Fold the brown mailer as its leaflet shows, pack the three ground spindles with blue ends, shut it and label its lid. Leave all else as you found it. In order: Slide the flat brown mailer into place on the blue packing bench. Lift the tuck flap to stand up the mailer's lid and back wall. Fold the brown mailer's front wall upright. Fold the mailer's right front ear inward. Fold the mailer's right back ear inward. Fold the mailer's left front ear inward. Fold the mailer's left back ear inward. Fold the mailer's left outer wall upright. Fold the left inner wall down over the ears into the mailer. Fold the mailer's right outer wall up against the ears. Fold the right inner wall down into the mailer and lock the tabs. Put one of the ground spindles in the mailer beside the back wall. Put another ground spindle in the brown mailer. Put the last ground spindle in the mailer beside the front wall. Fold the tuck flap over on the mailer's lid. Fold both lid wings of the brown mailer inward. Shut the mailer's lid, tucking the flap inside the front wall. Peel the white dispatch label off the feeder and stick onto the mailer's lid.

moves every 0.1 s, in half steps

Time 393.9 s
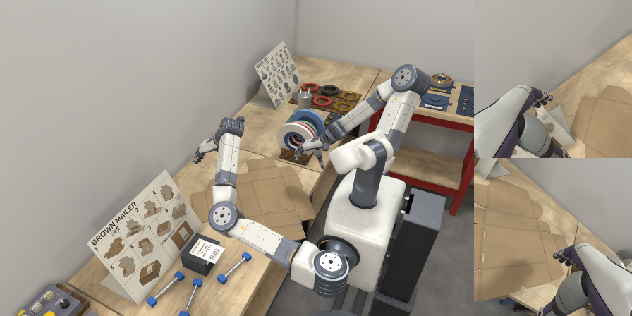C539 R567763564500600500413500549096t515488623i521606624m504606625r487607622l472604602e639654533 L466732533500600500587500451096t515512623i521394624m504394625r487393622l472396602e481719446

hold
E510501
E535505
E568509
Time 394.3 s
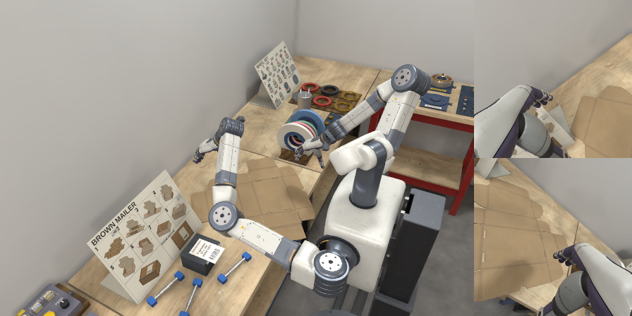C539 R567763564500600500413500549096t515488623i521606624m504606625r487607622l472604602e639654533 L466731533500600500587500451096t515512623i521394624m504394625r487393622l472396602e481719446

E595513
E606515
E595513
E565509
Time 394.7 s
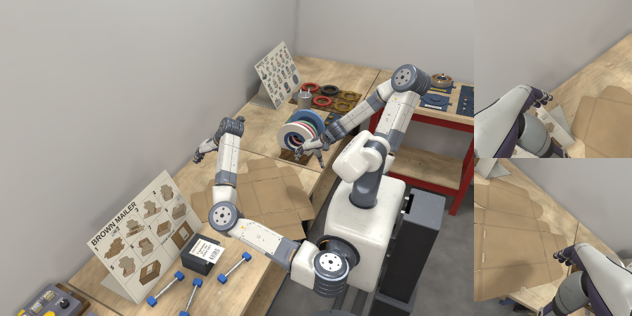C539 R567763564500600500413500549096t515488623i521606624m504606625r487607622l472604602e639654533 L466732533500600500587500451096t515512623i521394624m504394625r487393622l472396602e481719446

hold
hold
hold
hold
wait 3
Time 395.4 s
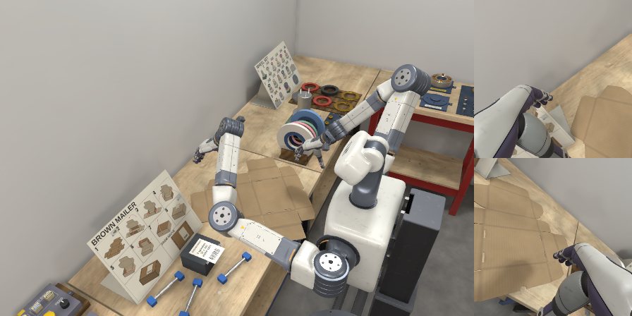C539 R567763564500600500413500549096t515488623i521606624m504606625r487607622l472604602e639654533 L466732533500600500587500451096t515512623i521394624m504394625r487393622l472396602e481719446

R500496500e500496500 L500496500
R500484500e500484500 L500484500e500484500
R500470500e500470500 L500470500e500470500
R500458500e499458498 L500456500e500458500
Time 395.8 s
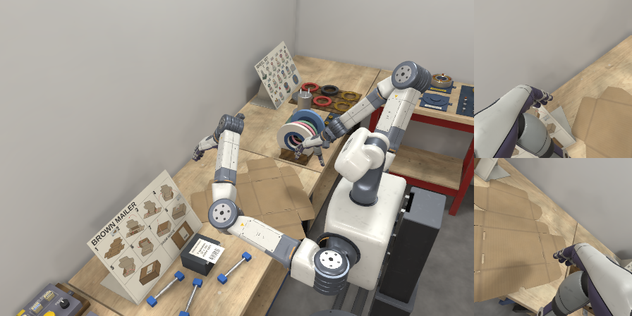C539 R567761564500600500413500549096t515488623i521606624m504606625r487607622l472604602e639651533 L465729533500600500587500451096t515512623i521394624m504394625r487393622l472396602e481716446

R500448500e497448490 L500448500e501450502
R500444500e501450490 L500444500e501448502
R500448500e502452495 L500450500e501452502
R500452500e504456500 L500452500e500454500
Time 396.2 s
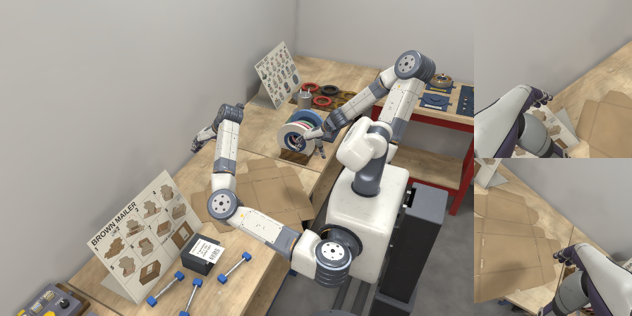C539 R567749564500600500413500549096t515488623i521606624m504606625r487607622l472604602e639641531 L465717533500600500587500451096t515512623i521394624m504394625r487393622l472396602e482706446

R500456500e501456502 L501456502e500456500
R500456500e501456502 L500456500e500454500
R500456500e499456503 L500456500e500456500
R500456500e501454502 L500456500e499454498
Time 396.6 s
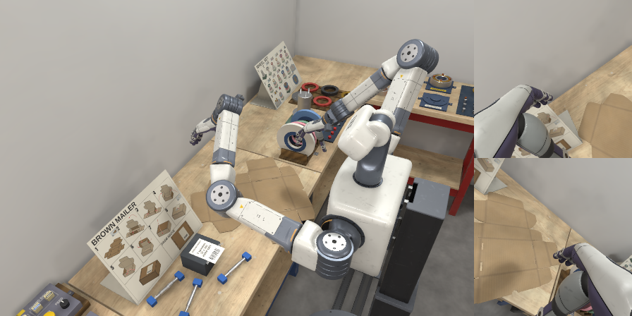C539 R567740564500600500413500549096t515488623i521606624m504606625r487607622l472604602e639632531 L465708533500600500587500451096t515512623i521394624m504394625r487393622l472396602e482697446

R500454500e503456501 L500454500e500454500
R500454500e500454500 L500454500e500454500
R500452500e502454499 L500452500e500454500
R500454500e500454500 L500454500e500454500
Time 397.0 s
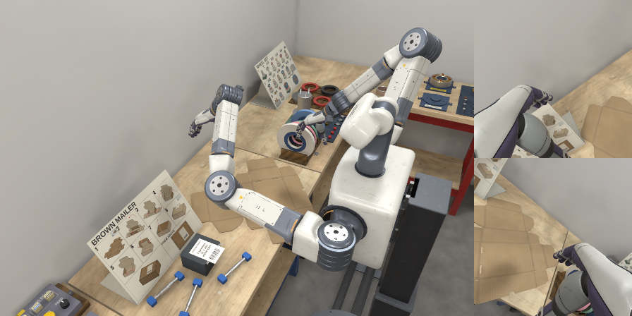C539 R567731564500600500413500549096t515488623i521606624m504606625r487607622l472604602e639623531 L465699533500600500587500451096t515512623i521394624m504394625r487393622l472396602e482688446

R500454500e501454502 L500454500e500454500
R500460500e494454506 L500460500e499458498
R500472500e504468516 L500470500e498466497
R500486500e505484513
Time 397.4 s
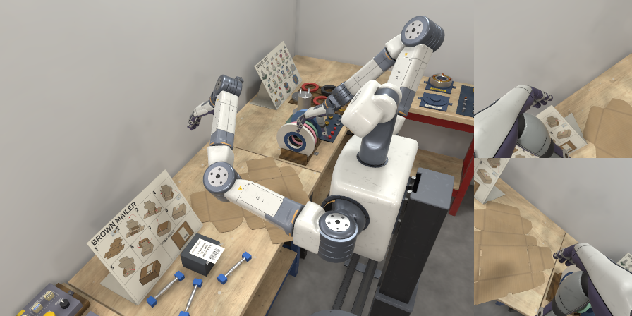C539 R567724564500600500413500549096t515488623i521606624m504606625r487607622l472604602e639614532 L465691533500600500587500451096t515512623i521394624m504394625r487393622l472396602e482680446

R500496500e506496506
hold
hold
hold
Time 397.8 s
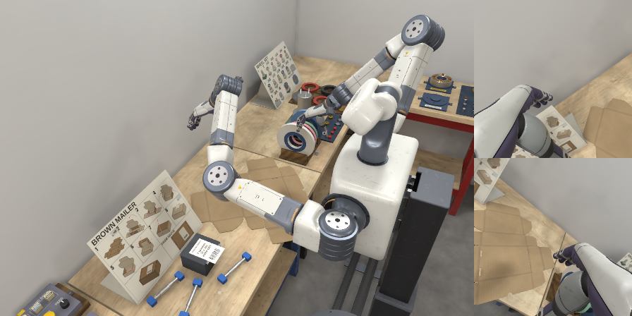C539 R567723564500600500413500549096t515488623i521606624m504606625r487607622l472604602e639614533 L465692533500600500587500451096t515512623i521394624m504394625r487393622l472396602e481679446

hold
B500499500
B500491500
B500479500
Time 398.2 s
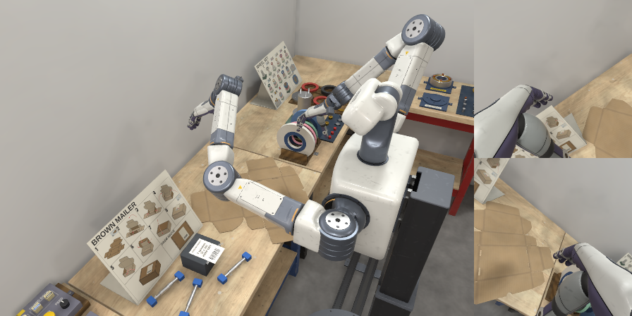C539 R567723565500600500413500549096t515488623i521606624m504606625r487607622l472604602e640614534 L466691534500600500587500451096t515512623i521394624m504394625r487393622l472396602e482679447

B500465500
B500454500
B500444500
B500438500
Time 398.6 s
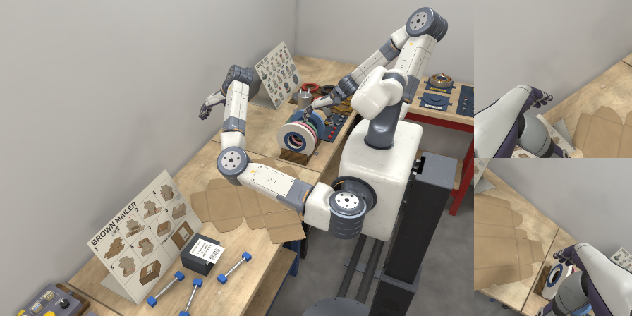C539 R578723584500600500413500549096t515488623i521606624m504606625r487607622l472604602e649614550 L477692552500600500587500451096t515512623i521394624m504394625r487393622l472396602e491679462

B500434500
B500435500
B500438500
B500444500
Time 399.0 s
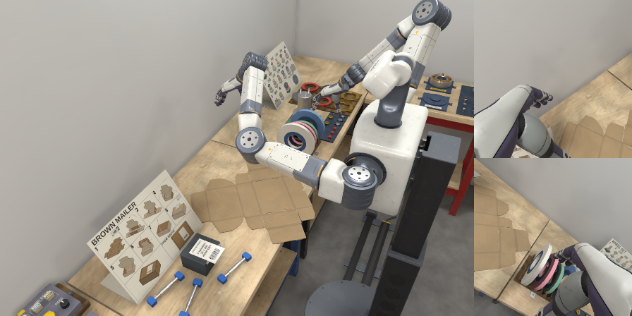C539 R591724608500600500413500549096t515488623i521606624m504606625r487607622l472604602e662614574 L490692576500600500587500451096t515512623i521394624m504394625r487393622l472396602e504679486

B500453500
B500463500
L496498493 B500476500
B500490500
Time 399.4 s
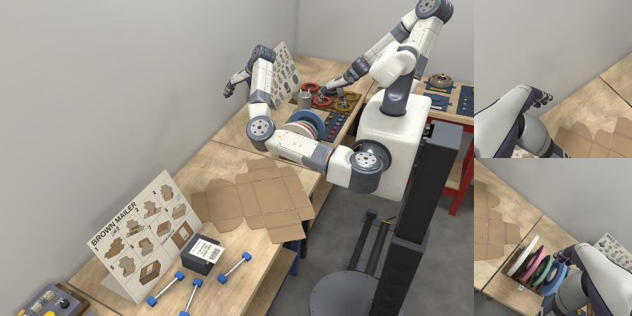C539 R598724620500600499413500549096t515488623i521606624m504606625r487607622l472604602e670614588 L497691589500600499587500451096t515512623i521394624m504394625r487393622l472396602e512679500

hold
hold
B500499500
R499502503
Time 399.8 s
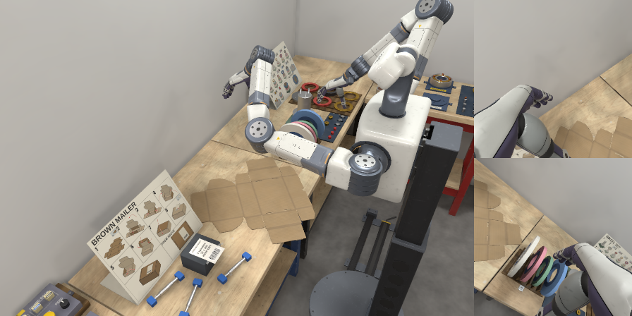C539 R597723619500600500413500549096t515488623i521606624m504606625r487607622l472604602e670614588 L496691587500600500587500451096t515512623i521394624m504394625r487393622l472396602e512679501

R498504513499498503500
R492504514500496504500
R484500512504496507500
R477500513505496509500
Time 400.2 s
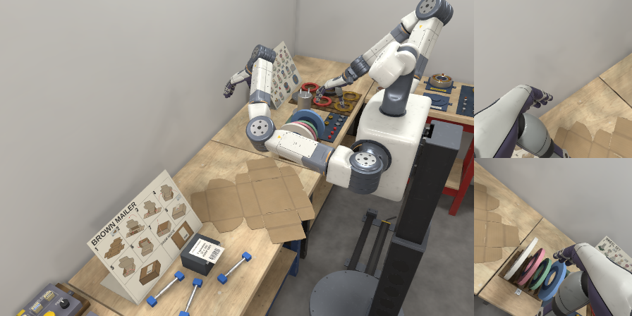C539 R596724622497600501412497547096t515488623i521606624m504606625r487607622l472604602e672617591 L497691589500600500587500451096t515512623i521394624m504394625r487393622l472396602e513679501

R474500519505494509500
R471504526506492510500e525546541
R464506529505492513500e532560549
R458506531506492515500e535574554
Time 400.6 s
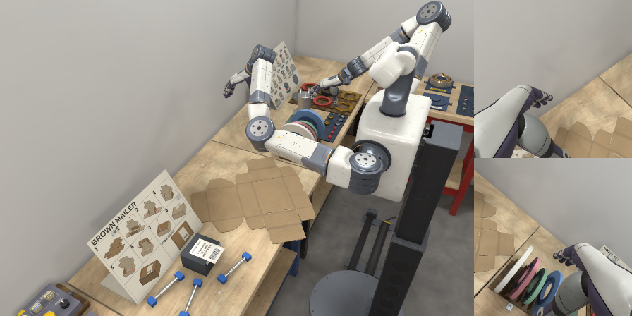C539 R590724626490599504410489543096t515488623i521606624m504606625r487607622l472604602e678626599 L497691588500600500587500451096t515512623i521394624m504394625r487393622l472396602e513679501

R453504531508492514500e529578555
R449504528509492516500e526588554
R444506531507492517500e520596555
R440506531508492518500e515606556
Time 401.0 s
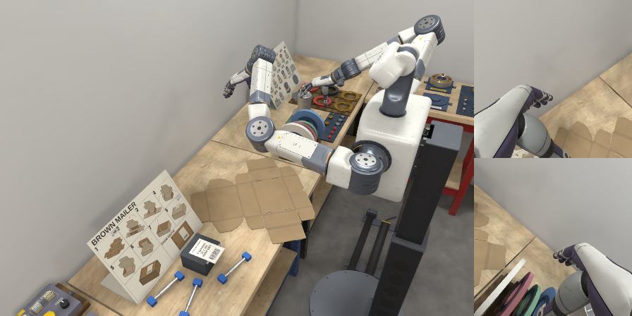C539 R580725632480598508410478537096t515488623i521606624m504606625r487607622l472604602e682642610 L497691588500600500587500451096t515512623i521394624m504394625r487393622l472396602e513679501

R434506530508494518500e503610555
R428506527508494518500e494616554
R424508524507494517500e480620550
R421506519509494516500e470622544
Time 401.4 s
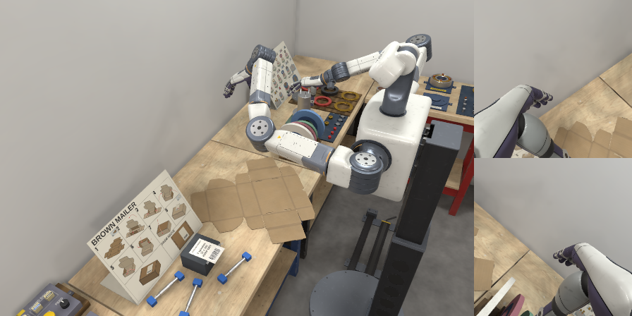C539 R566727638468594512412466532096t515488623i521606624m504606625r487607622l472604602e681664621 L497691588500600500587500451096t515512623i521394624m504394625r487393622l472396602e513679501

R418506514507496517500e461620538
R415504508506496515500e451618532
R413504505505496513500e439612527
R411502497505496513500e431604520
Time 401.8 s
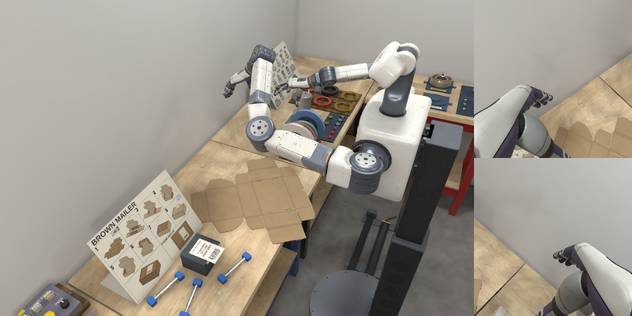C539 R547728640457589514415455527096t515488623i521606624m504606625r487607622l472604602e672688627 L497691588500600500587500451096t515512623i521394624m504394625r487393622l472396602e513679501

R410500491505494513500e427598513
R413500484503494510500e423594506
R416498481502494508500e420586501
R418496477502496508500e419576495
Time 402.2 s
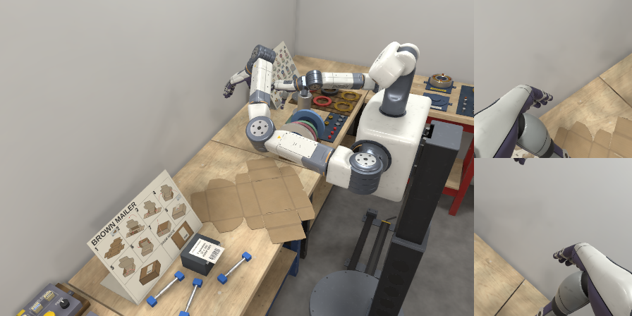C539 R529727637451586514417449522096t515488623i521606624m504606625r487607622l472604602e657706629 L497691588500600500587500451096t515512623i521394624m504394625r487393622l472396602e513679501

R423496472502496508500e422566491
R428494469501494506500e427556488
R436494467500494504500e430548486
R442494470499494503500e437540485
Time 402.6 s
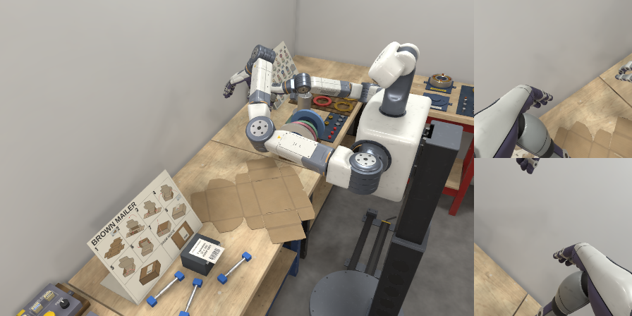C539 R515726631448584512418446519096t515488623i521606624m504606625r487607622l472604602e642718627 L497691588500600500587500451096t515512623i521394624m504394625r487393622l472396602e513679501

R448492469499496503500e441532485
R458492473499496503500e453526485
R465494478502496503500e461520487
R474496482e472514491
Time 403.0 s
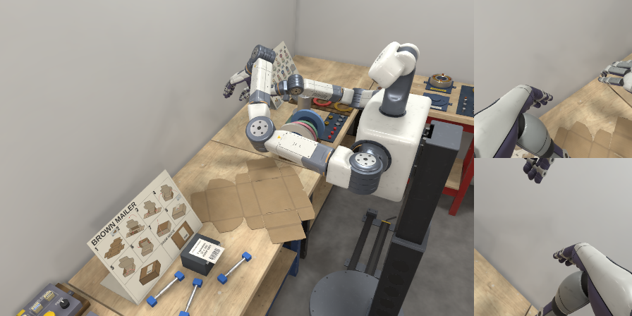C539 R507725626446583511418445516096t515488623i521606624m504606625r487607622l472604602e632723624 L497691588500600500587500451096t515512623i521394624m504394625r487393622l472396602e513679501

R483498486500498500500e480508493
R492498493
hold
hold
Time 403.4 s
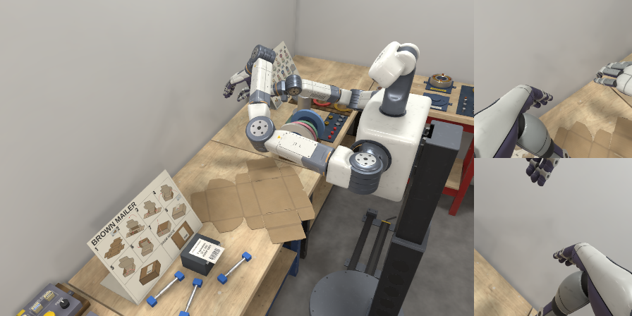C539 R505725625446583511418445516096t515488623i521606624m504606625r487607622l472604602e629724624 L497691588500600500587500451096t515512623i521394624m504394625r487393622l472396602e513679501

R481518483 L493534472502502503500e473518460
R464538468e482518489 L487568443504504507500e452542422
R451552454e456540467 L479590422505504509500e447564401
R449548453 L480588419507504508500e459568402
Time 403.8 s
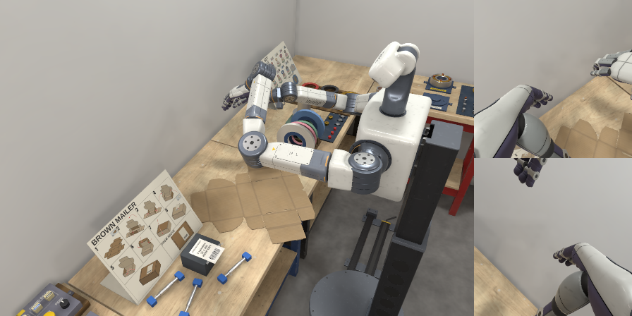C539 R498732619446583510418445516096t515488623i521606624m504606625r487607622l472604602e624728621 L494704578495600503586506449096t515512623i521394624m504394625r487393622l472396602e506686489

R451550454500500500500 L484588422507504508500
R454548459501500502500 L486586425506504506500
R454550459 L485586428504504507500
R453552457 L483588425505504509500
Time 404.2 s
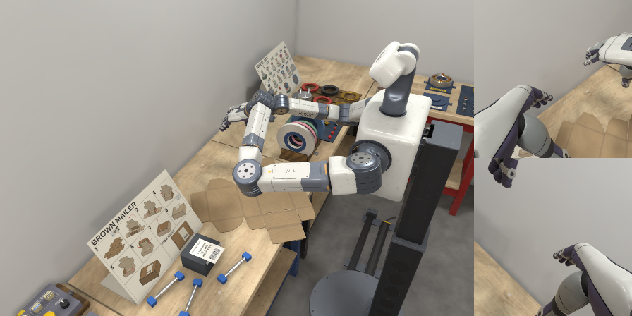C539 R489742611445583510418444516096t515488623i521606624m504606625r487607622l472604602e615736612 L491721563490599507584512447096t515512623i521394624m504394625r487393622l472396602e501699470

R452550456 L482588423505504509500e503568400
R453548457 L482588423505504509500e510562398
R453548457 L483588425505504509500e514550398
R453550457 L483588425505504509500
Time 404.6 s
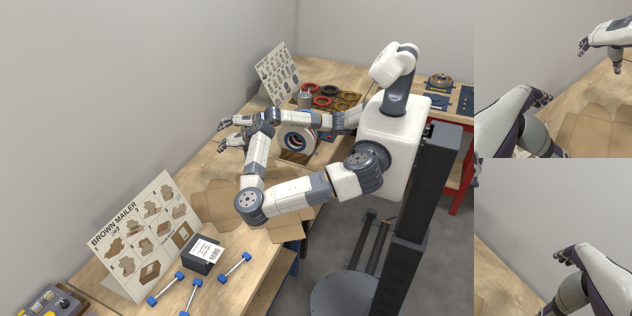C539 R479751602446583510418445516096t515488623i521606624m504606625r487607622l472604602e607741604 L487739548484598511581520445096t515512623i521394624m504394625r487393622l472396602e502711450

R453550457 L483588425507504508500
R455552461 L483588425507504508500
R463556466 L483588425507504508500
R468562472 L484590426505504509500
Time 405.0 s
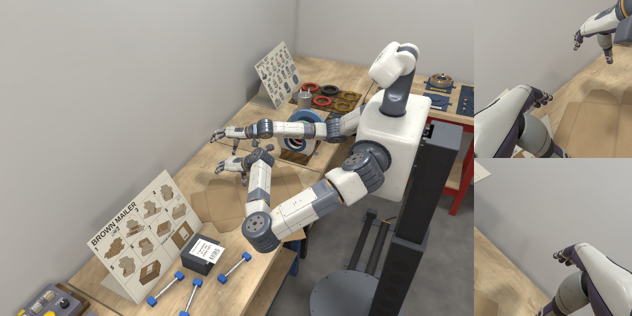C539 R471762595446583510418445516096t515488623i521606624m504606625r487607622l472604602e600745594 L483756534479596516579527444096t515512623i521394624m504394625r487393622l472396602e508718430

R478564480 L487592436504504507500e534516426
R486566487 L491594450503504505500e532516446
R493568492 L491596468502502503500e527524471
R496568497 L495596482e525534491
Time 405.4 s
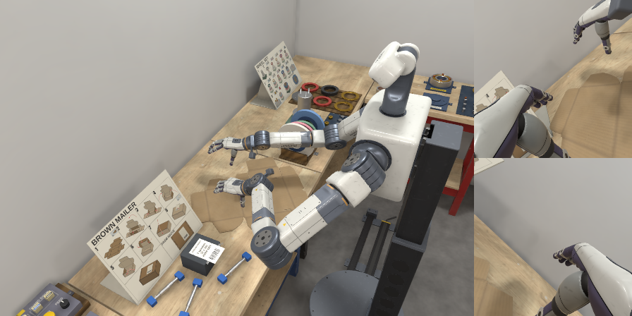C539 R468775592445583511418444516096t515488623i521606624m504606625r487607622l472604602e597747587 L481774525476595518576530443096t515512623i521394624m504394625r487393622l472396602e514722419

R498568501 L499598494501500502500e521540504
R501564502 L501592497
R500540500 L501558502
R500516500 L500524500
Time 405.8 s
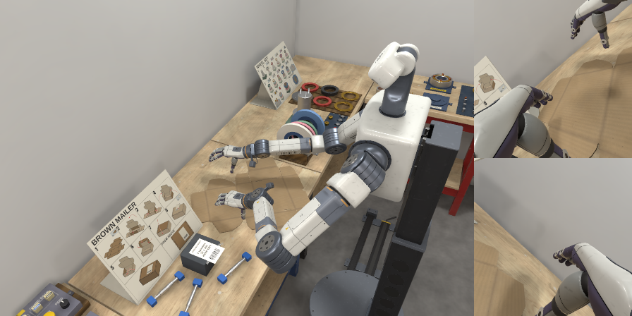C539 R468785592445583511418444516096t515488623i521606624m504606625r487607622l472604602e596750582 L481789524475595519576531443096t515512623i521394624m504394625r487393622l472396602e518729420

hold
hold
hold
R497530499 L500532500
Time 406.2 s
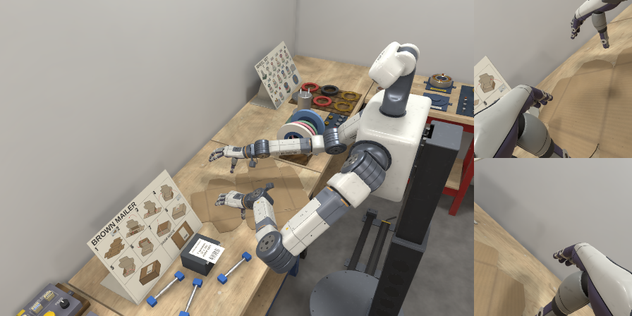C539 R468785592445583511419444516096t515488623i521606624m504606625r487607622l472604602e596750582 L481789524475595519576531443096t515512623i521394624m504394625r487393622l472396602e518729420

R497560499 L499560498
R498570497 L499570498
R499550498 L497550499
R500528500 L500526500
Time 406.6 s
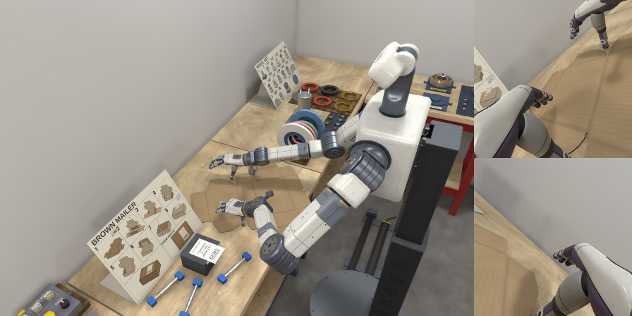C539 R467796592445583510418444516096t515488623i521606624m504606625r487607622l472604602e593750576 L481800524475595519576531443096t515512623i521394624m504394625r487393622l472396602e521734423

hold
hold
hold
R509506488501498497500 L501508511500502500500
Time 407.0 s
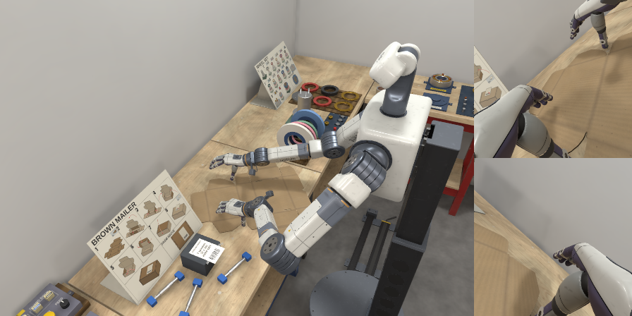C539 R468797591446583510418445516096t514489623i521606624m504606625r487607622l472604602e593750576 L481800524476595518576530443096t515511623i521394624m504394625r487393622l472396602e521734423

R523506476499496494500t501498499 L502506520500504500500t501502500e494500515
R538506474499496489500 L498504522
R549508482498498488500t502496499 L491502517
R558510481497498486500t501496499 L481500506503498501500t505498501
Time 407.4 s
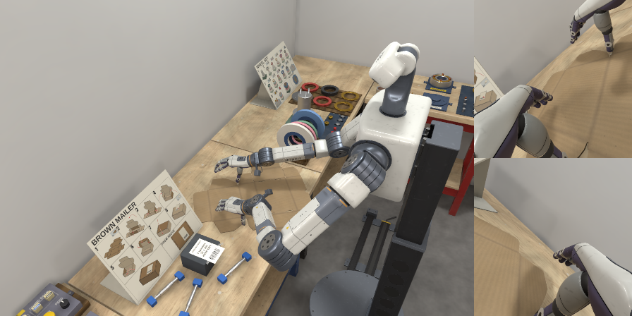C539 R474797587451586509415450514096t515490623i521606624m504606625r487607622l472604602e599753580 L481801527477596518575530441096t513516621i521394624m504394625r487393622l472396602e520734426

R563510478497498483500t501495499 L476502493504494503500t505496502
R567512481496500481500e554508534 L481502478502492503500t503494502
R574516489497502479500t500488496e555506533 L493502472t500491503
R573516500496504481500t503488496 L508502486499500503500t497491503
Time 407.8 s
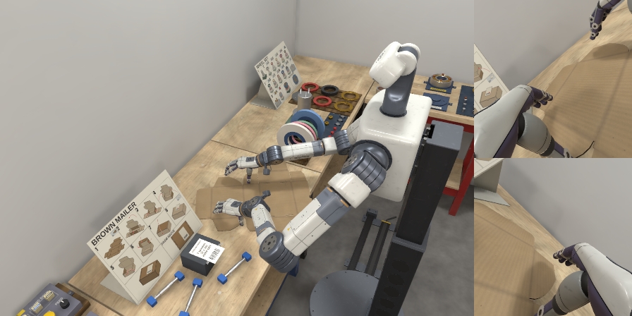C539 R489799584462592507409462516096t515488623i521606624m504606625r487607622l472604602e610754586 L478801524475595518577531444096t519512623i521394624m504394625r487393622l472396602e520734424

R575516511497506483500 L522502511500506500500t497494502
R575512520498508488500t501494498 L526504529500510500500
R576510522498508492500 L525504541500512500500t500499500
R573510521499508498500t499497499 L522504543501512502500
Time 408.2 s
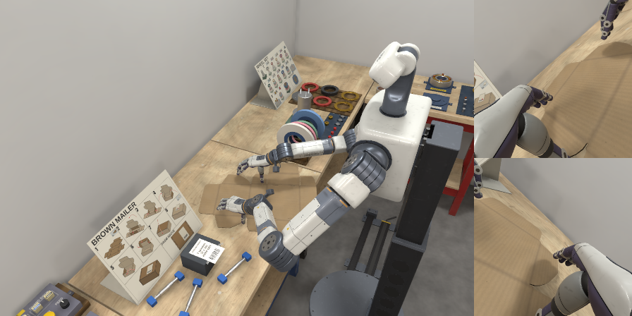C539 R502800586469595507407469520096t518484622i521606624m504606625r487607622l472604602e621756589 L482800528477595519574530440096t513509624i521394624m504394625r487393622l472396602e520735426

R571508516500508500500t497498499 L521504541501512502500t503500500e494506526
R563508511500506500500t497499499 L518504536501510502500t504500500
R553508509502504499500t496497499 L516504528502508499500t505500501
R536508507t494495498 L512504518t506501501
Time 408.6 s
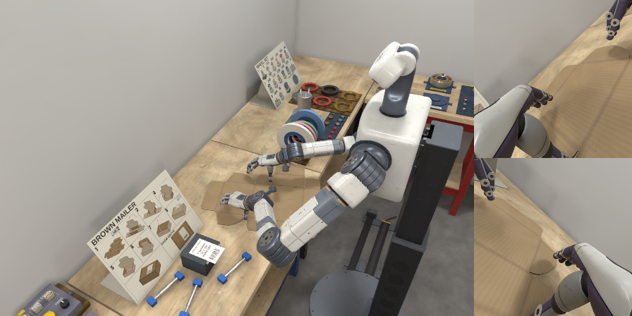C539 R514800588469595508408468525096t520491624i521606624m504606625r487607622l472604602e633758590 L485800535478595521569530435096t511510623i521394624m504394625r487393622l472396602e519735430

Rt493494497 Lt507501500
Rt491491496 Lt508501500
Rt492493497 Lt508502500
Rt491493497 L504502503t508503500
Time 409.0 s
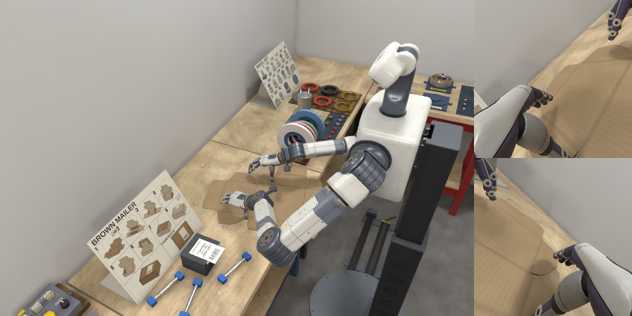C539 R515800588470595508408469525096t518489623i521606624m504606625r487607622l472604602e635758590 L486801535478595521569530434096t513510623i521394624m504394625r487393622l472396602e519735430

R503490505t491493497 L505490504
R503458505t491493497 L505468504t508503499
R484440512501500502500t494495497 L498450497501496502500t508503499
R452448520500500504500t503503501 L485446477501492502500t499501500
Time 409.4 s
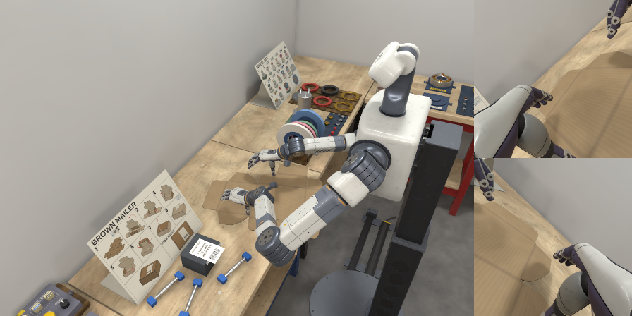C539 R514792590469595508409468525096t509482620i521606624m504606625r487607622l472604602e634757592 L486794535477595521570531435096t521513623i521394624m504394625r487393622l472396602e518733429

R422474528500500504500t505505503 L477472463500488500500t495500500
R406494532503500505500 L470506459500486500500t495499500e502490478
R417518528t502502501 L478534469500490500500t497499500
R451542518 L488544484
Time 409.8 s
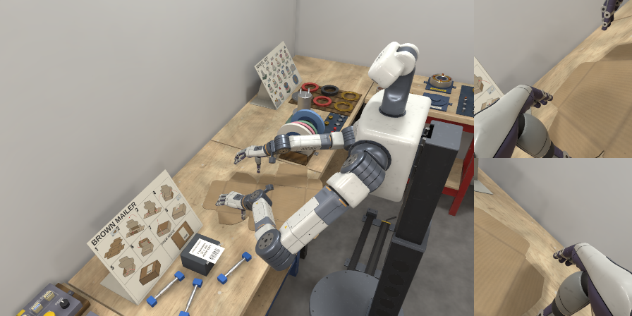C539 R497793595467594509409466525096t514487623i521606624m504606625r487607622l472604602e619754592 L481796528476595520574531441096t516512623i521394624m504394625r487393622l472396602e518731425

R482554508499502503500 L500542496
R497548502 L502532499
R500534500 L502524499
hold
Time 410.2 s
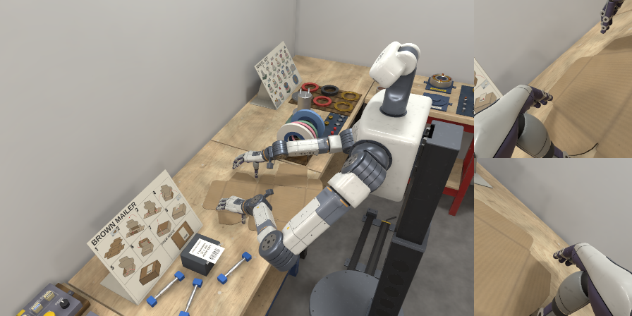C539 R496800596466594509410465526096t514487623i521606624m504606625r487607622l472604602e617755588 L481800528476595520574531441096t515512623i521394624m504394625r487393622l472396602e520734426

hold
Rt501500500
hold
Rt502500500
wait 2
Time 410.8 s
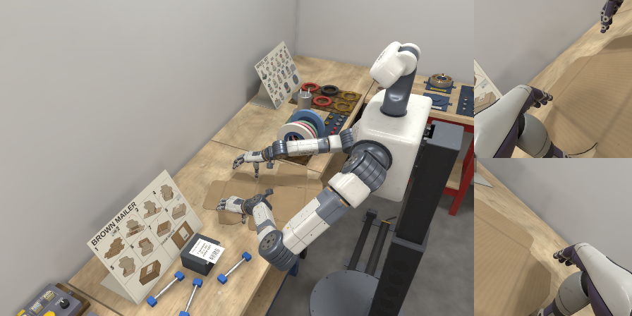C539 R496800596467594509410465526096t514487623i521606624m504606625r487607622l472604602e616755589 L481800528477595519575530441096t515512623i521394624m504394625r487393622l472396602e520734426

Rt502501500 Lt500501499
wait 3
Lt500499500
Lt500497501
Lt500496501
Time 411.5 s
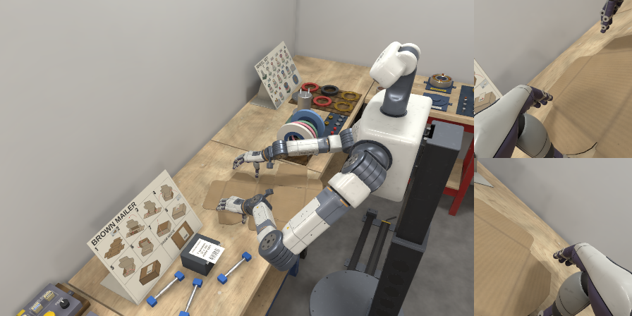C539 R496800596467594509410465526096t515488622i521606624m504606625r487607622l472604602e616755589 L481800528477595519575530441096t515512622i521394624m504394625r487393622l472396602e520734426

R500510500501500502500t502501500 Lt501495501
Rt503502500 Lt501496501
Rt503503500
Rt503503501
Rt503504501
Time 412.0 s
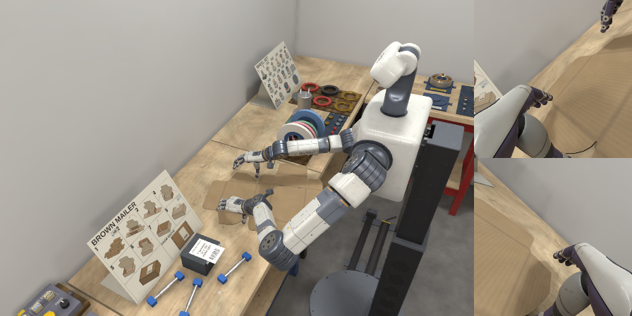C539 R497800596467594509410465526096t515488622i521606624m504606625r487607622l472604602e617755589 L482800528477595519575530441096t515511622i521394624m504394625r487393622l472396602e520734426

Rt503504502
hold
Rt502504501
Rt502503500
R498510497501500502500 L497510504
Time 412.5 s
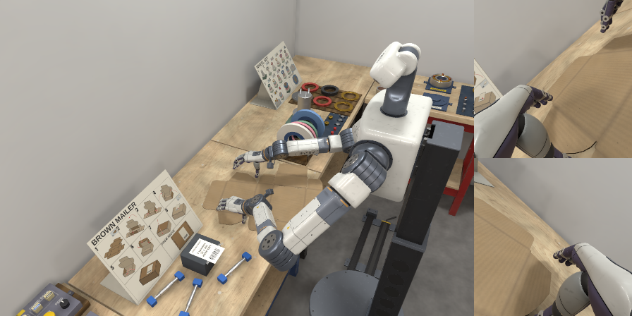C539 R497800596467594509410466526096t516490623i521606624m504606625r487607622l472604602e617755589 L482800528477595519575530441096t515511622i521394624m504394625r487393622l472396602e520734426

R500508479500496500500e503500501 L505508509501502502500
R506506465499492498500 L512506516501506502500
R525506467498494497500 L511506519
R549506477500498496500 L507504521502504503500t504498501
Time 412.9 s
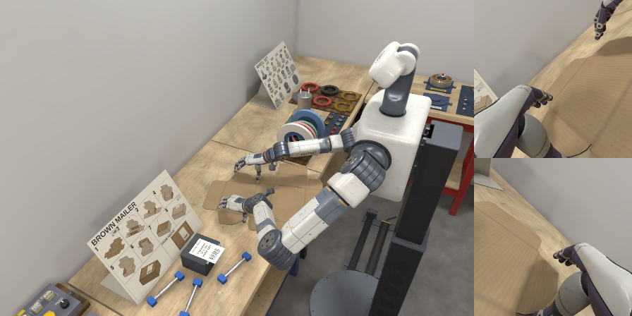C539 R499800591469595508408468522096t516493623i521606624m504606625r487607622l472604602e618755590 L483801530478595519573530438096t512510622i521394624m504394625r487393622l472396602e519734427

R568506487500502496500t502499500 L505504525502504503500t505498501
R574504493499504498500 L505504529503506501500
R569504496 L512504525503506501500t506498501
R557504496500504500500t500498500 L520504519501506502500
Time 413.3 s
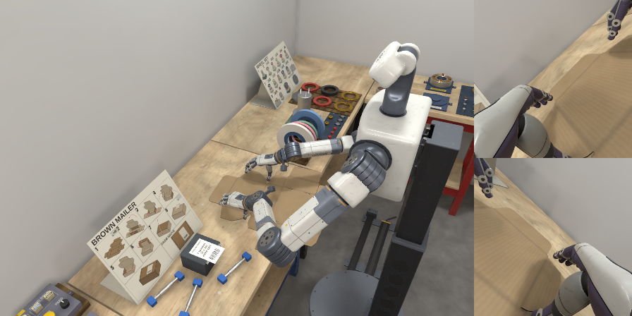C539 R511800589470595508408469524096t518494623i521606624m504606625r487607622l472604602e630757590 L484800534478595521571530436096t514510623i521394624m504394625r487393622l472396602e519735430

R534504495t499498500 L518504511501504502500
hold
R503504501t499497499
Rt499498499
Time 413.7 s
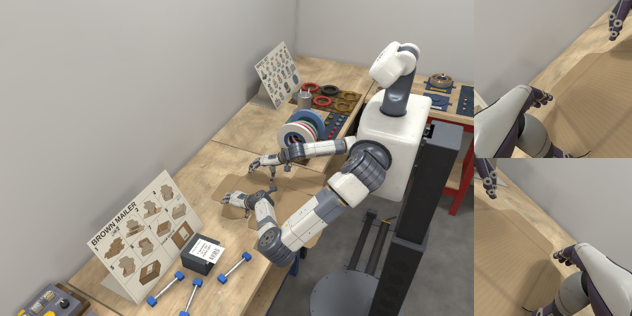C539 R515800588470595508408469525096t517494624i521606624m504606625r487607622l472604602e635758589 L486800536478595521569531435096t516508623i521394624m504394625r487393622l472396602e519736430

L503506501
Rt498498500
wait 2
Rt498498499
hold
Rt498498499
Rt497498500
hold
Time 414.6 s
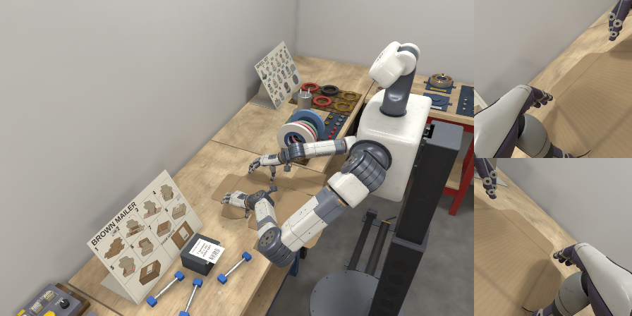C539 R516800588470595508408469525096t517494623i521606624m504606625r487607622l472604602e635758589 L486800536478595521569531435096t516508624i521394624m504394625r487393622l472396602e519736430

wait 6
Lt502501500
hold
hold
Lt502501499
hold
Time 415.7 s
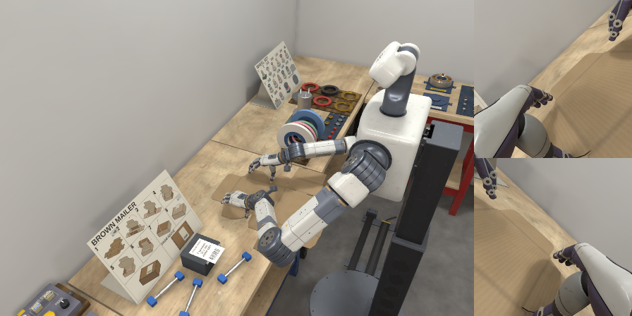C539 R516800588470595508408469525096t516494624i521606624m504606625r487607622l472604602e634758589 L486800536478595521569531435096t516508623i521394624m504394625r487393622l472396602e519736430

hold
L501504502t505500500
Lt503500500
Rt499498499
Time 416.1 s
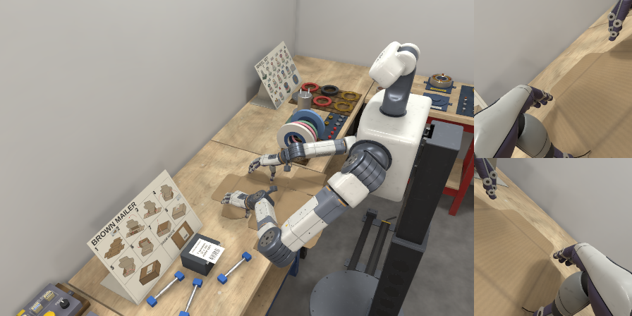C539 R515800588470595508408469525096t515494624i521606624m504606625r487607622l472604602e634758589 L486800536478595521569531435096t517508623i521394624m504394625r487393622l472396602e519736430

hold
Lt501500500
hold
Rt499499500 Lt501500500
R504504500
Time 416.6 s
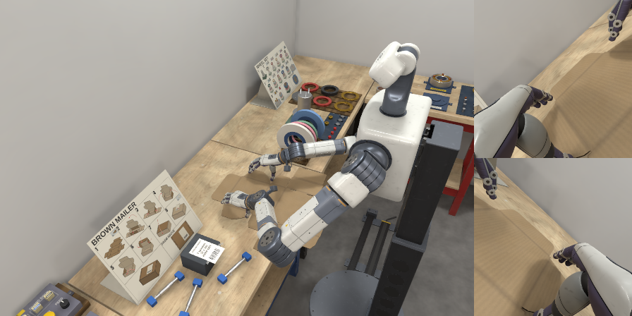C539 R516800588470595508408469525096t516494623i521606624m504606625r487607622l472604602e635758589 L486800536478595521569531435096t517509623i521394624m504394625r487393622l472396602e519736430

R508504498
R510504497 Lt500499500
R509502495 L500502500
R507478496 L500484500e491488496
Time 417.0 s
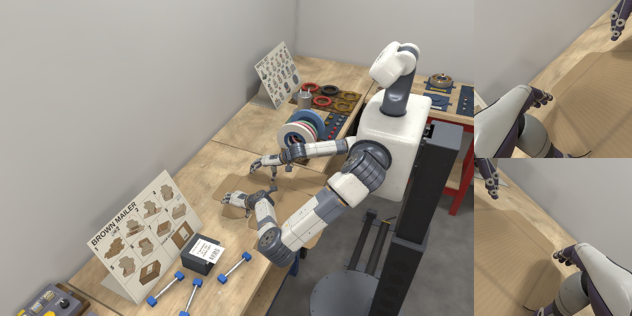C539 R517800588470595508408469525096t515495624i521606624m504606625r487607622l472604602e636758589 L486800536478595521569531435096t516508622i521394624m504394625r487393622l472396602e519736430

R505450497t500497499 L500458500
R519428501501498502500t500496500 L497432506500502500500t499503501
R542430502501498502500t501495500 L495424516t499504501
R572456501499496503500 L485438543500504500500t499503500
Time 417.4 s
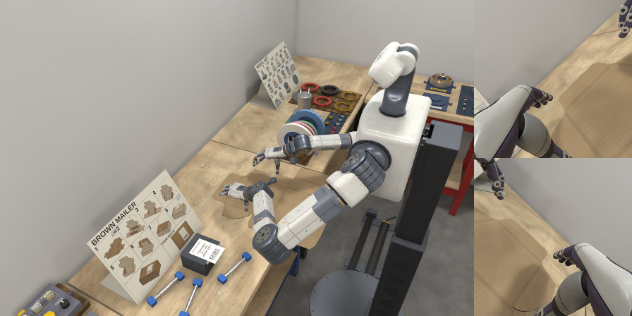C539 R521789588470595509408468524096t515489623i521606624m504606625r487607622l472604602e640756593 L486790537478595521569531434096t516511623i521394624m504394625r487393622l472396602e516731429

R592484501499496503500e594472528 L478464567500506500500
R604506501499494503500 L473484584499510498500
R605508503500494504500 L473490586499510498500e476486580
R607510502502494503500 L471490587499510498500
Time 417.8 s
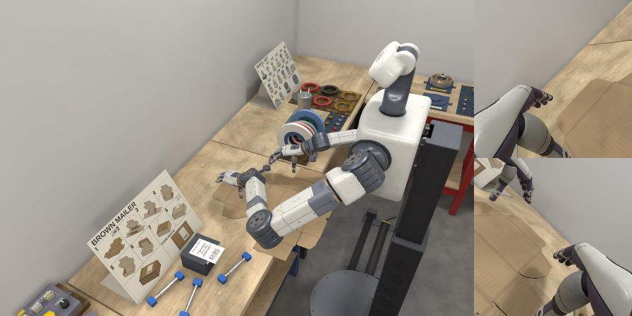C539 R543787588466594507408466521096t515488623i521606624m504606625r487607622l472604602e660749597 L480784554480596522565530430096t515512623i521394624m504394625r487393622l472396602e511728442

R606508500502494503500 L472490585498508501500
R608508501 L472490585500508500500
R607508502499496503500 L472492585500508500500
R605510503499494503500 L472492585499508498500
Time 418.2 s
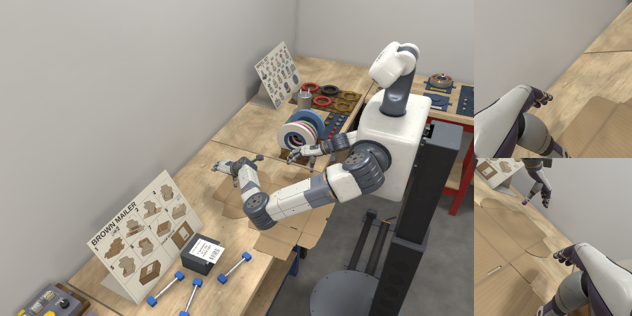C539 R561789588465593507409464518096t515488623i521606624m504606625r487607622l472604602e681739597 L475783569482596523561529427096t515512623i521394624m504394625r487393622l472396602e509725459

R602512502502494503500 L473492586499510498500
R581526501501496502500 L473492586500510500500
R555540499 L472492582500508500500e511466597
R524534502 L480492555
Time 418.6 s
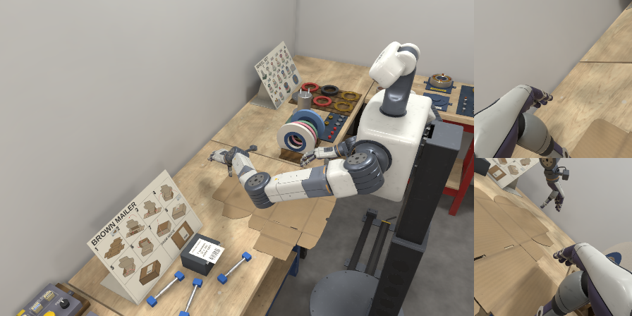C539 R578794588463593506409462515096t515488623i521606624m504606625r487607622l472604602e695730590 L470781587484596523557528422096t515512623i521394624m504394625r487393622l472396602e510720478

R510518501 L489496525500502500500
R500504500
L501500497
hold
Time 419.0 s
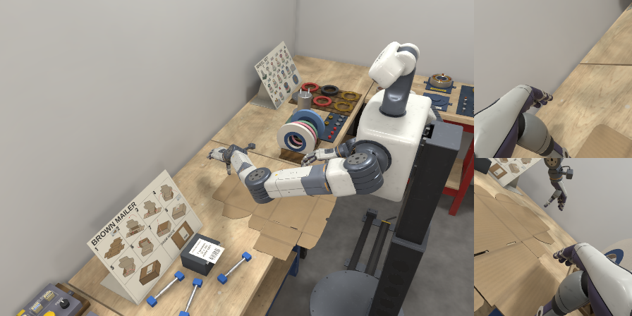C539 R579795588463593506409462515096t515488623i521606624m504606625r487607622l472604602e696731589 L469781589485596523556528422096t515512623i521394624m504394625r487393622l472396602e511718482

hold
hold
R500500500 Lt514492503i501494498m500497500
Lt546465498i502482491m500486497r499494498l499499499
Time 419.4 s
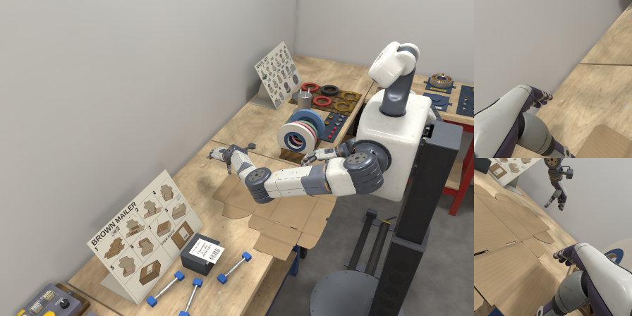C539 R579795588463593506409462515096t515488623i521606624m504606625r487607622l472604602e696731589 L469781589485596523556528422096t525507625i522391623m504392625r487393622l472396602e511718482

Lt559435481i504473484m500477494r498484493l497496498
Lt539414461i504470477m500466485r496470483l493489492
Lt498419455i503481484m500472484l490481483
Lm501480484r497481485l492487488
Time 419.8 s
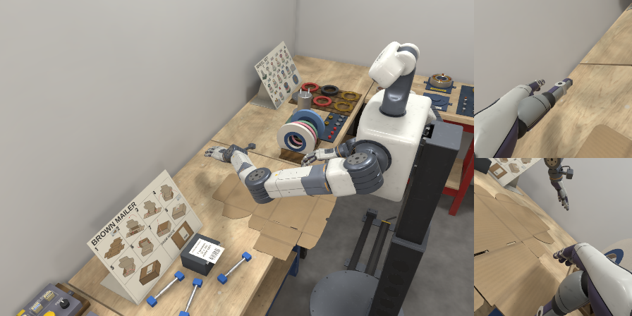C539 R579795588463593506409462515096t515488623i521606624m504606625r487607622l472604602e696731589 L469781589485596523556528422038t573410581i526359601m504354609r484363605l464382592e511718482

Lt483480489i501499498m501491492r498490490
Lt492495498i500505504m500499499r499495494l498498497
Lt499500501i498527513m500518512r501507505l500503502
Lt502503502i497547510m500544516r503531516l502516509
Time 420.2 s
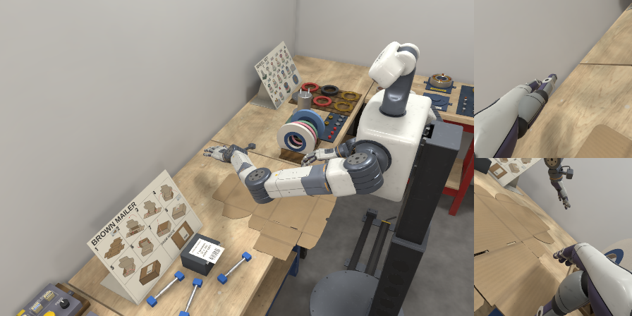C539 R579795588463593506409462515096t515488623i521606624m504606625r487607622l472604602e696731589 L469781589485596523556528422015t561400577i525378611m504361613r483362603l462383592e511718482

Lt503504503i498549498m500550507r503548511l505534509
Li499530493m500541496r503550500l506543499
Lt502502501m500522494r502530495l504532492
Li500504498r501513497
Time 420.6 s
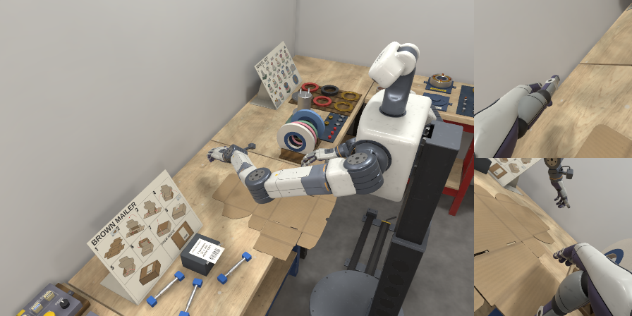C539 R579795588463593506409462515096t515488623i521606624m504606625r487607622l472604602e696731589 L469781589485596523556528422000t563403579i523418607m505410614r487415609l468427594e511718482

Lm500506497r500506497
L500504500l500501499
R500508500 L500530500
R497518499500498500500 L499564498
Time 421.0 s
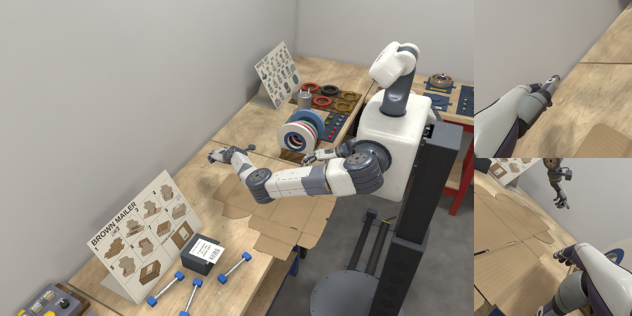C539 R579796588463593506409462515096t515488623i521606624m504606625r487607622l472604602e696731589 L469784589485596523556528422000t564404580i523420605m505416611r487421606l468431591e511719482

R497526499 L496586497
R496526500 L496588497
R497518499 L500576500
L503564498
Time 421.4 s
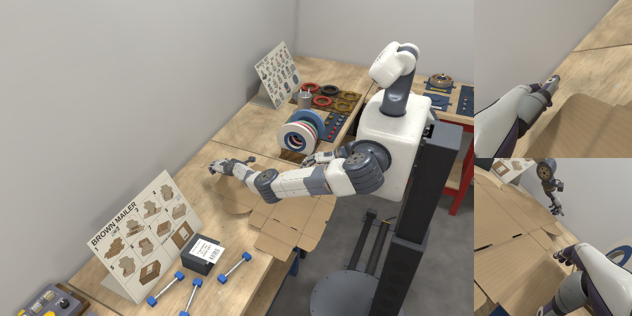C539 R578800588463593506408463514096t515487623i521606624m504606625r487607622l472604602e694733587 L469800588485596523556528422000t564404580i523420605m505416611r487421606l468431591e519726489

Rt500501500 L507554496
L512548493
L520532491
L527514487
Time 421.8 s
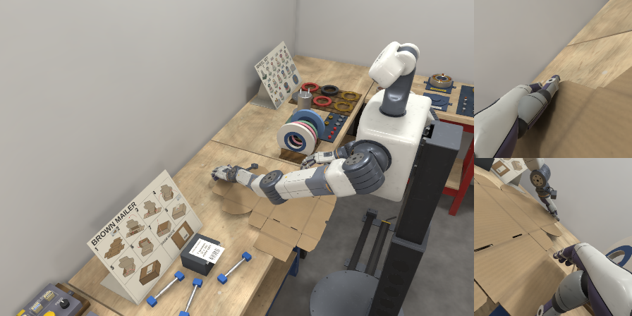C539 R578800588463593506408463514096t515488623i521606624m504606625r487607622l472604602e694734588 L471808587485596523556528422000t564404580i523420605m505416611r487421606l468431591e524730492

L531502482e490524449
R500504500 L533498481e488520450
R494510501499500489500 L523498487
R489516501495500475500
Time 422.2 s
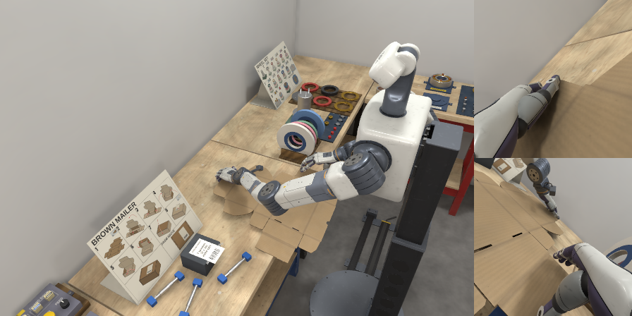C539 R578801588468594505407467515096t514485622i521606624m504606625r487607622l472604602e693733589 L477808583484596523556528422000t564404580i523419605m505416611r487421606l468431591e522734482

R487520505494500464500
R489522504494500460500
R490524503496500463500t501503500
R495526503497500470500t500502500 L503496501
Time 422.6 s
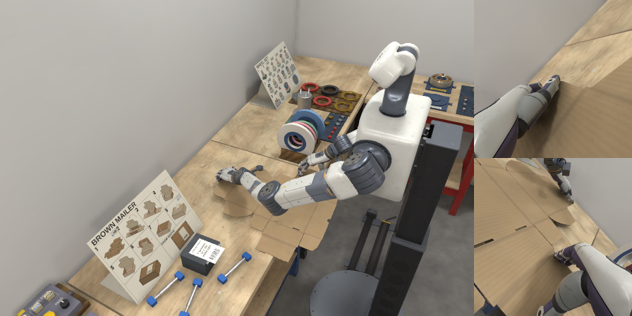C539 R576804588492600502402492516096t515484620i521606624m504606625r487607622l472604602e680731605 L477808584485596523557528422000t564404580i523419605m505416611r487421606l468431591e522734482

R501524502496500481500t500501500 L506476499i500502499
Rt500499500 L511454499
L512438498
R504520500m500501502 L514436497i501502500
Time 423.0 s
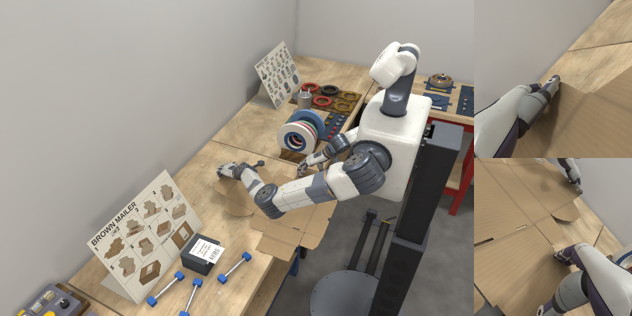C539 R576805588496600501401495516096t515484620i521606624m504606624r487607622l472604602e677731607 L478801583484596523557528422000t564404580i522419604m505416611r487421606l468431591e519733477

L514436492501504502500
L513436490501506502500
L513436486502510503500e469472458
L512442484504512503500e469470458
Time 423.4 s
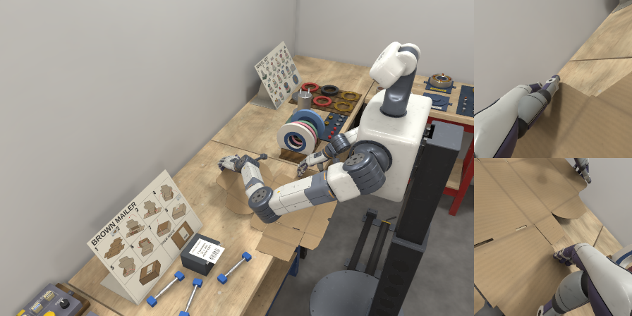C539 R576804588495600501401495516096t515483620i521606624m504606625r487607622l472604602e677731607 L482786580484595525553530420000t564404580i523420605m505416611r487421606l468431591e513729470

Rm501502502 L507462487
L502484495500504500500
Li501500500
Rm501503501 Li500499500
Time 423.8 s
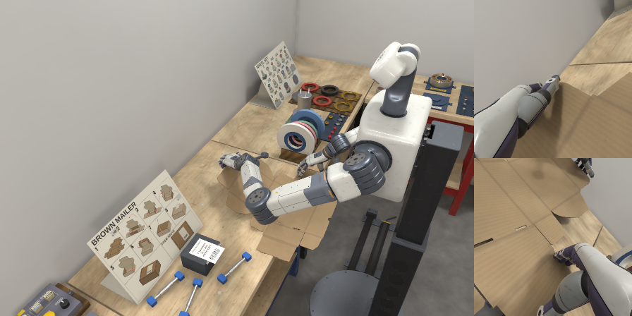C539 R576804588495600501401494516096t515483620i521606624m504606626r487607622l472604602e678731607 L482783579484595526550530419000t564404580i524420605m505416611r487421606l468431591e511726466

hold
L504486491503504501500
L516452471506512503500
L527422450509522504500i500501500
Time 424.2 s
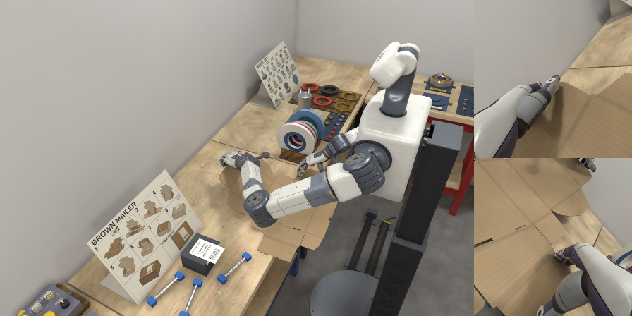C539 R576804588495600501401494516096t514483620i521606624m505606626r487607622l472604602e678731607 L485777575484594529546533417000t564404580i523419605m505416611r487421606l468431591e509725462

L535412439512530505500
Rm499504500 L543420437514534504500
L548426439514536504500
L554434440514538504500i500502500e483430413
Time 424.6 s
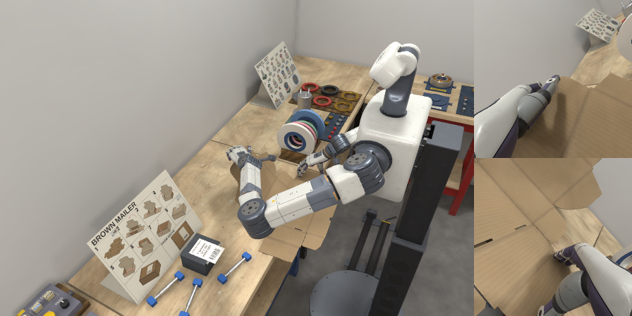C539 R576804588495600501401495515096t513484620i521606624m505606625r487607622l472604602e678731607 L494760563489591541525542413000t564404580i523419605m505416611r487421606l468431591e504716443

L555442439515538503500e487424420
Rt502499500 L556452441514538501500e492424429
L556460444516538500500e495422441
Rt503499500 L554466449516538500500
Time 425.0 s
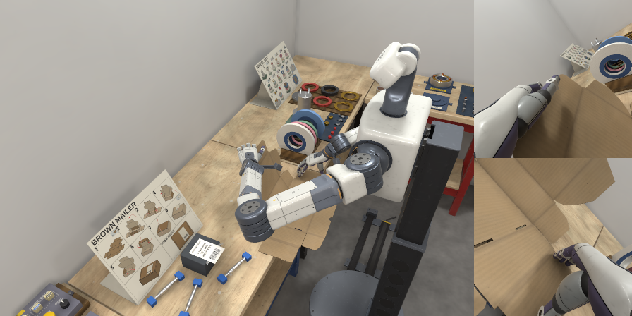C539 R576804588495600501401495515096t513484620i521606624m505607625r487607622l472604602e677731607 L505750551499585552501552415000t564404580i523420605m505416611r487421606l468431591e503702428

Rm498503501 L555474451517538497500i500501500
Rt503500500 L555480451517536497500
L555486451516536496500
Rt504500500 L559490451516538496500
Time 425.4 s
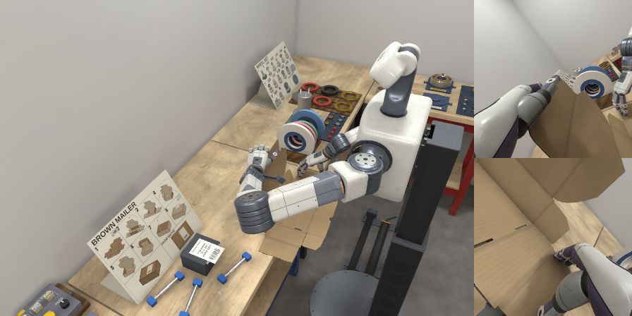C539 R576804588495600501401495515096t514484620i521606624m504607625r487607622l472604602e677731607 L517746541514579560482562423000t564404580i523420605m505416611r487421606l468431591e502687423

Rt504499500 L559496451515538494500
L565504452515536494500i500500499
Rm498502500 L571508451515534494500
L582516450512530493500i500499500e510524481
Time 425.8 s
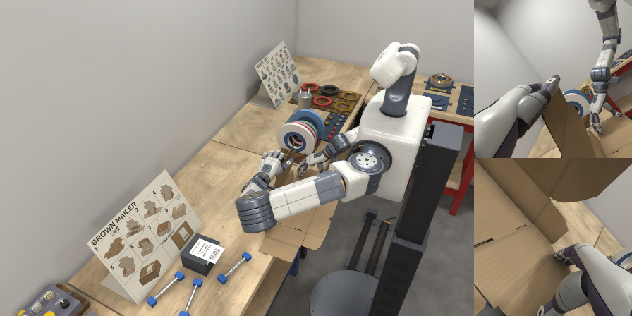C539 R576804588495600501401495515096t514484620i521606624m504607625r487607622l472604602e677731607 L532746531531571563468570437000t564404580i523420604m505416611r487421606l468431591e503684420

Rt504499500 L589522450509524492500e514534472
L594530452504516495500e516536468
Rt505499500 L595538453500510500500e516530471
L592548455495506503500
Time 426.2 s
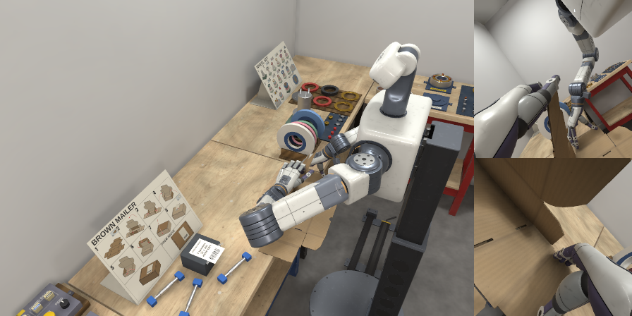C539 R576804588495600501401495515096t514484620i521606624m504607625r487607622l472604602e677731608 L551752521539569561463572442000t564404580i523419605m505416611r487421606l468431591e506690414

Rt505500500m498502501 L584556458490504506500
L576564460486502508500
L566564466486500508500
L553562472488500507500
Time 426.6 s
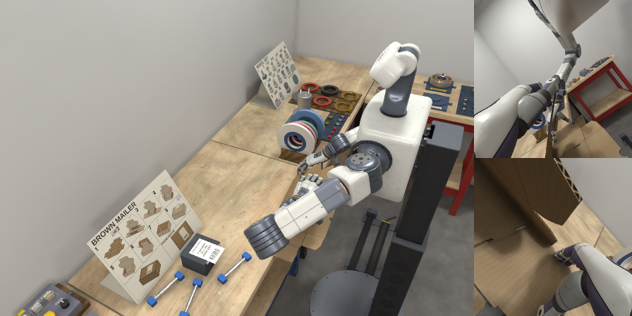C539 R576804588495600501401495514096t514484620i521606624m504607625r487607622l472604602e677731608 L566764512535576555459565436000t564404580i523419605m505416611r487421606l468431591e509698410

Rt505499500 L546560476488500507500
Rm497502502 L522534486
L482484501502500499500i500501500
L445442512509500495500
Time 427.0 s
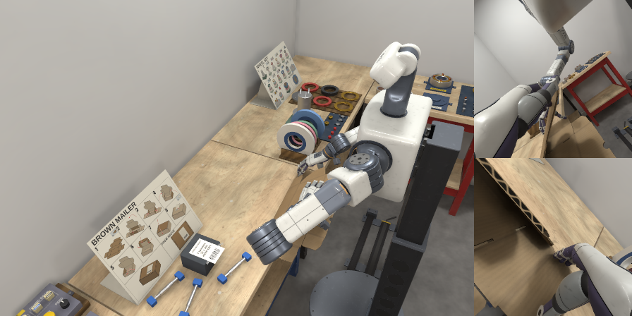C539 R576804588495600501401495514096t515484620i521606624m504607626r487607622l472604602e677731608 L569768509534578553458563435000t564404580i523419605m505416611r487421606l468431591e511701409

Rt504499500 L425428514509500492500e495438487
L415436508509500492500e507452476
Rm498502500 L408446499509500492500e520474466
L405456489509500492500e521482468
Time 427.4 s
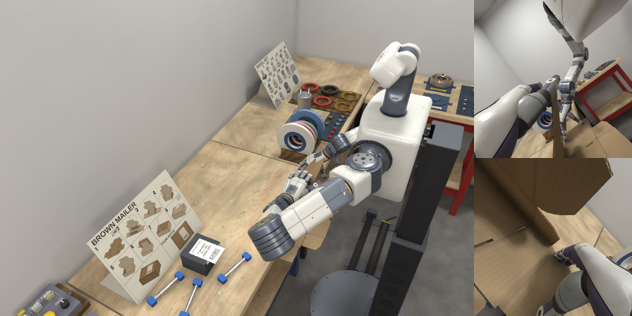C539 R576804588495600501401494514096t515483620i521606624m504607626r487607622l472604602e678731607 L551754511538572559461570440000t564404580i523420605m505416611r487421606l468431591e512692404

L402466481509500495500e522490469
L404474471507498496500
L407484460505494497500
L429498455503484496500
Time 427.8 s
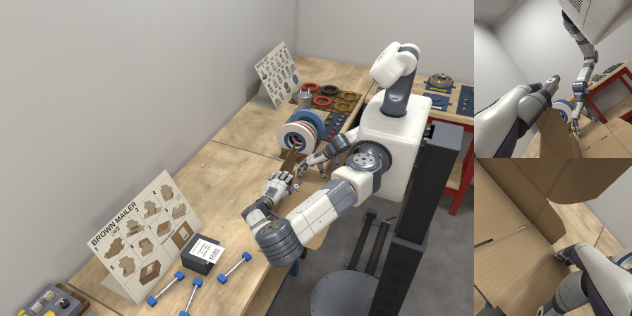C539 R576804588495600501401495514096t515483620i521606624m504607625r487607622l472604602e677731608 L533749504538568563464573442000t564404580i523420605m505416611r487421606l468431591e517689398

L467518454499472498500
L499532453497464499500
L513538454498460501500
L515540453498460501500
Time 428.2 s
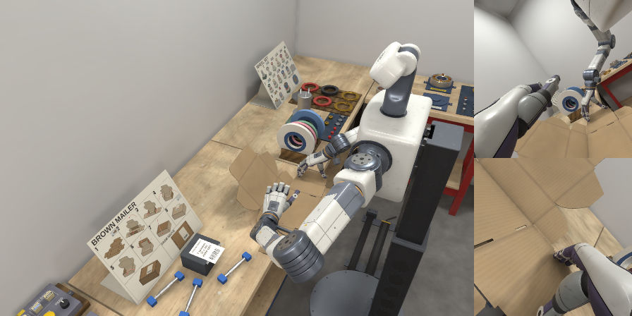C539 R576804588495600501401495514096t515483620i521606624m504607625r487607622l472604602e677731608 L531755494522568570480573435000t564404580i523420605m505416611r487421606l468431591e527689387

Rt503500500 L516540454496460500500
L514538455496462500500
L514538455496462500500
L510532465497468502500
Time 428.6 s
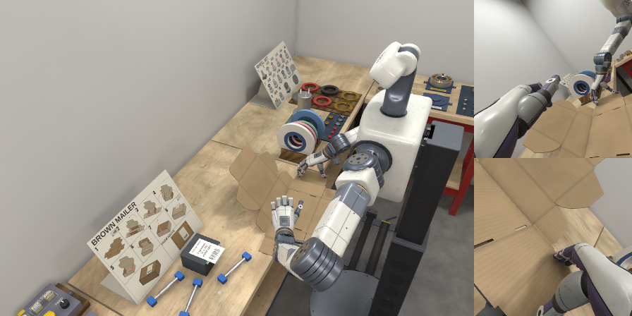C539 R576804588495600501401495514096t515483620i521606624m504607625r487607622l472604602e677731608 L534762485503570571498572430000t564404580i523420605m505416611r487421606l468431591e537687380

L505520481498480501500
hold
Rm498501501 L497502504
hold
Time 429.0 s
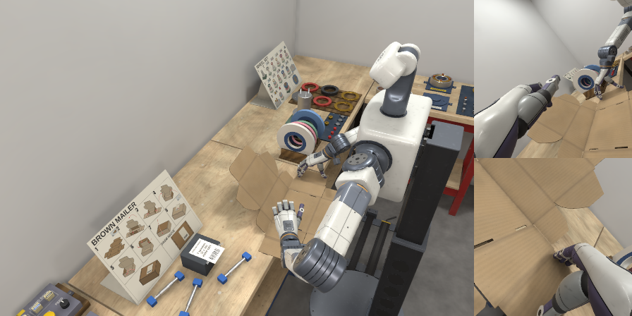C539 R576804588495600501401495515096t515483620i521606624m504607625r487607622l472604602e677731607 L534764483499570571502571430000t564404580i523420605m505416611r487421606l468431591e538687379

hold
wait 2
Rt503500500 L496502505
hold
hold
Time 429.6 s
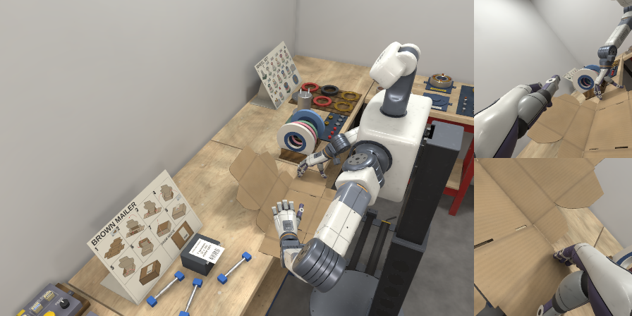C539 R576804588495600501401495515096t515484620i521606624m504607625r487607622l472604602e677731607 L534764483499570571501571430000t564404580i523420605m505416611r487421606l468431591e538687379

L497500504
hold
Li500499500
Lt506508505i500497505m500499501
Rm499501501 Lt512534522i499490515m500496504r500498503l500499502
Lt498565539i499478517m500487511r501489511l502491510
Lt462586538i498479511m500485511r501481514l503477514
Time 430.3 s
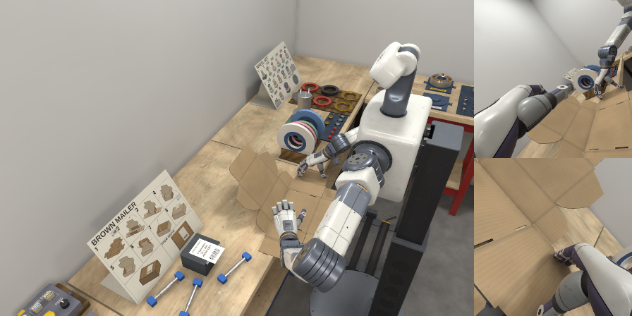C539 R576804588495600501401495515096t515484620i521606624m504607625r487607622l472604602e677731607 L534764483499570571501571430013t575436602i522406620m504410617r487417611l468428596e538687379

Lt443575522i499488504m500487508r501477511l503467506
Rm498500501 Lt454544505i499498501r500487505l502477500
Lt478520497i500500501m500494502l502492498
Lt492507498r500497500l501498499
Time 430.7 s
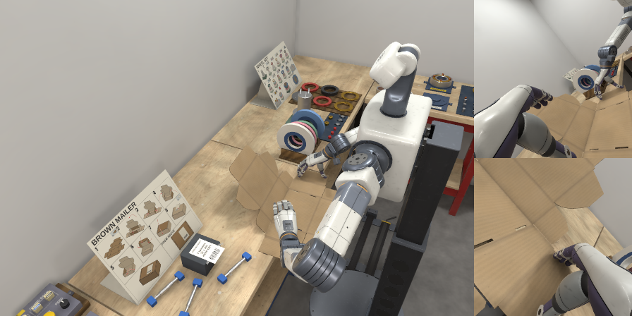C539 R576804588495600501401495515096t515483620i521606624m504607625r487607622l472604602e677731607 L534764483499570571501571430096t519509624i521394624m504396625r487396622l471397603e538687379

hold
R504518503 L498504505497502499500t498496501i500504501m500505500r500504500l500502501
R507504501498500492500 L504516528487506505500t499489501i500512501m500512500r500512500l500508504
R512488498499496494500t502508502i500496501m499495500r500495500l500497502 L511532556476514511500t499487501r500511500
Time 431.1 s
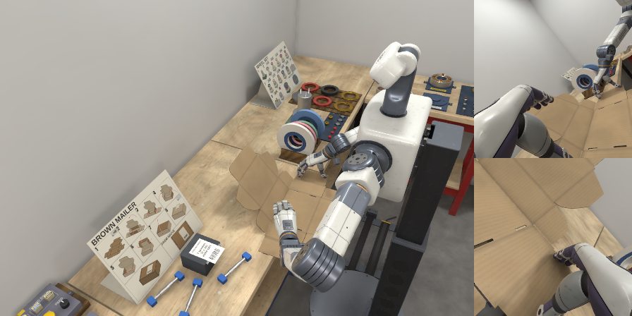C539 R576804588496600501401496514096t516484620i521606624m504608625r487607622l472604602e677730608 L534765485499572569500569428091t515507624i521401626m504399626r487400622l472399604e537688380

R525474488498490505500t500517504i500488501m500486500r500488500l500491505 L516542574471518514500t500488500i500508499m500511500r500511500
R539464476499486519500t498518504i500486501r500488500 L516544574468518513500t500490500i500508499m500511500r500511500l501509504
R552464462499484531500t498509503i500495500m501501500r500495500l501496502 L519544572467518514500t500498500i500504500m500507500r500505500l501510503
R556468457500484532500t499511502i500483500m500484500r500483500l501491503 L520544569468518516500t500489500i500506500m500502499r500505500
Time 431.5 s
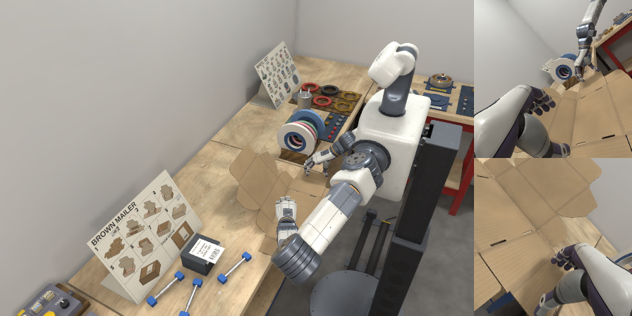C539 R583798584486599500401486506078t515501626i521592626m504596625r488595622l472596607e686722608 L537774499499585552484552416066t515494625i521413625m504413626r487413622l473410609e526695390

R550476463500484528500t499504499i500495500m500491500r500493500l501493502 L520538560475518512500t500498500m500503500l500504500
R539484471499488523500t500499498i500501500m500496500r500500499l500499501 L516530546480514509500t500497500i500504500m500504500r500503500
R530486476500490521500r500507500l500501500 L510524538483510507500t500489499i500507500m500505500
R531488478500492521500r500504500 L507526537483510510500t500500499i500501500m499500500
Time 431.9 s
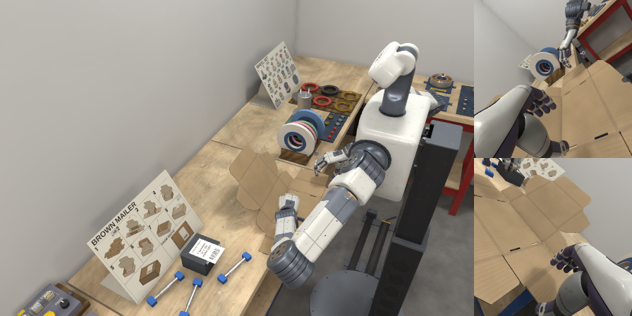C539 R590794578469595498405469498070t515504625i521589626m504590626r487590621l472592608e699718597 L541781508498592539472537411055t515487625i521418626m504417625r487416622l473414609e525710395

R538484470499488523500i500501499l500501500 L509534552479512512500t500502500m499500500
R546484463495484528500 L512546567471514514500
R539490460490478526500 L512560576467512514500
R528500459486474524500e517504461 L510572575467508514500
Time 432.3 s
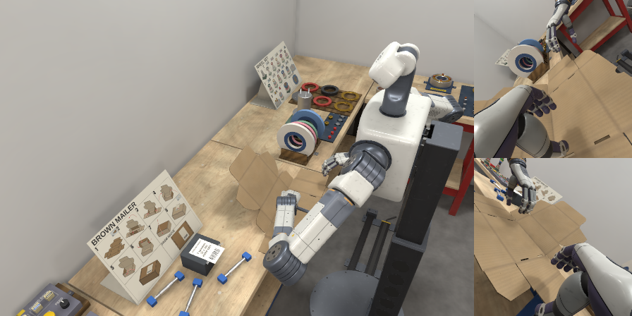C539 R597791571455589493411455491072t515503625i521590625m504590626r487591622l472592608e709716581 L543788518494597525463521409057t515489625i521418626m504417625r487416622l473414609e522726410

R516506459483470519500e497512495 L507578565471504514500
R510508460479470516500 L502574549478502510500
R507508459478470514500 L500560525488500507500
R507510459478470514500 L500544509
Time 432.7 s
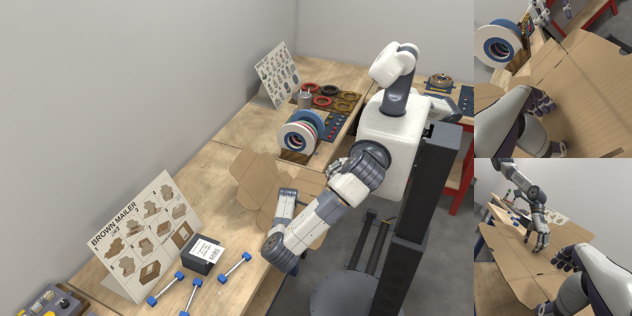C539 R600792562447580471422441479072t515503625i521590625m504590626r487591622l472592608e707719582 L544803530487599507460501409058t515491625i521419625m504417625r487416622l473414609e522737427

R508510457481470515500 L501528497i500498500
R505512460481470515500 L497528495i500496501
R502510462480470513500 Lt501496500i501495501
R503510464479470512500 Lt502495500i501494501
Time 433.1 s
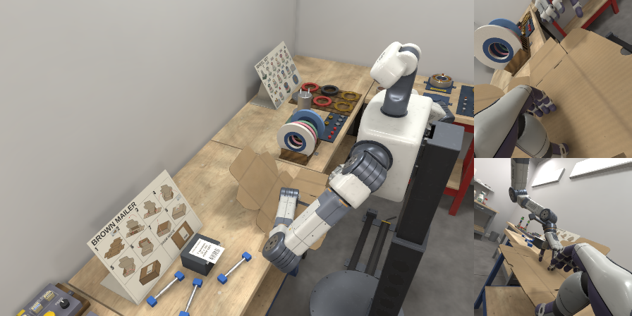C539 R602793552447569450434430473072t515503625i521590625m504590626r487591622l472592608e702725585 L544803530486599508460501408059t514493624i520421625m504417625r487416622l473414609e522738427

R504510461478468514500 Lt502494500
R503512457478470514500 Lt502493500i502492501
R496518452480472513500
R487528443484474512500 Lt502493500i502491501
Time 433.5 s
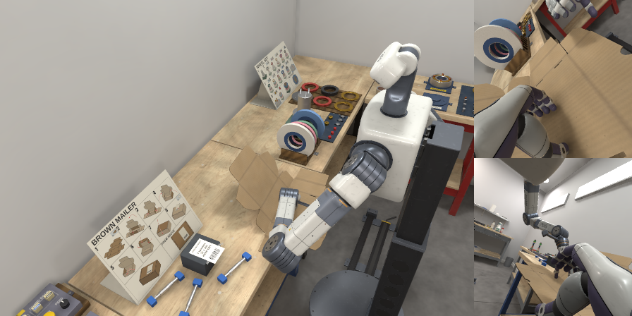C539 R603795543453555431447420472072t515503625i521590625m504590626r487591622l472592608e694734587 L544803530486599508460502408059t514492624i521420625m504417625r487416622l473414609e522738427

R470544434491484508500 Lt502492500
R459552431 Li502491501
R468538451 Lt502492500i501490500
Lt502491500
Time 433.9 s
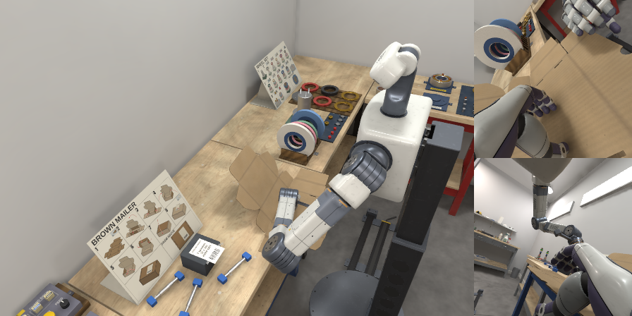C539 R597803530456550426453417472072t515503625i521590625m504590626r487591622l472592608e685746580 L544803530486599508460502408058t515491624i521419625m504417625r487416622l473414609e522738427

Li501490500
R498500505 Li501490501
Lt502491501
Li502489501
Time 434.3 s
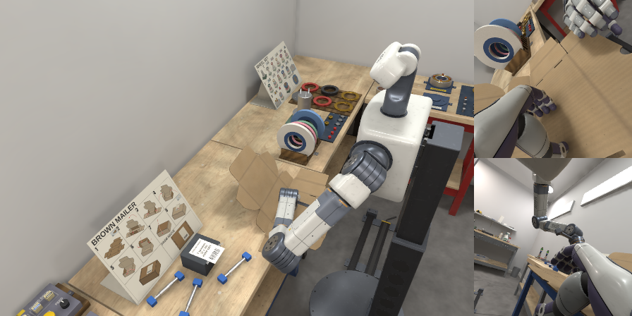C539 R597803530456551426452417471072t515503625i521590625m504590626r487591622l472592608e685746580 L544803530486599508460502408057t515490624i521419625m504417625r487416622l473414609e522738427

hold
R496502505 Li502488500
R494502506
Lt502497500
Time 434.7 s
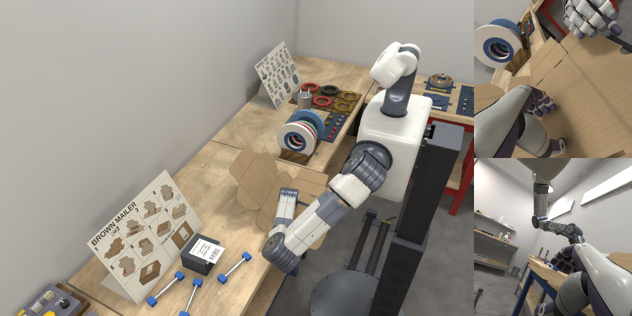C539 R597804530456551426452417471072t515503625i521590625m504590626r487591622l472592608e685746580 L544803530486599508460501408051t515484625i521419626m504417625r487416622l473414609e522738427

R497500504 Lt502499500i501487500
Lt502500500i501486499
Lt502501500
R477502508 Lt502502500
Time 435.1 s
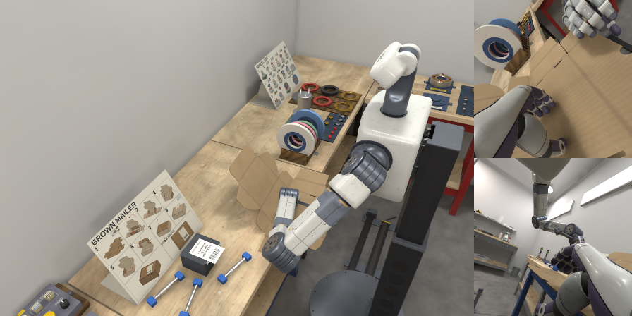C539 R597804530456551426452417471072t515503625i521590625m504590626r487591622l472592608e685746580 L544803530485599507460501408056t515485624i521412625m504417625r487416622l473414609e522738427

R442502514 Lt502503501
R426486519499500498500 Li501494500
R441458517501502497500e485502518 Lt503503501i501495500
R460434518505508493500e516476525 Lt503503501i501500500
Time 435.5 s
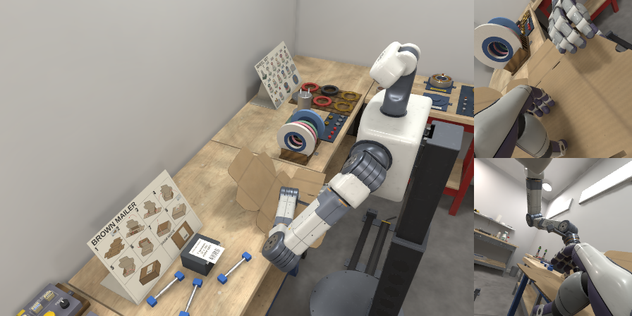C539 R586799533456552427451418472076t518499624i521590625m504590626r487591622l472592608e680749582 L544803530485599507460500408060t514487624i520409625m504417625r487416622l473414609e522738428

R462424519510514485500t497503500e528460534 Lt502501500i501498500
R455428525513518479500t496507500i500493500m500495499r500495500l500495501 Lt502493500i501505501m501503500
R446440535515522478500l500495501 Lt502485498i501510501m501505499
R439458543514522476500t497501500m500495499r500495500l500495500 Lt503481498i501513501m500505499
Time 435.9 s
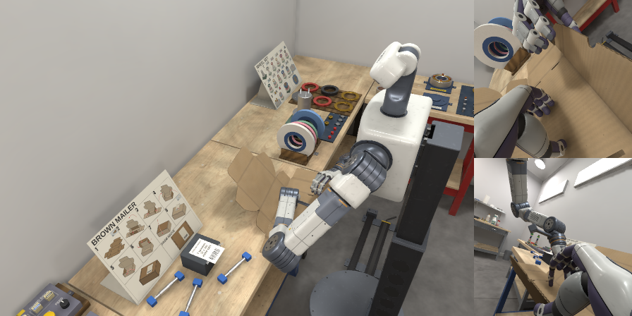C539 R577787538455564437436428472067t517503624i521584625m504586625r488587622l473585610e684741590 L544804530485599507460501408056t513486624i520408625m504420625r487416622l473414609e522738428

R433478549512522477500t498506500m500499500r500493500l499497499 Lt503484498i501513500
R432498550511520478500t499521500i500491500m500497500 Lt503490499i501511500m500499500
R435518548509516483500t499538495i499483498m500492499 Lt503497500i501510500
R441530542508510489500t499544490i499479497m500490499r500499500l500501499 Lt503501501i501508501m500497501
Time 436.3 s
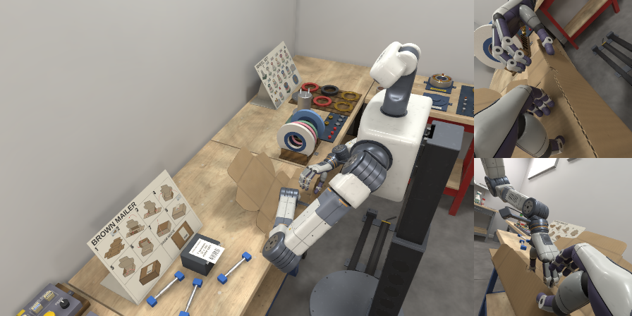C539 R566787547457573447424439477035t520525623i520571624m504580624r488581622l472583609e677738601 L544804530485599508460501408051t513481623i520410625m504421625r487416622l473414609e523738427

R451536532t494493500i500508501m500501501r500503500l500503500 Lt503502501i501506501
R477520513t493466502i501523502m500512501r500510500l501507500 Lt503503501
R514492492t492454502m500513501r500510500l501507500 Lt502504501i501504500m500499500
R545476477499496503500t493462498
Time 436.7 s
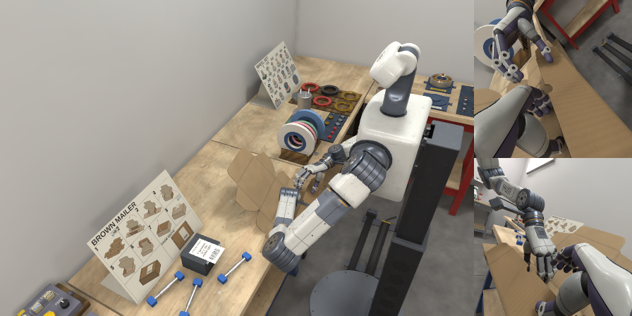C539 R563789549458575448423440477066t517507625i521588626m504588625r487589622l473590609e673739603 L544804531485599508460502408052t513482623i520411625m504419625r487416622l473414609e523738427

R561474470495490512500t494477496i500503500l500503499 Lt502505501m500499500
R570488477493488516500t496489497 Li501503501
R576506496493492513500t498498499e573492443 Lt503505501
R569516516497504506500t502513503e569482448
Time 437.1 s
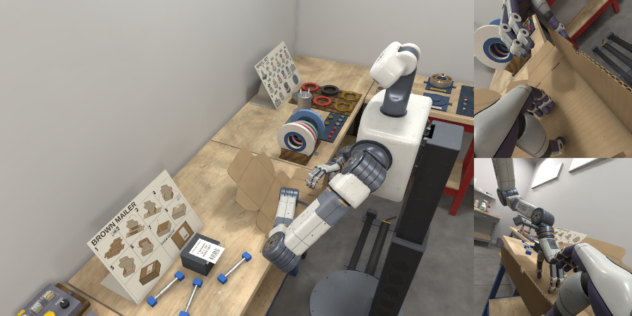C539 R578786546454569443430433475089t511486621i521591626m504590625r487591622l473593608e685736596 L544804531486599508460502408052t513482623i520411625m504418625r487416622l473414609e523738427

R552518535503520496500t504516504e563474458
R535516547506530490500t504514503 Lt502506501
R528516551508534486500t502507501
R521512541508528489500
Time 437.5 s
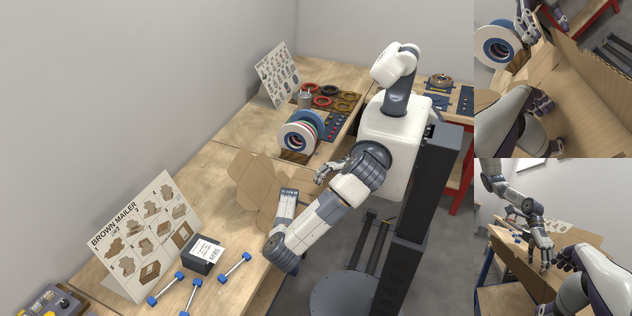C539 R585789555449574456422438487073t515502625i521591626m504590625r487591622l473593608e697731588 L544804531486599508460502408053t513482623i519411625m504418625r487416622l473414609e522738427

R510508522
hold
hold
R496502500500500500500
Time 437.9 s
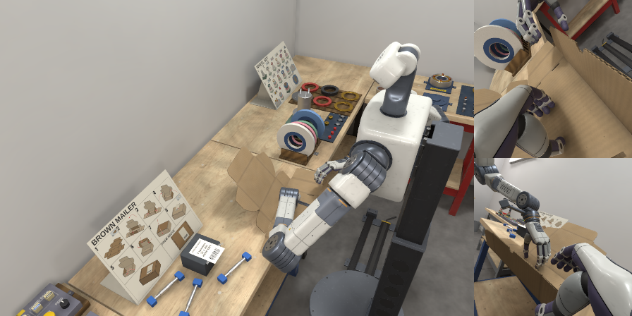C539 R586790557448575459421440489073t515503625i521591626m504590625r487591622l473593608e699729586 L544804531486599508460502408053t513482623i519412625m504418625r487416622l473414609e522738427

R494502506 L496528489m500499500
R484502529499500503500 L496530489
R470502553
R451502555499502503500 L497532490
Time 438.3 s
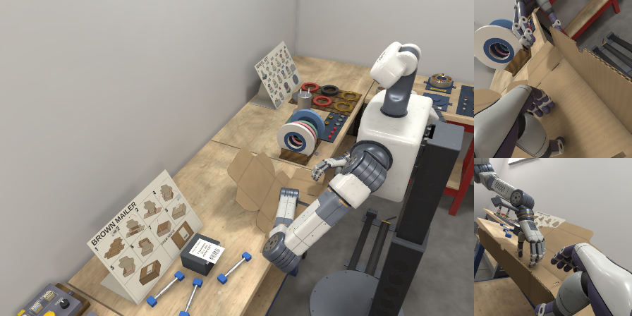C539 R583790563447574459422438490073t515503625i521591626m504590625r487591622l473593608e697730588 L544804531485599508460502408053t512482623i519412625m504417625r487416622l473414609e522738427

R438500537
R431500516 L496532489
R429498501
R430498486t499502500
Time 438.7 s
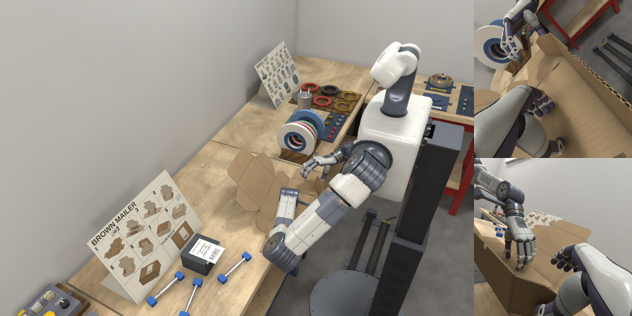C539 R570790566446574459422438490074t515501624i521591626m504590625r487591622l473593608e688735594 L544804531485599509460502408053t512483623i519412625m504417625r487416622l473414609e523738427

R435498474
R445498460
R453500448t500502500
R469500440t500503500
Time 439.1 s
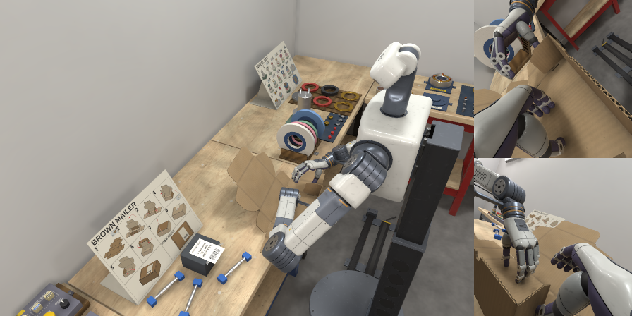C539 R561789559446574459422438490074t514502624i521591626m504590625r487591622l473593608e679740596 L544804531485599508460502408053t512483623i519412625m504417625r487416622l473414609e523738427

R486502446502502499500
R503502501505514497500
R515500563510528497500
R521502603511536496500
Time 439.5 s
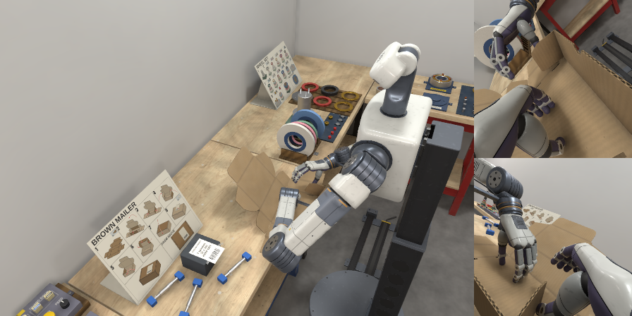C539 R561789561443576469420439497071t514504624i521591626m504590625r487591622l473593608e681741593 L544804531486599508460502408053t512483623i519412625m504417625r487416622l473414609e523738427

R517502608511538496500t501500500
R494506600511534496500t501499500
R468508587510530497500t500499500
R438512569507524496500
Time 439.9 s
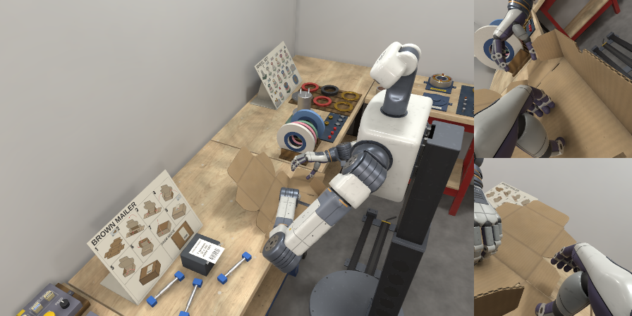C539 R560790580440579487420441510072t515504624i521591626m504590625r487591622l473593608e686741589 L544804531485599509460502408053t512483623i519412625m504417625r487416622l473414609e523738427

R420516554504520495500t500499500
R413518544502516492500e416518551
R418520537500512488500
R443522525495506480500
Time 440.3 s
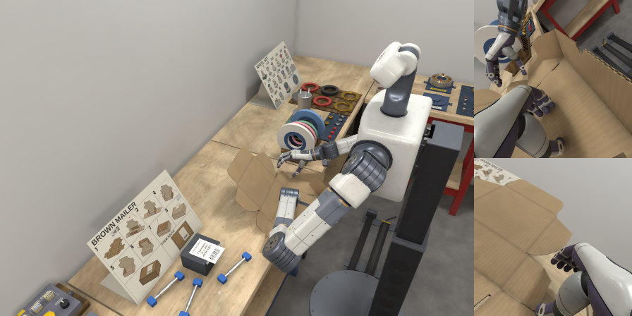C539 R544794588444583494418446518072t515503624i521591626m504591625r487591622l473593608e671745597 L544804531485599509460502408053t512483623i519412625m504417625r487416622l473414609e523738427

R477526508491500471500
R514522497489494467500
R540516489489490472500
R556508482490486478500
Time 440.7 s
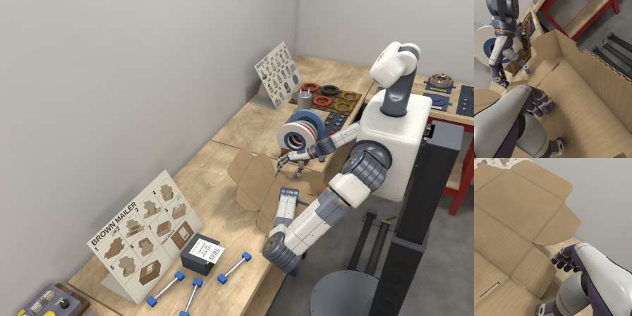C539 R548798587461591485408464518073t515503624i521592625m504591625r487591622l473593608e662734613 L544804531486599508460502408053t512483623i519412625m504417625r487416622l473414609e523738427

R562502475492482482500
R558498468495476482500
R547496465499470482500i501495500
R531492462503466485500i501496500
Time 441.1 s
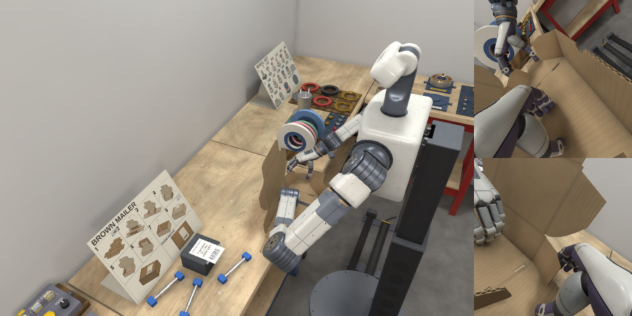C539 R559797582473594479404474505073t515503624i520591625m504591625r488591622l473593608e662722621 L544804531485599509460502408053t512483623i519412625m504417625r487416622l473414609e523738427

R516492459507464487500
R501492449513464490500
R488494442517466493500
R474498437517476497500e439514506
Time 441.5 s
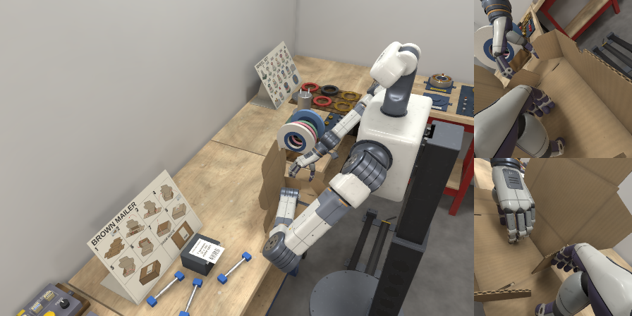C539 R561795571485597482404482479071t515503624i521589625m504591625r487591622l473593608e653716626 L544804531485599509460502408053t512483623i519412625m504417625r487416622l473414609e523738427

R464494444516484500500t500506500i501494500m500494500r500494500l500495501
R474460478516486500500t500510500m500490500r500490500l500490501
R490424515516480500500t500505500i500494500m500495500r500495500l500493501
R494416535515472498500t500504500i500496500m500496500r500495500l500496500
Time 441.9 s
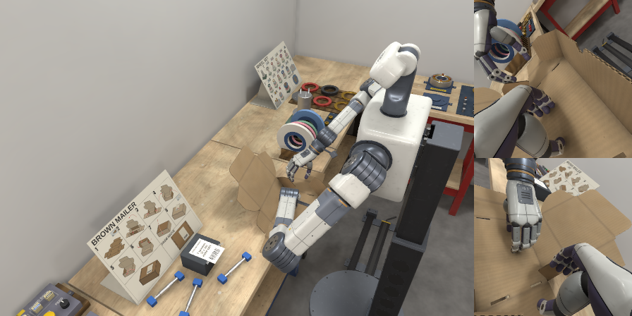C539 R557786568486599492408484465057t515510624i521582625m504583626r488583622l473584609e645713629 L544804531486599508460502408053t512483623i519412625m504417625r487416622l473414609e523738427

R492436530513466495500t500507500i500495500
R484464516509462492500t502525496i499487499m500493499
R477488508507462492500t503539489i499479496m500488497
R474498503505460493500t500493500i500504500m500501500
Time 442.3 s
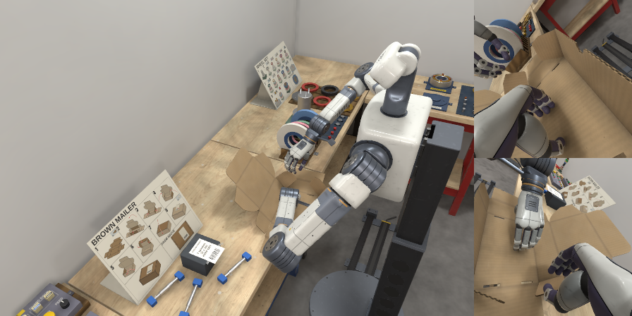C539 R555779571492600495419491442014t517540619i520565623m504573624r488581622l473583609e638699633 L544804531485599509460502408053t512483623i519412625m504417625r487416622l473414609e523738427

R474502503505460493500m500505501
R475500505505460493500
R475500505506460490500t499491501e442478496
R476500502506460490500e455498493
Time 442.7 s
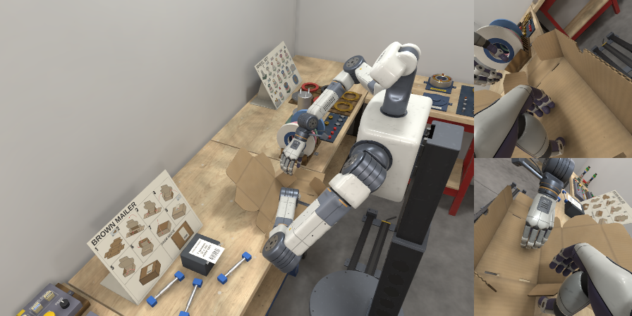C539 R551779572498600498437497422051t515513624i521580625m504580625r488581622l473583609e624691634 L544804531485599509460502408053t512483623i519412625m504417625r487416622l473414609e523738427

R478500498504462491500e461510492
R484500500502474495500e474506494
R491502500e489506497
hold
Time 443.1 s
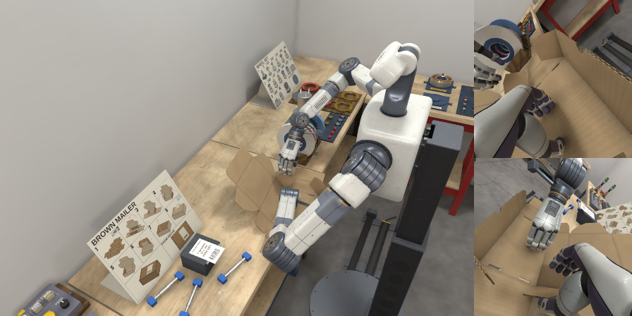C539 R549779572501600499449500414052t515513624i521580625m504580625r488581622l473583609e619692632 L544804531486599508460502408053t512483623i519412625m504417625r487416622l473414609e523738428

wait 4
R496502500
hold
R496504500
R496504500
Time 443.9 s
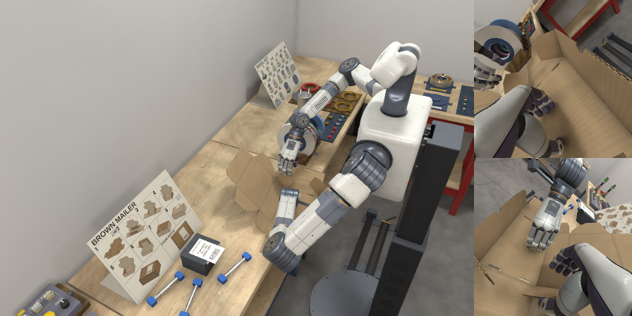C539 R549779572501600499449500414052t515513624i521580625m504580625r488581622l473583609e619692632 L544804531485599509460502408053t512483623i519412625m504417625r487416622l473414609e523738427

hold
hold
R496530505t500505500i500499500m500499500r500495500l500495500
R497558506t501518497i500492499m500496499
R497574506t500505500i500498500m500499500e486534492
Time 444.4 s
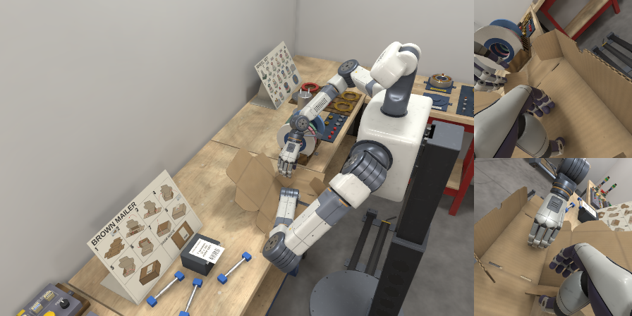C539 R549784572501600499449500414043t515520624i521577625m504579625r488577622l473579609e618695632 L544804531485599509460502408053t512483623i519412625m504417625r487416622l473414609e523738427

R495564503t501515497i500492499m500494499r500496500l500496500
R495542498t499495502i500497501m500496501r500495500l500495500
R493522492t499497501i500497501m500496501r500495500l500495500
R490512490i500497501m500496501r500495500l500495500
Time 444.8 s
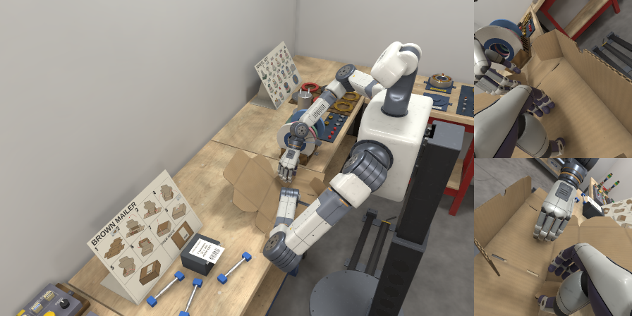C539 R549792573501600500449501414044t516513625i521572625m504574625r488572622l473573609e615699630 L544804531485599509460502408054t512484623i519413625m504417625r487416622l473414609e523738427

R490508490t499503499i500495500m500495500r500495500l500495500
R492504491t500503500i500494500m500494500r500495500l500495500
R492502491t500503500i500494500m500494500r500495500l500495500
R491502489t500504500i500495500m500494500r500495500l500495500
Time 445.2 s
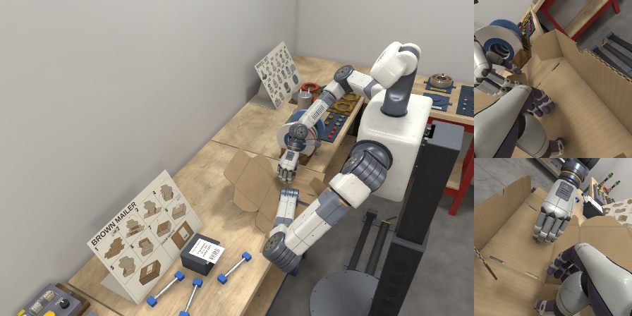C539 R548793571501600500449501414044t515508625i521566626m504568626r488566622l473568609e614700630 L544804531485599509460502408053t512483623i519412625m504417625r487416622l473414609e523738427

R491504489t500503500i500494500m500494500r500495500l500495500
R492504491t500502500i500494500m500494500r500495500l500495500
R492504491t500503500i500494500m500494500r500495500l500495500
R492502491i500494500m500494500r500495500l500495500
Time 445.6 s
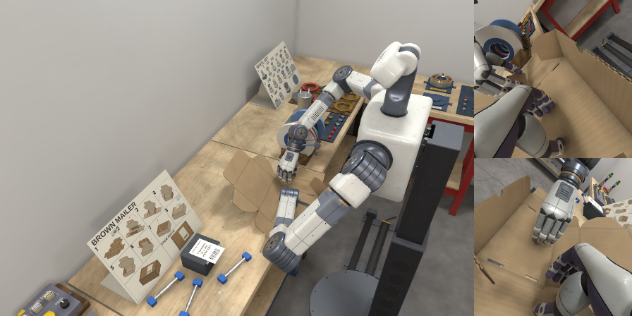C539 R548793569502600500449501414042t516502624i521558626m504559626r488559622l472561609e613700630 L544804531485599509460502408053t512483623i519412625m504417625r487416622l473414609e523738427

R492502491t499504500i500494500m500494500r500494500l500495500
R491502489t499504500i500494499m500494499r500494500l500495500
R490502490t499512500i500495498m500498498r500493500l500494500
R490504490
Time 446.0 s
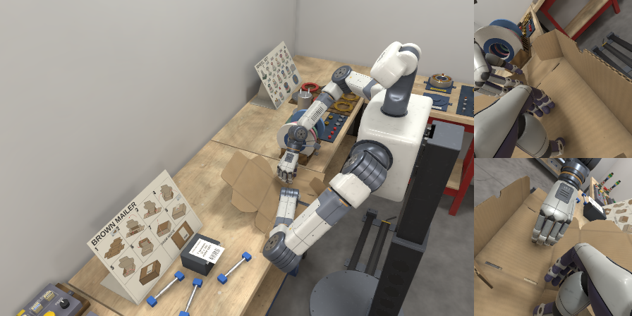C539 R547793568502600500449501414037t518500624i521551625m504552625r488552622l472554609e611700629 L544804531485599509460502408053t512483623i519412625m504417625r487416622l473414609e523738427

R490504490
R489504488
R490506487497500504500
R501512486501500511500
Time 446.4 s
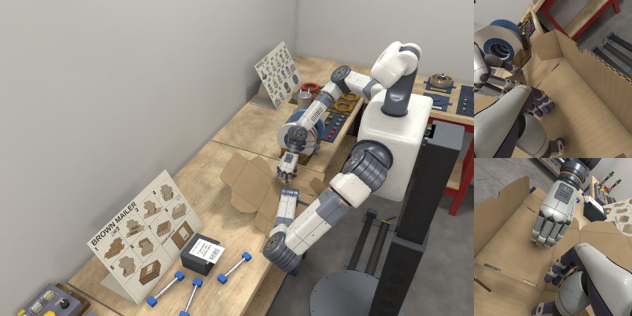C539 R547793567502600501448502415038t519498624i521550624m504553624r488549622l472552609e610699629 L544804531485599509460502408054t512483623i519413625m504417625r487416622l473414609e523738427

R515518482506498519500e511502503
R524522482511498524500t498514499i500496500m500495500r500502500l500501500e533520507
R528522484512498525500t500512499
R525524488514500524500t499512500i500501501m500498501
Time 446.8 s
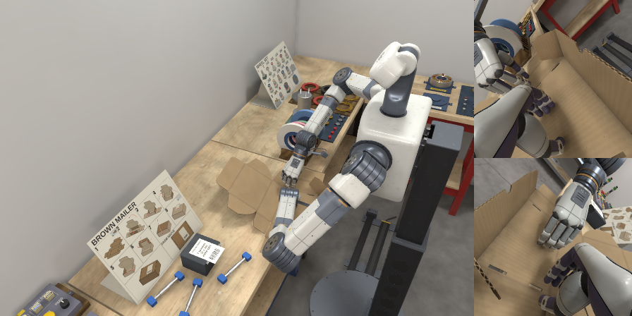C539 R550797563488599507449500414015t516518624i521547624m504550624r488550622l472552609e615703629 L544804531486599508460502408053t512483623i519412625m504417625r487416622l473414609e523738427

R519526494513500523500t499509501
R511530496511500519500t500508501
R506532499508500514500t500509500
R502532499t500509500
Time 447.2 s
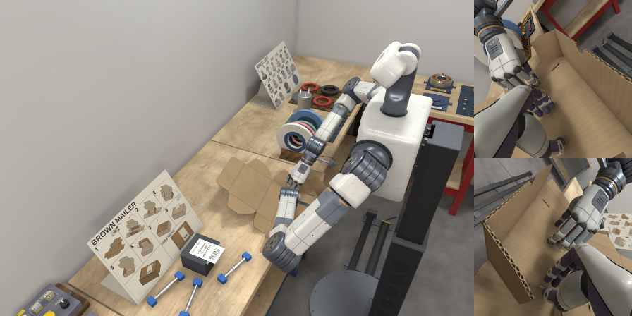C539 R554802562475596515449500414005t515530625i521550625m504550625r488551622l472552609e626715628 L544804531485599509460502408053t512483623i519412625m504417625r487416622l473414609e523738427

R498530501t500508500 L496526489497500499500
R498522501t500507500 L497498486506498494500t503508501i502501500m500498500r500499500l500498500
R499520507502500499500t500507499 L499464482516494491500t503512501i502499500m500495500r500495500
Rt502518494i500497499m501497499r500496500l500496500 L500434479524488486500t503514501i501497500m500493500r500493500l500494499
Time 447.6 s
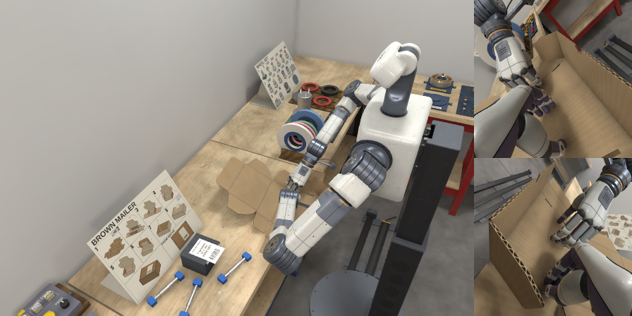C539 R553803562473595514449499414000t515534626i520546624m504550625r488551622l472552609e627717627 L544801529488598512462507408060t514489624i521412625m504415625r487414622l472412609e523737423

Rt504532485i499489494m501493496 L503422473525484488500m500494500
Rt506543476i498483490m501490494 L502434458521478488500
L499450445516472488500
L497460437514468488500
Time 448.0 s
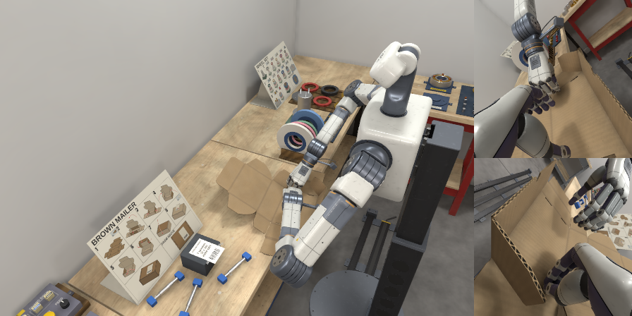C539 R553803562473595515448499414000t515537624i521545623m505543621r488547622l472549609e627717627 L545788522493596525476523406072t515497624i521409626m504409625r487409622l472407608e528731408

L498462435514468488500
L500462434514468488500
L499464436514468488500
L499464436512470489500
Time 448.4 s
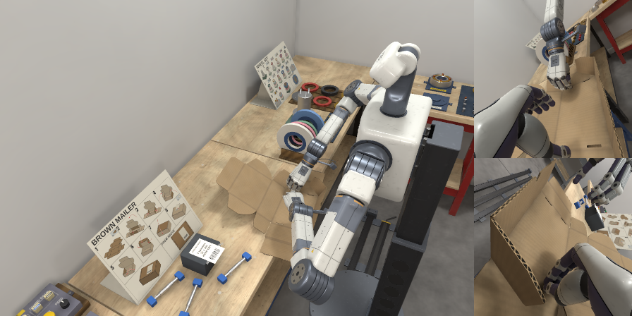C539 R553803562473595515448499414000t515537624i521544623m505543621r488547622l472548609e627717627 L545781511494595532497532405072t515497624i521409626m504409625r487409622l472407608e540724391

L499466441510472490500
L499478462507482492500e537462459
L498494485503492496500e515484485
Le501498497
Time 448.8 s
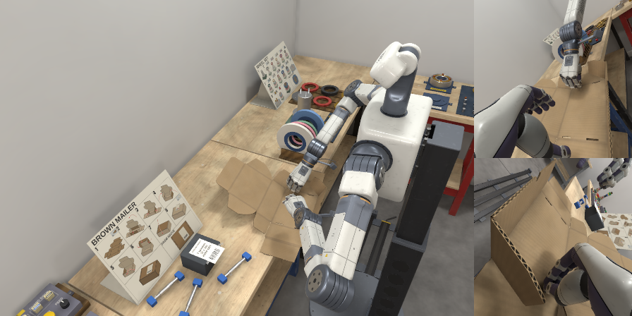C539 R553803562473595515448499414000t515537624i521545623m505543621r488547622l472548609e627717627 L545775501495593537514538408072t515497624i521409626m504409625r487409622l472408608e548716382

hold
hold
hold
hold
L497502499
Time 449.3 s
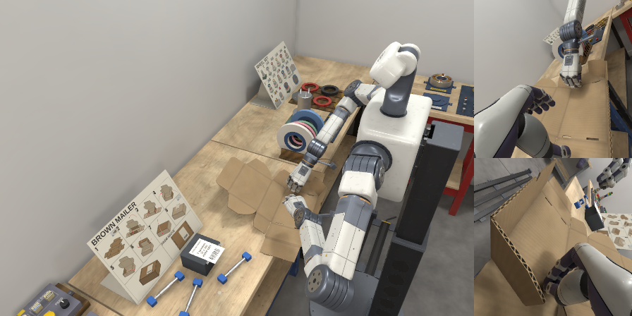C539 R553803562473595515448499414000t515537624i521545623m505543621r488547622l472548609e627717627 L545775501494593537514538408072t515497624i521409626m504409625r487409622l472408608e548716382

hold
hold
hold
L493506520493508504500t500495500i500504500m500505500r500504500l500507501
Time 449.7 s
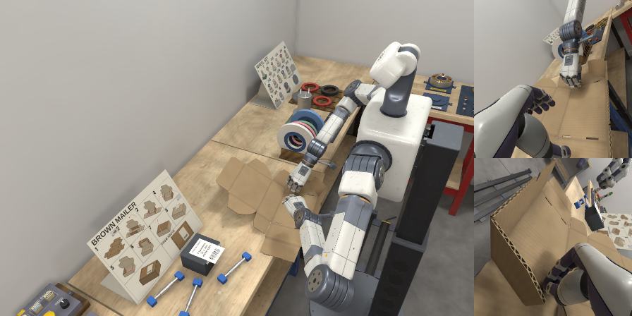C539 R553803562473595515448499414000t515537624i521545623m505543621r488547622l472548609e627717627 L545775501494593537514538408072t515497624i521409626m504409625r487409622l472408608e548716382

L489508538486518508500
L485510552479526512500t500495500i500504500m500505500r500504500e433534560
L485510552476530511500t500496500i500504500m500504500r500505500e436536566
L488510552476530511500t500493500m500502500e440538573
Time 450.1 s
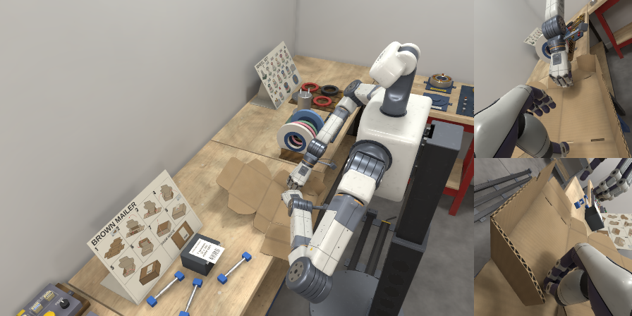C539 R553803562473595515448499414000t515537624i521545623m505543621r488547622l472548609e627717627 L543777510492597525495525403060t515490624i521415626m504416625r487415622l472415609e537722392

Rm500497498 L488508552478530510500t500499500m500502500r500502500
L486510553478530510500t500490499i500505499m500504499
L486512553478530510500t500501500i500501500m500501500
L491526553479528512500
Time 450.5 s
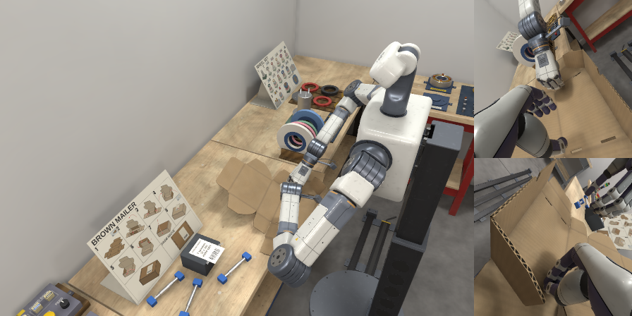C539 R553803562473595515448499414000t515537624i521545623m506544621r488547622l472548609e627717627 L541779519489599512473509404052t515486624i521418625m504418625r487416622l472415609e525728408

L494548554481524511500t500505500
L500576548488516507500
L506594540
L508596527
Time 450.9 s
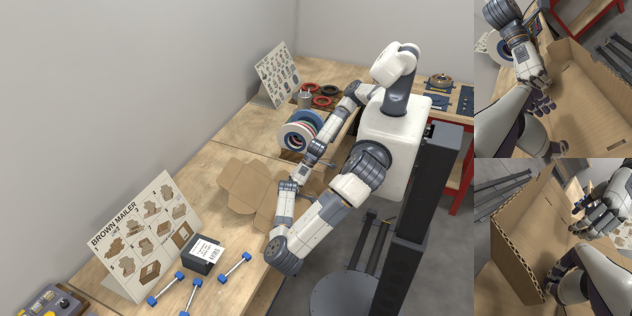C539 R553803562473595515448499414000t515537624i521545623m506544621r488547622l472548609e627717627 L542794528486599506464500407057t515489624i521417626m504417625r487416622l472415609e523736423

L505580518
L500562509
L499550503
R493508504497498490500 L498532501
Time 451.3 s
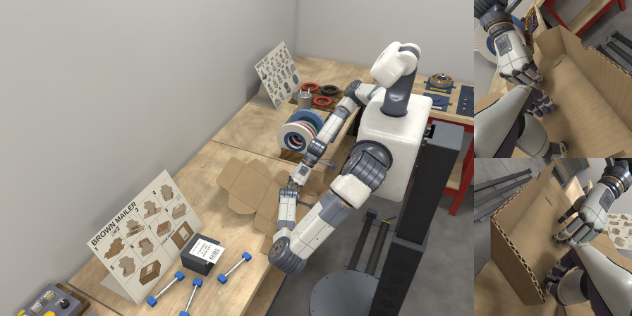C539 R553803562473595515448499414000t515537624i521545623m506544621r488547622l472548609e627717627 L543803530486599508464502407057t514491624i521420625m504417625r487416622l472415609e527741425

R483496507492498482500
R474484510487498477500i498484491r500504500l500503500 Li501496501
R469474515486500476500l500504500 Li501495501
R472472516486500476500t506536479m499494497e419416499 Lt501497501i501494501
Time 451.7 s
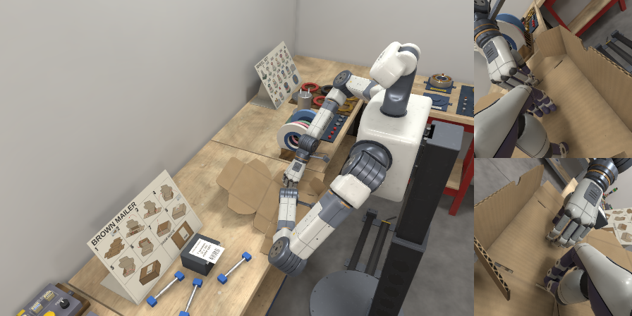C539 R550800564488599507449500414000t515541623i521547624m506546622r488550622l472551609e614705629 L543803530486599508464502407057t514491624i521421625m504417625r487416622l472415609e527741426

R472476516488500479500e444444495 Li501493501
R476482514490500483500t505532482i498485492m498496498r500503500l500503500e475476496 L494530494t501496501
R485490511t502513494i500502499m497509502r499513501l498511502e495496498 Li501492500
R496496509t500484501i501526503m498528504r500523501l498522501e505502502 Lt502497501
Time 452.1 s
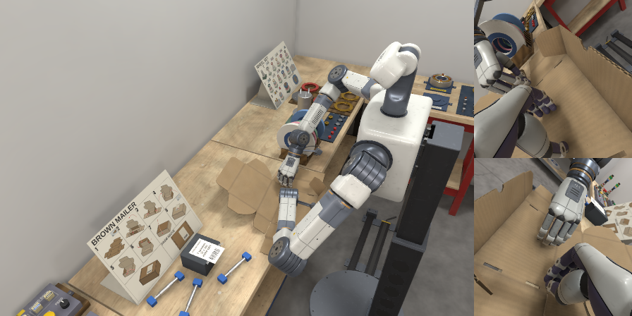C539 R547797566497600502449500414000t515543622i522552625m504551623r487559623l471560611e607698628 L543803530486599507464501407056t515490624i521420625m504417625r487416622l472415609e527741426

R500500509t500470501i501533502m499528503r500524500l499524500e509500504 Li501491500
R500500509i500523501m500518501r501514499l502518499e509498504 Lt502497501
R499500510i499511499m500512500r500509499l502510499e509498504
R500500512t500495501i499502499m500507500l502504499e508502502 Li501491501
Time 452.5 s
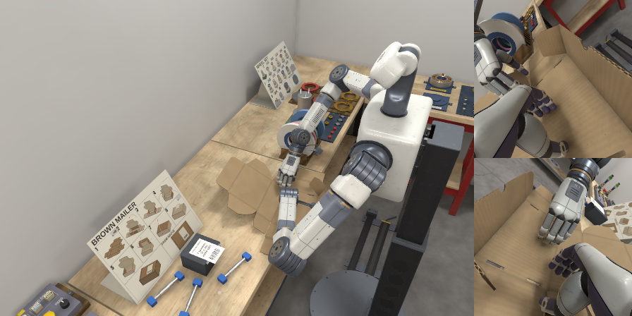C539 R548796567497600502449500414050t514514624i521580626m504578626r487579622l472582610e609698629 L543803530485599506464501407056t515490625i521419625m504417625r487416622l472415609e527742426

R500500512e508502502 Lt502497500i501490500
R501500511e511502503
R500500509e508500502 Li501489500
R499502510e508502502
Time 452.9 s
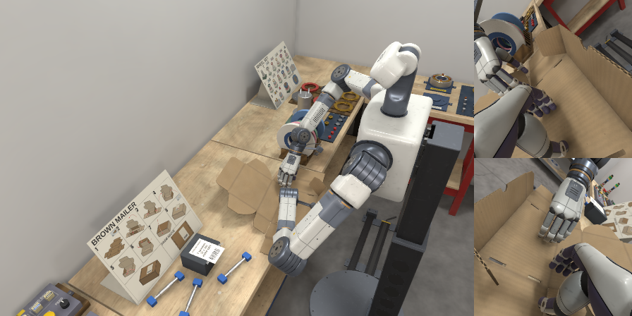C539 R549796569497600502449500414051t515513625i521580626m504581626r487581622l473583609e611698629 L543803530485599507464501407056t515489624i521419625m504417625r487416622l472415609e527741426

R500502512e508502502
R500492512e510490506 Li501489501
R500472509e511478508
R499454507e518470511 Li501488501
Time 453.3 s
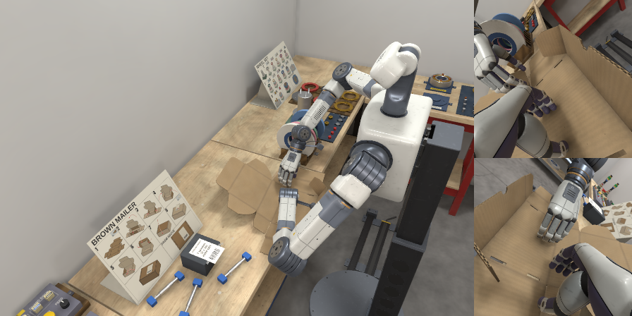C539 R549792570497600502449500414052t515513625i521580626m504581626r487581622l473583609e613696630 L543803530486599507464502407056t515489624i521419626m504417625r487416622l472415609e527741426

R499448507e520466512 Li501487500
R499446510e519468510
R499448510e518470508
R498458508e518474508 Li501487499
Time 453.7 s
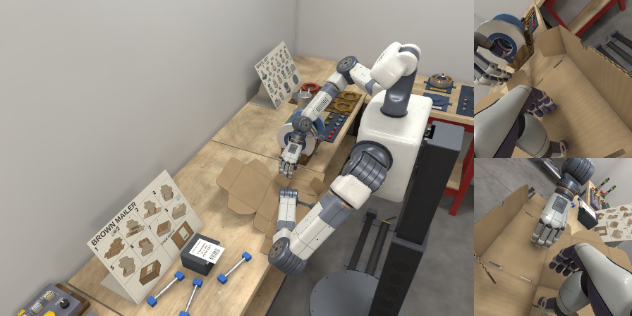C539 R550781571497600502449500414052t515513625i521580626m504581626r487581622l473583609e616690632 L543803530486599507464502407056t515489624i521419626m504417625r487416622l472415609e527741425

R498476505e509482504 Li501486499
hold
hold
Lt501493500i500501500m500501500
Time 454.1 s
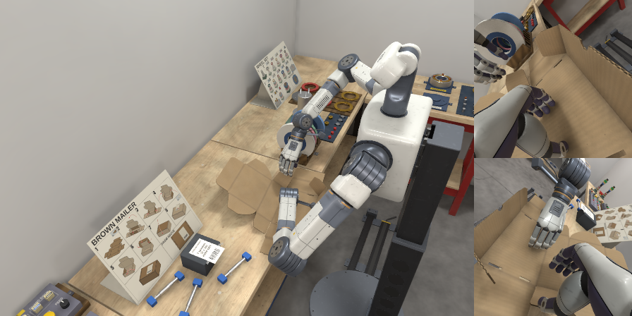C539 R550779571497600502449500414052t515513625i521580626m504581626r487581622l473583609e618688633 L543803530485599506464501407061t515490624i521409625m504417625r487416622l472415609e527742426

Lt501487499i500509500m500503499
Lt502479498i500513500m500505499
R489510509497500495500t500506499i500498499m500499499r500495500l500495500 Lt502478497i500513500
R474522524491500484500t501518497i500491499m500495499 Lt502480498
R466536533486500478500t500506499i500497500m500498500 Lt502488499i500511500m500499500
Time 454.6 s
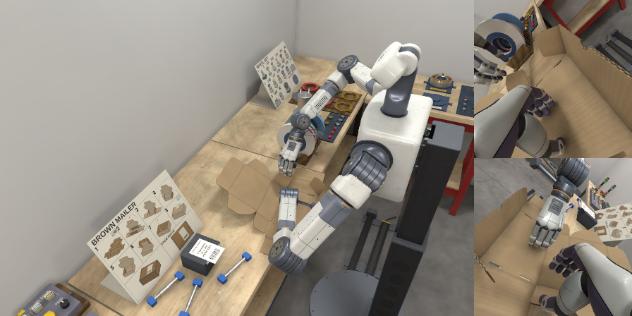C539 R549780572499600501449500414047t515517624i521578625m504580625r487578622l473580609e616690632 L543804530485599507464501407052t513483623i521411625m504422624r487416622l472415609e527742426

R470546528488500482500t501518496i500490499m500494499 Lt503497500m500498500
R480554518491500489500t500493501i500501500m500498500 Lt502500501i500509501m500497501
R490556510497500495500e479534487 Lt502501501i500507501
R495548503t499497502i500497501m500497501r500494500l500495500 Lt502502501m500498500
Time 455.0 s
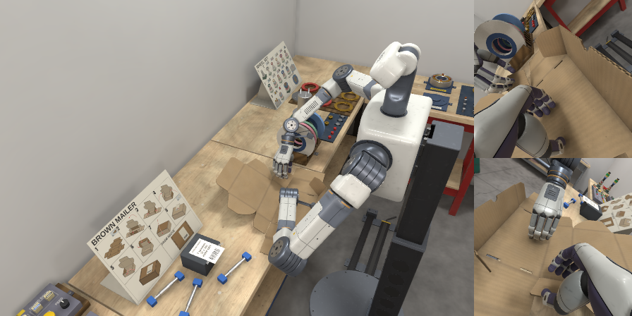C539 R545790577511599493449499414036t515523624i521573625m504575625r487576622l473578609e612699629 L543803531486599508464502407052t513483623i521413625m504419625r487416622l472415609e527742426

R494528497t500502501i500496501m500496501 Lt502503501i500505500
R493512492t500504500i500495500m500496500r500494500l500495500 Li500504500m500499500
R492500491t500504500i500494500m500495500r500494500l500495500 Lt502504501
R494500490t500504500i500494500m500495500r500494500l500495500
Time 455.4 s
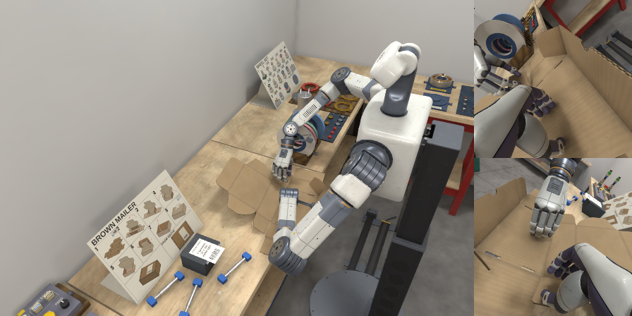C539 R545794576510599493449500414029t515525624i521568626m504571625r487569622l473572609e610701628 L543803531485599507464502407052t513483623i521414625m504418625r487416622l472415609e527742426

R492500491t500504500i500494500m500495500r500494500l500495500 Lt502504501i500503500
R492502491t500504500i500494500m500495500r500494500l500495500 Lm500499500
R492500491t500504500i500494500m500495500r500494500l500495500
R492500491t500504500i500494500m500495500r500494500l500495500 Lt502505501
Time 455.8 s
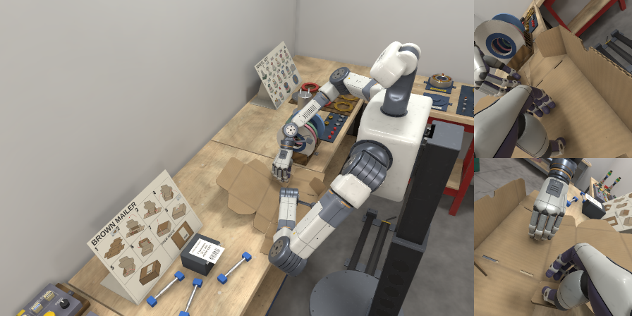C539 R544793573510599493449500414015t515531624i521559626m504563625r487561622l472565609e609701628 L543803531485599507464502407053t513483623i521413625m504417625r487416622l472415609e527742426

R492500491t500504500i500493500m500495500r500494500l500495500
R494502490t499505500i500493500m500495500r500494500l500495500
R494502490t499505500m500495500r500494499l500495500
R494502490t500505500m500494500l500495500
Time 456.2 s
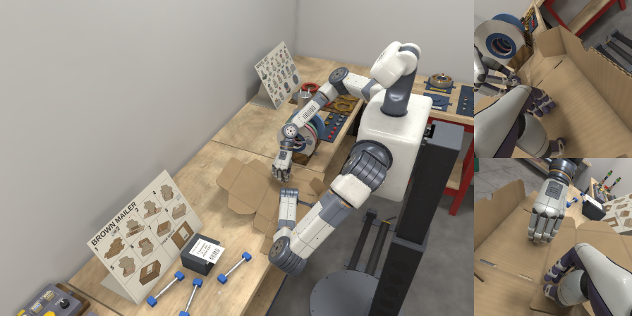C539 R543793571510599494449500414005t515536625i521553626m504558626r487554622l472559609e608701628 L543803531485599507464502407053t513483623i521414625m504417625r487416622l472415609e527742426

R492500491t500505500i500498499m500494500r500498500l500494500
R492500491t500505500m500495500
R492502491t501509497i499495498m500498499
R494502490t503522490i498488495m501495497
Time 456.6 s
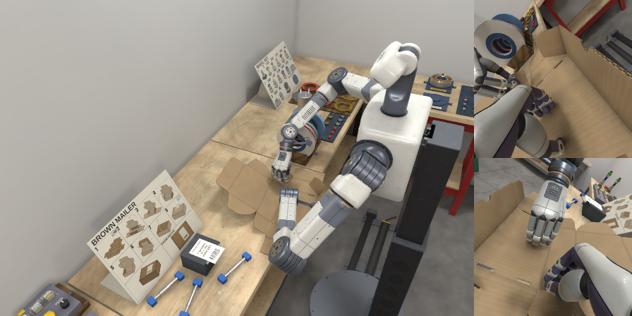C539 R542793569510599494449500414000t515541625i521551626m504551625r487551622l472553609e606701627 L543803531485599507464502407053t513484623i521414625m504417625r487416622l472415609e527742426

R494502490t504528486i498484493m501493496
R500504491502500503500t503518492i499488495m500496498
R513508490509500511500t502507497i499492497m500498499e501476506
R526512490513500520500t500498500i498498499m500501500e505468509
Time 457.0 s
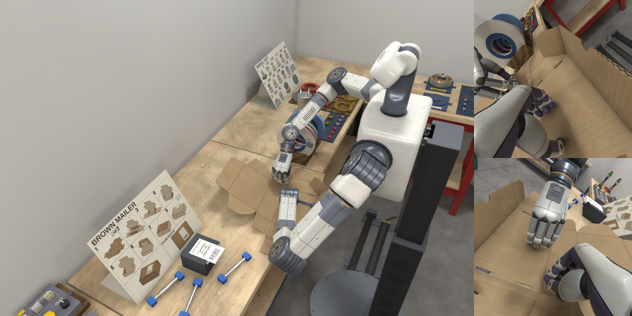C539 R543793567509599495449500414000t514546623i522551626m504550625r487551622l472553609e606699627 L543804531485599507464502407053t513484623i521414625m504417625r487416622l472415609e527742426

R532512487515500523500e508468509
R531514485513500523500i500498499e514486508
R524516486510500522500e524512507
R520520487509500520500m500499500e548546508
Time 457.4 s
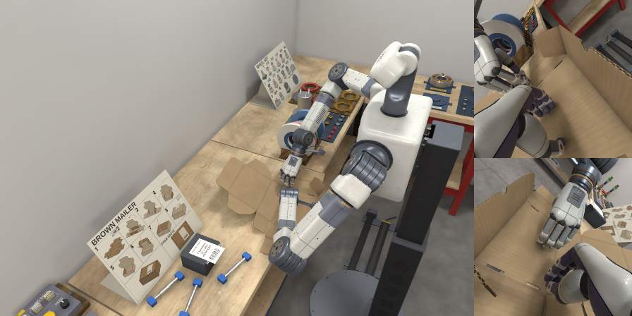C539 R549796564492600505449500414000t514542623i521551626m504551625r487551622l472553609e608696629 L543804531485599507464502407053t513483623i521414625m504417625r487416622l472415609e527742426

R517522490512500521500
R518526492514500522500
R516528496513500520500
R510532497509500516500
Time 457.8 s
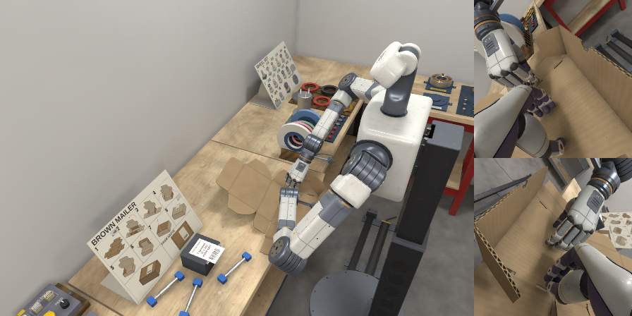C539 R553800563478597513449500414000t514542623i521551626m504551625r487551622l472553609e622710629 L543804531485599507464501407053t513484623i520414625m504417625r487416622l472415609e527742426

R504532500506500510500
R498532501 L491526489
R497524502 L497502486505500497500t502506501i500501501m500499500r500499500l500499500
L502470483516498491500t502510501i501499501m500495500r500496500l500496500
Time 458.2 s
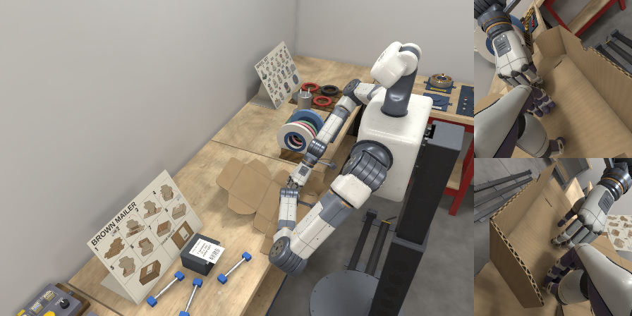C539 R553803562473595515449499414000t513540624i521548624m504551625r487551622l472552609e626716627 L543803530485599508464502407052t513483624i520414625m504417625r487416622l472414609e527741425

L506440478525494488500t502514501i501496500m500493500r500493500l500495500
Rt502503499 L506422474527490487500t501509500m500494500r500494500l501497500
L506432458523482487500i500497500l501498499
Ri501503502 L502448446516476488500l500498499
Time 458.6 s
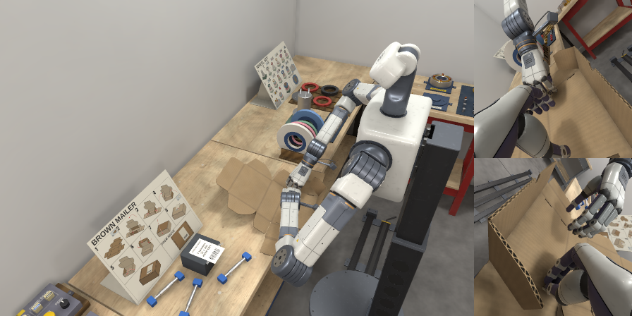C539 R553803561473595514449499414000t513539624i521547624m504551625r487551622l472552609e626716627 L545791525492597523471520406072t515496624i521410625m504410625r487409622l473409609e529735412

Rt501503499 L500460438514470488500
L498462439512470489500
Ri501504501 L498462439512468489500
L498464439512468489500
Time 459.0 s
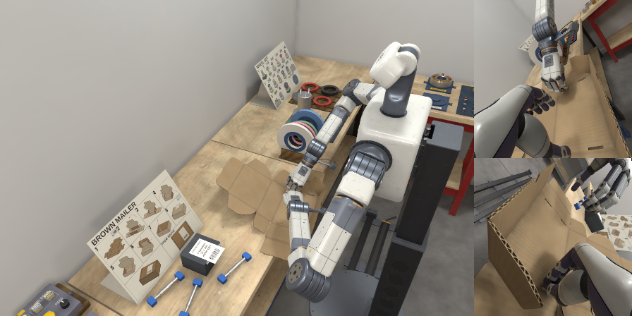C539 R553803562473595515449499414000t512538624i521546624m504550625r487551622l472552609e626716627 L545782512494595531493530405072t515497624i521409626m504410625r487409622l473411609e539728395

L500464438512468489500
R502520508 L501466440512470489500
L502476458509480492500e541456454
L501490481e516476480
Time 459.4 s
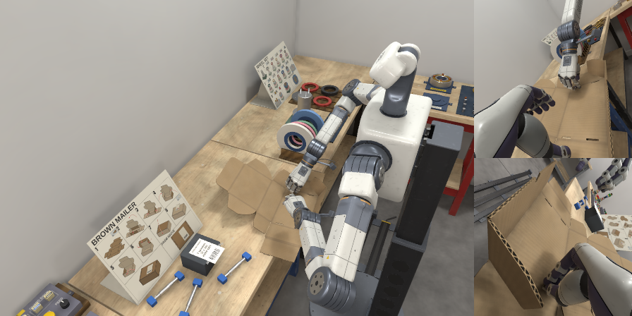C539 R553803562473595515449499414000t512538624i521545624m504550625r487551622l472552609e625716627 L545775501494593537513538408072t515497624i521409626m504410625r487409622l473411609e550718382

Ri501506501 L497500499500498500500
Rt501504498
hold
hold
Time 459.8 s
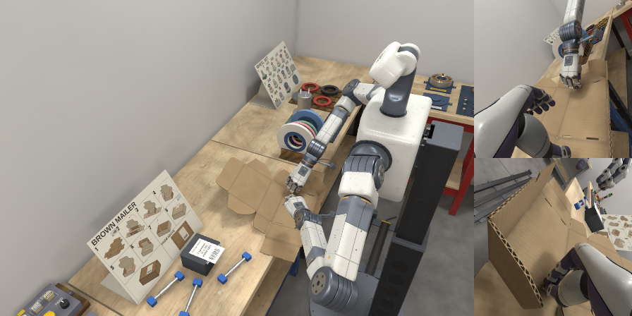C539 R553803562473595515449499414000t512538623i521545624m504550625r487551622l472552609e626716627 L545775501494593537514538409072t515497624i521409626m504410625r487409622l473411609e550718381

Rt501503499i502506502 L494504522492510502500t500496500i500503500m500504500r500503500l499501500
L488508541483520507500t500495500i500504500m500505500r500504500l499503500e445530545
L482510554479526512500t500495500i500504500m500505500r500504500l500502500
L486510553476530511500t500495500i500504500m500504500r500504500
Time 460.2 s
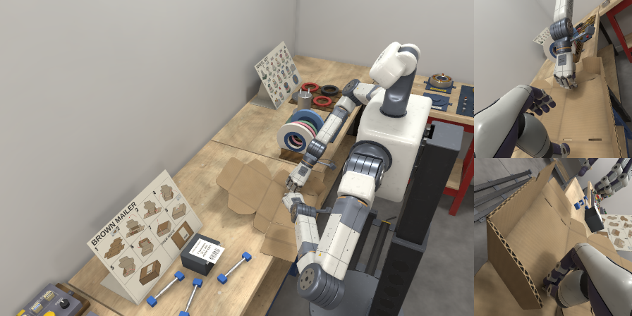C539 R553803562473595515449499414000t512538623i521545624m504550625r487551622l472552609e625716627 L544777506493595530503530405064t515493624i521413626m504414625r487413622l473417611e542723388

L489508554476530511500t500499500i499500500m500501500r500504500l499498498
L489508554476530511500t500490500i500505500m500503500
L489510554477530513500t500499500i500503500m500501500l499497499
L488512552479530512500t500490500i500505500m500503500l500499500
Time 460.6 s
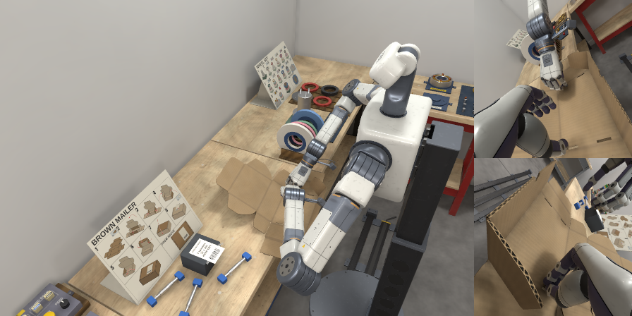C539 R553803562473595515449499414000t512538623i522545624m504550625r487551622l472552609e625716627 L542778516490598516481514403054t515486625i521417626m504417625r488417622l472414609e530730404

L492528555481528511500t500503500i500500499m500499500
L495552556482524508500i500499500m500499500
L502580549487514505500m500499500
L508596539495506503500
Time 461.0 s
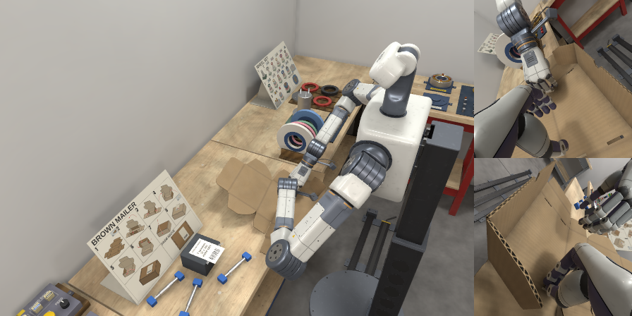C539 R553803562473595515449499414000t512538623i522545624m504550625r487551622l472552609e625716627 L541785525486599507465502406056t515488625i521417625m504417625r488417622l473415610e525737420

L510592526
L505578518
L500560509
R502518508500500496500 L500550504
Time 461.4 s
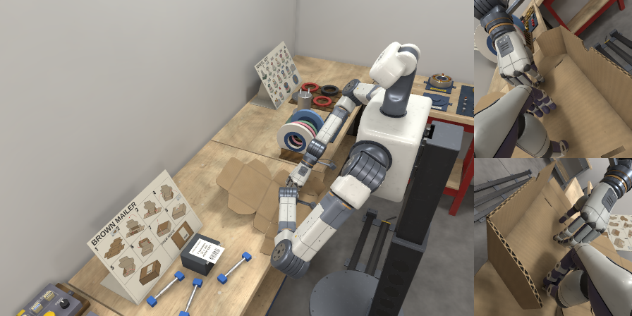C539 R553803562473595515449499414000t512538623i522545624m504550625r487551622l472552609e625716627 L542802529486599506464500407057t515489624i521417626m504417625r488417622l473415610e529743425

R492506511495500487500 L498530501
R480492513488498475500 L495530496
R471482514483498470500i501505501 Li501496500
R462476521488502475500t503515494i500497498m500497498e406408495 Lt501496500i501494500
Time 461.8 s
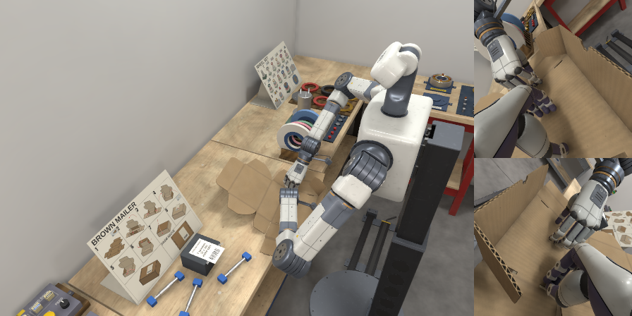C539 R551802563485599508450499413000t512539623i522548625m504550625r487551622l472552609e612704628 L543803530485599507464501407058t514492624i520421625m504417625r488417622l473415610e530744425

R464478522491504475500t505529485i499489493m500493496e478480498 Li501493501
R466478521487500473500t504526487i499491494e512526498 Lt501495500
R465476520481498470500t503515493i497497497m501496498e503530494 Lt501496501i501494501
R469480518484498479500t500500499i498503501m501501499r500505501l499505501 Li501493501
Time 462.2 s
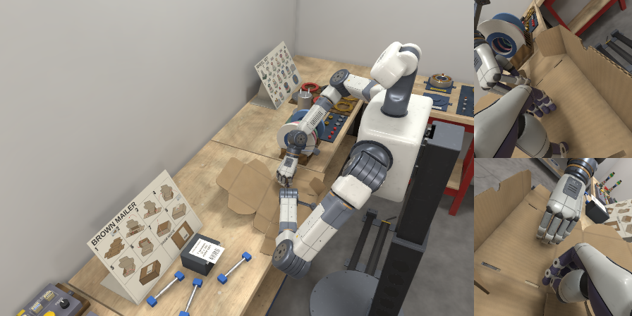C539 R545797567503600499449501414000t515555616i524544622m503549624r487551622l472552609e609704627 L543803530485599507464502407058t514491624i520420625m504417625r488417622l473415610e530744425

R483490510491500489500t499477506i500519505m500516502r500516501l497516502 L495530496t502495501i502492501
R498498508t498459507i501533505m499526502r500526500l500527500
R500500509t498456507i502533504m499523502r501520499 Lt502494501i502491501
R501502511i501523500m501517500
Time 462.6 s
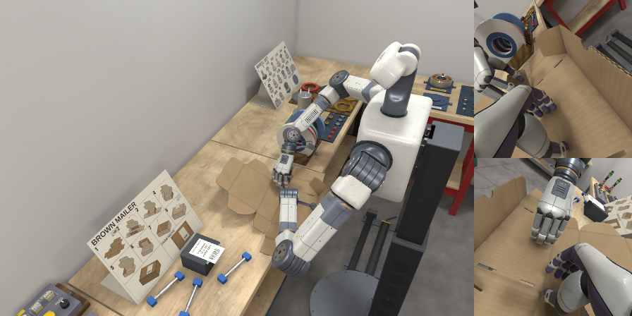C539 R544795568507600496449500414037t513521623i525574628m503572626r487574622l471577610e609704627 L543803530485599507464501407057t515490625i521420625m504417625r488417622l473415610e530744425

R500502512t500490500i498508499r500507499l501506499 Li501490500
R500502512
R500500512t501500501i498500499 Lt501494500i501489500
R501500511i499499499
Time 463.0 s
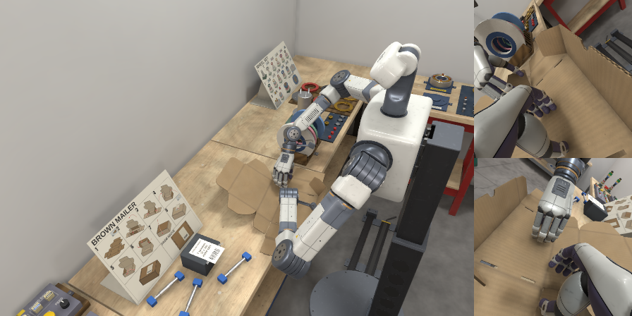C539 R544795569507600496449500414054t513512623i523582627m504580625r488581621l472583609e610704628 L543803530485599507464501407057t515490625i521419625m504417625r488417622l473415610e529744425

R500500509 Li502489500
R499502510t501500500
R500500512i499500500 Lt502494499i502488500
R500486512t501501501i499499500
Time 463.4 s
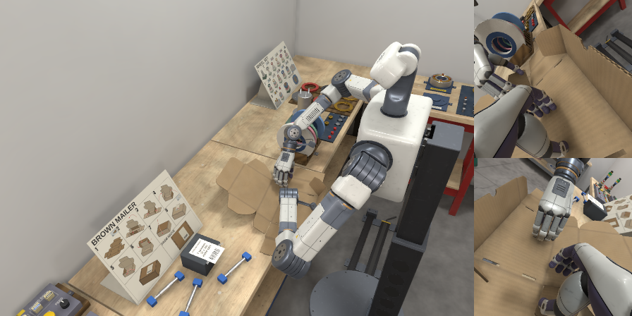C539 R545795571507600496449500414053t514512624i522581626m504580625r487581621l472583609e612704628 L542803530485599507464501407057t515490624i521419625m504417625r488417622l473415610e529744425

R500464509
R499450510 Li501488500
R500446509e510466510 Li501488500
R500446509e510464510 Li501487500
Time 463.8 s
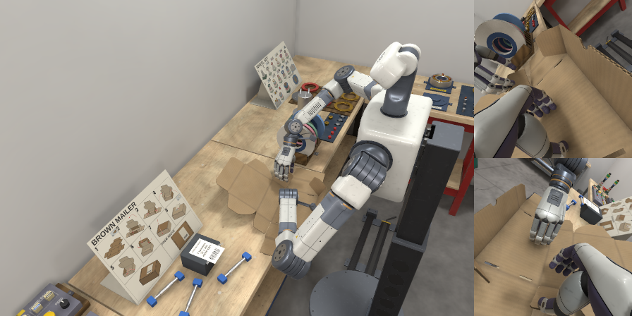C539 R546786572507600496449500414052t515513625i521580626m504580625r487581621l472583609e615699630 L542803530486599507464502407057t515490624i521418625m504417625r488417622l473415610e529744425

R499448507e512466509 Lt502494501
R497466506
R497486506
hold
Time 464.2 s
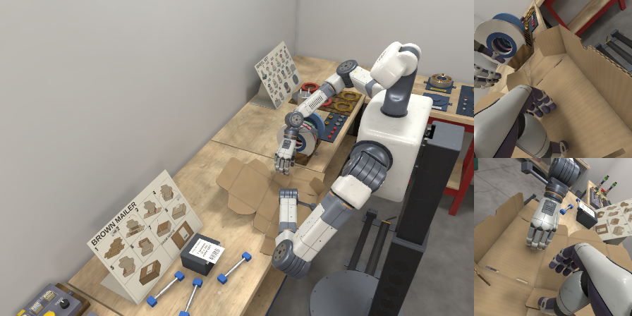C539 R546778573507600496449500414052t515513625i521580626m504580625r487581621l472583609e616694632 L542803530485599507464501407057t515489624i521417625m504417625r488417622l473415610e529743425

Li502487500
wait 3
Li501489500
R497504506 Li501490499
Li501490499
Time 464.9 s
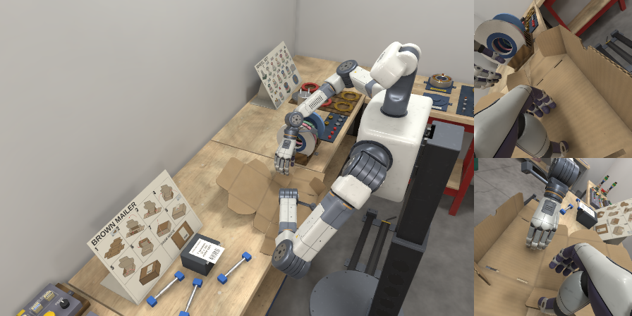C539 R546778573507600496449500414052t515513625i521580626m504580625r487581621l472583609e616694632 L543803530486599507464502407059t515490624i521414626m504417625r488417622l473415610e529743425

Lt501491500i500501500m500502500
Lt501485499i500506500m500504500
Lt501481498i500509500m500505499
R495510507499500498500t500504500i500495500m500495500r500495500l500495500 Lt501484499i500507500m500502500
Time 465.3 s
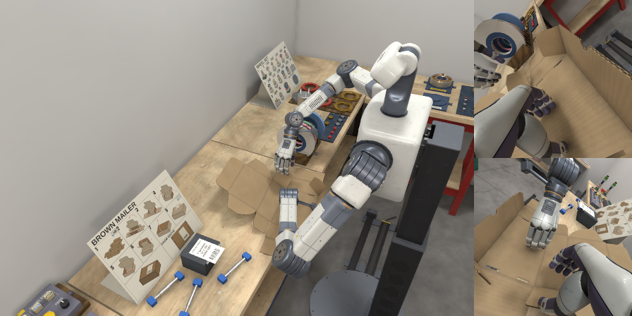C539 R546778573507600496449500414052t515513625i521580626m504580625r487581621l472583609e616694632 L543803530486599507464501407056t514489624i521415625m504421625r488417622l473415610e530744425

R490530519497500495500 Lt502489499i500506500m500499500
R488548527496500493500t500500499i500499500m500499500r500495500 Lt502494500
R489558525496500493500t501509499i500495499m500498500r500498500 Lt502498500i500504500m500498500
R493556516t500502500i500499500m500499500 Lt502501500
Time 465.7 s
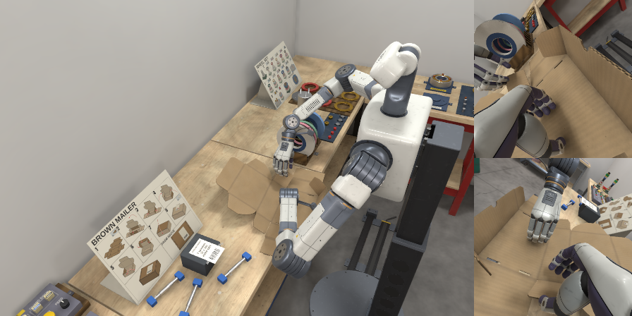C539 R545786577511599494449500414044t515517624i521576626m504576625r487576621l472578609e615700630 L543803531486599507464502407050t513483623i521417625m504420625r488417622l473415610e530744425

R494554506t500507499i500495499m500497499e490530490 Lt502502501i500502500m500498500
R496546500t500501500i500498500m500498500r500498500l500498500e488522491 Lt502502501
R495528496t500499500i500495500m500496500r500495500l500495500e490510494 Lt502503501
R496514489t501500500m500496500 Li501501501
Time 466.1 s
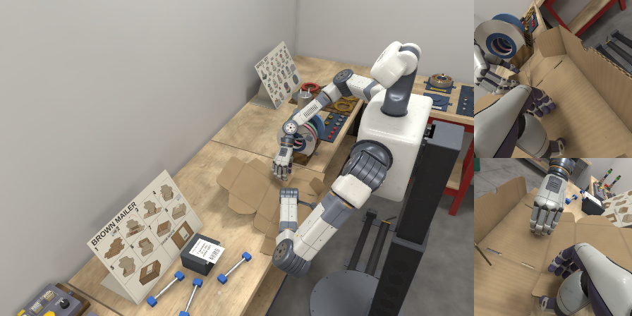C539 R545794578511599494449500414043t514514624i521571625m504573625r487574621l472576609e613704629 L543804531485599507464502407052t513484623i520417625m504418625r488417622l473415610e530744425

R494504485t501502500i500495500m500495500r500495500l501495500 Lt502503501
R491502484t501503500i500495500m500496500r500495500l501495500 Lt502503501
R491502484t502503500i500495500m500496500r500495500l500495500
R493502483t502503500i500495500m500496500r500495500l500495500
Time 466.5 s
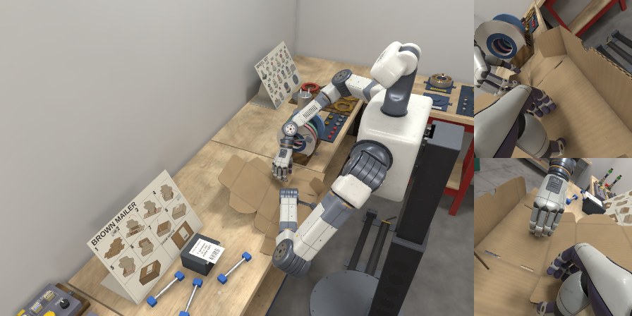C539 R544794576511599494449501414045t514506624i521565625m504567625r487567621l473569609e612704628 L543803531486599508464502407052t513484624i521418625m504418625r488417622l473415610e530744425

R493502483t501503500i500495500m500496500r500495500l500495500
R493502483i500495500m500496500r500495500l500495500
R493504483t501504500i500495500m500496500r500495500l500495500 Lt502504501
R492504482t501504500i500495500m500496500r500495500l500495500
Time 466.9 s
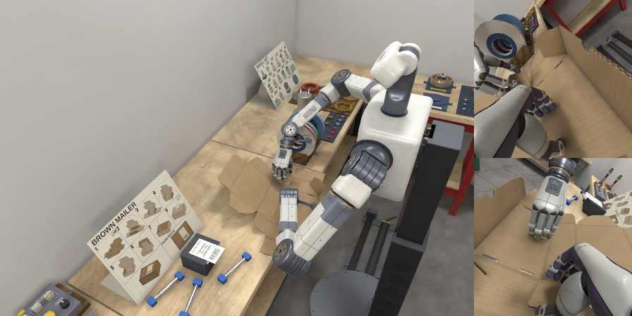C539 R544793574511599494449501414045t514501624i521559626m504562625r487561621l472563609e610703628 L543803531486599508464502407052t513485624i521418625m504418625r488417622l473415610e530744425

R492504482t501504500i500495500m500496500r500495500l500494500
R492504482t500503500i500494500m500496500r500495500l500494500
R491506480t500503500i500494500m500496500r500495500l500494500 Li500499500
R491506480t500502500m500495500r500495500l500495500
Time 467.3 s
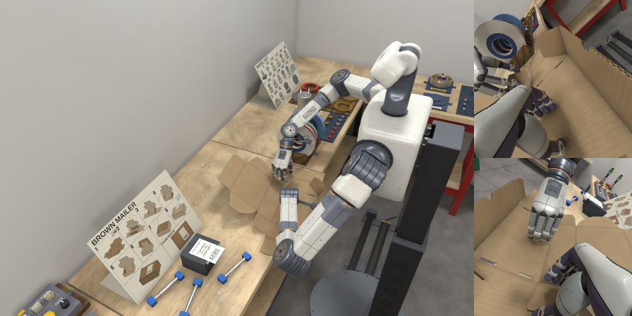C539 R543793572512599495449502414044t516495624i521552626m504557625r487554622l472556609e609703627 L543803531485599508464502407052t513485624i521418625m504418625r488417622l473415610e530744425

R491506480t499503500m500495500
R492506482t499504501m500495500
R492506482t499513502i499495498m500500499r500495500l500496500
R498506480498500505500m500501499
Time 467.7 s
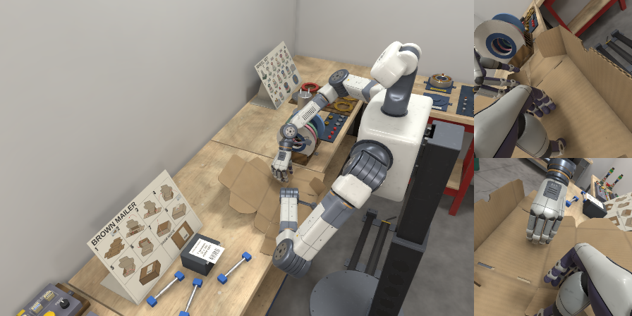C539 R542792570512599495449502414046t516489623i521549625m504552625r487550622l472552610e608703627 L543803531485599507464501407052t513484624i520418625m504418625r488417622l473415610e530744425

R511512478503500514500e507492505
R523514480509500520500
R530514481511500524500
R530516481510498526500e526496510
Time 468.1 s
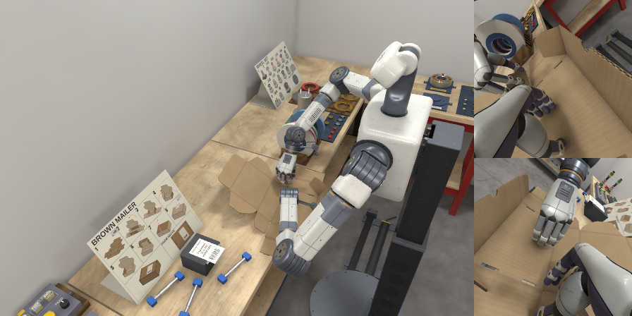C539 R546794567501600502449502414041t516493624i520545624m504553624r487547622l472549609e609699628 L543803531485599507464501407052t513484624i520418625m504418625r488417622l473415610e530744425

R528520480510498526500e539522508
R526524481510498526500
R523526487512500525500t500505500m500499500r500504500l501504500
R520528491514500524500t500497499i501505502m500500501
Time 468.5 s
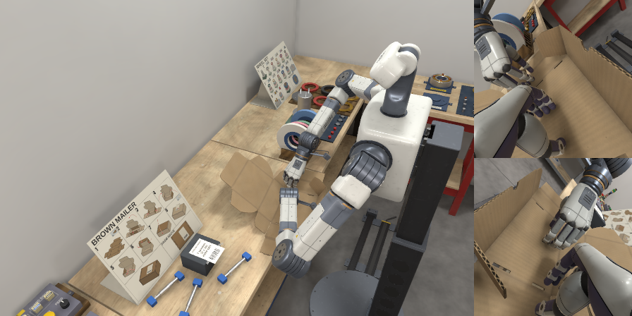C539 R551798564483598510449500414029t516505625i520545624m504553624r487547622l472550609e618707629 L543803531485599507464501407051t513484624i520417625m504418625r488417622l473415610e530744425

R513530495511500519500t499506499m500497501l500503500
R507530496508500514500t499518499
R500532500t500516500
R498530501t500515500 L494518490501500497500r500499500l500499500
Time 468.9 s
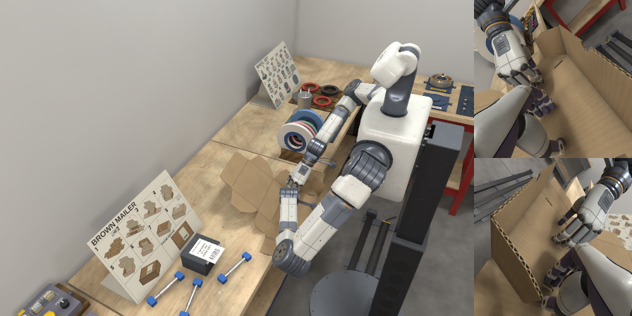C539 R554803563474595515449500414019t515516624i521550625m504551625r487551622l472553609e627716627 L543803531485599507464501407051t513484624i520417625m504418625r488417622l473415610e530744425

Rt500511500 L499488487510500494500t502508501i501497501m500497501r500497500l500497499
Rt500510500 L504456482520498491500t502512501i501495501m500493501r500494500l500496499
R500522509t501511500 L505428476528492489500t502512500i500493500m500492500r500493500l500494499
Rt501510499 L507426467525486488500
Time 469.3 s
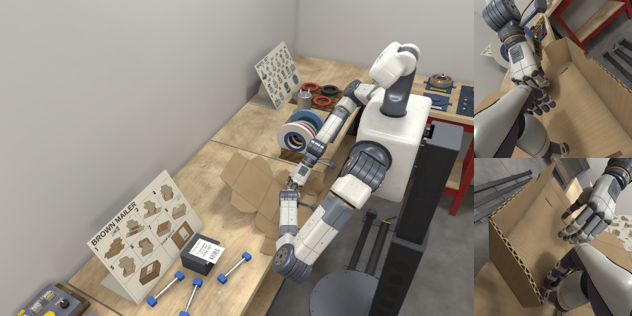C539 R553803562473595515449499414005t513527625i521546624m504550625r487551622l472553609e627717627 L544796528490598518466513407067t515494625i521412626m504412626r487411622l472410609e530740417

Rt502511499 L503440452521478488500l500497499
Rt502509499 L500454443516472487500l500499500
Rt501507500 L500462438514468488500
Rt501508499 L500462438512468489500
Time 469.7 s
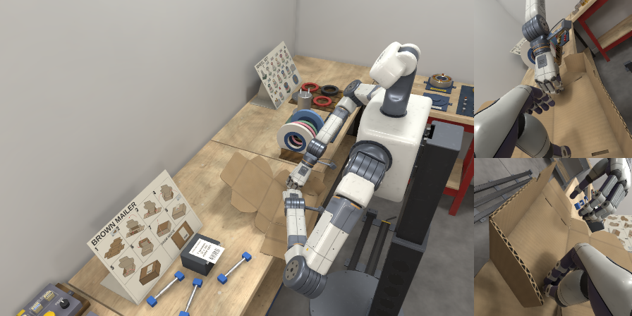C539 R553803562473595515449499414000t514535625i521546624m504550625r487551622l472553609e627717627 L545785517494596529485527405073t515497624i521409625m504409625r487409622l472407608e537733400

Rt501508499 L500464438512470489500
Rt503520493i499496498m500496498 L497464437512470489500
Rt505534484i499488494m500492496 L497464437512468489500
Rt507540477i498483490m501491494 L497468446510472490500
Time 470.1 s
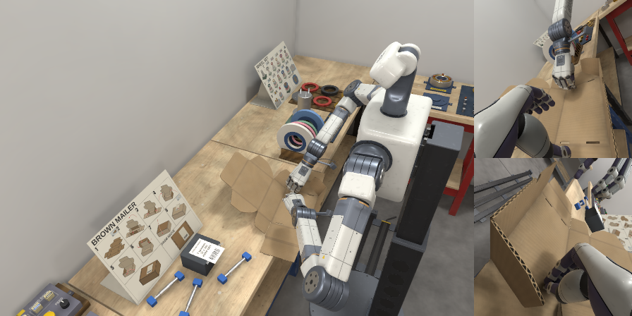C539 R553803562473595515449499414000t512540624i520546624m504548624r487551622l472553609e627717627 L545778505494593535507536407073t515497624i521409625m504409625r487409622l472407608e549723385

Rt508539477i499483490m501491495 L500482470
hold
L497502504
hold
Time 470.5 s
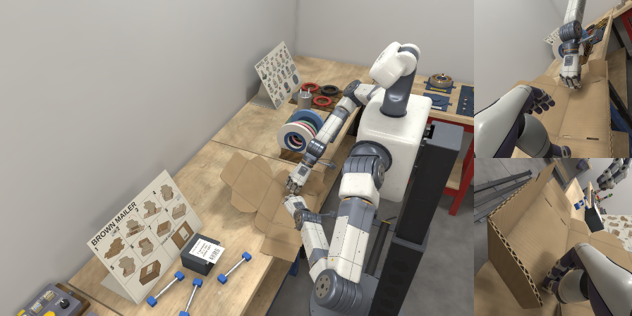C539 R553803562473595514449499414000t512543623i521546623m505550625r487551622l472553609e627717627 L545775501494593537514538409073t515497624i521409625m504409625r487409622l472407608e553720381

R504520511t508535479i498484491 L499502503t500496500i500504500m500504500r500503500l500502501
R504506511t506525487i499492496m499496497r500506501l499505501 L495504516494506501500t500494500i500505500m500505500r500504500l500503501
R503486510t503496499i501515502m499516501r499520502l498515502 L490508535487516505500t500494500i500505500m500505500r500504500l500504501
R501468506t502471502i503533503m499528502r500530500l499525501 L487510546480524509500t500499500i500501500m500501500r500505500l500506501
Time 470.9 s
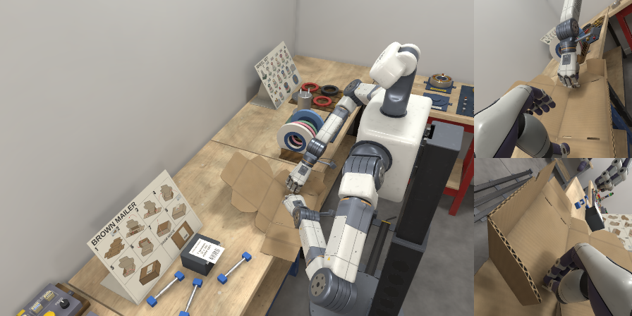C539 R553803563474595515449500414000t513545622i522550625m504553625r487558623l471559611e627716628 L544776504494594534510534407063t515492624i521414625m504414625r487412622l472411609e549722384

R498452501t501464502i501529502m499531502r501522499l501525499 L488508548479526512500t500491500i500505500m500503500l500504500
R500448500i499523500m500519500 L492508543479528512500t500498500i500503500r500502500
R502448499t500488500r500506499l502508498 L494508542481528511500t500489500i500506500m500504500r500501500
R499450503499500498500i498504499m500502499e498462513 L491508546480526509500t500502500i501500500m500501500
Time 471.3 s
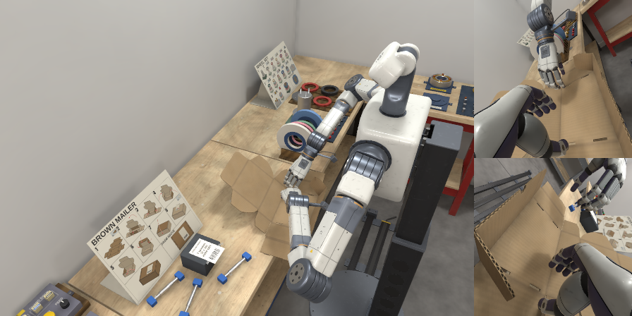C539 R553794563474595515449500414055t514512624i523581626m504583626r488580622l472583610e628711630 L543777511492597523492522403056t515487624i521417625m504416625r488416622l472415609e537729397

R497450506498500497500e493456513 L491508549480526509500i500499500
R491460512495500491500t501501500i499499499m500500499l500501500 L491512549481526511500i500498500
R486472519492500486500 L491516546481526511500
R482484526490500483500 L498538545484520509500
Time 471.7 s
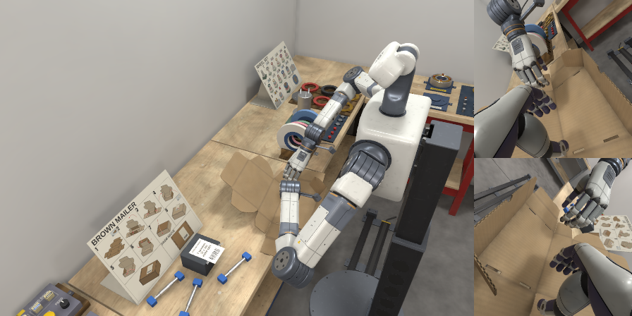C539 R552785565479597513449500414057t515510624i521583625m504583625r487584621l473586609e625701632 L541780521488599510471506404057t515489624i521417625m504417625r488416622l472415609e528735412

R480490530489500481500 L501566543490514506500
R480494530489500481500 L509588536495508503500
R481494527489500481500 L509592529
R482494526489500481500 L508580518
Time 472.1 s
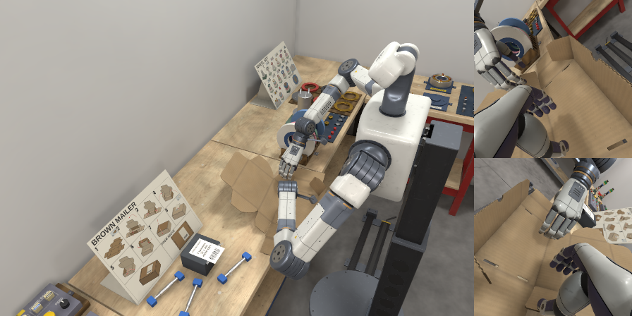C539 R549783571491599506449500414057t515511624i521582625m504583625r487584621l473586609e619693632 L541795528486599506464500407057t515489624i521417625m504417625r488416622l472415609e529742423

R482494526489500481500 L505562509
R481494527488500484500 L502546503
R481496527488500484500 L501540502
R487512518493500488500 L499530498
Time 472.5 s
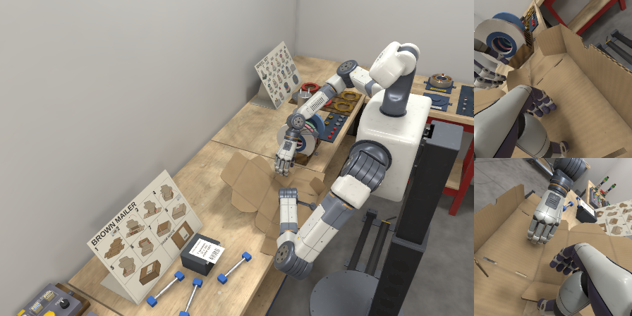C539 R545782576503600498449500414057t515511624i521582625m504583625r487584621l473586609e617695632 L542803530486599507464501407057t515491624i521420625m504417625r488416622l472415609e532745425

R493534508496500493500
R495550503e486524492 Li501496501
R495554503 Lt501497501i501495501
R497554502
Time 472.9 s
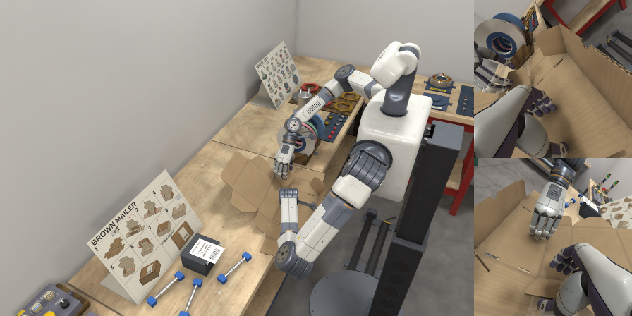C539 R545789577506600496449500414057t515511624i521582625m504583625r487584621l473586609e615700630 L543803530485599507464501407058t514492624i520421625m504417625r488416622l472415609e532745425

R497552499t500503500i500498500m500497500r500497500l500497500 Lt501496501i501494501
R495536498t500507500i500496500m500498500 Li501493501
R493516495t500502500i500498500m500498500 Lt501496500i502493501
R492504493t500506500i500497500m500498500r500497500l500497500 Li502492501
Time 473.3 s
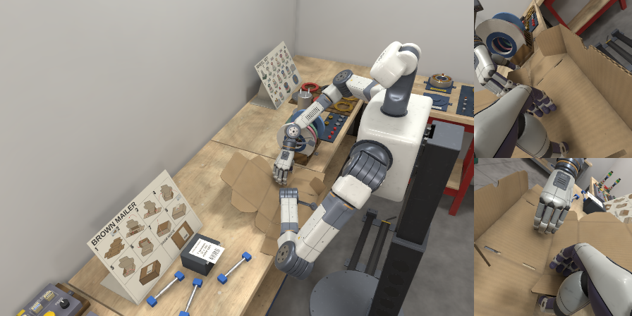C539 R545796576506600496449500414050t515515624i521580625m504581625r487581621l473583609e613704628 L543803530485599507465501406057t514491625i520420625m504417625r488416622l472415609e532745425

R493502492t501517497i500491499m500494499r500495500l500495500 Lt501495500
R494500494t502529493i500484498m500491498r500495500 Lt501495500i502491500
R494500494t504539486i500478495m501487497r500494500l500495500
R494500494i500482496m501488498 Li502491500
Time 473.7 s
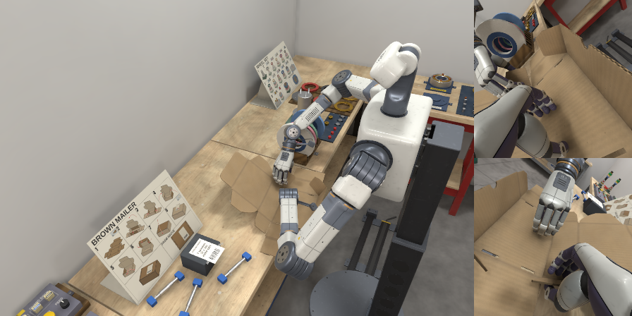C539 R544796574506600497449500414009t517543618i521563623m504571623r487575621l473577609e612704628 L542803530485599507465501406057t515490624i521419625m504417625r488416622l472415609e532745424

R493500492t498480506i500507502m500501502r500497500l500497500 Li502491500
R493500492t497471509i500509503m499503503r500497500l500497500
R494502494t497477507m499501502r500497500l500497500 Li502490501
R494502494t499494502i500500501m500497501r500496500l500496500 L499530498t501496501
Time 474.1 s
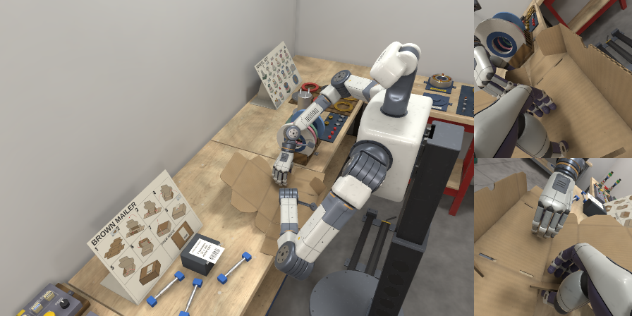C539 R544796572506600497449500414031t515524625i521570625m504570625r487571621l473573609e611704628 L542803530485599507465501406057t515489624i521418625m504417625r488416622l472415609e532745425

R494500494t500505500i500497500
R496498493t501506499i500498499m500499499r500496500l500495500e488488500
R496498493t501516496i500493498m500496498r500494500l500494500e491488500 Li501489500
R498496492t502525492i500488497m500493498l500495500 Lt501495500
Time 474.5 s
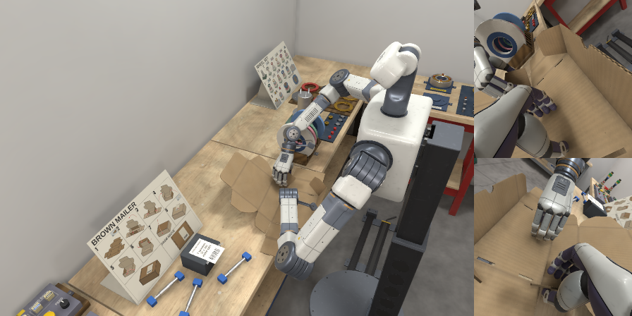C539 R543795570506600497449500414021t515530624i521566625m504566625r487566621l472567609e609703628 L542803530485599507465502406057t515490625i521419626m504417625r488416622l472415609e532745424

R498496492t503530487i499484495m500492497l500497500 Li501488500
R499496494t503523489m500494498 Li502488499
R497496495t503520489i499488495m501495498r500499500 Li502487499
R497494495i500487495
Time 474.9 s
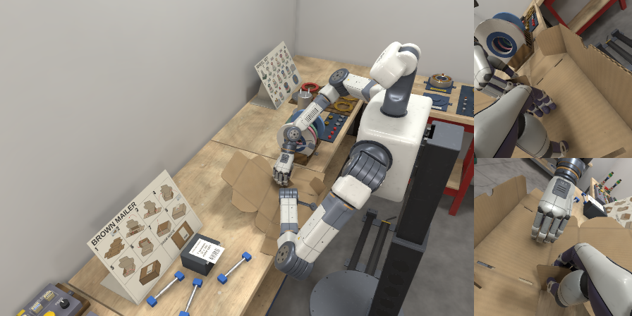C539 R544795569506600497449500414000t516546619i520559623m504559623r488563621l472564609e609702628 L542803530485599507465501406058t515490624i521416625m504417625r488416622l472415609e532745425

R496492493t504522488i500483493m500493498r500496500l500496500
R498490492t504522488i500482493r500496500
R498490492t504523487m500493498r500496500l500496500
Rt504525486i499481492m501493498r500497500l500497500 Li501490500
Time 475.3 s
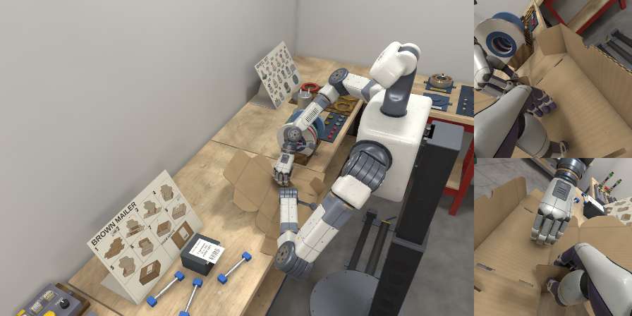C539 R544794568506600497449500414000t516546620i521558624m504558623r487558621l472560609e608702628 L542803530485599507465501406058t515490624i521416625m504417625r488416622l472415609e532745425

Rm501493498r500497500l500497500
R496492497t504526485i500480491m500492497
Rt504527485i502479491r501495498l500498500
hold
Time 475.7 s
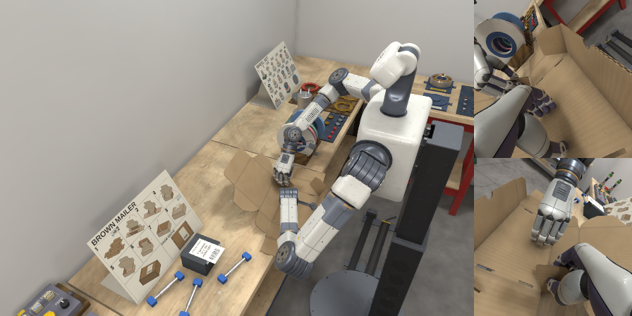C539 R544794567506600497449500414000t516546621i520558624m504557624r488556622l472557609e608702628 L542803530485599507464501407058t515490624i521416625m504417625r488416622l472415609e532745425

Rt504528483i500479490m501491496l500498500 Lt502494500i501491501
hold
Rt505529483i503478490
Rr500497499l501498499
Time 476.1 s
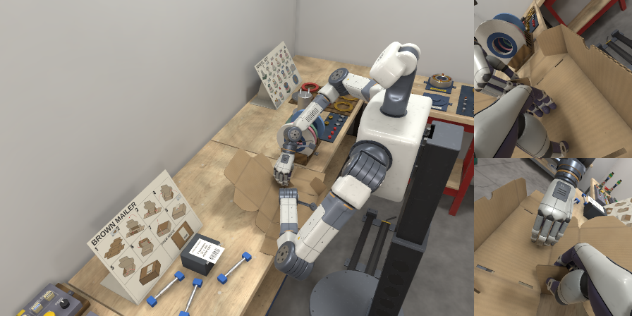C539 R544794567506600497450500414000t516546621i519558625m504557624r488556621l472556610e608702628 L542803530486599507464502407058t515490624i521417626m504417625r488416622l472415609e532745424

R502498499503500505500
R514506497509502516500 Li500491500
R526512493514502524500
R531514490515500526500e519488510
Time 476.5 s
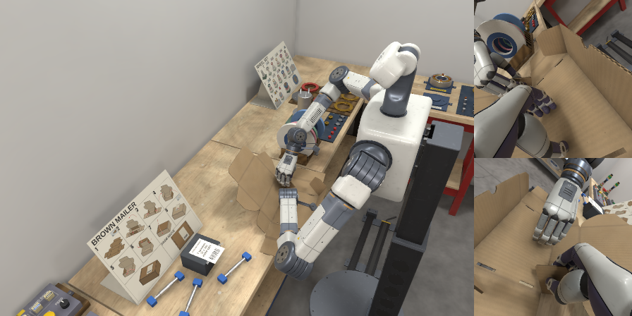C539 R546795567496600503449500414000t517546621i521558625m504556624r488555621l473556609e609699628 L542803530486599507464502407058t515490624i521416626m504417625r488416622l472415609e532745424

R530518488514498524500t503529482l499499500e542524509 Lt502494500
R528524489514500524500e569564505
R531530490516500528500m500492497r500499500l500499500
R527536492516502528500
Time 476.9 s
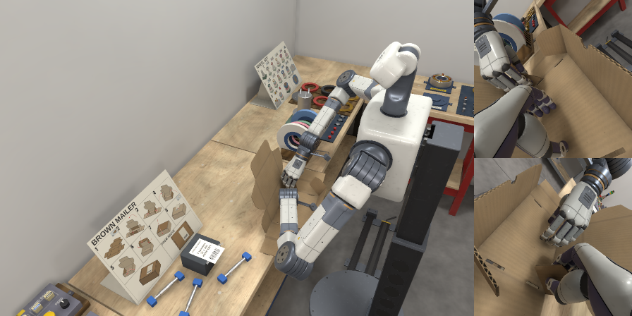C539 R550797565477597513450500414000t517546621i521558625m504556623r488554621l473554609e620708629 L543803530486599508464502407058t515489624i521416626m504417625r488416622l472415609e532745424

R522542494512502521500 Li501492499
R515546498508500509500i499477489r500499500l496502501
R508552502503500501500i499479491m501492497r500496498l497501501 Lt503497500i501490499m500497500r500498500l500498500
R505550504 L501506497504500495500t503503501i502484499m500492500r500493500l501495500
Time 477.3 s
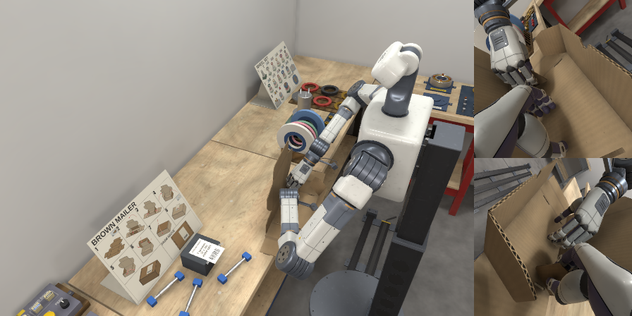C539 R552800563465592519450499414000t515547621i519559625m504556624r488554621l477552608e631718627 L543803530485599507464501407058t514489624i521416625m504417625r488416622l472414609e532745425

L505474493516500491500t503505501i502483499
L507444487524496489500t505507501i501494500
L505424476527490487500t501505500i499506501l500498499
L504430461523482487500t499503499i499509501
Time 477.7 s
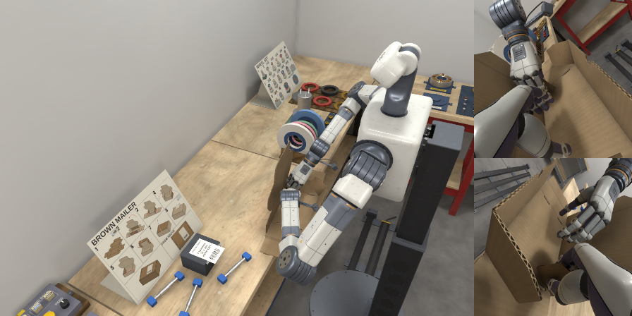C539 R552801563464591518450497414000t515547621i518558625m505556624r487552620l477552608e631719627 L545794527490598519467515407074t517495625i522403625m504409625r487409622l473409609e533741416

L500448447518476488500t498502499l499498499
L497460442514470488500
L495464438514468488500
L497464437514468488500
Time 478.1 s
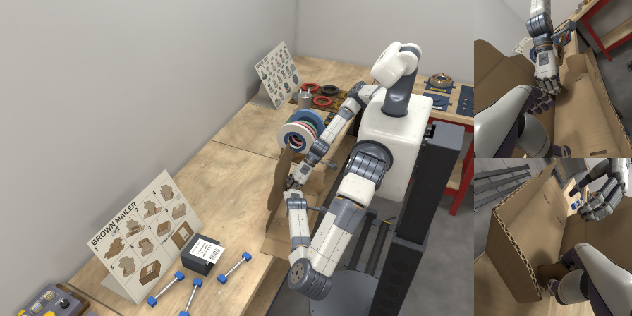C539 R552801563464591518450497414000t515547621i518558625m505556624r487552620l477552608e631718627 L546784516494595529487528405073t515497624i521409625m504409625r488409622l472408608e540734399

L497464437512470489500
L495464438511470487500
L494466439511470487500
L496476456509478491500
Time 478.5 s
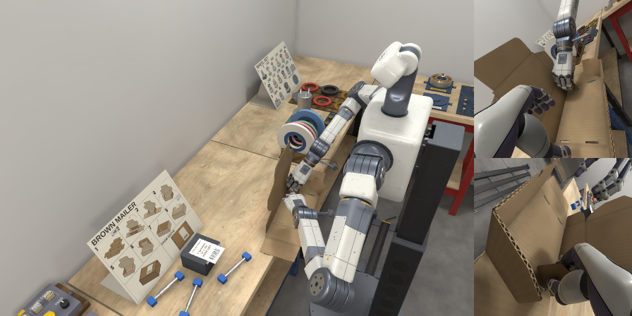C539 R552801563464591518450497414000t515547621i518558625m505556624r487552620l477552608e631718627 L546777504495593536509536407073t515497624i521409625m504409625r488409622l472407608e551723384

L497490479
L495500498500496500500
hold
hold
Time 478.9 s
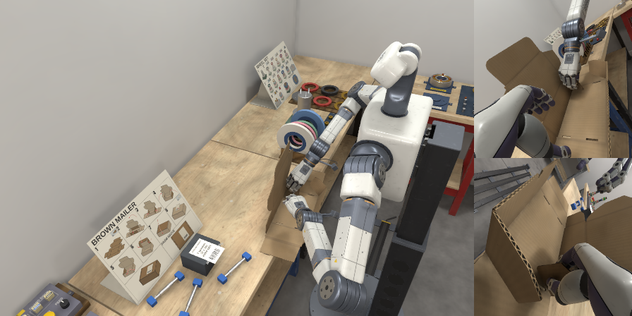C539 R552801563464591518450497414000t515547620i518559625m505556624r487552620l477552608e631718627 L546775501494593537515538409073t515497624i521409625m504409625r488409622l472407608e555721381

R501540506502502492500 L513508490508490498500
L530514476516480496500
L545520466522472494500
L546520463522470494500
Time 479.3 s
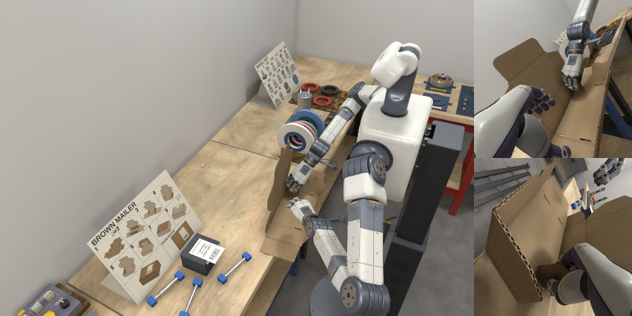C539 R552801563464591519450498414000t515547620i518558625m505556624r487552620l477552608e631719627 L551776498491589545525546415073t515497624i521409625m504409625r488409622l472407608e573723377

L542526465524470494500
L535532469523472492500
L514548483527480487500
L487566498529492482500
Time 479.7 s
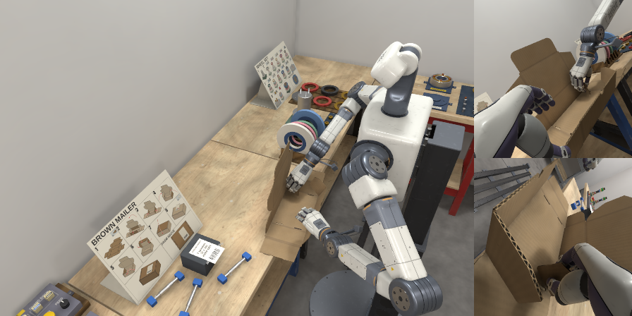C539 R552801563464591518450497414000t515547620i518559625m505556624r487553620l477552608e631719627 L559782492486581557543557430073t515497624i521409625m504409625r488409622l472407608e602722379

L455562514525500484500
L434538525515502489500
R504540507 L431514536506500494500
L434504546
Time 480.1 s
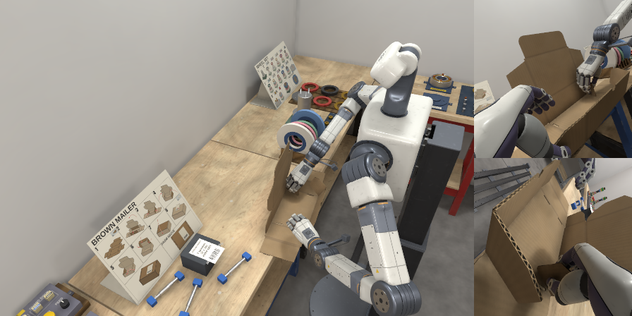C539 R552801563464591519450498414000t515547620i518559625m505556624r487552620l477552608e631719627 L551790495492574567547562437073t515497624i521409625m504409625r488409622l472407608e590731383

L443500555
L455498562
L474498572t499498501
L492500576
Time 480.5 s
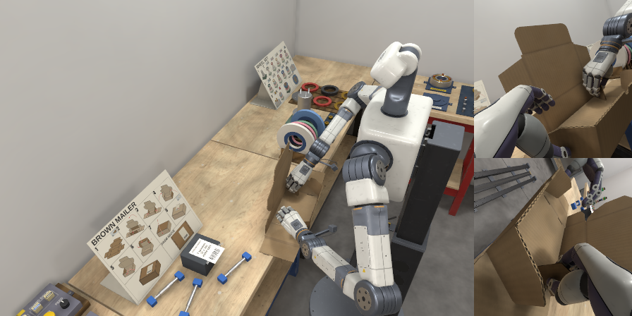C539 R552801563464591519450498414000t515547620i518559625m505556624r487553620l477552608e631719627 L542789505493574567548562437074t515498624i521409625m504409625r488409622l472407608e583740389

L514502575
L530502566t500498500
L513502523497490502500
L477502467493476504500t502498500
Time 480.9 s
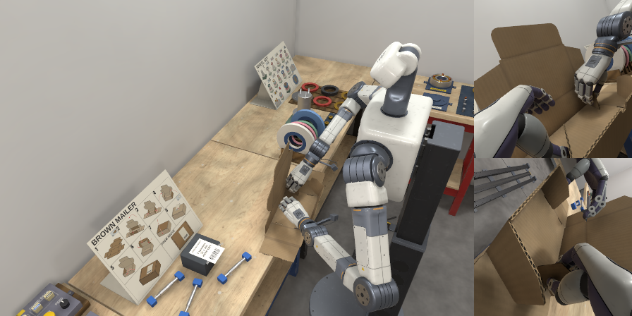C539 R551801563464591518450497414000t515547620i518559625m505556624r487553620l477552608e631719627 L545789518491574566548562438073t514497624i521409625m504409625r488409622l472407608e588748398

L447502426489466504500
L438502413490464506500
L432504423489464504500t500501500
L427506443489464504500
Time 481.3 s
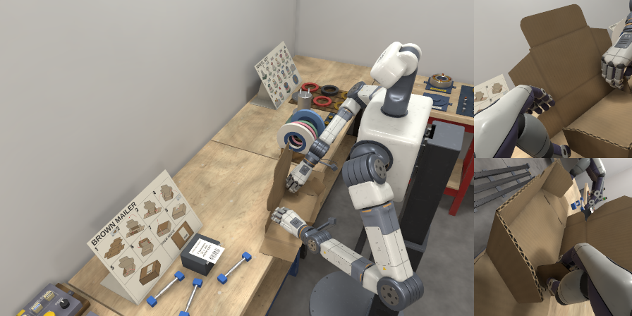C539 R551801563464591518450497414000t515547620i518559625m505556624r487553620l477552608e631719627 L534790503474578557560559446072t515496625i521409625m504409625r488409622l472407608e604744398

L421508473487468501500
L420516501485472494500e506544561
L439526514484482484500
L466538510485492474500
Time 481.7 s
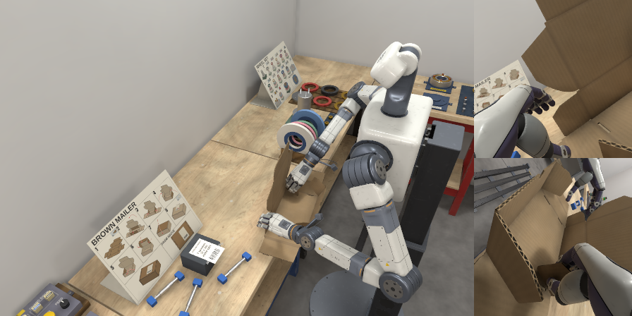C539 R551801563464591518450497414000t515547620i518559625m505556624r487553620l477553608e631719627 L520792500468584544571552453073t515497625i521409625m504409625r488409622l472407608e607751407

L496536500485504469500
L511528496487514468500
L523514492487522473500
L530504492488528479500
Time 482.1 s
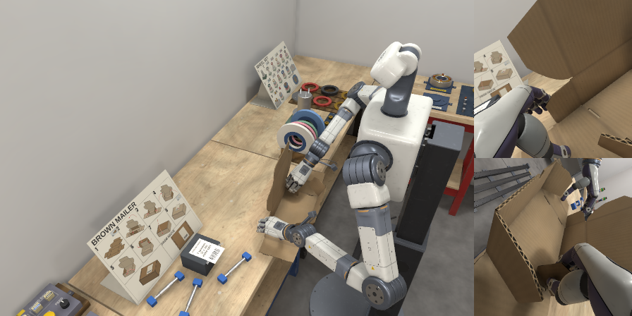C539 R551801563464591518450497414000t515547620i518559625m505556624r487553620l477553608e631719627 L523798499488592537576533444073t515497625i521409625m504409625r488409622l472407608e592749399

L535498497488532484500
L537498505487534489500
L536496519485534494500
L536496532484534500500
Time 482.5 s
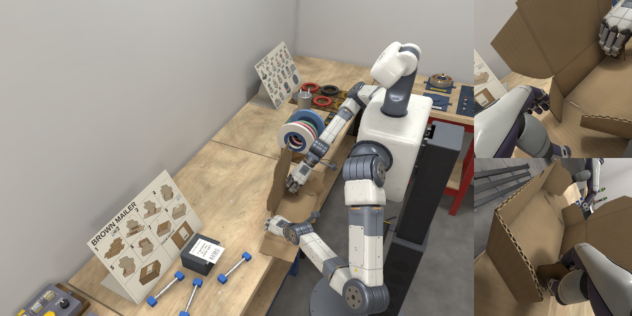C539 R551801563464591519450497414000t515547620i518559625m505556624r487553620l477553608e631719627 L531797498502595530564522426073t515497625i521409625m504409625r488409622l472407608e575741391

L533496546485534506500
L526498554485532515500t500503500i501497500m500498500r500497500l500498499
L512500521498520517500t500506500i503490500m500494500r500494500l500495498
L494500469517508518500i506486500m500495500
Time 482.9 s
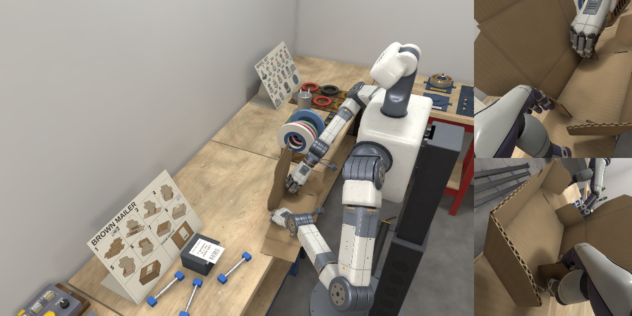C539 R551801563464591519450498414000t515547620i518559625m505556624r487552620l478551608e631719626 L535797504499598522547520414074t515500625i517414626m504407625r487406622l472405607e568743394

Ri502478490m500491496l495503501 L483498432530496513500i506484499
L486500421532486507500i503494499
L501502436528478496500i500501500l500501501
L517504456524474486500i499504500
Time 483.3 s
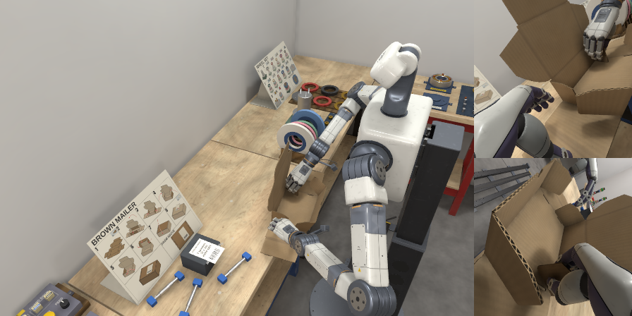C539 R551801563463591519450497414000t515547620i519559625m504556624r487553620l477553608e631719627 L534796491492591541552539424086t515503625i522401625m504404625r487404622l472403606e579732383

L525506470521472481500l501500500
L527506474521472479500l500499500
L527506474519472480500
L527506474519472480500
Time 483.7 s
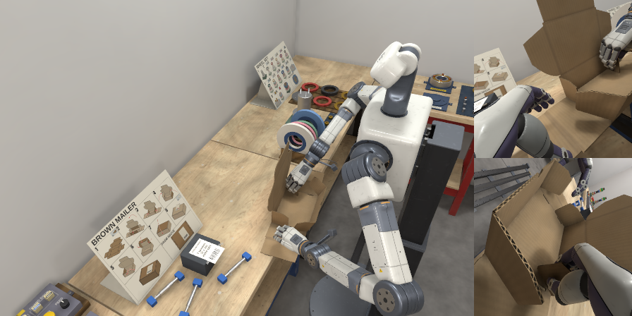C539 R551801563463591518450497414000t515547620i519559625m504556624r487553620l477553608e631719626 L540796485495585552570540441084t515503625i521404625m504404625r487404622l472403606e595730382

L528506473519470480500
L528506473521470479500
L529508474522472481500
L530510476522472483500
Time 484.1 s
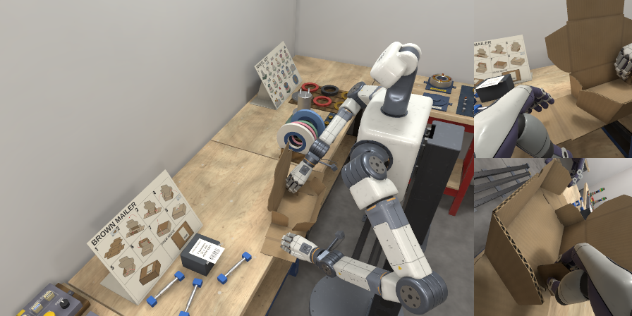C539 R551801563463591518450497414000t515547620i519559625m504556624r487553620l477553608e631719626 L546797480494578563585537463084t515503625i521404625m504404625r487404622l472404607e610726385

L537518484525474488500
L543530490529476495500
L546538497533480502500
L548540500534480504500
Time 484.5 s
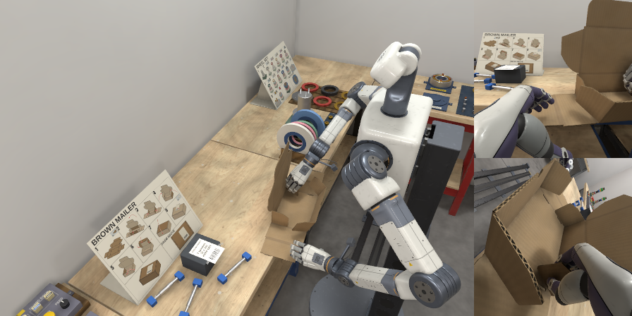C539 R551801563463591518450497414000t515547620i519559625m504556624r487553620l477553608e631719626 L554801477486564575591538485084t515503625i521404625m504404625r487404622l472404607e619727389

L549542502533480507500
L548540503533480506500
L534530504524488505500
L515514503513494502500
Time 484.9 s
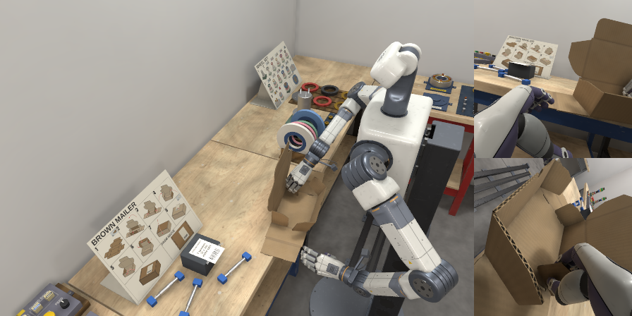C539 R551801563463591518450497414000t515547620i519559625m504556624r487553620l477553608e631719626 L564807478473546585590543505084t515503625i521404625m504404625r487404622l472404607e623733397

L499504503
hold
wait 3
L495500503
hold
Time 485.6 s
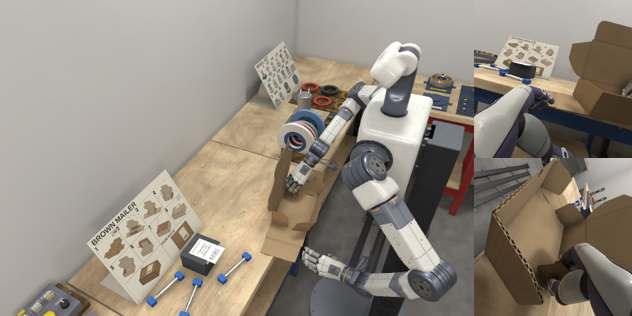C539 R551801563463591518450497414000t515547620i519559625m504556624r487553620l477553608e631719626 L564808478472544585590544506084t515503625i521404625m504404625r487404622l472404607e623734398

hold
hold
L502544512513494499500m500499500r500499500
L503582526523490501500i500501500m501500500r500500499l500499500
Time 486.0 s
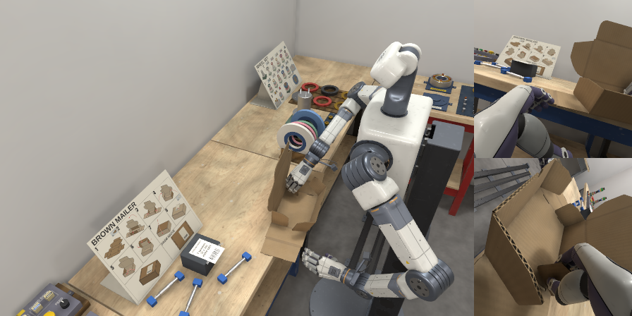C539 R551801563463591518450497414000t515547620i519559625m504556624r487553620l477553608e631719626 L564810478471542586590543509084t515503625i521403625m504404625r487403622l472404607e622736400

L486574549520492503500t500499500m500501500r500501500
L463532562508498502500t500500499i500500501m500500499r500499500
L455488555502502499500t500501500i500499500m500499500r500499500l500499500
R507538508 L461458538500504496500i500499500r500499500l500499499
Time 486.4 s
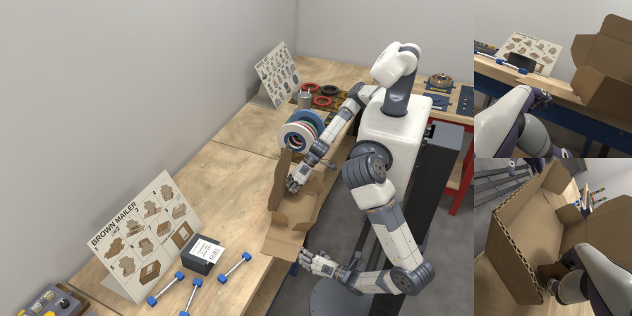C539 R551801563463591518450497414000t515547620i519559625m504556624r487553620l477553608e631719626 L559816489469533589589543515085t515503624i521404625m504403625r487403622l472403606e618748411

R502528508501500493500 L472432523499504489500
R497516506500500496500 L481420520498504485500i500498500
R491506505496500489500 L492426527493504483500
R487500505494500481500 L499438535488508484500i501500500r500501500l499497499
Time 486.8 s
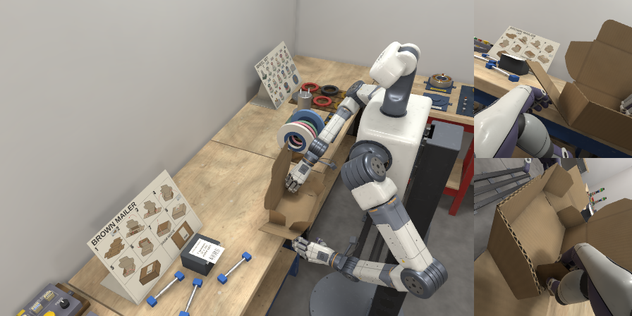C539 R550800563466593516450497413000t516547620i520559625m504556624r487553620l477553608e630718627 L556802494475539589593534511086t515504624i520402625m504403625r487402622l473405607e622741404

R487500505495500482500 L504452539486518487500t500494501i501504501m500502500
L505462538485526490500t500488501i501508501m500503500
R503512501502500499500 L508474530488522491500t501482501i501511501m500505500
R509518500506500506500 L506484524494514490500t500504499i501498500m500499500
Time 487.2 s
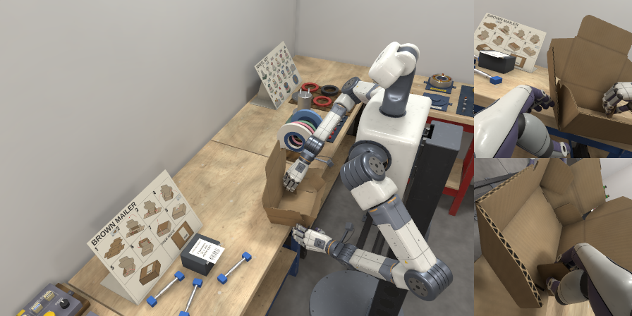C539 R549799563469594515450498414000t516547620i520559625m504556624r487553620l477553608e625714628 L558796500490548587596527496066t516490626i520411626m504407625r487403622l472403606e622736400

R517534502506500506500 L500492516499506489500i502494499
R523548503506502503500 L490494515502500492500i502492499m500498500l500501500
R521548504505502497500 L464496522506494494500i503496499
L441494530508490498500
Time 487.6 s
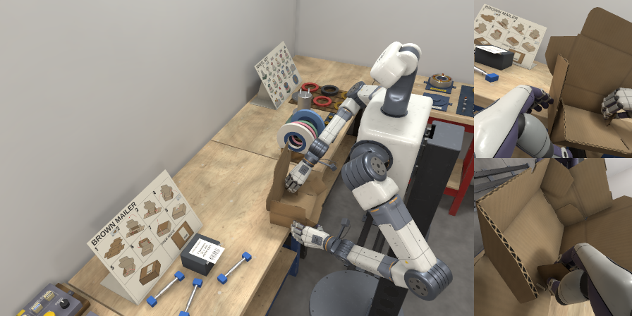C539 R551801563463591519450497414000t514547620i520559625m504556624r487553620l477554609e631719627 L555794503492546588598522498084t515502624i520402625m504404625r487403622l472404606e622737401

L440492531507492505500l501501501
L457492522508494514500t500501500i502498500m500499500r500499500l501500500
L479490512508498527500i502499500l500499500
L491488505509498536500t501501501i502498500m500497500r500497500l499496498
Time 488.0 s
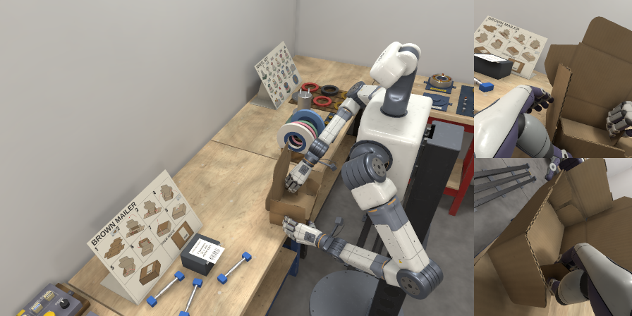C539 R551801563463591518450497413000t514547620i520559625m504556624r487553620l476554609e631719627 L548792506484540590594533502090t515506624i522400625m504403625r487402622l472403606e619743405

L498488501509498541500
L501488502508500539500t501500501i501497501m500496500r500496500l500497498
L501488502507500537500
L501488502508500535500i500500501m500499500r500499500l500496498
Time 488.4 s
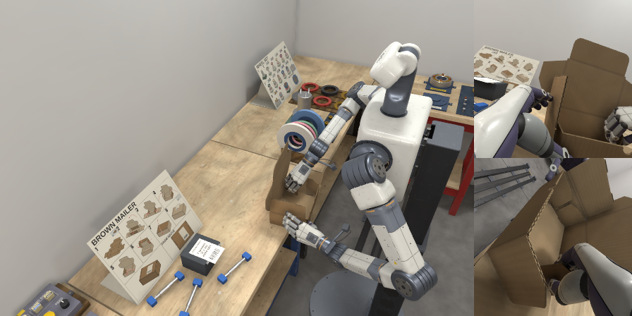C539 R551801563463591518450497413000t514547620i520559625m504556624r487553620l476554609e631719627 L549789505475530592583555505096t516510624i522396625m504399625r487398622l473402606e616745405

L501492502503500526500t500496501
L499496503498502517500t500491502i499506501m500502500r500506500l499501501
L499498507488508511500
L500496512479512512500i500505501m500502500l500503501
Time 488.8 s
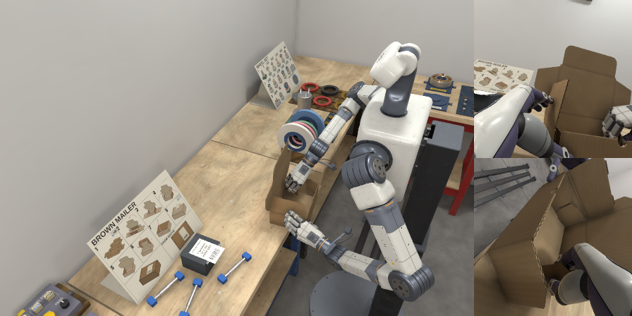C539 R551801563463591518450497413000t514547620i520559625m504556624r487553620l476554609e631719627 L549787506474531592576565500091t516507624i520402626m504401625r487404622l472403606e614746405

L500496516473518513500t499493502m500502500r500502500
L501496518468520513500
L502496520467520514500
L502496520468516513500
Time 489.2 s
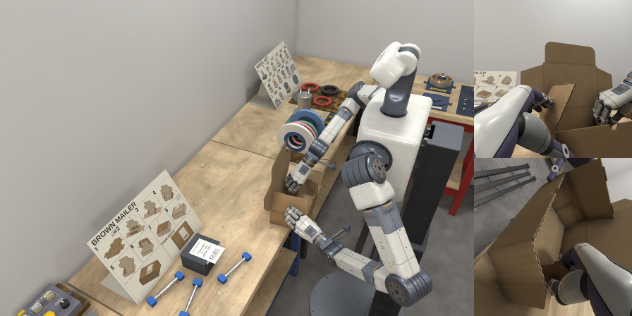C539 R551801563463591518450497413000t514547620i520559625m504556624r487553620l477554609e631719627 L550787508481545587570569480087t517505625i519404627m504402625r487405622l473404606e610744400

L502498515478512510500
hold
hold
hold
hold
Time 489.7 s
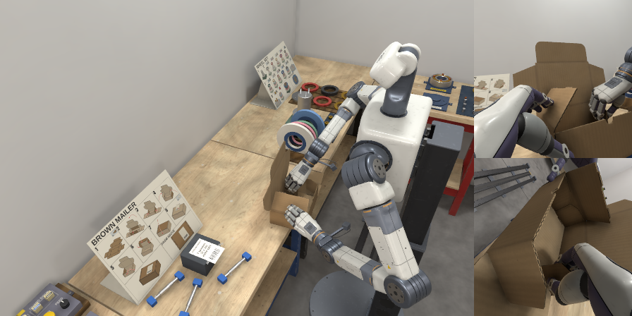C539 R551801563463591518450497413000t514547620i520559625m504556624r487553620l476554609e631719627 L551787509483552584566569471086t517504625i518405627m504402625r487405622l473404606e608743398

R507532505501502493500 L498502513486498496500
R503524505502500495500 L498502517476494493500
R498516505501500497500 L499502519468492493500i502499499
R496510505500500500500 L499502519467494493500
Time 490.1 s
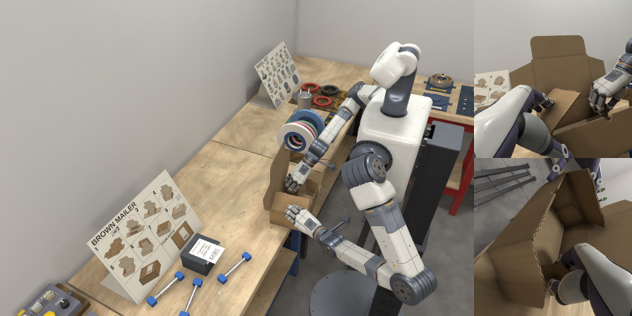C539 R550801563463591518450497413000t515547620i520559625m504556624r487553620l477553608e631719627 L551787510482563576569563465084t515503625i519406627m504403625r487405622l473404606e614742401

R496510505 L497504520466494492500
R497510504 L498504517464494493500
R499510503 L500504516465494494500
L499504514466496496500t500498500i501497499r500497500l500497499
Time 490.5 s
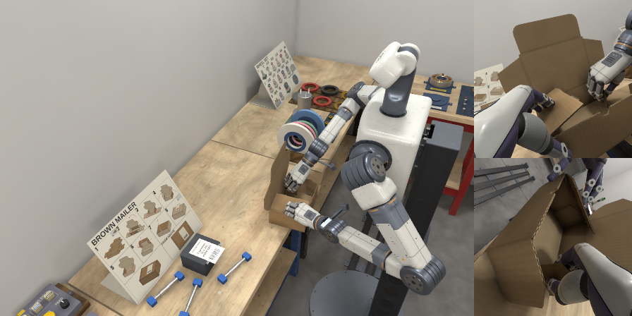C539 R550801564462591518450497413000t516547620i520559625m504556624r487553620l477553608e631719627 L550787513482577561572552455081t515501626i520407628m504403625r487405622l473404606e624743410

L499504510477498497500t500497500i501498499m500501500
Lt500496501i501499499
Lt500499500i501497498r500503500l500503502
Lt500501500
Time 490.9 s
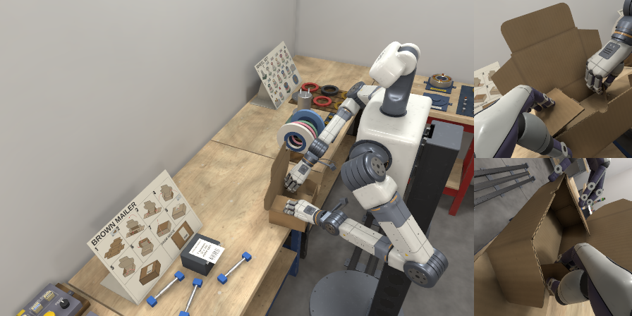C539 R550801564462591518450497413000t516547620i520559625m504556624r487553620l477553608e631719627 L551788513482584550574546450079t515499626i520408628m504403625r487403622l472402606e628744414

hold
Lt499500500
R499510503 L498506505491502500500t500498500i500498499r500495500l499494497
R497508504 L498506513477504499500t500497500
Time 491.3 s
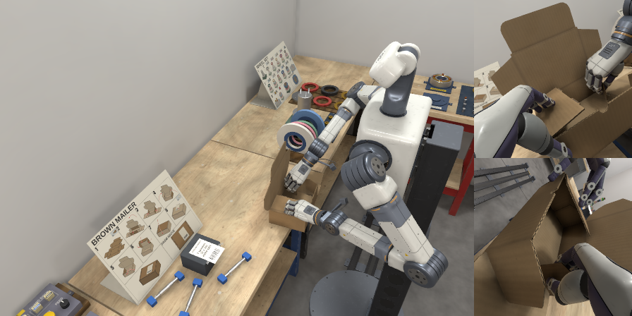C539 R550801564462591518450497413000t516547620i520559625m504556624r487553620l477553608e631719627 L551788513482585549573545449079t515500626i520408628m504403625r487404622l473406607e628744415

R497506504 L496508518467504498500m500501500r500502500l500499500e501524543
L495508519463506495500t499500500i501496498e487530542
L494510517464506493500t500499500i501496498e470536533
Rl497500500 L496516514466506489500e453540526
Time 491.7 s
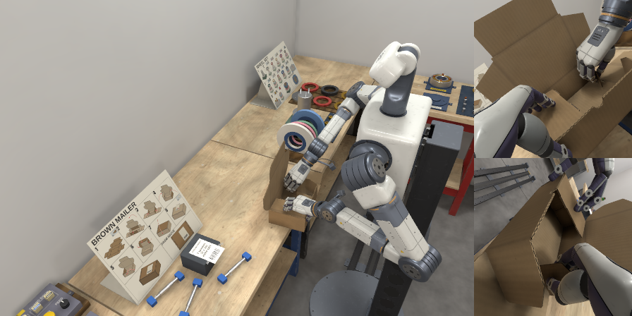C539 R549800564462591518450497413000t516547620i520559625m504556624r487553621l476554609e631719627 L550788516484594529572531438080t515501626i521409628m504403625r487403621l473405607e627749422

L498522513467506486500e441546522
L497526511468506484500t500495501i500497498m500501500e430548523
L495528512468506479500t500494501i500498498m500501500e422546528
L495530507470504475500t500493501i500499498m500502500e416544531
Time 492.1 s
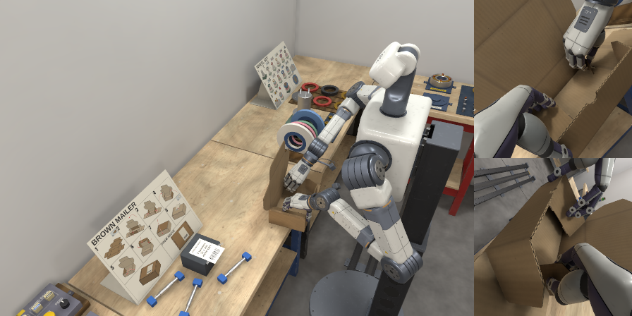C539 R549800564462591518450497413000t516547620i520559625m504556624r487553621l476553608e631719627 L550792517493599509571511431079t515501626i521409628m504404625r488402621l473405607e615757427

Rl499500500 L494526506477502479500t500492501i500500499l500501500e431534527
L497518502486500487500t500494500i500499499m500502500r499505500l499502501e460518515
Lt500498500r500505500l499504502e483506507
Lt500501500i500498499m500500501
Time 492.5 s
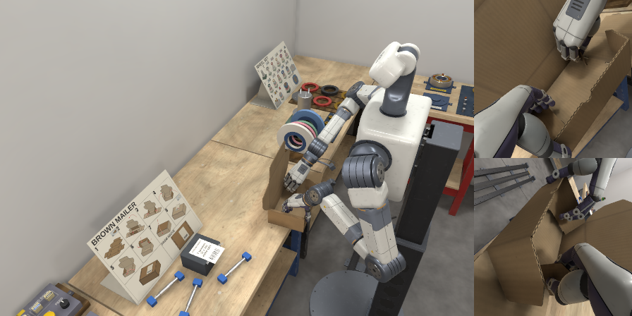C539 R549800564462591518450497413000t516547620i520559625m504556624r487553621l476553608e631719627 L550794518501600498571497430076t515498626i521408626m504406625r488407621l473404607e606761431

Rt503527483l500502500 Lt500502500i500497500m500499500
R501508502501500497500t503529482m500490495r501496499 Lt500502500i500497500
R501514502500500496500t504530481i499476489 L497506499501500497500t500502500
R499520503501500493500m501489495l497502501 L499506498t500499500
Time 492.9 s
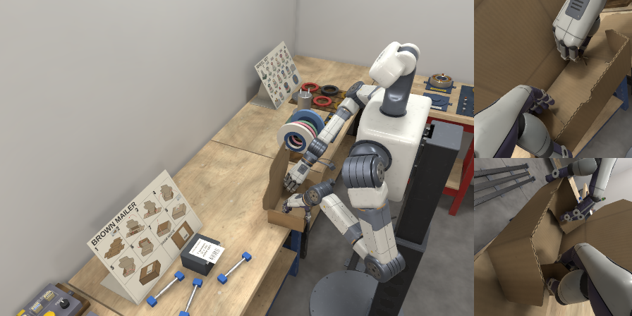C539 R549801564463591518450497413000t516547620i521559625m504556624r488553621l476555608e630718627 L550795518502600498571497429082t515503625i521405626m504405625r488408621l474406607e606761431

R499526503501502493500m501490495r501496498 L504506495497504495500t500491501i500504500m500502500
R497532504501502490500t502524486i498482492m501493496r500497499l497502501 L510506490493508492500t501479501i500510501m500505500e473502485
R498536505t500509496i499494498m500498499r500499500l498501500 L511506487492514491500t501477500i500512501m500506500r499497500l499499500e448504469
R498538505500502488500t500499500i500501500m499501500r500502500l498501500 L507506484493518492500t501481498i500511500m500506500r499498500l499500500e435504461
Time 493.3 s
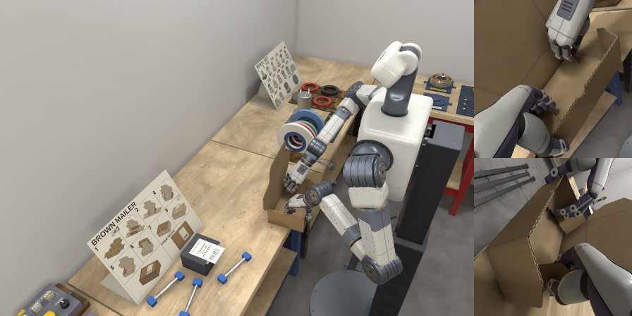C539 R549801564464591518450497414000t516547620i521560625m504556624r488552621l478554608e628718627 L553795516505600494566493426059t516485626i521414627m504410625r488407621l474405607e601762428

R499540507500502488500t500496500i501503500m499503500r500504500l499503500 L501506481493524495500t500489498m500505500r499506500l499506502e439500461
R497528504500502491500t500495500i501504500m499505500r500505500l499504500 L498504476492528498500t499497499i500502499r500509500l498505502
R502528508501502490500t500489502i501509501m500507501r500510501l497511501 L496504472491534500500t498505500i500497500m500501500r500506500l498503501
R502530508t499486503i500510501r500509501l495512502 L494506473491536505500t497509500i500497499m500502500r500504500l498503501
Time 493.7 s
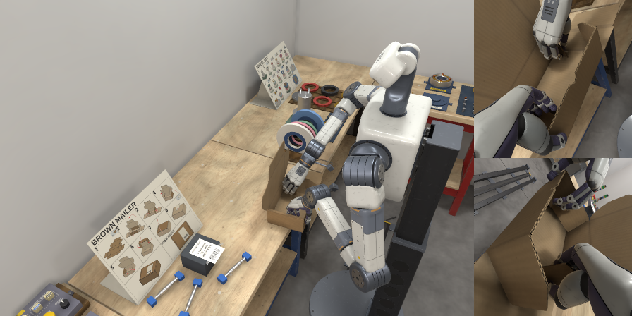C539 R548803563467593517449497414006t516539621i521559623m503562624r488559621l477559608e626718626 L553795512504599488551488415047t517479625i521419626m504414625r488412621l474409608e590761421

Rt499486503i500511502l495511501 L492508477493538508500t498517499i500491499m500496500r500497500l498499500
Rt500489502i501512503l497504501 L488508484496538509500t499510499i500496499m500499500r500501500l499505501
Rt500489502i501514504l497502501 L482510492500536512500t500507499i500497500m500498500r500499500l498501500
Rt501489503i502515505l496502501 L474510499502536512500t500499500i500501500
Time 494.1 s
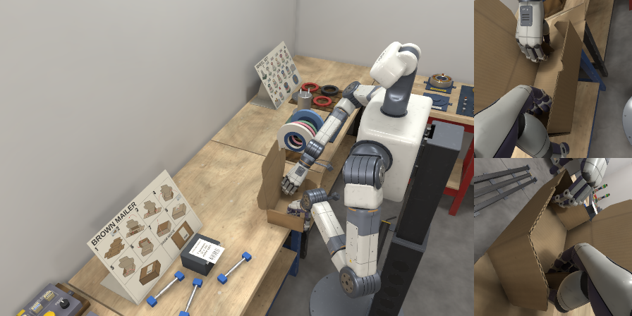C539 R548804563468593517449498414015t515532623i520560622m504564625r488565622l475567609e625718626 L552796508493599485528488405064t515492624i521413625m504413625r488412621l474411609e580758414

Rt501496501i501510503r500496500l497497500 L470512503505536513500t500499500i500502500m500502500r500503500l498502501
Rt501506499i501504502m500498499 L468512509505534513500t500496500i500505500m500505500r500501500
Rt502514496i500500501m501496499 L470512512505532513500t500492500i500504500m500502500r499501500
Rt502517495i500499501m501495499l498498500 L471510514506532510500t500491500i500503500m500502500r499501500l500499500
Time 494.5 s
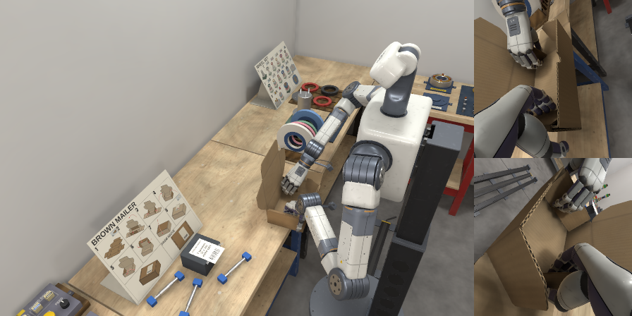C539 R548804563468593517449498414013t515532623i520559622m504562624r488561622l474565609e625718626 L546798509481598491506492400057t515488624i521417625m504416625r488412621l472412610e570755410

Rt502515495m500497499 L470510517506530510500t500492500i500503500m500502500
Rt502511497i501501501m499500500 L470510517506528510500t500494500i500504500m500504500
Rt502506498i501503501m500502500 L470510517506528510500t500496500i500504500m500504500r500501500l500499500
R503526510503502496500t501504499i501505502m500503501 L468508513508528509500t500496500i500504500m500504500
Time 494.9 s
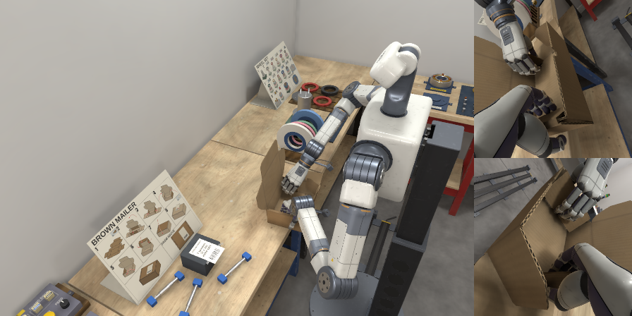C539 R548804563468593517449498414012t514533623i520560622m504560624r488561622l474564609e625718626 L541800512473596499486495401045t515480624i521421625m504418625r487413621l472411609e561753409

Rt501501500i501505503m500503501 L467510514508526509500t500496500i500504500m500504500r500501500
Rt501500500i501506503 L466510512507526508500t500496499i500504499m500504499r500501500
L468510513507526508500t500496499i500505500m500504500r500501500
Rt501499500 L467508511507524505500t500497499r500501500
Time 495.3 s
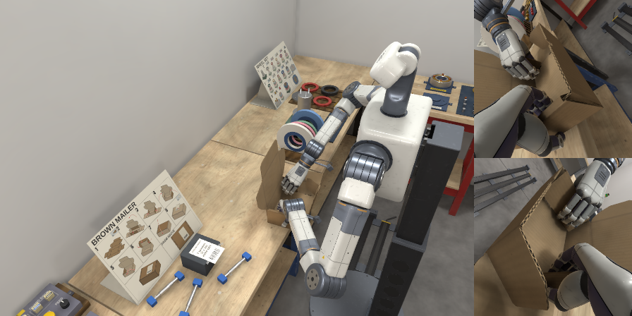C539 R548804563468593516449498414013t514533623i520559622m504563625r488561622l474563609e626718626 L535801515468594510468499405036t515475624i521424625m504423625r487415621l473411609e552749408

L474508507505516504500t500498500i500504500m500502500r500501500
Rt501501500 L480506505503508501500t500496499i500505499m500503499r500502500
Rt501503499i501506502 L488506500t500495499i500505499
L492502498502502499500t500494499i499505499m500503500
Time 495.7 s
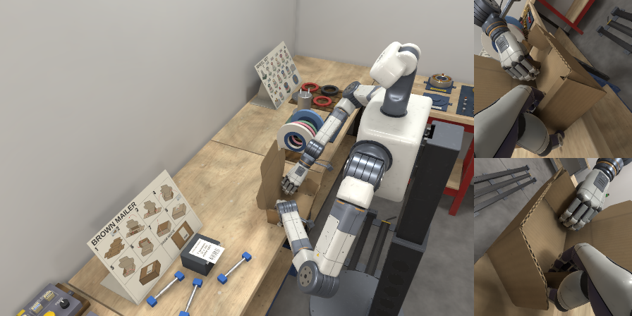C539 R548804563468593516449498414013t514533623i520560622m504563625r488561622l474563609e626718626 L532802516467593515461501408030t516472623i521427625m505427624r487416621l473411609e547746408

L494502497502500499500t500494499i499505499r500502500
Rt501504500i501505503m500499500 L494502497502500499500t500494499i499507499m500502500
Rt501506499i501503502 L494500497503500498500t500494499i500508499m500503500r500502500
L496500497t500493499i500508499r500502500
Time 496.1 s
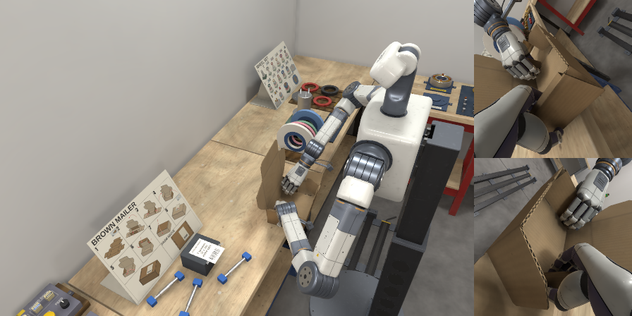C539 R548804563468593516449498414013t515533623i520560622m504562625r488561622l474563609e626718626 L531802515468593516460502408023t516468623i521430625m505429625r487418621l473411609e547745407

Rt501504499i501504502 L495500496t500492498i500508499m500503500r500502500
Rt501502499i501505502m500501500 L496500497502500499500t500491497i500509498m500504499r500502500
Rt501500500i501506503 L496500497t500491497i500510498m500504499r500502500
Rt501499500i501507503 L496498497t500491497i500511497m500505499r500502500
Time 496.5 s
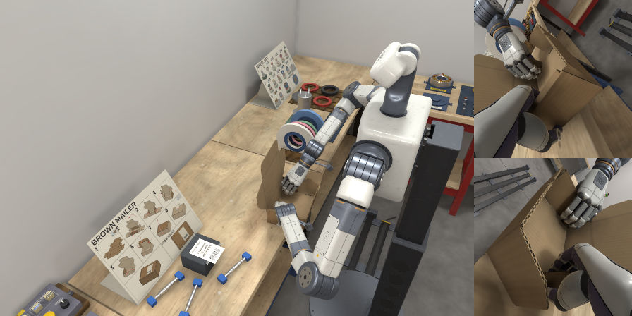C539 R548804563468593516449498414013t515533623i520560622m504563625r488561622l474563609e626718626 L531802514468593518460504408015t516463622i521433625m505433624r487421621l473411609e546744406

Rt501500500 Lt500490497r500503500
Rt501501500i501506503 Lt500490497i499510497m500504499
Rt501502500 Lt500489496i499511497m500504499r500503500
Rt501503499 Lt500488496i499512497m500505499r500503500
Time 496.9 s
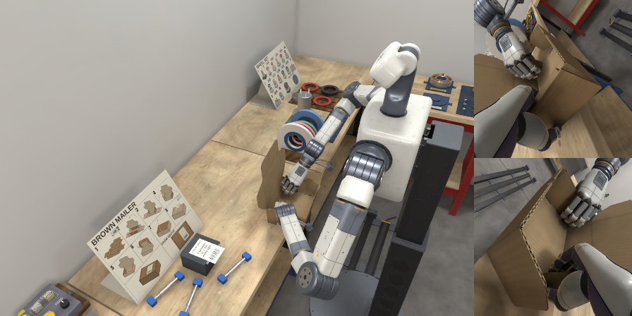C539 R548804563468593516449497414013t515533623i520559622m504563625r488561622l474563609e626718626 L530802514468593518460504408011t516461622i521435624m505434624r487423621l473411609e546744405

Ri501506502 Lt501487495r500503500
Rt501501499 Lt501486494i500512496m500505498r500503500
Rt501501500i501507502 Lt501485494i500513496m500506498r500503500
Rt501503500i501505503 L499498503t501484494r500503500
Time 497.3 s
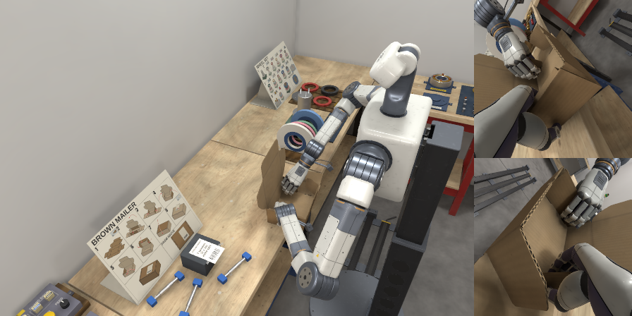C539 R548804563468593516449498414014t515532623i520560622m504563625r488561622l474562609e626718626 L530802514468593518460504408008t516460621i521437625m505436624r488428621l473411609e546744405

Rt501506499i501504503m500499500 Lt501483493i499514495m500506498r500503500l500499500
Rt501507498i501503502 Lt501481492i499514495m500506498r500503499
Rt501506499i501504502 Lt502480491i499515494m500507497r500503499l500501500
Rt501503499i501506502 Lt502479490i499516494r500503500
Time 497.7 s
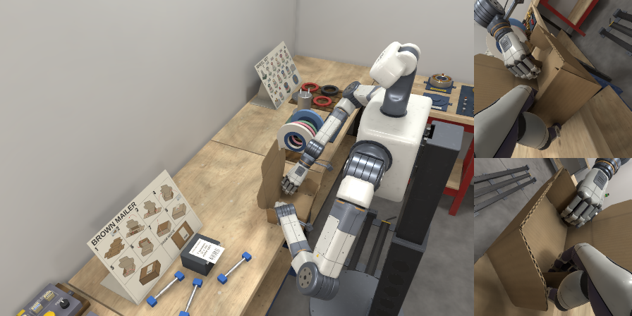C539 R548804563468593516449498414013t515533624i520560622m504562625r488561622l474563609e626718626 L530802514468593518460504408006t516459622i522439624m504438624r488432620l473412609e546744405

Rt501501500m500501500 Lt502478490m500507497
R502520508t501499500i501507503 Lt502477489i499516494m500508497r500502500l500502500
R499506507t500498500 Lt502476488i499517493r500503500
R503500505503504496500m500501500 L497500504499504498500
R510502501503510496500t500501500i500505502m500499500r500499500l498499500 L497500506499510498500t503474487i498518493m500509497r500503500l500501500
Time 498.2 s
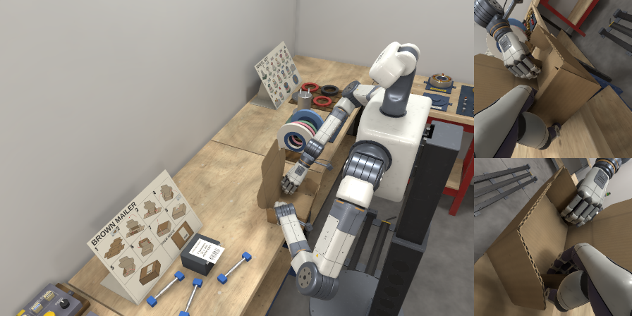C539 R548803564469594518448499415017t515531624i521562624m504563625r488561622l474563609e626718627 L530802514469593518460504409005t516459622i522439625m504438624r488435621l473414609e546744405

R518504495501514497500t501504500i500503501 L494500506500514500500i498519492m500509496r500503499l500502500
R524504494501516497500 L494500506500516500500t503473486i498520492r500504499
R520508495500514500500t501502500r500499500 L496502505502512503500t503472485i498521491m501510496l500502500
R513516499t500501500l500499500 L498502501508506509500t503471484
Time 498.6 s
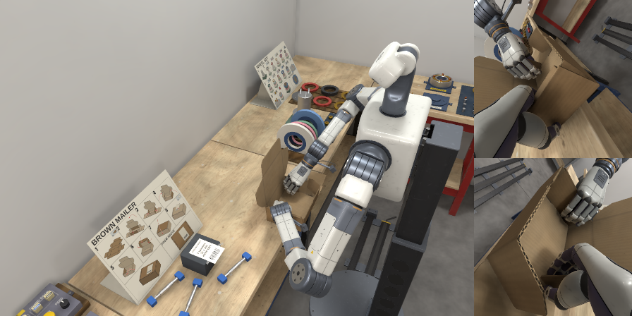C539 R551803563472594520440500420015t515533624i520564624m504562625r488560622l473562609e631722625 L529802515470593521451504413005t515458622i520439625m504439624r487438620l473416609e541742406

R507524501r500499500 L502506499512500516500t504470483i500522490m501511495l500502500
R506530503t500499500 L501504497513498520500
R507532505 L500506500513498520500t505469482i503523489m500512494r501503499l500502500
R508532507 L498508501516498521500
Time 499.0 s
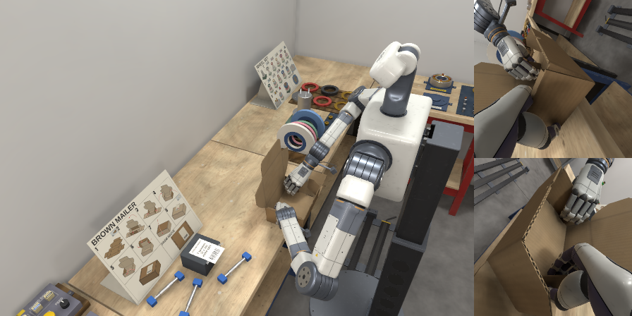C539 R551803562470593520439498420014t514533624i520562623m504562625r488559622l473561609e632723624 L529803515460587527451505413004t515459622i518440624m504439624r488438620l473419609e546742404

R508532507 L494512501517498522500
L494518501518500524500t503467481i500522490m501510495l500502500
L493522499515502523500t501472485i499518493m501508496l500501500
Rt501499501i502503502 L491528500514502522500t501473486i501514495m501506498r500501500
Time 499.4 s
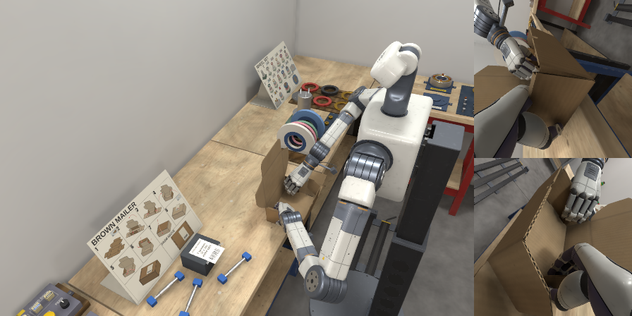C539 R552803562470593520439497421014t514533623i519562623m504562625r488559622l473561609e632723624 L529802516451581533453507412005t519461623i518442624m504441624r488439620l473420609e551744402

L487530501513502520500t500476488i502512496m500505498l500501500
L487534501513502520500t498479491i500510497m500504499
L487538501t497481492i499508497m500503499
L486538499511502519500t496483493i500507497m500502499
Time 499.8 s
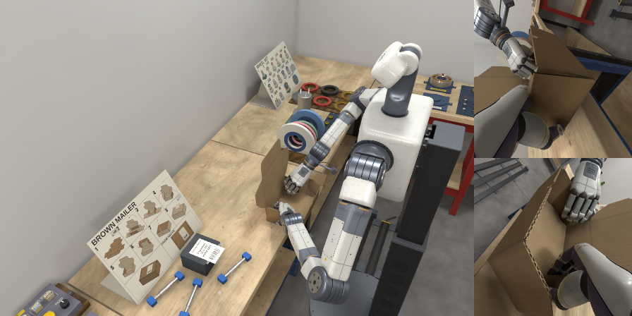C539 R552803562470593520439497421014t514533624i519562624m504562625r488559622l473561609e632724624 L528801517449578536453510412006t522463623i521442624m504441624r488439620l473421609e553744402

L487534498507502517500t498491497i500503499m500501500
L491522496504504511500t500499500i500500501m499500500
L493510495501504506500t500502500i500498500m500498500r500498500l500497500
L496500493499504503500t500503500i500496500m500496500r500495500l500495500
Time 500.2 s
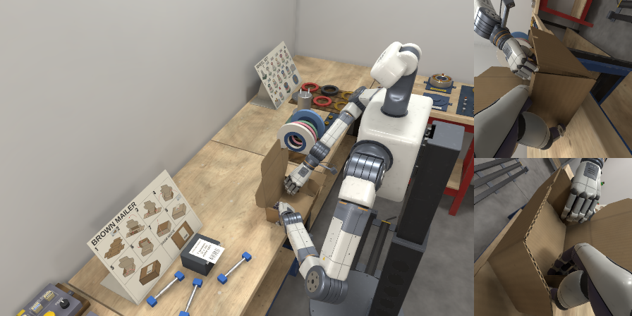C539 R551803562470593520439497421014t514533624i520562624m504562625r488559622l473561609e633724624 L528801516451580535452509413009t522464624i521441625m504440624r488439620l473420609e551744401

L498488492497502499500t498512500i500489500m501489500r500489501l500491500
L501478493495502496500t496513501i500488500m500489500l500494500
L502478495496502493500t495510501i500490500m500490500l500500499
L501488497t496504500i500494499m500496500r499498500l499503500
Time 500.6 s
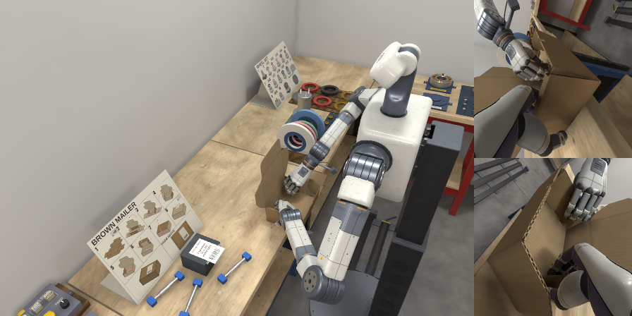C539 R551803562470593520439498421014t514533624i520562624m504562625r488559622l473561609e633723624 L529797515454582533452507413036t518476624i521425625m504427625r488429621l473413610e549741400

Lt497502500m500500501l499505500
Lm500502500l500508500
Li500502500m500503500l500507500
Li500503501l500506500
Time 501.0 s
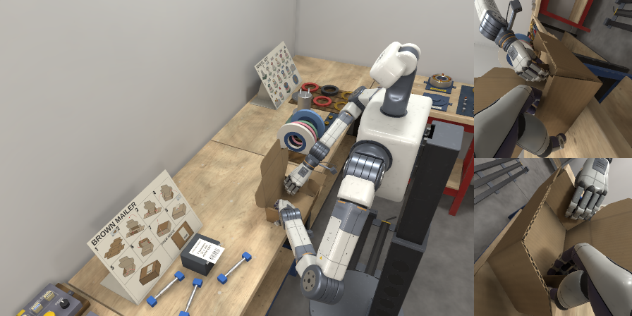C539 R551803562470593520439498421014t514533624i520562624m504562625r488559622l473561609e633723624 L529797515454583533451508413040t516478624i521422624m504425626r487428621l472421609e548741400

Li500504501
Li500505500
Lm500503499
Li500504500
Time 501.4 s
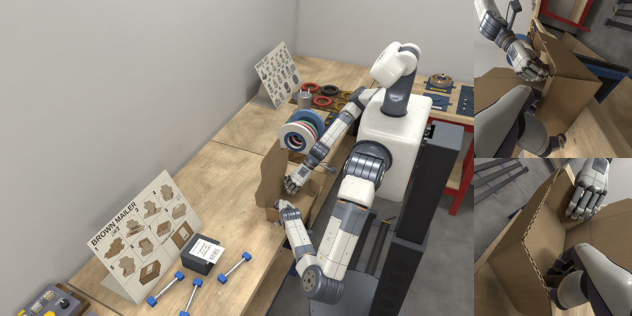C539 R551803562470593520439498421014t514533624i520562624m504562625r488559622l473561609e633723624 L529797515454583533451508413038t516478624i521425625m504427625r487428621l472425609e548741400

Li499504500
Li499504500
Li500504500m500501500
hold
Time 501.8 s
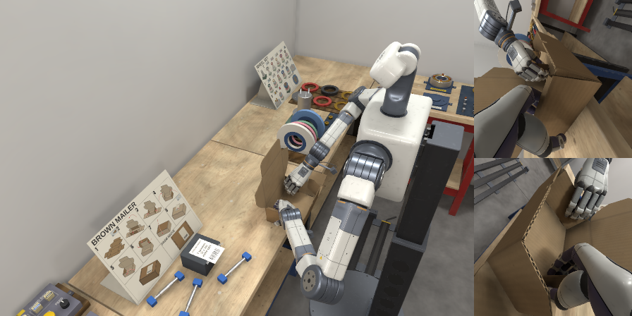C539 R551803562470593520439498421014t514533624i520562624m504562625r488559622l473561609e633723624 L529797515454583533451508413036t516478624i521427626m504428625r487428621l472425609e548741400

hold
R503534510502496495500 L497510506490498490500t499496500i500504499m500505500r500504500l500504500e494512517
R500532512 L496520514480498481500i500502499e485520534
R498532513502496495500 L496524518475496475500t500496500i500501500m500499500r500504500l500505500
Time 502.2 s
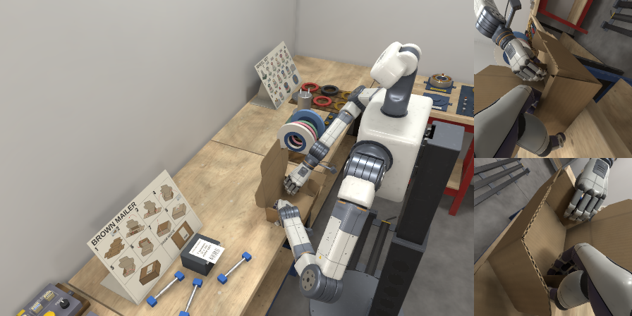C539 R551803562470593519441498420014t515532624i520562624m504562625r488559622l473561609e631723625 L530799515459587528452505412030t515476624i521429625m504431625r487431621l472428609e547743403

L495524516477496476500t500496500m500498500r500504500l500505500
L494516510486498483500t500496500r500504500l500506500
Lt500496500r500502500l500506500
L496504500t500496500r500499500l500506500
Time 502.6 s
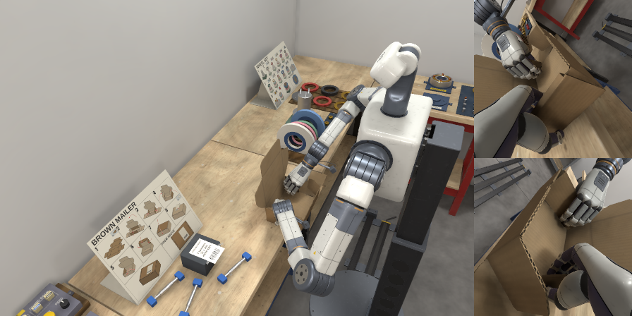C539 R551803562471594519441498419014t516532624i520562624m504562625r488559622l473561609e631722625 L530802517469593518454501411027t515471624i521429626m504429625r487434621l472435610e544745409

L495504498502500499500t500496500l500506500
L495504498t500496500l500506500
L495502498503498496500t500496500l501501500
L493502499t500496500
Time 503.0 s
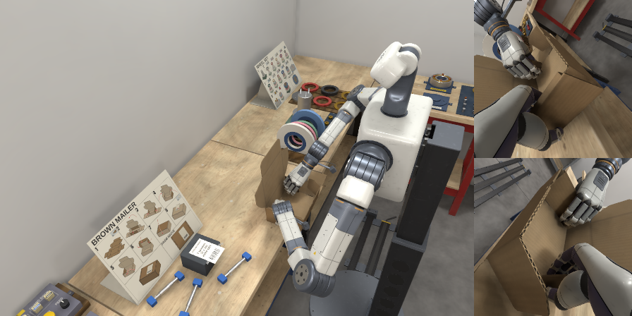C539 R551803562471594519441498419014t516532624i520562624m504562625r488559622l473561609e631722625 L530802516469593519454503411023t515467624i521429626m504429625r487433621l472439610e544744408

L492502498503500498500t500501500i500502500l501496499
L494502497512500493500t501485495i500510498m500504499r500502500l500496499
L494498497521500488500t504469485i499520494m500510497r501504499l500498499
L494496497526500485500t506460477i499524491m500513496r501506498l500501500
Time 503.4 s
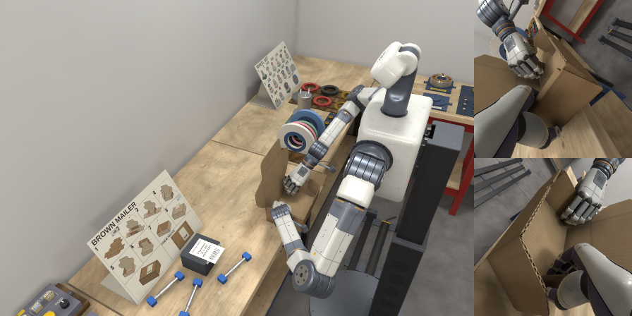C539 R551803562471594519441498419015t515532624i520561624m504562625r488559622l473561609e631722625 L529802515473593525455511412009t515459622i521437624m504434624r487434621l473434609e543742405

R501534511 L496494500525500488500t506466479r501505499l500502500
L498496505509500495500t505468480i500517493l500504499
L499498507491500505500r500505499
L500496509481500511500m501507497r500506498
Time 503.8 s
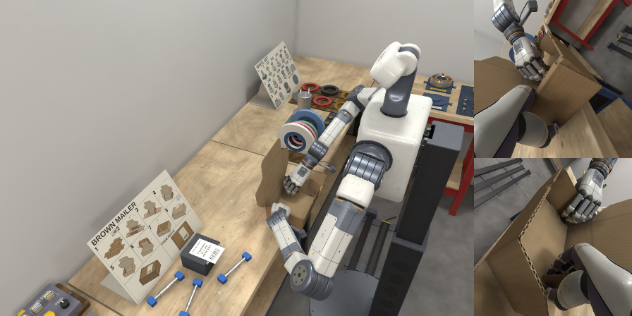C539 R551803562470594519441498419015t515531624i520560623m504562625r488559622l473561609e631722625 L529801515476592531454517413003t515456621i521439624m504437623r488435621l472433609e541739403

L500500509478498510500
L499500510485498506500
hold
hold
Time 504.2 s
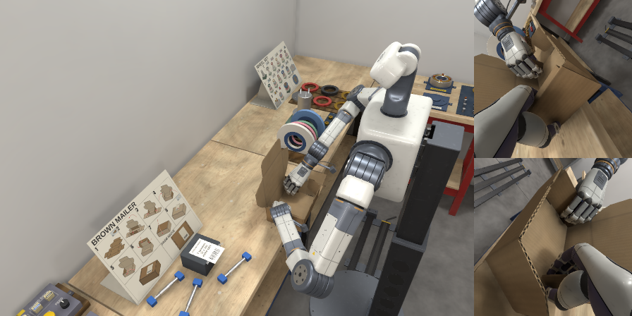C539 R551803562470594519441498419014t514532624i520560623m504562625r488559622l473561609e631722625 L529802515471593521454506411003t516456622i521439624m504437623r488437621l473436608e542742406

hold
L499502507505498509500
L501504506509498516500
L503506505511498519500
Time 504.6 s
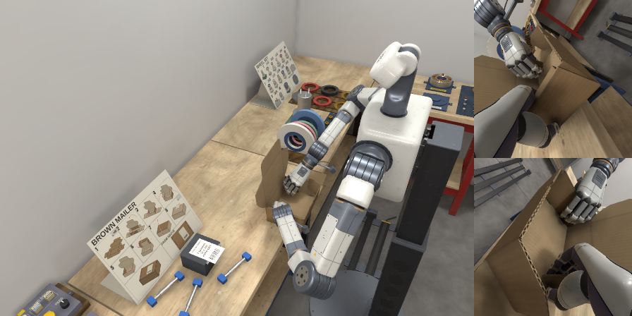C539 R551803562470594519441498419014t514532624i520560623m504562625r488559622l473561609e631722625 L529802515468592522454506411003t516457622i521439624m504437623r488437621l472436608e544743405

L501506506512498521500
R502532512503500496500 L501510506512496521500
L499514507513496523500
L497518506514498524500t504467480i499515494l501502500
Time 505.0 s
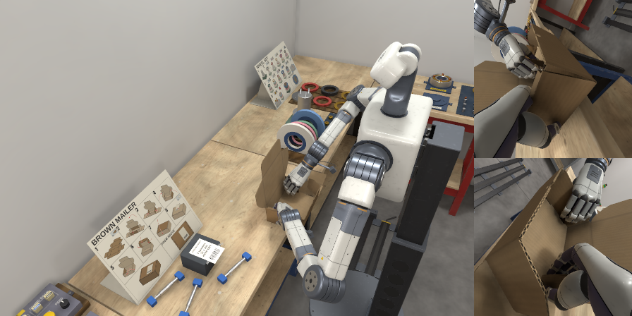C539 R551803562470594519442498419014t514532624i520560623m504562625r488559622l473561609e630722625 L529802515454584529456506411004t516458622i522440623m505438623r488437621l472436608e551745403

L494522506514500524500t503469482i499513496
L492526507514500522500t503469482i498513495m500504498r500503499l500501500
L490530506512502518500t502471484i498511496m500503499
L488534507512502518500t501473486i499510496m500502499r500502500
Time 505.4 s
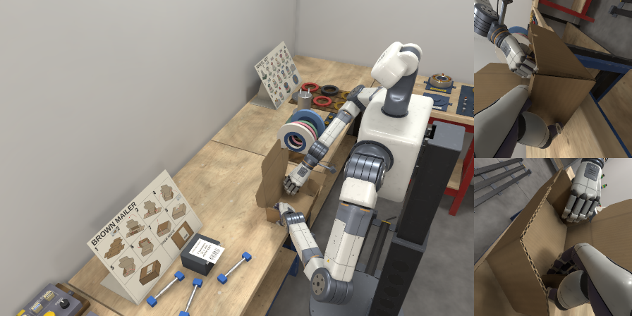C539 R551803562470593519442498419014t514532624i520561624m504562625r488559622l473561609e630722625 L529801516449580532457508410004t519459623i521441623m505439623r488438621l473436609e555746402

L486536508511502519500t500474487i500509497m500501500
L485538506511502519500t499475488i500508497
Li499507497
Lr500503499
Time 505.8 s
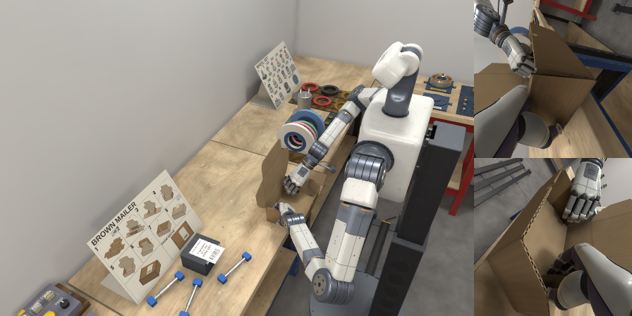C539 R551803562470593519442498419014t514532624i520561624m504562625r488559622l473561609e630722625 L528801516447578534457509410005t521460623i521442623m505439623r488438621l473436609e556746402

L487540505508502518500
Lt499473487i500508497
Lt499472486m500502499
Li500509497
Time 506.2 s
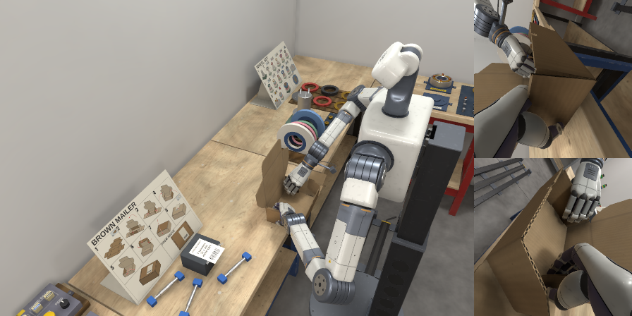C539 R551803562470593520442498419014t514532624i520561624m504562625r488559622l473561609e630722625 L528801516447578533457509410005t521460623i521442623m505439623r488438621l473436609e556746402

L489532504506504515500t499485494i499504498m500501499r500501500
L490522503503504510500t499500500i499500500m500500501r500500501
L492510502503504505500t500502500i500498500m500498500r500498500l500498500
L496498500500502500500t500504500i500496500m500495500r500495500l500495500
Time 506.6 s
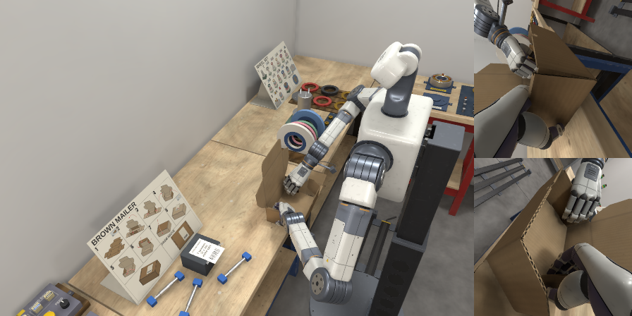C539 R551803562470594519442498419014t514532624i520561624m504562625r488559622l473561609e631722625 L528801516449579533456508411008t520463623i521440623m505438623r488438622l473436609e554746402

L496486497496502497500t499513500i500489501m500489501r500490500l500490500
L501476497494502494500t496515501i500487502m500492502r500492500
L503478498496502493500t496511501i500492502
Lt496505501i500498501l500498501
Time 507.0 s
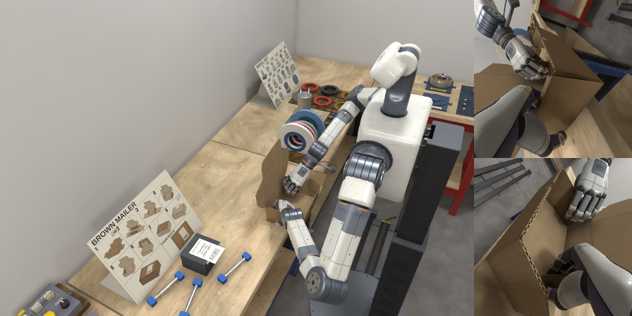C539 R551803562471594519442498419014t514532624i520561624m504562625r488559622l473561609e630722625 L529798515452582531455507411032t518475624i521428625m505429624r488429621l473427609e551743401

Lr500499500
Lm499499500
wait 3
L495504503
L495506503
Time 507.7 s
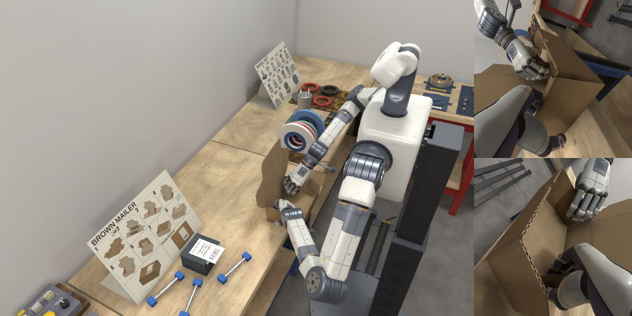C539 R551803562471594519442498419014t514532624i520561624m504562625r488559622l473561609e630722625 L529797515453583531455508411035t515478625i521428625m504428625r488427621l473426610e551743401

L495506503
hold
hold
R502508512
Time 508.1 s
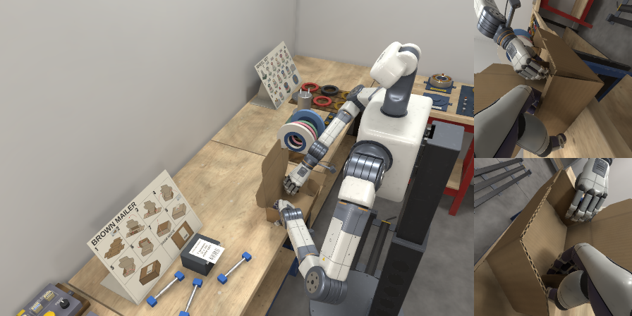C539 R551803562471594519442498419014t514532624i520561624m504562625r488559622l473561609e630722625 L529797515453583531455508411035t515478625i521428625m504428625r488427621l473426610e551743401

R504482511t501498500i501505502m500501501r500502500l500501500
R505446513500500496500t500496500i501505501m500503501r500506500l500505501e501454522
R508416509498498497500t500496500m500505500r500508500l500508500e500434530 L502494499499500498500
R511400512497498495500t500497500m500504500 L512466493492500493500
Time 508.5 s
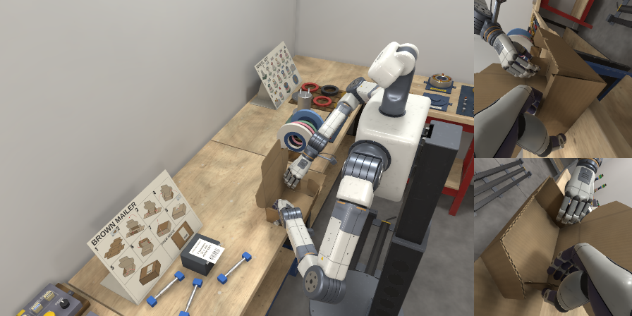C539 R552792565473594519442499419024t515527624i521567625m504566625r488566622l473567609e631714629 L529797515454583530455507411035t515478625i521428625m504428625r488427621l473426610e551743401

R514406513495502496500t500495500i500504500m500506500r500507500l500507500 L520434491484502488500
R515434515494516497500t500484500i500515500m500516500r500516500l500516500 L524418498480502481500
R517468514490530499500t500476500i500524500m500519500r500523500l499524499 L524424510477500476500t500506500i500494500m500495501r500494500l500494500
R517492514488538500500m500519500 L518450531479498471500t500511500i500489500m500489501r500489500l500489500
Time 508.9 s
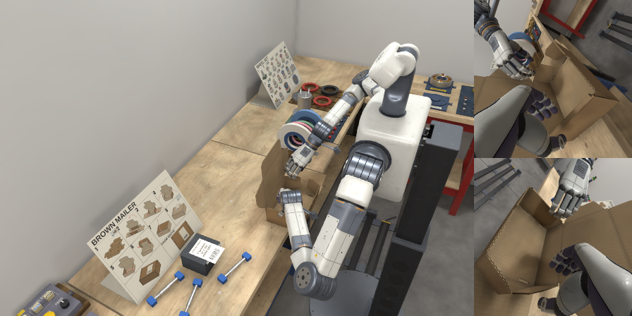C539 R555780567477596517432497427061t515509625i521586626m504584625r488586622l472590609e637707632 L534782515465592518455501411041t515481625i521425625m504425625r488424621l473422610e544741403

R515500515489540501500r500511499 L510478551481496467500
R514502513490540503500 L508512564484496468500
R515502510490540503500 L509540566486496471500e495544590
R516502512489540501500 L513572552
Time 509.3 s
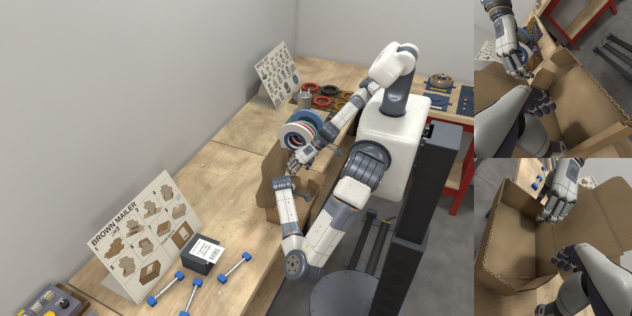C539 R558780570480597516415491449074t515502624i521592625m504592625r488593621l472592608e645711630 L537786527485599507458500409057t515489625i521418625m504417626r488417621l473415610e539749421

R516502512491540500500 L514592538496498493500
R517502509491540500500 L513594523
R515502510490540503500 L508578514
R516502512490540503500 L503560505
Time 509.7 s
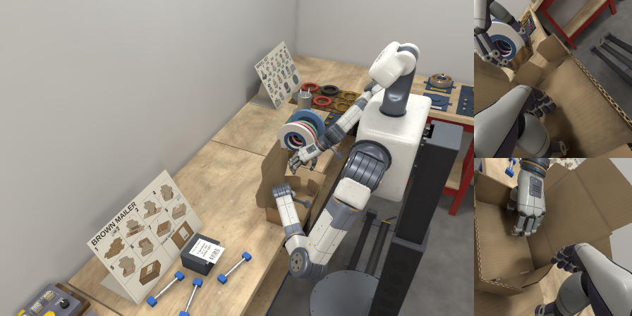C539 R562780572483598514404487475074t515502624i521592625m504592625r488593621l472592608e651715627 L539803531486599506458500409057t515489625i521418625m504417626r488417621l473415610e544754427

R516502512489540501500 L501546502
R516500512489540501500 L499532498
R514502513489540501500e509514492 Li500497501
R511504515491540500500e505514493 Li501496501
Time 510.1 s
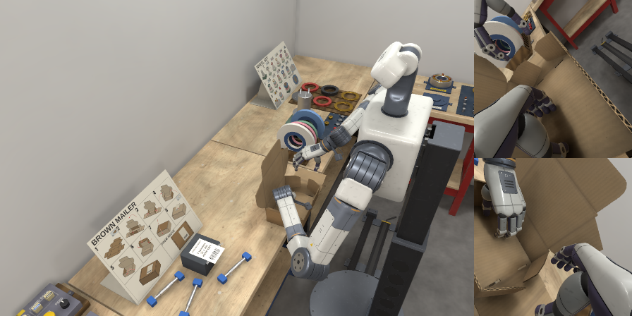C539 R566780574485598512401485503074t515502624i521592625m504592625r488593621l472592608e654718626 L539803532486599508458501409058t514492624i520421625m504417626r488417621l473415610e545755427

R511504515491540500500 Lt501497500i501494501
R512502514489540501500 L496532493t501496500
R512504514489540501500 Li501493501
R511502515489540501500 Lt501495501i501492501
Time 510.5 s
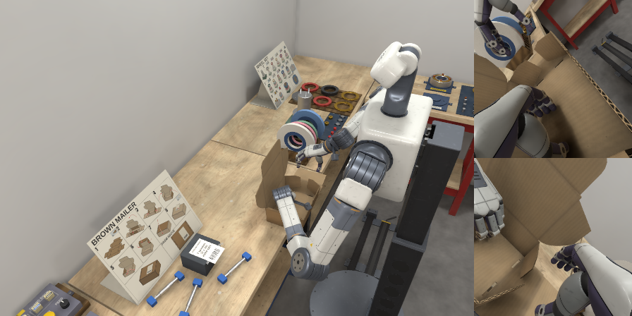C539 R569781576487599508406485531074t515502624i521592625m504592625r488593621l472592608e656721624 L539803532486599508458502409057t515491624i520420625m504417626r488417621l473415610e545755427

R510502513491538500500
R506502510494526501500 Li501492501
Li501491500
Lt501496500
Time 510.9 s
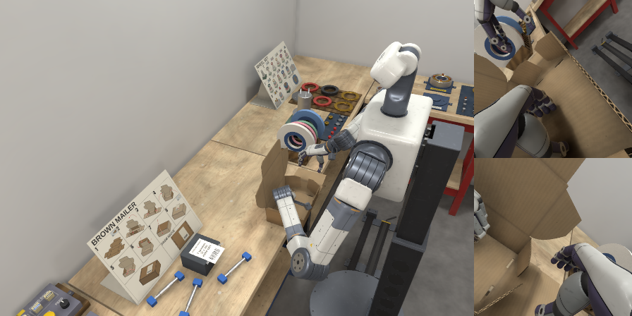C539 R570781577487599507412485545074t515502624i521592625m504592625r488593621l472592608e656723622 L539803532486599508458501409057t515490625i521419625m504417626r488417621l473415610e545755427

Lt501495500i502491501
Li502490501
hold
R497502502e516516487
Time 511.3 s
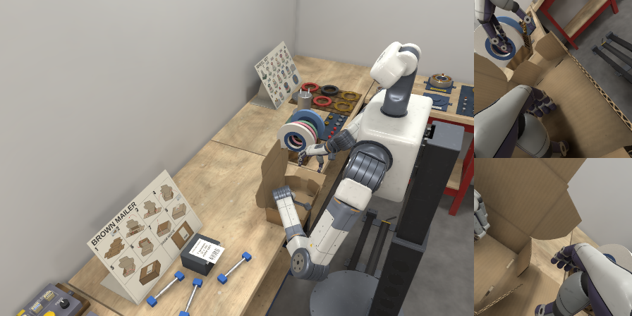C539 R570780577487599507412485545074t515502624i521592625m504592625r488593621l472592608e656723622 L539803532486599508458502409056t515489624i521419626m504417626r488417621l473415610e545754427

Re528528475 Li502490500
R497502502499500498500e534536467 Li502489500
Re535536464
Re536536462 Lt501496500
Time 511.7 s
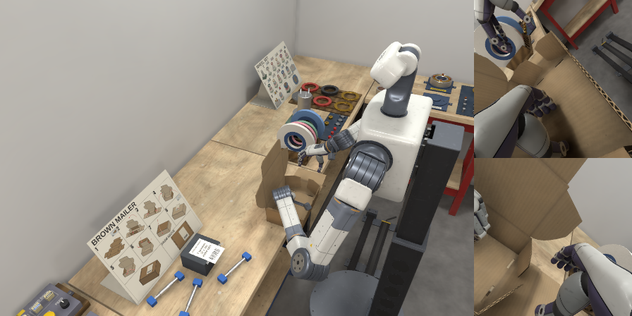C539 R570780577488599507412486545074t515502624i521592625m504592625r488593621l472592608e662730616 L539803532486599508458501409056t515489624i521419625m504417626r488417621l473415610e545755427

R497504504e536536457 Li501488500
Re534536454
Re535538448
Re533540445
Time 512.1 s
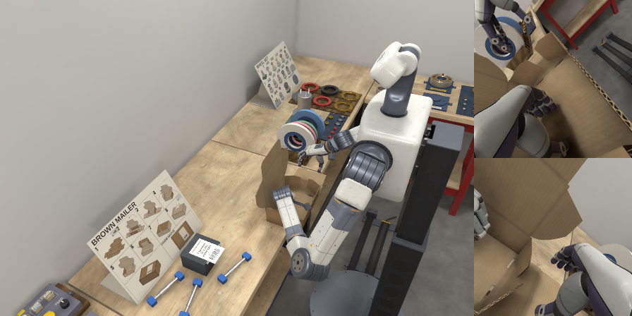C539 R570781577488599507412486545074t515502624i521592625m504592625r488593621l472592608e669737607 L539803532486599508458502409056t515489624i521418625m504417626r488417621l473415610e545754427

Re524530457 Li501487500
R497502504
hold
Li502487499
hold
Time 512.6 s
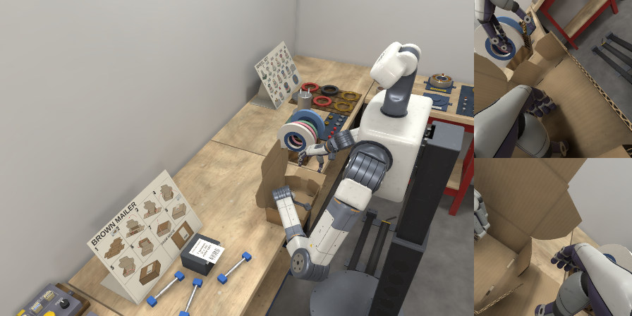C539 R570780577488599507412486545074t515502624i521592625m504592625r488593621l472592608e672740602 L539803531486599508458502409056t515489624i521418625m504417626r488417621l473415610e544755427

hold
R490532506
R484560509
R482580508
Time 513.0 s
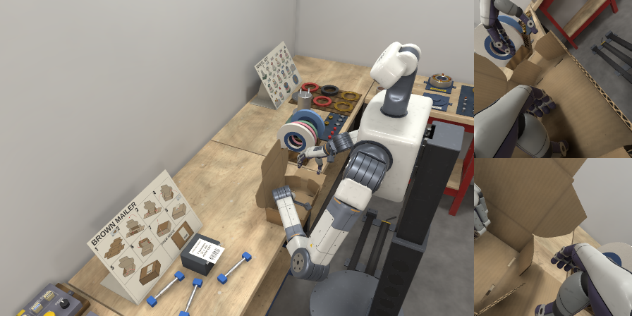C539 R569786577488599507412486545074t515502624i521592625m504592625r488593621l472592608e672742600 L539803531486599507458501409058t515489624i521415625m504417626r488417621l473415610e545755427

R480574502 Li501490500
R470550471
R460522437500502500500 Li501491501
R456504421500504500500 Lt501497501
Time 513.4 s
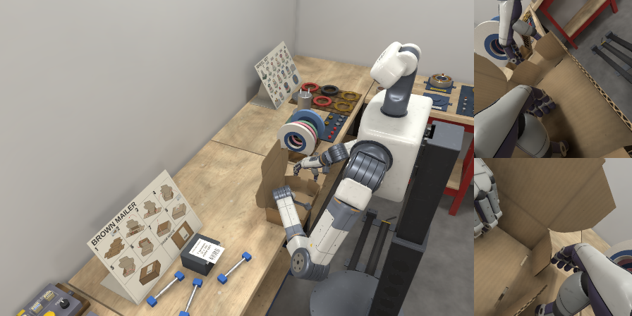C539 R565796574488599507412486545074t515502624i521592625m504592625r488593621l472592608e668750592 L539803532486599508458501409058t515489624i521416625m504417626r488417621l473415610e545755427

R459500427t500499500i500501500m500501500l500502499e452552440
R465500442e458536454
R471500452t501496500i500504500m500503500r500503500l500505498e465528462 Li502491500
R473500460497500499500t501496500i500504500m500503500e471524464 Lt501497500
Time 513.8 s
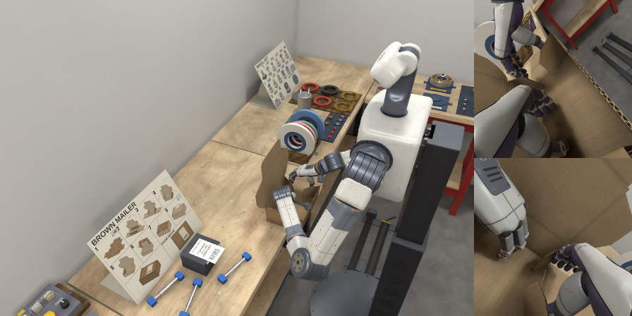C539 R558795559488599507412486546077t514501624i521593625m504593625r488593621l473592608e660758582 L539803532486599508458501409058t515490625i521417626m504417626r488417621l473415610e545754427

R475502464t502493500i500507500m500505500r500505500l499507497e473520467
R477502472t502494500i500506500e476516474 Lt500495500i500498500m500501500
R481502478t502492499i501508499m500506500r500506500l500504498e480512481 Lt500490499i500504499m500503499
R487502489t502493499i501506499 Lt501487499i500506499
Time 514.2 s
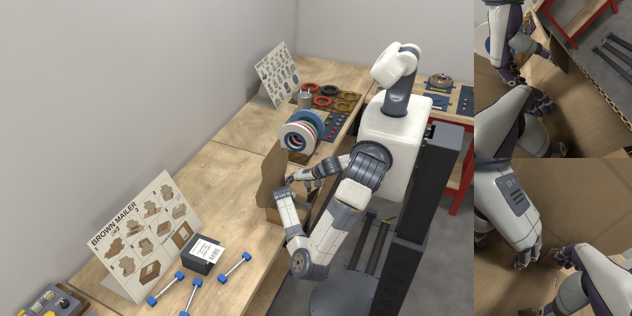C539 R554795553488599506412486546091t515493624i520600625m504599626r488599621l472599605e655761577 L539803532486599508458501409057t514490624i521417625m504418626r488417621l473415610e545755427

R490502494 Lt501489499
R493502499 Lt501491500i500504500
R496502505 Lt501492500i500503501m500499500
R506502519t501500500 Lt501494500i500502500
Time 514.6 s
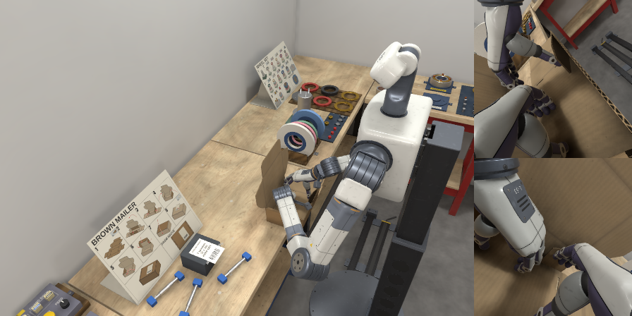C539 R553795552488599506412486546096t516489623i521604625m504601626r487602621l472601604e654762576 L539803532486599508458501409057t514491624i520418625m504420625r488417621l473415610e545755427

R516502537500500500500t500501500i501500500 Lt501495500m500498500
R523502549i500499500 Li501501500
R524502551501500502500t499501500 Lt501496500i501501501
R529502555499500503500t499500500i499500500 Li501500501
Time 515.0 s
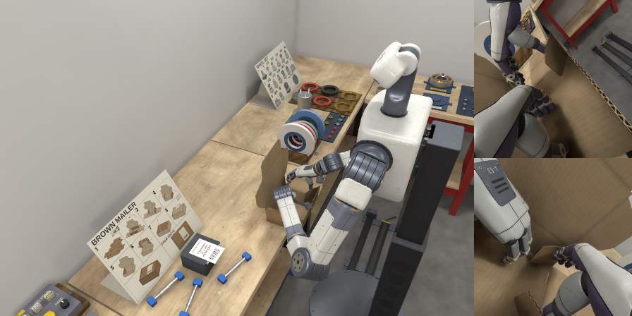C539 R558795560487599507412486546095t516491624i521602625m504601626r487602621l472601604e660758582 L539803532486599508458501409059t514492624i520418624m504418625r488417621l473415610e545755427

R536502560498498505500e556452558
R543500565497498506500t499501501i500499501e562438566 Lt501496501
R546502566494498510500t500506501i500494501m500496500r500495500l500497502
R548504549485498515500i500494500
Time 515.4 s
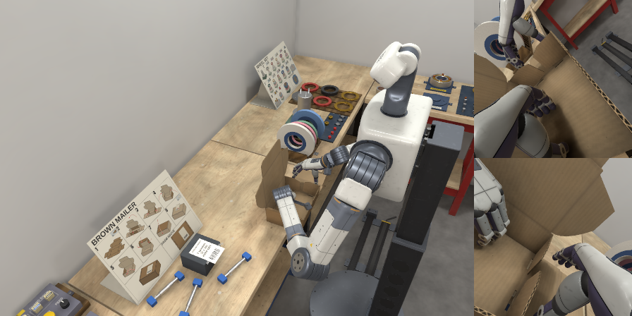C539 R566795571482598504413482546093t515492624i521600626m504601626r488601621l472600605e672747593 L539803532486599508458501409059t514492624i520418625m504418625r488417621l473415610e545755427

R547506526479496521500t500504500m500496500
R548508512474496524500 Lt501494500
R548508512473496526500 Lt501493500i501501501
R548508512472496527500 Lt501493500
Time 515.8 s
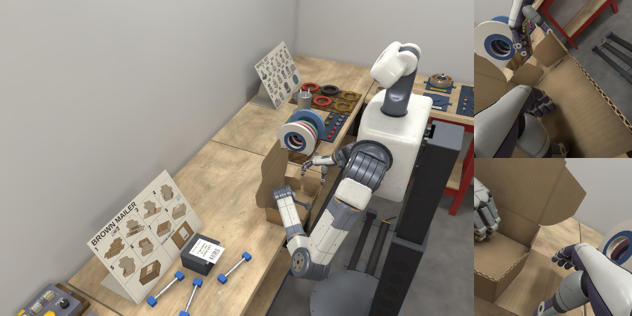C539 R576795575467594489415476547084t515498625i521596625m504597626r488597621l472598606e687733598 L539803532486599508458501409058t514492624i520418625m504418625r488417621l473415610e545755427

R547508510472496527500t500499500i500498501m500499500l500502499
R547510510471496526500t500509502i500494501m500496500 Lt501494500i501500500
R546510509472496525500t500501500i500501500m501500500l500499500 Lt501495500
R547514506473498526500t500499499i500502500m500501500l500498501
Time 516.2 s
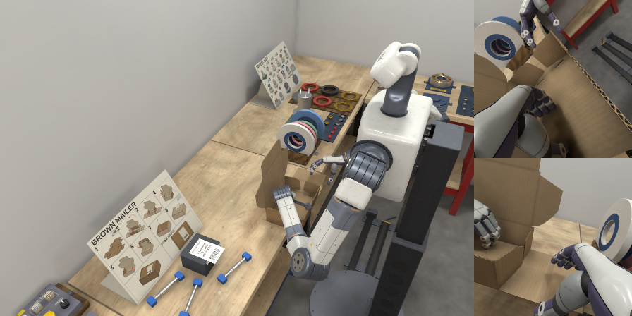C539 R584796576453584473418470549078t515501626i521593626m504594626r488597621l472599605e701728584 L539803532486599508458501409058t514491624i521418625m504418625r488417621l473415610e545755427

R547520499476502527500 Lt501496501
R542528485479508528500i500501500e507546320
R535532476480514530500
R530536467482516529500 Lt501496500
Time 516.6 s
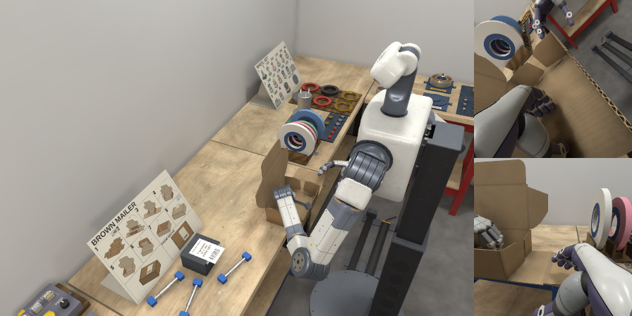C539 R594801573435566462428463558084t515497625i521596626m504596626r488597621l473597606e704736550 L539803532486599507459501409059t514492624i521418624m504418625r488417621l473415610e545755427

R526536465484518529500 Lt501493500i500501501
R527540462484518529500 Lt501492500i500502501m500501500
R524536466483516528500e461522439 Lt501493500
R515524478489510518500e479512475 Lt501494500i501501500
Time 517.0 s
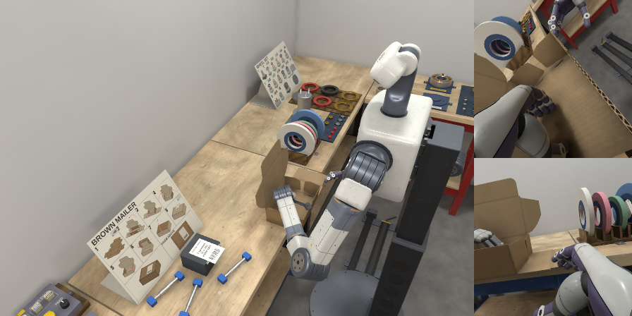C539 R599807566419548465444457570084t515497625i521597626m504596626r488597621l473597606e696741530 L539803532486599508458501409058t514491624i520418625m504418625r488417621l473415610e545755427

Re494504497 Lt501495500m500499500
hold
Lt501496500i501500501
hold
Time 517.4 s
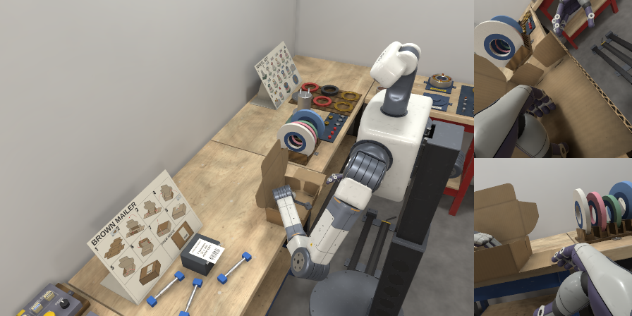C539 R600808565417544466447456572084t515497625i521597626m504596626r488597621l473597606e695742529 L539804532486599507458501409059t514492624i520418624m504418625r488417621l473415610e545755427

R497502502500500500500
R496508500498502501500m500501500 Lt501496501
R492544493491504509500e475530516
R481578486485506518500i500501500r500499500e453554538
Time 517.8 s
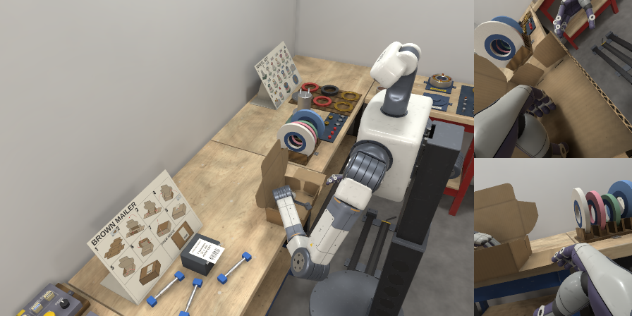C539 R600810564416542466448456574084t515497625i521597626m504597626r488597621l473597606e693744530 L539803532486599508458501409059t514491624i520418625m504418625r488417621l473415610e545755427

R455570486488506516500t500506501i500498500m500498500e448556547
R435534490498502508500t500502500r500498500l500499501e463538544 Lt501495500
R439492497503492498500t500510501i500496501m500497500e496510546 Lt501494500i501501500
R457464508505486493500t500501500i500498500m500497500r500497500l500498501e525490548 Lt501493500
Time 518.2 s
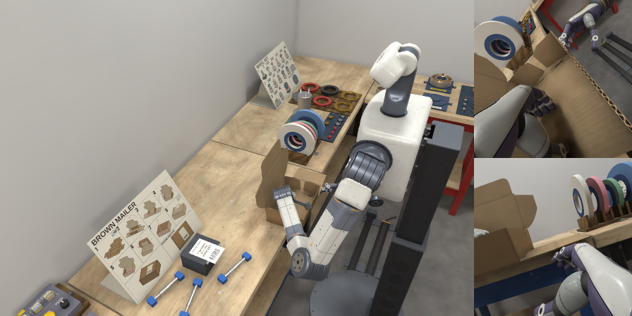C539 R590818562413534465452455576078t515502625i521594626m504595626r488595621l473596607e686752539 L539803532486599508458501409059t514491624i521418625m504418625r488417621l473415610e545755427

R474436515503482489500t500510501i500495501m500496500l500499501e548470549 Lt501494500
R478422514499480487500t501523499i500488500m500493500r500497500l499498501 Lt501495500i500501501
R471424509502476483500t502537494i500482499m500490499 Lt501495500
R462440505506474478500t502534492i500482498m500489499r500497500l500498501
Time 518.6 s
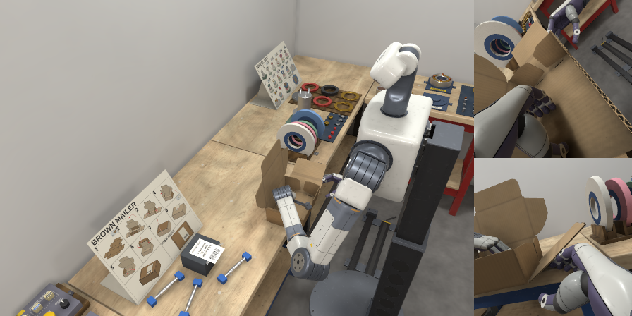C539 R586805564422542454439459568042t516526624i520579626m504587625r488592621l472593608e695745550 L539803532486599508458501409059t514492624i520418624m504418625r488417621l473415610e545755427

R453456506508470477500t499478500i501512499m500503500 Lt501496501i501500501
R444464506503468477500t498475503i501511499m500498500r500490500l500493501
R438470507502466478500t499470503i501521499m500505501r500498500l500499501
R438474507500468479500t500492500i501510499m500499500r500497500l500499500
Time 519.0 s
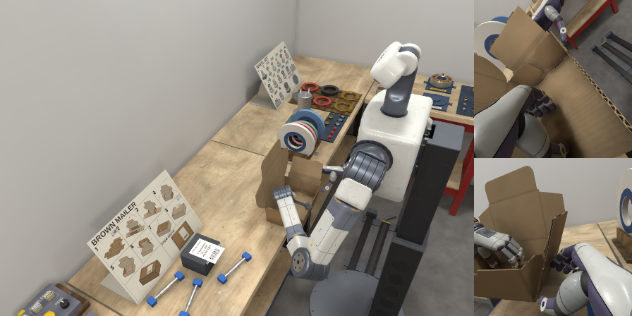C539 R577798564440554441420468551057t515512625i520584625m504584625r488585621l472587609e694740577 L539803532486599508458501409059t514492624i520419625m504418625r488417621l473415610e545755427

R440480508495476482500t500495500i501510499m500502500r500502500 Lt501494500
R445482508488488486500t500500499i501502500m500499500r500498500l500498500 Lt501491500i501501500m500501500
R454486503480504493500t500507500i500494501m500498500l500498500
R462488498477516499500t501518499i500487501m500495500 Lt501492500
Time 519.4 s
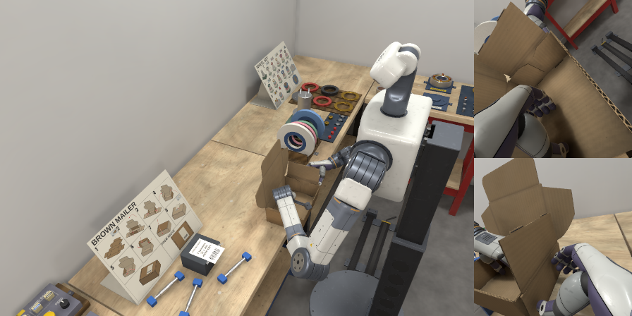C539 R567794565451554432413479545062t515510624i521589625m504585625r488585621l472587609e683737597 L539803532486599507459501409058t514491624i520418625m504418625r488417621l473415610e545755427

R475492496483518510500t502527496i500482500m500492499 Lt501493500
R483490498493516520500t502493500i501501500m500503500r500502500l500501500 Lt501494500i501501501
R487490498504514528500t504484501m500505500 Lt501495500m500499500
R492488498510514531500t505482501i500506500m500502500r500498500l500498500 Li501500501
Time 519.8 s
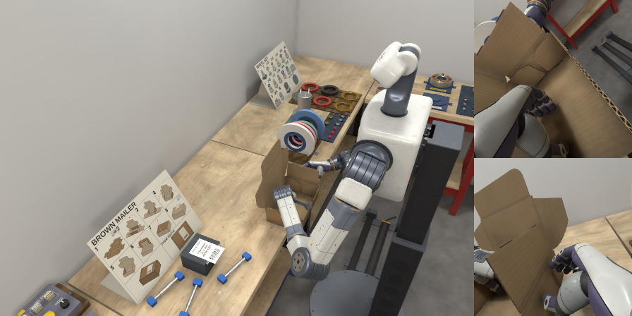C539 R564791565439544434421473556049t510519624i521583626m504584625r488586621l472588609e685744585 L539803532486599508458501409059t514493624i521419624m504418625r488417621l473415610e545755427

R497490495514512533500t508478500i500506500m500504500r500503500l500503500 Li500499501
R499490494515510535500t509480500i500503500m500503500r500502500l500503500 Lt501495501
R500492491519508533500t511478499i500506500m500506500r500506500l501502500e494532412
R500492491520506532500t512479498i500505500m500505500r500505500l500503499e489526423
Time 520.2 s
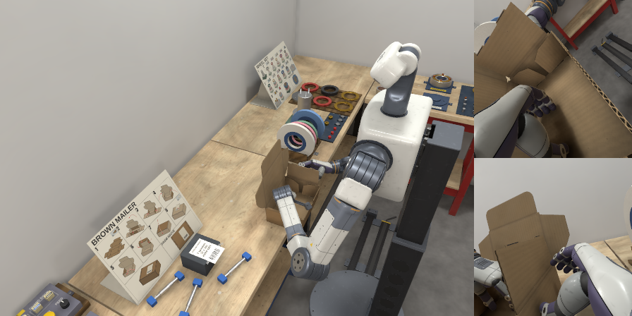C539 R563788566426535443433451556067t510506624i521588626m504588625r488588621l472590609e686750568 L540803532486599508458501409059t514493624i520420625m504418625r488417621l473415610e545755427

R500492488522504531500t513481498m500504500l500504499e485522437 Lt501493500
R501494486524502530500t513483498i500503500m500503500r500503500l500504498e483520450 Lt502489500i500501501m500501501
R502494483526502529500t513487498e483520452 Lt502486499i500503500m500502500
R502496483525504528500t507495499r500501500
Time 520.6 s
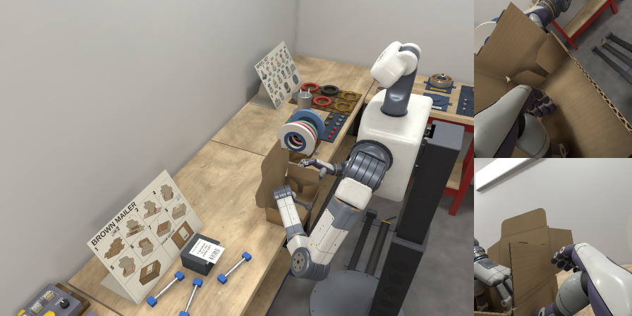C539 R564785566419530449445432547082t513495624i521593626m504592625r488593621l473592608e683753560 L540803532486599508458501409059t514493624i520420625m504418625r488417621l473415610e545755427

R501498481522504522500t503508501i500496500m500498500 Lt502489500i501501501
R497500483518506515500t502523502i500490500m500494500r500499500l499502499 Lt502491500m500499500
R494500485518506508500t503538500i499484500m500490499 Lt502493500i501500501
R489500488521506504500t505541497i499483499m500490499r500497500l499501500
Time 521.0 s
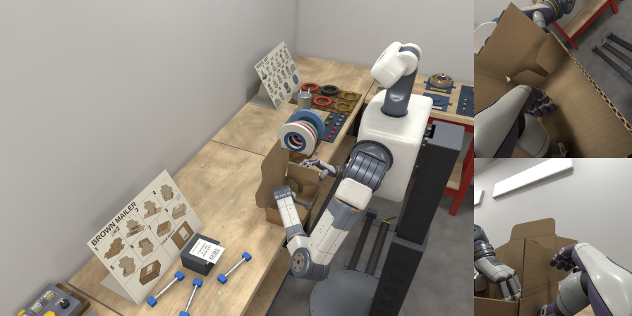C539 R565784564415527455455418535060t510509625i521583626m504586625r488593621l473590609e682755555 L540803532486599508458502409056t514490624i521420625m504419625r488417621l473415610e545755427

R489500488524502502500t505494500i500507500m500504501r500498500l499502499 Lt501496500
R490500487530500500500t505481500i501510500m500504501r500495500l499500500 Lt501498500i500499500
R489500485534500495500t506471500i501514499m500506500r500498500l500501500 Lt501499501
R488504482536498494500t508480499i501505499m501500500r500498500l500501500 Li500498501
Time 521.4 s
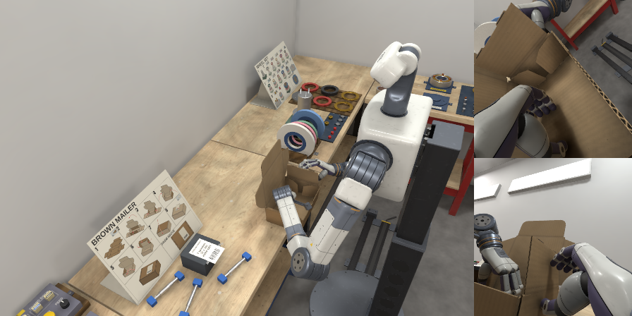C539 R564783562415536462455413519063t511509624i521587625m504588625r488588621l473589609e683754555 L540803532486599508458502409054t513488623i521420624m504418625r488417621l473415610e545755427

R488504482537498493500t509485499i501505500m500501500r500501500l500502499 Lm500499500
R488504482539496492500t506496500i500500501r500500501
R487504484539496492500t503513502i500493501m500498500l500501500 Lt502500500
R488504486536496491500t502528500i500486500m500494499r500499500
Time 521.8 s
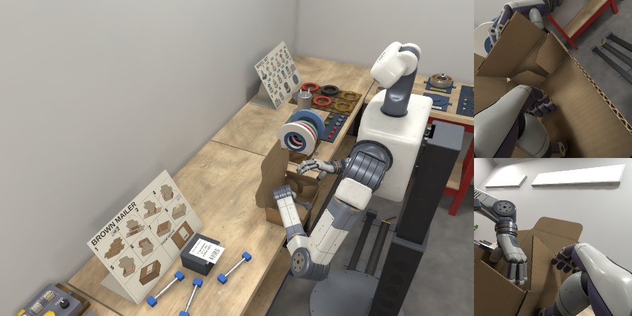C539 R562784560418549471450413495075t514499624i520590626m504588625r488589622l473588610e685752559 L540803532486599508458501409054t513488624i520420625m504418625r488417621l473415610e545755427

R490504490524498494500t503543495i500478498m500490498
Rt505542492i500479498m500491499
Rt506526495i500489499m500496500
Rt507507499i501501500m500502501
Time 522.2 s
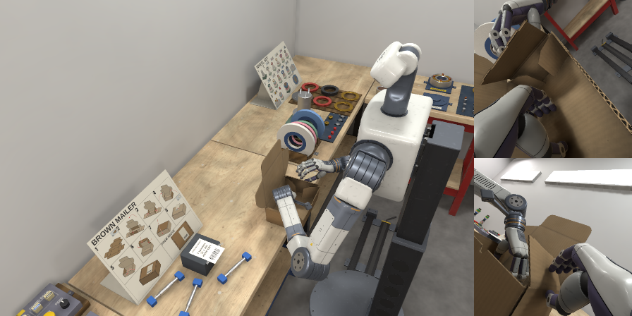C539 R562784560420554476448416485031t508529622i520572625m504578624r488588622l473590609e686751562 L540803532486599508458502409055t513490624i520421625m504418625r488417621l473415610e545755427

Rt507494502i501507501m500506501
Rt507490502i501510501m500506501
Rt507488502i501509500m500504500
Rt507488502i501506500m500503500
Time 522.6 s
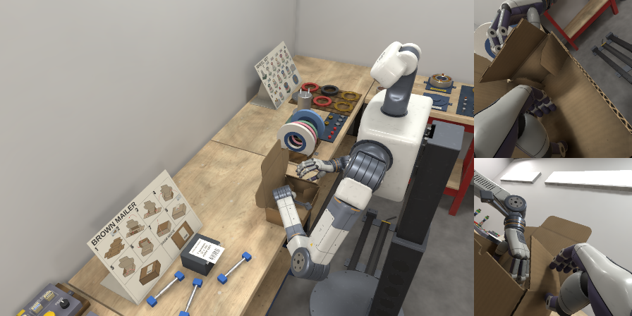C539 R562784559419554476448416485046t508521623i520580625m504584625r488588622l473590609e686751562 L540803532486599508458502409055t513489624i520420625m504418625r488417621l473415610e545755427

Rt507491501i500504500
R495508496500500500500t506493501i500504500m500502500
Rt506494501
hold
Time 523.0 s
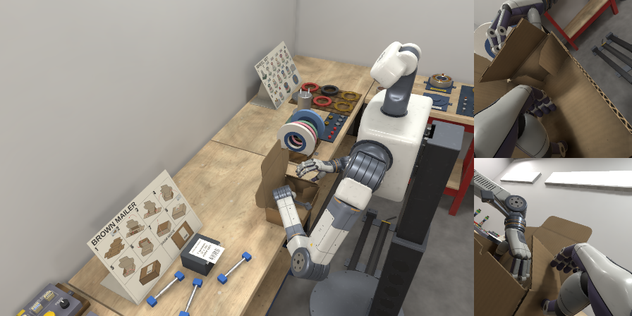C539 R562784559419554476448416485059t510512624i520585625m504586625r488588622l473590609e686751561 L540803532486599508458502409055t513489624i520420625m504418625r488417621l473415610e545755427

hold
Rt505497500
Ri501501500
Rm500501500
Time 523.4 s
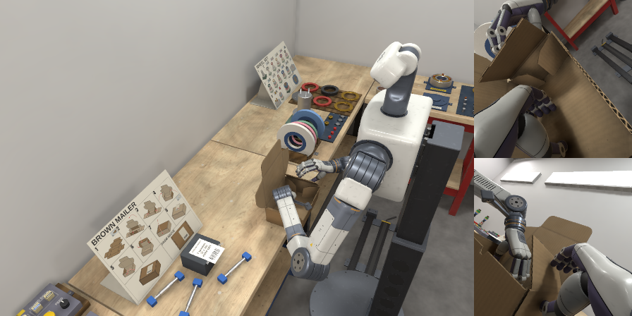C539 R562784559419554476448416485061t510510624i520586625m504587625r488588622l473590609e686751561 L540803532486599508458502409055t513489624i520420625m504418625r488417621l473415610e545755427

hold
Rt505498501
R496506497502500499500
R492508493516498500500l500499500
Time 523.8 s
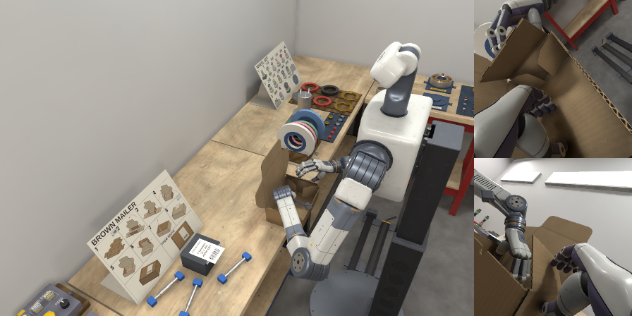C539 R562784559419554477448416484063t511509624i520586625m504587625r488588622l473590609e686752561 L540803532486599508458502409055t513489624i520420625m504418625r488417621l473415610e545755427

R487510489528496500500t504500500i501498500r500497500l500497500
R484512488537494500500t504508500i501494501m500498500
R482512492538494502500t505521498i500488500m500495500r500496500l500497500e491504509
R480514493537492500500t506536493i500481498m500490499e489504513
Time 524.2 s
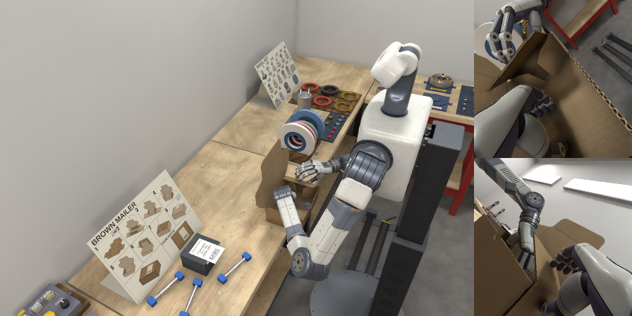C539 R560785558419558486449421466059t512510624i521583625m504585625r488585622l473587609e685751564 L540803532486599508458502409055t513489624i520420625m504418625r488417621l473415610e545755427

R478514494537492500500t506543489i500477496m500489498r500495500l500495500e487504521
R480512493534490499500t506533492i500486498m500494499e488500532
R482510492531492499500t505519496m500496500l500497500e490498535
R483508494528494496500t501499501i500503501m500502501r500501500l500502500e490496535
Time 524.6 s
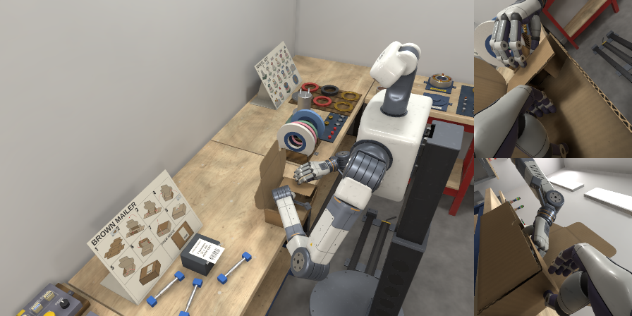C539 R558788558421561496451432446031t512526622i520568624m504575624r488580622l473582609e684751569 L539803532486599508459502409056t513492624i519424625m504418625r488417621l473415610e545755427

R483512494526496493500t500495501m500501501r500501500l500501500
R480518497523498492500m500499501r500497500l500497500
R484524500522500490500t505498501i501503501m500500501r500494500l500493500
R488526502522502490500t506508500i501497500r500490500l500491500
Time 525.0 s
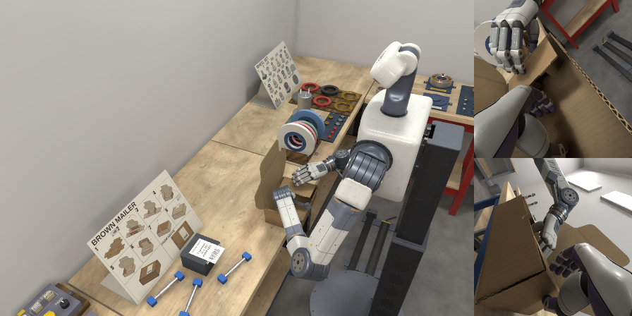C539 R556789558424565506448445435042t511519623i519576625m504576625r488577622l473578609e682749578 L539803532485599508459502409056t513491624i519423625m504418625r488417621l473415610e545755427

R488528502523504487500
R488532502521504488500
R488536507520504487500e417444643 L502530495496502497500
R490540510519504485500e411448623
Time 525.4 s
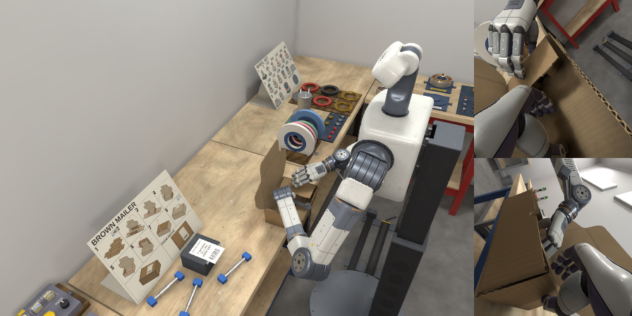C539 R555790558427567515444455430044t512519624i518581625m504576625r488570622l473573609e674742599 L539803532485598509459502409056t512492624i518423625m504418625r488417621l473415610e545755427

R494546517521504481500e416454595
R492550518522502478500
R493552520522498474500
R489558522521492468500m501497500
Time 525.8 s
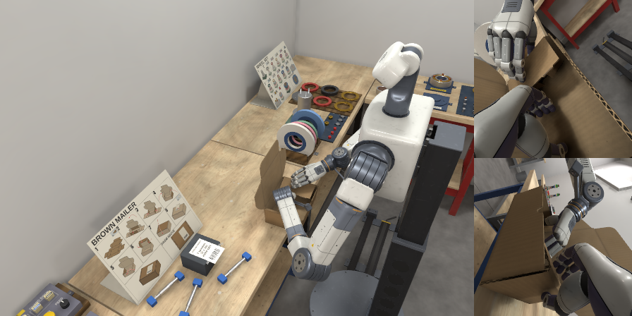C539 R555790559432570521442467425045t514523624i515586625m502579625r488570622l473573609e661734613 L539803532485598509459502409057t512491624i518421625m504418625r488417621l473415610e545754427

R488562523516486463500
R486566524511484457500
R486570524506484453500
R490506506500500500500e503502498 L491506505499500498500
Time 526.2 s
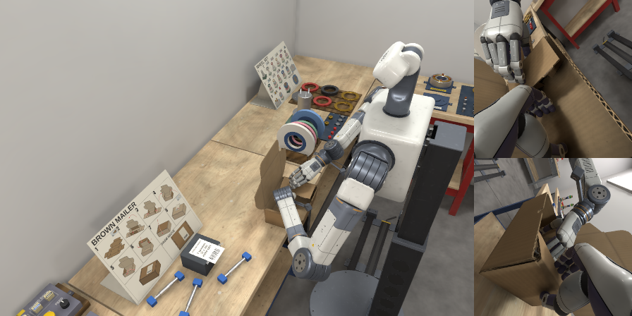C539 R554790559439578514448475418047t516522624i512588624m500580623r488570622l473573609e649724623 L539804532485598509459502409057t512491624i518422625m504418625r488417621l473415610e545754427

R493508504502508508500
hold
hold
L497508502
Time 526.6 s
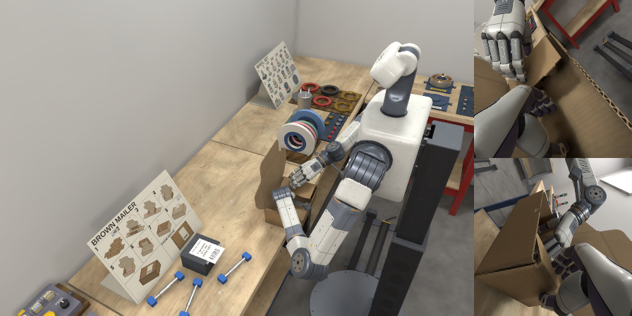C539 R553789559436575515447471420046t517520624i518585625m504577625r488570622l473573609e654727620 L538803532485598509459502409056t515491624i521421625m504418625r488417621l473415610e545755427

Ri502485499 Lt500493500i500499500m500503500r500508500l500508500
R497512504t498504500i502488500m500501500r500503500l500502501 L497502499497498499500t501480498i500507499m500507499
R498510505t498497500i503494500m500505500r500509500l500506500 L497496495496498500500t503464493i500515498m500511499
Rt498491500i502499500m500507500r500513500l500512500 L494494490t505455484i500524495m500514497r500504500l499503499
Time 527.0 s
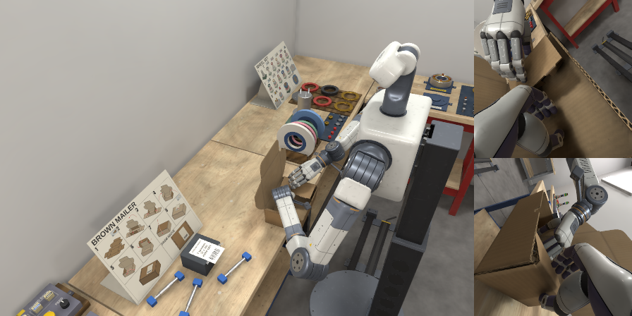C539 R553789559436576515447472420049t516518625i519585625m504579625r488576622l472577610e653726621 L538803532485599507459500409019t517464620i521431624m504427624r488424621l473423610e545754427

R498508505t499490500m500506500 L492496486497500499500t504466485i500522494m500515497r500503500l499503500
Rt500493500i502498500r500506500l500507500 L491500484t498522507i500492502m500498502
R499506503502500499500 L491502484l500501500
R499504503493502504500i503496500 L492508491i500489503
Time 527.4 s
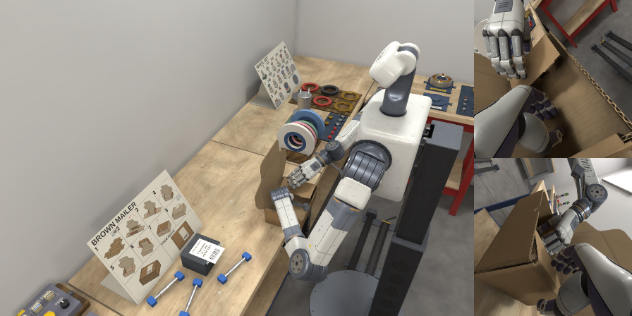C539 R553789559437576516447472420060t515510625i519586625m504584625r488584622l472587609e653726621 L537802529486599506459500409022t516468622i521432624m504430625r488427621l472425609e544753425

R501504502
Ri502496500
hold
R500500500500500500500i502496501 L500500500
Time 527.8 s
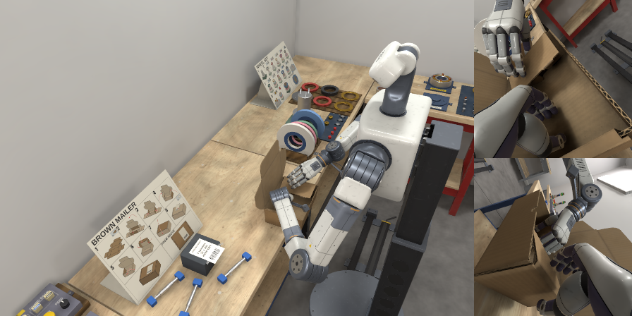C539 R553789559435575514447468422060t515509625i521585625m504584625r488585622l472587610e656727620 L536803528486599506459500409035t515478624i521428625m504428625r488427621l472425609e544753424

hold
hold
Ri500497500
hold
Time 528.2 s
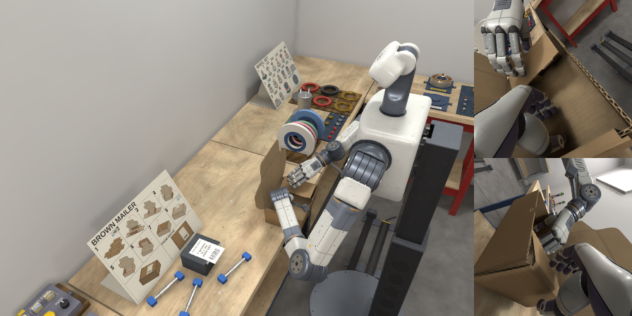C539 R553788559435575514447468422059t515509625i522583626m504584625r488585622l472587610e656727620 L536803528486599506459500409035t515478624i521428625m504428625r488427621l472425609e544753424

hold
R502504499491500505500 L500510500
R506502499482502512500i500498500 L502516499
R511502499477502515500 L503524498
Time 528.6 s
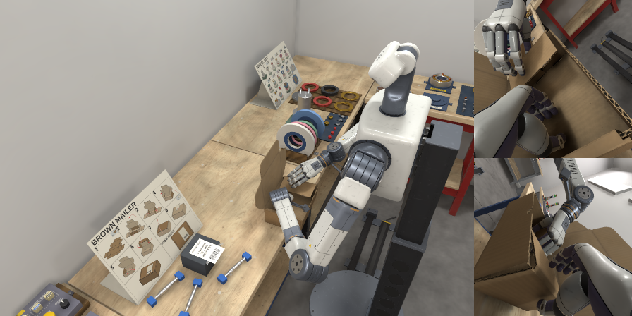C539 R554788559432572508448459425058t515509625i522581626m504584625r488585622l472587610e661731615 L536803529486599507459501409034t515478624i521430625m504428625r488427621l472425609e544753424

R512504500478502514500i499501499 L503528496
R509504504477504515500 L502530495
R508502507475506516500 Li501496501
R506502506482504512500i500501500
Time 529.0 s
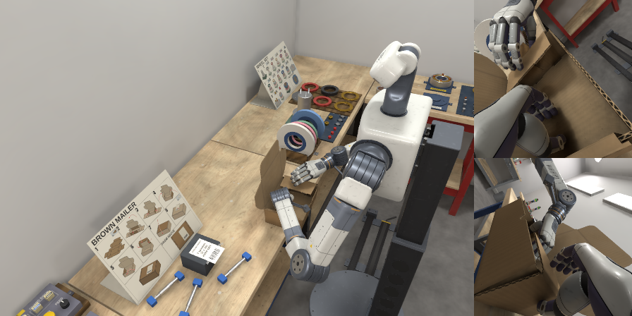C539 R556788559424565499451442434060t515509625i521583625m504584625r488585622l472587610e678744592 L537803529485599508459501409035t514479624i520431625m504428625r488427621l472425609e544753424

Li501495501
Rt501501500
R497502502 Li502495502
Li502494502
R494504501502502499500t500504500i500497500m500499500r500493500l500493500 Lt502498501
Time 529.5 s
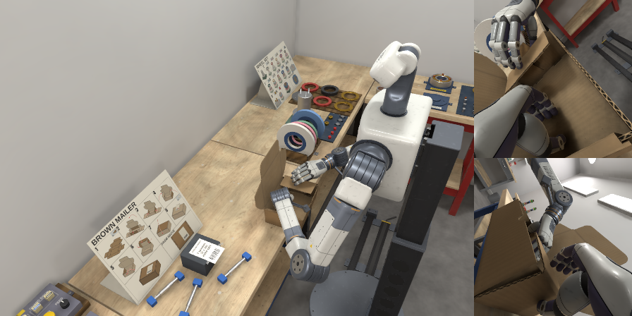C539 R556788559423564498452441435060t515509624i521584625m504584625r488585622l472587610e680746588 L537803529485599508459501409035t515479624i521431625m504428625r488427621l472425609e544753424

R491506500506504499500t500508500i500495500m500498500 Li502493502
R488512500512504498500 Li502492502
R488514500516504496500t501507500i500495500m500497500r500497500l500498499
R488516500517502493500i500494500m500497500r500497500l500498500 Li502492501
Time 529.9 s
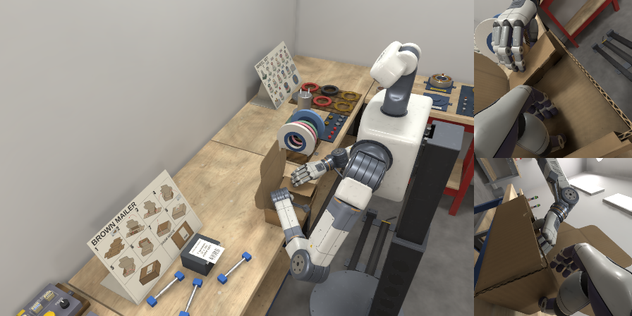C539 R555790559424565504450446432052t514515625i521581625m504582625r488578622l472579609e678745590 L536803529485599508460501409034t515478625i521430625m504428625r488427621l472425609e544753424

R488516500520500491500t501505500i500494500m500497500r500497500l500497500 Li502491501
R488518500522500490500t501506500i500495500m500497500r500497500l500497500
R489516501521500488500t502507499i500496500m500497500r500497500l500497500
R489516501518498488500t502509499i500495500m500496500r500497500l500497500 Li502491502
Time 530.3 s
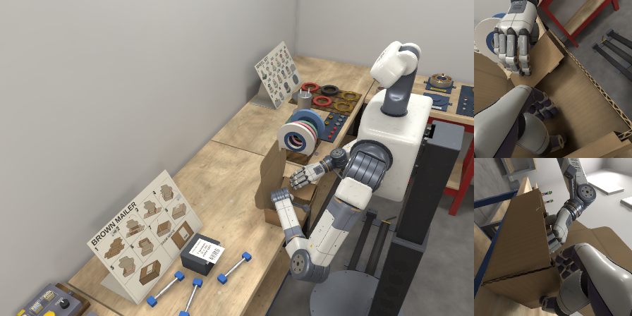C539 R554792559428568514447459426045t514517624i521575625m504578625r488574622l472576609e669740604 L536803529485599507460500409034t515478625i521429625m504428625r488427621l472425609e544753424

R490518506516498488500t503510499i500495500m500496500r500497500l500497500e429462570
R491520508515500489500t503511498i500494499m500496499r500497500l500497500 Lt501500500i502490502
R491520509515502487500t503512498i500494499m500496499r500497500l500497500
R494516506512500489500t503512498i500493499m500496499r500497500l500497500
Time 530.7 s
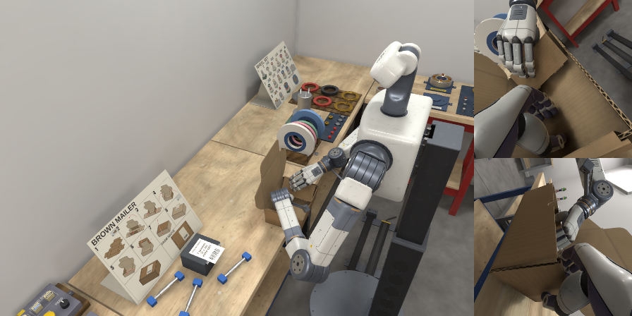C539 R553795560434572522444472422033t514523623i521571625m504573624r488570622l472572609e658733615 L536803529485599508460501409034t515478625i521430625m504428625r488427621l472425609e544753424

Li502489502
R494508501501500497500t503511498i500493499m500497500r500498500l500498500 Lt501499500
Rt503512498i500493499m500497500r500498500l500498500 Li502488502
Rt503512498m500497500r500498500l500497500
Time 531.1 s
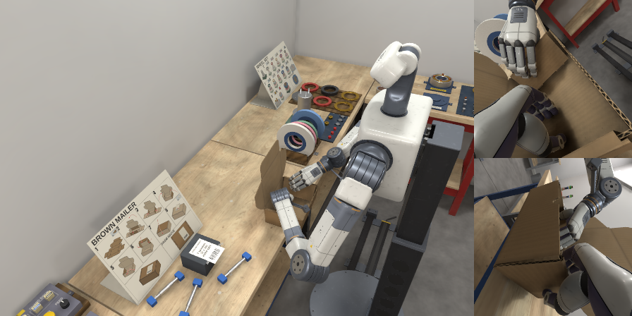C539 R553796561436573525443476421026t514527623i521567624m504569624r488568622l472570609e655732617 L536803529485599508460501409034t515478625i521430625m504428625r488427621l472425609e544753424

R495504498t503512498i500494499m500497500r500497500 Li502487501
Rl501498500
Rt503509498i500496499 Li502486501
Rt503505499i500498500m500501500 Lt502500500
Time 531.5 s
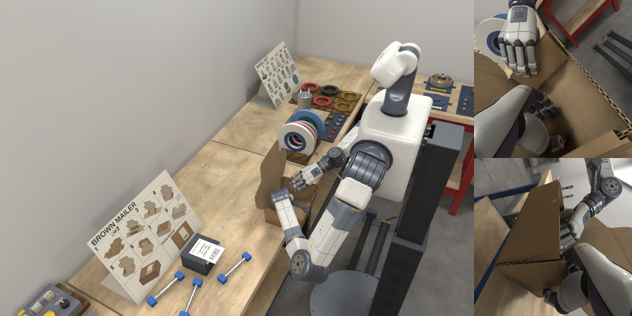C539 R554796561436573525443477421021t514529623i521564624m504566624r488565622l473567609e655732617 L536803529485599508460501409034t515478624i521429625m504428625r488427621l472425609e544753424

R492504498499498498500t503501500i500501500m500502500r500498499
R488508500497492490500t503500501m500502501
R485514502495488480500t503500501i500501500m500502501r500499500
R484516504494484473500t503501500r500501500 Li502486502
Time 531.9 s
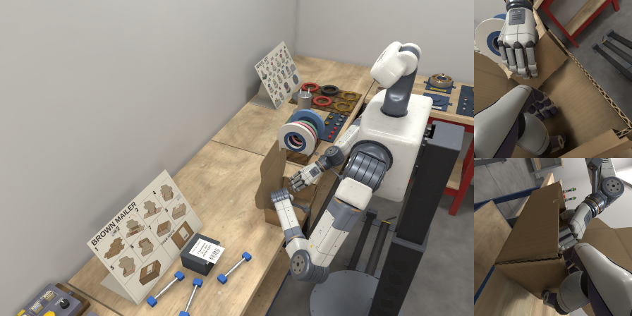C539 R553797561438575523444478420027t514525624i521566625m504568625r488564621l473566609e650729620 L536803529485599508460501409034t515478624i521429625m504428625r488427621l472425609e544753424

R485516506495484471500t502504499 Lt501501500
R487516505499484469500t502509498i500497499m500499499
R486518503504484466500t502514497i500494499m500497499
R487518501506484465500t502519495i500491498m500496499r500498500
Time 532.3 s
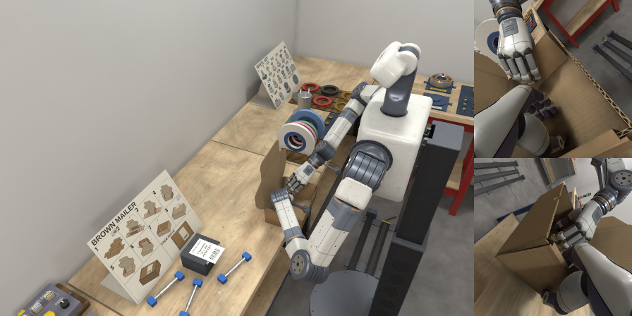C539 R552800561452586516450488415026t516526624i521566624m504568625r488565621l473566609e632718627 L536803529486599508459502409034t515478624i521429625m504428625r488427621l472425609e544753424

R485518502506484465500t503524492i499489497m500495498r500497499
R489512501t503529489i499489496m500495498r500496499 L503530496i503484502
R492508502499494489500t504530488i500488496m501494498r500497499l500498500 Lt502501501
R494508501496498497500i500487496
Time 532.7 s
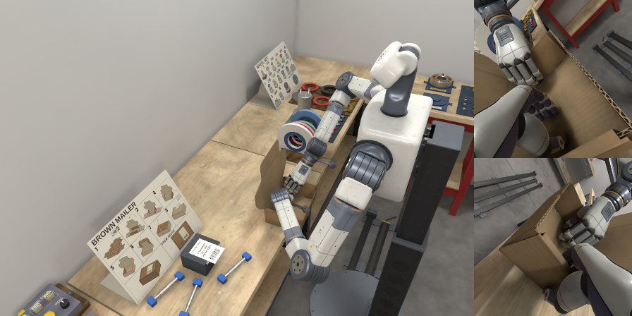C539 R552801563467593516455500411014t516532622i520561623m504562622r488561620l473566609e617707629 L536803529486599508459502409034t515478624i521429625m504428625r488427621l472425609e544753424

R494508501t503528489i500487496r500498500l500498500
R493506499496500500500t503528488i499486495m500495499l500498500 Lt501501501i502483502
R494506497t503528488i499487496m500495500r500498500l500496500
R493504495494498501500t503527487i500486495m500495499r500498500 Li502482502
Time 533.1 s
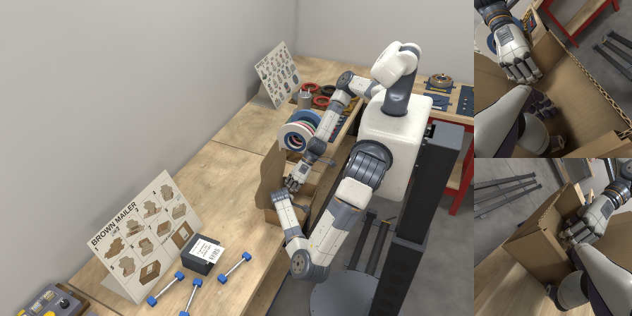C539 R552802564467593515455499411004t516538621i520556623m505558622r488559620l473563609e618706629 L536803529485599508459501409034t515478625i521430625m504428625r488427621l472425609e544753424

R492504498t504529486i500485494m500495498r500498500l500497500
R493504499i500485493r500497499
R494504501497500502500t504530485i499484493m500494498 Li502482501
R494502501487500505500t504531484i499483492m500493497r500496499 Li502481501
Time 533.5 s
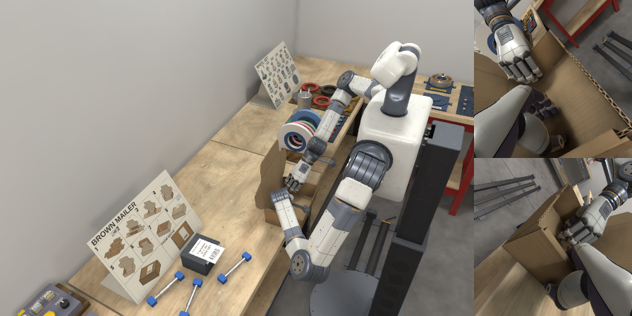C539 R552802564466593513456497410003t516539622i521556623m504558623r487558621l473560609e619706629 L536803529486599508459502409034t515478625i521429626m504428625r488427621l472425609e544753424

R495500503478500510500 Lt501502500
R495500503473500513500t504531483i500482492m500492496l500497499
R494498506475500512500r501494498 Lt501503500
R492498502490500506500
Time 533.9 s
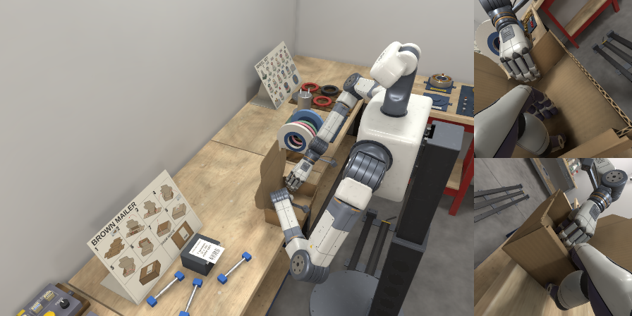C539 R553802564460592500457481412003t514539621i516556623m504558623r487559622l472562610e627710630 L536803529486599508459502409034t515478624i521429625m504428625r488427621l472425609e544753424

R489500501508500498500 Li502480501
R487500498520502491500 L503530496496500500500
R489502497522502490500t505530484m501491495r501493497 Lt501503501
R490502499515502494500 Li503480501
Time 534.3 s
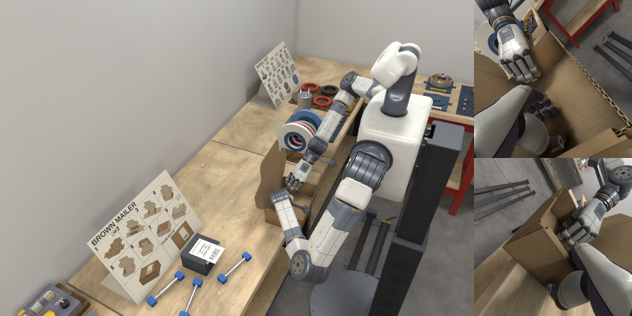C539 R553802564464593507456490411003t514539621i517556623m504558623r487559621l472560609e621707630 L536803528486599509459502409034t515478624i521429625m504428625r488427621l472425609e544753424

hold
Ri503482491l500499500
R492502502 Lt501505501
hold
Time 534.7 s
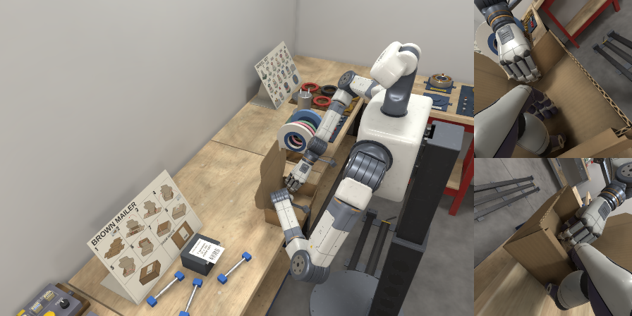C539 R553802564466593512456495410003t514539622i516556623m504557623r487558621l471559609e620706630 L536803528485599508460502409034t515477624i521428626m504428625r488427621l472425609e544753424

L502514499499502498500
Rt504530485m500491495l501500500 L503482501503502496500
L502448503507500496500
L498418505511500496500t501500500i499507500
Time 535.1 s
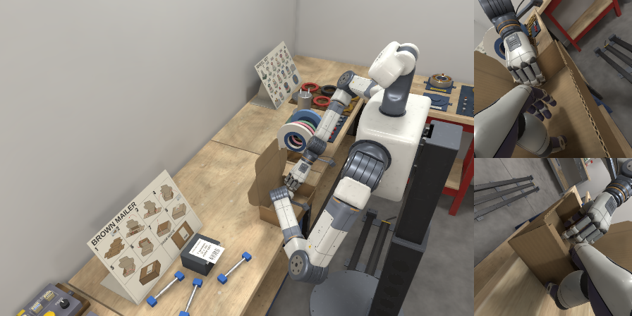C539 R552802565466593512456495410003t515540621i516558623m503557623r488557620l472559609e620706630 L537797529488599512459506409047t516481625i524410626m504428625r488427621l472425609e543752422

Rt503528486i503480491m501490495l500499500 L502412503510500494500t499498499i498516499
L501412502510500494500t499497499i498516499
R485502497500500500500 L493416495509496495500t500491498i499495499m500500499r500498500l500498500
R460504497505500502500t500529485i495484493l500501500 L477420479505488497500t500501500i499501500m500498500
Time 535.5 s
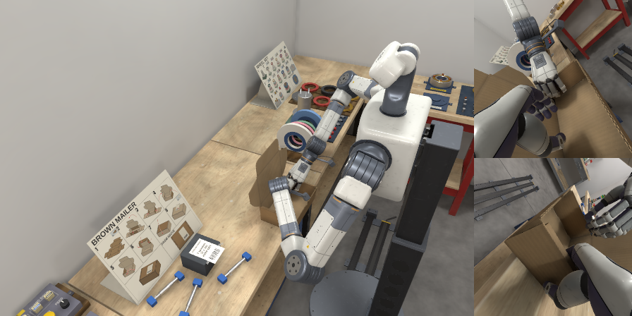C539 R550801565465593513456495411003t518538622i526556624m504556622r488556620l472558609e619706630 L536780529491598518461513409036t516476624i521420626m504428625r488426621l472424609e539748420

R428504499508502502500i494486494m501491495 L458440457500478496500r500499500
R402504500 L436470435499468494500e508468436
R392502499503502501500t500531485i498478491m501487494l500498499 L424494421499462494500
R387502499501502502500 L422502418499460494500
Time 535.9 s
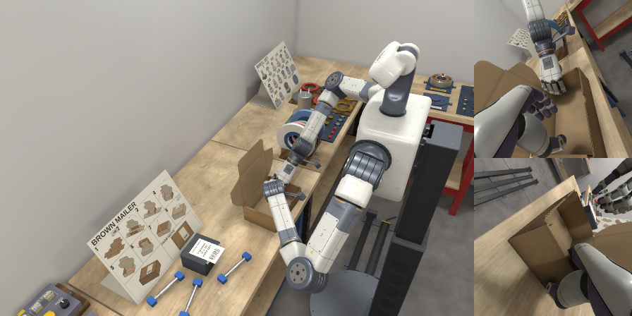C539 R532801565465592516455499411003t516539622i521557625m503556623r488556620l472558609e605704625 L524773516490598516483514403039t515480624i521425626m504426625r488425621l473424609e540742409

R387502499 L420502419497458495500
R388502501500504500500t500532483m503487492 L421502420497458495500
R395502501 L419502417497458495500
R412502499 L421502416497460495500
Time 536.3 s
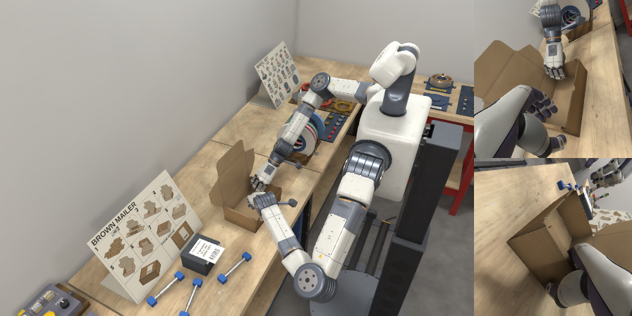C539 R511801565465592517453499412003t516538623i520556625m507556623r488556620l472557608e586700616 L508773500491599511511512401039t515480624i521425626m504426625r488425621l473424609e543732395

R441506496500502509500 L421502416497460495500
R472512495503502521500 L422500418497458495500e518462462
R496516500506502531500 L423500419497458495500
R501520506510502531500 L424500421497460495500
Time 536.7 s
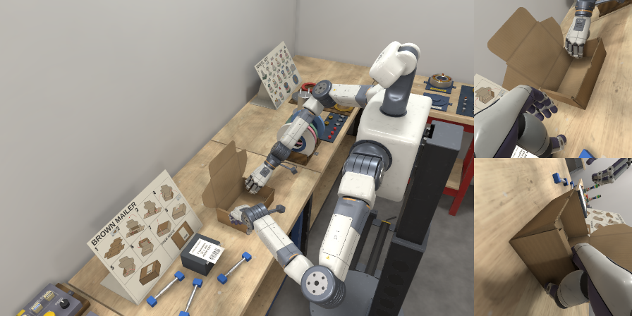C539 R506801564453586520453494412003t515538623i520556625m507556623r488557620l472557608e589709614 L493773483492599508539510408039t515480624i521425626m504426625r488425621l473424609e546723387

R498524508511502528500 L418502420497460495500
R496526509511502524500 L416502419497458495500
R492528511510502522500t500518493i500490496m498493496r500498499 L416504419497458495500
R491532512508500518500t500501500i500501500m499500500r499500500 L417504421497458495500
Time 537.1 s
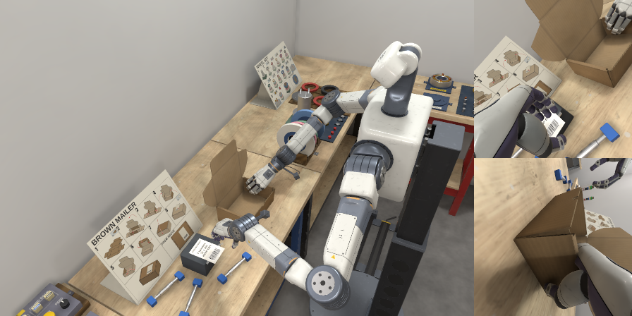C539 R505802564443579524452492413004t515537623i521556624m507556623r488557621l472558608e599722615 L478773466494600504563507423039t515480624i521425626m504426625r488425621l473424609e547718383

R488534516510500517500t499500500m500501500r500501500l500501500 L417504421497460495500
R488536516510500517500 L414502420497460495500
R491538517509502516500t499502499 L414502420496458493500
R492540518508500514500m500498500 L412502421496458493500
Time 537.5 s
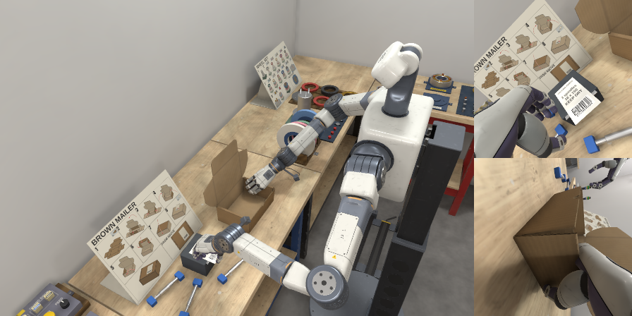C539 R504801564440576524452490413007t516534624i520557625m507557623r488558621l472558608e602726614 L462773450497600502582503443039t515480624i521425626m504426625r488425621l473424609e546717383

R494532515508500509500t499488499i500514500m500511501r500513501l500512501 L413506423496458493500
R496522514506498503500t499485500i500514501m500513502r500514501l499513501 L413508423497460495500
R498510508503498498500i500512501m498513502 L423526433497464495500
R498498505500498496500t500495501r500505500l500506500 L441554448498472497500
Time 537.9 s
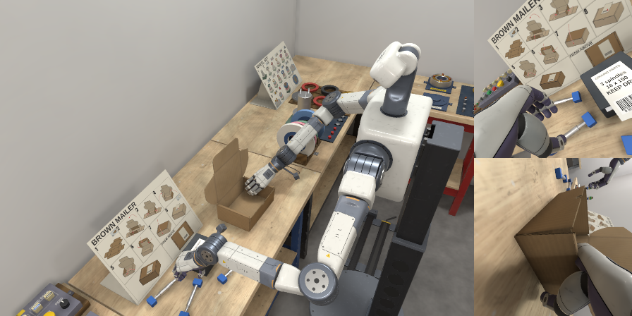C539 R505802565443579524452492413035t515521624i521571625m506571625r488571622l471571609e601723615 L447776435501600500594499467039t515480624i521425626m504426625r488425621l472424609e542719387

R502486503499498494500t500500501m498502500l501504500 L464582468498482497500
R504474500496498493500 L484594484497492499500
R508474498496498493500m499500500 L498578497
L503542501
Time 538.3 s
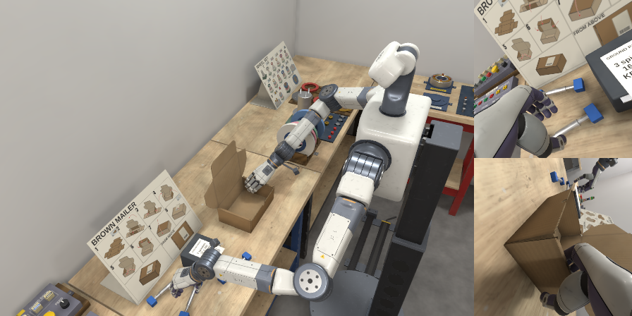C539 R506798565448582521452493412035t515521625i521571625m504572625r488573622l473574609e597715617 L444792432502600499596498472039t515480624i521425626m504426625r488425621l472424609e541727393

R503496501
hold
hold
hold
hold
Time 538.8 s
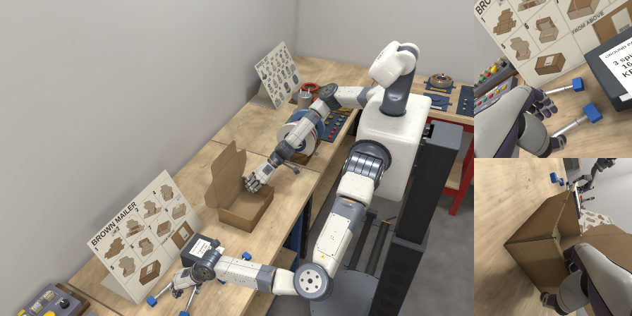C539 R506798565448582521453492412035t515521625i521571625m504572625r488573622l473574609e597714618 L444792432502600499596498472039t515480624i521425626m504426625r488425621l472424609e541728393

R503498496 L502500499
L503498498
hold
hold
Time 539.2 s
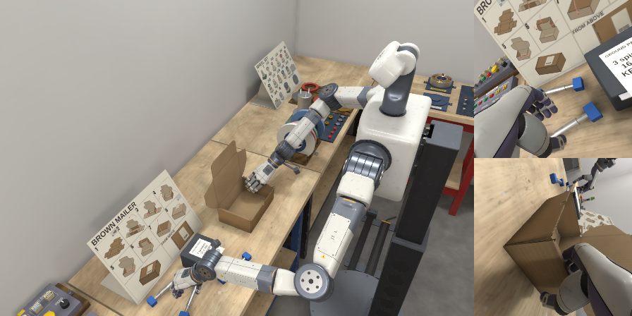C539 R506797565447582521453492412035t515521625i521571625m504572625r488573622l473574609e597714618 L444791432502600499596498472039t515480624i521425626m504426625r488425621l472424609e541728393

L500502500
R500500500
R502494499499500498500 L500506500
R505462497495500491500e479442512 L501532497500496500500
R510428497489500485500e467396519 L503560496500494500500t500495500i500506500m500505500r500505500l500505500
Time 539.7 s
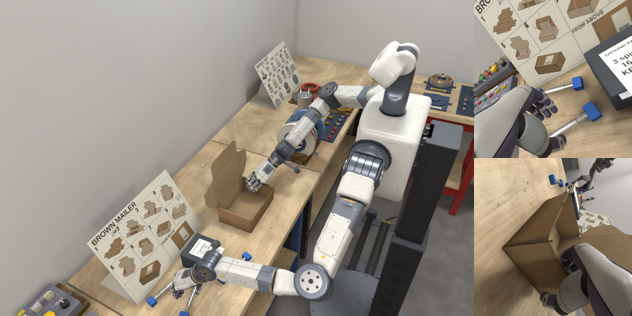C539 R507795565449584520452492412035t515521625i521571625m504572625r488573622l473574609e596711619 L444793431502600499596498473039t515480624i521425626m504426625r488425621l472424609e541729394

R514408501486504483500 L503568496t500494499i500505499m500502499
R524410507481508483500t500495500i500506500m500506500r500505500l500506500 L501554497t500496500i500506500m500504500
R538428518477518488500t500483500i500518500m500518500r500515500l500517499 L502528499t500496500i500506500m500505500r500505500l500505500
R549452530474524494500t500482500i500518500m500518500r500516500l500517498 Lm500504500l500505500
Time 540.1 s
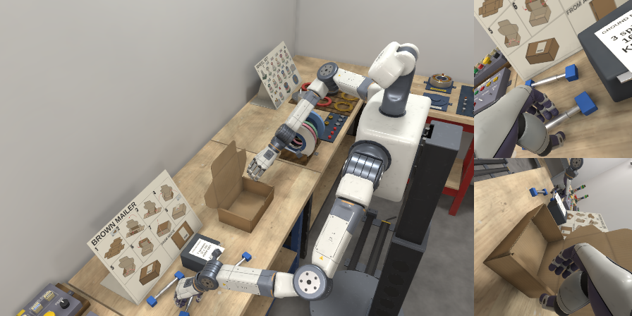C539 R511778565459590512447487416049t515515625i521579626m504579625r487579622l472583610e596691624 L444804431502600500597498474028t515475624i521433626m504431625r488431621l473429609e542734397

R555472536473528497500r500512500l500510498 Lt500496500i500506500m500505500r500505500l500505500
R554478539474530499500m500504500 L503502501500498500500t500496500i500507499m500505500r500505500l500505500
R552480535475530500500 Lt500496500i500501499m500505500r500505500l500505500
R554480534475530500500r500501500 L499502498t500496500m500505500r500505500l500505500
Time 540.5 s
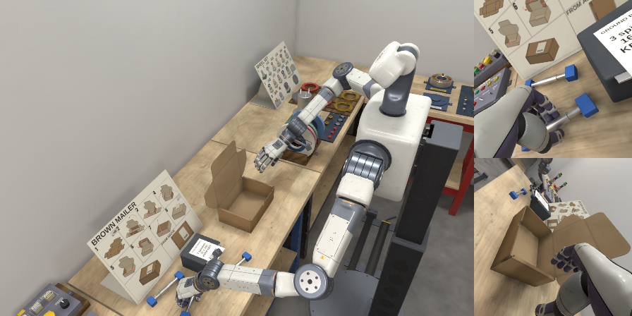C539 R521773571461592505433476430073t515503625i521591626m504591625r487591622l473592608e616697631 L445804431501600499597499475018t515470624i521438626m504437625r488437621l473435609e542734397

R555478536475530500500 Lt500496500i500498500m500505500r500505500l500505500
R554478539475530500500 Lt499496500m500505500r499500500l500505500
R553480537475530500500 Lt500496499i500501500m500501499r500501500l500502500
R552480535475530500500 Lt501487495i500506498m500502498r500502499
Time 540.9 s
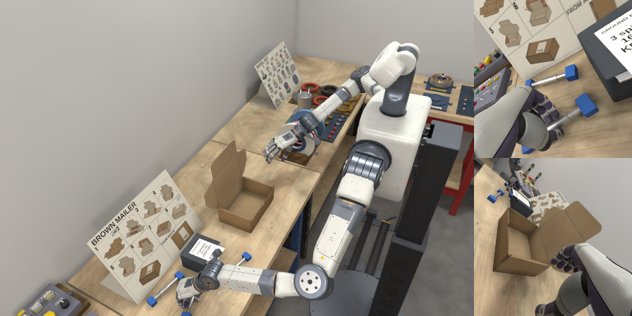C539 R533769579461592496419464453073t514502625i521591626m504591625r487591622l473592608e636703633 L445804431501600499597499475015t515468625i521437625m504440626r487440622l473442609e542734397

R554480534473530501500 Lt502479492i500510497m500505497r501503499l500499500
R551480533475528500500 Lt502479492i500509497m501506497r501504499
R533488523484518500500 Lt501481493i499509497m501507497
R512494509 Li499510497
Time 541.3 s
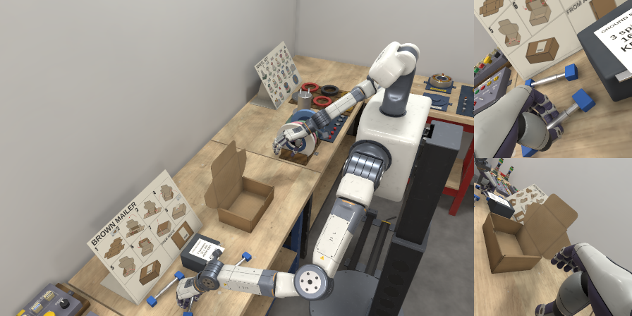C539 R543765585459591489413458475073t514502625i521591626m504591625r487591622l473592608e653704631 L445804431501600499597498475010t517465623i521438624m504440625r488441621l473441609e542734397

Lt500482493
Lr500502499
hold
L500482500
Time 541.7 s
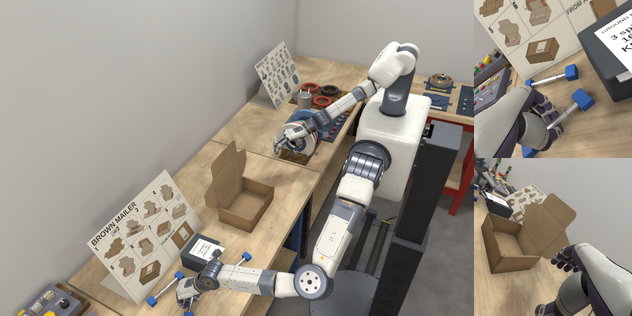C539 R542765585459591488413458475073t514502625i521591626m504591625r487591622l473592608e653704631 L445804431501600499597498475010t517465623i520439625m504440625r488442621l473441609e542734397

L500450500
L498414501
L498392501
L502384508500502500500t498482493
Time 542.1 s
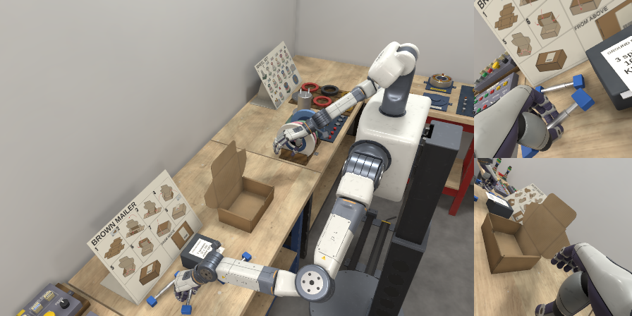C539 R542765585459591488413458475073t514502625i521591626m504591625r487591622l473592608e653704631 L445791431501600499597499475010t517464623i520438625m504440625r488442621l473441609e542728392

L509386520501502502500
L521408546502504503500
L535440574503506505500
L545474596504506507500
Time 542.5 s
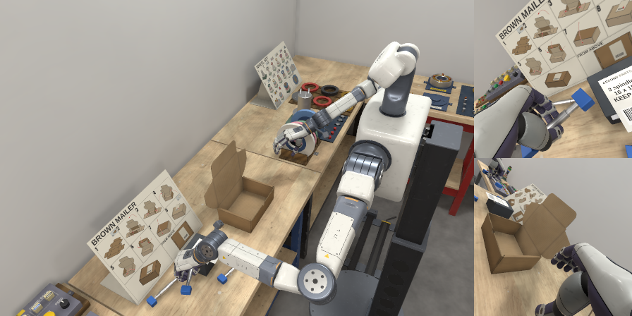C539 R542765585459591488413458475073t514502625i521591626m504591625r487591622l473592608e653704631 L448772439499600500596501473010t517464623i520438625m504440625r488442621l473441609e542721388

L549496608504506507500
L550504610505508509500
L549506608503508510500
L551506607503508510500
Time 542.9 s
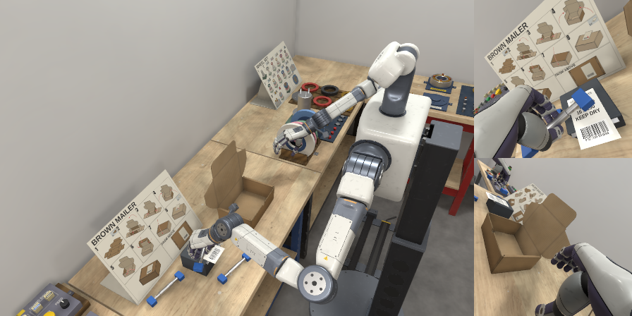C539 R542765585459591488413458475073t514502625i521591626m504591625r487591622l473592608e653704631 L458772460493600503595508468010t517464623i520438625m504440625r488442621l473441609e544729392

L549506608505508509500
L549506608505508509500
L552506609505508509500
L552506609505508509500
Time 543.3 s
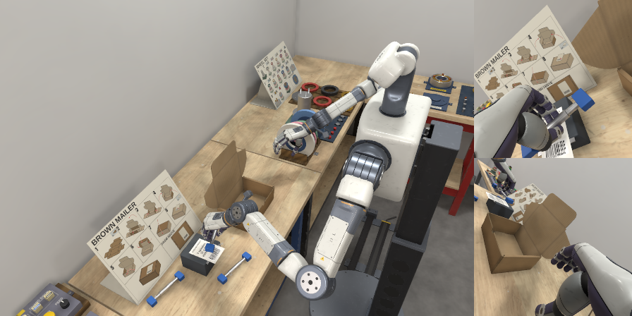C539 R542765585459591489413458475073t514502625i521591626m504591625r487591622l473592608e653704631 L467774481487599506592514464010t517464623i520438625m504440625r488442621l473441609e545741402

L550506605505506509500
L548506606505506509500t497483493i500511496
L549504608503508510500
L552506609503508510500
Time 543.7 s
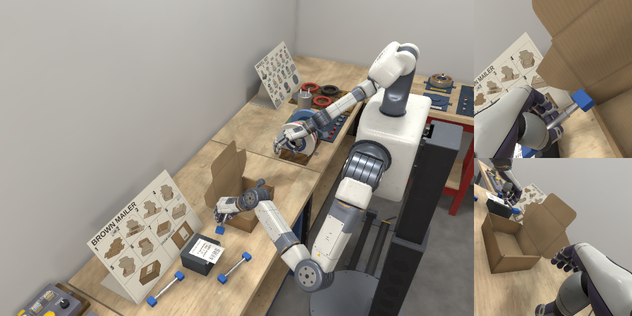C539 R542765585459591489413458475073t514502625i521591626m504591625r487591622l473592608e653704631 L477775503481598510589521460010t516465623i521439625m504440625r488442621l473441609e547751416

L552506609503508510500
L551508607505508509500
L549506608505508509500e514528579
L551508607505508509500e514524579
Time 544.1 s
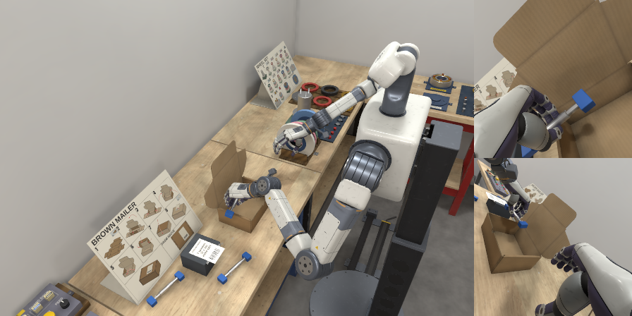C539 R542765585459591489413458475073t514502625i521591626m504591625r487591622l473592608e653704631 L485776521476596513586527457010t516465623i521439624m504440625r488442621l473441609e550759432

L551506607503508510500e517520580
L541504585504506507500e516516565
L522500547
hold
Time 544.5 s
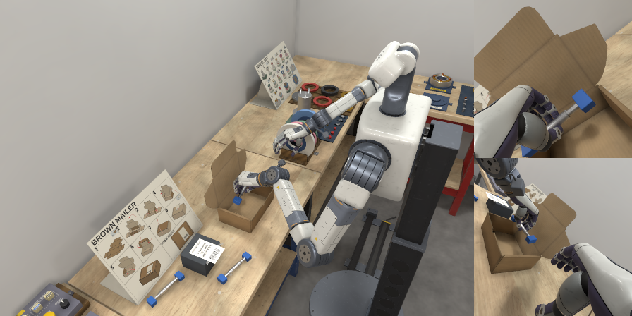C539 R543765585459591488413458475073t514502625i521591626m504591625r487591622l473592608e653704631 L494777541472595516582533454010t516465623i521439624m504440625r488442621l473441609e553762444

L499500498500500500500
hold
hold
L488526507
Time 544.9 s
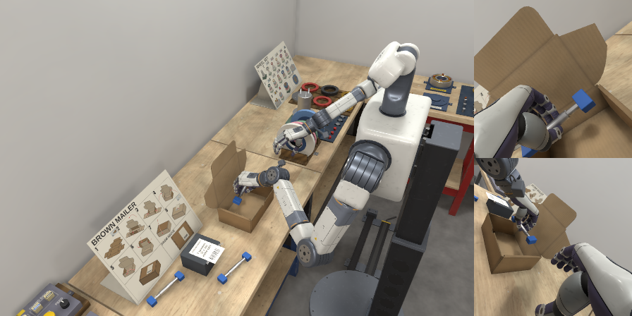C539 R542765585459591488413458475073t514502625i521591626m504591625r487591622l473592608e653704631 L494777541472595516582533454010t516465623i521439624m504440625r488442621l473441609e553762445

L477556513
L473576513
R500500500 L478578510
L488580507
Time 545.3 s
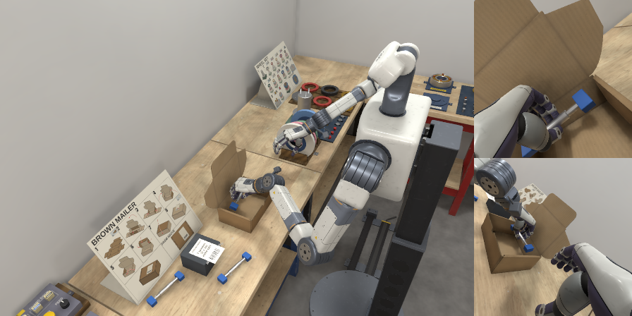C539 R542765585459591488413458475073t514502625i521591626m504591625r487591622l473592608e653704631 L490788543472595516582533454010t516465623i521439624m504440625r488442621l473441609e554762446

L497576502e512504505
L502558499e508502502
L501542497t498487495i500507497m500505498r500501500
L500522500t499495499i500503500m500502500
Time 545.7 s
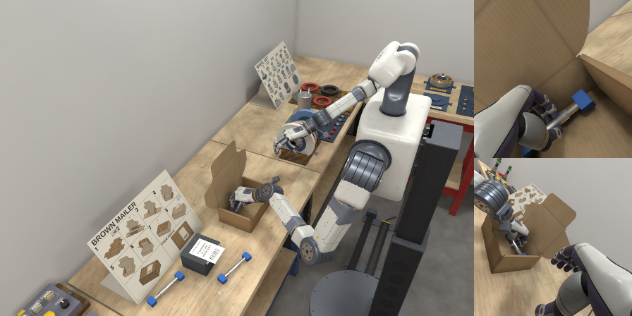C539 R543765585459591488413458475073t514502625i521591626m504591625r487591622l473592608e653704631 L489802543471595516582533454010t516465623i521439624m504440625r488442621l473441609e556763447

Lt500501500i500499500m500499500r500499500l500499500
Lt500504500i500497500m500497500r500497500l500496500
Lt500505500i500497499m500497499r500497499l500496500
Ll500497500
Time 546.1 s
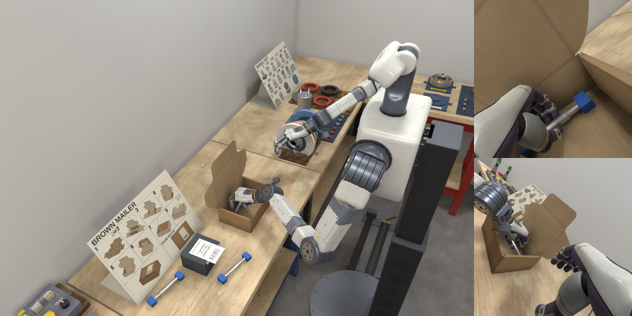C539 R543765585459591488413458475073t514502625i521591626m504591625r487591622l473592608e653704631 L489803543471594516582533454014t516465622i521436625m504437625r488438621l473438609e556763447

Li499500500
Lt500505501i500502500
Lt500506502
Lt500507502
Lt500507502
Lt500508502
L503488498
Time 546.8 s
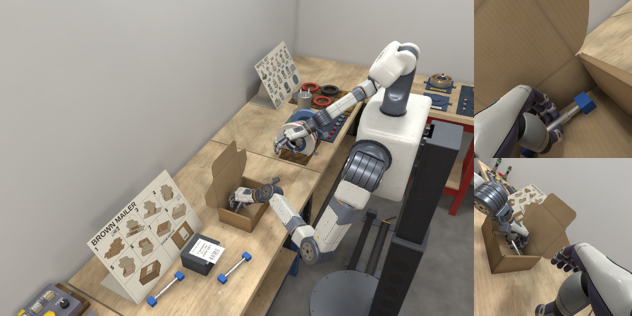C539 R543765585459591488413458475073t514502625i521591626m504591625r487591622l473592608e653704631 L489803544471594516582533454015t516467622i521437624m504436625r487437621l473436609e556763447

L504454500t500509502
L508416498m500499500r500498500l500499500
L516392491t500499500i500499500m500498500r500496501l500495500
L522390474i500498501e483492473
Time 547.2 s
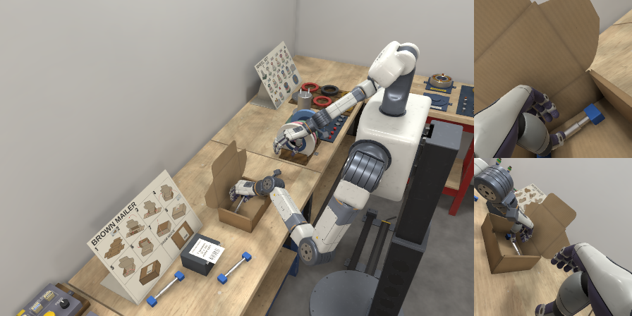C539 R543765585459591488413458475073t514502625i521591626m504591625r487591622l473592608e653704631 L491789543471594516582533454024t516475624i521437624m504435625r487435621l473435609e555762446

L520400450501502502500t499498500
L512428422502506503500t499507500i500490501m500492501r500491500l500491500
L502464398504508507500
L496492383504510507500
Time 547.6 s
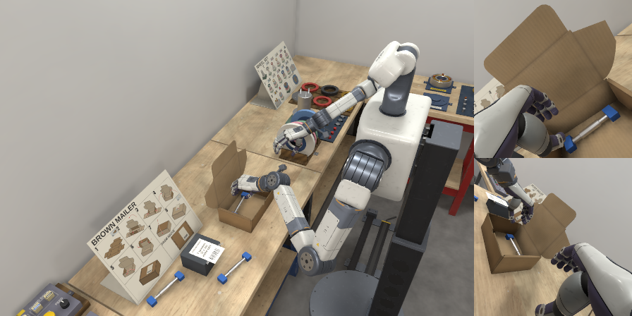C539 R543765585459591488413458475073t514502625i521591626m504591625r487591622l473592608e653704631 L493774529469593518580536452035t515478624i521428626m504428625r487427622l473425609e553760432

L495500377507512508500
L492502376507512508500m500499500
L493504378507512508500e519416359
L492504379506510506500
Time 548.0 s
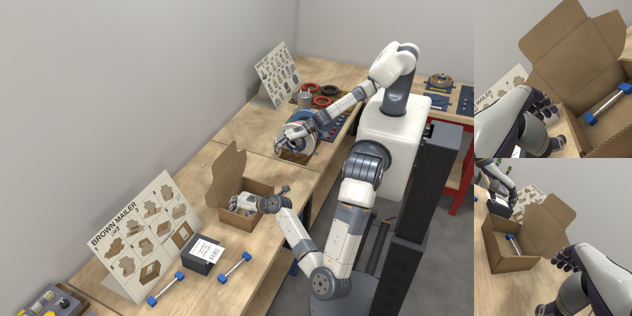C539 R543765585459591488413458475073t514502625i521591626m504591625r487591622l473592608e653704631 L492774505466591525574542447039t515480624i521426626m504426626r487425622l473424609e557747403

L493504380506510506500
L492504379504510507500
L494504379505512509500
L493504380505512509500
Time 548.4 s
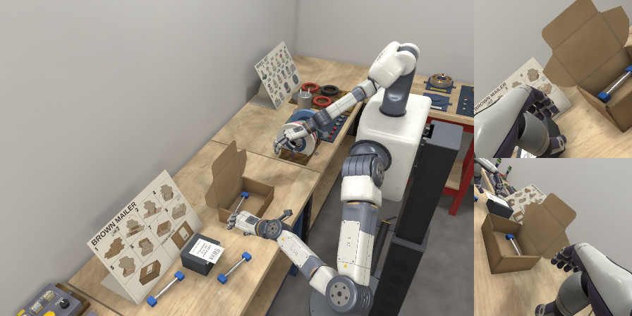C539 R543765585459591488413458475073t514502625i521591626m504591625r487591622l473592608e653704631 L490775481464588531568548444039t515480624i521426626m504426626r487425622l473424609e564728382

L494508379505512509500
L493524394504508507500
L495554418505506504500
L496580447
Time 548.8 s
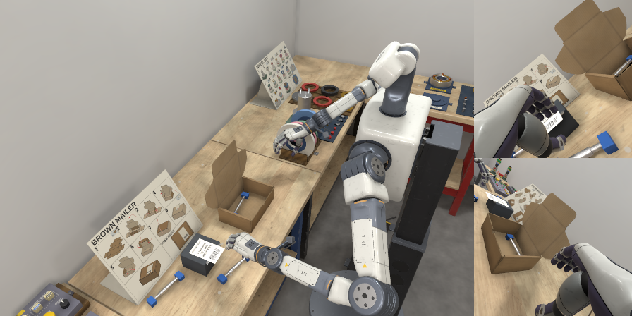C539 R543765585459591488413458475073t514502625i521591626m504591625r487591622l473592608e653704631 L489779461462585536561553441039t515480624i521426626m504426626r487425622l473424609e575720376

L498594476501502502500
L500578496
L501544502
hold
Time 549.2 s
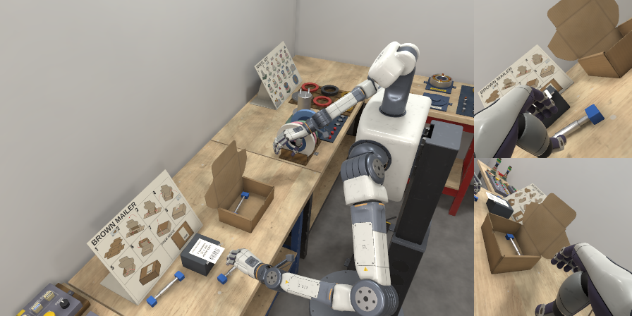C539 R542765585459591489413458475073t514502625i521591626m504591625r487591622l473592608e653704631 L488794458462584537560554441039t515480624i521426626m504426626r487425622l473424609e578729381

hold
hold
L489522509500502500500
L479542516t500495500i500505500m500505500r500505500l500504500
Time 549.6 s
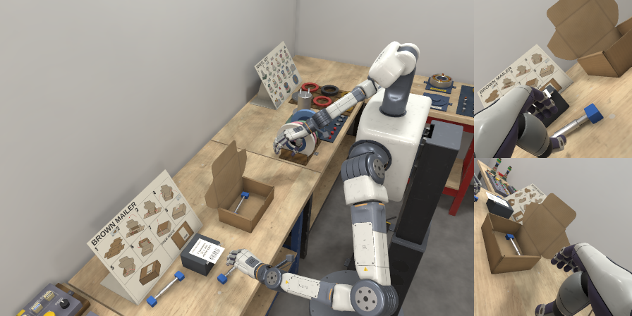C539 R543765585459591488413458475073t514502625i521591626m504591625r487591622l473592608e653704631 L488795458462585537560553441039t515480624i521426626m504426626r487425622l473424609e578730382

L478546517i500503499m500502499l500505500
L485532513i500505500m500505500l500503500
L491522509t500496500i500505500m500505500r500505500l500504500
L494514506t500497500i500504500r500505500l500505500
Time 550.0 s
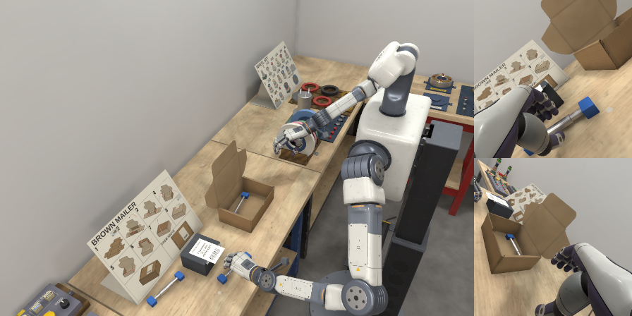C539 R543765585459591488413458475073t514502625i521591626m504591625r487591622l473592608e653704631 L484802461462584538560554440026t515473624i521432625m504432626r487431622l473428609e574736386

L496514505t500498501i500505500m500505500r500505500
L496516505t500499501r500503500l500504500
Lt500501500m500502499
L497510502t501500500i500502499m500501499r500505500l500505500
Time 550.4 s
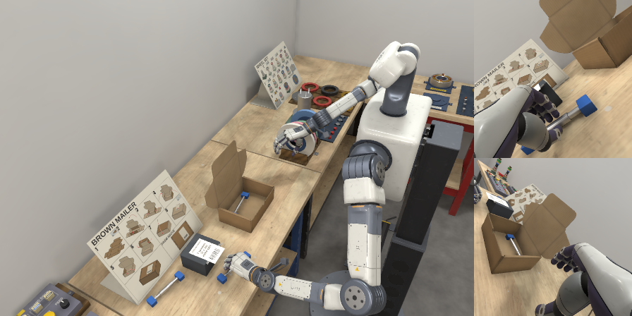C539 R543765585459591488413458475073t514502625i521591626m504591625r487591622l473592608e653704631 L484803462462584538560554440014t515465623i521436625m504436625r487436622l473433609e573737387

Lt500499500i500504499m500503499r500506500l500506500
L498508501
Lm500502500r500501500
L499508498499500498500r500502499
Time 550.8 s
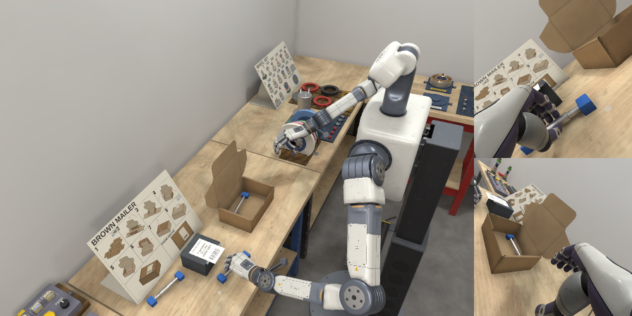C539 R543765585459591488413458475073t514502625i521591626m504591625r487591622l473592608e653704631 L484803462462584538560554440010t515463622i521438625m504438625r487440622l473440609e573737387

Lm500502500l499501500
Li500504499
Lt500499500r500501500l500501500
L504492495
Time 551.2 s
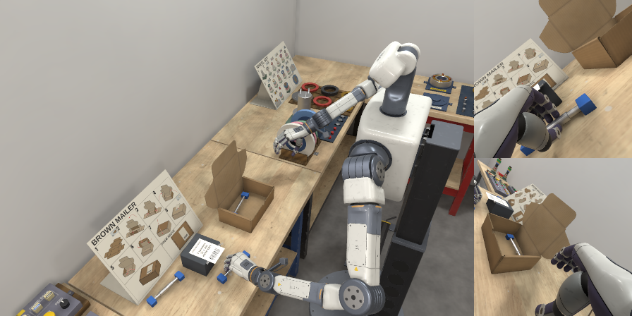C539 R543765585459591488413458475073t514502625i521591626m504591625r487591622l473592608e653704631 L484803462462585538560553440010t516463622i521438625m504438625r487440622l472441609e573737387

L510466490
L514430483m500503499r500502499l500501500
L516402484t500499500i500502500
L517392493t500498500i500502500m500502500l500501500
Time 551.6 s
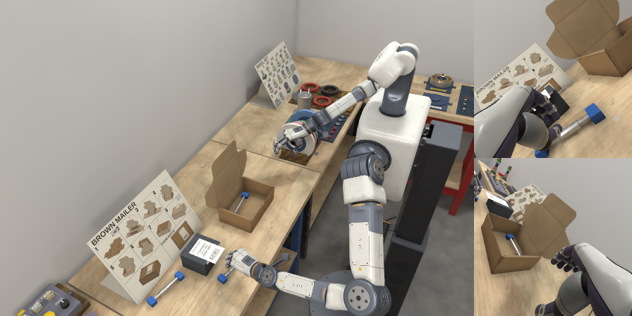C539 R542765585459591488413458475073t514502625i521591626m504591625r487591622l473592608e653704631 L485795460463585537560553440007t516462622i521441624m504440625r487442621l473441609e574728380

L515390510499498498500t499501502i500501501m500503501r500504501l500505500
L514412541494496494500t499501502i500502501m500503501l500505500
L512442578491494489500t499500501i500503500m500504500r500505500e437466494
L511472602489490485500t500496500i500505500m500505500r500504500e413498517
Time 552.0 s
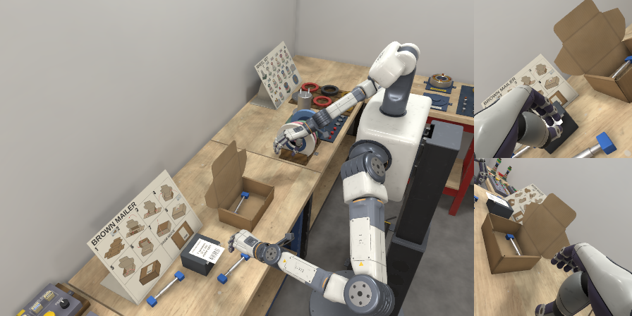C539 R543765585459591488413458475073t514502625i521591626m504591625r487591622l473592608e653704631 L489775466465587534564548440004t515463624i521444625m504444625r487446622l473446609e569716375

L506490577491492489500i500504500m500505500
Lt500496500i500504500m500504500
Lt500497499i500502499m500501499
Lt501488495i499507497m500503498
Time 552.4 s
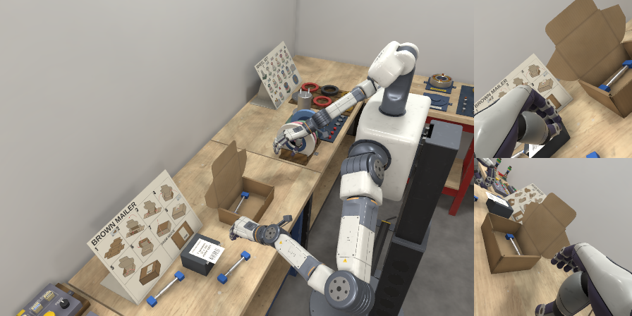C539 R542765585459591488413458475073t514502625i521591626m504591625r487591622l473592608e653704631 L490774476468590529568543440000t515459624i521448625m504449625r487449622l473447609e560717378

Lt502480491i499511495m500506497
Lt501490497i500507498m500503499
L499504498t501495499i500504499m500501500
L498514488499500498500t501503500i500498500m500495501r500495500l499495500
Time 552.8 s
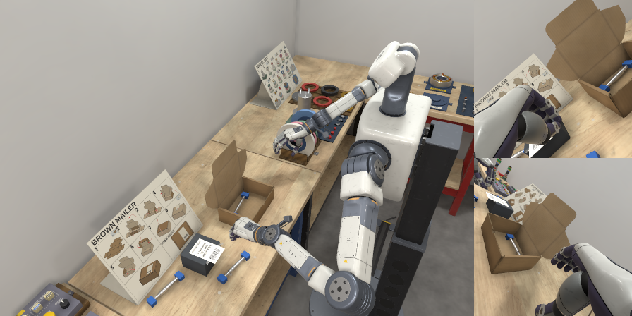C539 R543765585459591488413458475073t514502625i521591626m504591625r487591622l473592608e653704631 L490774476468590529568543440000t514456623i522448625m504450624r487449622l473447609e560717378

L496526477496500497500t500514501i501488501m500487502r500486500l499488501
L493532472495500496500t500520501i500483501m500483502r500481500l500485500
L493534472495500496500i500485500m500486500r501487500
L493534472495500496500i499492499m500491499r500493500l501492499
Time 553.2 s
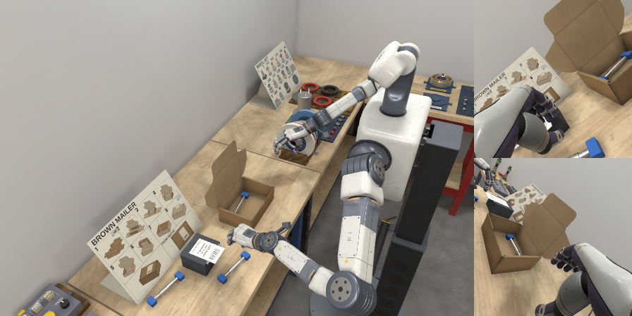C539 R543765585459591488413458475073t514502625i521591626m504591625r487591622l473592608e653704631 L489779471471592527569540439026t515474624i522432626m504434626r487431622l473432610e560716377

L495534471495500496500l500495500
L495534471
L494534469496500497500
L495534471495500496500
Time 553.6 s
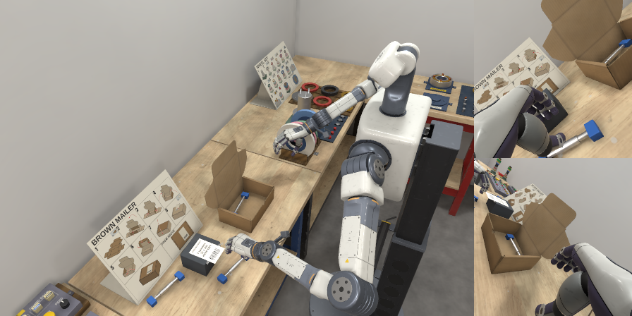C539 R543765585459591488413458475073t514502625i521591626m504591625r487591622l473592608e653704631 L488786465473593525570537438032t515477624i521429625m504429625r487429622l473427610e561716377

L493538474495500496500
L488554491
L482566505t500497500m500501500r500502500l500501500
L484562513t501493499i500503500m501502500
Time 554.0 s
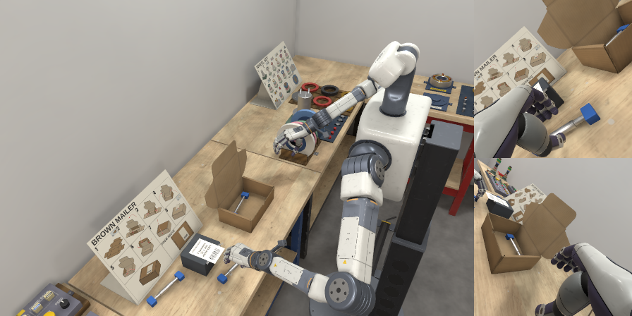C539 R543765585459591489413458475073t514502625i521591626m504591625r487591622l473592608e653704631 L486796462474594523570534438032t515476624i521429625m504430625r487429622l473427610e560721379

L488546511t500494500i500504500m500505500r500506500l500504500
L495526507t500496500i500505500m500505500r500506500l500505500
L497512504t500498500i500505500m500505500l500505500
Lt500497499i500502499m500501499
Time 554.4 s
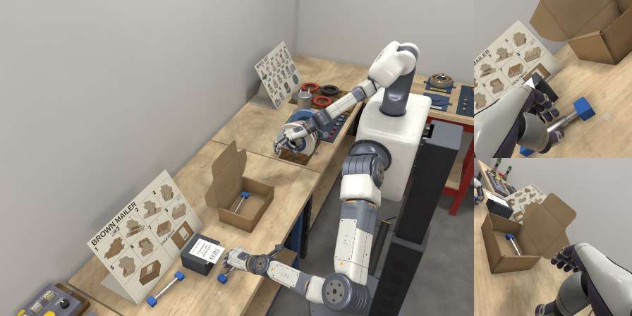C539 R543765585459591488413458475073t514502625i521591626m504591625r487591622l473592608e653704631 L484803464474594523570534438020t515470624i521435625m504435625r487436622l473432610e560726383

L500504500t501489497i500505499m500503499
Lt502482494i499509497m500505498r500503500l500503500
L498502501t501486496i500507498m500504499r500504500l500504500
Lt501485495i500509498m500504499
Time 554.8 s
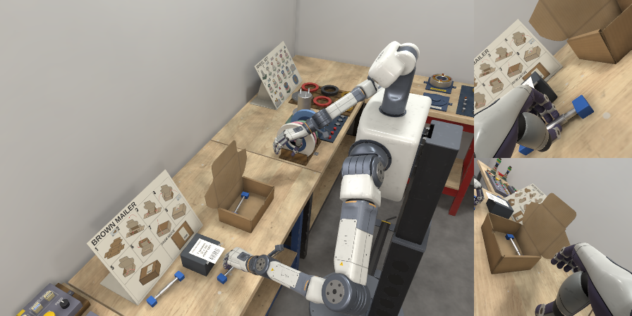C539 R543765585459591488413458475073t514502625i521591626m504591625r487591622l473592608e653704631 L484803464474594523570534438010t516462622i521438624m504437624r487438622l473436610e560727383

Lt501486495i500509497r501504498
L500502500t501485495i499511497m501506498r501505498l500503500
Lt501485494r501504499
Lt501487495i499510497r500501500
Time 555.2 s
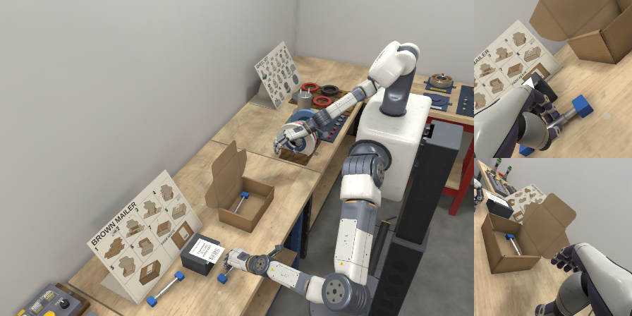C539 R543765585459591488413458475073t514502625i521591626m504591625r487591622l473592608e653704631 L484803464474594523570534438008t516462623i521438625m504438625r488440621l473439610e560727383

Lt500492497i500507498m500504499
L502496499t500498500i500504499m500502500
L504472495t499499500i500503499m500501500
L509440491
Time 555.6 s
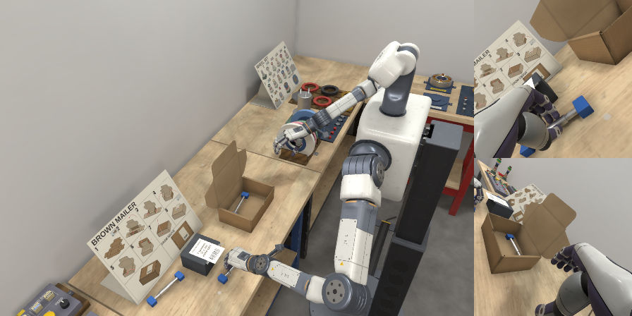C539 R543765585459591488413458475073t514502625i521591626m504591625r487591622l473592608e653704631 L485801464474594523570534438007t516462623i521440624m504439625r488441621l473440610e560725382

L510412490t500497499m500501500l500502500
L510398494t501497499i500501500r500501500
L509392504499500498500t500501502i500500502m500504501r500505500l500506500
L511400519498498497500i500500501l500506500e466412480
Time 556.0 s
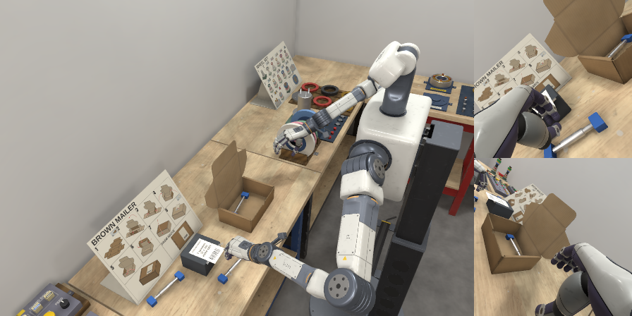C539 R543765585459591488413458475073t514502625i521591626m504591625r487591622l473592608e653704631 L487783462474594523570534438004t516460623i521441625m504441625r488442622l473443610e558710375

L513428548497496495500t499501502i500503501m500504500r500505500e450446501
L511456569496494493500t500497500i500505500m500505500r500505500e445492520
L508480571496494493500t500495500i500505500m500505500r500503500e460534527
L504492544i500506500m500504500r500502500
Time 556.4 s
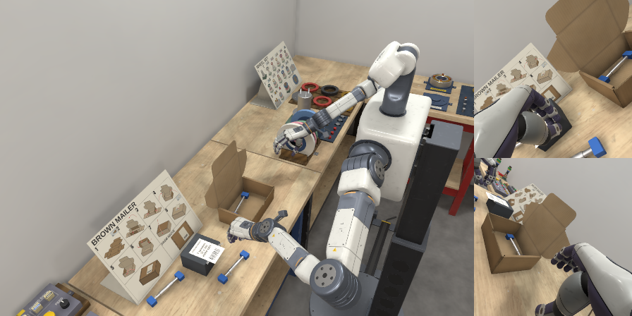C539 R543765585459591489413458475073t514502625i521591626m504591625r487591622l473592608e653704631 L489772474478596519574530440000t515459624i521445626m504447626r488449622l473447610e549706377

L504500516t501491497i500505498m500502498
Lt502482493i500510496m500504498
Lt502479492i499511495m500505498
Lt501490497i499507498m500503500
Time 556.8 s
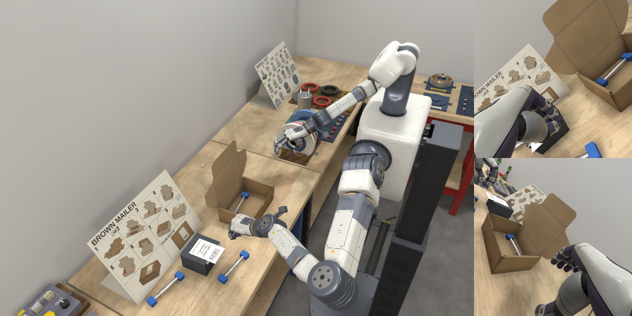C539 R543765585459591489413458475073t514502625i521591626m504591625r487591622l473592608e653704631 L489772475478596519574529440000t515455623i521447626m504449625r488449622l473447610e548708378

L500502500t501497499i499504499m500501500
L499514489t501503500i500500499m500497500r500496500l499496500
L499528478501500502500t500513500i501489501m500488500r500491500l499490500
L497536470502498503500t500520500i501484501m500483500r500481501l499486500
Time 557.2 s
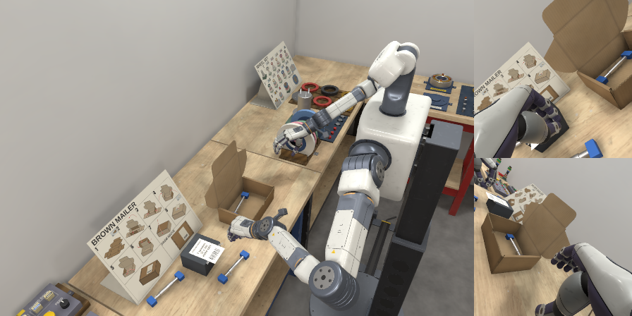C539 R543765585459591488413458475073t514502625i521591626m504591625r487591622l473592608e653704631 L489774474478596519574529440000t515459624i521444626m504445625r487445622l472443610e550708378

L498538467503498505500t500518500i500486500m500486500r500486500l500488500
L497538470m500492500r500490500l500492500
L499540469502500503500l501494500
L497538470502500503500t500501500
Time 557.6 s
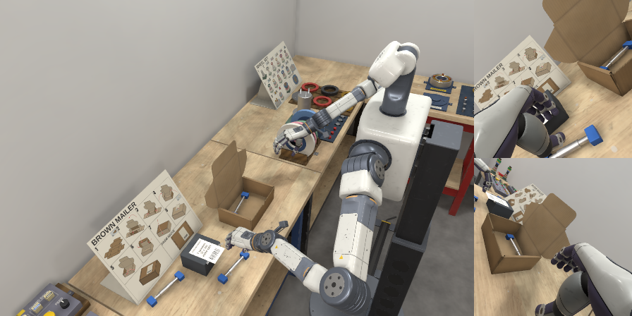C539 R543765585459591488413458475073t514502625i521591626m504591625r487591622l473592608e653704631 L489781468475595520574532441030t515476624i521430626m504431625r487430622l472431610e557713377

L496540468502498503500
L496538468503498505500
L498540471
L494542485
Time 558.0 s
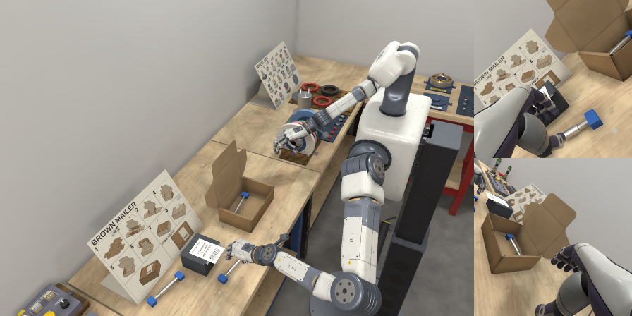C539 R543765585459591488413458475073t514502625i521591626m504591625r487591622l473592608e653704631 L488790461472594522573535442032t515477624i521430626m504430625r487429622l473428610e564718377

L487546501
L483550510
L484550512i500502499r500502500l500501500
L488542511t500495500i500505499m500502500
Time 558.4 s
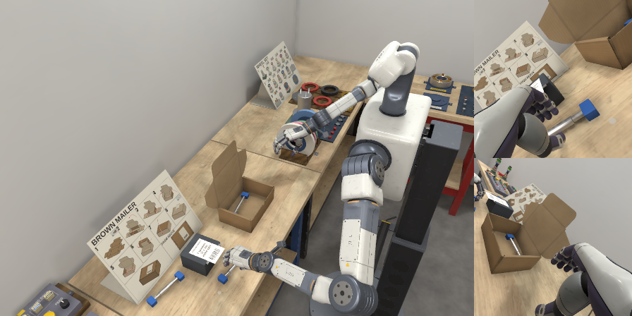C539 R543765585459591489413458475073t514502625i521591626m504591625r487591622l473592608e653704631 L485798462472594522573535442031t515477624i521430626m504430625r487429622l473428610e564726381

L493530508498500497500t500498501i500501500m500501500
L500518500492500491500t501493499i500504499m500502499
L508510493487500484500t500501500i500499500m500501500r500501500l499502500
L515508489484500479500t500498500i500502500m500502500
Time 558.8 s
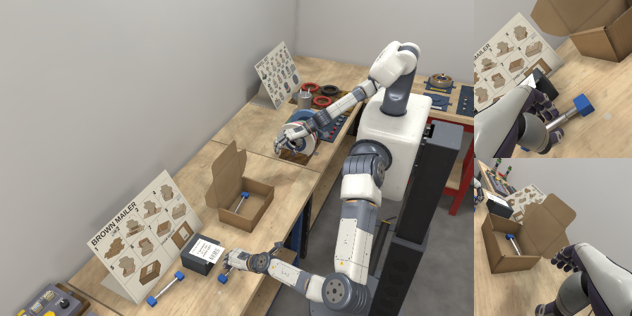C539 R543765585459591489413458475073t514502625i521591626m504591625r487591622l473592608e653704631 L485803463476595519574531441021t515470623i521434625m504432625r487431622l473429610e558725382

L518506488481500474500t500498500i500503500m500502500r500506500l500507500
L517508486477500472500t500497499i500505499
L513506486477500472500t500507501i500499500m500500501r500499500l500499499
L509504491485500481500t499510502m500499500
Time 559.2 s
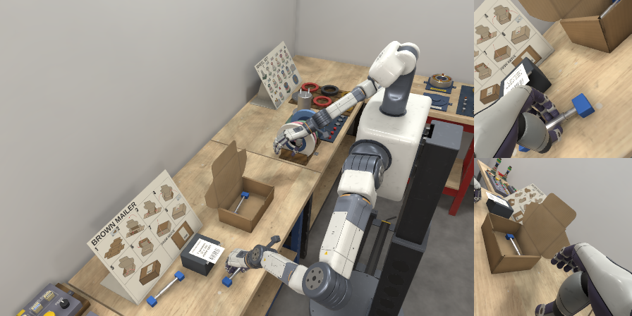C539 R543765585459591489413458475073t514502625i521591626m504591625r487591622l473592608e653704631 L488804460495600504578507438016t516466622i521435625m504434625r487435622l473435609e545713382

L506502494492500491500t499511503r500497499l500496500
Lt499509502
Lt499502502i500504500m500505500r500505500l500505500
Lt500496500m500505500r500504500l500505500
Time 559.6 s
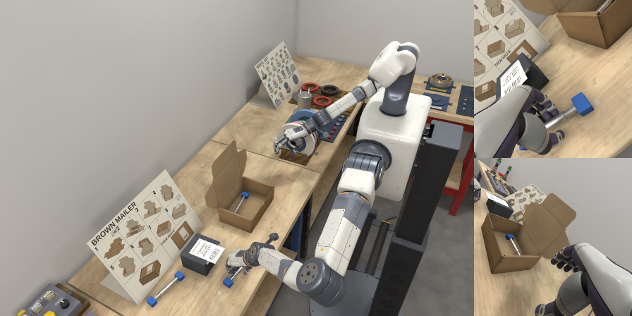C539 R543765585459591488413458475073t514502625i521591626m504591625r487591622l473592608e653704631 L489804459499600501578501438024t515472624i521434625m504433625r487433621l473432609e542711383

Lt500495500i500505500m500502500r500505500l500505500
Lt500494500i500505500m500498500r500505500l500505500
L498504501t500494500i500505500r500505500l500505500
Lt500493499i500505500r500505500l500505500
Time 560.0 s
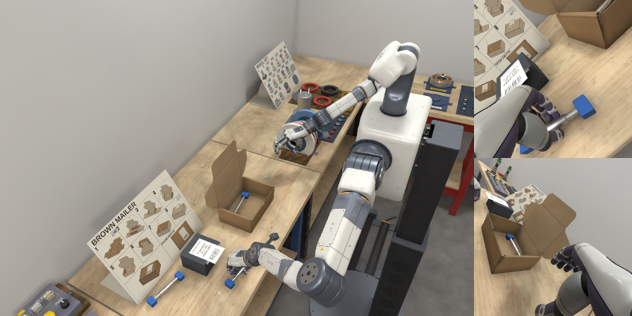C539 R543765585459591488413458475073t514502625i521591626m504591625r487591622l473592608e653704631 L490804459499600500578501438017t515470625i521440626m504434625r487440622l472439609e542711382

Lt500491499i500500499r500505500l500505500
Lt501489497i500504498m500503499r500502499l500501500
Lt501481493i499508497m500505498r501503499
Lt502474490i499513496m500507498r501504498
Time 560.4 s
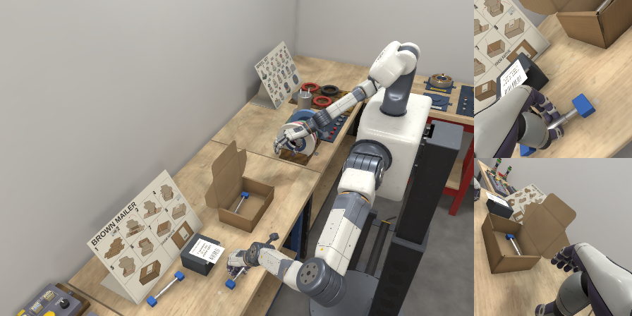C539 R543765585459591488413458475073t514502625i521591626m504591625r487591622l473592608e653704631 L490804459499600500578501438013t515467625i521440625m504437625r487441622l473442609e542711383

Lt502476491
Li499514495
hold
hold
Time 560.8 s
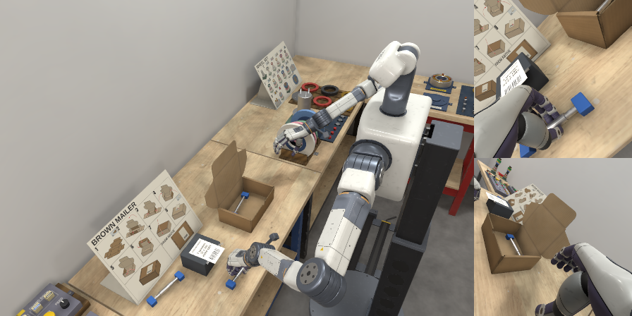C539 R543765585459591488413458475073t514502625i521591626m504591625r487591622l473592608e653704631 L490804459499600500578501438011t516466625i520440625m504440624r488442622l473442609e542711383

L498472501
L498440501
L497406504
L500390504
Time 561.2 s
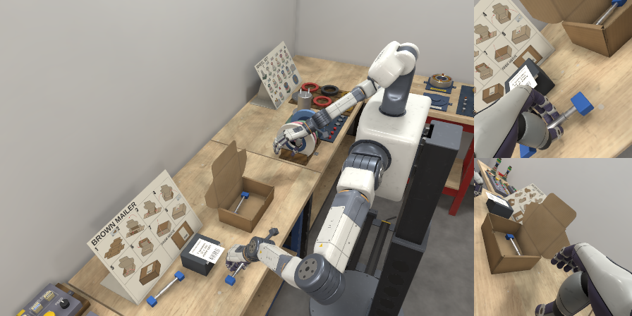C539 R542765585459591488413458475073t514502625i521591626m504591625r487591622l473592608e653704631 L489795459499600501578501438011t516465625i520440625m504440624r488442622l473442609e540702381

L502384512
L505394525
L504420557500496500500
L507452586501494502500t500478491e501588513
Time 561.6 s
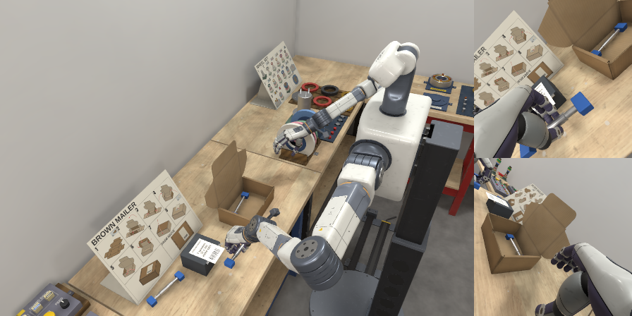C539 R543765585459591488413458475073t514502625i521591626m504591625r487591622l473592608e653704631 L490776462498600501578502438011t516465625i520440625m504440624r488442622l473442609e537688380

L511484606503494501500
L510500611503494501500
L511508613500494500500
L512508615501494502500
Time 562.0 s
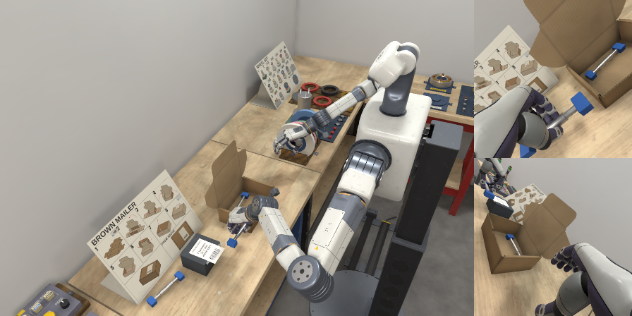C539 R542765585459591489413458475073t514502625i521591626m504591625r487591622l473592608e653704631 L492773485498600502582502442011t516465624i520440625m504439624r488442622l473442609e536718390

L513508617501494502500
L512508612501494502500
L511508613501494502500
L511508613501492502500
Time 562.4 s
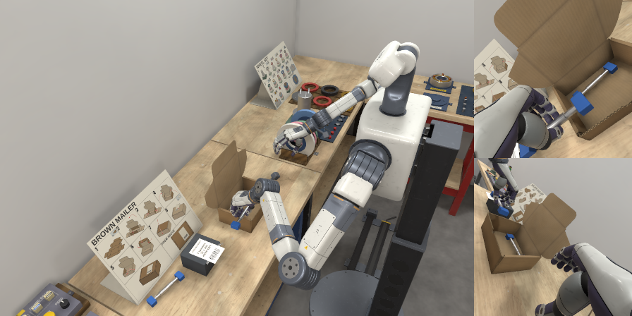C539 R543765585459591489413458475073t514502625i521591626m504591625r487591622l473592608e653704631 L494775508497600502584504445011t516465624i520440625m504439624r488442622l473442609e533739412

L511508613501492502500
L511508613501494502500e488542617
L511508613501494502500e489530616
L511506606501494502500
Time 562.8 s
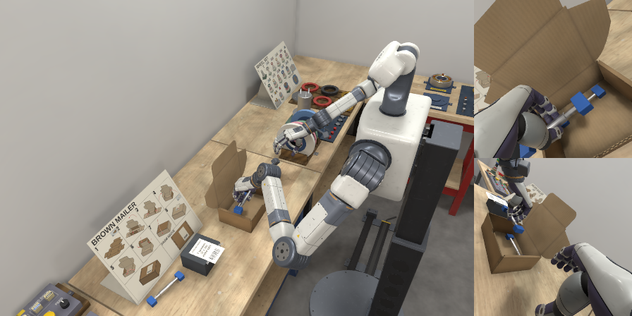C539 R543765585459591489413458475073t514502625i521591626m504591625r487591622l473592608e653704631 L496777530496600502586504450011t516465624i520440625m504439624r488442622l473442609e531748436

L509504569
L505502529
Lt499479492m500503498
hold
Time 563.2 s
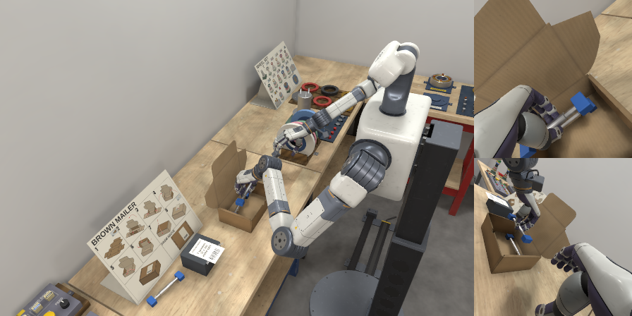C539 R543765585459591488413458475073t514502625i521591626m504591625r487591622l473592608e653704631 L497777539496600502587505451010t515465624i520440625m504440624r488442622l473442609e531750445

hold
L501528502
L502560503
L504580503
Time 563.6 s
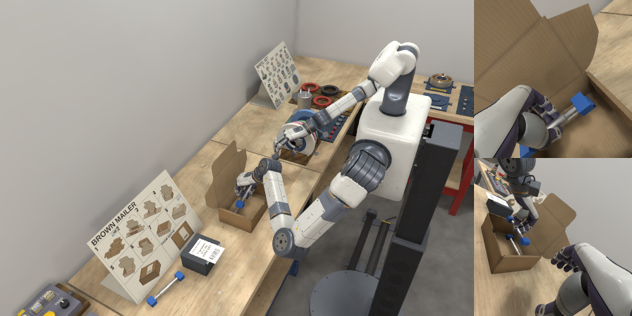C539 R543765585459591488413458475073t514502625i521591626m504591625r487591622l473592608e653704631 L498783539496600502587505451010t515465624i520440625m504440623r488442622l473442609e533751444

L501578502
L500576500
L500572500e515510498
L502558499e511506499
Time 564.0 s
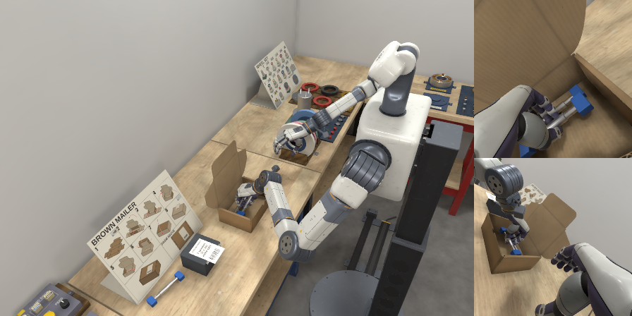C539 R543765585459591488413458475073t514502625i521591626m504591625r487591622l473592608e653704631 L498798540496600502587505451010t515465624i520440625m504440623r488442622l473442609e537754444

L500540500t499484494i500511496m500502499r500503499e507504501
L502518499t500495499i500504499m500501500r500501500
Lt500501500i500499500m500499500r500499500l500499500
Lt500503500i500497500m500497500r500497500l500496500
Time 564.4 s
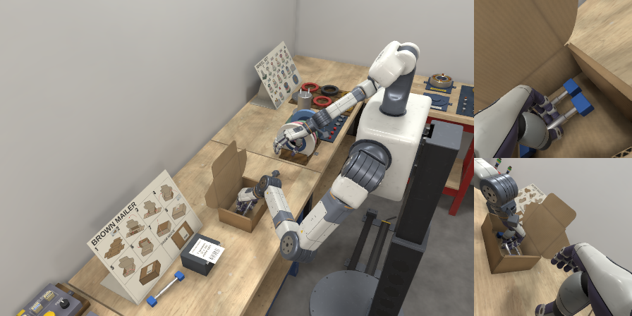C539 R543765585459591489413458475073t514502625i521591626m504591625r487591622l473592608e653704631 L498803540496600503587505451013t515467625i520439626m504439624r487441622l473441609e538754444

L500502500t500505500i500495500m500495500r500495500l500494500
Lt500507500i500495500m500493501r500493500l500492500
Lt500507500i500497500m500492502l500493500
Lt500506500m501493502
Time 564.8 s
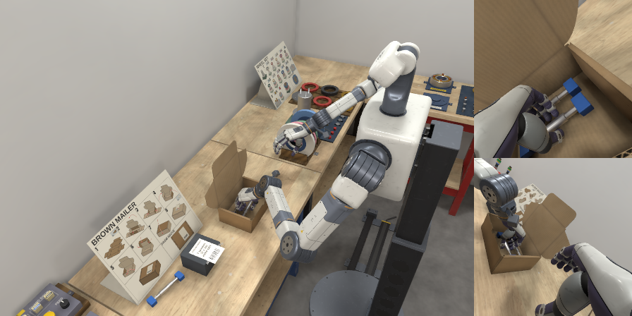C539 R543765585459591488413458475073t514502625i521591626m504591625r487591622l473592608e653704631 L498803540496600503587505451024t515472624i520433626m504432624r487434622l473433609e538754444

Lt500505500m501494501
hold
hold
hold
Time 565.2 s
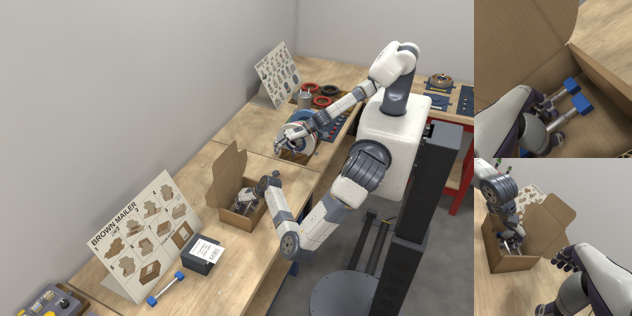C539 R543765585459591488413458475073t514502625i521591626m504591625r487591622l473592608e653704631 L498803540496600503587505451029t515474624i520433626m505427625r487433622l473431609e538754444

Lt500501501m500500501
hold
Lm499502500
L500484500t499500500m499504499
L501450502m500506499
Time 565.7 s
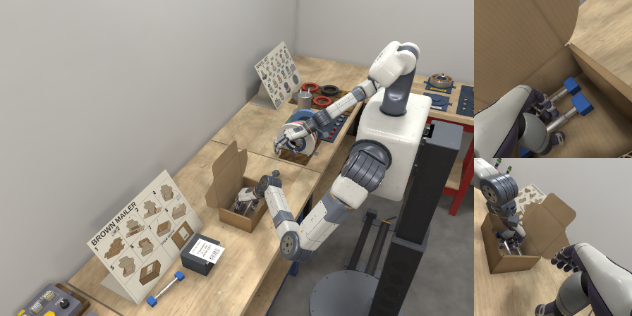C539 R543765585459591488413458475073t514502625i521591626m504591625r487591622l473592608e653704631 L498803540496600502587505451029t515475625i520433626m504428626r487433622l473431609e538754444

L498414501t500499500
L497394499t500498500
L491394484e467476493
L483398466e464470477
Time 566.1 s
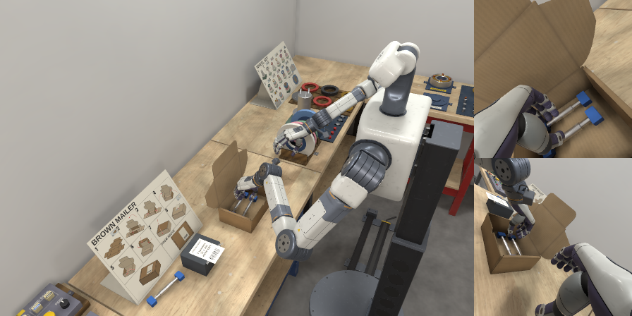C539 R543765585459591488413458475073t514502625i521591626m504591625r487591622l473592608e653704631 L497784539495600503587505451025t515473625i520433626m504433625r487433622l473431609e534751444

L471426440500502500500e469468449
L459458418501504502500
L452486401501506502500
L449496396500506500500
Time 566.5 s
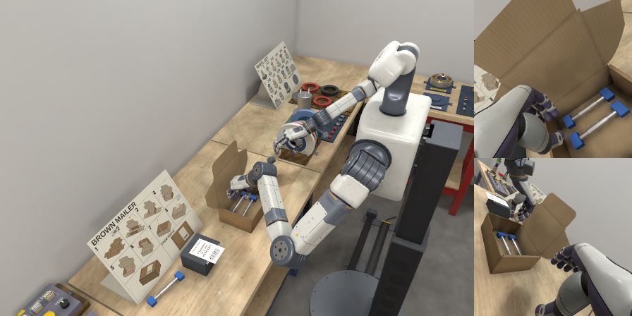C539 R543765585459591488413458475073t514502625i521591626m504591625r487591622l473592608e653704631 L491774527495600503586506450024t515473625i520433626m504433625r487433622l473431609e529745430

L448498394500506500500
L445500398501506502500
L442500400501506502500
L437500400501506502500e503434416
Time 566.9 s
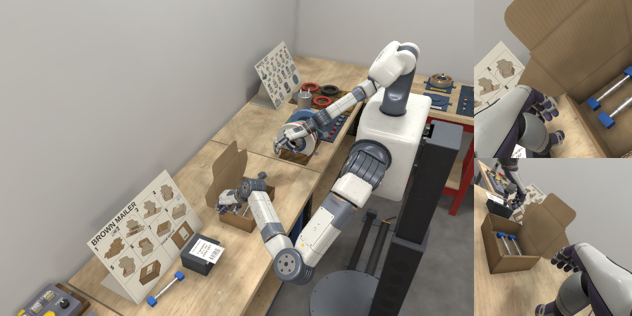C539 R543765585459591488413458475073t514502625i521591626m504591625r487591622l473592608e653704631 L479773504494600504583507445024t515473625i520433626m504433625r487433622l473431609e530735410

L433500405e500432427
L429500409501504502500e501436440
L424500414501506502500t500508500i501493500m500492500r500492500l500492500
L421500416501506502500
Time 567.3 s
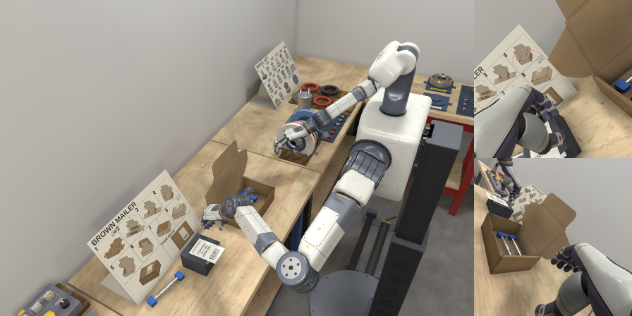C539 R543765585459591488413458475073t514502625i521591626m504591625r487591622l473592608e653704631 L465773486493600505581508442028t515474625i521432626m504432625r487431622l473429609e530723398

L418500415501506502500
L419500417i500498500
L419500417501504502500
L418500420501506502500
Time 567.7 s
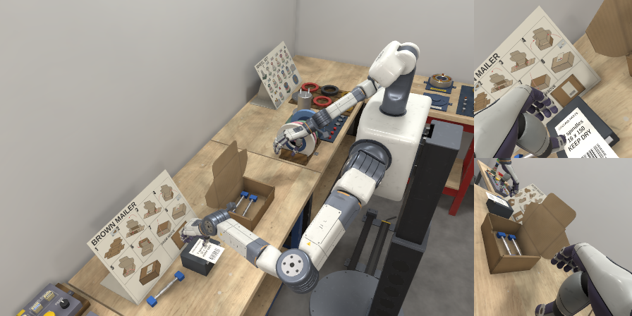C539 R543765585459591488413458475073t514502625i521591626m504591625r487591622l473592608e653704631 L449773470493600506579509440039t515480624i521426626m504426625r487425622l473423609e529715394

L418500420501506502500
L417500418500506500500
L420502419500504500500
L418504420501504502500
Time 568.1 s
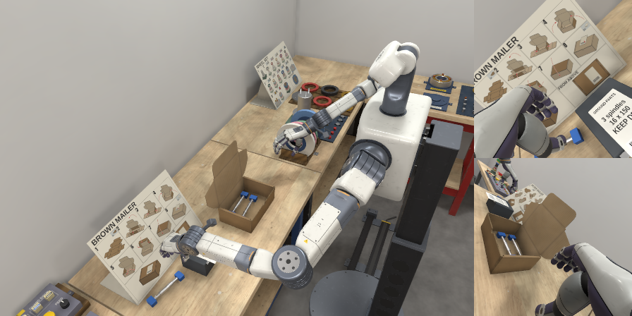C539 R543765585459591488413458475073t514502625i521591626m504591625r487591622l473592608e653704631 L433773454493600507577510437040t515480625i521426626m504426625r487425622l473423609e526715397

L430524429499504503500
L448554449499504503500
L469580469
L488592486
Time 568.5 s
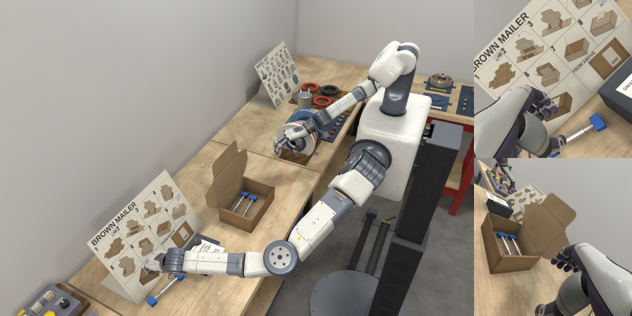C539 R543765585459591489413458475073t514502625i521591626m504591625r487591622l473592608e653704631 L422782443492599508575511435040t515480625i521426626m504426625r487425622l473423609e520721408

L498576497
L502544499
hold
L500500500
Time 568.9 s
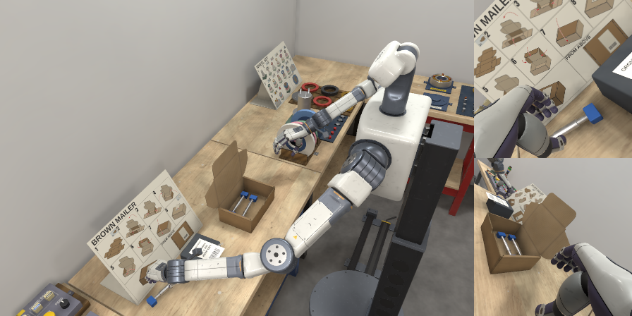C539 R543765585459591488413458475073t514502625i521591626m504591625r487591622l473592608e653704631 L421792442492599507575511435040t515480625i521426626m504426625r487425622l473423609e519725414

hold
L500506500t500499500i500501500r500503500l500503500
L497532502t501493499i500504499m500501500
L493560504t500494500i500506500m500504500r500505500l500504500
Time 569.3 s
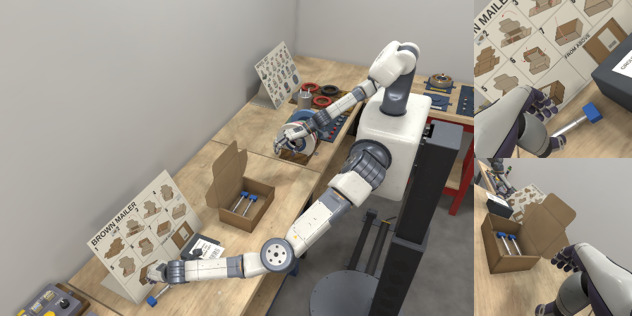C539 R543765585459591488413458475073t514502625i521591626m504591625r487591622l473592608e653704631 L421794442492599507575511435037t515479624i521428625m504426625r487427622l473425609e519726415

L494566506m500505500r500504500l500504500
L496550505m500505500
L499526503t500496499i500502499m500501500
L500510500t500499500i500500499m500502500
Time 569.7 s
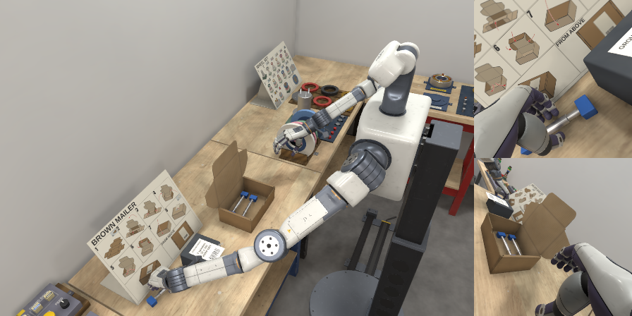C539 R543765585459591488413458475073t514502625i521591626m504591625r487591622l473592608e653704631 L420803443492599507575511435028t515475624i521433625m504431625r487431622l473429609e515727426

hold
Lt501497500i500503500m500505500r500506500l500505500
Li500502501m500505500
Lt500496500i500503501m500505500r500506500l500505500
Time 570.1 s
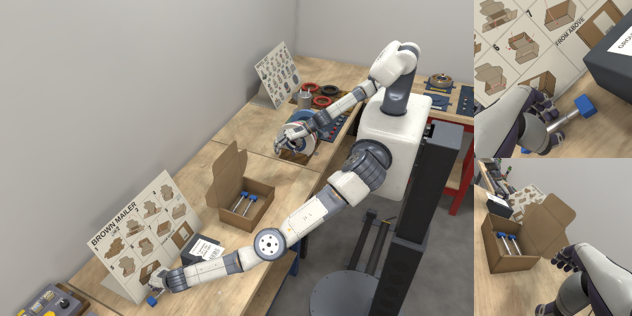C539 R543765585459591488413458475073t514502625i521591626m504591625r487591622l473592608e653704631 L420804443492599507575511435023t515473624i521435625m504435625r487436622l473433609e515727426

Lt500496500i500504500m500505500r500506500l500505500
Lt500496500i500506500m500505500r500506500l500505500
Lt500496500i500506500m500505500r500506500l500505500
Lt500496500i500505500m500505500r500500499l500505500
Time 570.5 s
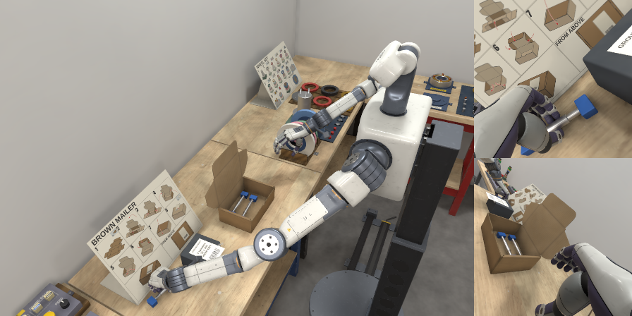C539 R543765585459591488413458475073t514502625i521591626m504591625r487591622l473592608e653704631 L420804443492599507575511435015t515470624i521439626m504440625r487441622l473438609e515727426

Lt500501500i500506500m500501500l500505500
Lt500498500i500501500r500501499l500505500
Lt501490497i499505498m500503498r500501500
Lt502481494i499509496m500505498
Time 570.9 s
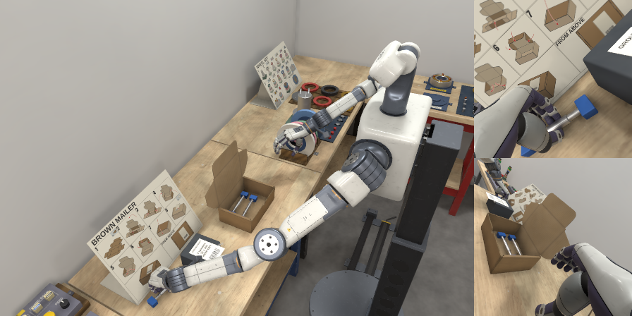C539 R543765585459591488413458475073t514502625i521591626m504591625r487591622l473592608e653704631 L420804443492599507575511435013t515470625i521442626m504442625r487442621l473445609e515727427

Lt502475491i499512495m500507497r501502499
Lt502477492r501503499
Ll500501500
Lr500501500
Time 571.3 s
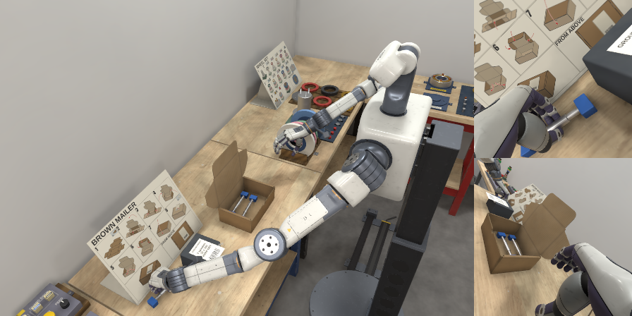C539 R543765585459591488413458475073t514502625i521591626m504591625r487591622l473592608e653704631 L420804443492599507575511435011t515468624i521443625m504443625r488443621l473445609e515727426

Li500512495r500501500
hold
hold
L502476499
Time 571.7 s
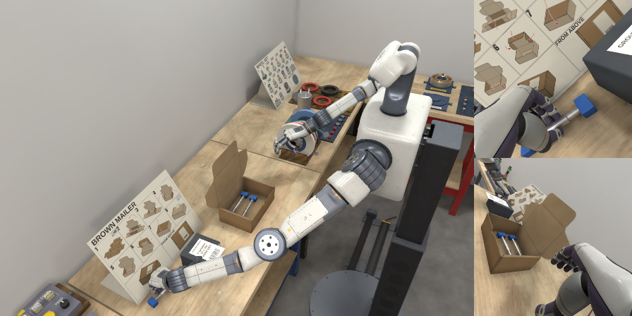C539 R543765585459591488413458475073t514502625i521591626m504591625r487591622l473592608e653704631 L420804443492599507575511435010t515468624i522443625m504443625r488443621l473446609e515727426

L503442498
L503404496
L506388499r500503499e519460419
L512382505
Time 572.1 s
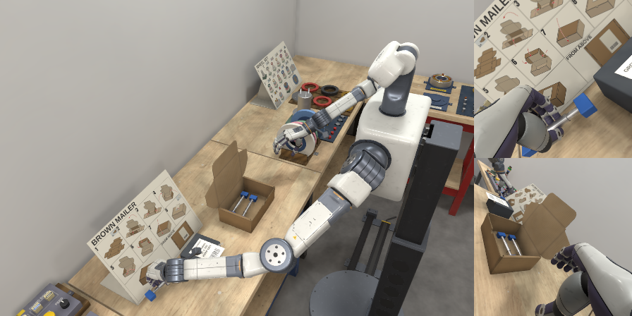C539 R542765585459591488413458475073t514502625i521591626m504591625r487591622l473592608e653704631 L421789442492599507575511435010t516468624i522442625m504442625r488443621l473446609e520724412

L523394517
L542420538501498497500
L560448558501496497500
L576476574499494498500
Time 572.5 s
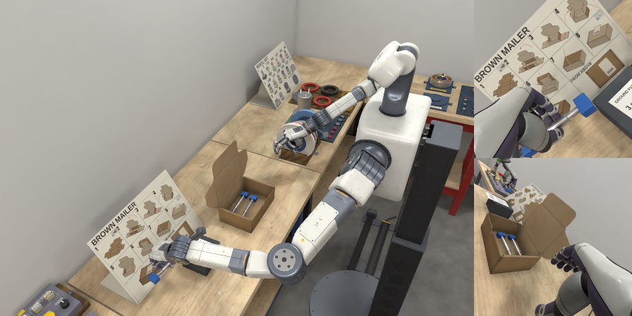C539 R542765585459591488413458475073t514502625i521591626m504591625r487591622l473592608e653704631 L428772449492600506576510436010t516468624i522442625m504442625r487444621l473446609e524716399

L582492580500494500500
L581502583501494497500
L581504583501494497500
L581504583501494497500
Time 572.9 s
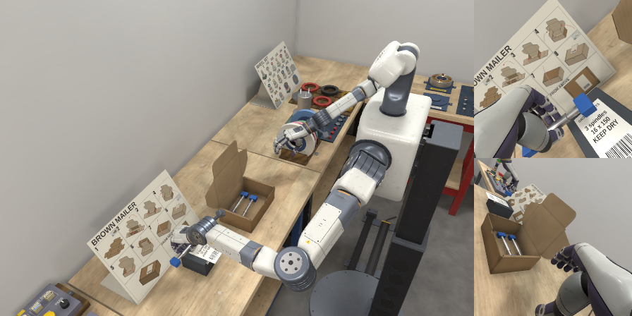C539 R543765585459591488413458475073t514502625i521591626m504591625r487591622l473592608e653704631 L444772465493600505579509439010t516468624i522442625m504442625r487444621l473446609e528713394

L580502581501494497500
L580502581501494497500
L580502581499494498500
L581502583499494498500
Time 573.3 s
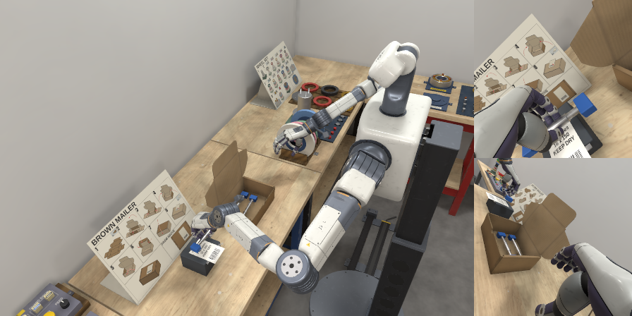C539 R543765585459591488413458475073t514502625i521591626m504591625r487591622l473592608e653704631 L460773480493600505582508443010t516468624i522442625m504442625r487444621l473446609e530719396

L579504584499494498500
L576504583499494498500
L575506584e498552549
L573506585499496498500e496554559
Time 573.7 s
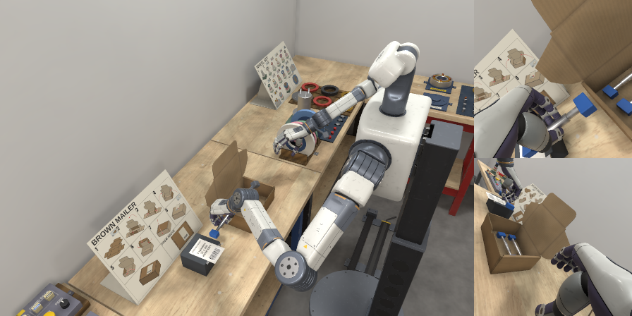C539 R543765585459591489413458475073t514502625i521591626m504591625r487591622l473592608e653704631 L475774497494600504584507446010t516468624i522442625m504442625r487444621l473446609e530729404

L572506588499496498500e499558567
L570506589499496498500e502560577
L569508590499496498500e505556582
L570510592499496498500e508554587
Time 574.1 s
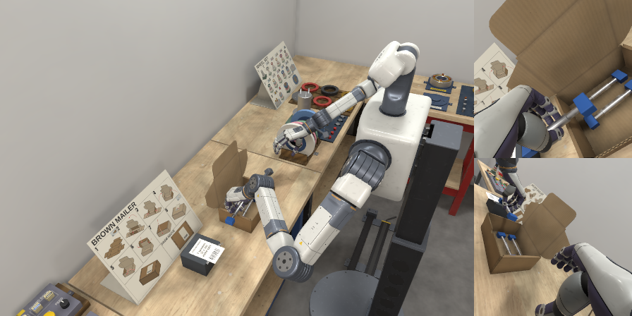C539 R543765585459591489413458475073t514502625i521591626m504591625r487591622l473592608e653704631 L489775514495600503585506448010t516468624i522442625m504442625r487444621l473446609e530741419

L570508592500496500500e510548591
L570508592500496500500e512544594
L563508584499496498500t500478492i498513495m501507497
L542504554
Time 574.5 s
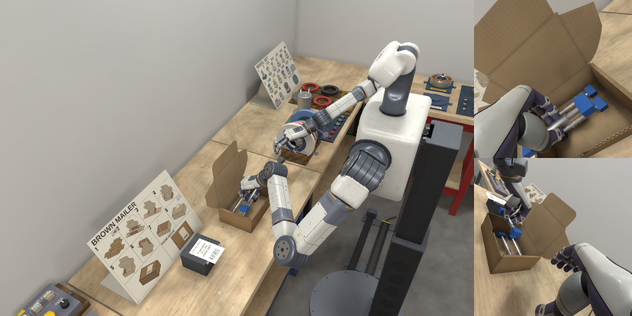C539 R543765585459591488413458475073t514502625i521591626m504591625r487591622l473592608e653704631 L503777532495600503587505451010t516468624i521442625m504442625r487444621l473446609e533750437

L517500522
hold
hold
hold
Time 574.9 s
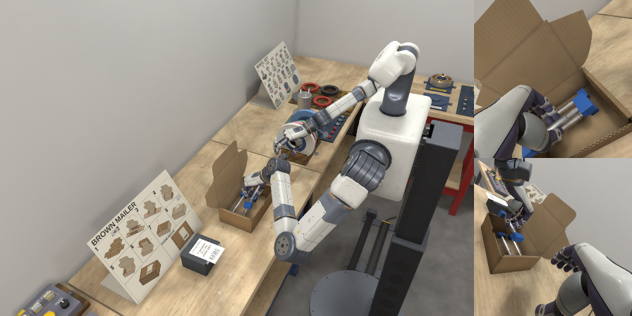C539 R542765585459591489413458475073t514502625i521591626m504591625r487591622l473592608e653704631 L505777535496600502587505451010t515468624i520442625m505443625r487444621l473446609e533751440

hold
L501524502494500490500
L498548501487500477500
L498566501483500470500
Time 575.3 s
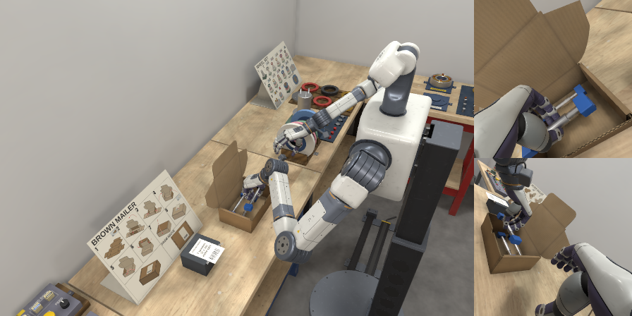C539 R543765585459591489413458475073t514502625i521591626m504591625r487591622l473592608e653704631 L505782534503600498587497451010t515468624i520442625m505443625r487444621l473446609e533751442

L497570502485502474500
L499578503491502484500
L500580500496500493500
L502564499
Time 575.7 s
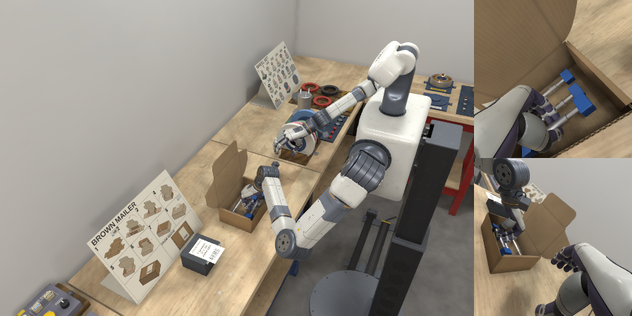C539 R542765585459591488413458475073t514502625i521591626m504591625r487591622l473592608e653704631 L506797535515598491585482451010t515468624i520442625m505443625r487444621l473446609e535753445

L501544497t500484495i500510497m500505498
L500522500t500494499i500503499m500502499r500501500e501500497
Lt500501500i500499500m500499500r500499500l500499500
Lt500502500i500496500m500496501r500496500l500496500
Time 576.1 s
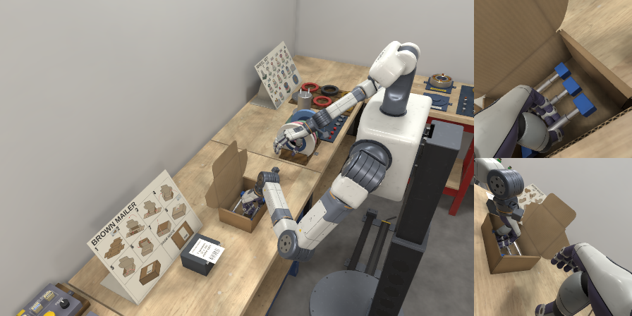C539 R543765585459591489413458475073t514502625i521591626m504591625r487591622l473592608e653704631 L506802534515599491586483451012t516470625i520442625m505443625r487444621l473446609e536753445

Lt500503499i500494500m500493500r500494500l500494500
Lt500504499i500493500m500489500r500491500l499487500
Lm500488501l500490500
Lt499500500m499489501r500495501l500492500
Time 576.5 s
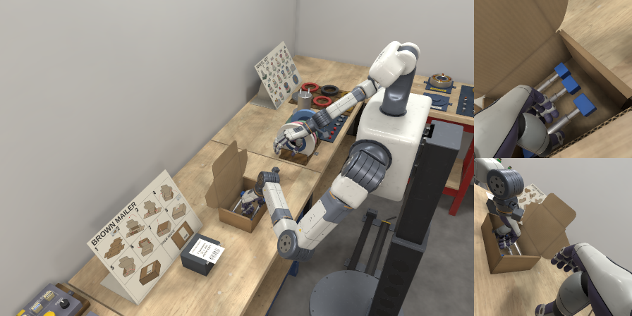C539 R543765585459591488413458475073t514502625i521591626m504591625r487591622l473592608e653704631 L506802535515599491586483451022t515474624i520435625m505438624r487437621l472436609e536753444

Lm499492501
hold
Li501499500m500497501
Lm500498501
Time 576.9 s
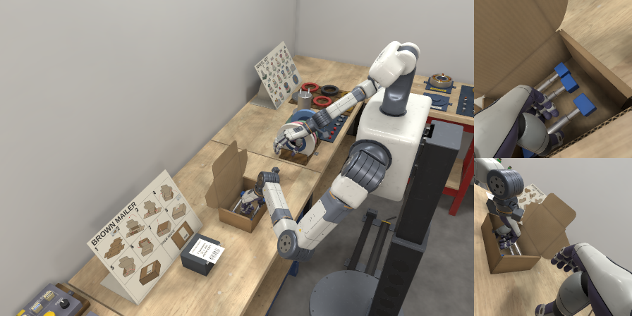C539 R543765585459591488413458475073t514502625i521591626m504591625r487591622l473592608e653704631 L506803534515599491586483451026t515473624i521434625m504430625r487433622l473431609e536753444

Lm500499501
Lm500500501
R495502496502496499500t501511500i500489500m500488500r500488500l500484501 L500484500500500500500m500501501
R487506489503488498500 L501450502501500502500
R480510481505480497500t500511500i500489500m500488500r500488500l500492501 L502416503505500509500t500513500i500487500m500489499r500488500l500487500
R478512478507478496500t500509500i500496500m500495500r500495500l500497500 L503394501510500517500t500525500i500475500m500481499r500479500l498476498
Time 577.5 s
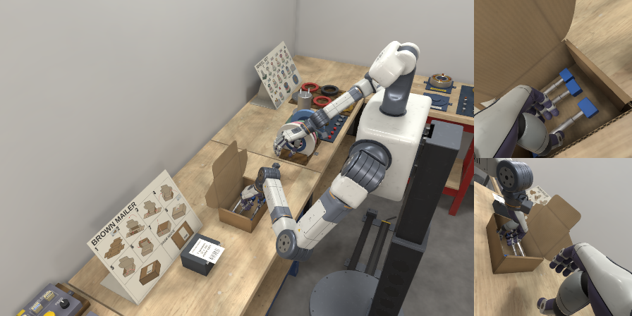C539 R541765584461591488414459470054t515512625i521581626m504580625r487580622l473578609e648702632 L506796535514599492586484451027t515473624i521433625m504430626r487433622l473430610e535752444

R478510478507478496500t500502500i500495500m500495500r500495500 L501392497515504523500t501531500i500467499m500473500r500468500l499471494
R480510477507478496500t500503500r500497500l500498500 L494390494520508528500t501525500i499478500m500475500l500479493e480480465
R479510479507478496500t500503499 L483400494523514524500t500515499r500484499
R478512478505478497500t501516497i500492498m500496499 L472416495522522520500i500496499r500493499
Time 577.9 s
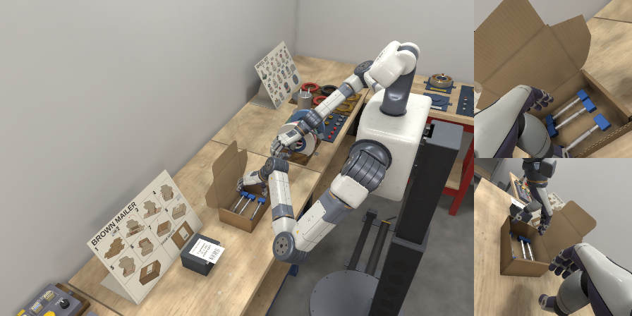C539 R537768579465593486419463456042t515517625i521575626m504574625r487575622l473577609e636696634 L505775534497600503585504448093t515507624i521398625m504399626r487400622l472399604e531749438

R477512479505478497500t500505499i500496499m500499499 L464432497522528515500
R479512479507480496500t500497501i501501500m500501500 L461440496521532513500
R479510479507480496500 L461442496522532511500
R478510478507478496500i500503501 L461442496522530511500
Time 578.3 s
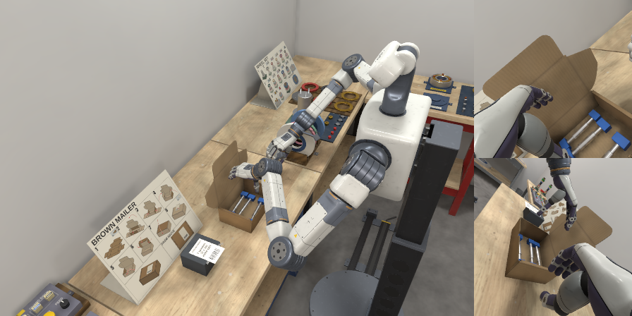C539 R533770575470594486426467441037t515521624i521573625m504574625r487575622l473577609e622688633 L496760535489597521570523433096t515511623i521396624m504395626r487395622l472397603e527742428

R478510478507478496500 L461444496522530511500
R478510478507478496500 L460444497521532513500
R479512479507478496500 L459446496521532513500
R479512479507478496500 L460444497522532511500
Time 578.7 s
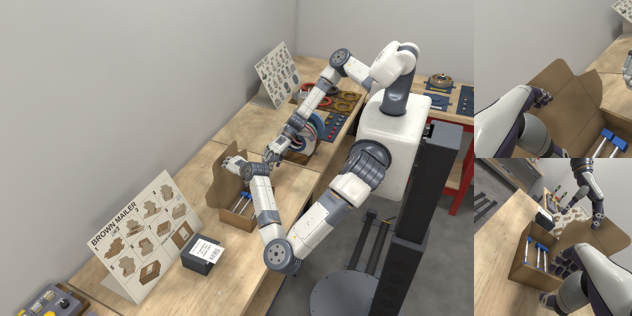C539 R528772570474596486435472429039t515520625i521574626m504574625r487574622l473577609e606679629 L489749535487592537552538424096t515511623i521396624m504395626r487395622l472397603e523733419

R479510479507478496500 L459444496522530511500
R478510478507478496500 L460442497522530511500
R478514478505480497500 L460444497522530511500
R478520478505480497500 L458444498522530511500e478456489
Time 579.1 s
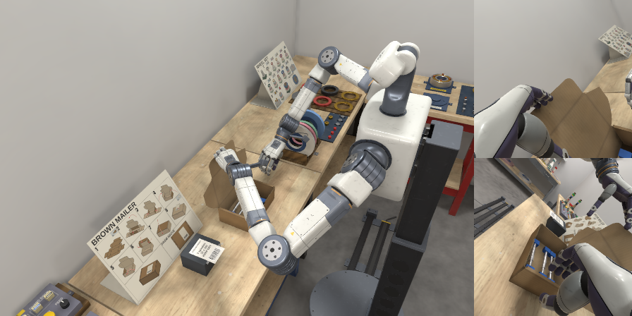C539 R524775566478597487446477419039t515520625i521574626m504574625r487574622l473577609e592673622 L481737535490584553532553421096t515511623i521396624m504395626r487395622l472397603e518721413

R484530484505484497500e457512472 L459464509520528512500e488496516
R492544491503490498500 L469500531517522509500
R498542497 L482522538510514506500
R501524502 L494520526
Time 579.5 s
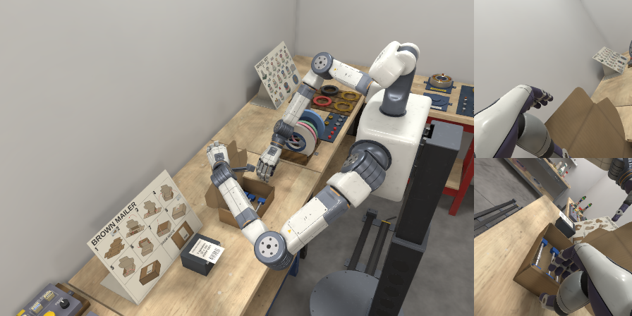C539 R522782564481597487452479415039t515520625i521574626m504574625r487574622l473577609e586678618 L474735539494577563517563424096t515511623i521396624m504395626r487395622l472397603e516724418

L499504510501502502500
L502500499
hold
hold
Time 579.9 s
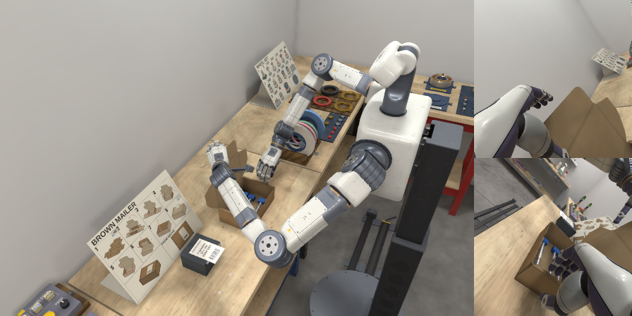C539 R523783564481597487452479415039t515520625i521574626m504574625r487574622l473577609e586678618 L474735540494577563516563424096t515511623i521396624m504395626r487395622l472397603e516725420

hold
R499502503
L501500502
R498500501 L500500500
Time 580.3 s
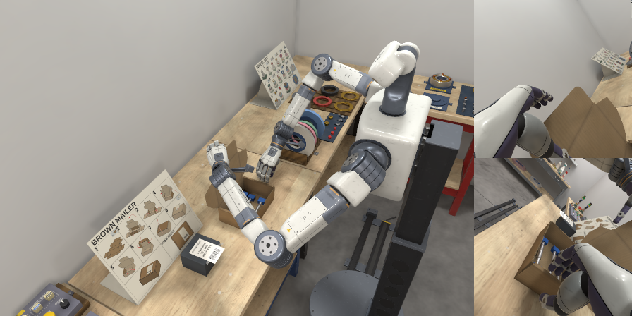C539 R522783564481597487452479415039t515520625i521574626m504574625r487574622l473577609e586678618 L474735541494577563516563424096t515511623i521396624m504395626r487395622l472397603e516725420

hold
hold
hold
R500510500 L496500505499498498500
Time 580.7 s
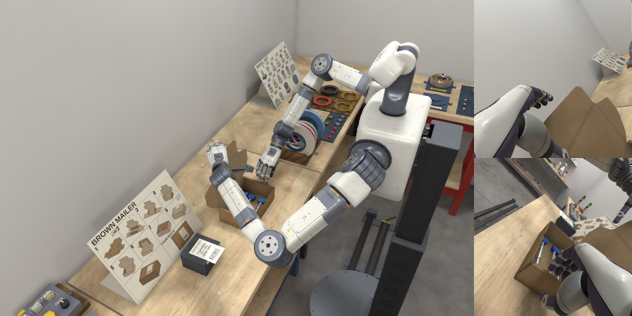C539 R522783564481597487452479415039t515520625i521574626m504574625r487574622l473577609e586678618 L474735541494577563516563424096t515511623i521396624m504395626r487395622l472397603e516725420

R500520500 L491504508497500499500t500499501i500501501m500501500r500501500l500501501
R500528500 L488524507500508509500
R499526503 L488546502506518519500t500497501i500503501m500503500r500503500l500502501
R499520503 L493548499510522522500t500493502i500506501m500501500
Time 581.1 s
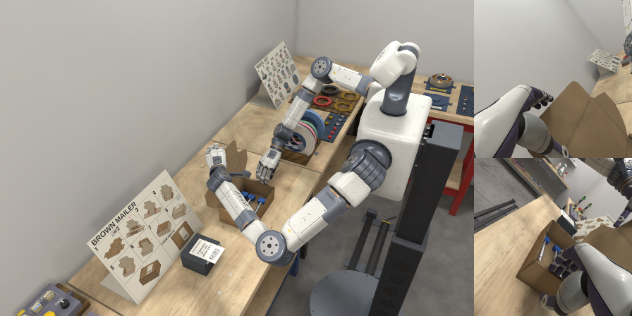C539 R522786564480597486452478415039t515520625i521574626m504574624r487574622l473577609e586682618 L472739542493576564509565424096t515509624i521397625m504397626r487396622l472398604e517729423

L496532497510522522500t500497501i500503501m500503500r500503500l500502501
Rm500500502 L501518497511522524500t500491502i500504501m500502500r500505500l500504502
L505514497512522525500t500483502i500511502m500504500l500503502
L509510495514522529500t501471502i500517503m500507500
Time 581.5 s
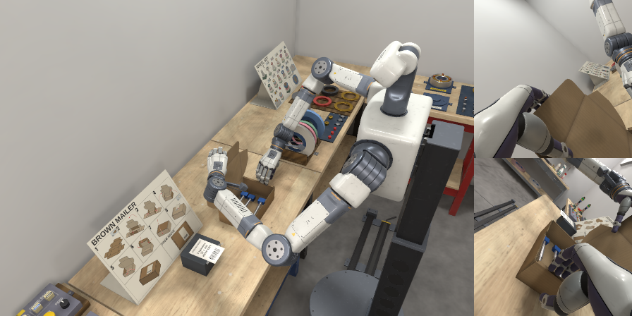C539 R522786564479597486452477415039t515519625i521574625m504574624r487574622l473577609e586683618 L473743541492568573484571432081t517497627i520402626m504401626r487402622l472402606e521737428

Ri501500500 L509510492515522531500t500470501i500517503m500507501
Rm500501503 L509514492515522531500t498481499i500514502m500505500r500503500l500502501
L509520492515520531500t497494498i500510500m500502500
Rm499501503 L509528492514516533500t496505499i501504500m500499500r500501500
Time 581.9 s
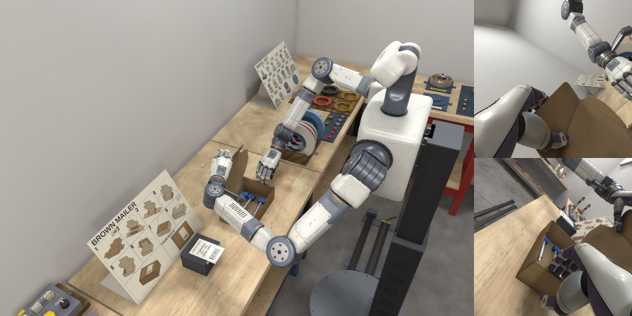C539 R522786564479597486452477415039t515519625i521574625m504574625r487574622l473577609e586683618 L476744539489558581461573443055t520478627i519410627m504407626r487405622l472404606e525742431

L511534491513512536500t495517499i501496499m500496500r500498500l500499499e522522506
R500518504 L511540491512510537500t496525498i502493499m500495499r500496500l500497499e522520502
L510542494510508538500t496522497i502497499m500498499r500499500l500498499e520520503
L508544498508504539500t497517497i502500500e524522502
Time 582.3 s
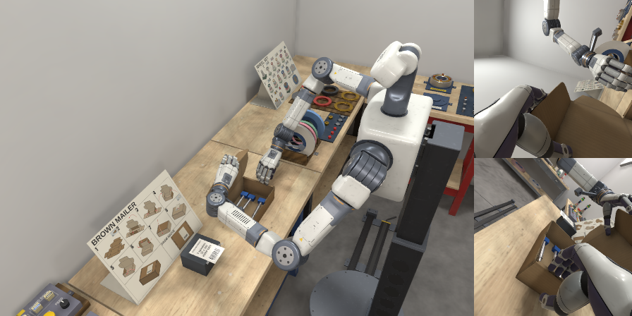C539 R522786564479597486453477415039t515519625i521574625m504573625r487574622l473577609e586683618 L479749537482547587441565452081t517499625i520402625m504403625r487402622l472402606e530746432

L506544499507498537500t497508498r500503500l500502501e528522500
Ri499500500m500502503 L507546501506492536500t498489500i501508501m500504500
Rm500502503 L505546502504488532500t499473500i501516502m500508500r500504500l500504502
L504546503500486530500t501458495i501524501m500512500r500505500l500504502
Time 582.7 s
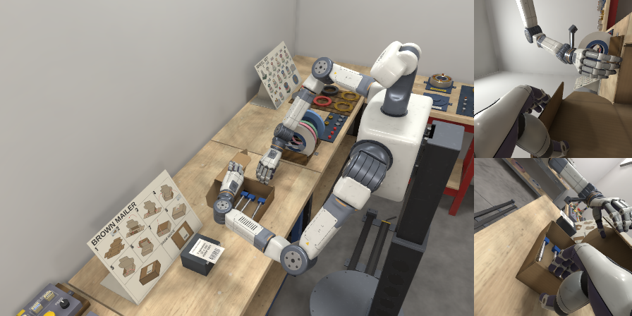C539 R522786564479597486453477415039t515519625i521574625m504573625r487574622l473577609e586683618 L480756537467536587431553452060t516483625i519407626m504409625r488406622l472405607e536751432

Rm500503503 L500542504498482524500
L495540507495474519500t499521500i502502499m500499500r500503500l500502501
L496538505492468514500t497533502i502506499m500498500r500504500l500504501
L505516481483474507500t497545498i503497499m500489500r500494500l500496498
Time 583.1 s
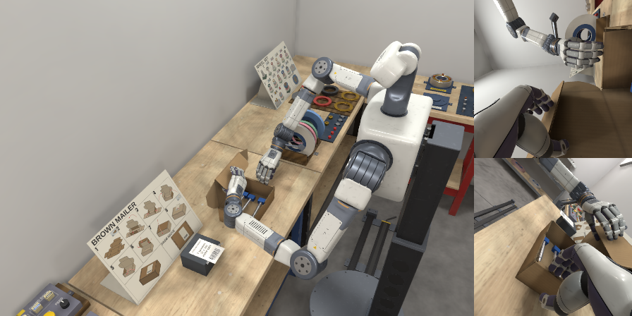C539 R522786564479597486453477415039t515519625i521574625m504573625r487574622l473577609e586683618 L480762537450533580434545440068t516493625i519409625m504411625r488411622l473410609e544755431

Rm500504502 L520492450476488502500t498531495i504496500m500490500e505468410
L528474427473496497500t500508499i504495501m500493500e490444389
R499516503i501500500 L528474423475496491500t500493502m500499500e490436391
R499500503 L516478434481490483500t501489503l500499500e492440413
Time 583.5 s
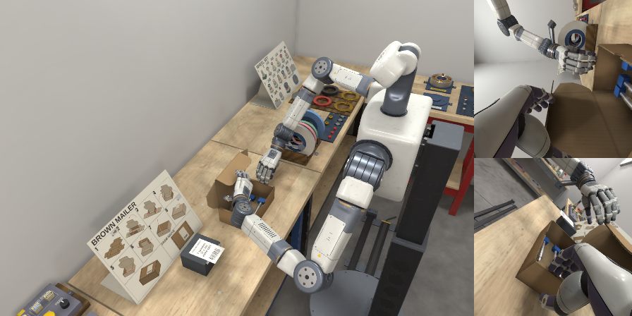C539 R522786564479597486452477415040t515519625i521574625m504574625r487574622l473577609e586682618 L486758522447547571439536430089t515507624i523403625m504403625r487404622l473403606e545747412

R500480504503502496500 L499484450488484475500t500493501i499501500
R498460505498508497500 L488490466494480469500i498501500
R499448510494514497500m500499499 L484494472498478467500t500499500
R501456513486524496500m500497498 L484496475499476466500
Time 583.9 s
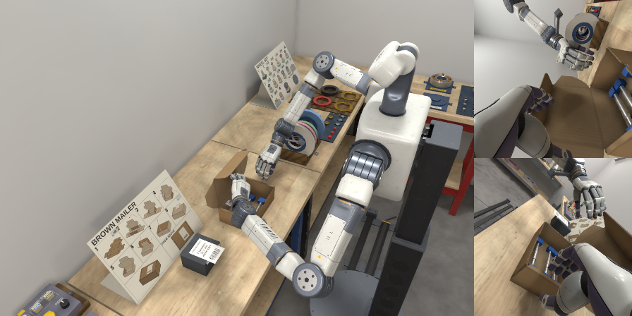C539 R522778565480597485446476419041t515519625i521574625m504576627r487574622l473577609e588677619 L483757515450561561457544421084t515502624i521404626m504404625r487403622l472403606e543738402

R501472518483530494500 L482496476499476466500
R501486522480534493500 L481498478499476466500
R498486522479534496500 L479498479500476468500
R498486522479534496500 L478498478500476468500
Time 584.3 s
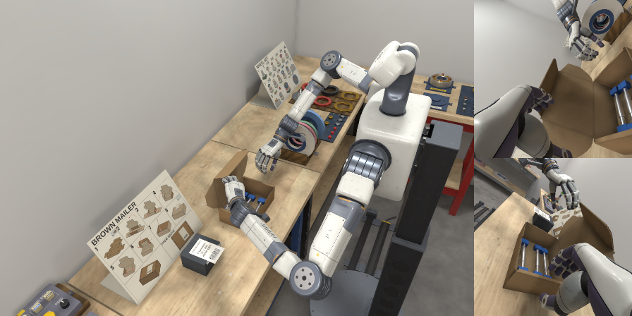C539 R522774569480595476429469437040t515519625i521574625m504574625r487574622l473577609e597679625 L480757510456572553482551416084t515503624i521404626m504404625r487403622l473403606e540731397

R502484520479534496500 L479496475499476466500e476450477
R501484518481534495500 L481496474499476466500
R500486521481534495500 L479496475499476466500
R500486521479534496500 L480498477499476466500
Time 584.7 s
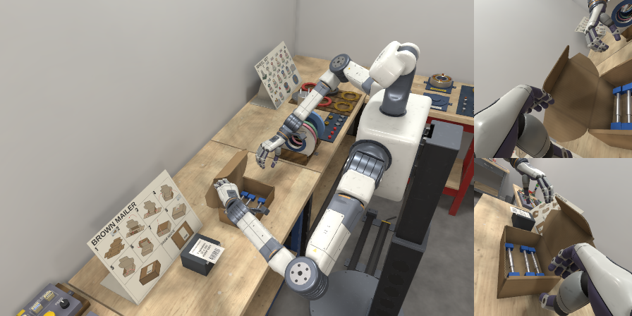C539 R522771573477592469415465460040t515519625i521574625m504574625r487574622l473577609e609686630 L476756505465582546507551415084t515503624i521404626m504404625r487403622l473403606e536722393

R500486521479534496500 L480498477499476466500
R502486520479534496500 L480498477499476466500
R502486520479534496500 L479496479502476467500t500494500i500505500m500506500r500506500l500505502
R502486520479536496500 L479496487505476468500t500488500i500511500m500512500r500512500l500510503
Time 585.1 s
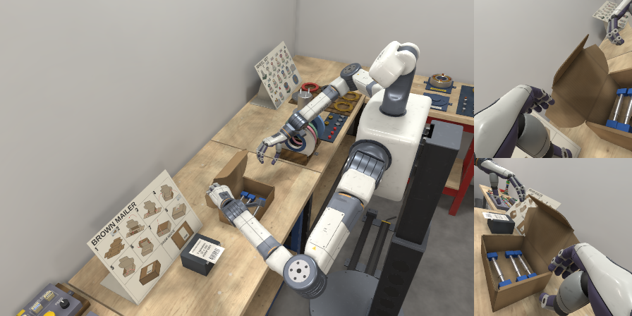C539 R522768576472588462408464486040t515519625i521574625m504574625r487574622l473577609e622699632 L473756501478588542533547418077t515499624i521407626m504407625r488407622l473406607e534718392

R500486521481536495500 L480494493509478467500t500488500i500511500m500512500r500512500l500510503
R500484521481534495500 L480492497512476468500t500489500i500511500m500512500r500512500l500513501
R500484521480534497500 L480492497513476470500t500489500i500511500m500512500r500512500l500511500
R499484519480534497500 L481492499513476470500t500497500i500502500m500501500r500505500l500504500
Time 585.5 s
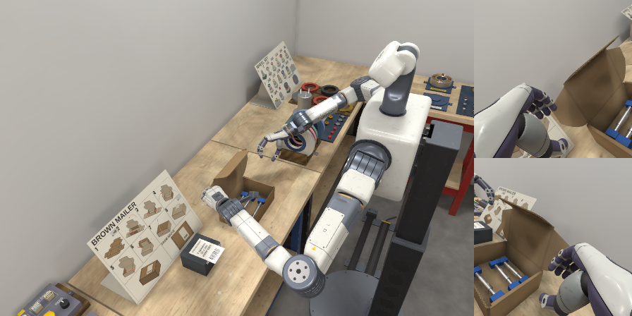C539 R522765580465584458406467513040t515519625i521574625m504574625r487574622l473577609e634713629 L469754500490588546555544429047t515485624i521422626m504423625r488423622l473422609e534720393

R501484518479536496500 L481492499515478469500t501482497i499509499m500504499r500504500l500503500
R499482519479534496500 L482494501515478469500t500497500i500504500m500503500
R499486519479534496500e522532483 L481494499515476469500t500499500i500502500m500501500l500502500
R499486519481534495500 L481492499513476470500t501486497i500509498m500506499
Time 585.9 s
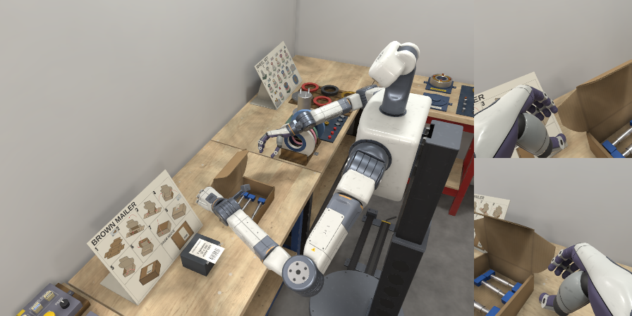C539 R522762584458579455411474538040t515519625i521574625m504574625r487574622l473577609e641721625 L466753500500584554574536443039t515479624i521426625m504424625r488425622l473423609e534722395

R501484518481534495500 L481494499513476470500t500502500i500501500m500501500
R497480520481534495500 L481494499513478470500i500498501
R486472519482534496500 L482492501515478469500i500495501
R457454522487524498500 L482492501513476470500
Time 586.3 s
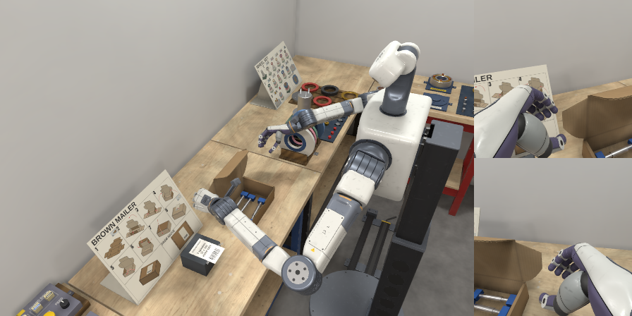C539 R520757588450575456422483560040t515519625i521574625m504574625r487574622l473577609e642726622 L463751501509578562588523458039t515480624i521426626m504426625r488425622l473423609e533725397

R436442520493512499500 L484494500512478473500
R446456514 L488498500508486482500
R477482504
L500500500
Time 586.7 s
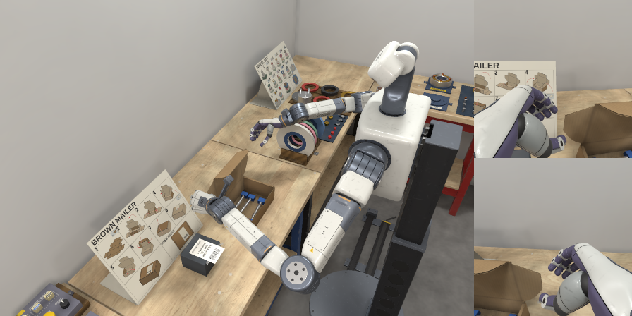C539 R511750590449574456424485563040t515519625i521574625m504574625r487574622l473577609e634726623 L461750501512574566593515467039t515480624i521426625m504426625r488425622l473423609e533727399

R504498500500500500500
hold
hold
R476508506494500490500 L483508514494500490500
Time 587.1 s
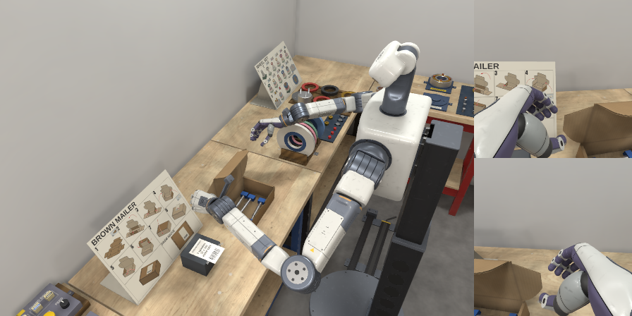C539 R512750590449574456424485563040t515519625i521574625m504574625r487574622l473577609e634726623 L461750501512574566593515467039t515480624i521426625m504426625r488425622l473423609e533727399

R456512511487500477500 L468512529487498477500
R442516514483500470500 L456514541484498472500
R442520512484500472500e424476499 L460518543484500472500
R455528489490500483500 L486526545490500483500
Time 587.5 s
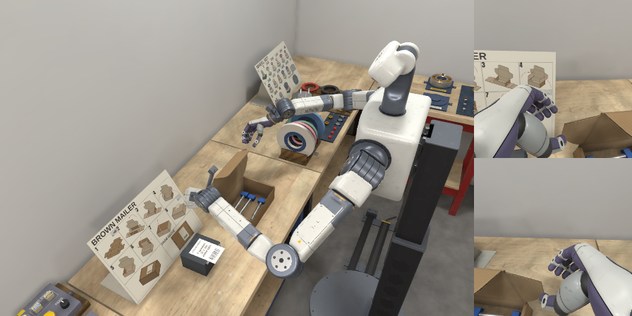C539 R501754592463577448423506563040t515519625i521574625m504574625r487574622l473577609e621722623 L454754508526577559594494466039t515480624i521426625m504426625r488425622l473423609e524728411

R471532464 L516534546496500493500
R479540445 L535542547
R481540449 L534540545
R484530468500500500500 L519528530
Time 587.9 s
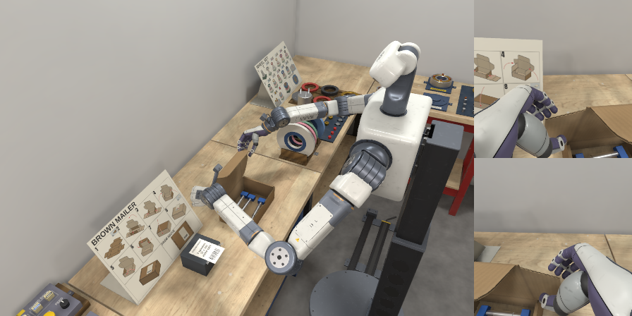C539 R497760583464577448423507563040t515519625i521574625m504574625r487574622l473577609e613727618 L459760516526577558594493467039t515480624i521426625m504426625r488425622l473423609e523733418

R493514488
L501502502
Rt500506500i500495500m500495500r500494500l500496500 Lt500495500i500505500m500505500r500505500l500504500
hold
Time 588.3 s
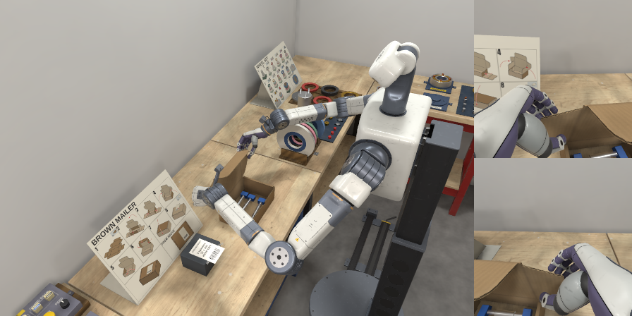C539 R497762582464577447423507563034t515522625i521572625m504571625r487571622l473574609e612728617 L460762518526577558594493467035t515478624i521429625m504429625r488428622l473425609e524734418

Rt500505500i500495500m500495500r500494500l500496500 Li500505500m500505500r500505500l500504500
Rt500505500i500495500m500495500r500494500l500495500 Lt500497500i500505500m500505500r500505500l500504500
Rt499505500i500495500m500495500r500494500 Lt500497500i500505500m500505500r500505500l500504500
Rt499505500i500495500m500495500r500494500l500495500 Li500505500m500505500r500505500l500505500
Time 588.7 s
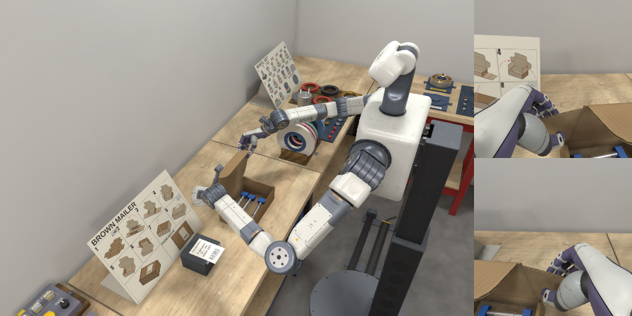C539 R496762582464577447423507563021t515529625i521565626m504565625r487564622l473569609e613728617 L460762518526577558594493467024t515474624i521435626m504435625r488434622l473430609e524734418

Rt500505500i500495500m500495500r500494500l500495500 Lt500497500i500506500m500505500r500505500l500505500
Rt500505500i500494500m500495500r500494500l500495500 Lt500497500i500506500m500505500r500505500l500505500
Rt500505500i500494500m500495500r500494500l500495500 Lt500497500i500506500m500505500r500505500l500506500
Rt500505500i500494500m500495500r500494499l500495500 Lt500496500i500506500m500505500r500505500l500505500
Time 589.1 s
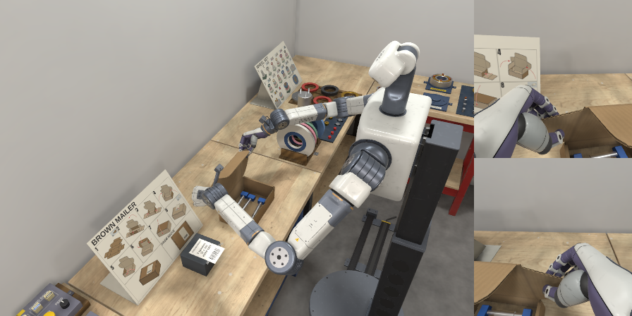C539 R496762582464577447423507563010t515534625i521559626m504560625r487558622l473563609e613728617 L460762518526577558594493467015t515471624i521441626m504440625r488440622l473436610e524734418

Rt500505500i500494500m500495500r500494499l500494500 Lt500496500i500506500m500505500r500505500l500506500
Rt500506500i500494500m500495500r500499500l500494500 Lt500496500i500506500m500505500r500505500l500506500
Rt500501500i499495500m500495500l500494500 Lt500496500i500505499m500505500r500506500l500506500
Rt500506498i499497499m500499499r501498499l500493500 Lt500496500i500503499m500505500r500505500l500505500
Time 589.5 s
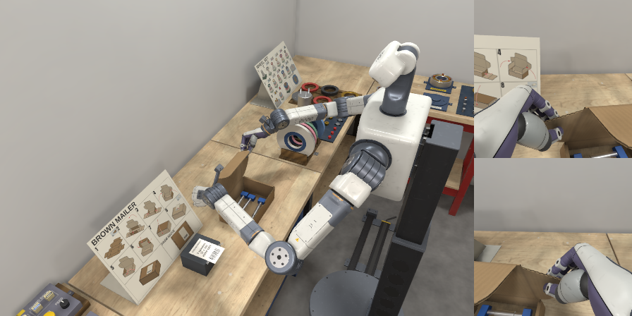C539 R497762582464577447423507563001t515536625i521552626m504554626r487556622l473555610e613728617 L460762518526577558594493467003t516466624i521449625m504447625r487446622l473445610e524734418

Rt501514495i499494497m500498498r501497499 Lt499496500m500503500r500500499
Rt502522491i499491495m500497497r500496498 Lt500497499i500501499m500501499r500502499l500506500
Rt503522491m500495498r500496498 Lt501490496i500505498m500502498
Ri499490495l500499500 Lt502483493i499509496m501505497r501503499
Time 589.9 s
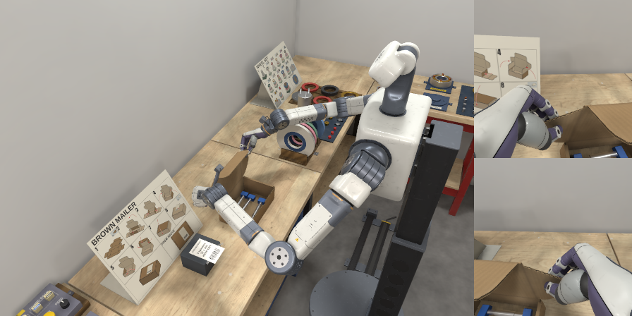C539 R496762582464577447423507563000t515540624i520552625m504554625r487555622l473551610e612728617 L460762518526577558594493467000t516463623i521450625m504448625r487447622l473451610e524734418

R500500500500502500500i500489496 L502500499500498500500t502481493i499511496m501506497r501503499
R508500493502516499500 L509500495498484501500
R516498487503530498500 L518498492497470499500
R520498482503540498500 L527498492496460500500i499511495m500506497
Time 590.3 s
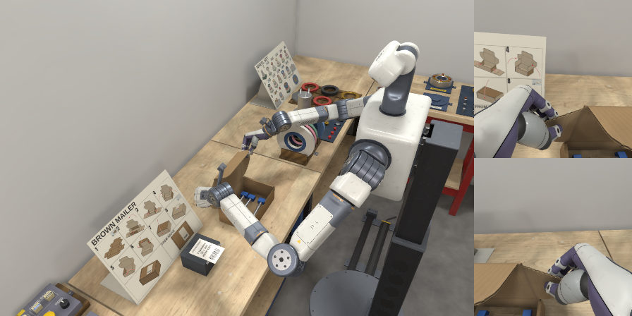C539 R498762581458578454431506572000t515539624i522551625m504554625r487555622l473550610e613730615 L462762517519578560598493479000t516463623i521450625m504449625r488447622l473451610e526735417

R520498482502542499500 L528498493498460501500r500504498
R516498480502542499500e487532468 L527498499498458501500
R515498478502542499500m501494497e479528466 L527498503498458501500
R512498473502542499500e469528460 L529498507498458501500
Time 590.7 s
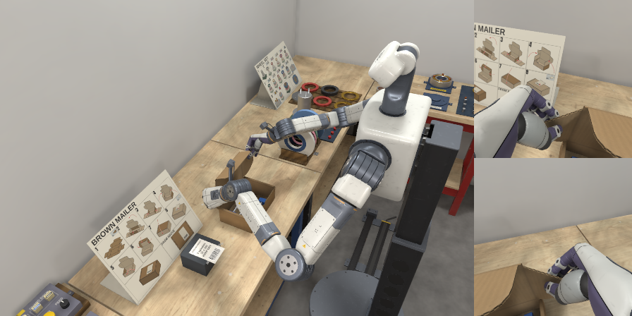C539 R501762578448579468454505589000t515540624i522551625m504554625r487556622l473550610e611737610 L466762516500579561600494508000t515463624i523451625m504449625r487447622l473451610e532741418

R510498465502542499500 L534498511498460501500
R504498450502540499500 L542498522498462501500
R498498439502536499500 L549498534498466501500
R492502433502528503500i498486494m500495498 L553502541500474504500
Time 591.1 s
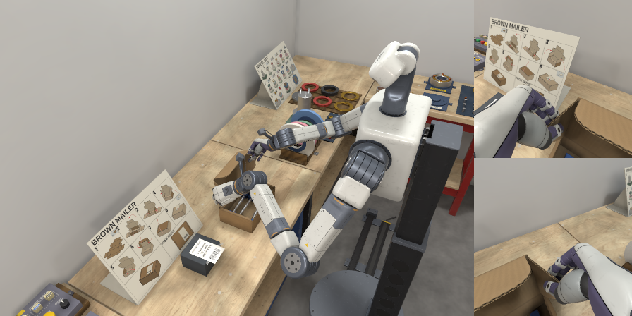C539 R502761571442580485480504598000t517540624i522555626m505551624r488552620l473550610e603743599 L473761519483580558594496533000t518462624i523447626m504452623r488451620l473451610e537750426

R493508438505518509500t500519492i498486494m500497499 L549508539505482509500t499483493i497514494m500502499e530532541
R509518447511508519500 L551518522511492519500m500500501e547526499
R526530456514500529500t499520491 L553530505517500527500t497483493i497517494m500503499e567522460
R537540459517494534500 L557540496520506532500
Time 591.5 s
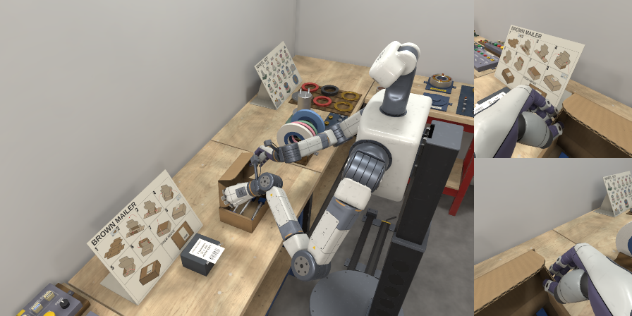C539 R504763565432573497489494599000t519542623i520559627m504553625r488551620l473550610e603747592 L479763519467573560591506542000t521460623i523442627m504450625r488451620l473451610e546755427

R539544462518492536500e553526500 L553544493520508532500
R536552466517490534500e550522499 L548552492520510532500
R533560468517490534500e547520494 L543560490520510532500
R530568472518488531500e543520492 L539570492519512533500
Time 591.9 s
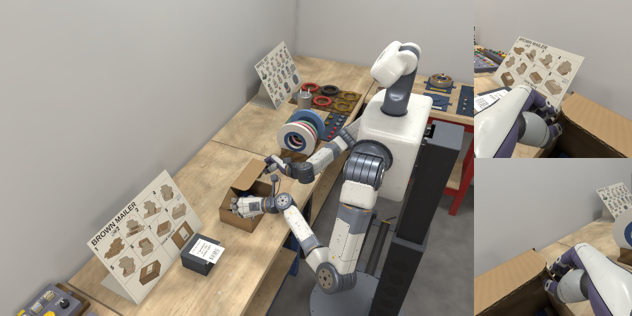C539 R513770560414551506492475597000t520543623i521560627m504553625r488551620l473550610e612752591 L487770515451551570587525543000t520460623i523441628m504450625r488451620l473451610e564757417

R526570476518486529500e535516492 L534572495515514531500
R514552483512488516500 L522556502508514518500
L510532510
R493514492
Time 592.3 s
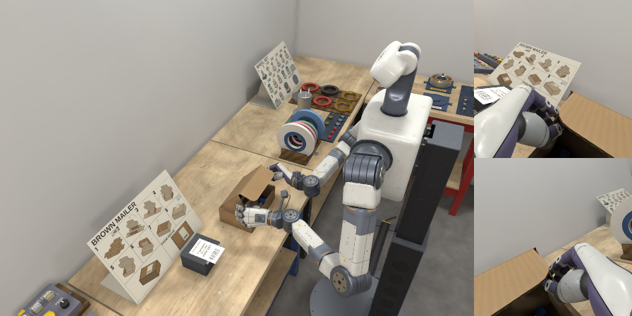C539 R516776558409540507493467594000t519543623i521561628m504554626r488551620l473550610e617754590 L490776513447539575584533542000t520460623i523440628m504450625r488451620l473451610e575758415

Rt498517493m500494497
hold
R493514492t500528486i498473489m501491495r500499500 L502518512t500474487i496528488m501508495r500501500
R495518491t502537477i498467484m501489493r501497499 L504522511t502464479i496533484m501511493r501502499
R495520491t500520491i499483494m500494497r500499500 L507524512t502464478i496534483r501502499
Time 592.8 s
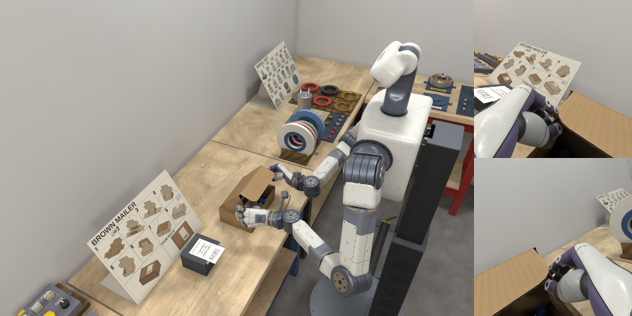C539 R516777558408540507493467594000t520543623i522561627m504554625r488550620l473550610e617755589 L491776513447539575584534542000t521459622i522441628m502450624r488452620l473451610e575758415

R496518493t499499500i499500500m499500500r500501500 L506524510t501465479r500502499
R495512496t499496501i500502500m500502501r499504501l500502500 L504522511i497535483r500501500
Rt499495500i499503499m500504500r500506500l500505500 L503520510
R496504500t497488501i500507498m500511500r500509500l500512500 L503520510
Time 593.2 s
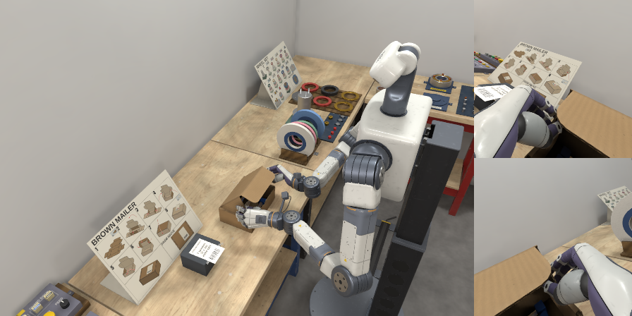C539 R516778557409541505491468594007t520539623i521566627m503557625r488555620l473554609e618755590 L491778513446539575584534543000t521458622i522440628m502450624r488453619l473451610e576759416

Rt496485501i500506498m500512500r500510500l500517500 L505522509
R497502504t496490501i500504498r500511501l500512500 Lt499467480r500501500
R498500505i500500498m501503500l500507500
R514500501i500497500r500504501
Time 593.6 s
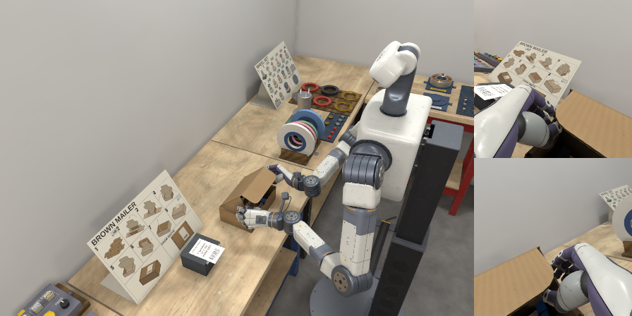C539 R516778558409542504489468594026t516527624i521570624m504567625r488566621l473568610e618754590 L491778513447539575584534542000t522457622i522440628m502450624r488454619l473451610e576759416

R543500494t499500500
R566496500i500497501e545498523 L504516507496506493500
R578484521501498497500e556486542
R563472536502492492500t500488500i500511500m500512500r500512500l500512500e552470560 Lt498468481m503511494r500501500
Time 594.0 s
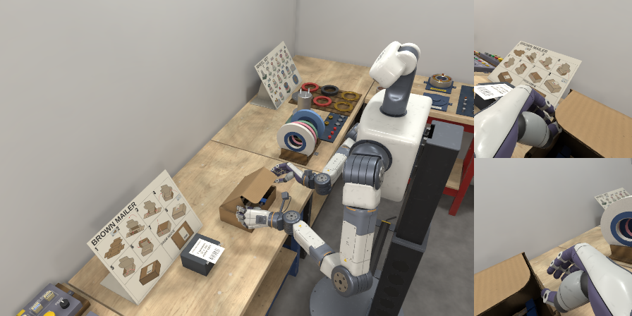C539 R527777558410542504489468594025t515527624i521567626m504567625r488567621l473569610e626754595 L491779513447539575584534542000t522457622i522440628m502450624r488454619l473451610e576759416

R539462533505484481500t500477500i500522500m500522500r500522500l499521500e540458567
R515454526510478474500m500519500l500518499e521450566 L501514506
R505452520511476471500m500511500r500511500e510446563 L499510503t496467480i497530485r500501500
R504454519510474469500l500503499
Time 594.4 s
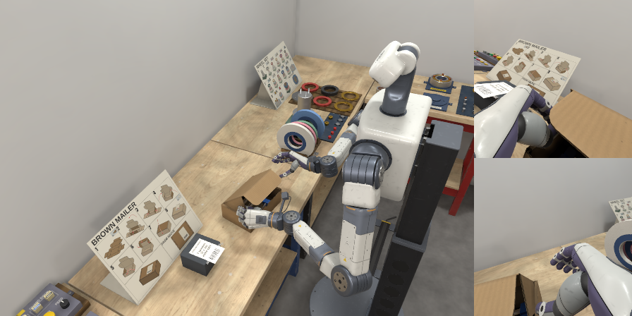C539 R533768564419558494468466589069t515505625i521589626m504589626r487589622l473589609e631744607 L492780514448541575585533541000t523458622i522444627m507450625r488456619l473451610e576759416

R504454519510474469500
R499458514510474469500l500502499
R493462508510474469500
R482466501510474469500
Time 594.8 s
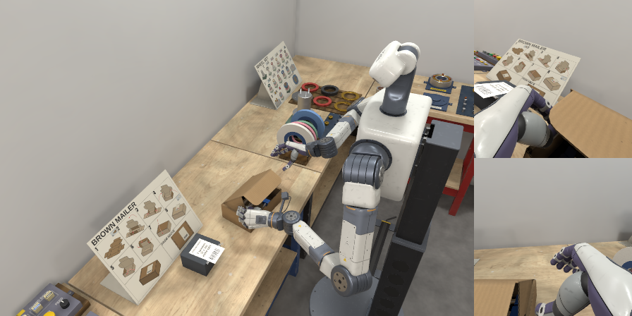C539 R534761566435575485447469579070t515504624i521589626m504589626r487590622l473588609e631734617 L492780514448541575585533541000t523458622i522444627m507450625r488456619l473451610e575759416

R474472494510474469500e456454527 Lt495466480r500501500
R468476488510476469500e443458521
R466480485510476469500
R464480486510476469500 Li497528486r501502499
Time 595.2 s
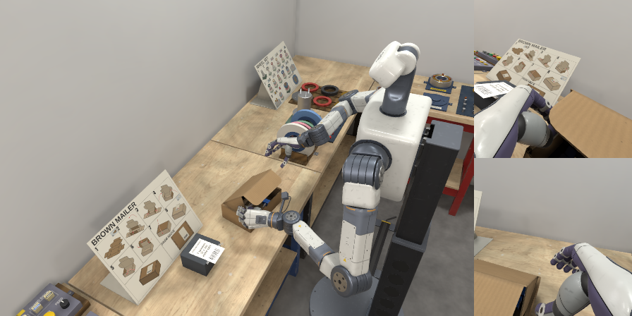C539 R529757564452586482431476568070t515504624i521589626m504589626r487590622l474588609e621725621 L492780514448541575585533540000t523458622i522444627m507450625r488456620l473451610e575759416

R464480486510474469500
R464480486510474469500
R465480483508474470500 Lm498513492
R465480483508476470500
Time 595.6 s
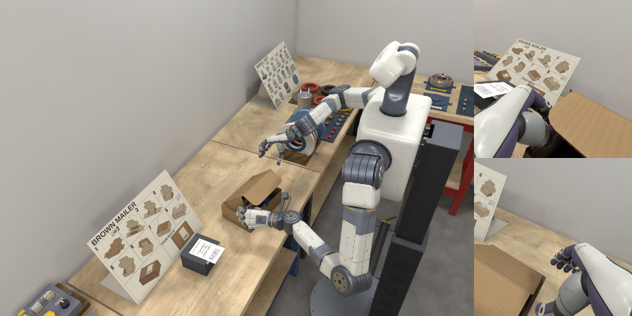C539 R523753561477596482415490551070t515504624i521589626m504589626r487590622l474588610e609718622 L492780514449541575585533540000t522458622i521444627m505451624r489458619l473451610e575759416

R463480484509476467500
R463482484510474469500 Lt495467480m501509495r500499500
R465482483510474469500e435454482
R465482483510474469500
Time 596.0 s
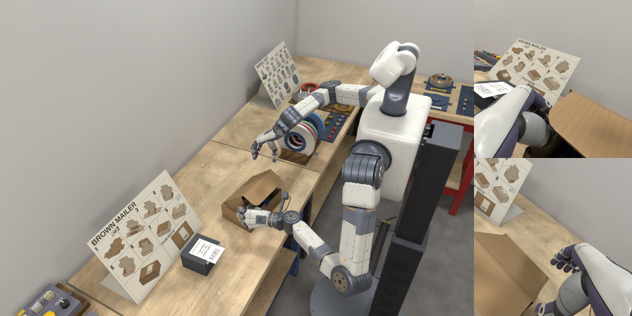C539 R517749557501599486407506535070t515504624i521589626m504589626r487590622l474588610e596709619 L492780514449541576585533540000t522458622i521444627m503452624r489457619l473451610e575759416

R465482483510476469500
R461486476510476469500
R455494461509476472500
R448510440508480477500
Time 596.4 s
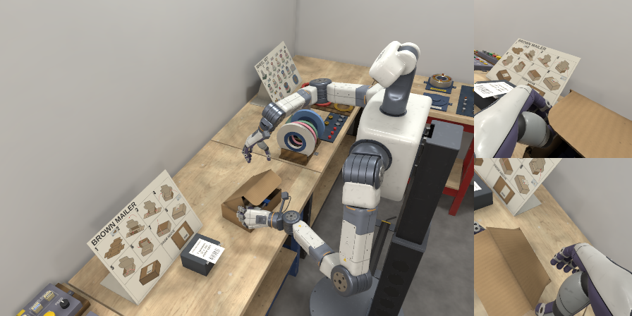C539 R511747553521598494405522522070t515504624i521589626m504589626r487590622l474588610e582702611 L492780514449541575585533541000t522458622i521444627m503452624r489457619l473451610e575759416

R446530420
R455548424503496496500
R470562446e469524449
R484556475e487520473 Lt494467480
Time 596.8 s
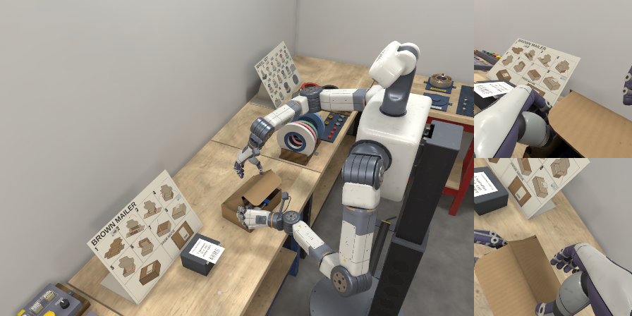C539 R502755540527596497405527518070t515504624i521589626m504589626r487590622l474588610e570705597 L492780514449541576586532540000t522458622i521444627m503452624r489457619l473451610e575759416

R493532492
hold
hold
hold
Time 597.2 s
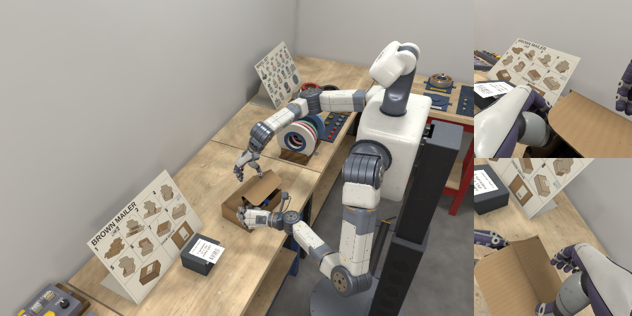C539 R502758538526596497405526518070t515504624i521589626m504589626r487590622l474588610e570706596 L492780514449541576585533540000t522458622i521444627m503452624r489457619l473451610e575759416

Le522506511
Le546512525
Le562516537
Lt493467480e565516542
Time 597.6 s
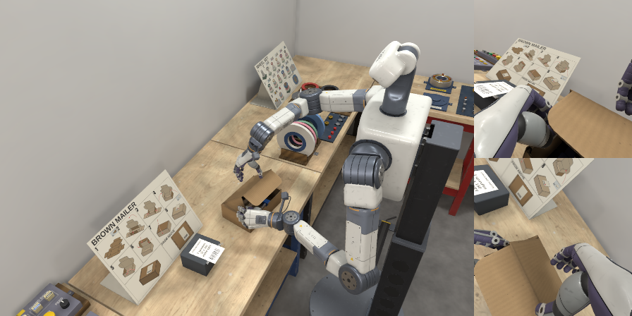C539 R502758538526596497405526518070t515504624i521589626m504589626r487590622l474588610e570706596 L492780514449541576586532540000t522458622i521444627m503452624r489457619l473451610e583761420

Le561514544
hold
Le517502514
hold
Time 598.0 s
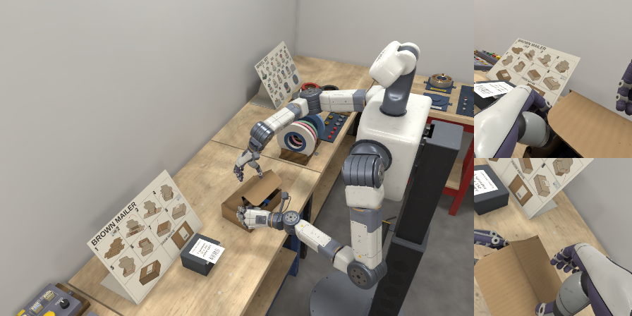C539 R502758539526596497405526518070t515504624i521589626m504589626r487590622l474588610e570706596 L492780514449541576586533540000t522458622i521444627m503452624r489457619l473451610e591763426

hold
hold
R513510495499510498500t500504500i500499500m500499499r500498500l499502500
R526516490500520496500t500515500i500493500m500496499
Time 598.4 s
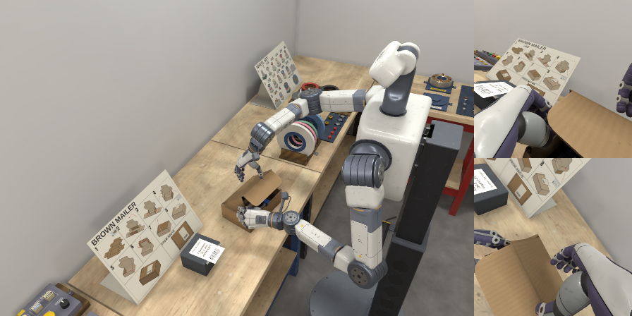C539 R503759538527596496406527522067t515506624i521588626m504589625r488589622l473589609e570707596 L492780514449541576586533540000t522458622i521444627m503452624r489457619l473451610e591763426

R534522488500526496500t500507500i500497500m500498500 Lt492467480m502508496
R533520489501526497500t500497500i500501500 Lt498475487i498522490m501506497
R523514492499516498500t500493500i500503500 Lt497491497i499508498m500503499
L501506502t500501500i500499500m499500499r500499500l500499500
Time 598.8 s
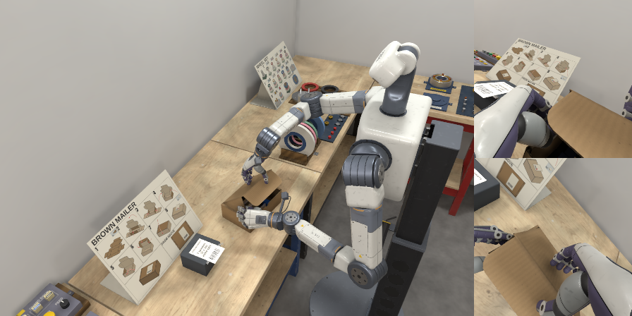C539 R509762536527596492410528534063t515508625i521587626m504587625r488588622l473590609e571710596 L492780514449541575586533540000t522458622i521443627m504451624r489456619l473451610e591763426

Lt499503500i500497500m499497500r500497500l500496500
Lt499505499i500493500m499495499r500494500l500495500
Lt495516501i500485498m500486500r499479503l499483501
Lt494517502i500486496m500485501r499482502l499483500
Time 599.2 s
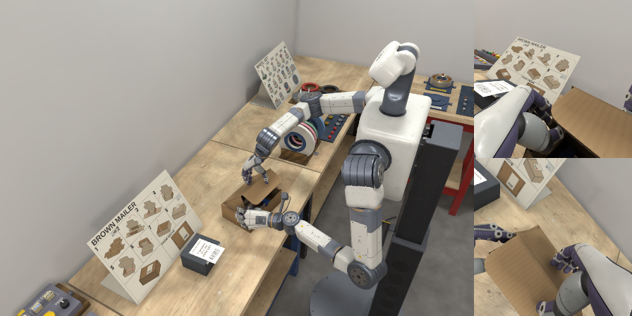C539 R509763536528596492411529534065t515507625i521587626m504587625r488588622l473590609e571710596 L492780514450542576586532540017t520470623i521435628m503441624r488442621l472439610e591762426

Lt495509502i500489498m501489502
Lt497501501i500499499m501495501r499494500l500494499
Li500503500
Li500505500r500497501
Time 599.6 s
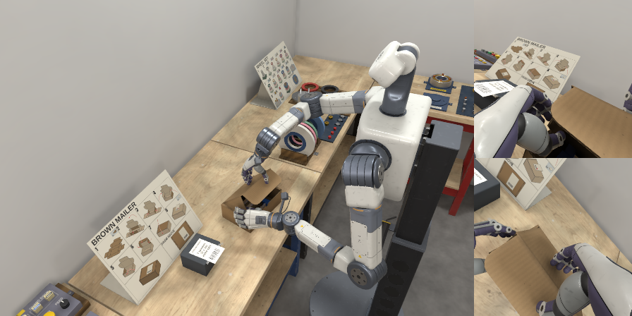C539 R509762536528596492411529534065t515507625i521587626m504587625r488588622l473590609e571710596 L492780514450542576586532539028t516474624i521430625m504433625r487434621l472430609e591762426

hold
Ri500499500 L500498500
hold
L500498500
L500498500
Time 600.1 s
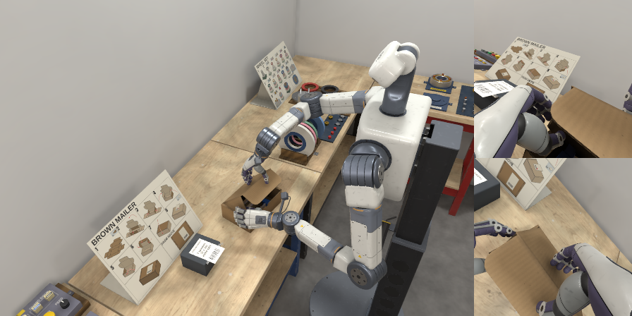C539 R509763536528596492411529534065t515507625i521587626m504587625r488588622l473590609e571710596 L492780514450542576586532539026t516474624i521433626m504433625r488432622l472430609e591762426

L501496497
L515498487
Ri500499499 L532498471
L535498455
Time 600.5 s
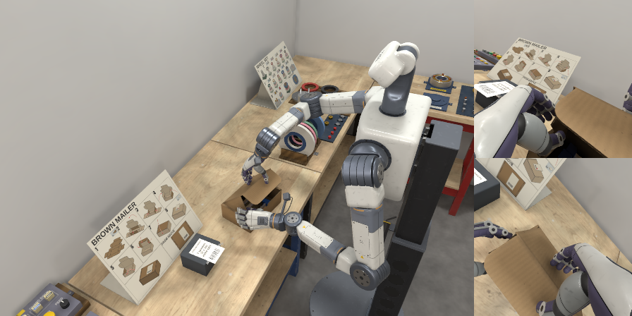C539 R508763536528596492411529534065t515507625i521587625m504587625r488588622l473590609e571710596 L495780512450542576586532539026t516474624i521433626m504433625r488432622l472430609e594761423

L523492446
L504488438e512474448
L493486438e500474447
Ri500500501 L490490457
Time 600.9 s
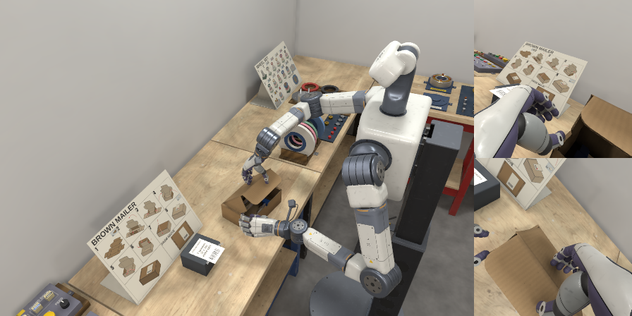C539 R509762536528596492411529534065t515507625i521587625m504587625r488588622l473590609e571710596 L497778500450542576586532539026t516474624i521433626m504433625r488432622l472430609e597756414

hold
L499500498
hold
L500500500
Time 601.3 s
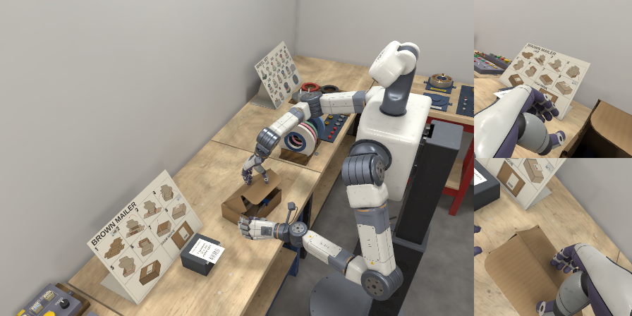C539 R509762536528596492411529534065t515507625i521587626m504587625r488588622l473590609e571710596 L496777498450542576586532539026t516474624i521433626m504433625r488432622l472430609e597755412

hold
hold
R502502499
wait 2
Le507504508
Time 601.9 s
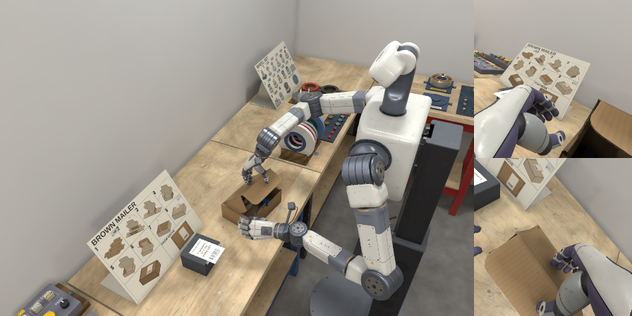C539 R509763536527596492411529534065t515507625i521587626m504587625r488588622l473590609e571710596 L496777498450542576586532539026t516474624i521433626m504433625r488432622l472430609e597755412

Le522506522
Le533510534
hold
Le515504515
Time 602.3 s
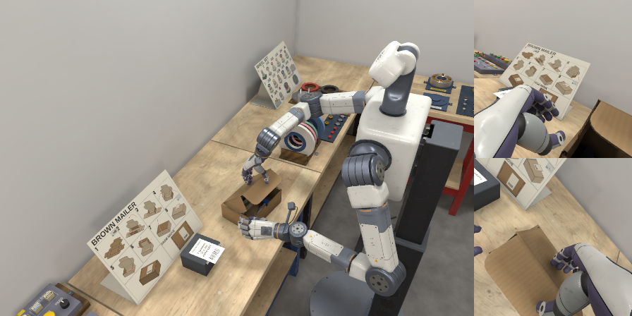C539 R509763536527596492411529534065t515507625i521587626m504587625r488588622l473590609e571710596 L496777498450542576586532539026t516474624i521433626m504433625r488432622l472430609e602757416

hold
hold
hold
R503508498505502513500t500501500r500497500l500498500 L494484460498500501500t499503500i500496500m500496500r500496500l500496500
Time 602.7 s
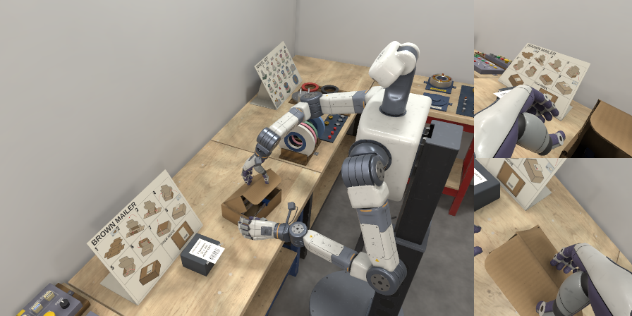C539 R509763536528596492411529534065t515507625i521587626m504587625r488588622l473590609e571710596 L496777498450542576586532539026t516474624i521433626m504433625r488432622l472430609e603757417

R506514494510502526500t500510500i500495500m500497500r500496500l500496500 L488470422496502505500
R508518493511502533500t501524497i500488499m500493499 L485472412489506513500e517470456
R508520493509500532500t502530495i500484499m500491499r500496500l500497500 L486488430482508521500e529488495
R505520497507500528500t501517497i500488499m500496499 L487504452478508522500
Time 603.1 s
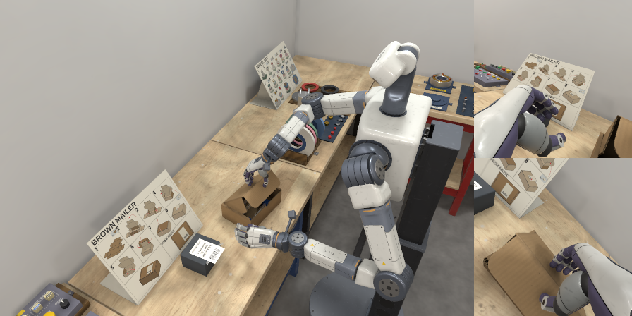C539 R509765535509600498407509537043t516523623i521582625m504581625r488584622l473585609e574713597 L494773483449543575584542534033t515477624i521429626m504429625r488428622l472426609e605752410

R503520501506500524500i500488499m500493500r500490500l500490500 L488508470478508522500
R501522502507500521500t500503500i500493500m500496500r500494500l500494500 L488506475480510522500e404442386
R500522500506500519500t499500500i499500500m500501500r500502500l500502500 L487506473480510522500e359414363
R498524501507500521500t500502500i500503500m500503500r500505500e508512502 L488508470479510521500e331394379
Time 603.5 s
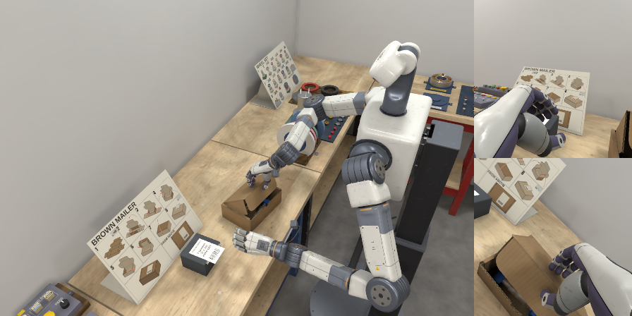C539 R510769535493600502407493536037t516524623i521576625m504576625r488577622l473579609e576716598 L492774477447545572579558522033t515477624i521429626m504429625r488428622l472426609e591743393

R496522505506500522500t500501500i500505500 L489508476479510521500e319388414
R497520506506500522500i500501500m500499500r500499500l500498500 L489508476479510521500e315386448
R497520504505500520500t500502500i500498500r500497500l500497500 L486508471479508521500e335398480
R501522502506500519500t500504499 L485506460477508524500e377418498
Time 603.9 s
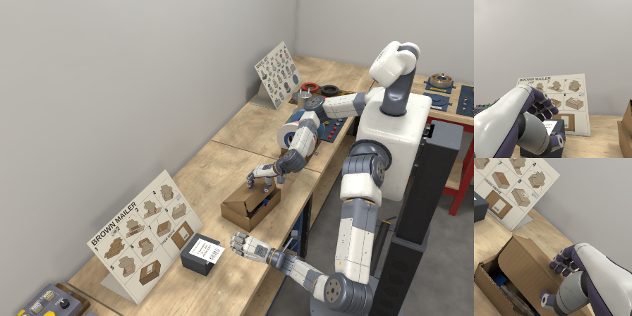C539 R509772535479598506409478536041t517522624i521579625m504577625r488579622l473581609e578719598 L490775472445547569570571509033t515477624i521429626m504429625r488428622l472426609e556722381

R503524498507500521500t499503499i500499500m500501500r500500499l500501500 L485508456473510526500e431444500
R507526496507500521500m500501500r500501500l500501500 L488510458472510527500e471468498
R510530494505500518500t499502500i500502500m500502500r500503500l500502500 L488512463472512527500
R509528495503500514500i500502500m500502500 L487510464474512528500
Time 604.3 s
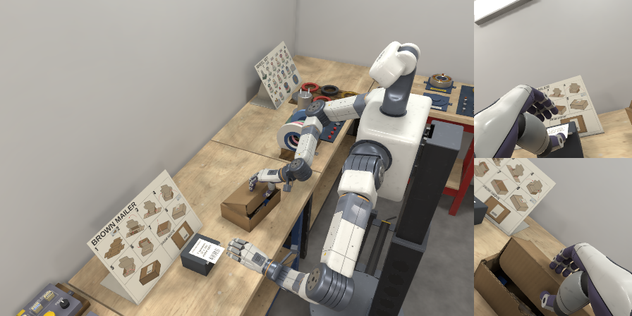C539 R511776534467594510413465534042t516522623i521580625m504579625r488580622l473582609e579724597 L487777463440548564556583490033t515477624i521429626m504429625r488428622l472426609e547713381

R507526496t499499500i500504500m500504500r500504500l500504500 L486510462474512528500
R507520496501500502500 L487510461473510526500
R506516499500500496500i500503500m500503500 L487510464475510525500
L492506477484506516500
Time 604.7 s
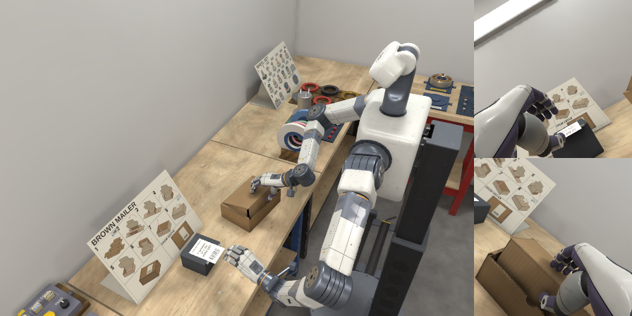C539 R512780532464593510413463534049t517520623i520584625m504584625r487583622l473586609e581727595 L484779455436547560538588472033t515477624i521429626m504429625r488428622l472426609e546711380

R499506503
Rm500499500 L500500500498500501500
Ri500499501
Rm500498501
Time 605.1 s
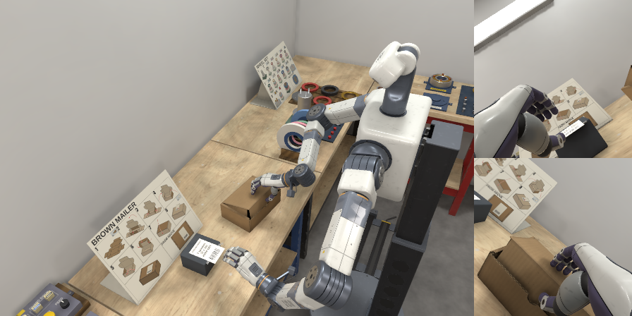C539 R513780532465593510413464534050t517519623i520585626m504584624r487584622l473586609e581727595 L484779454435547560535588468033t515477624i521429626m504429625r488428622l472426609e546710380

R497502504497500490500t497485501i501509500m500509501r500510500l500506499
R497498504494500476500t497480501i501511500m500511501l500507498
R495492503489500465500t498482500i501511499m500510500e487474505
R494488501487500461500t500493500i500503500m500503500l500503499e482468505
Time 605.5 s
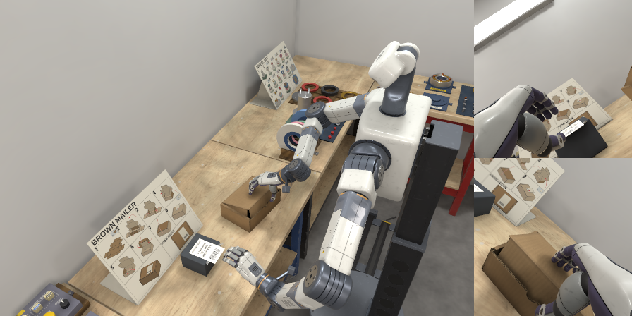C539 R513780533478597506409477535078t514501625i521595626m504594626r487593622l474591609e580725596 L483779454435547559535588468033t515477624i521429626m504429625r488428622l472426609e546710380

R496488500487500461500t501499500i500498500m500499500r500501500
R497490499487500461500
R497492499486500459500
R497494499486500459500i500497500m500497500
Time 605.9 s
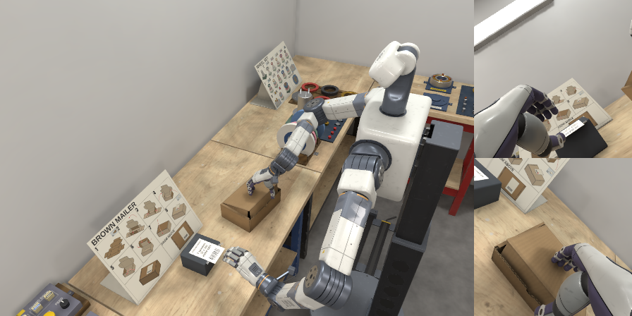C539 R513778532507600496407508536080t515500625i521594625m504596625r487594622l473595607e577720596 L484779454435547559535588468033t515477624i521429626m504429625r488428622l472426609e546710380

R498496501486500459500m500496500
R500498500487500461500
R503506498492500473500m500496500e488490491
R509520495496500489500i499497500m500498500
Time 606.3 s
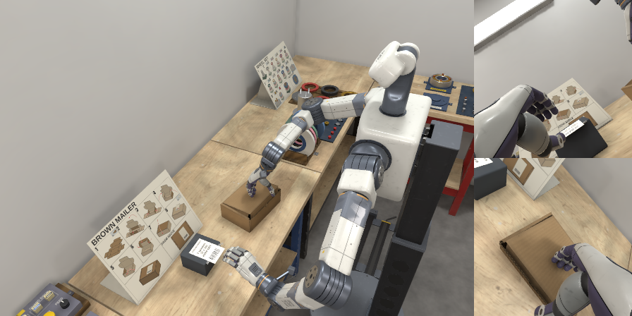C539 R514777532528595489411530535078t515500625i521595625m504592625r487594622l473595607e574717594 L483779454435547559535588468033t515477624i521429626m504429625r488428622l472426609e546710380

R510530494501500502500m500501500
R509532495i500497501
R505524497502500503500
hold
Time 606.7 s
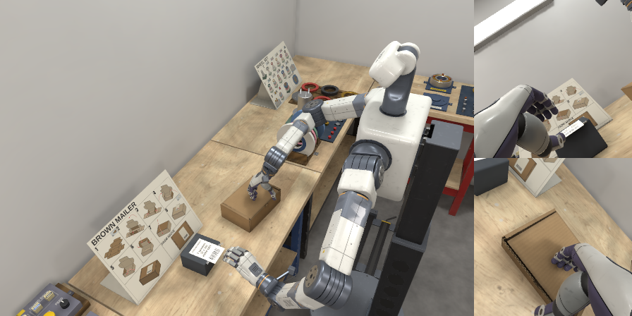C539 R515782531526596490411528535077t515500625i520592626m504593625r487594622l473595607e575720594 L484779454435547560535588468033t515477624i521429626m504429625r488428622l472426609e546710380

hold
hold
R502478503499498498500t500505500i501494500m500494500r500495500l500495502 L472530520t500498500i500502500r500502500l500502500
R502452508498494501500t500511500i501489500m500488500r500489500l500489502 L450558537t501494499i500504499m500501500r500507500l500507500e494572538
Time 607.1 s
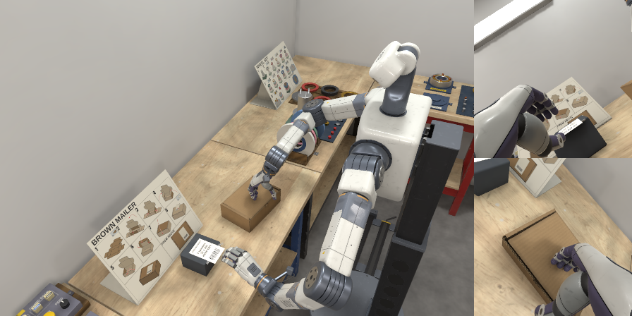C539 R515779531525596490410527534071t515503625i521589626m504589625r487591622l473592608e575719594 L481782456435547560535588468031t515476624i521430626m504429625r488429622l472427609e546713381

R502448524498484508500t500511500i500490500m500488500r500489500l500489502 L441556547t500495500i500506500m500504500r500505500l500505500e477570549
R509470541499474514500t500511500i500489500m500488500r500488500l500488500 L448532543t500496500m500505500r500504500l500504500e464538543
R514490554498468517500t500510500i500488500m500488500r500488500l499489500 L458512540m500505500e466518533
R517496555497464520500t500510500i500488500m500488500r500488500l499490500 L466504533t500497499i500502499m500501500r500505500l500505500e472512525
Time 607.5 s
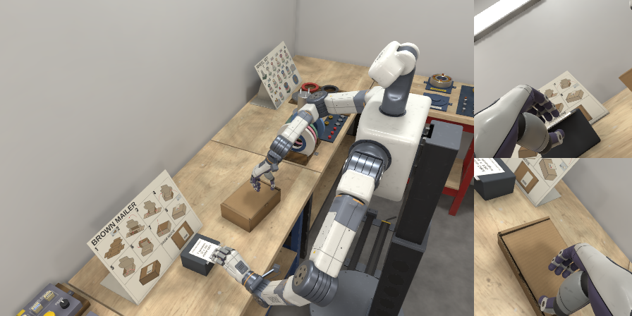C539 R516774539517598493403518518041t515517625i521573626m504573625r487575622l472575609e581715604 L471789465435547560535588469021t515471624i521435626m504435625r488435622l472433609e541723390

R514498554496464521500t500509500i500486500m500488500r500487500l500489500 L479500521t500497500i500506500m500504500r500505500l500505500e484504513
R515500551496464521500t500510500i500486500m500488500r500487500l500488500 L492500507t500497500i500505500m500505500r500506500l500506500
R515500551497466520500t500511500i500493500m500490500r500489500l500489500 L500500500i500505500r500506500l500506500
R516502553497466520500t500512500i500494500m500495500l500494500 Lt500497500i500506500m500505500r500506500l500506500
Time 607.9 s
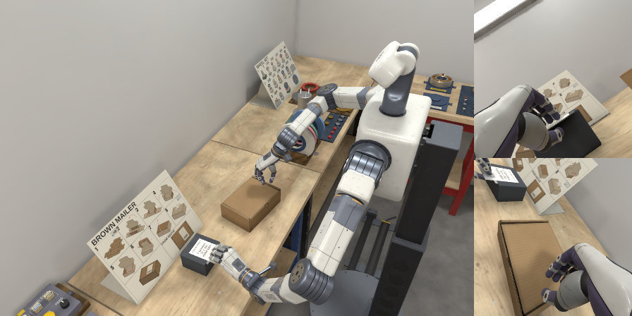C539 R519774550505600494400504493015t515529625i521560626m504559626r487560622l472561610e594713616 L469789466435547560535588468013t515468624i521441625m504439625r488442622l472441609e539724392

R514502554497466520500t500502499i500496499l500497500 Lt500497500i500505500m500505500r500506500l500506500
R514502554496466518500t501506498i500494498m500497499e563474543 Lt500496500i500506500m500505500r500506499l500506500
R513500552497464520500t500503499i500498499m500499499e559466540 Lt500496500i500503500m500505500
R513500552497464520500t501508498i500497499m500498499 Lt500496500i500501499m500505500r500501500
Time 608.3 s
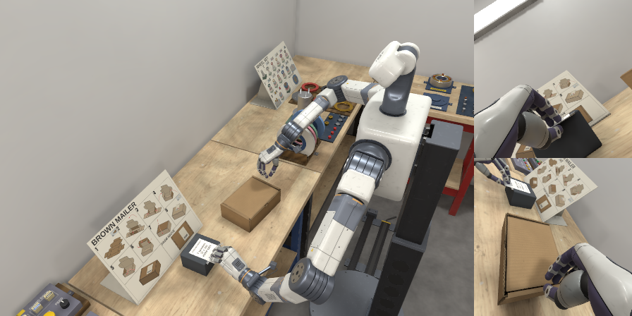C539 R521774560493599492405491469005t515536623i521555625m504557625r487558622l472560610e606709625 L469788466435547560535588468003t515463624i521446626m504445626r488448622l472447610e539723392

R513500552497464520500t501511497i499496498m500498499 Lt500496500i500500499m500505500
R513500552496466518500t501511496i499495498 Lt499500500i500503499m500501499r500501500l500502500
R511500540497472515500t500508498 Lt500494498i500506499m500502498r500502499l500503500
R507502533498480513500t500498501i500501501m500501501 Lt501489496i499508498m500504497
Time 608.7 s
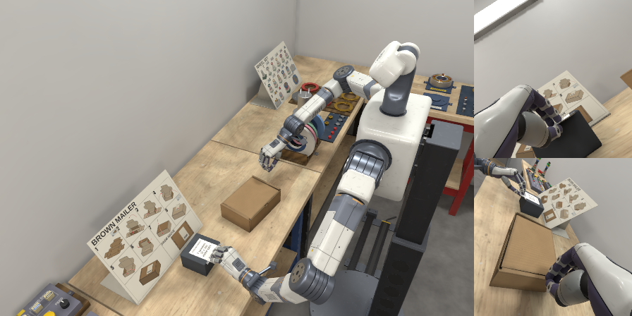C539 R524774569483598488416479450000t515543622i520553624m504555624r487558622l472560610e613700630 L469788466435547560534588468001t515463624i521447626m504446625r487448622l472450610e539723392

R508502523498482508500t500494503i501504501m500502501e494458506 Lt502486495i499509497m500505498r500503499
R506500524498484508500m500502501e493460504
R502498520499488507500i500502501e495468503 Lm501505498
R498500513e496486500 Lt501489496r501503499
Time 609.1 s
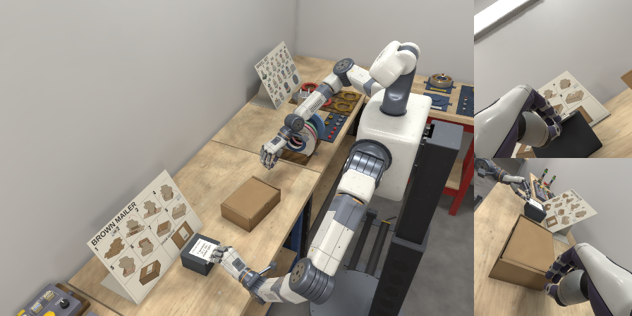C539 R524774573479597485422474443005t515537624i521557625m504557625r487558622l472560610e613692631 L469788466435546560534589469000t515460624i521447626m504446625r487448622l472450609e539723392

Re497498499
hold
hold
L500490500
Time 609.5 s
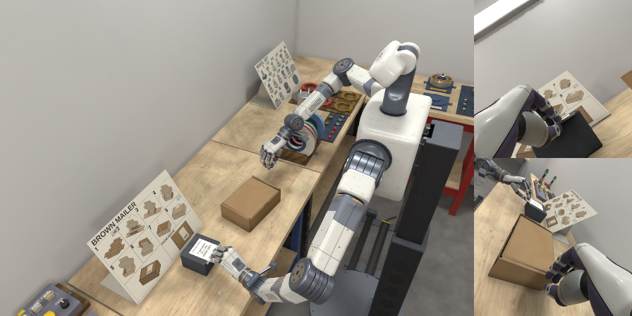C539 R524774574479597485422474443005t515537624i521557626m504557625r487558622l472560610e613692631 L469788466435546560534589469000t515460624i521447626m504446625r488449622l472450609e539723392

L501474502
L504450500500500500500
L510434497i499510496l500501500
L513420495
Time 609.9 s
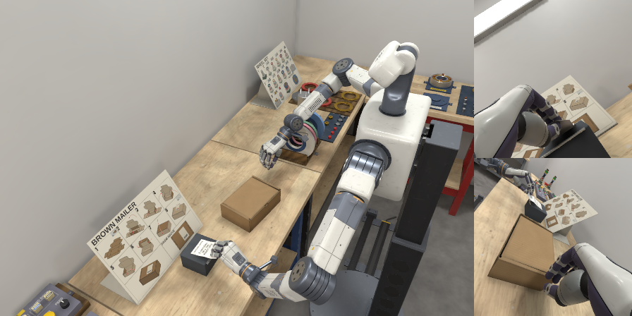C539 R524774573479597485422474443005t515537624i521557626m504557625r487558622l472560610e613692631 L470778466435547559535588468000t515459623i521448625m504448625r488451621l472451610e538717388

L513414499t502493498i499508497
L519422522501502502500t502495498i499507497m500502499
L529440548502504503500
L539466574504506503500t502494498
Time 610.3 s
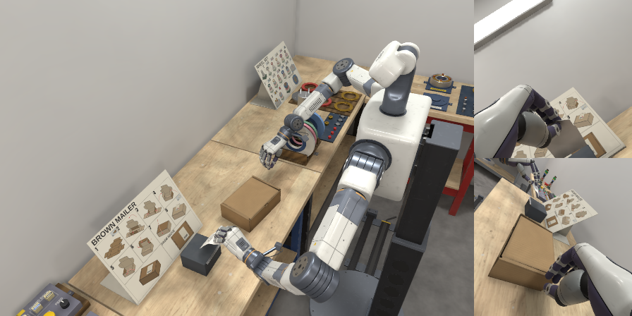C539 R524774573479597485422475443005t515537624i521557626m504557625r487558622l472560610e613692631 L474765470435546560533589468000t515460623i520449625m504448625r488451621l472451609e538706383

R500500500 L550488589503508505500i500506498m500501500
L554500596503510505500
L555502598503510505500
L553500599505508504500
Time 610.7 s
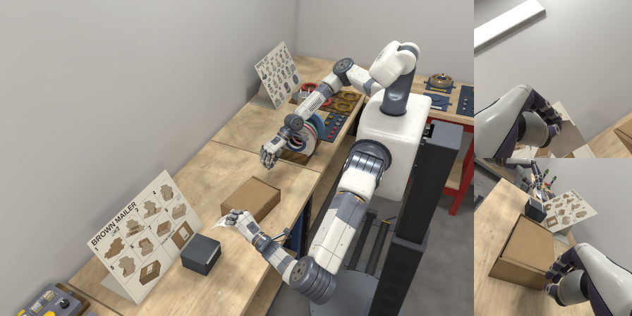C539 R524774573479597485422475443005t515537624i521557626m504557625r487558622l472560610e613692631 L484763488437543565529590468000t515460623i521449625m504448625r488451621l472451609e538715387

L553500599505508504500
L553500599503508505500
L555502598502508503500
L555502598502508503500
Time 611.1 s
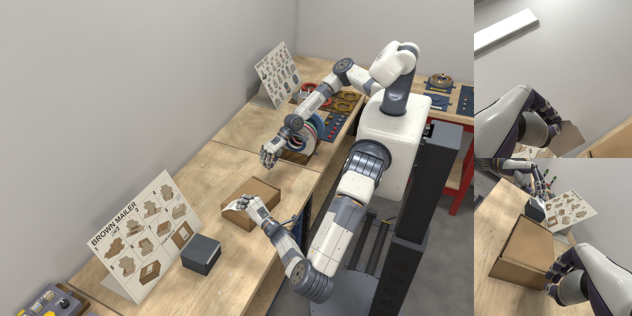C539 R524774573479597485422475443005t515537624i521557626m504557625r487558622l472560610e613692631 L494763508439539569525592469000t515460623i521449625m504448625r488451621l472451609e540729395

L556500599502510503500e500562557
L552500597503510505500
L552500597503510505500
L552500597503508505500
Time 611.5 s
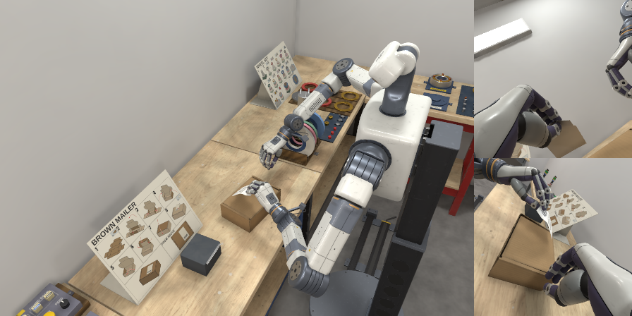C539 R524774573479597485422475443005t515537624i521557626m504557625r487558622l472560610e613692631 L507763530442536573519593469000t515460623i521449625m504448625r488451621l472451609e540741407

L551500591502508503500
L534500561
hold
L501502502
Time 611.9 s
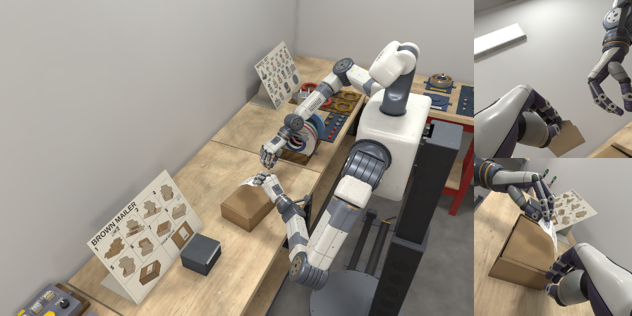C539 R524774574479597485422474443005t515537624i521557626m504557625r487558622l472560610e613692631 L512763540444535575517594470000t515460623i521449625m504448625r488451621l472451609e542748416

hold
hold
hold
R470504480505496493500e460504486 L502518503500496500500
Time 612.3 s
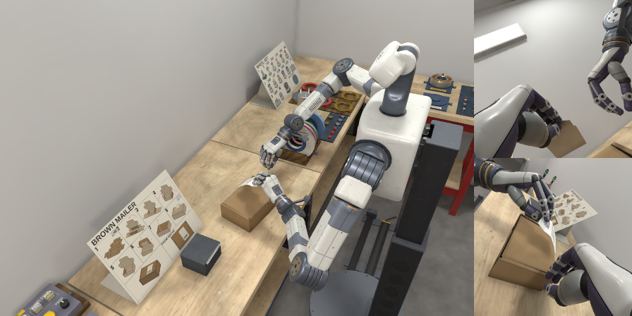C539 R524774573480597485422475443005t515537624i521557626m504557625r487558622l472560610e613692631 L512763540444535575517594470000t515460623i521449625m504448625r488451621l472451609e542748416

R441506460509492488500e418504468 L503538505500494500500
R422508443512490484500e397504455 L502552503499494498500
R423510444513490486500e400502448 L500550500498496497500
R431512438511492487500 L503548498494496494500
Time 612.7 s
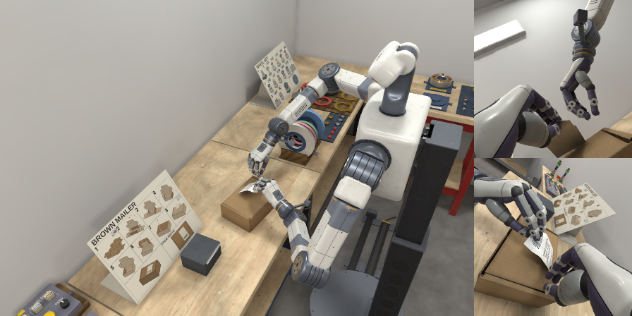C539 R510776563491599492424488436005t515537624i521557626m504557625r487558622l472560610e596693623 L513773541442536573520593469000t515460623i521449625m504448625r488451621l472451609e545751420

R440512433510492490500 L510546497493498492500t503494498i499507497
R446512427508494493500 L510546494490500487500
R450516432506494494500 L509544492488500484500
R468526456e454518455 L505528493491500489500
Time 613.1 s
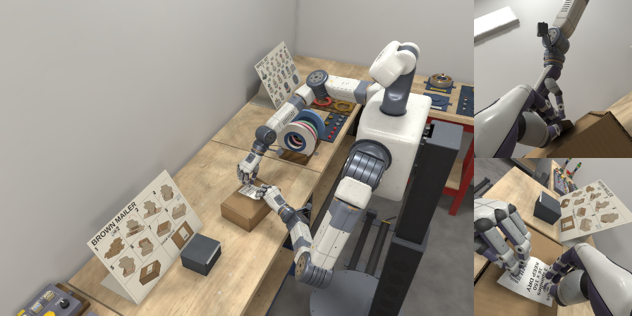C539 R500779550497600496426495432005t515537624i521557626m504557625r487558622l472560610e580695611 L515782540445546570528589464000t515460623i521449625m504448625r488451621l472451609e547752420

R485536481e478522473 L503512496495500496500
R498538501e497522490
R502534503 Lt502495499i500505498
R501520502 L501498502t501498500i500502500m500501500
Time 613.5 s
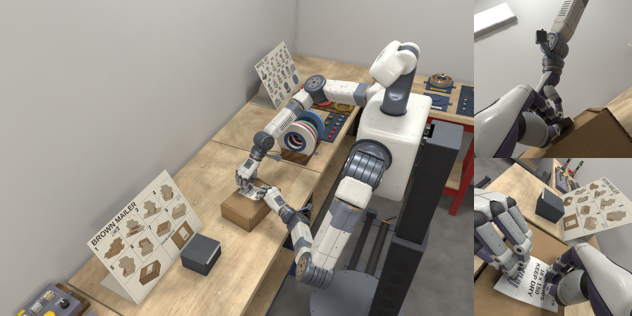C539 R499784549496600496426494433004t516538624i521557626m504557625r487558622l472560610e577699608 L515782539445547569528588463000t515460624i521449625m504448625r488451621l472451609e547752419

R503516498t499499500 Lt500501500i500499500m500499500r500499500l500499500
R509498495 L497498502t500503500i500497500m500496500r500496500l500496500
R515482489 Lt501505500i500494500m500494500r500494500l500495500
R526484481 L498496501t500509500i500489500m500490500r500491500l499485501
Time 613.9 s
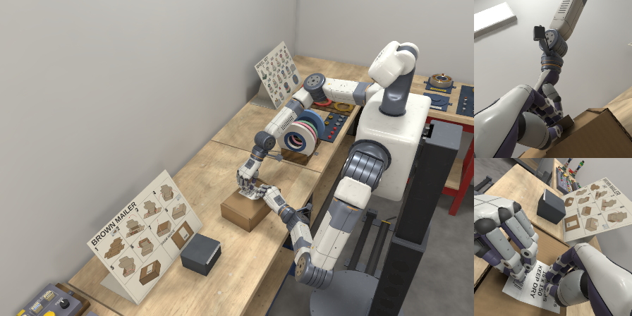C539 R501782547496600496426495432005t515537624i521557626m504557625r487558622l472560610e577697608 L514782539445547569528588463005t516464624i521444626m504444625r488446621l472447609e547752419

R534496474e493472499 Lt500510500i500492500r500490500l500488500
R529518479e493488495 L502496499t500509500i500495500l500494499
R510528490 L499498498t500507500r499496501l501497499
R499524498
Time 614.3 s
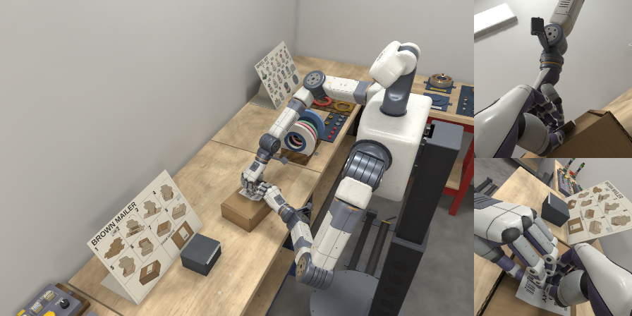C539 R505784544496600496426494433006t516536624i521557626m504557625r487558622l472560610e576694608 L515781539445547569528589463021t515474624i521438625m504437625r488437622l473436609e547752419

L500500500t499503501
Rt499501500 Ll500499500
Lt500501501
hold
Lt500500501
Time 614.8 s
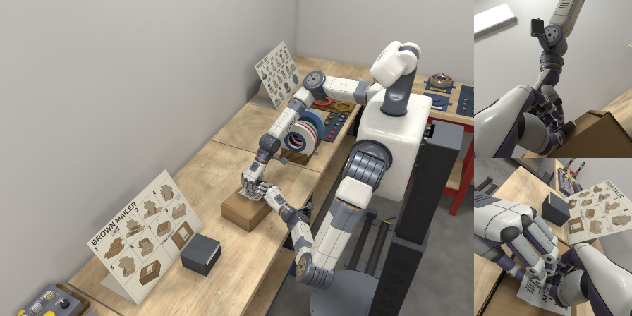C539 R505784544496600496426495433006t515536624i521557626m504557625r487558622l472560610e576694608 L515781539445547569528588463021t515474624i521438625m504437625r487437622l473435609e547752419

Rt499501501
Lt501500500
Lt501500500
Lt501499500
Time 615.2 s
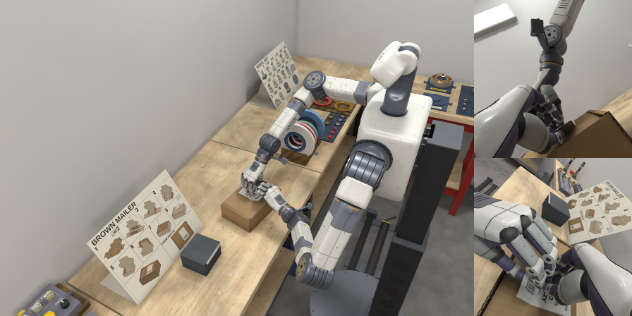C539 R505784544496600496426495433005t515536625i521557626m504557625r487558622l472560610e576694608 L515781539445547569528588463021t515473625i521438625m504437625r487437622l473435609e547752419

Lt501499500
hold
Rt500501499
Lt501499499
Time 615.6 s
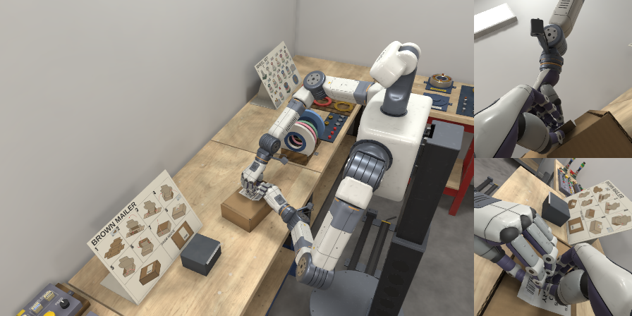C539 R505784544496600497426495433005t515536625i521557626m504557625r487558622l472560610e576694608 L515781539445547569528588463020t515472625i521438625m504437625r487437622l473435609e547752419

hold
hold
Lt501499500
Rt499502500 L499500498
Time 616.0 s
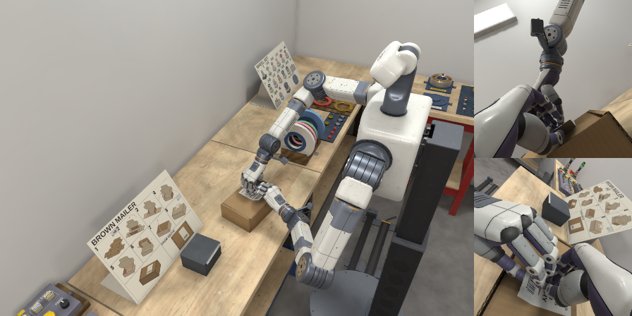C539 R505784544496600497426495432005t515536624i521557626m504557625r487558622l472560610e576694608 L515781539445547569528588463020t515472624i521438625m504437625r487437622l473435609e547752419

L503500494
L508500486
L511500482t500497500
L512500480
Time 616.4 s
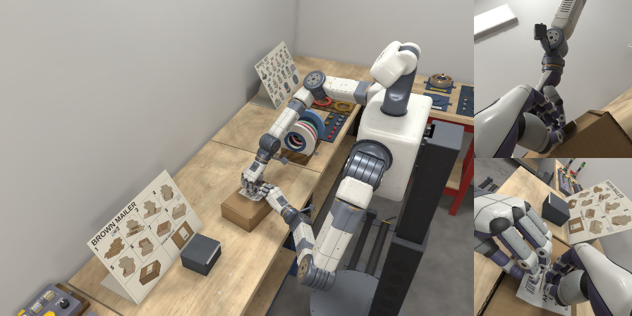C539 R505784544496600496426495432005t515537624i521557626m504557625r487558622l472560610e576694608 L517781537445547569528588463018t516470624i521438625m504437625r487437622l473435609e548752417

L510500481
L511502482
L506502490
hold
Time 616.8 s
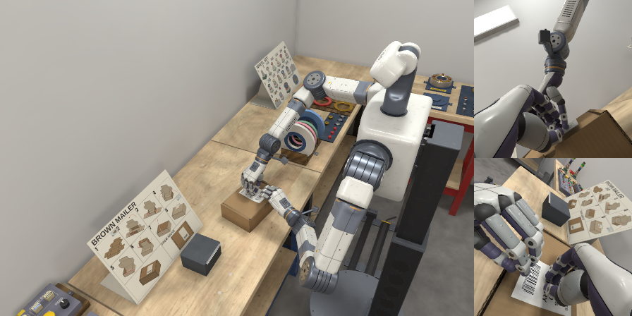C539 R505784544496600497426495432005t515537624i521557626m504557625r487558622l472560610e576694608 L520781534445547569528588463016t516469624i521438625m504437625r487437622l473435609e549751414

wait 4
L496502500
hold
hold
Rt500502499 L505478484
R500514500 L513456465t499507500i500494500m500494500r500493500l500494500
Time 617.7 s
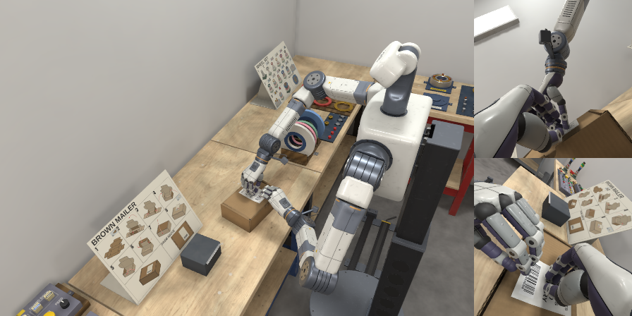C539 R505784544496600496426495433005t515537624i521557626m504557625r487558622l472560610e576694608 L520779533445547569528588463016t516469624i521438625m504437625r487437622l473435609e549750413

R503500498 L503442436t499513500i500487500m500488500r501489500l500488500
R510482490 L483444416r500489500l500489500
R521478479t501500500 L467446404
R534484470t500499501 L463448401
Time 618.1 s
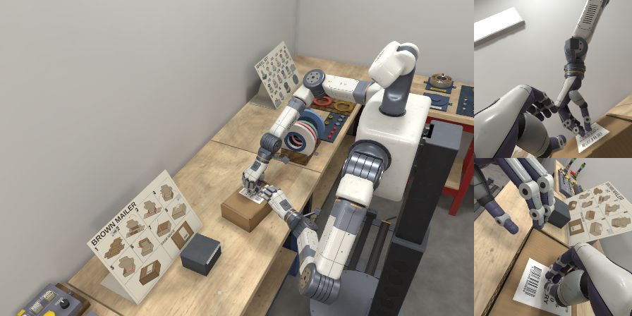C539 R507782542496600496426495432003t515538624i521557626m504557625r487558622l472560610e577692609 L517768518445547569528588462040t515481624i521425626m504426625r487425622l473423609e546737398

R538502470 L464448399500500500500
R532512475e510522506 L465452405
R518524488e504522500 L476468440
R507530496 L488488475
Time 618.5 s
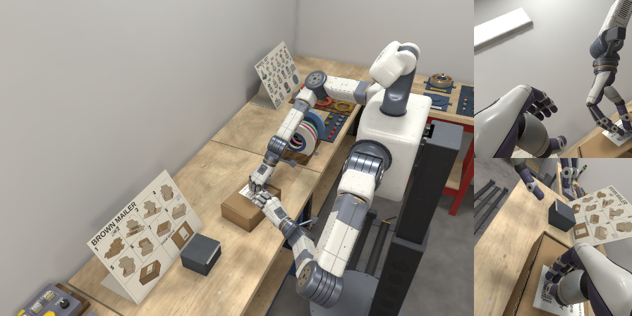C539 R513783537496600496426495432005t515537625i521557626m504557625r487558622l472560610e578696610 L512760501445547569528588462042t515482624i521425626m504425625r487425622l473423609e542718386

R500522500
R501510502
R502488503
R508462509500502500500t501493500i500506500m500505500r500505500l500505500
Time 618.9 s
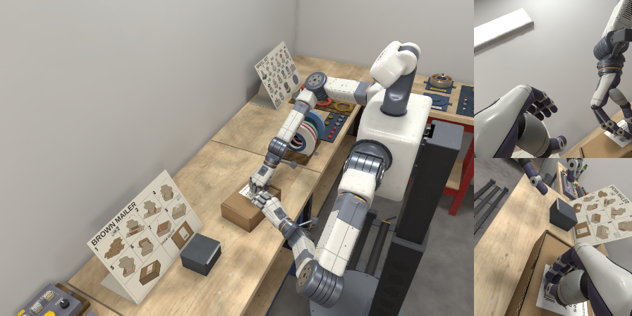C539 R514784537496600496426495432004t514538624i521557626m504557625r487558622l472560610e579696610 L511759500445547569528588462042t515482624i521425626m504425625r487425622l473423609e542717386

R527442531497504504500t501480500i500518500m500515500r500512499l500517500
R552440551495506507500m500516500
R567446566493508508500t500488500m500512500r500511500 L504498503
R568450568493508508500r500508500l500504499
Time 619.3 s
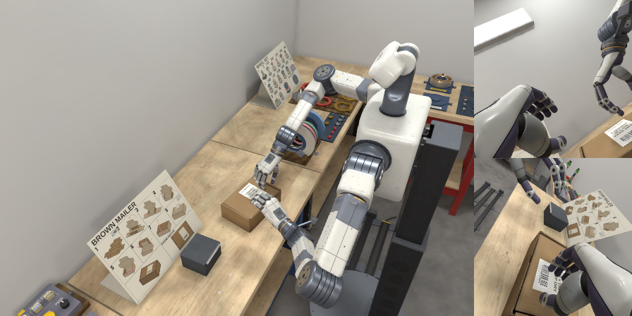C539 R522773545492600494424490436039t515519624i521574626m504573625r487570621l472576610e592692621 L511759500445547569528588463042t515482624i521425626m504425625r487425622l473423609e542717385

R569458569492510507500
R570466568492512507500
R575474568493514508500e626492544
R578480569493514508500
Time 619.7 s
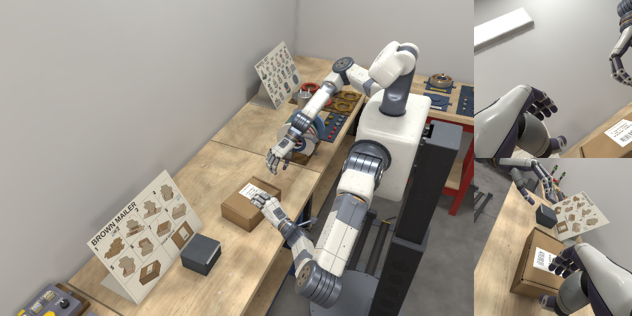C539 R535766559486598490420483443042t515518625i521575626m504575625r487576621l472578609e615690632 L511759500445547569528588463042t515482624i521425626m504425625r487425622l473423609e542717386

R578484571493514508500
R574486566493514508500
R548490542
R520496516
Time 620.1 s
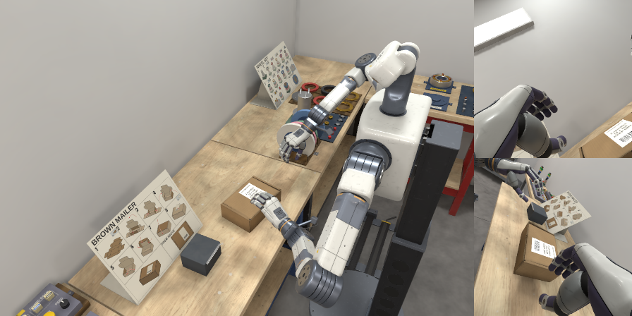C539 R548763571479597488417476450042t515518625i521575626m504575625r487576621l472578609e639689635 L511759500445547569528588462042t515482624i521425626m504425625r487425622l473423609e542717386

hold
hold
hold
hold
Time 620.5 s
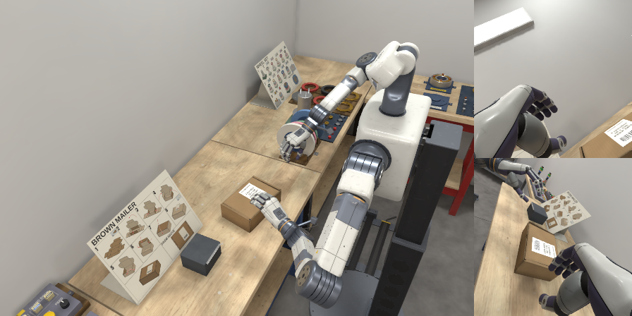C539 R549762571480597488416476450042t515518625i521575626m504575625r487576621l472578609e639688635 L511759500445547569529588462042t515482624i521425626m504425625r487425622l473423609e542717386

hold
R501500502 L503500498
R499500503 L503498498
hold
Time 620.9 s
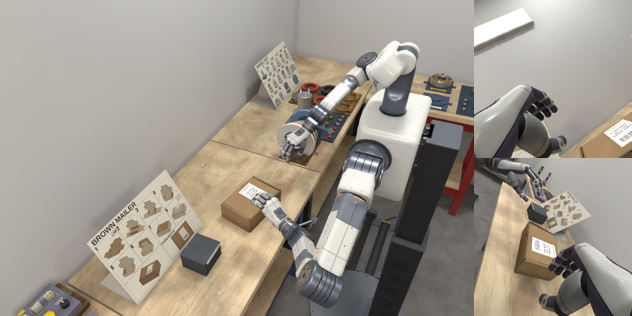C539 R549762571480597488416476450042t515518625i521575626m504575625r487576621l472578609e639688635 L511759500445547569528588462042t515482624i521425626m504425625r487425622l473423609e542717385

hold
hold
hold
hold
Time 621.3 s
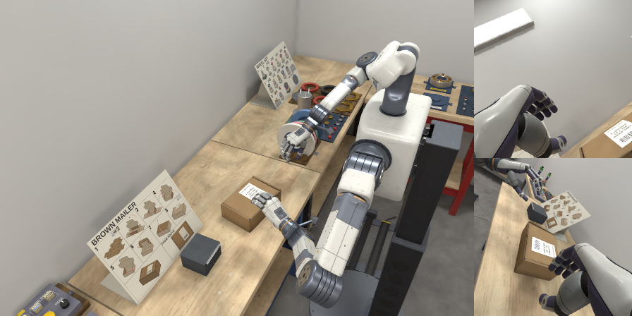C539 R549762572480597488416476450042t515518625i521575626m504575625r487576621l472578609e639688635 L511758500445547569528588462042t515482624i521425626m504425625r487425622l473423609e542717385

hold
hold
hold
hold
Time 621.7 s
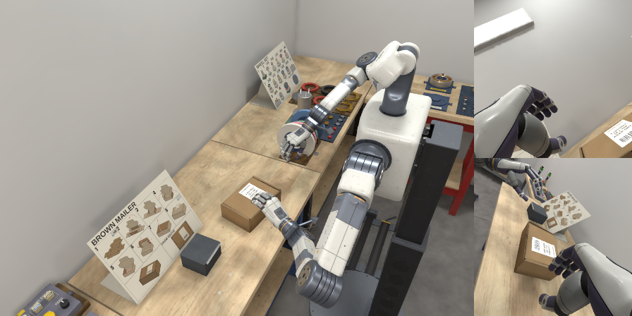C539 R549762572480597488416476450042t515518625i521575626m504575625r487576621l472578609e639688635 L511758500445547569528588462042t515482624i521425626m504425625r487425622l473423609e542717385

done
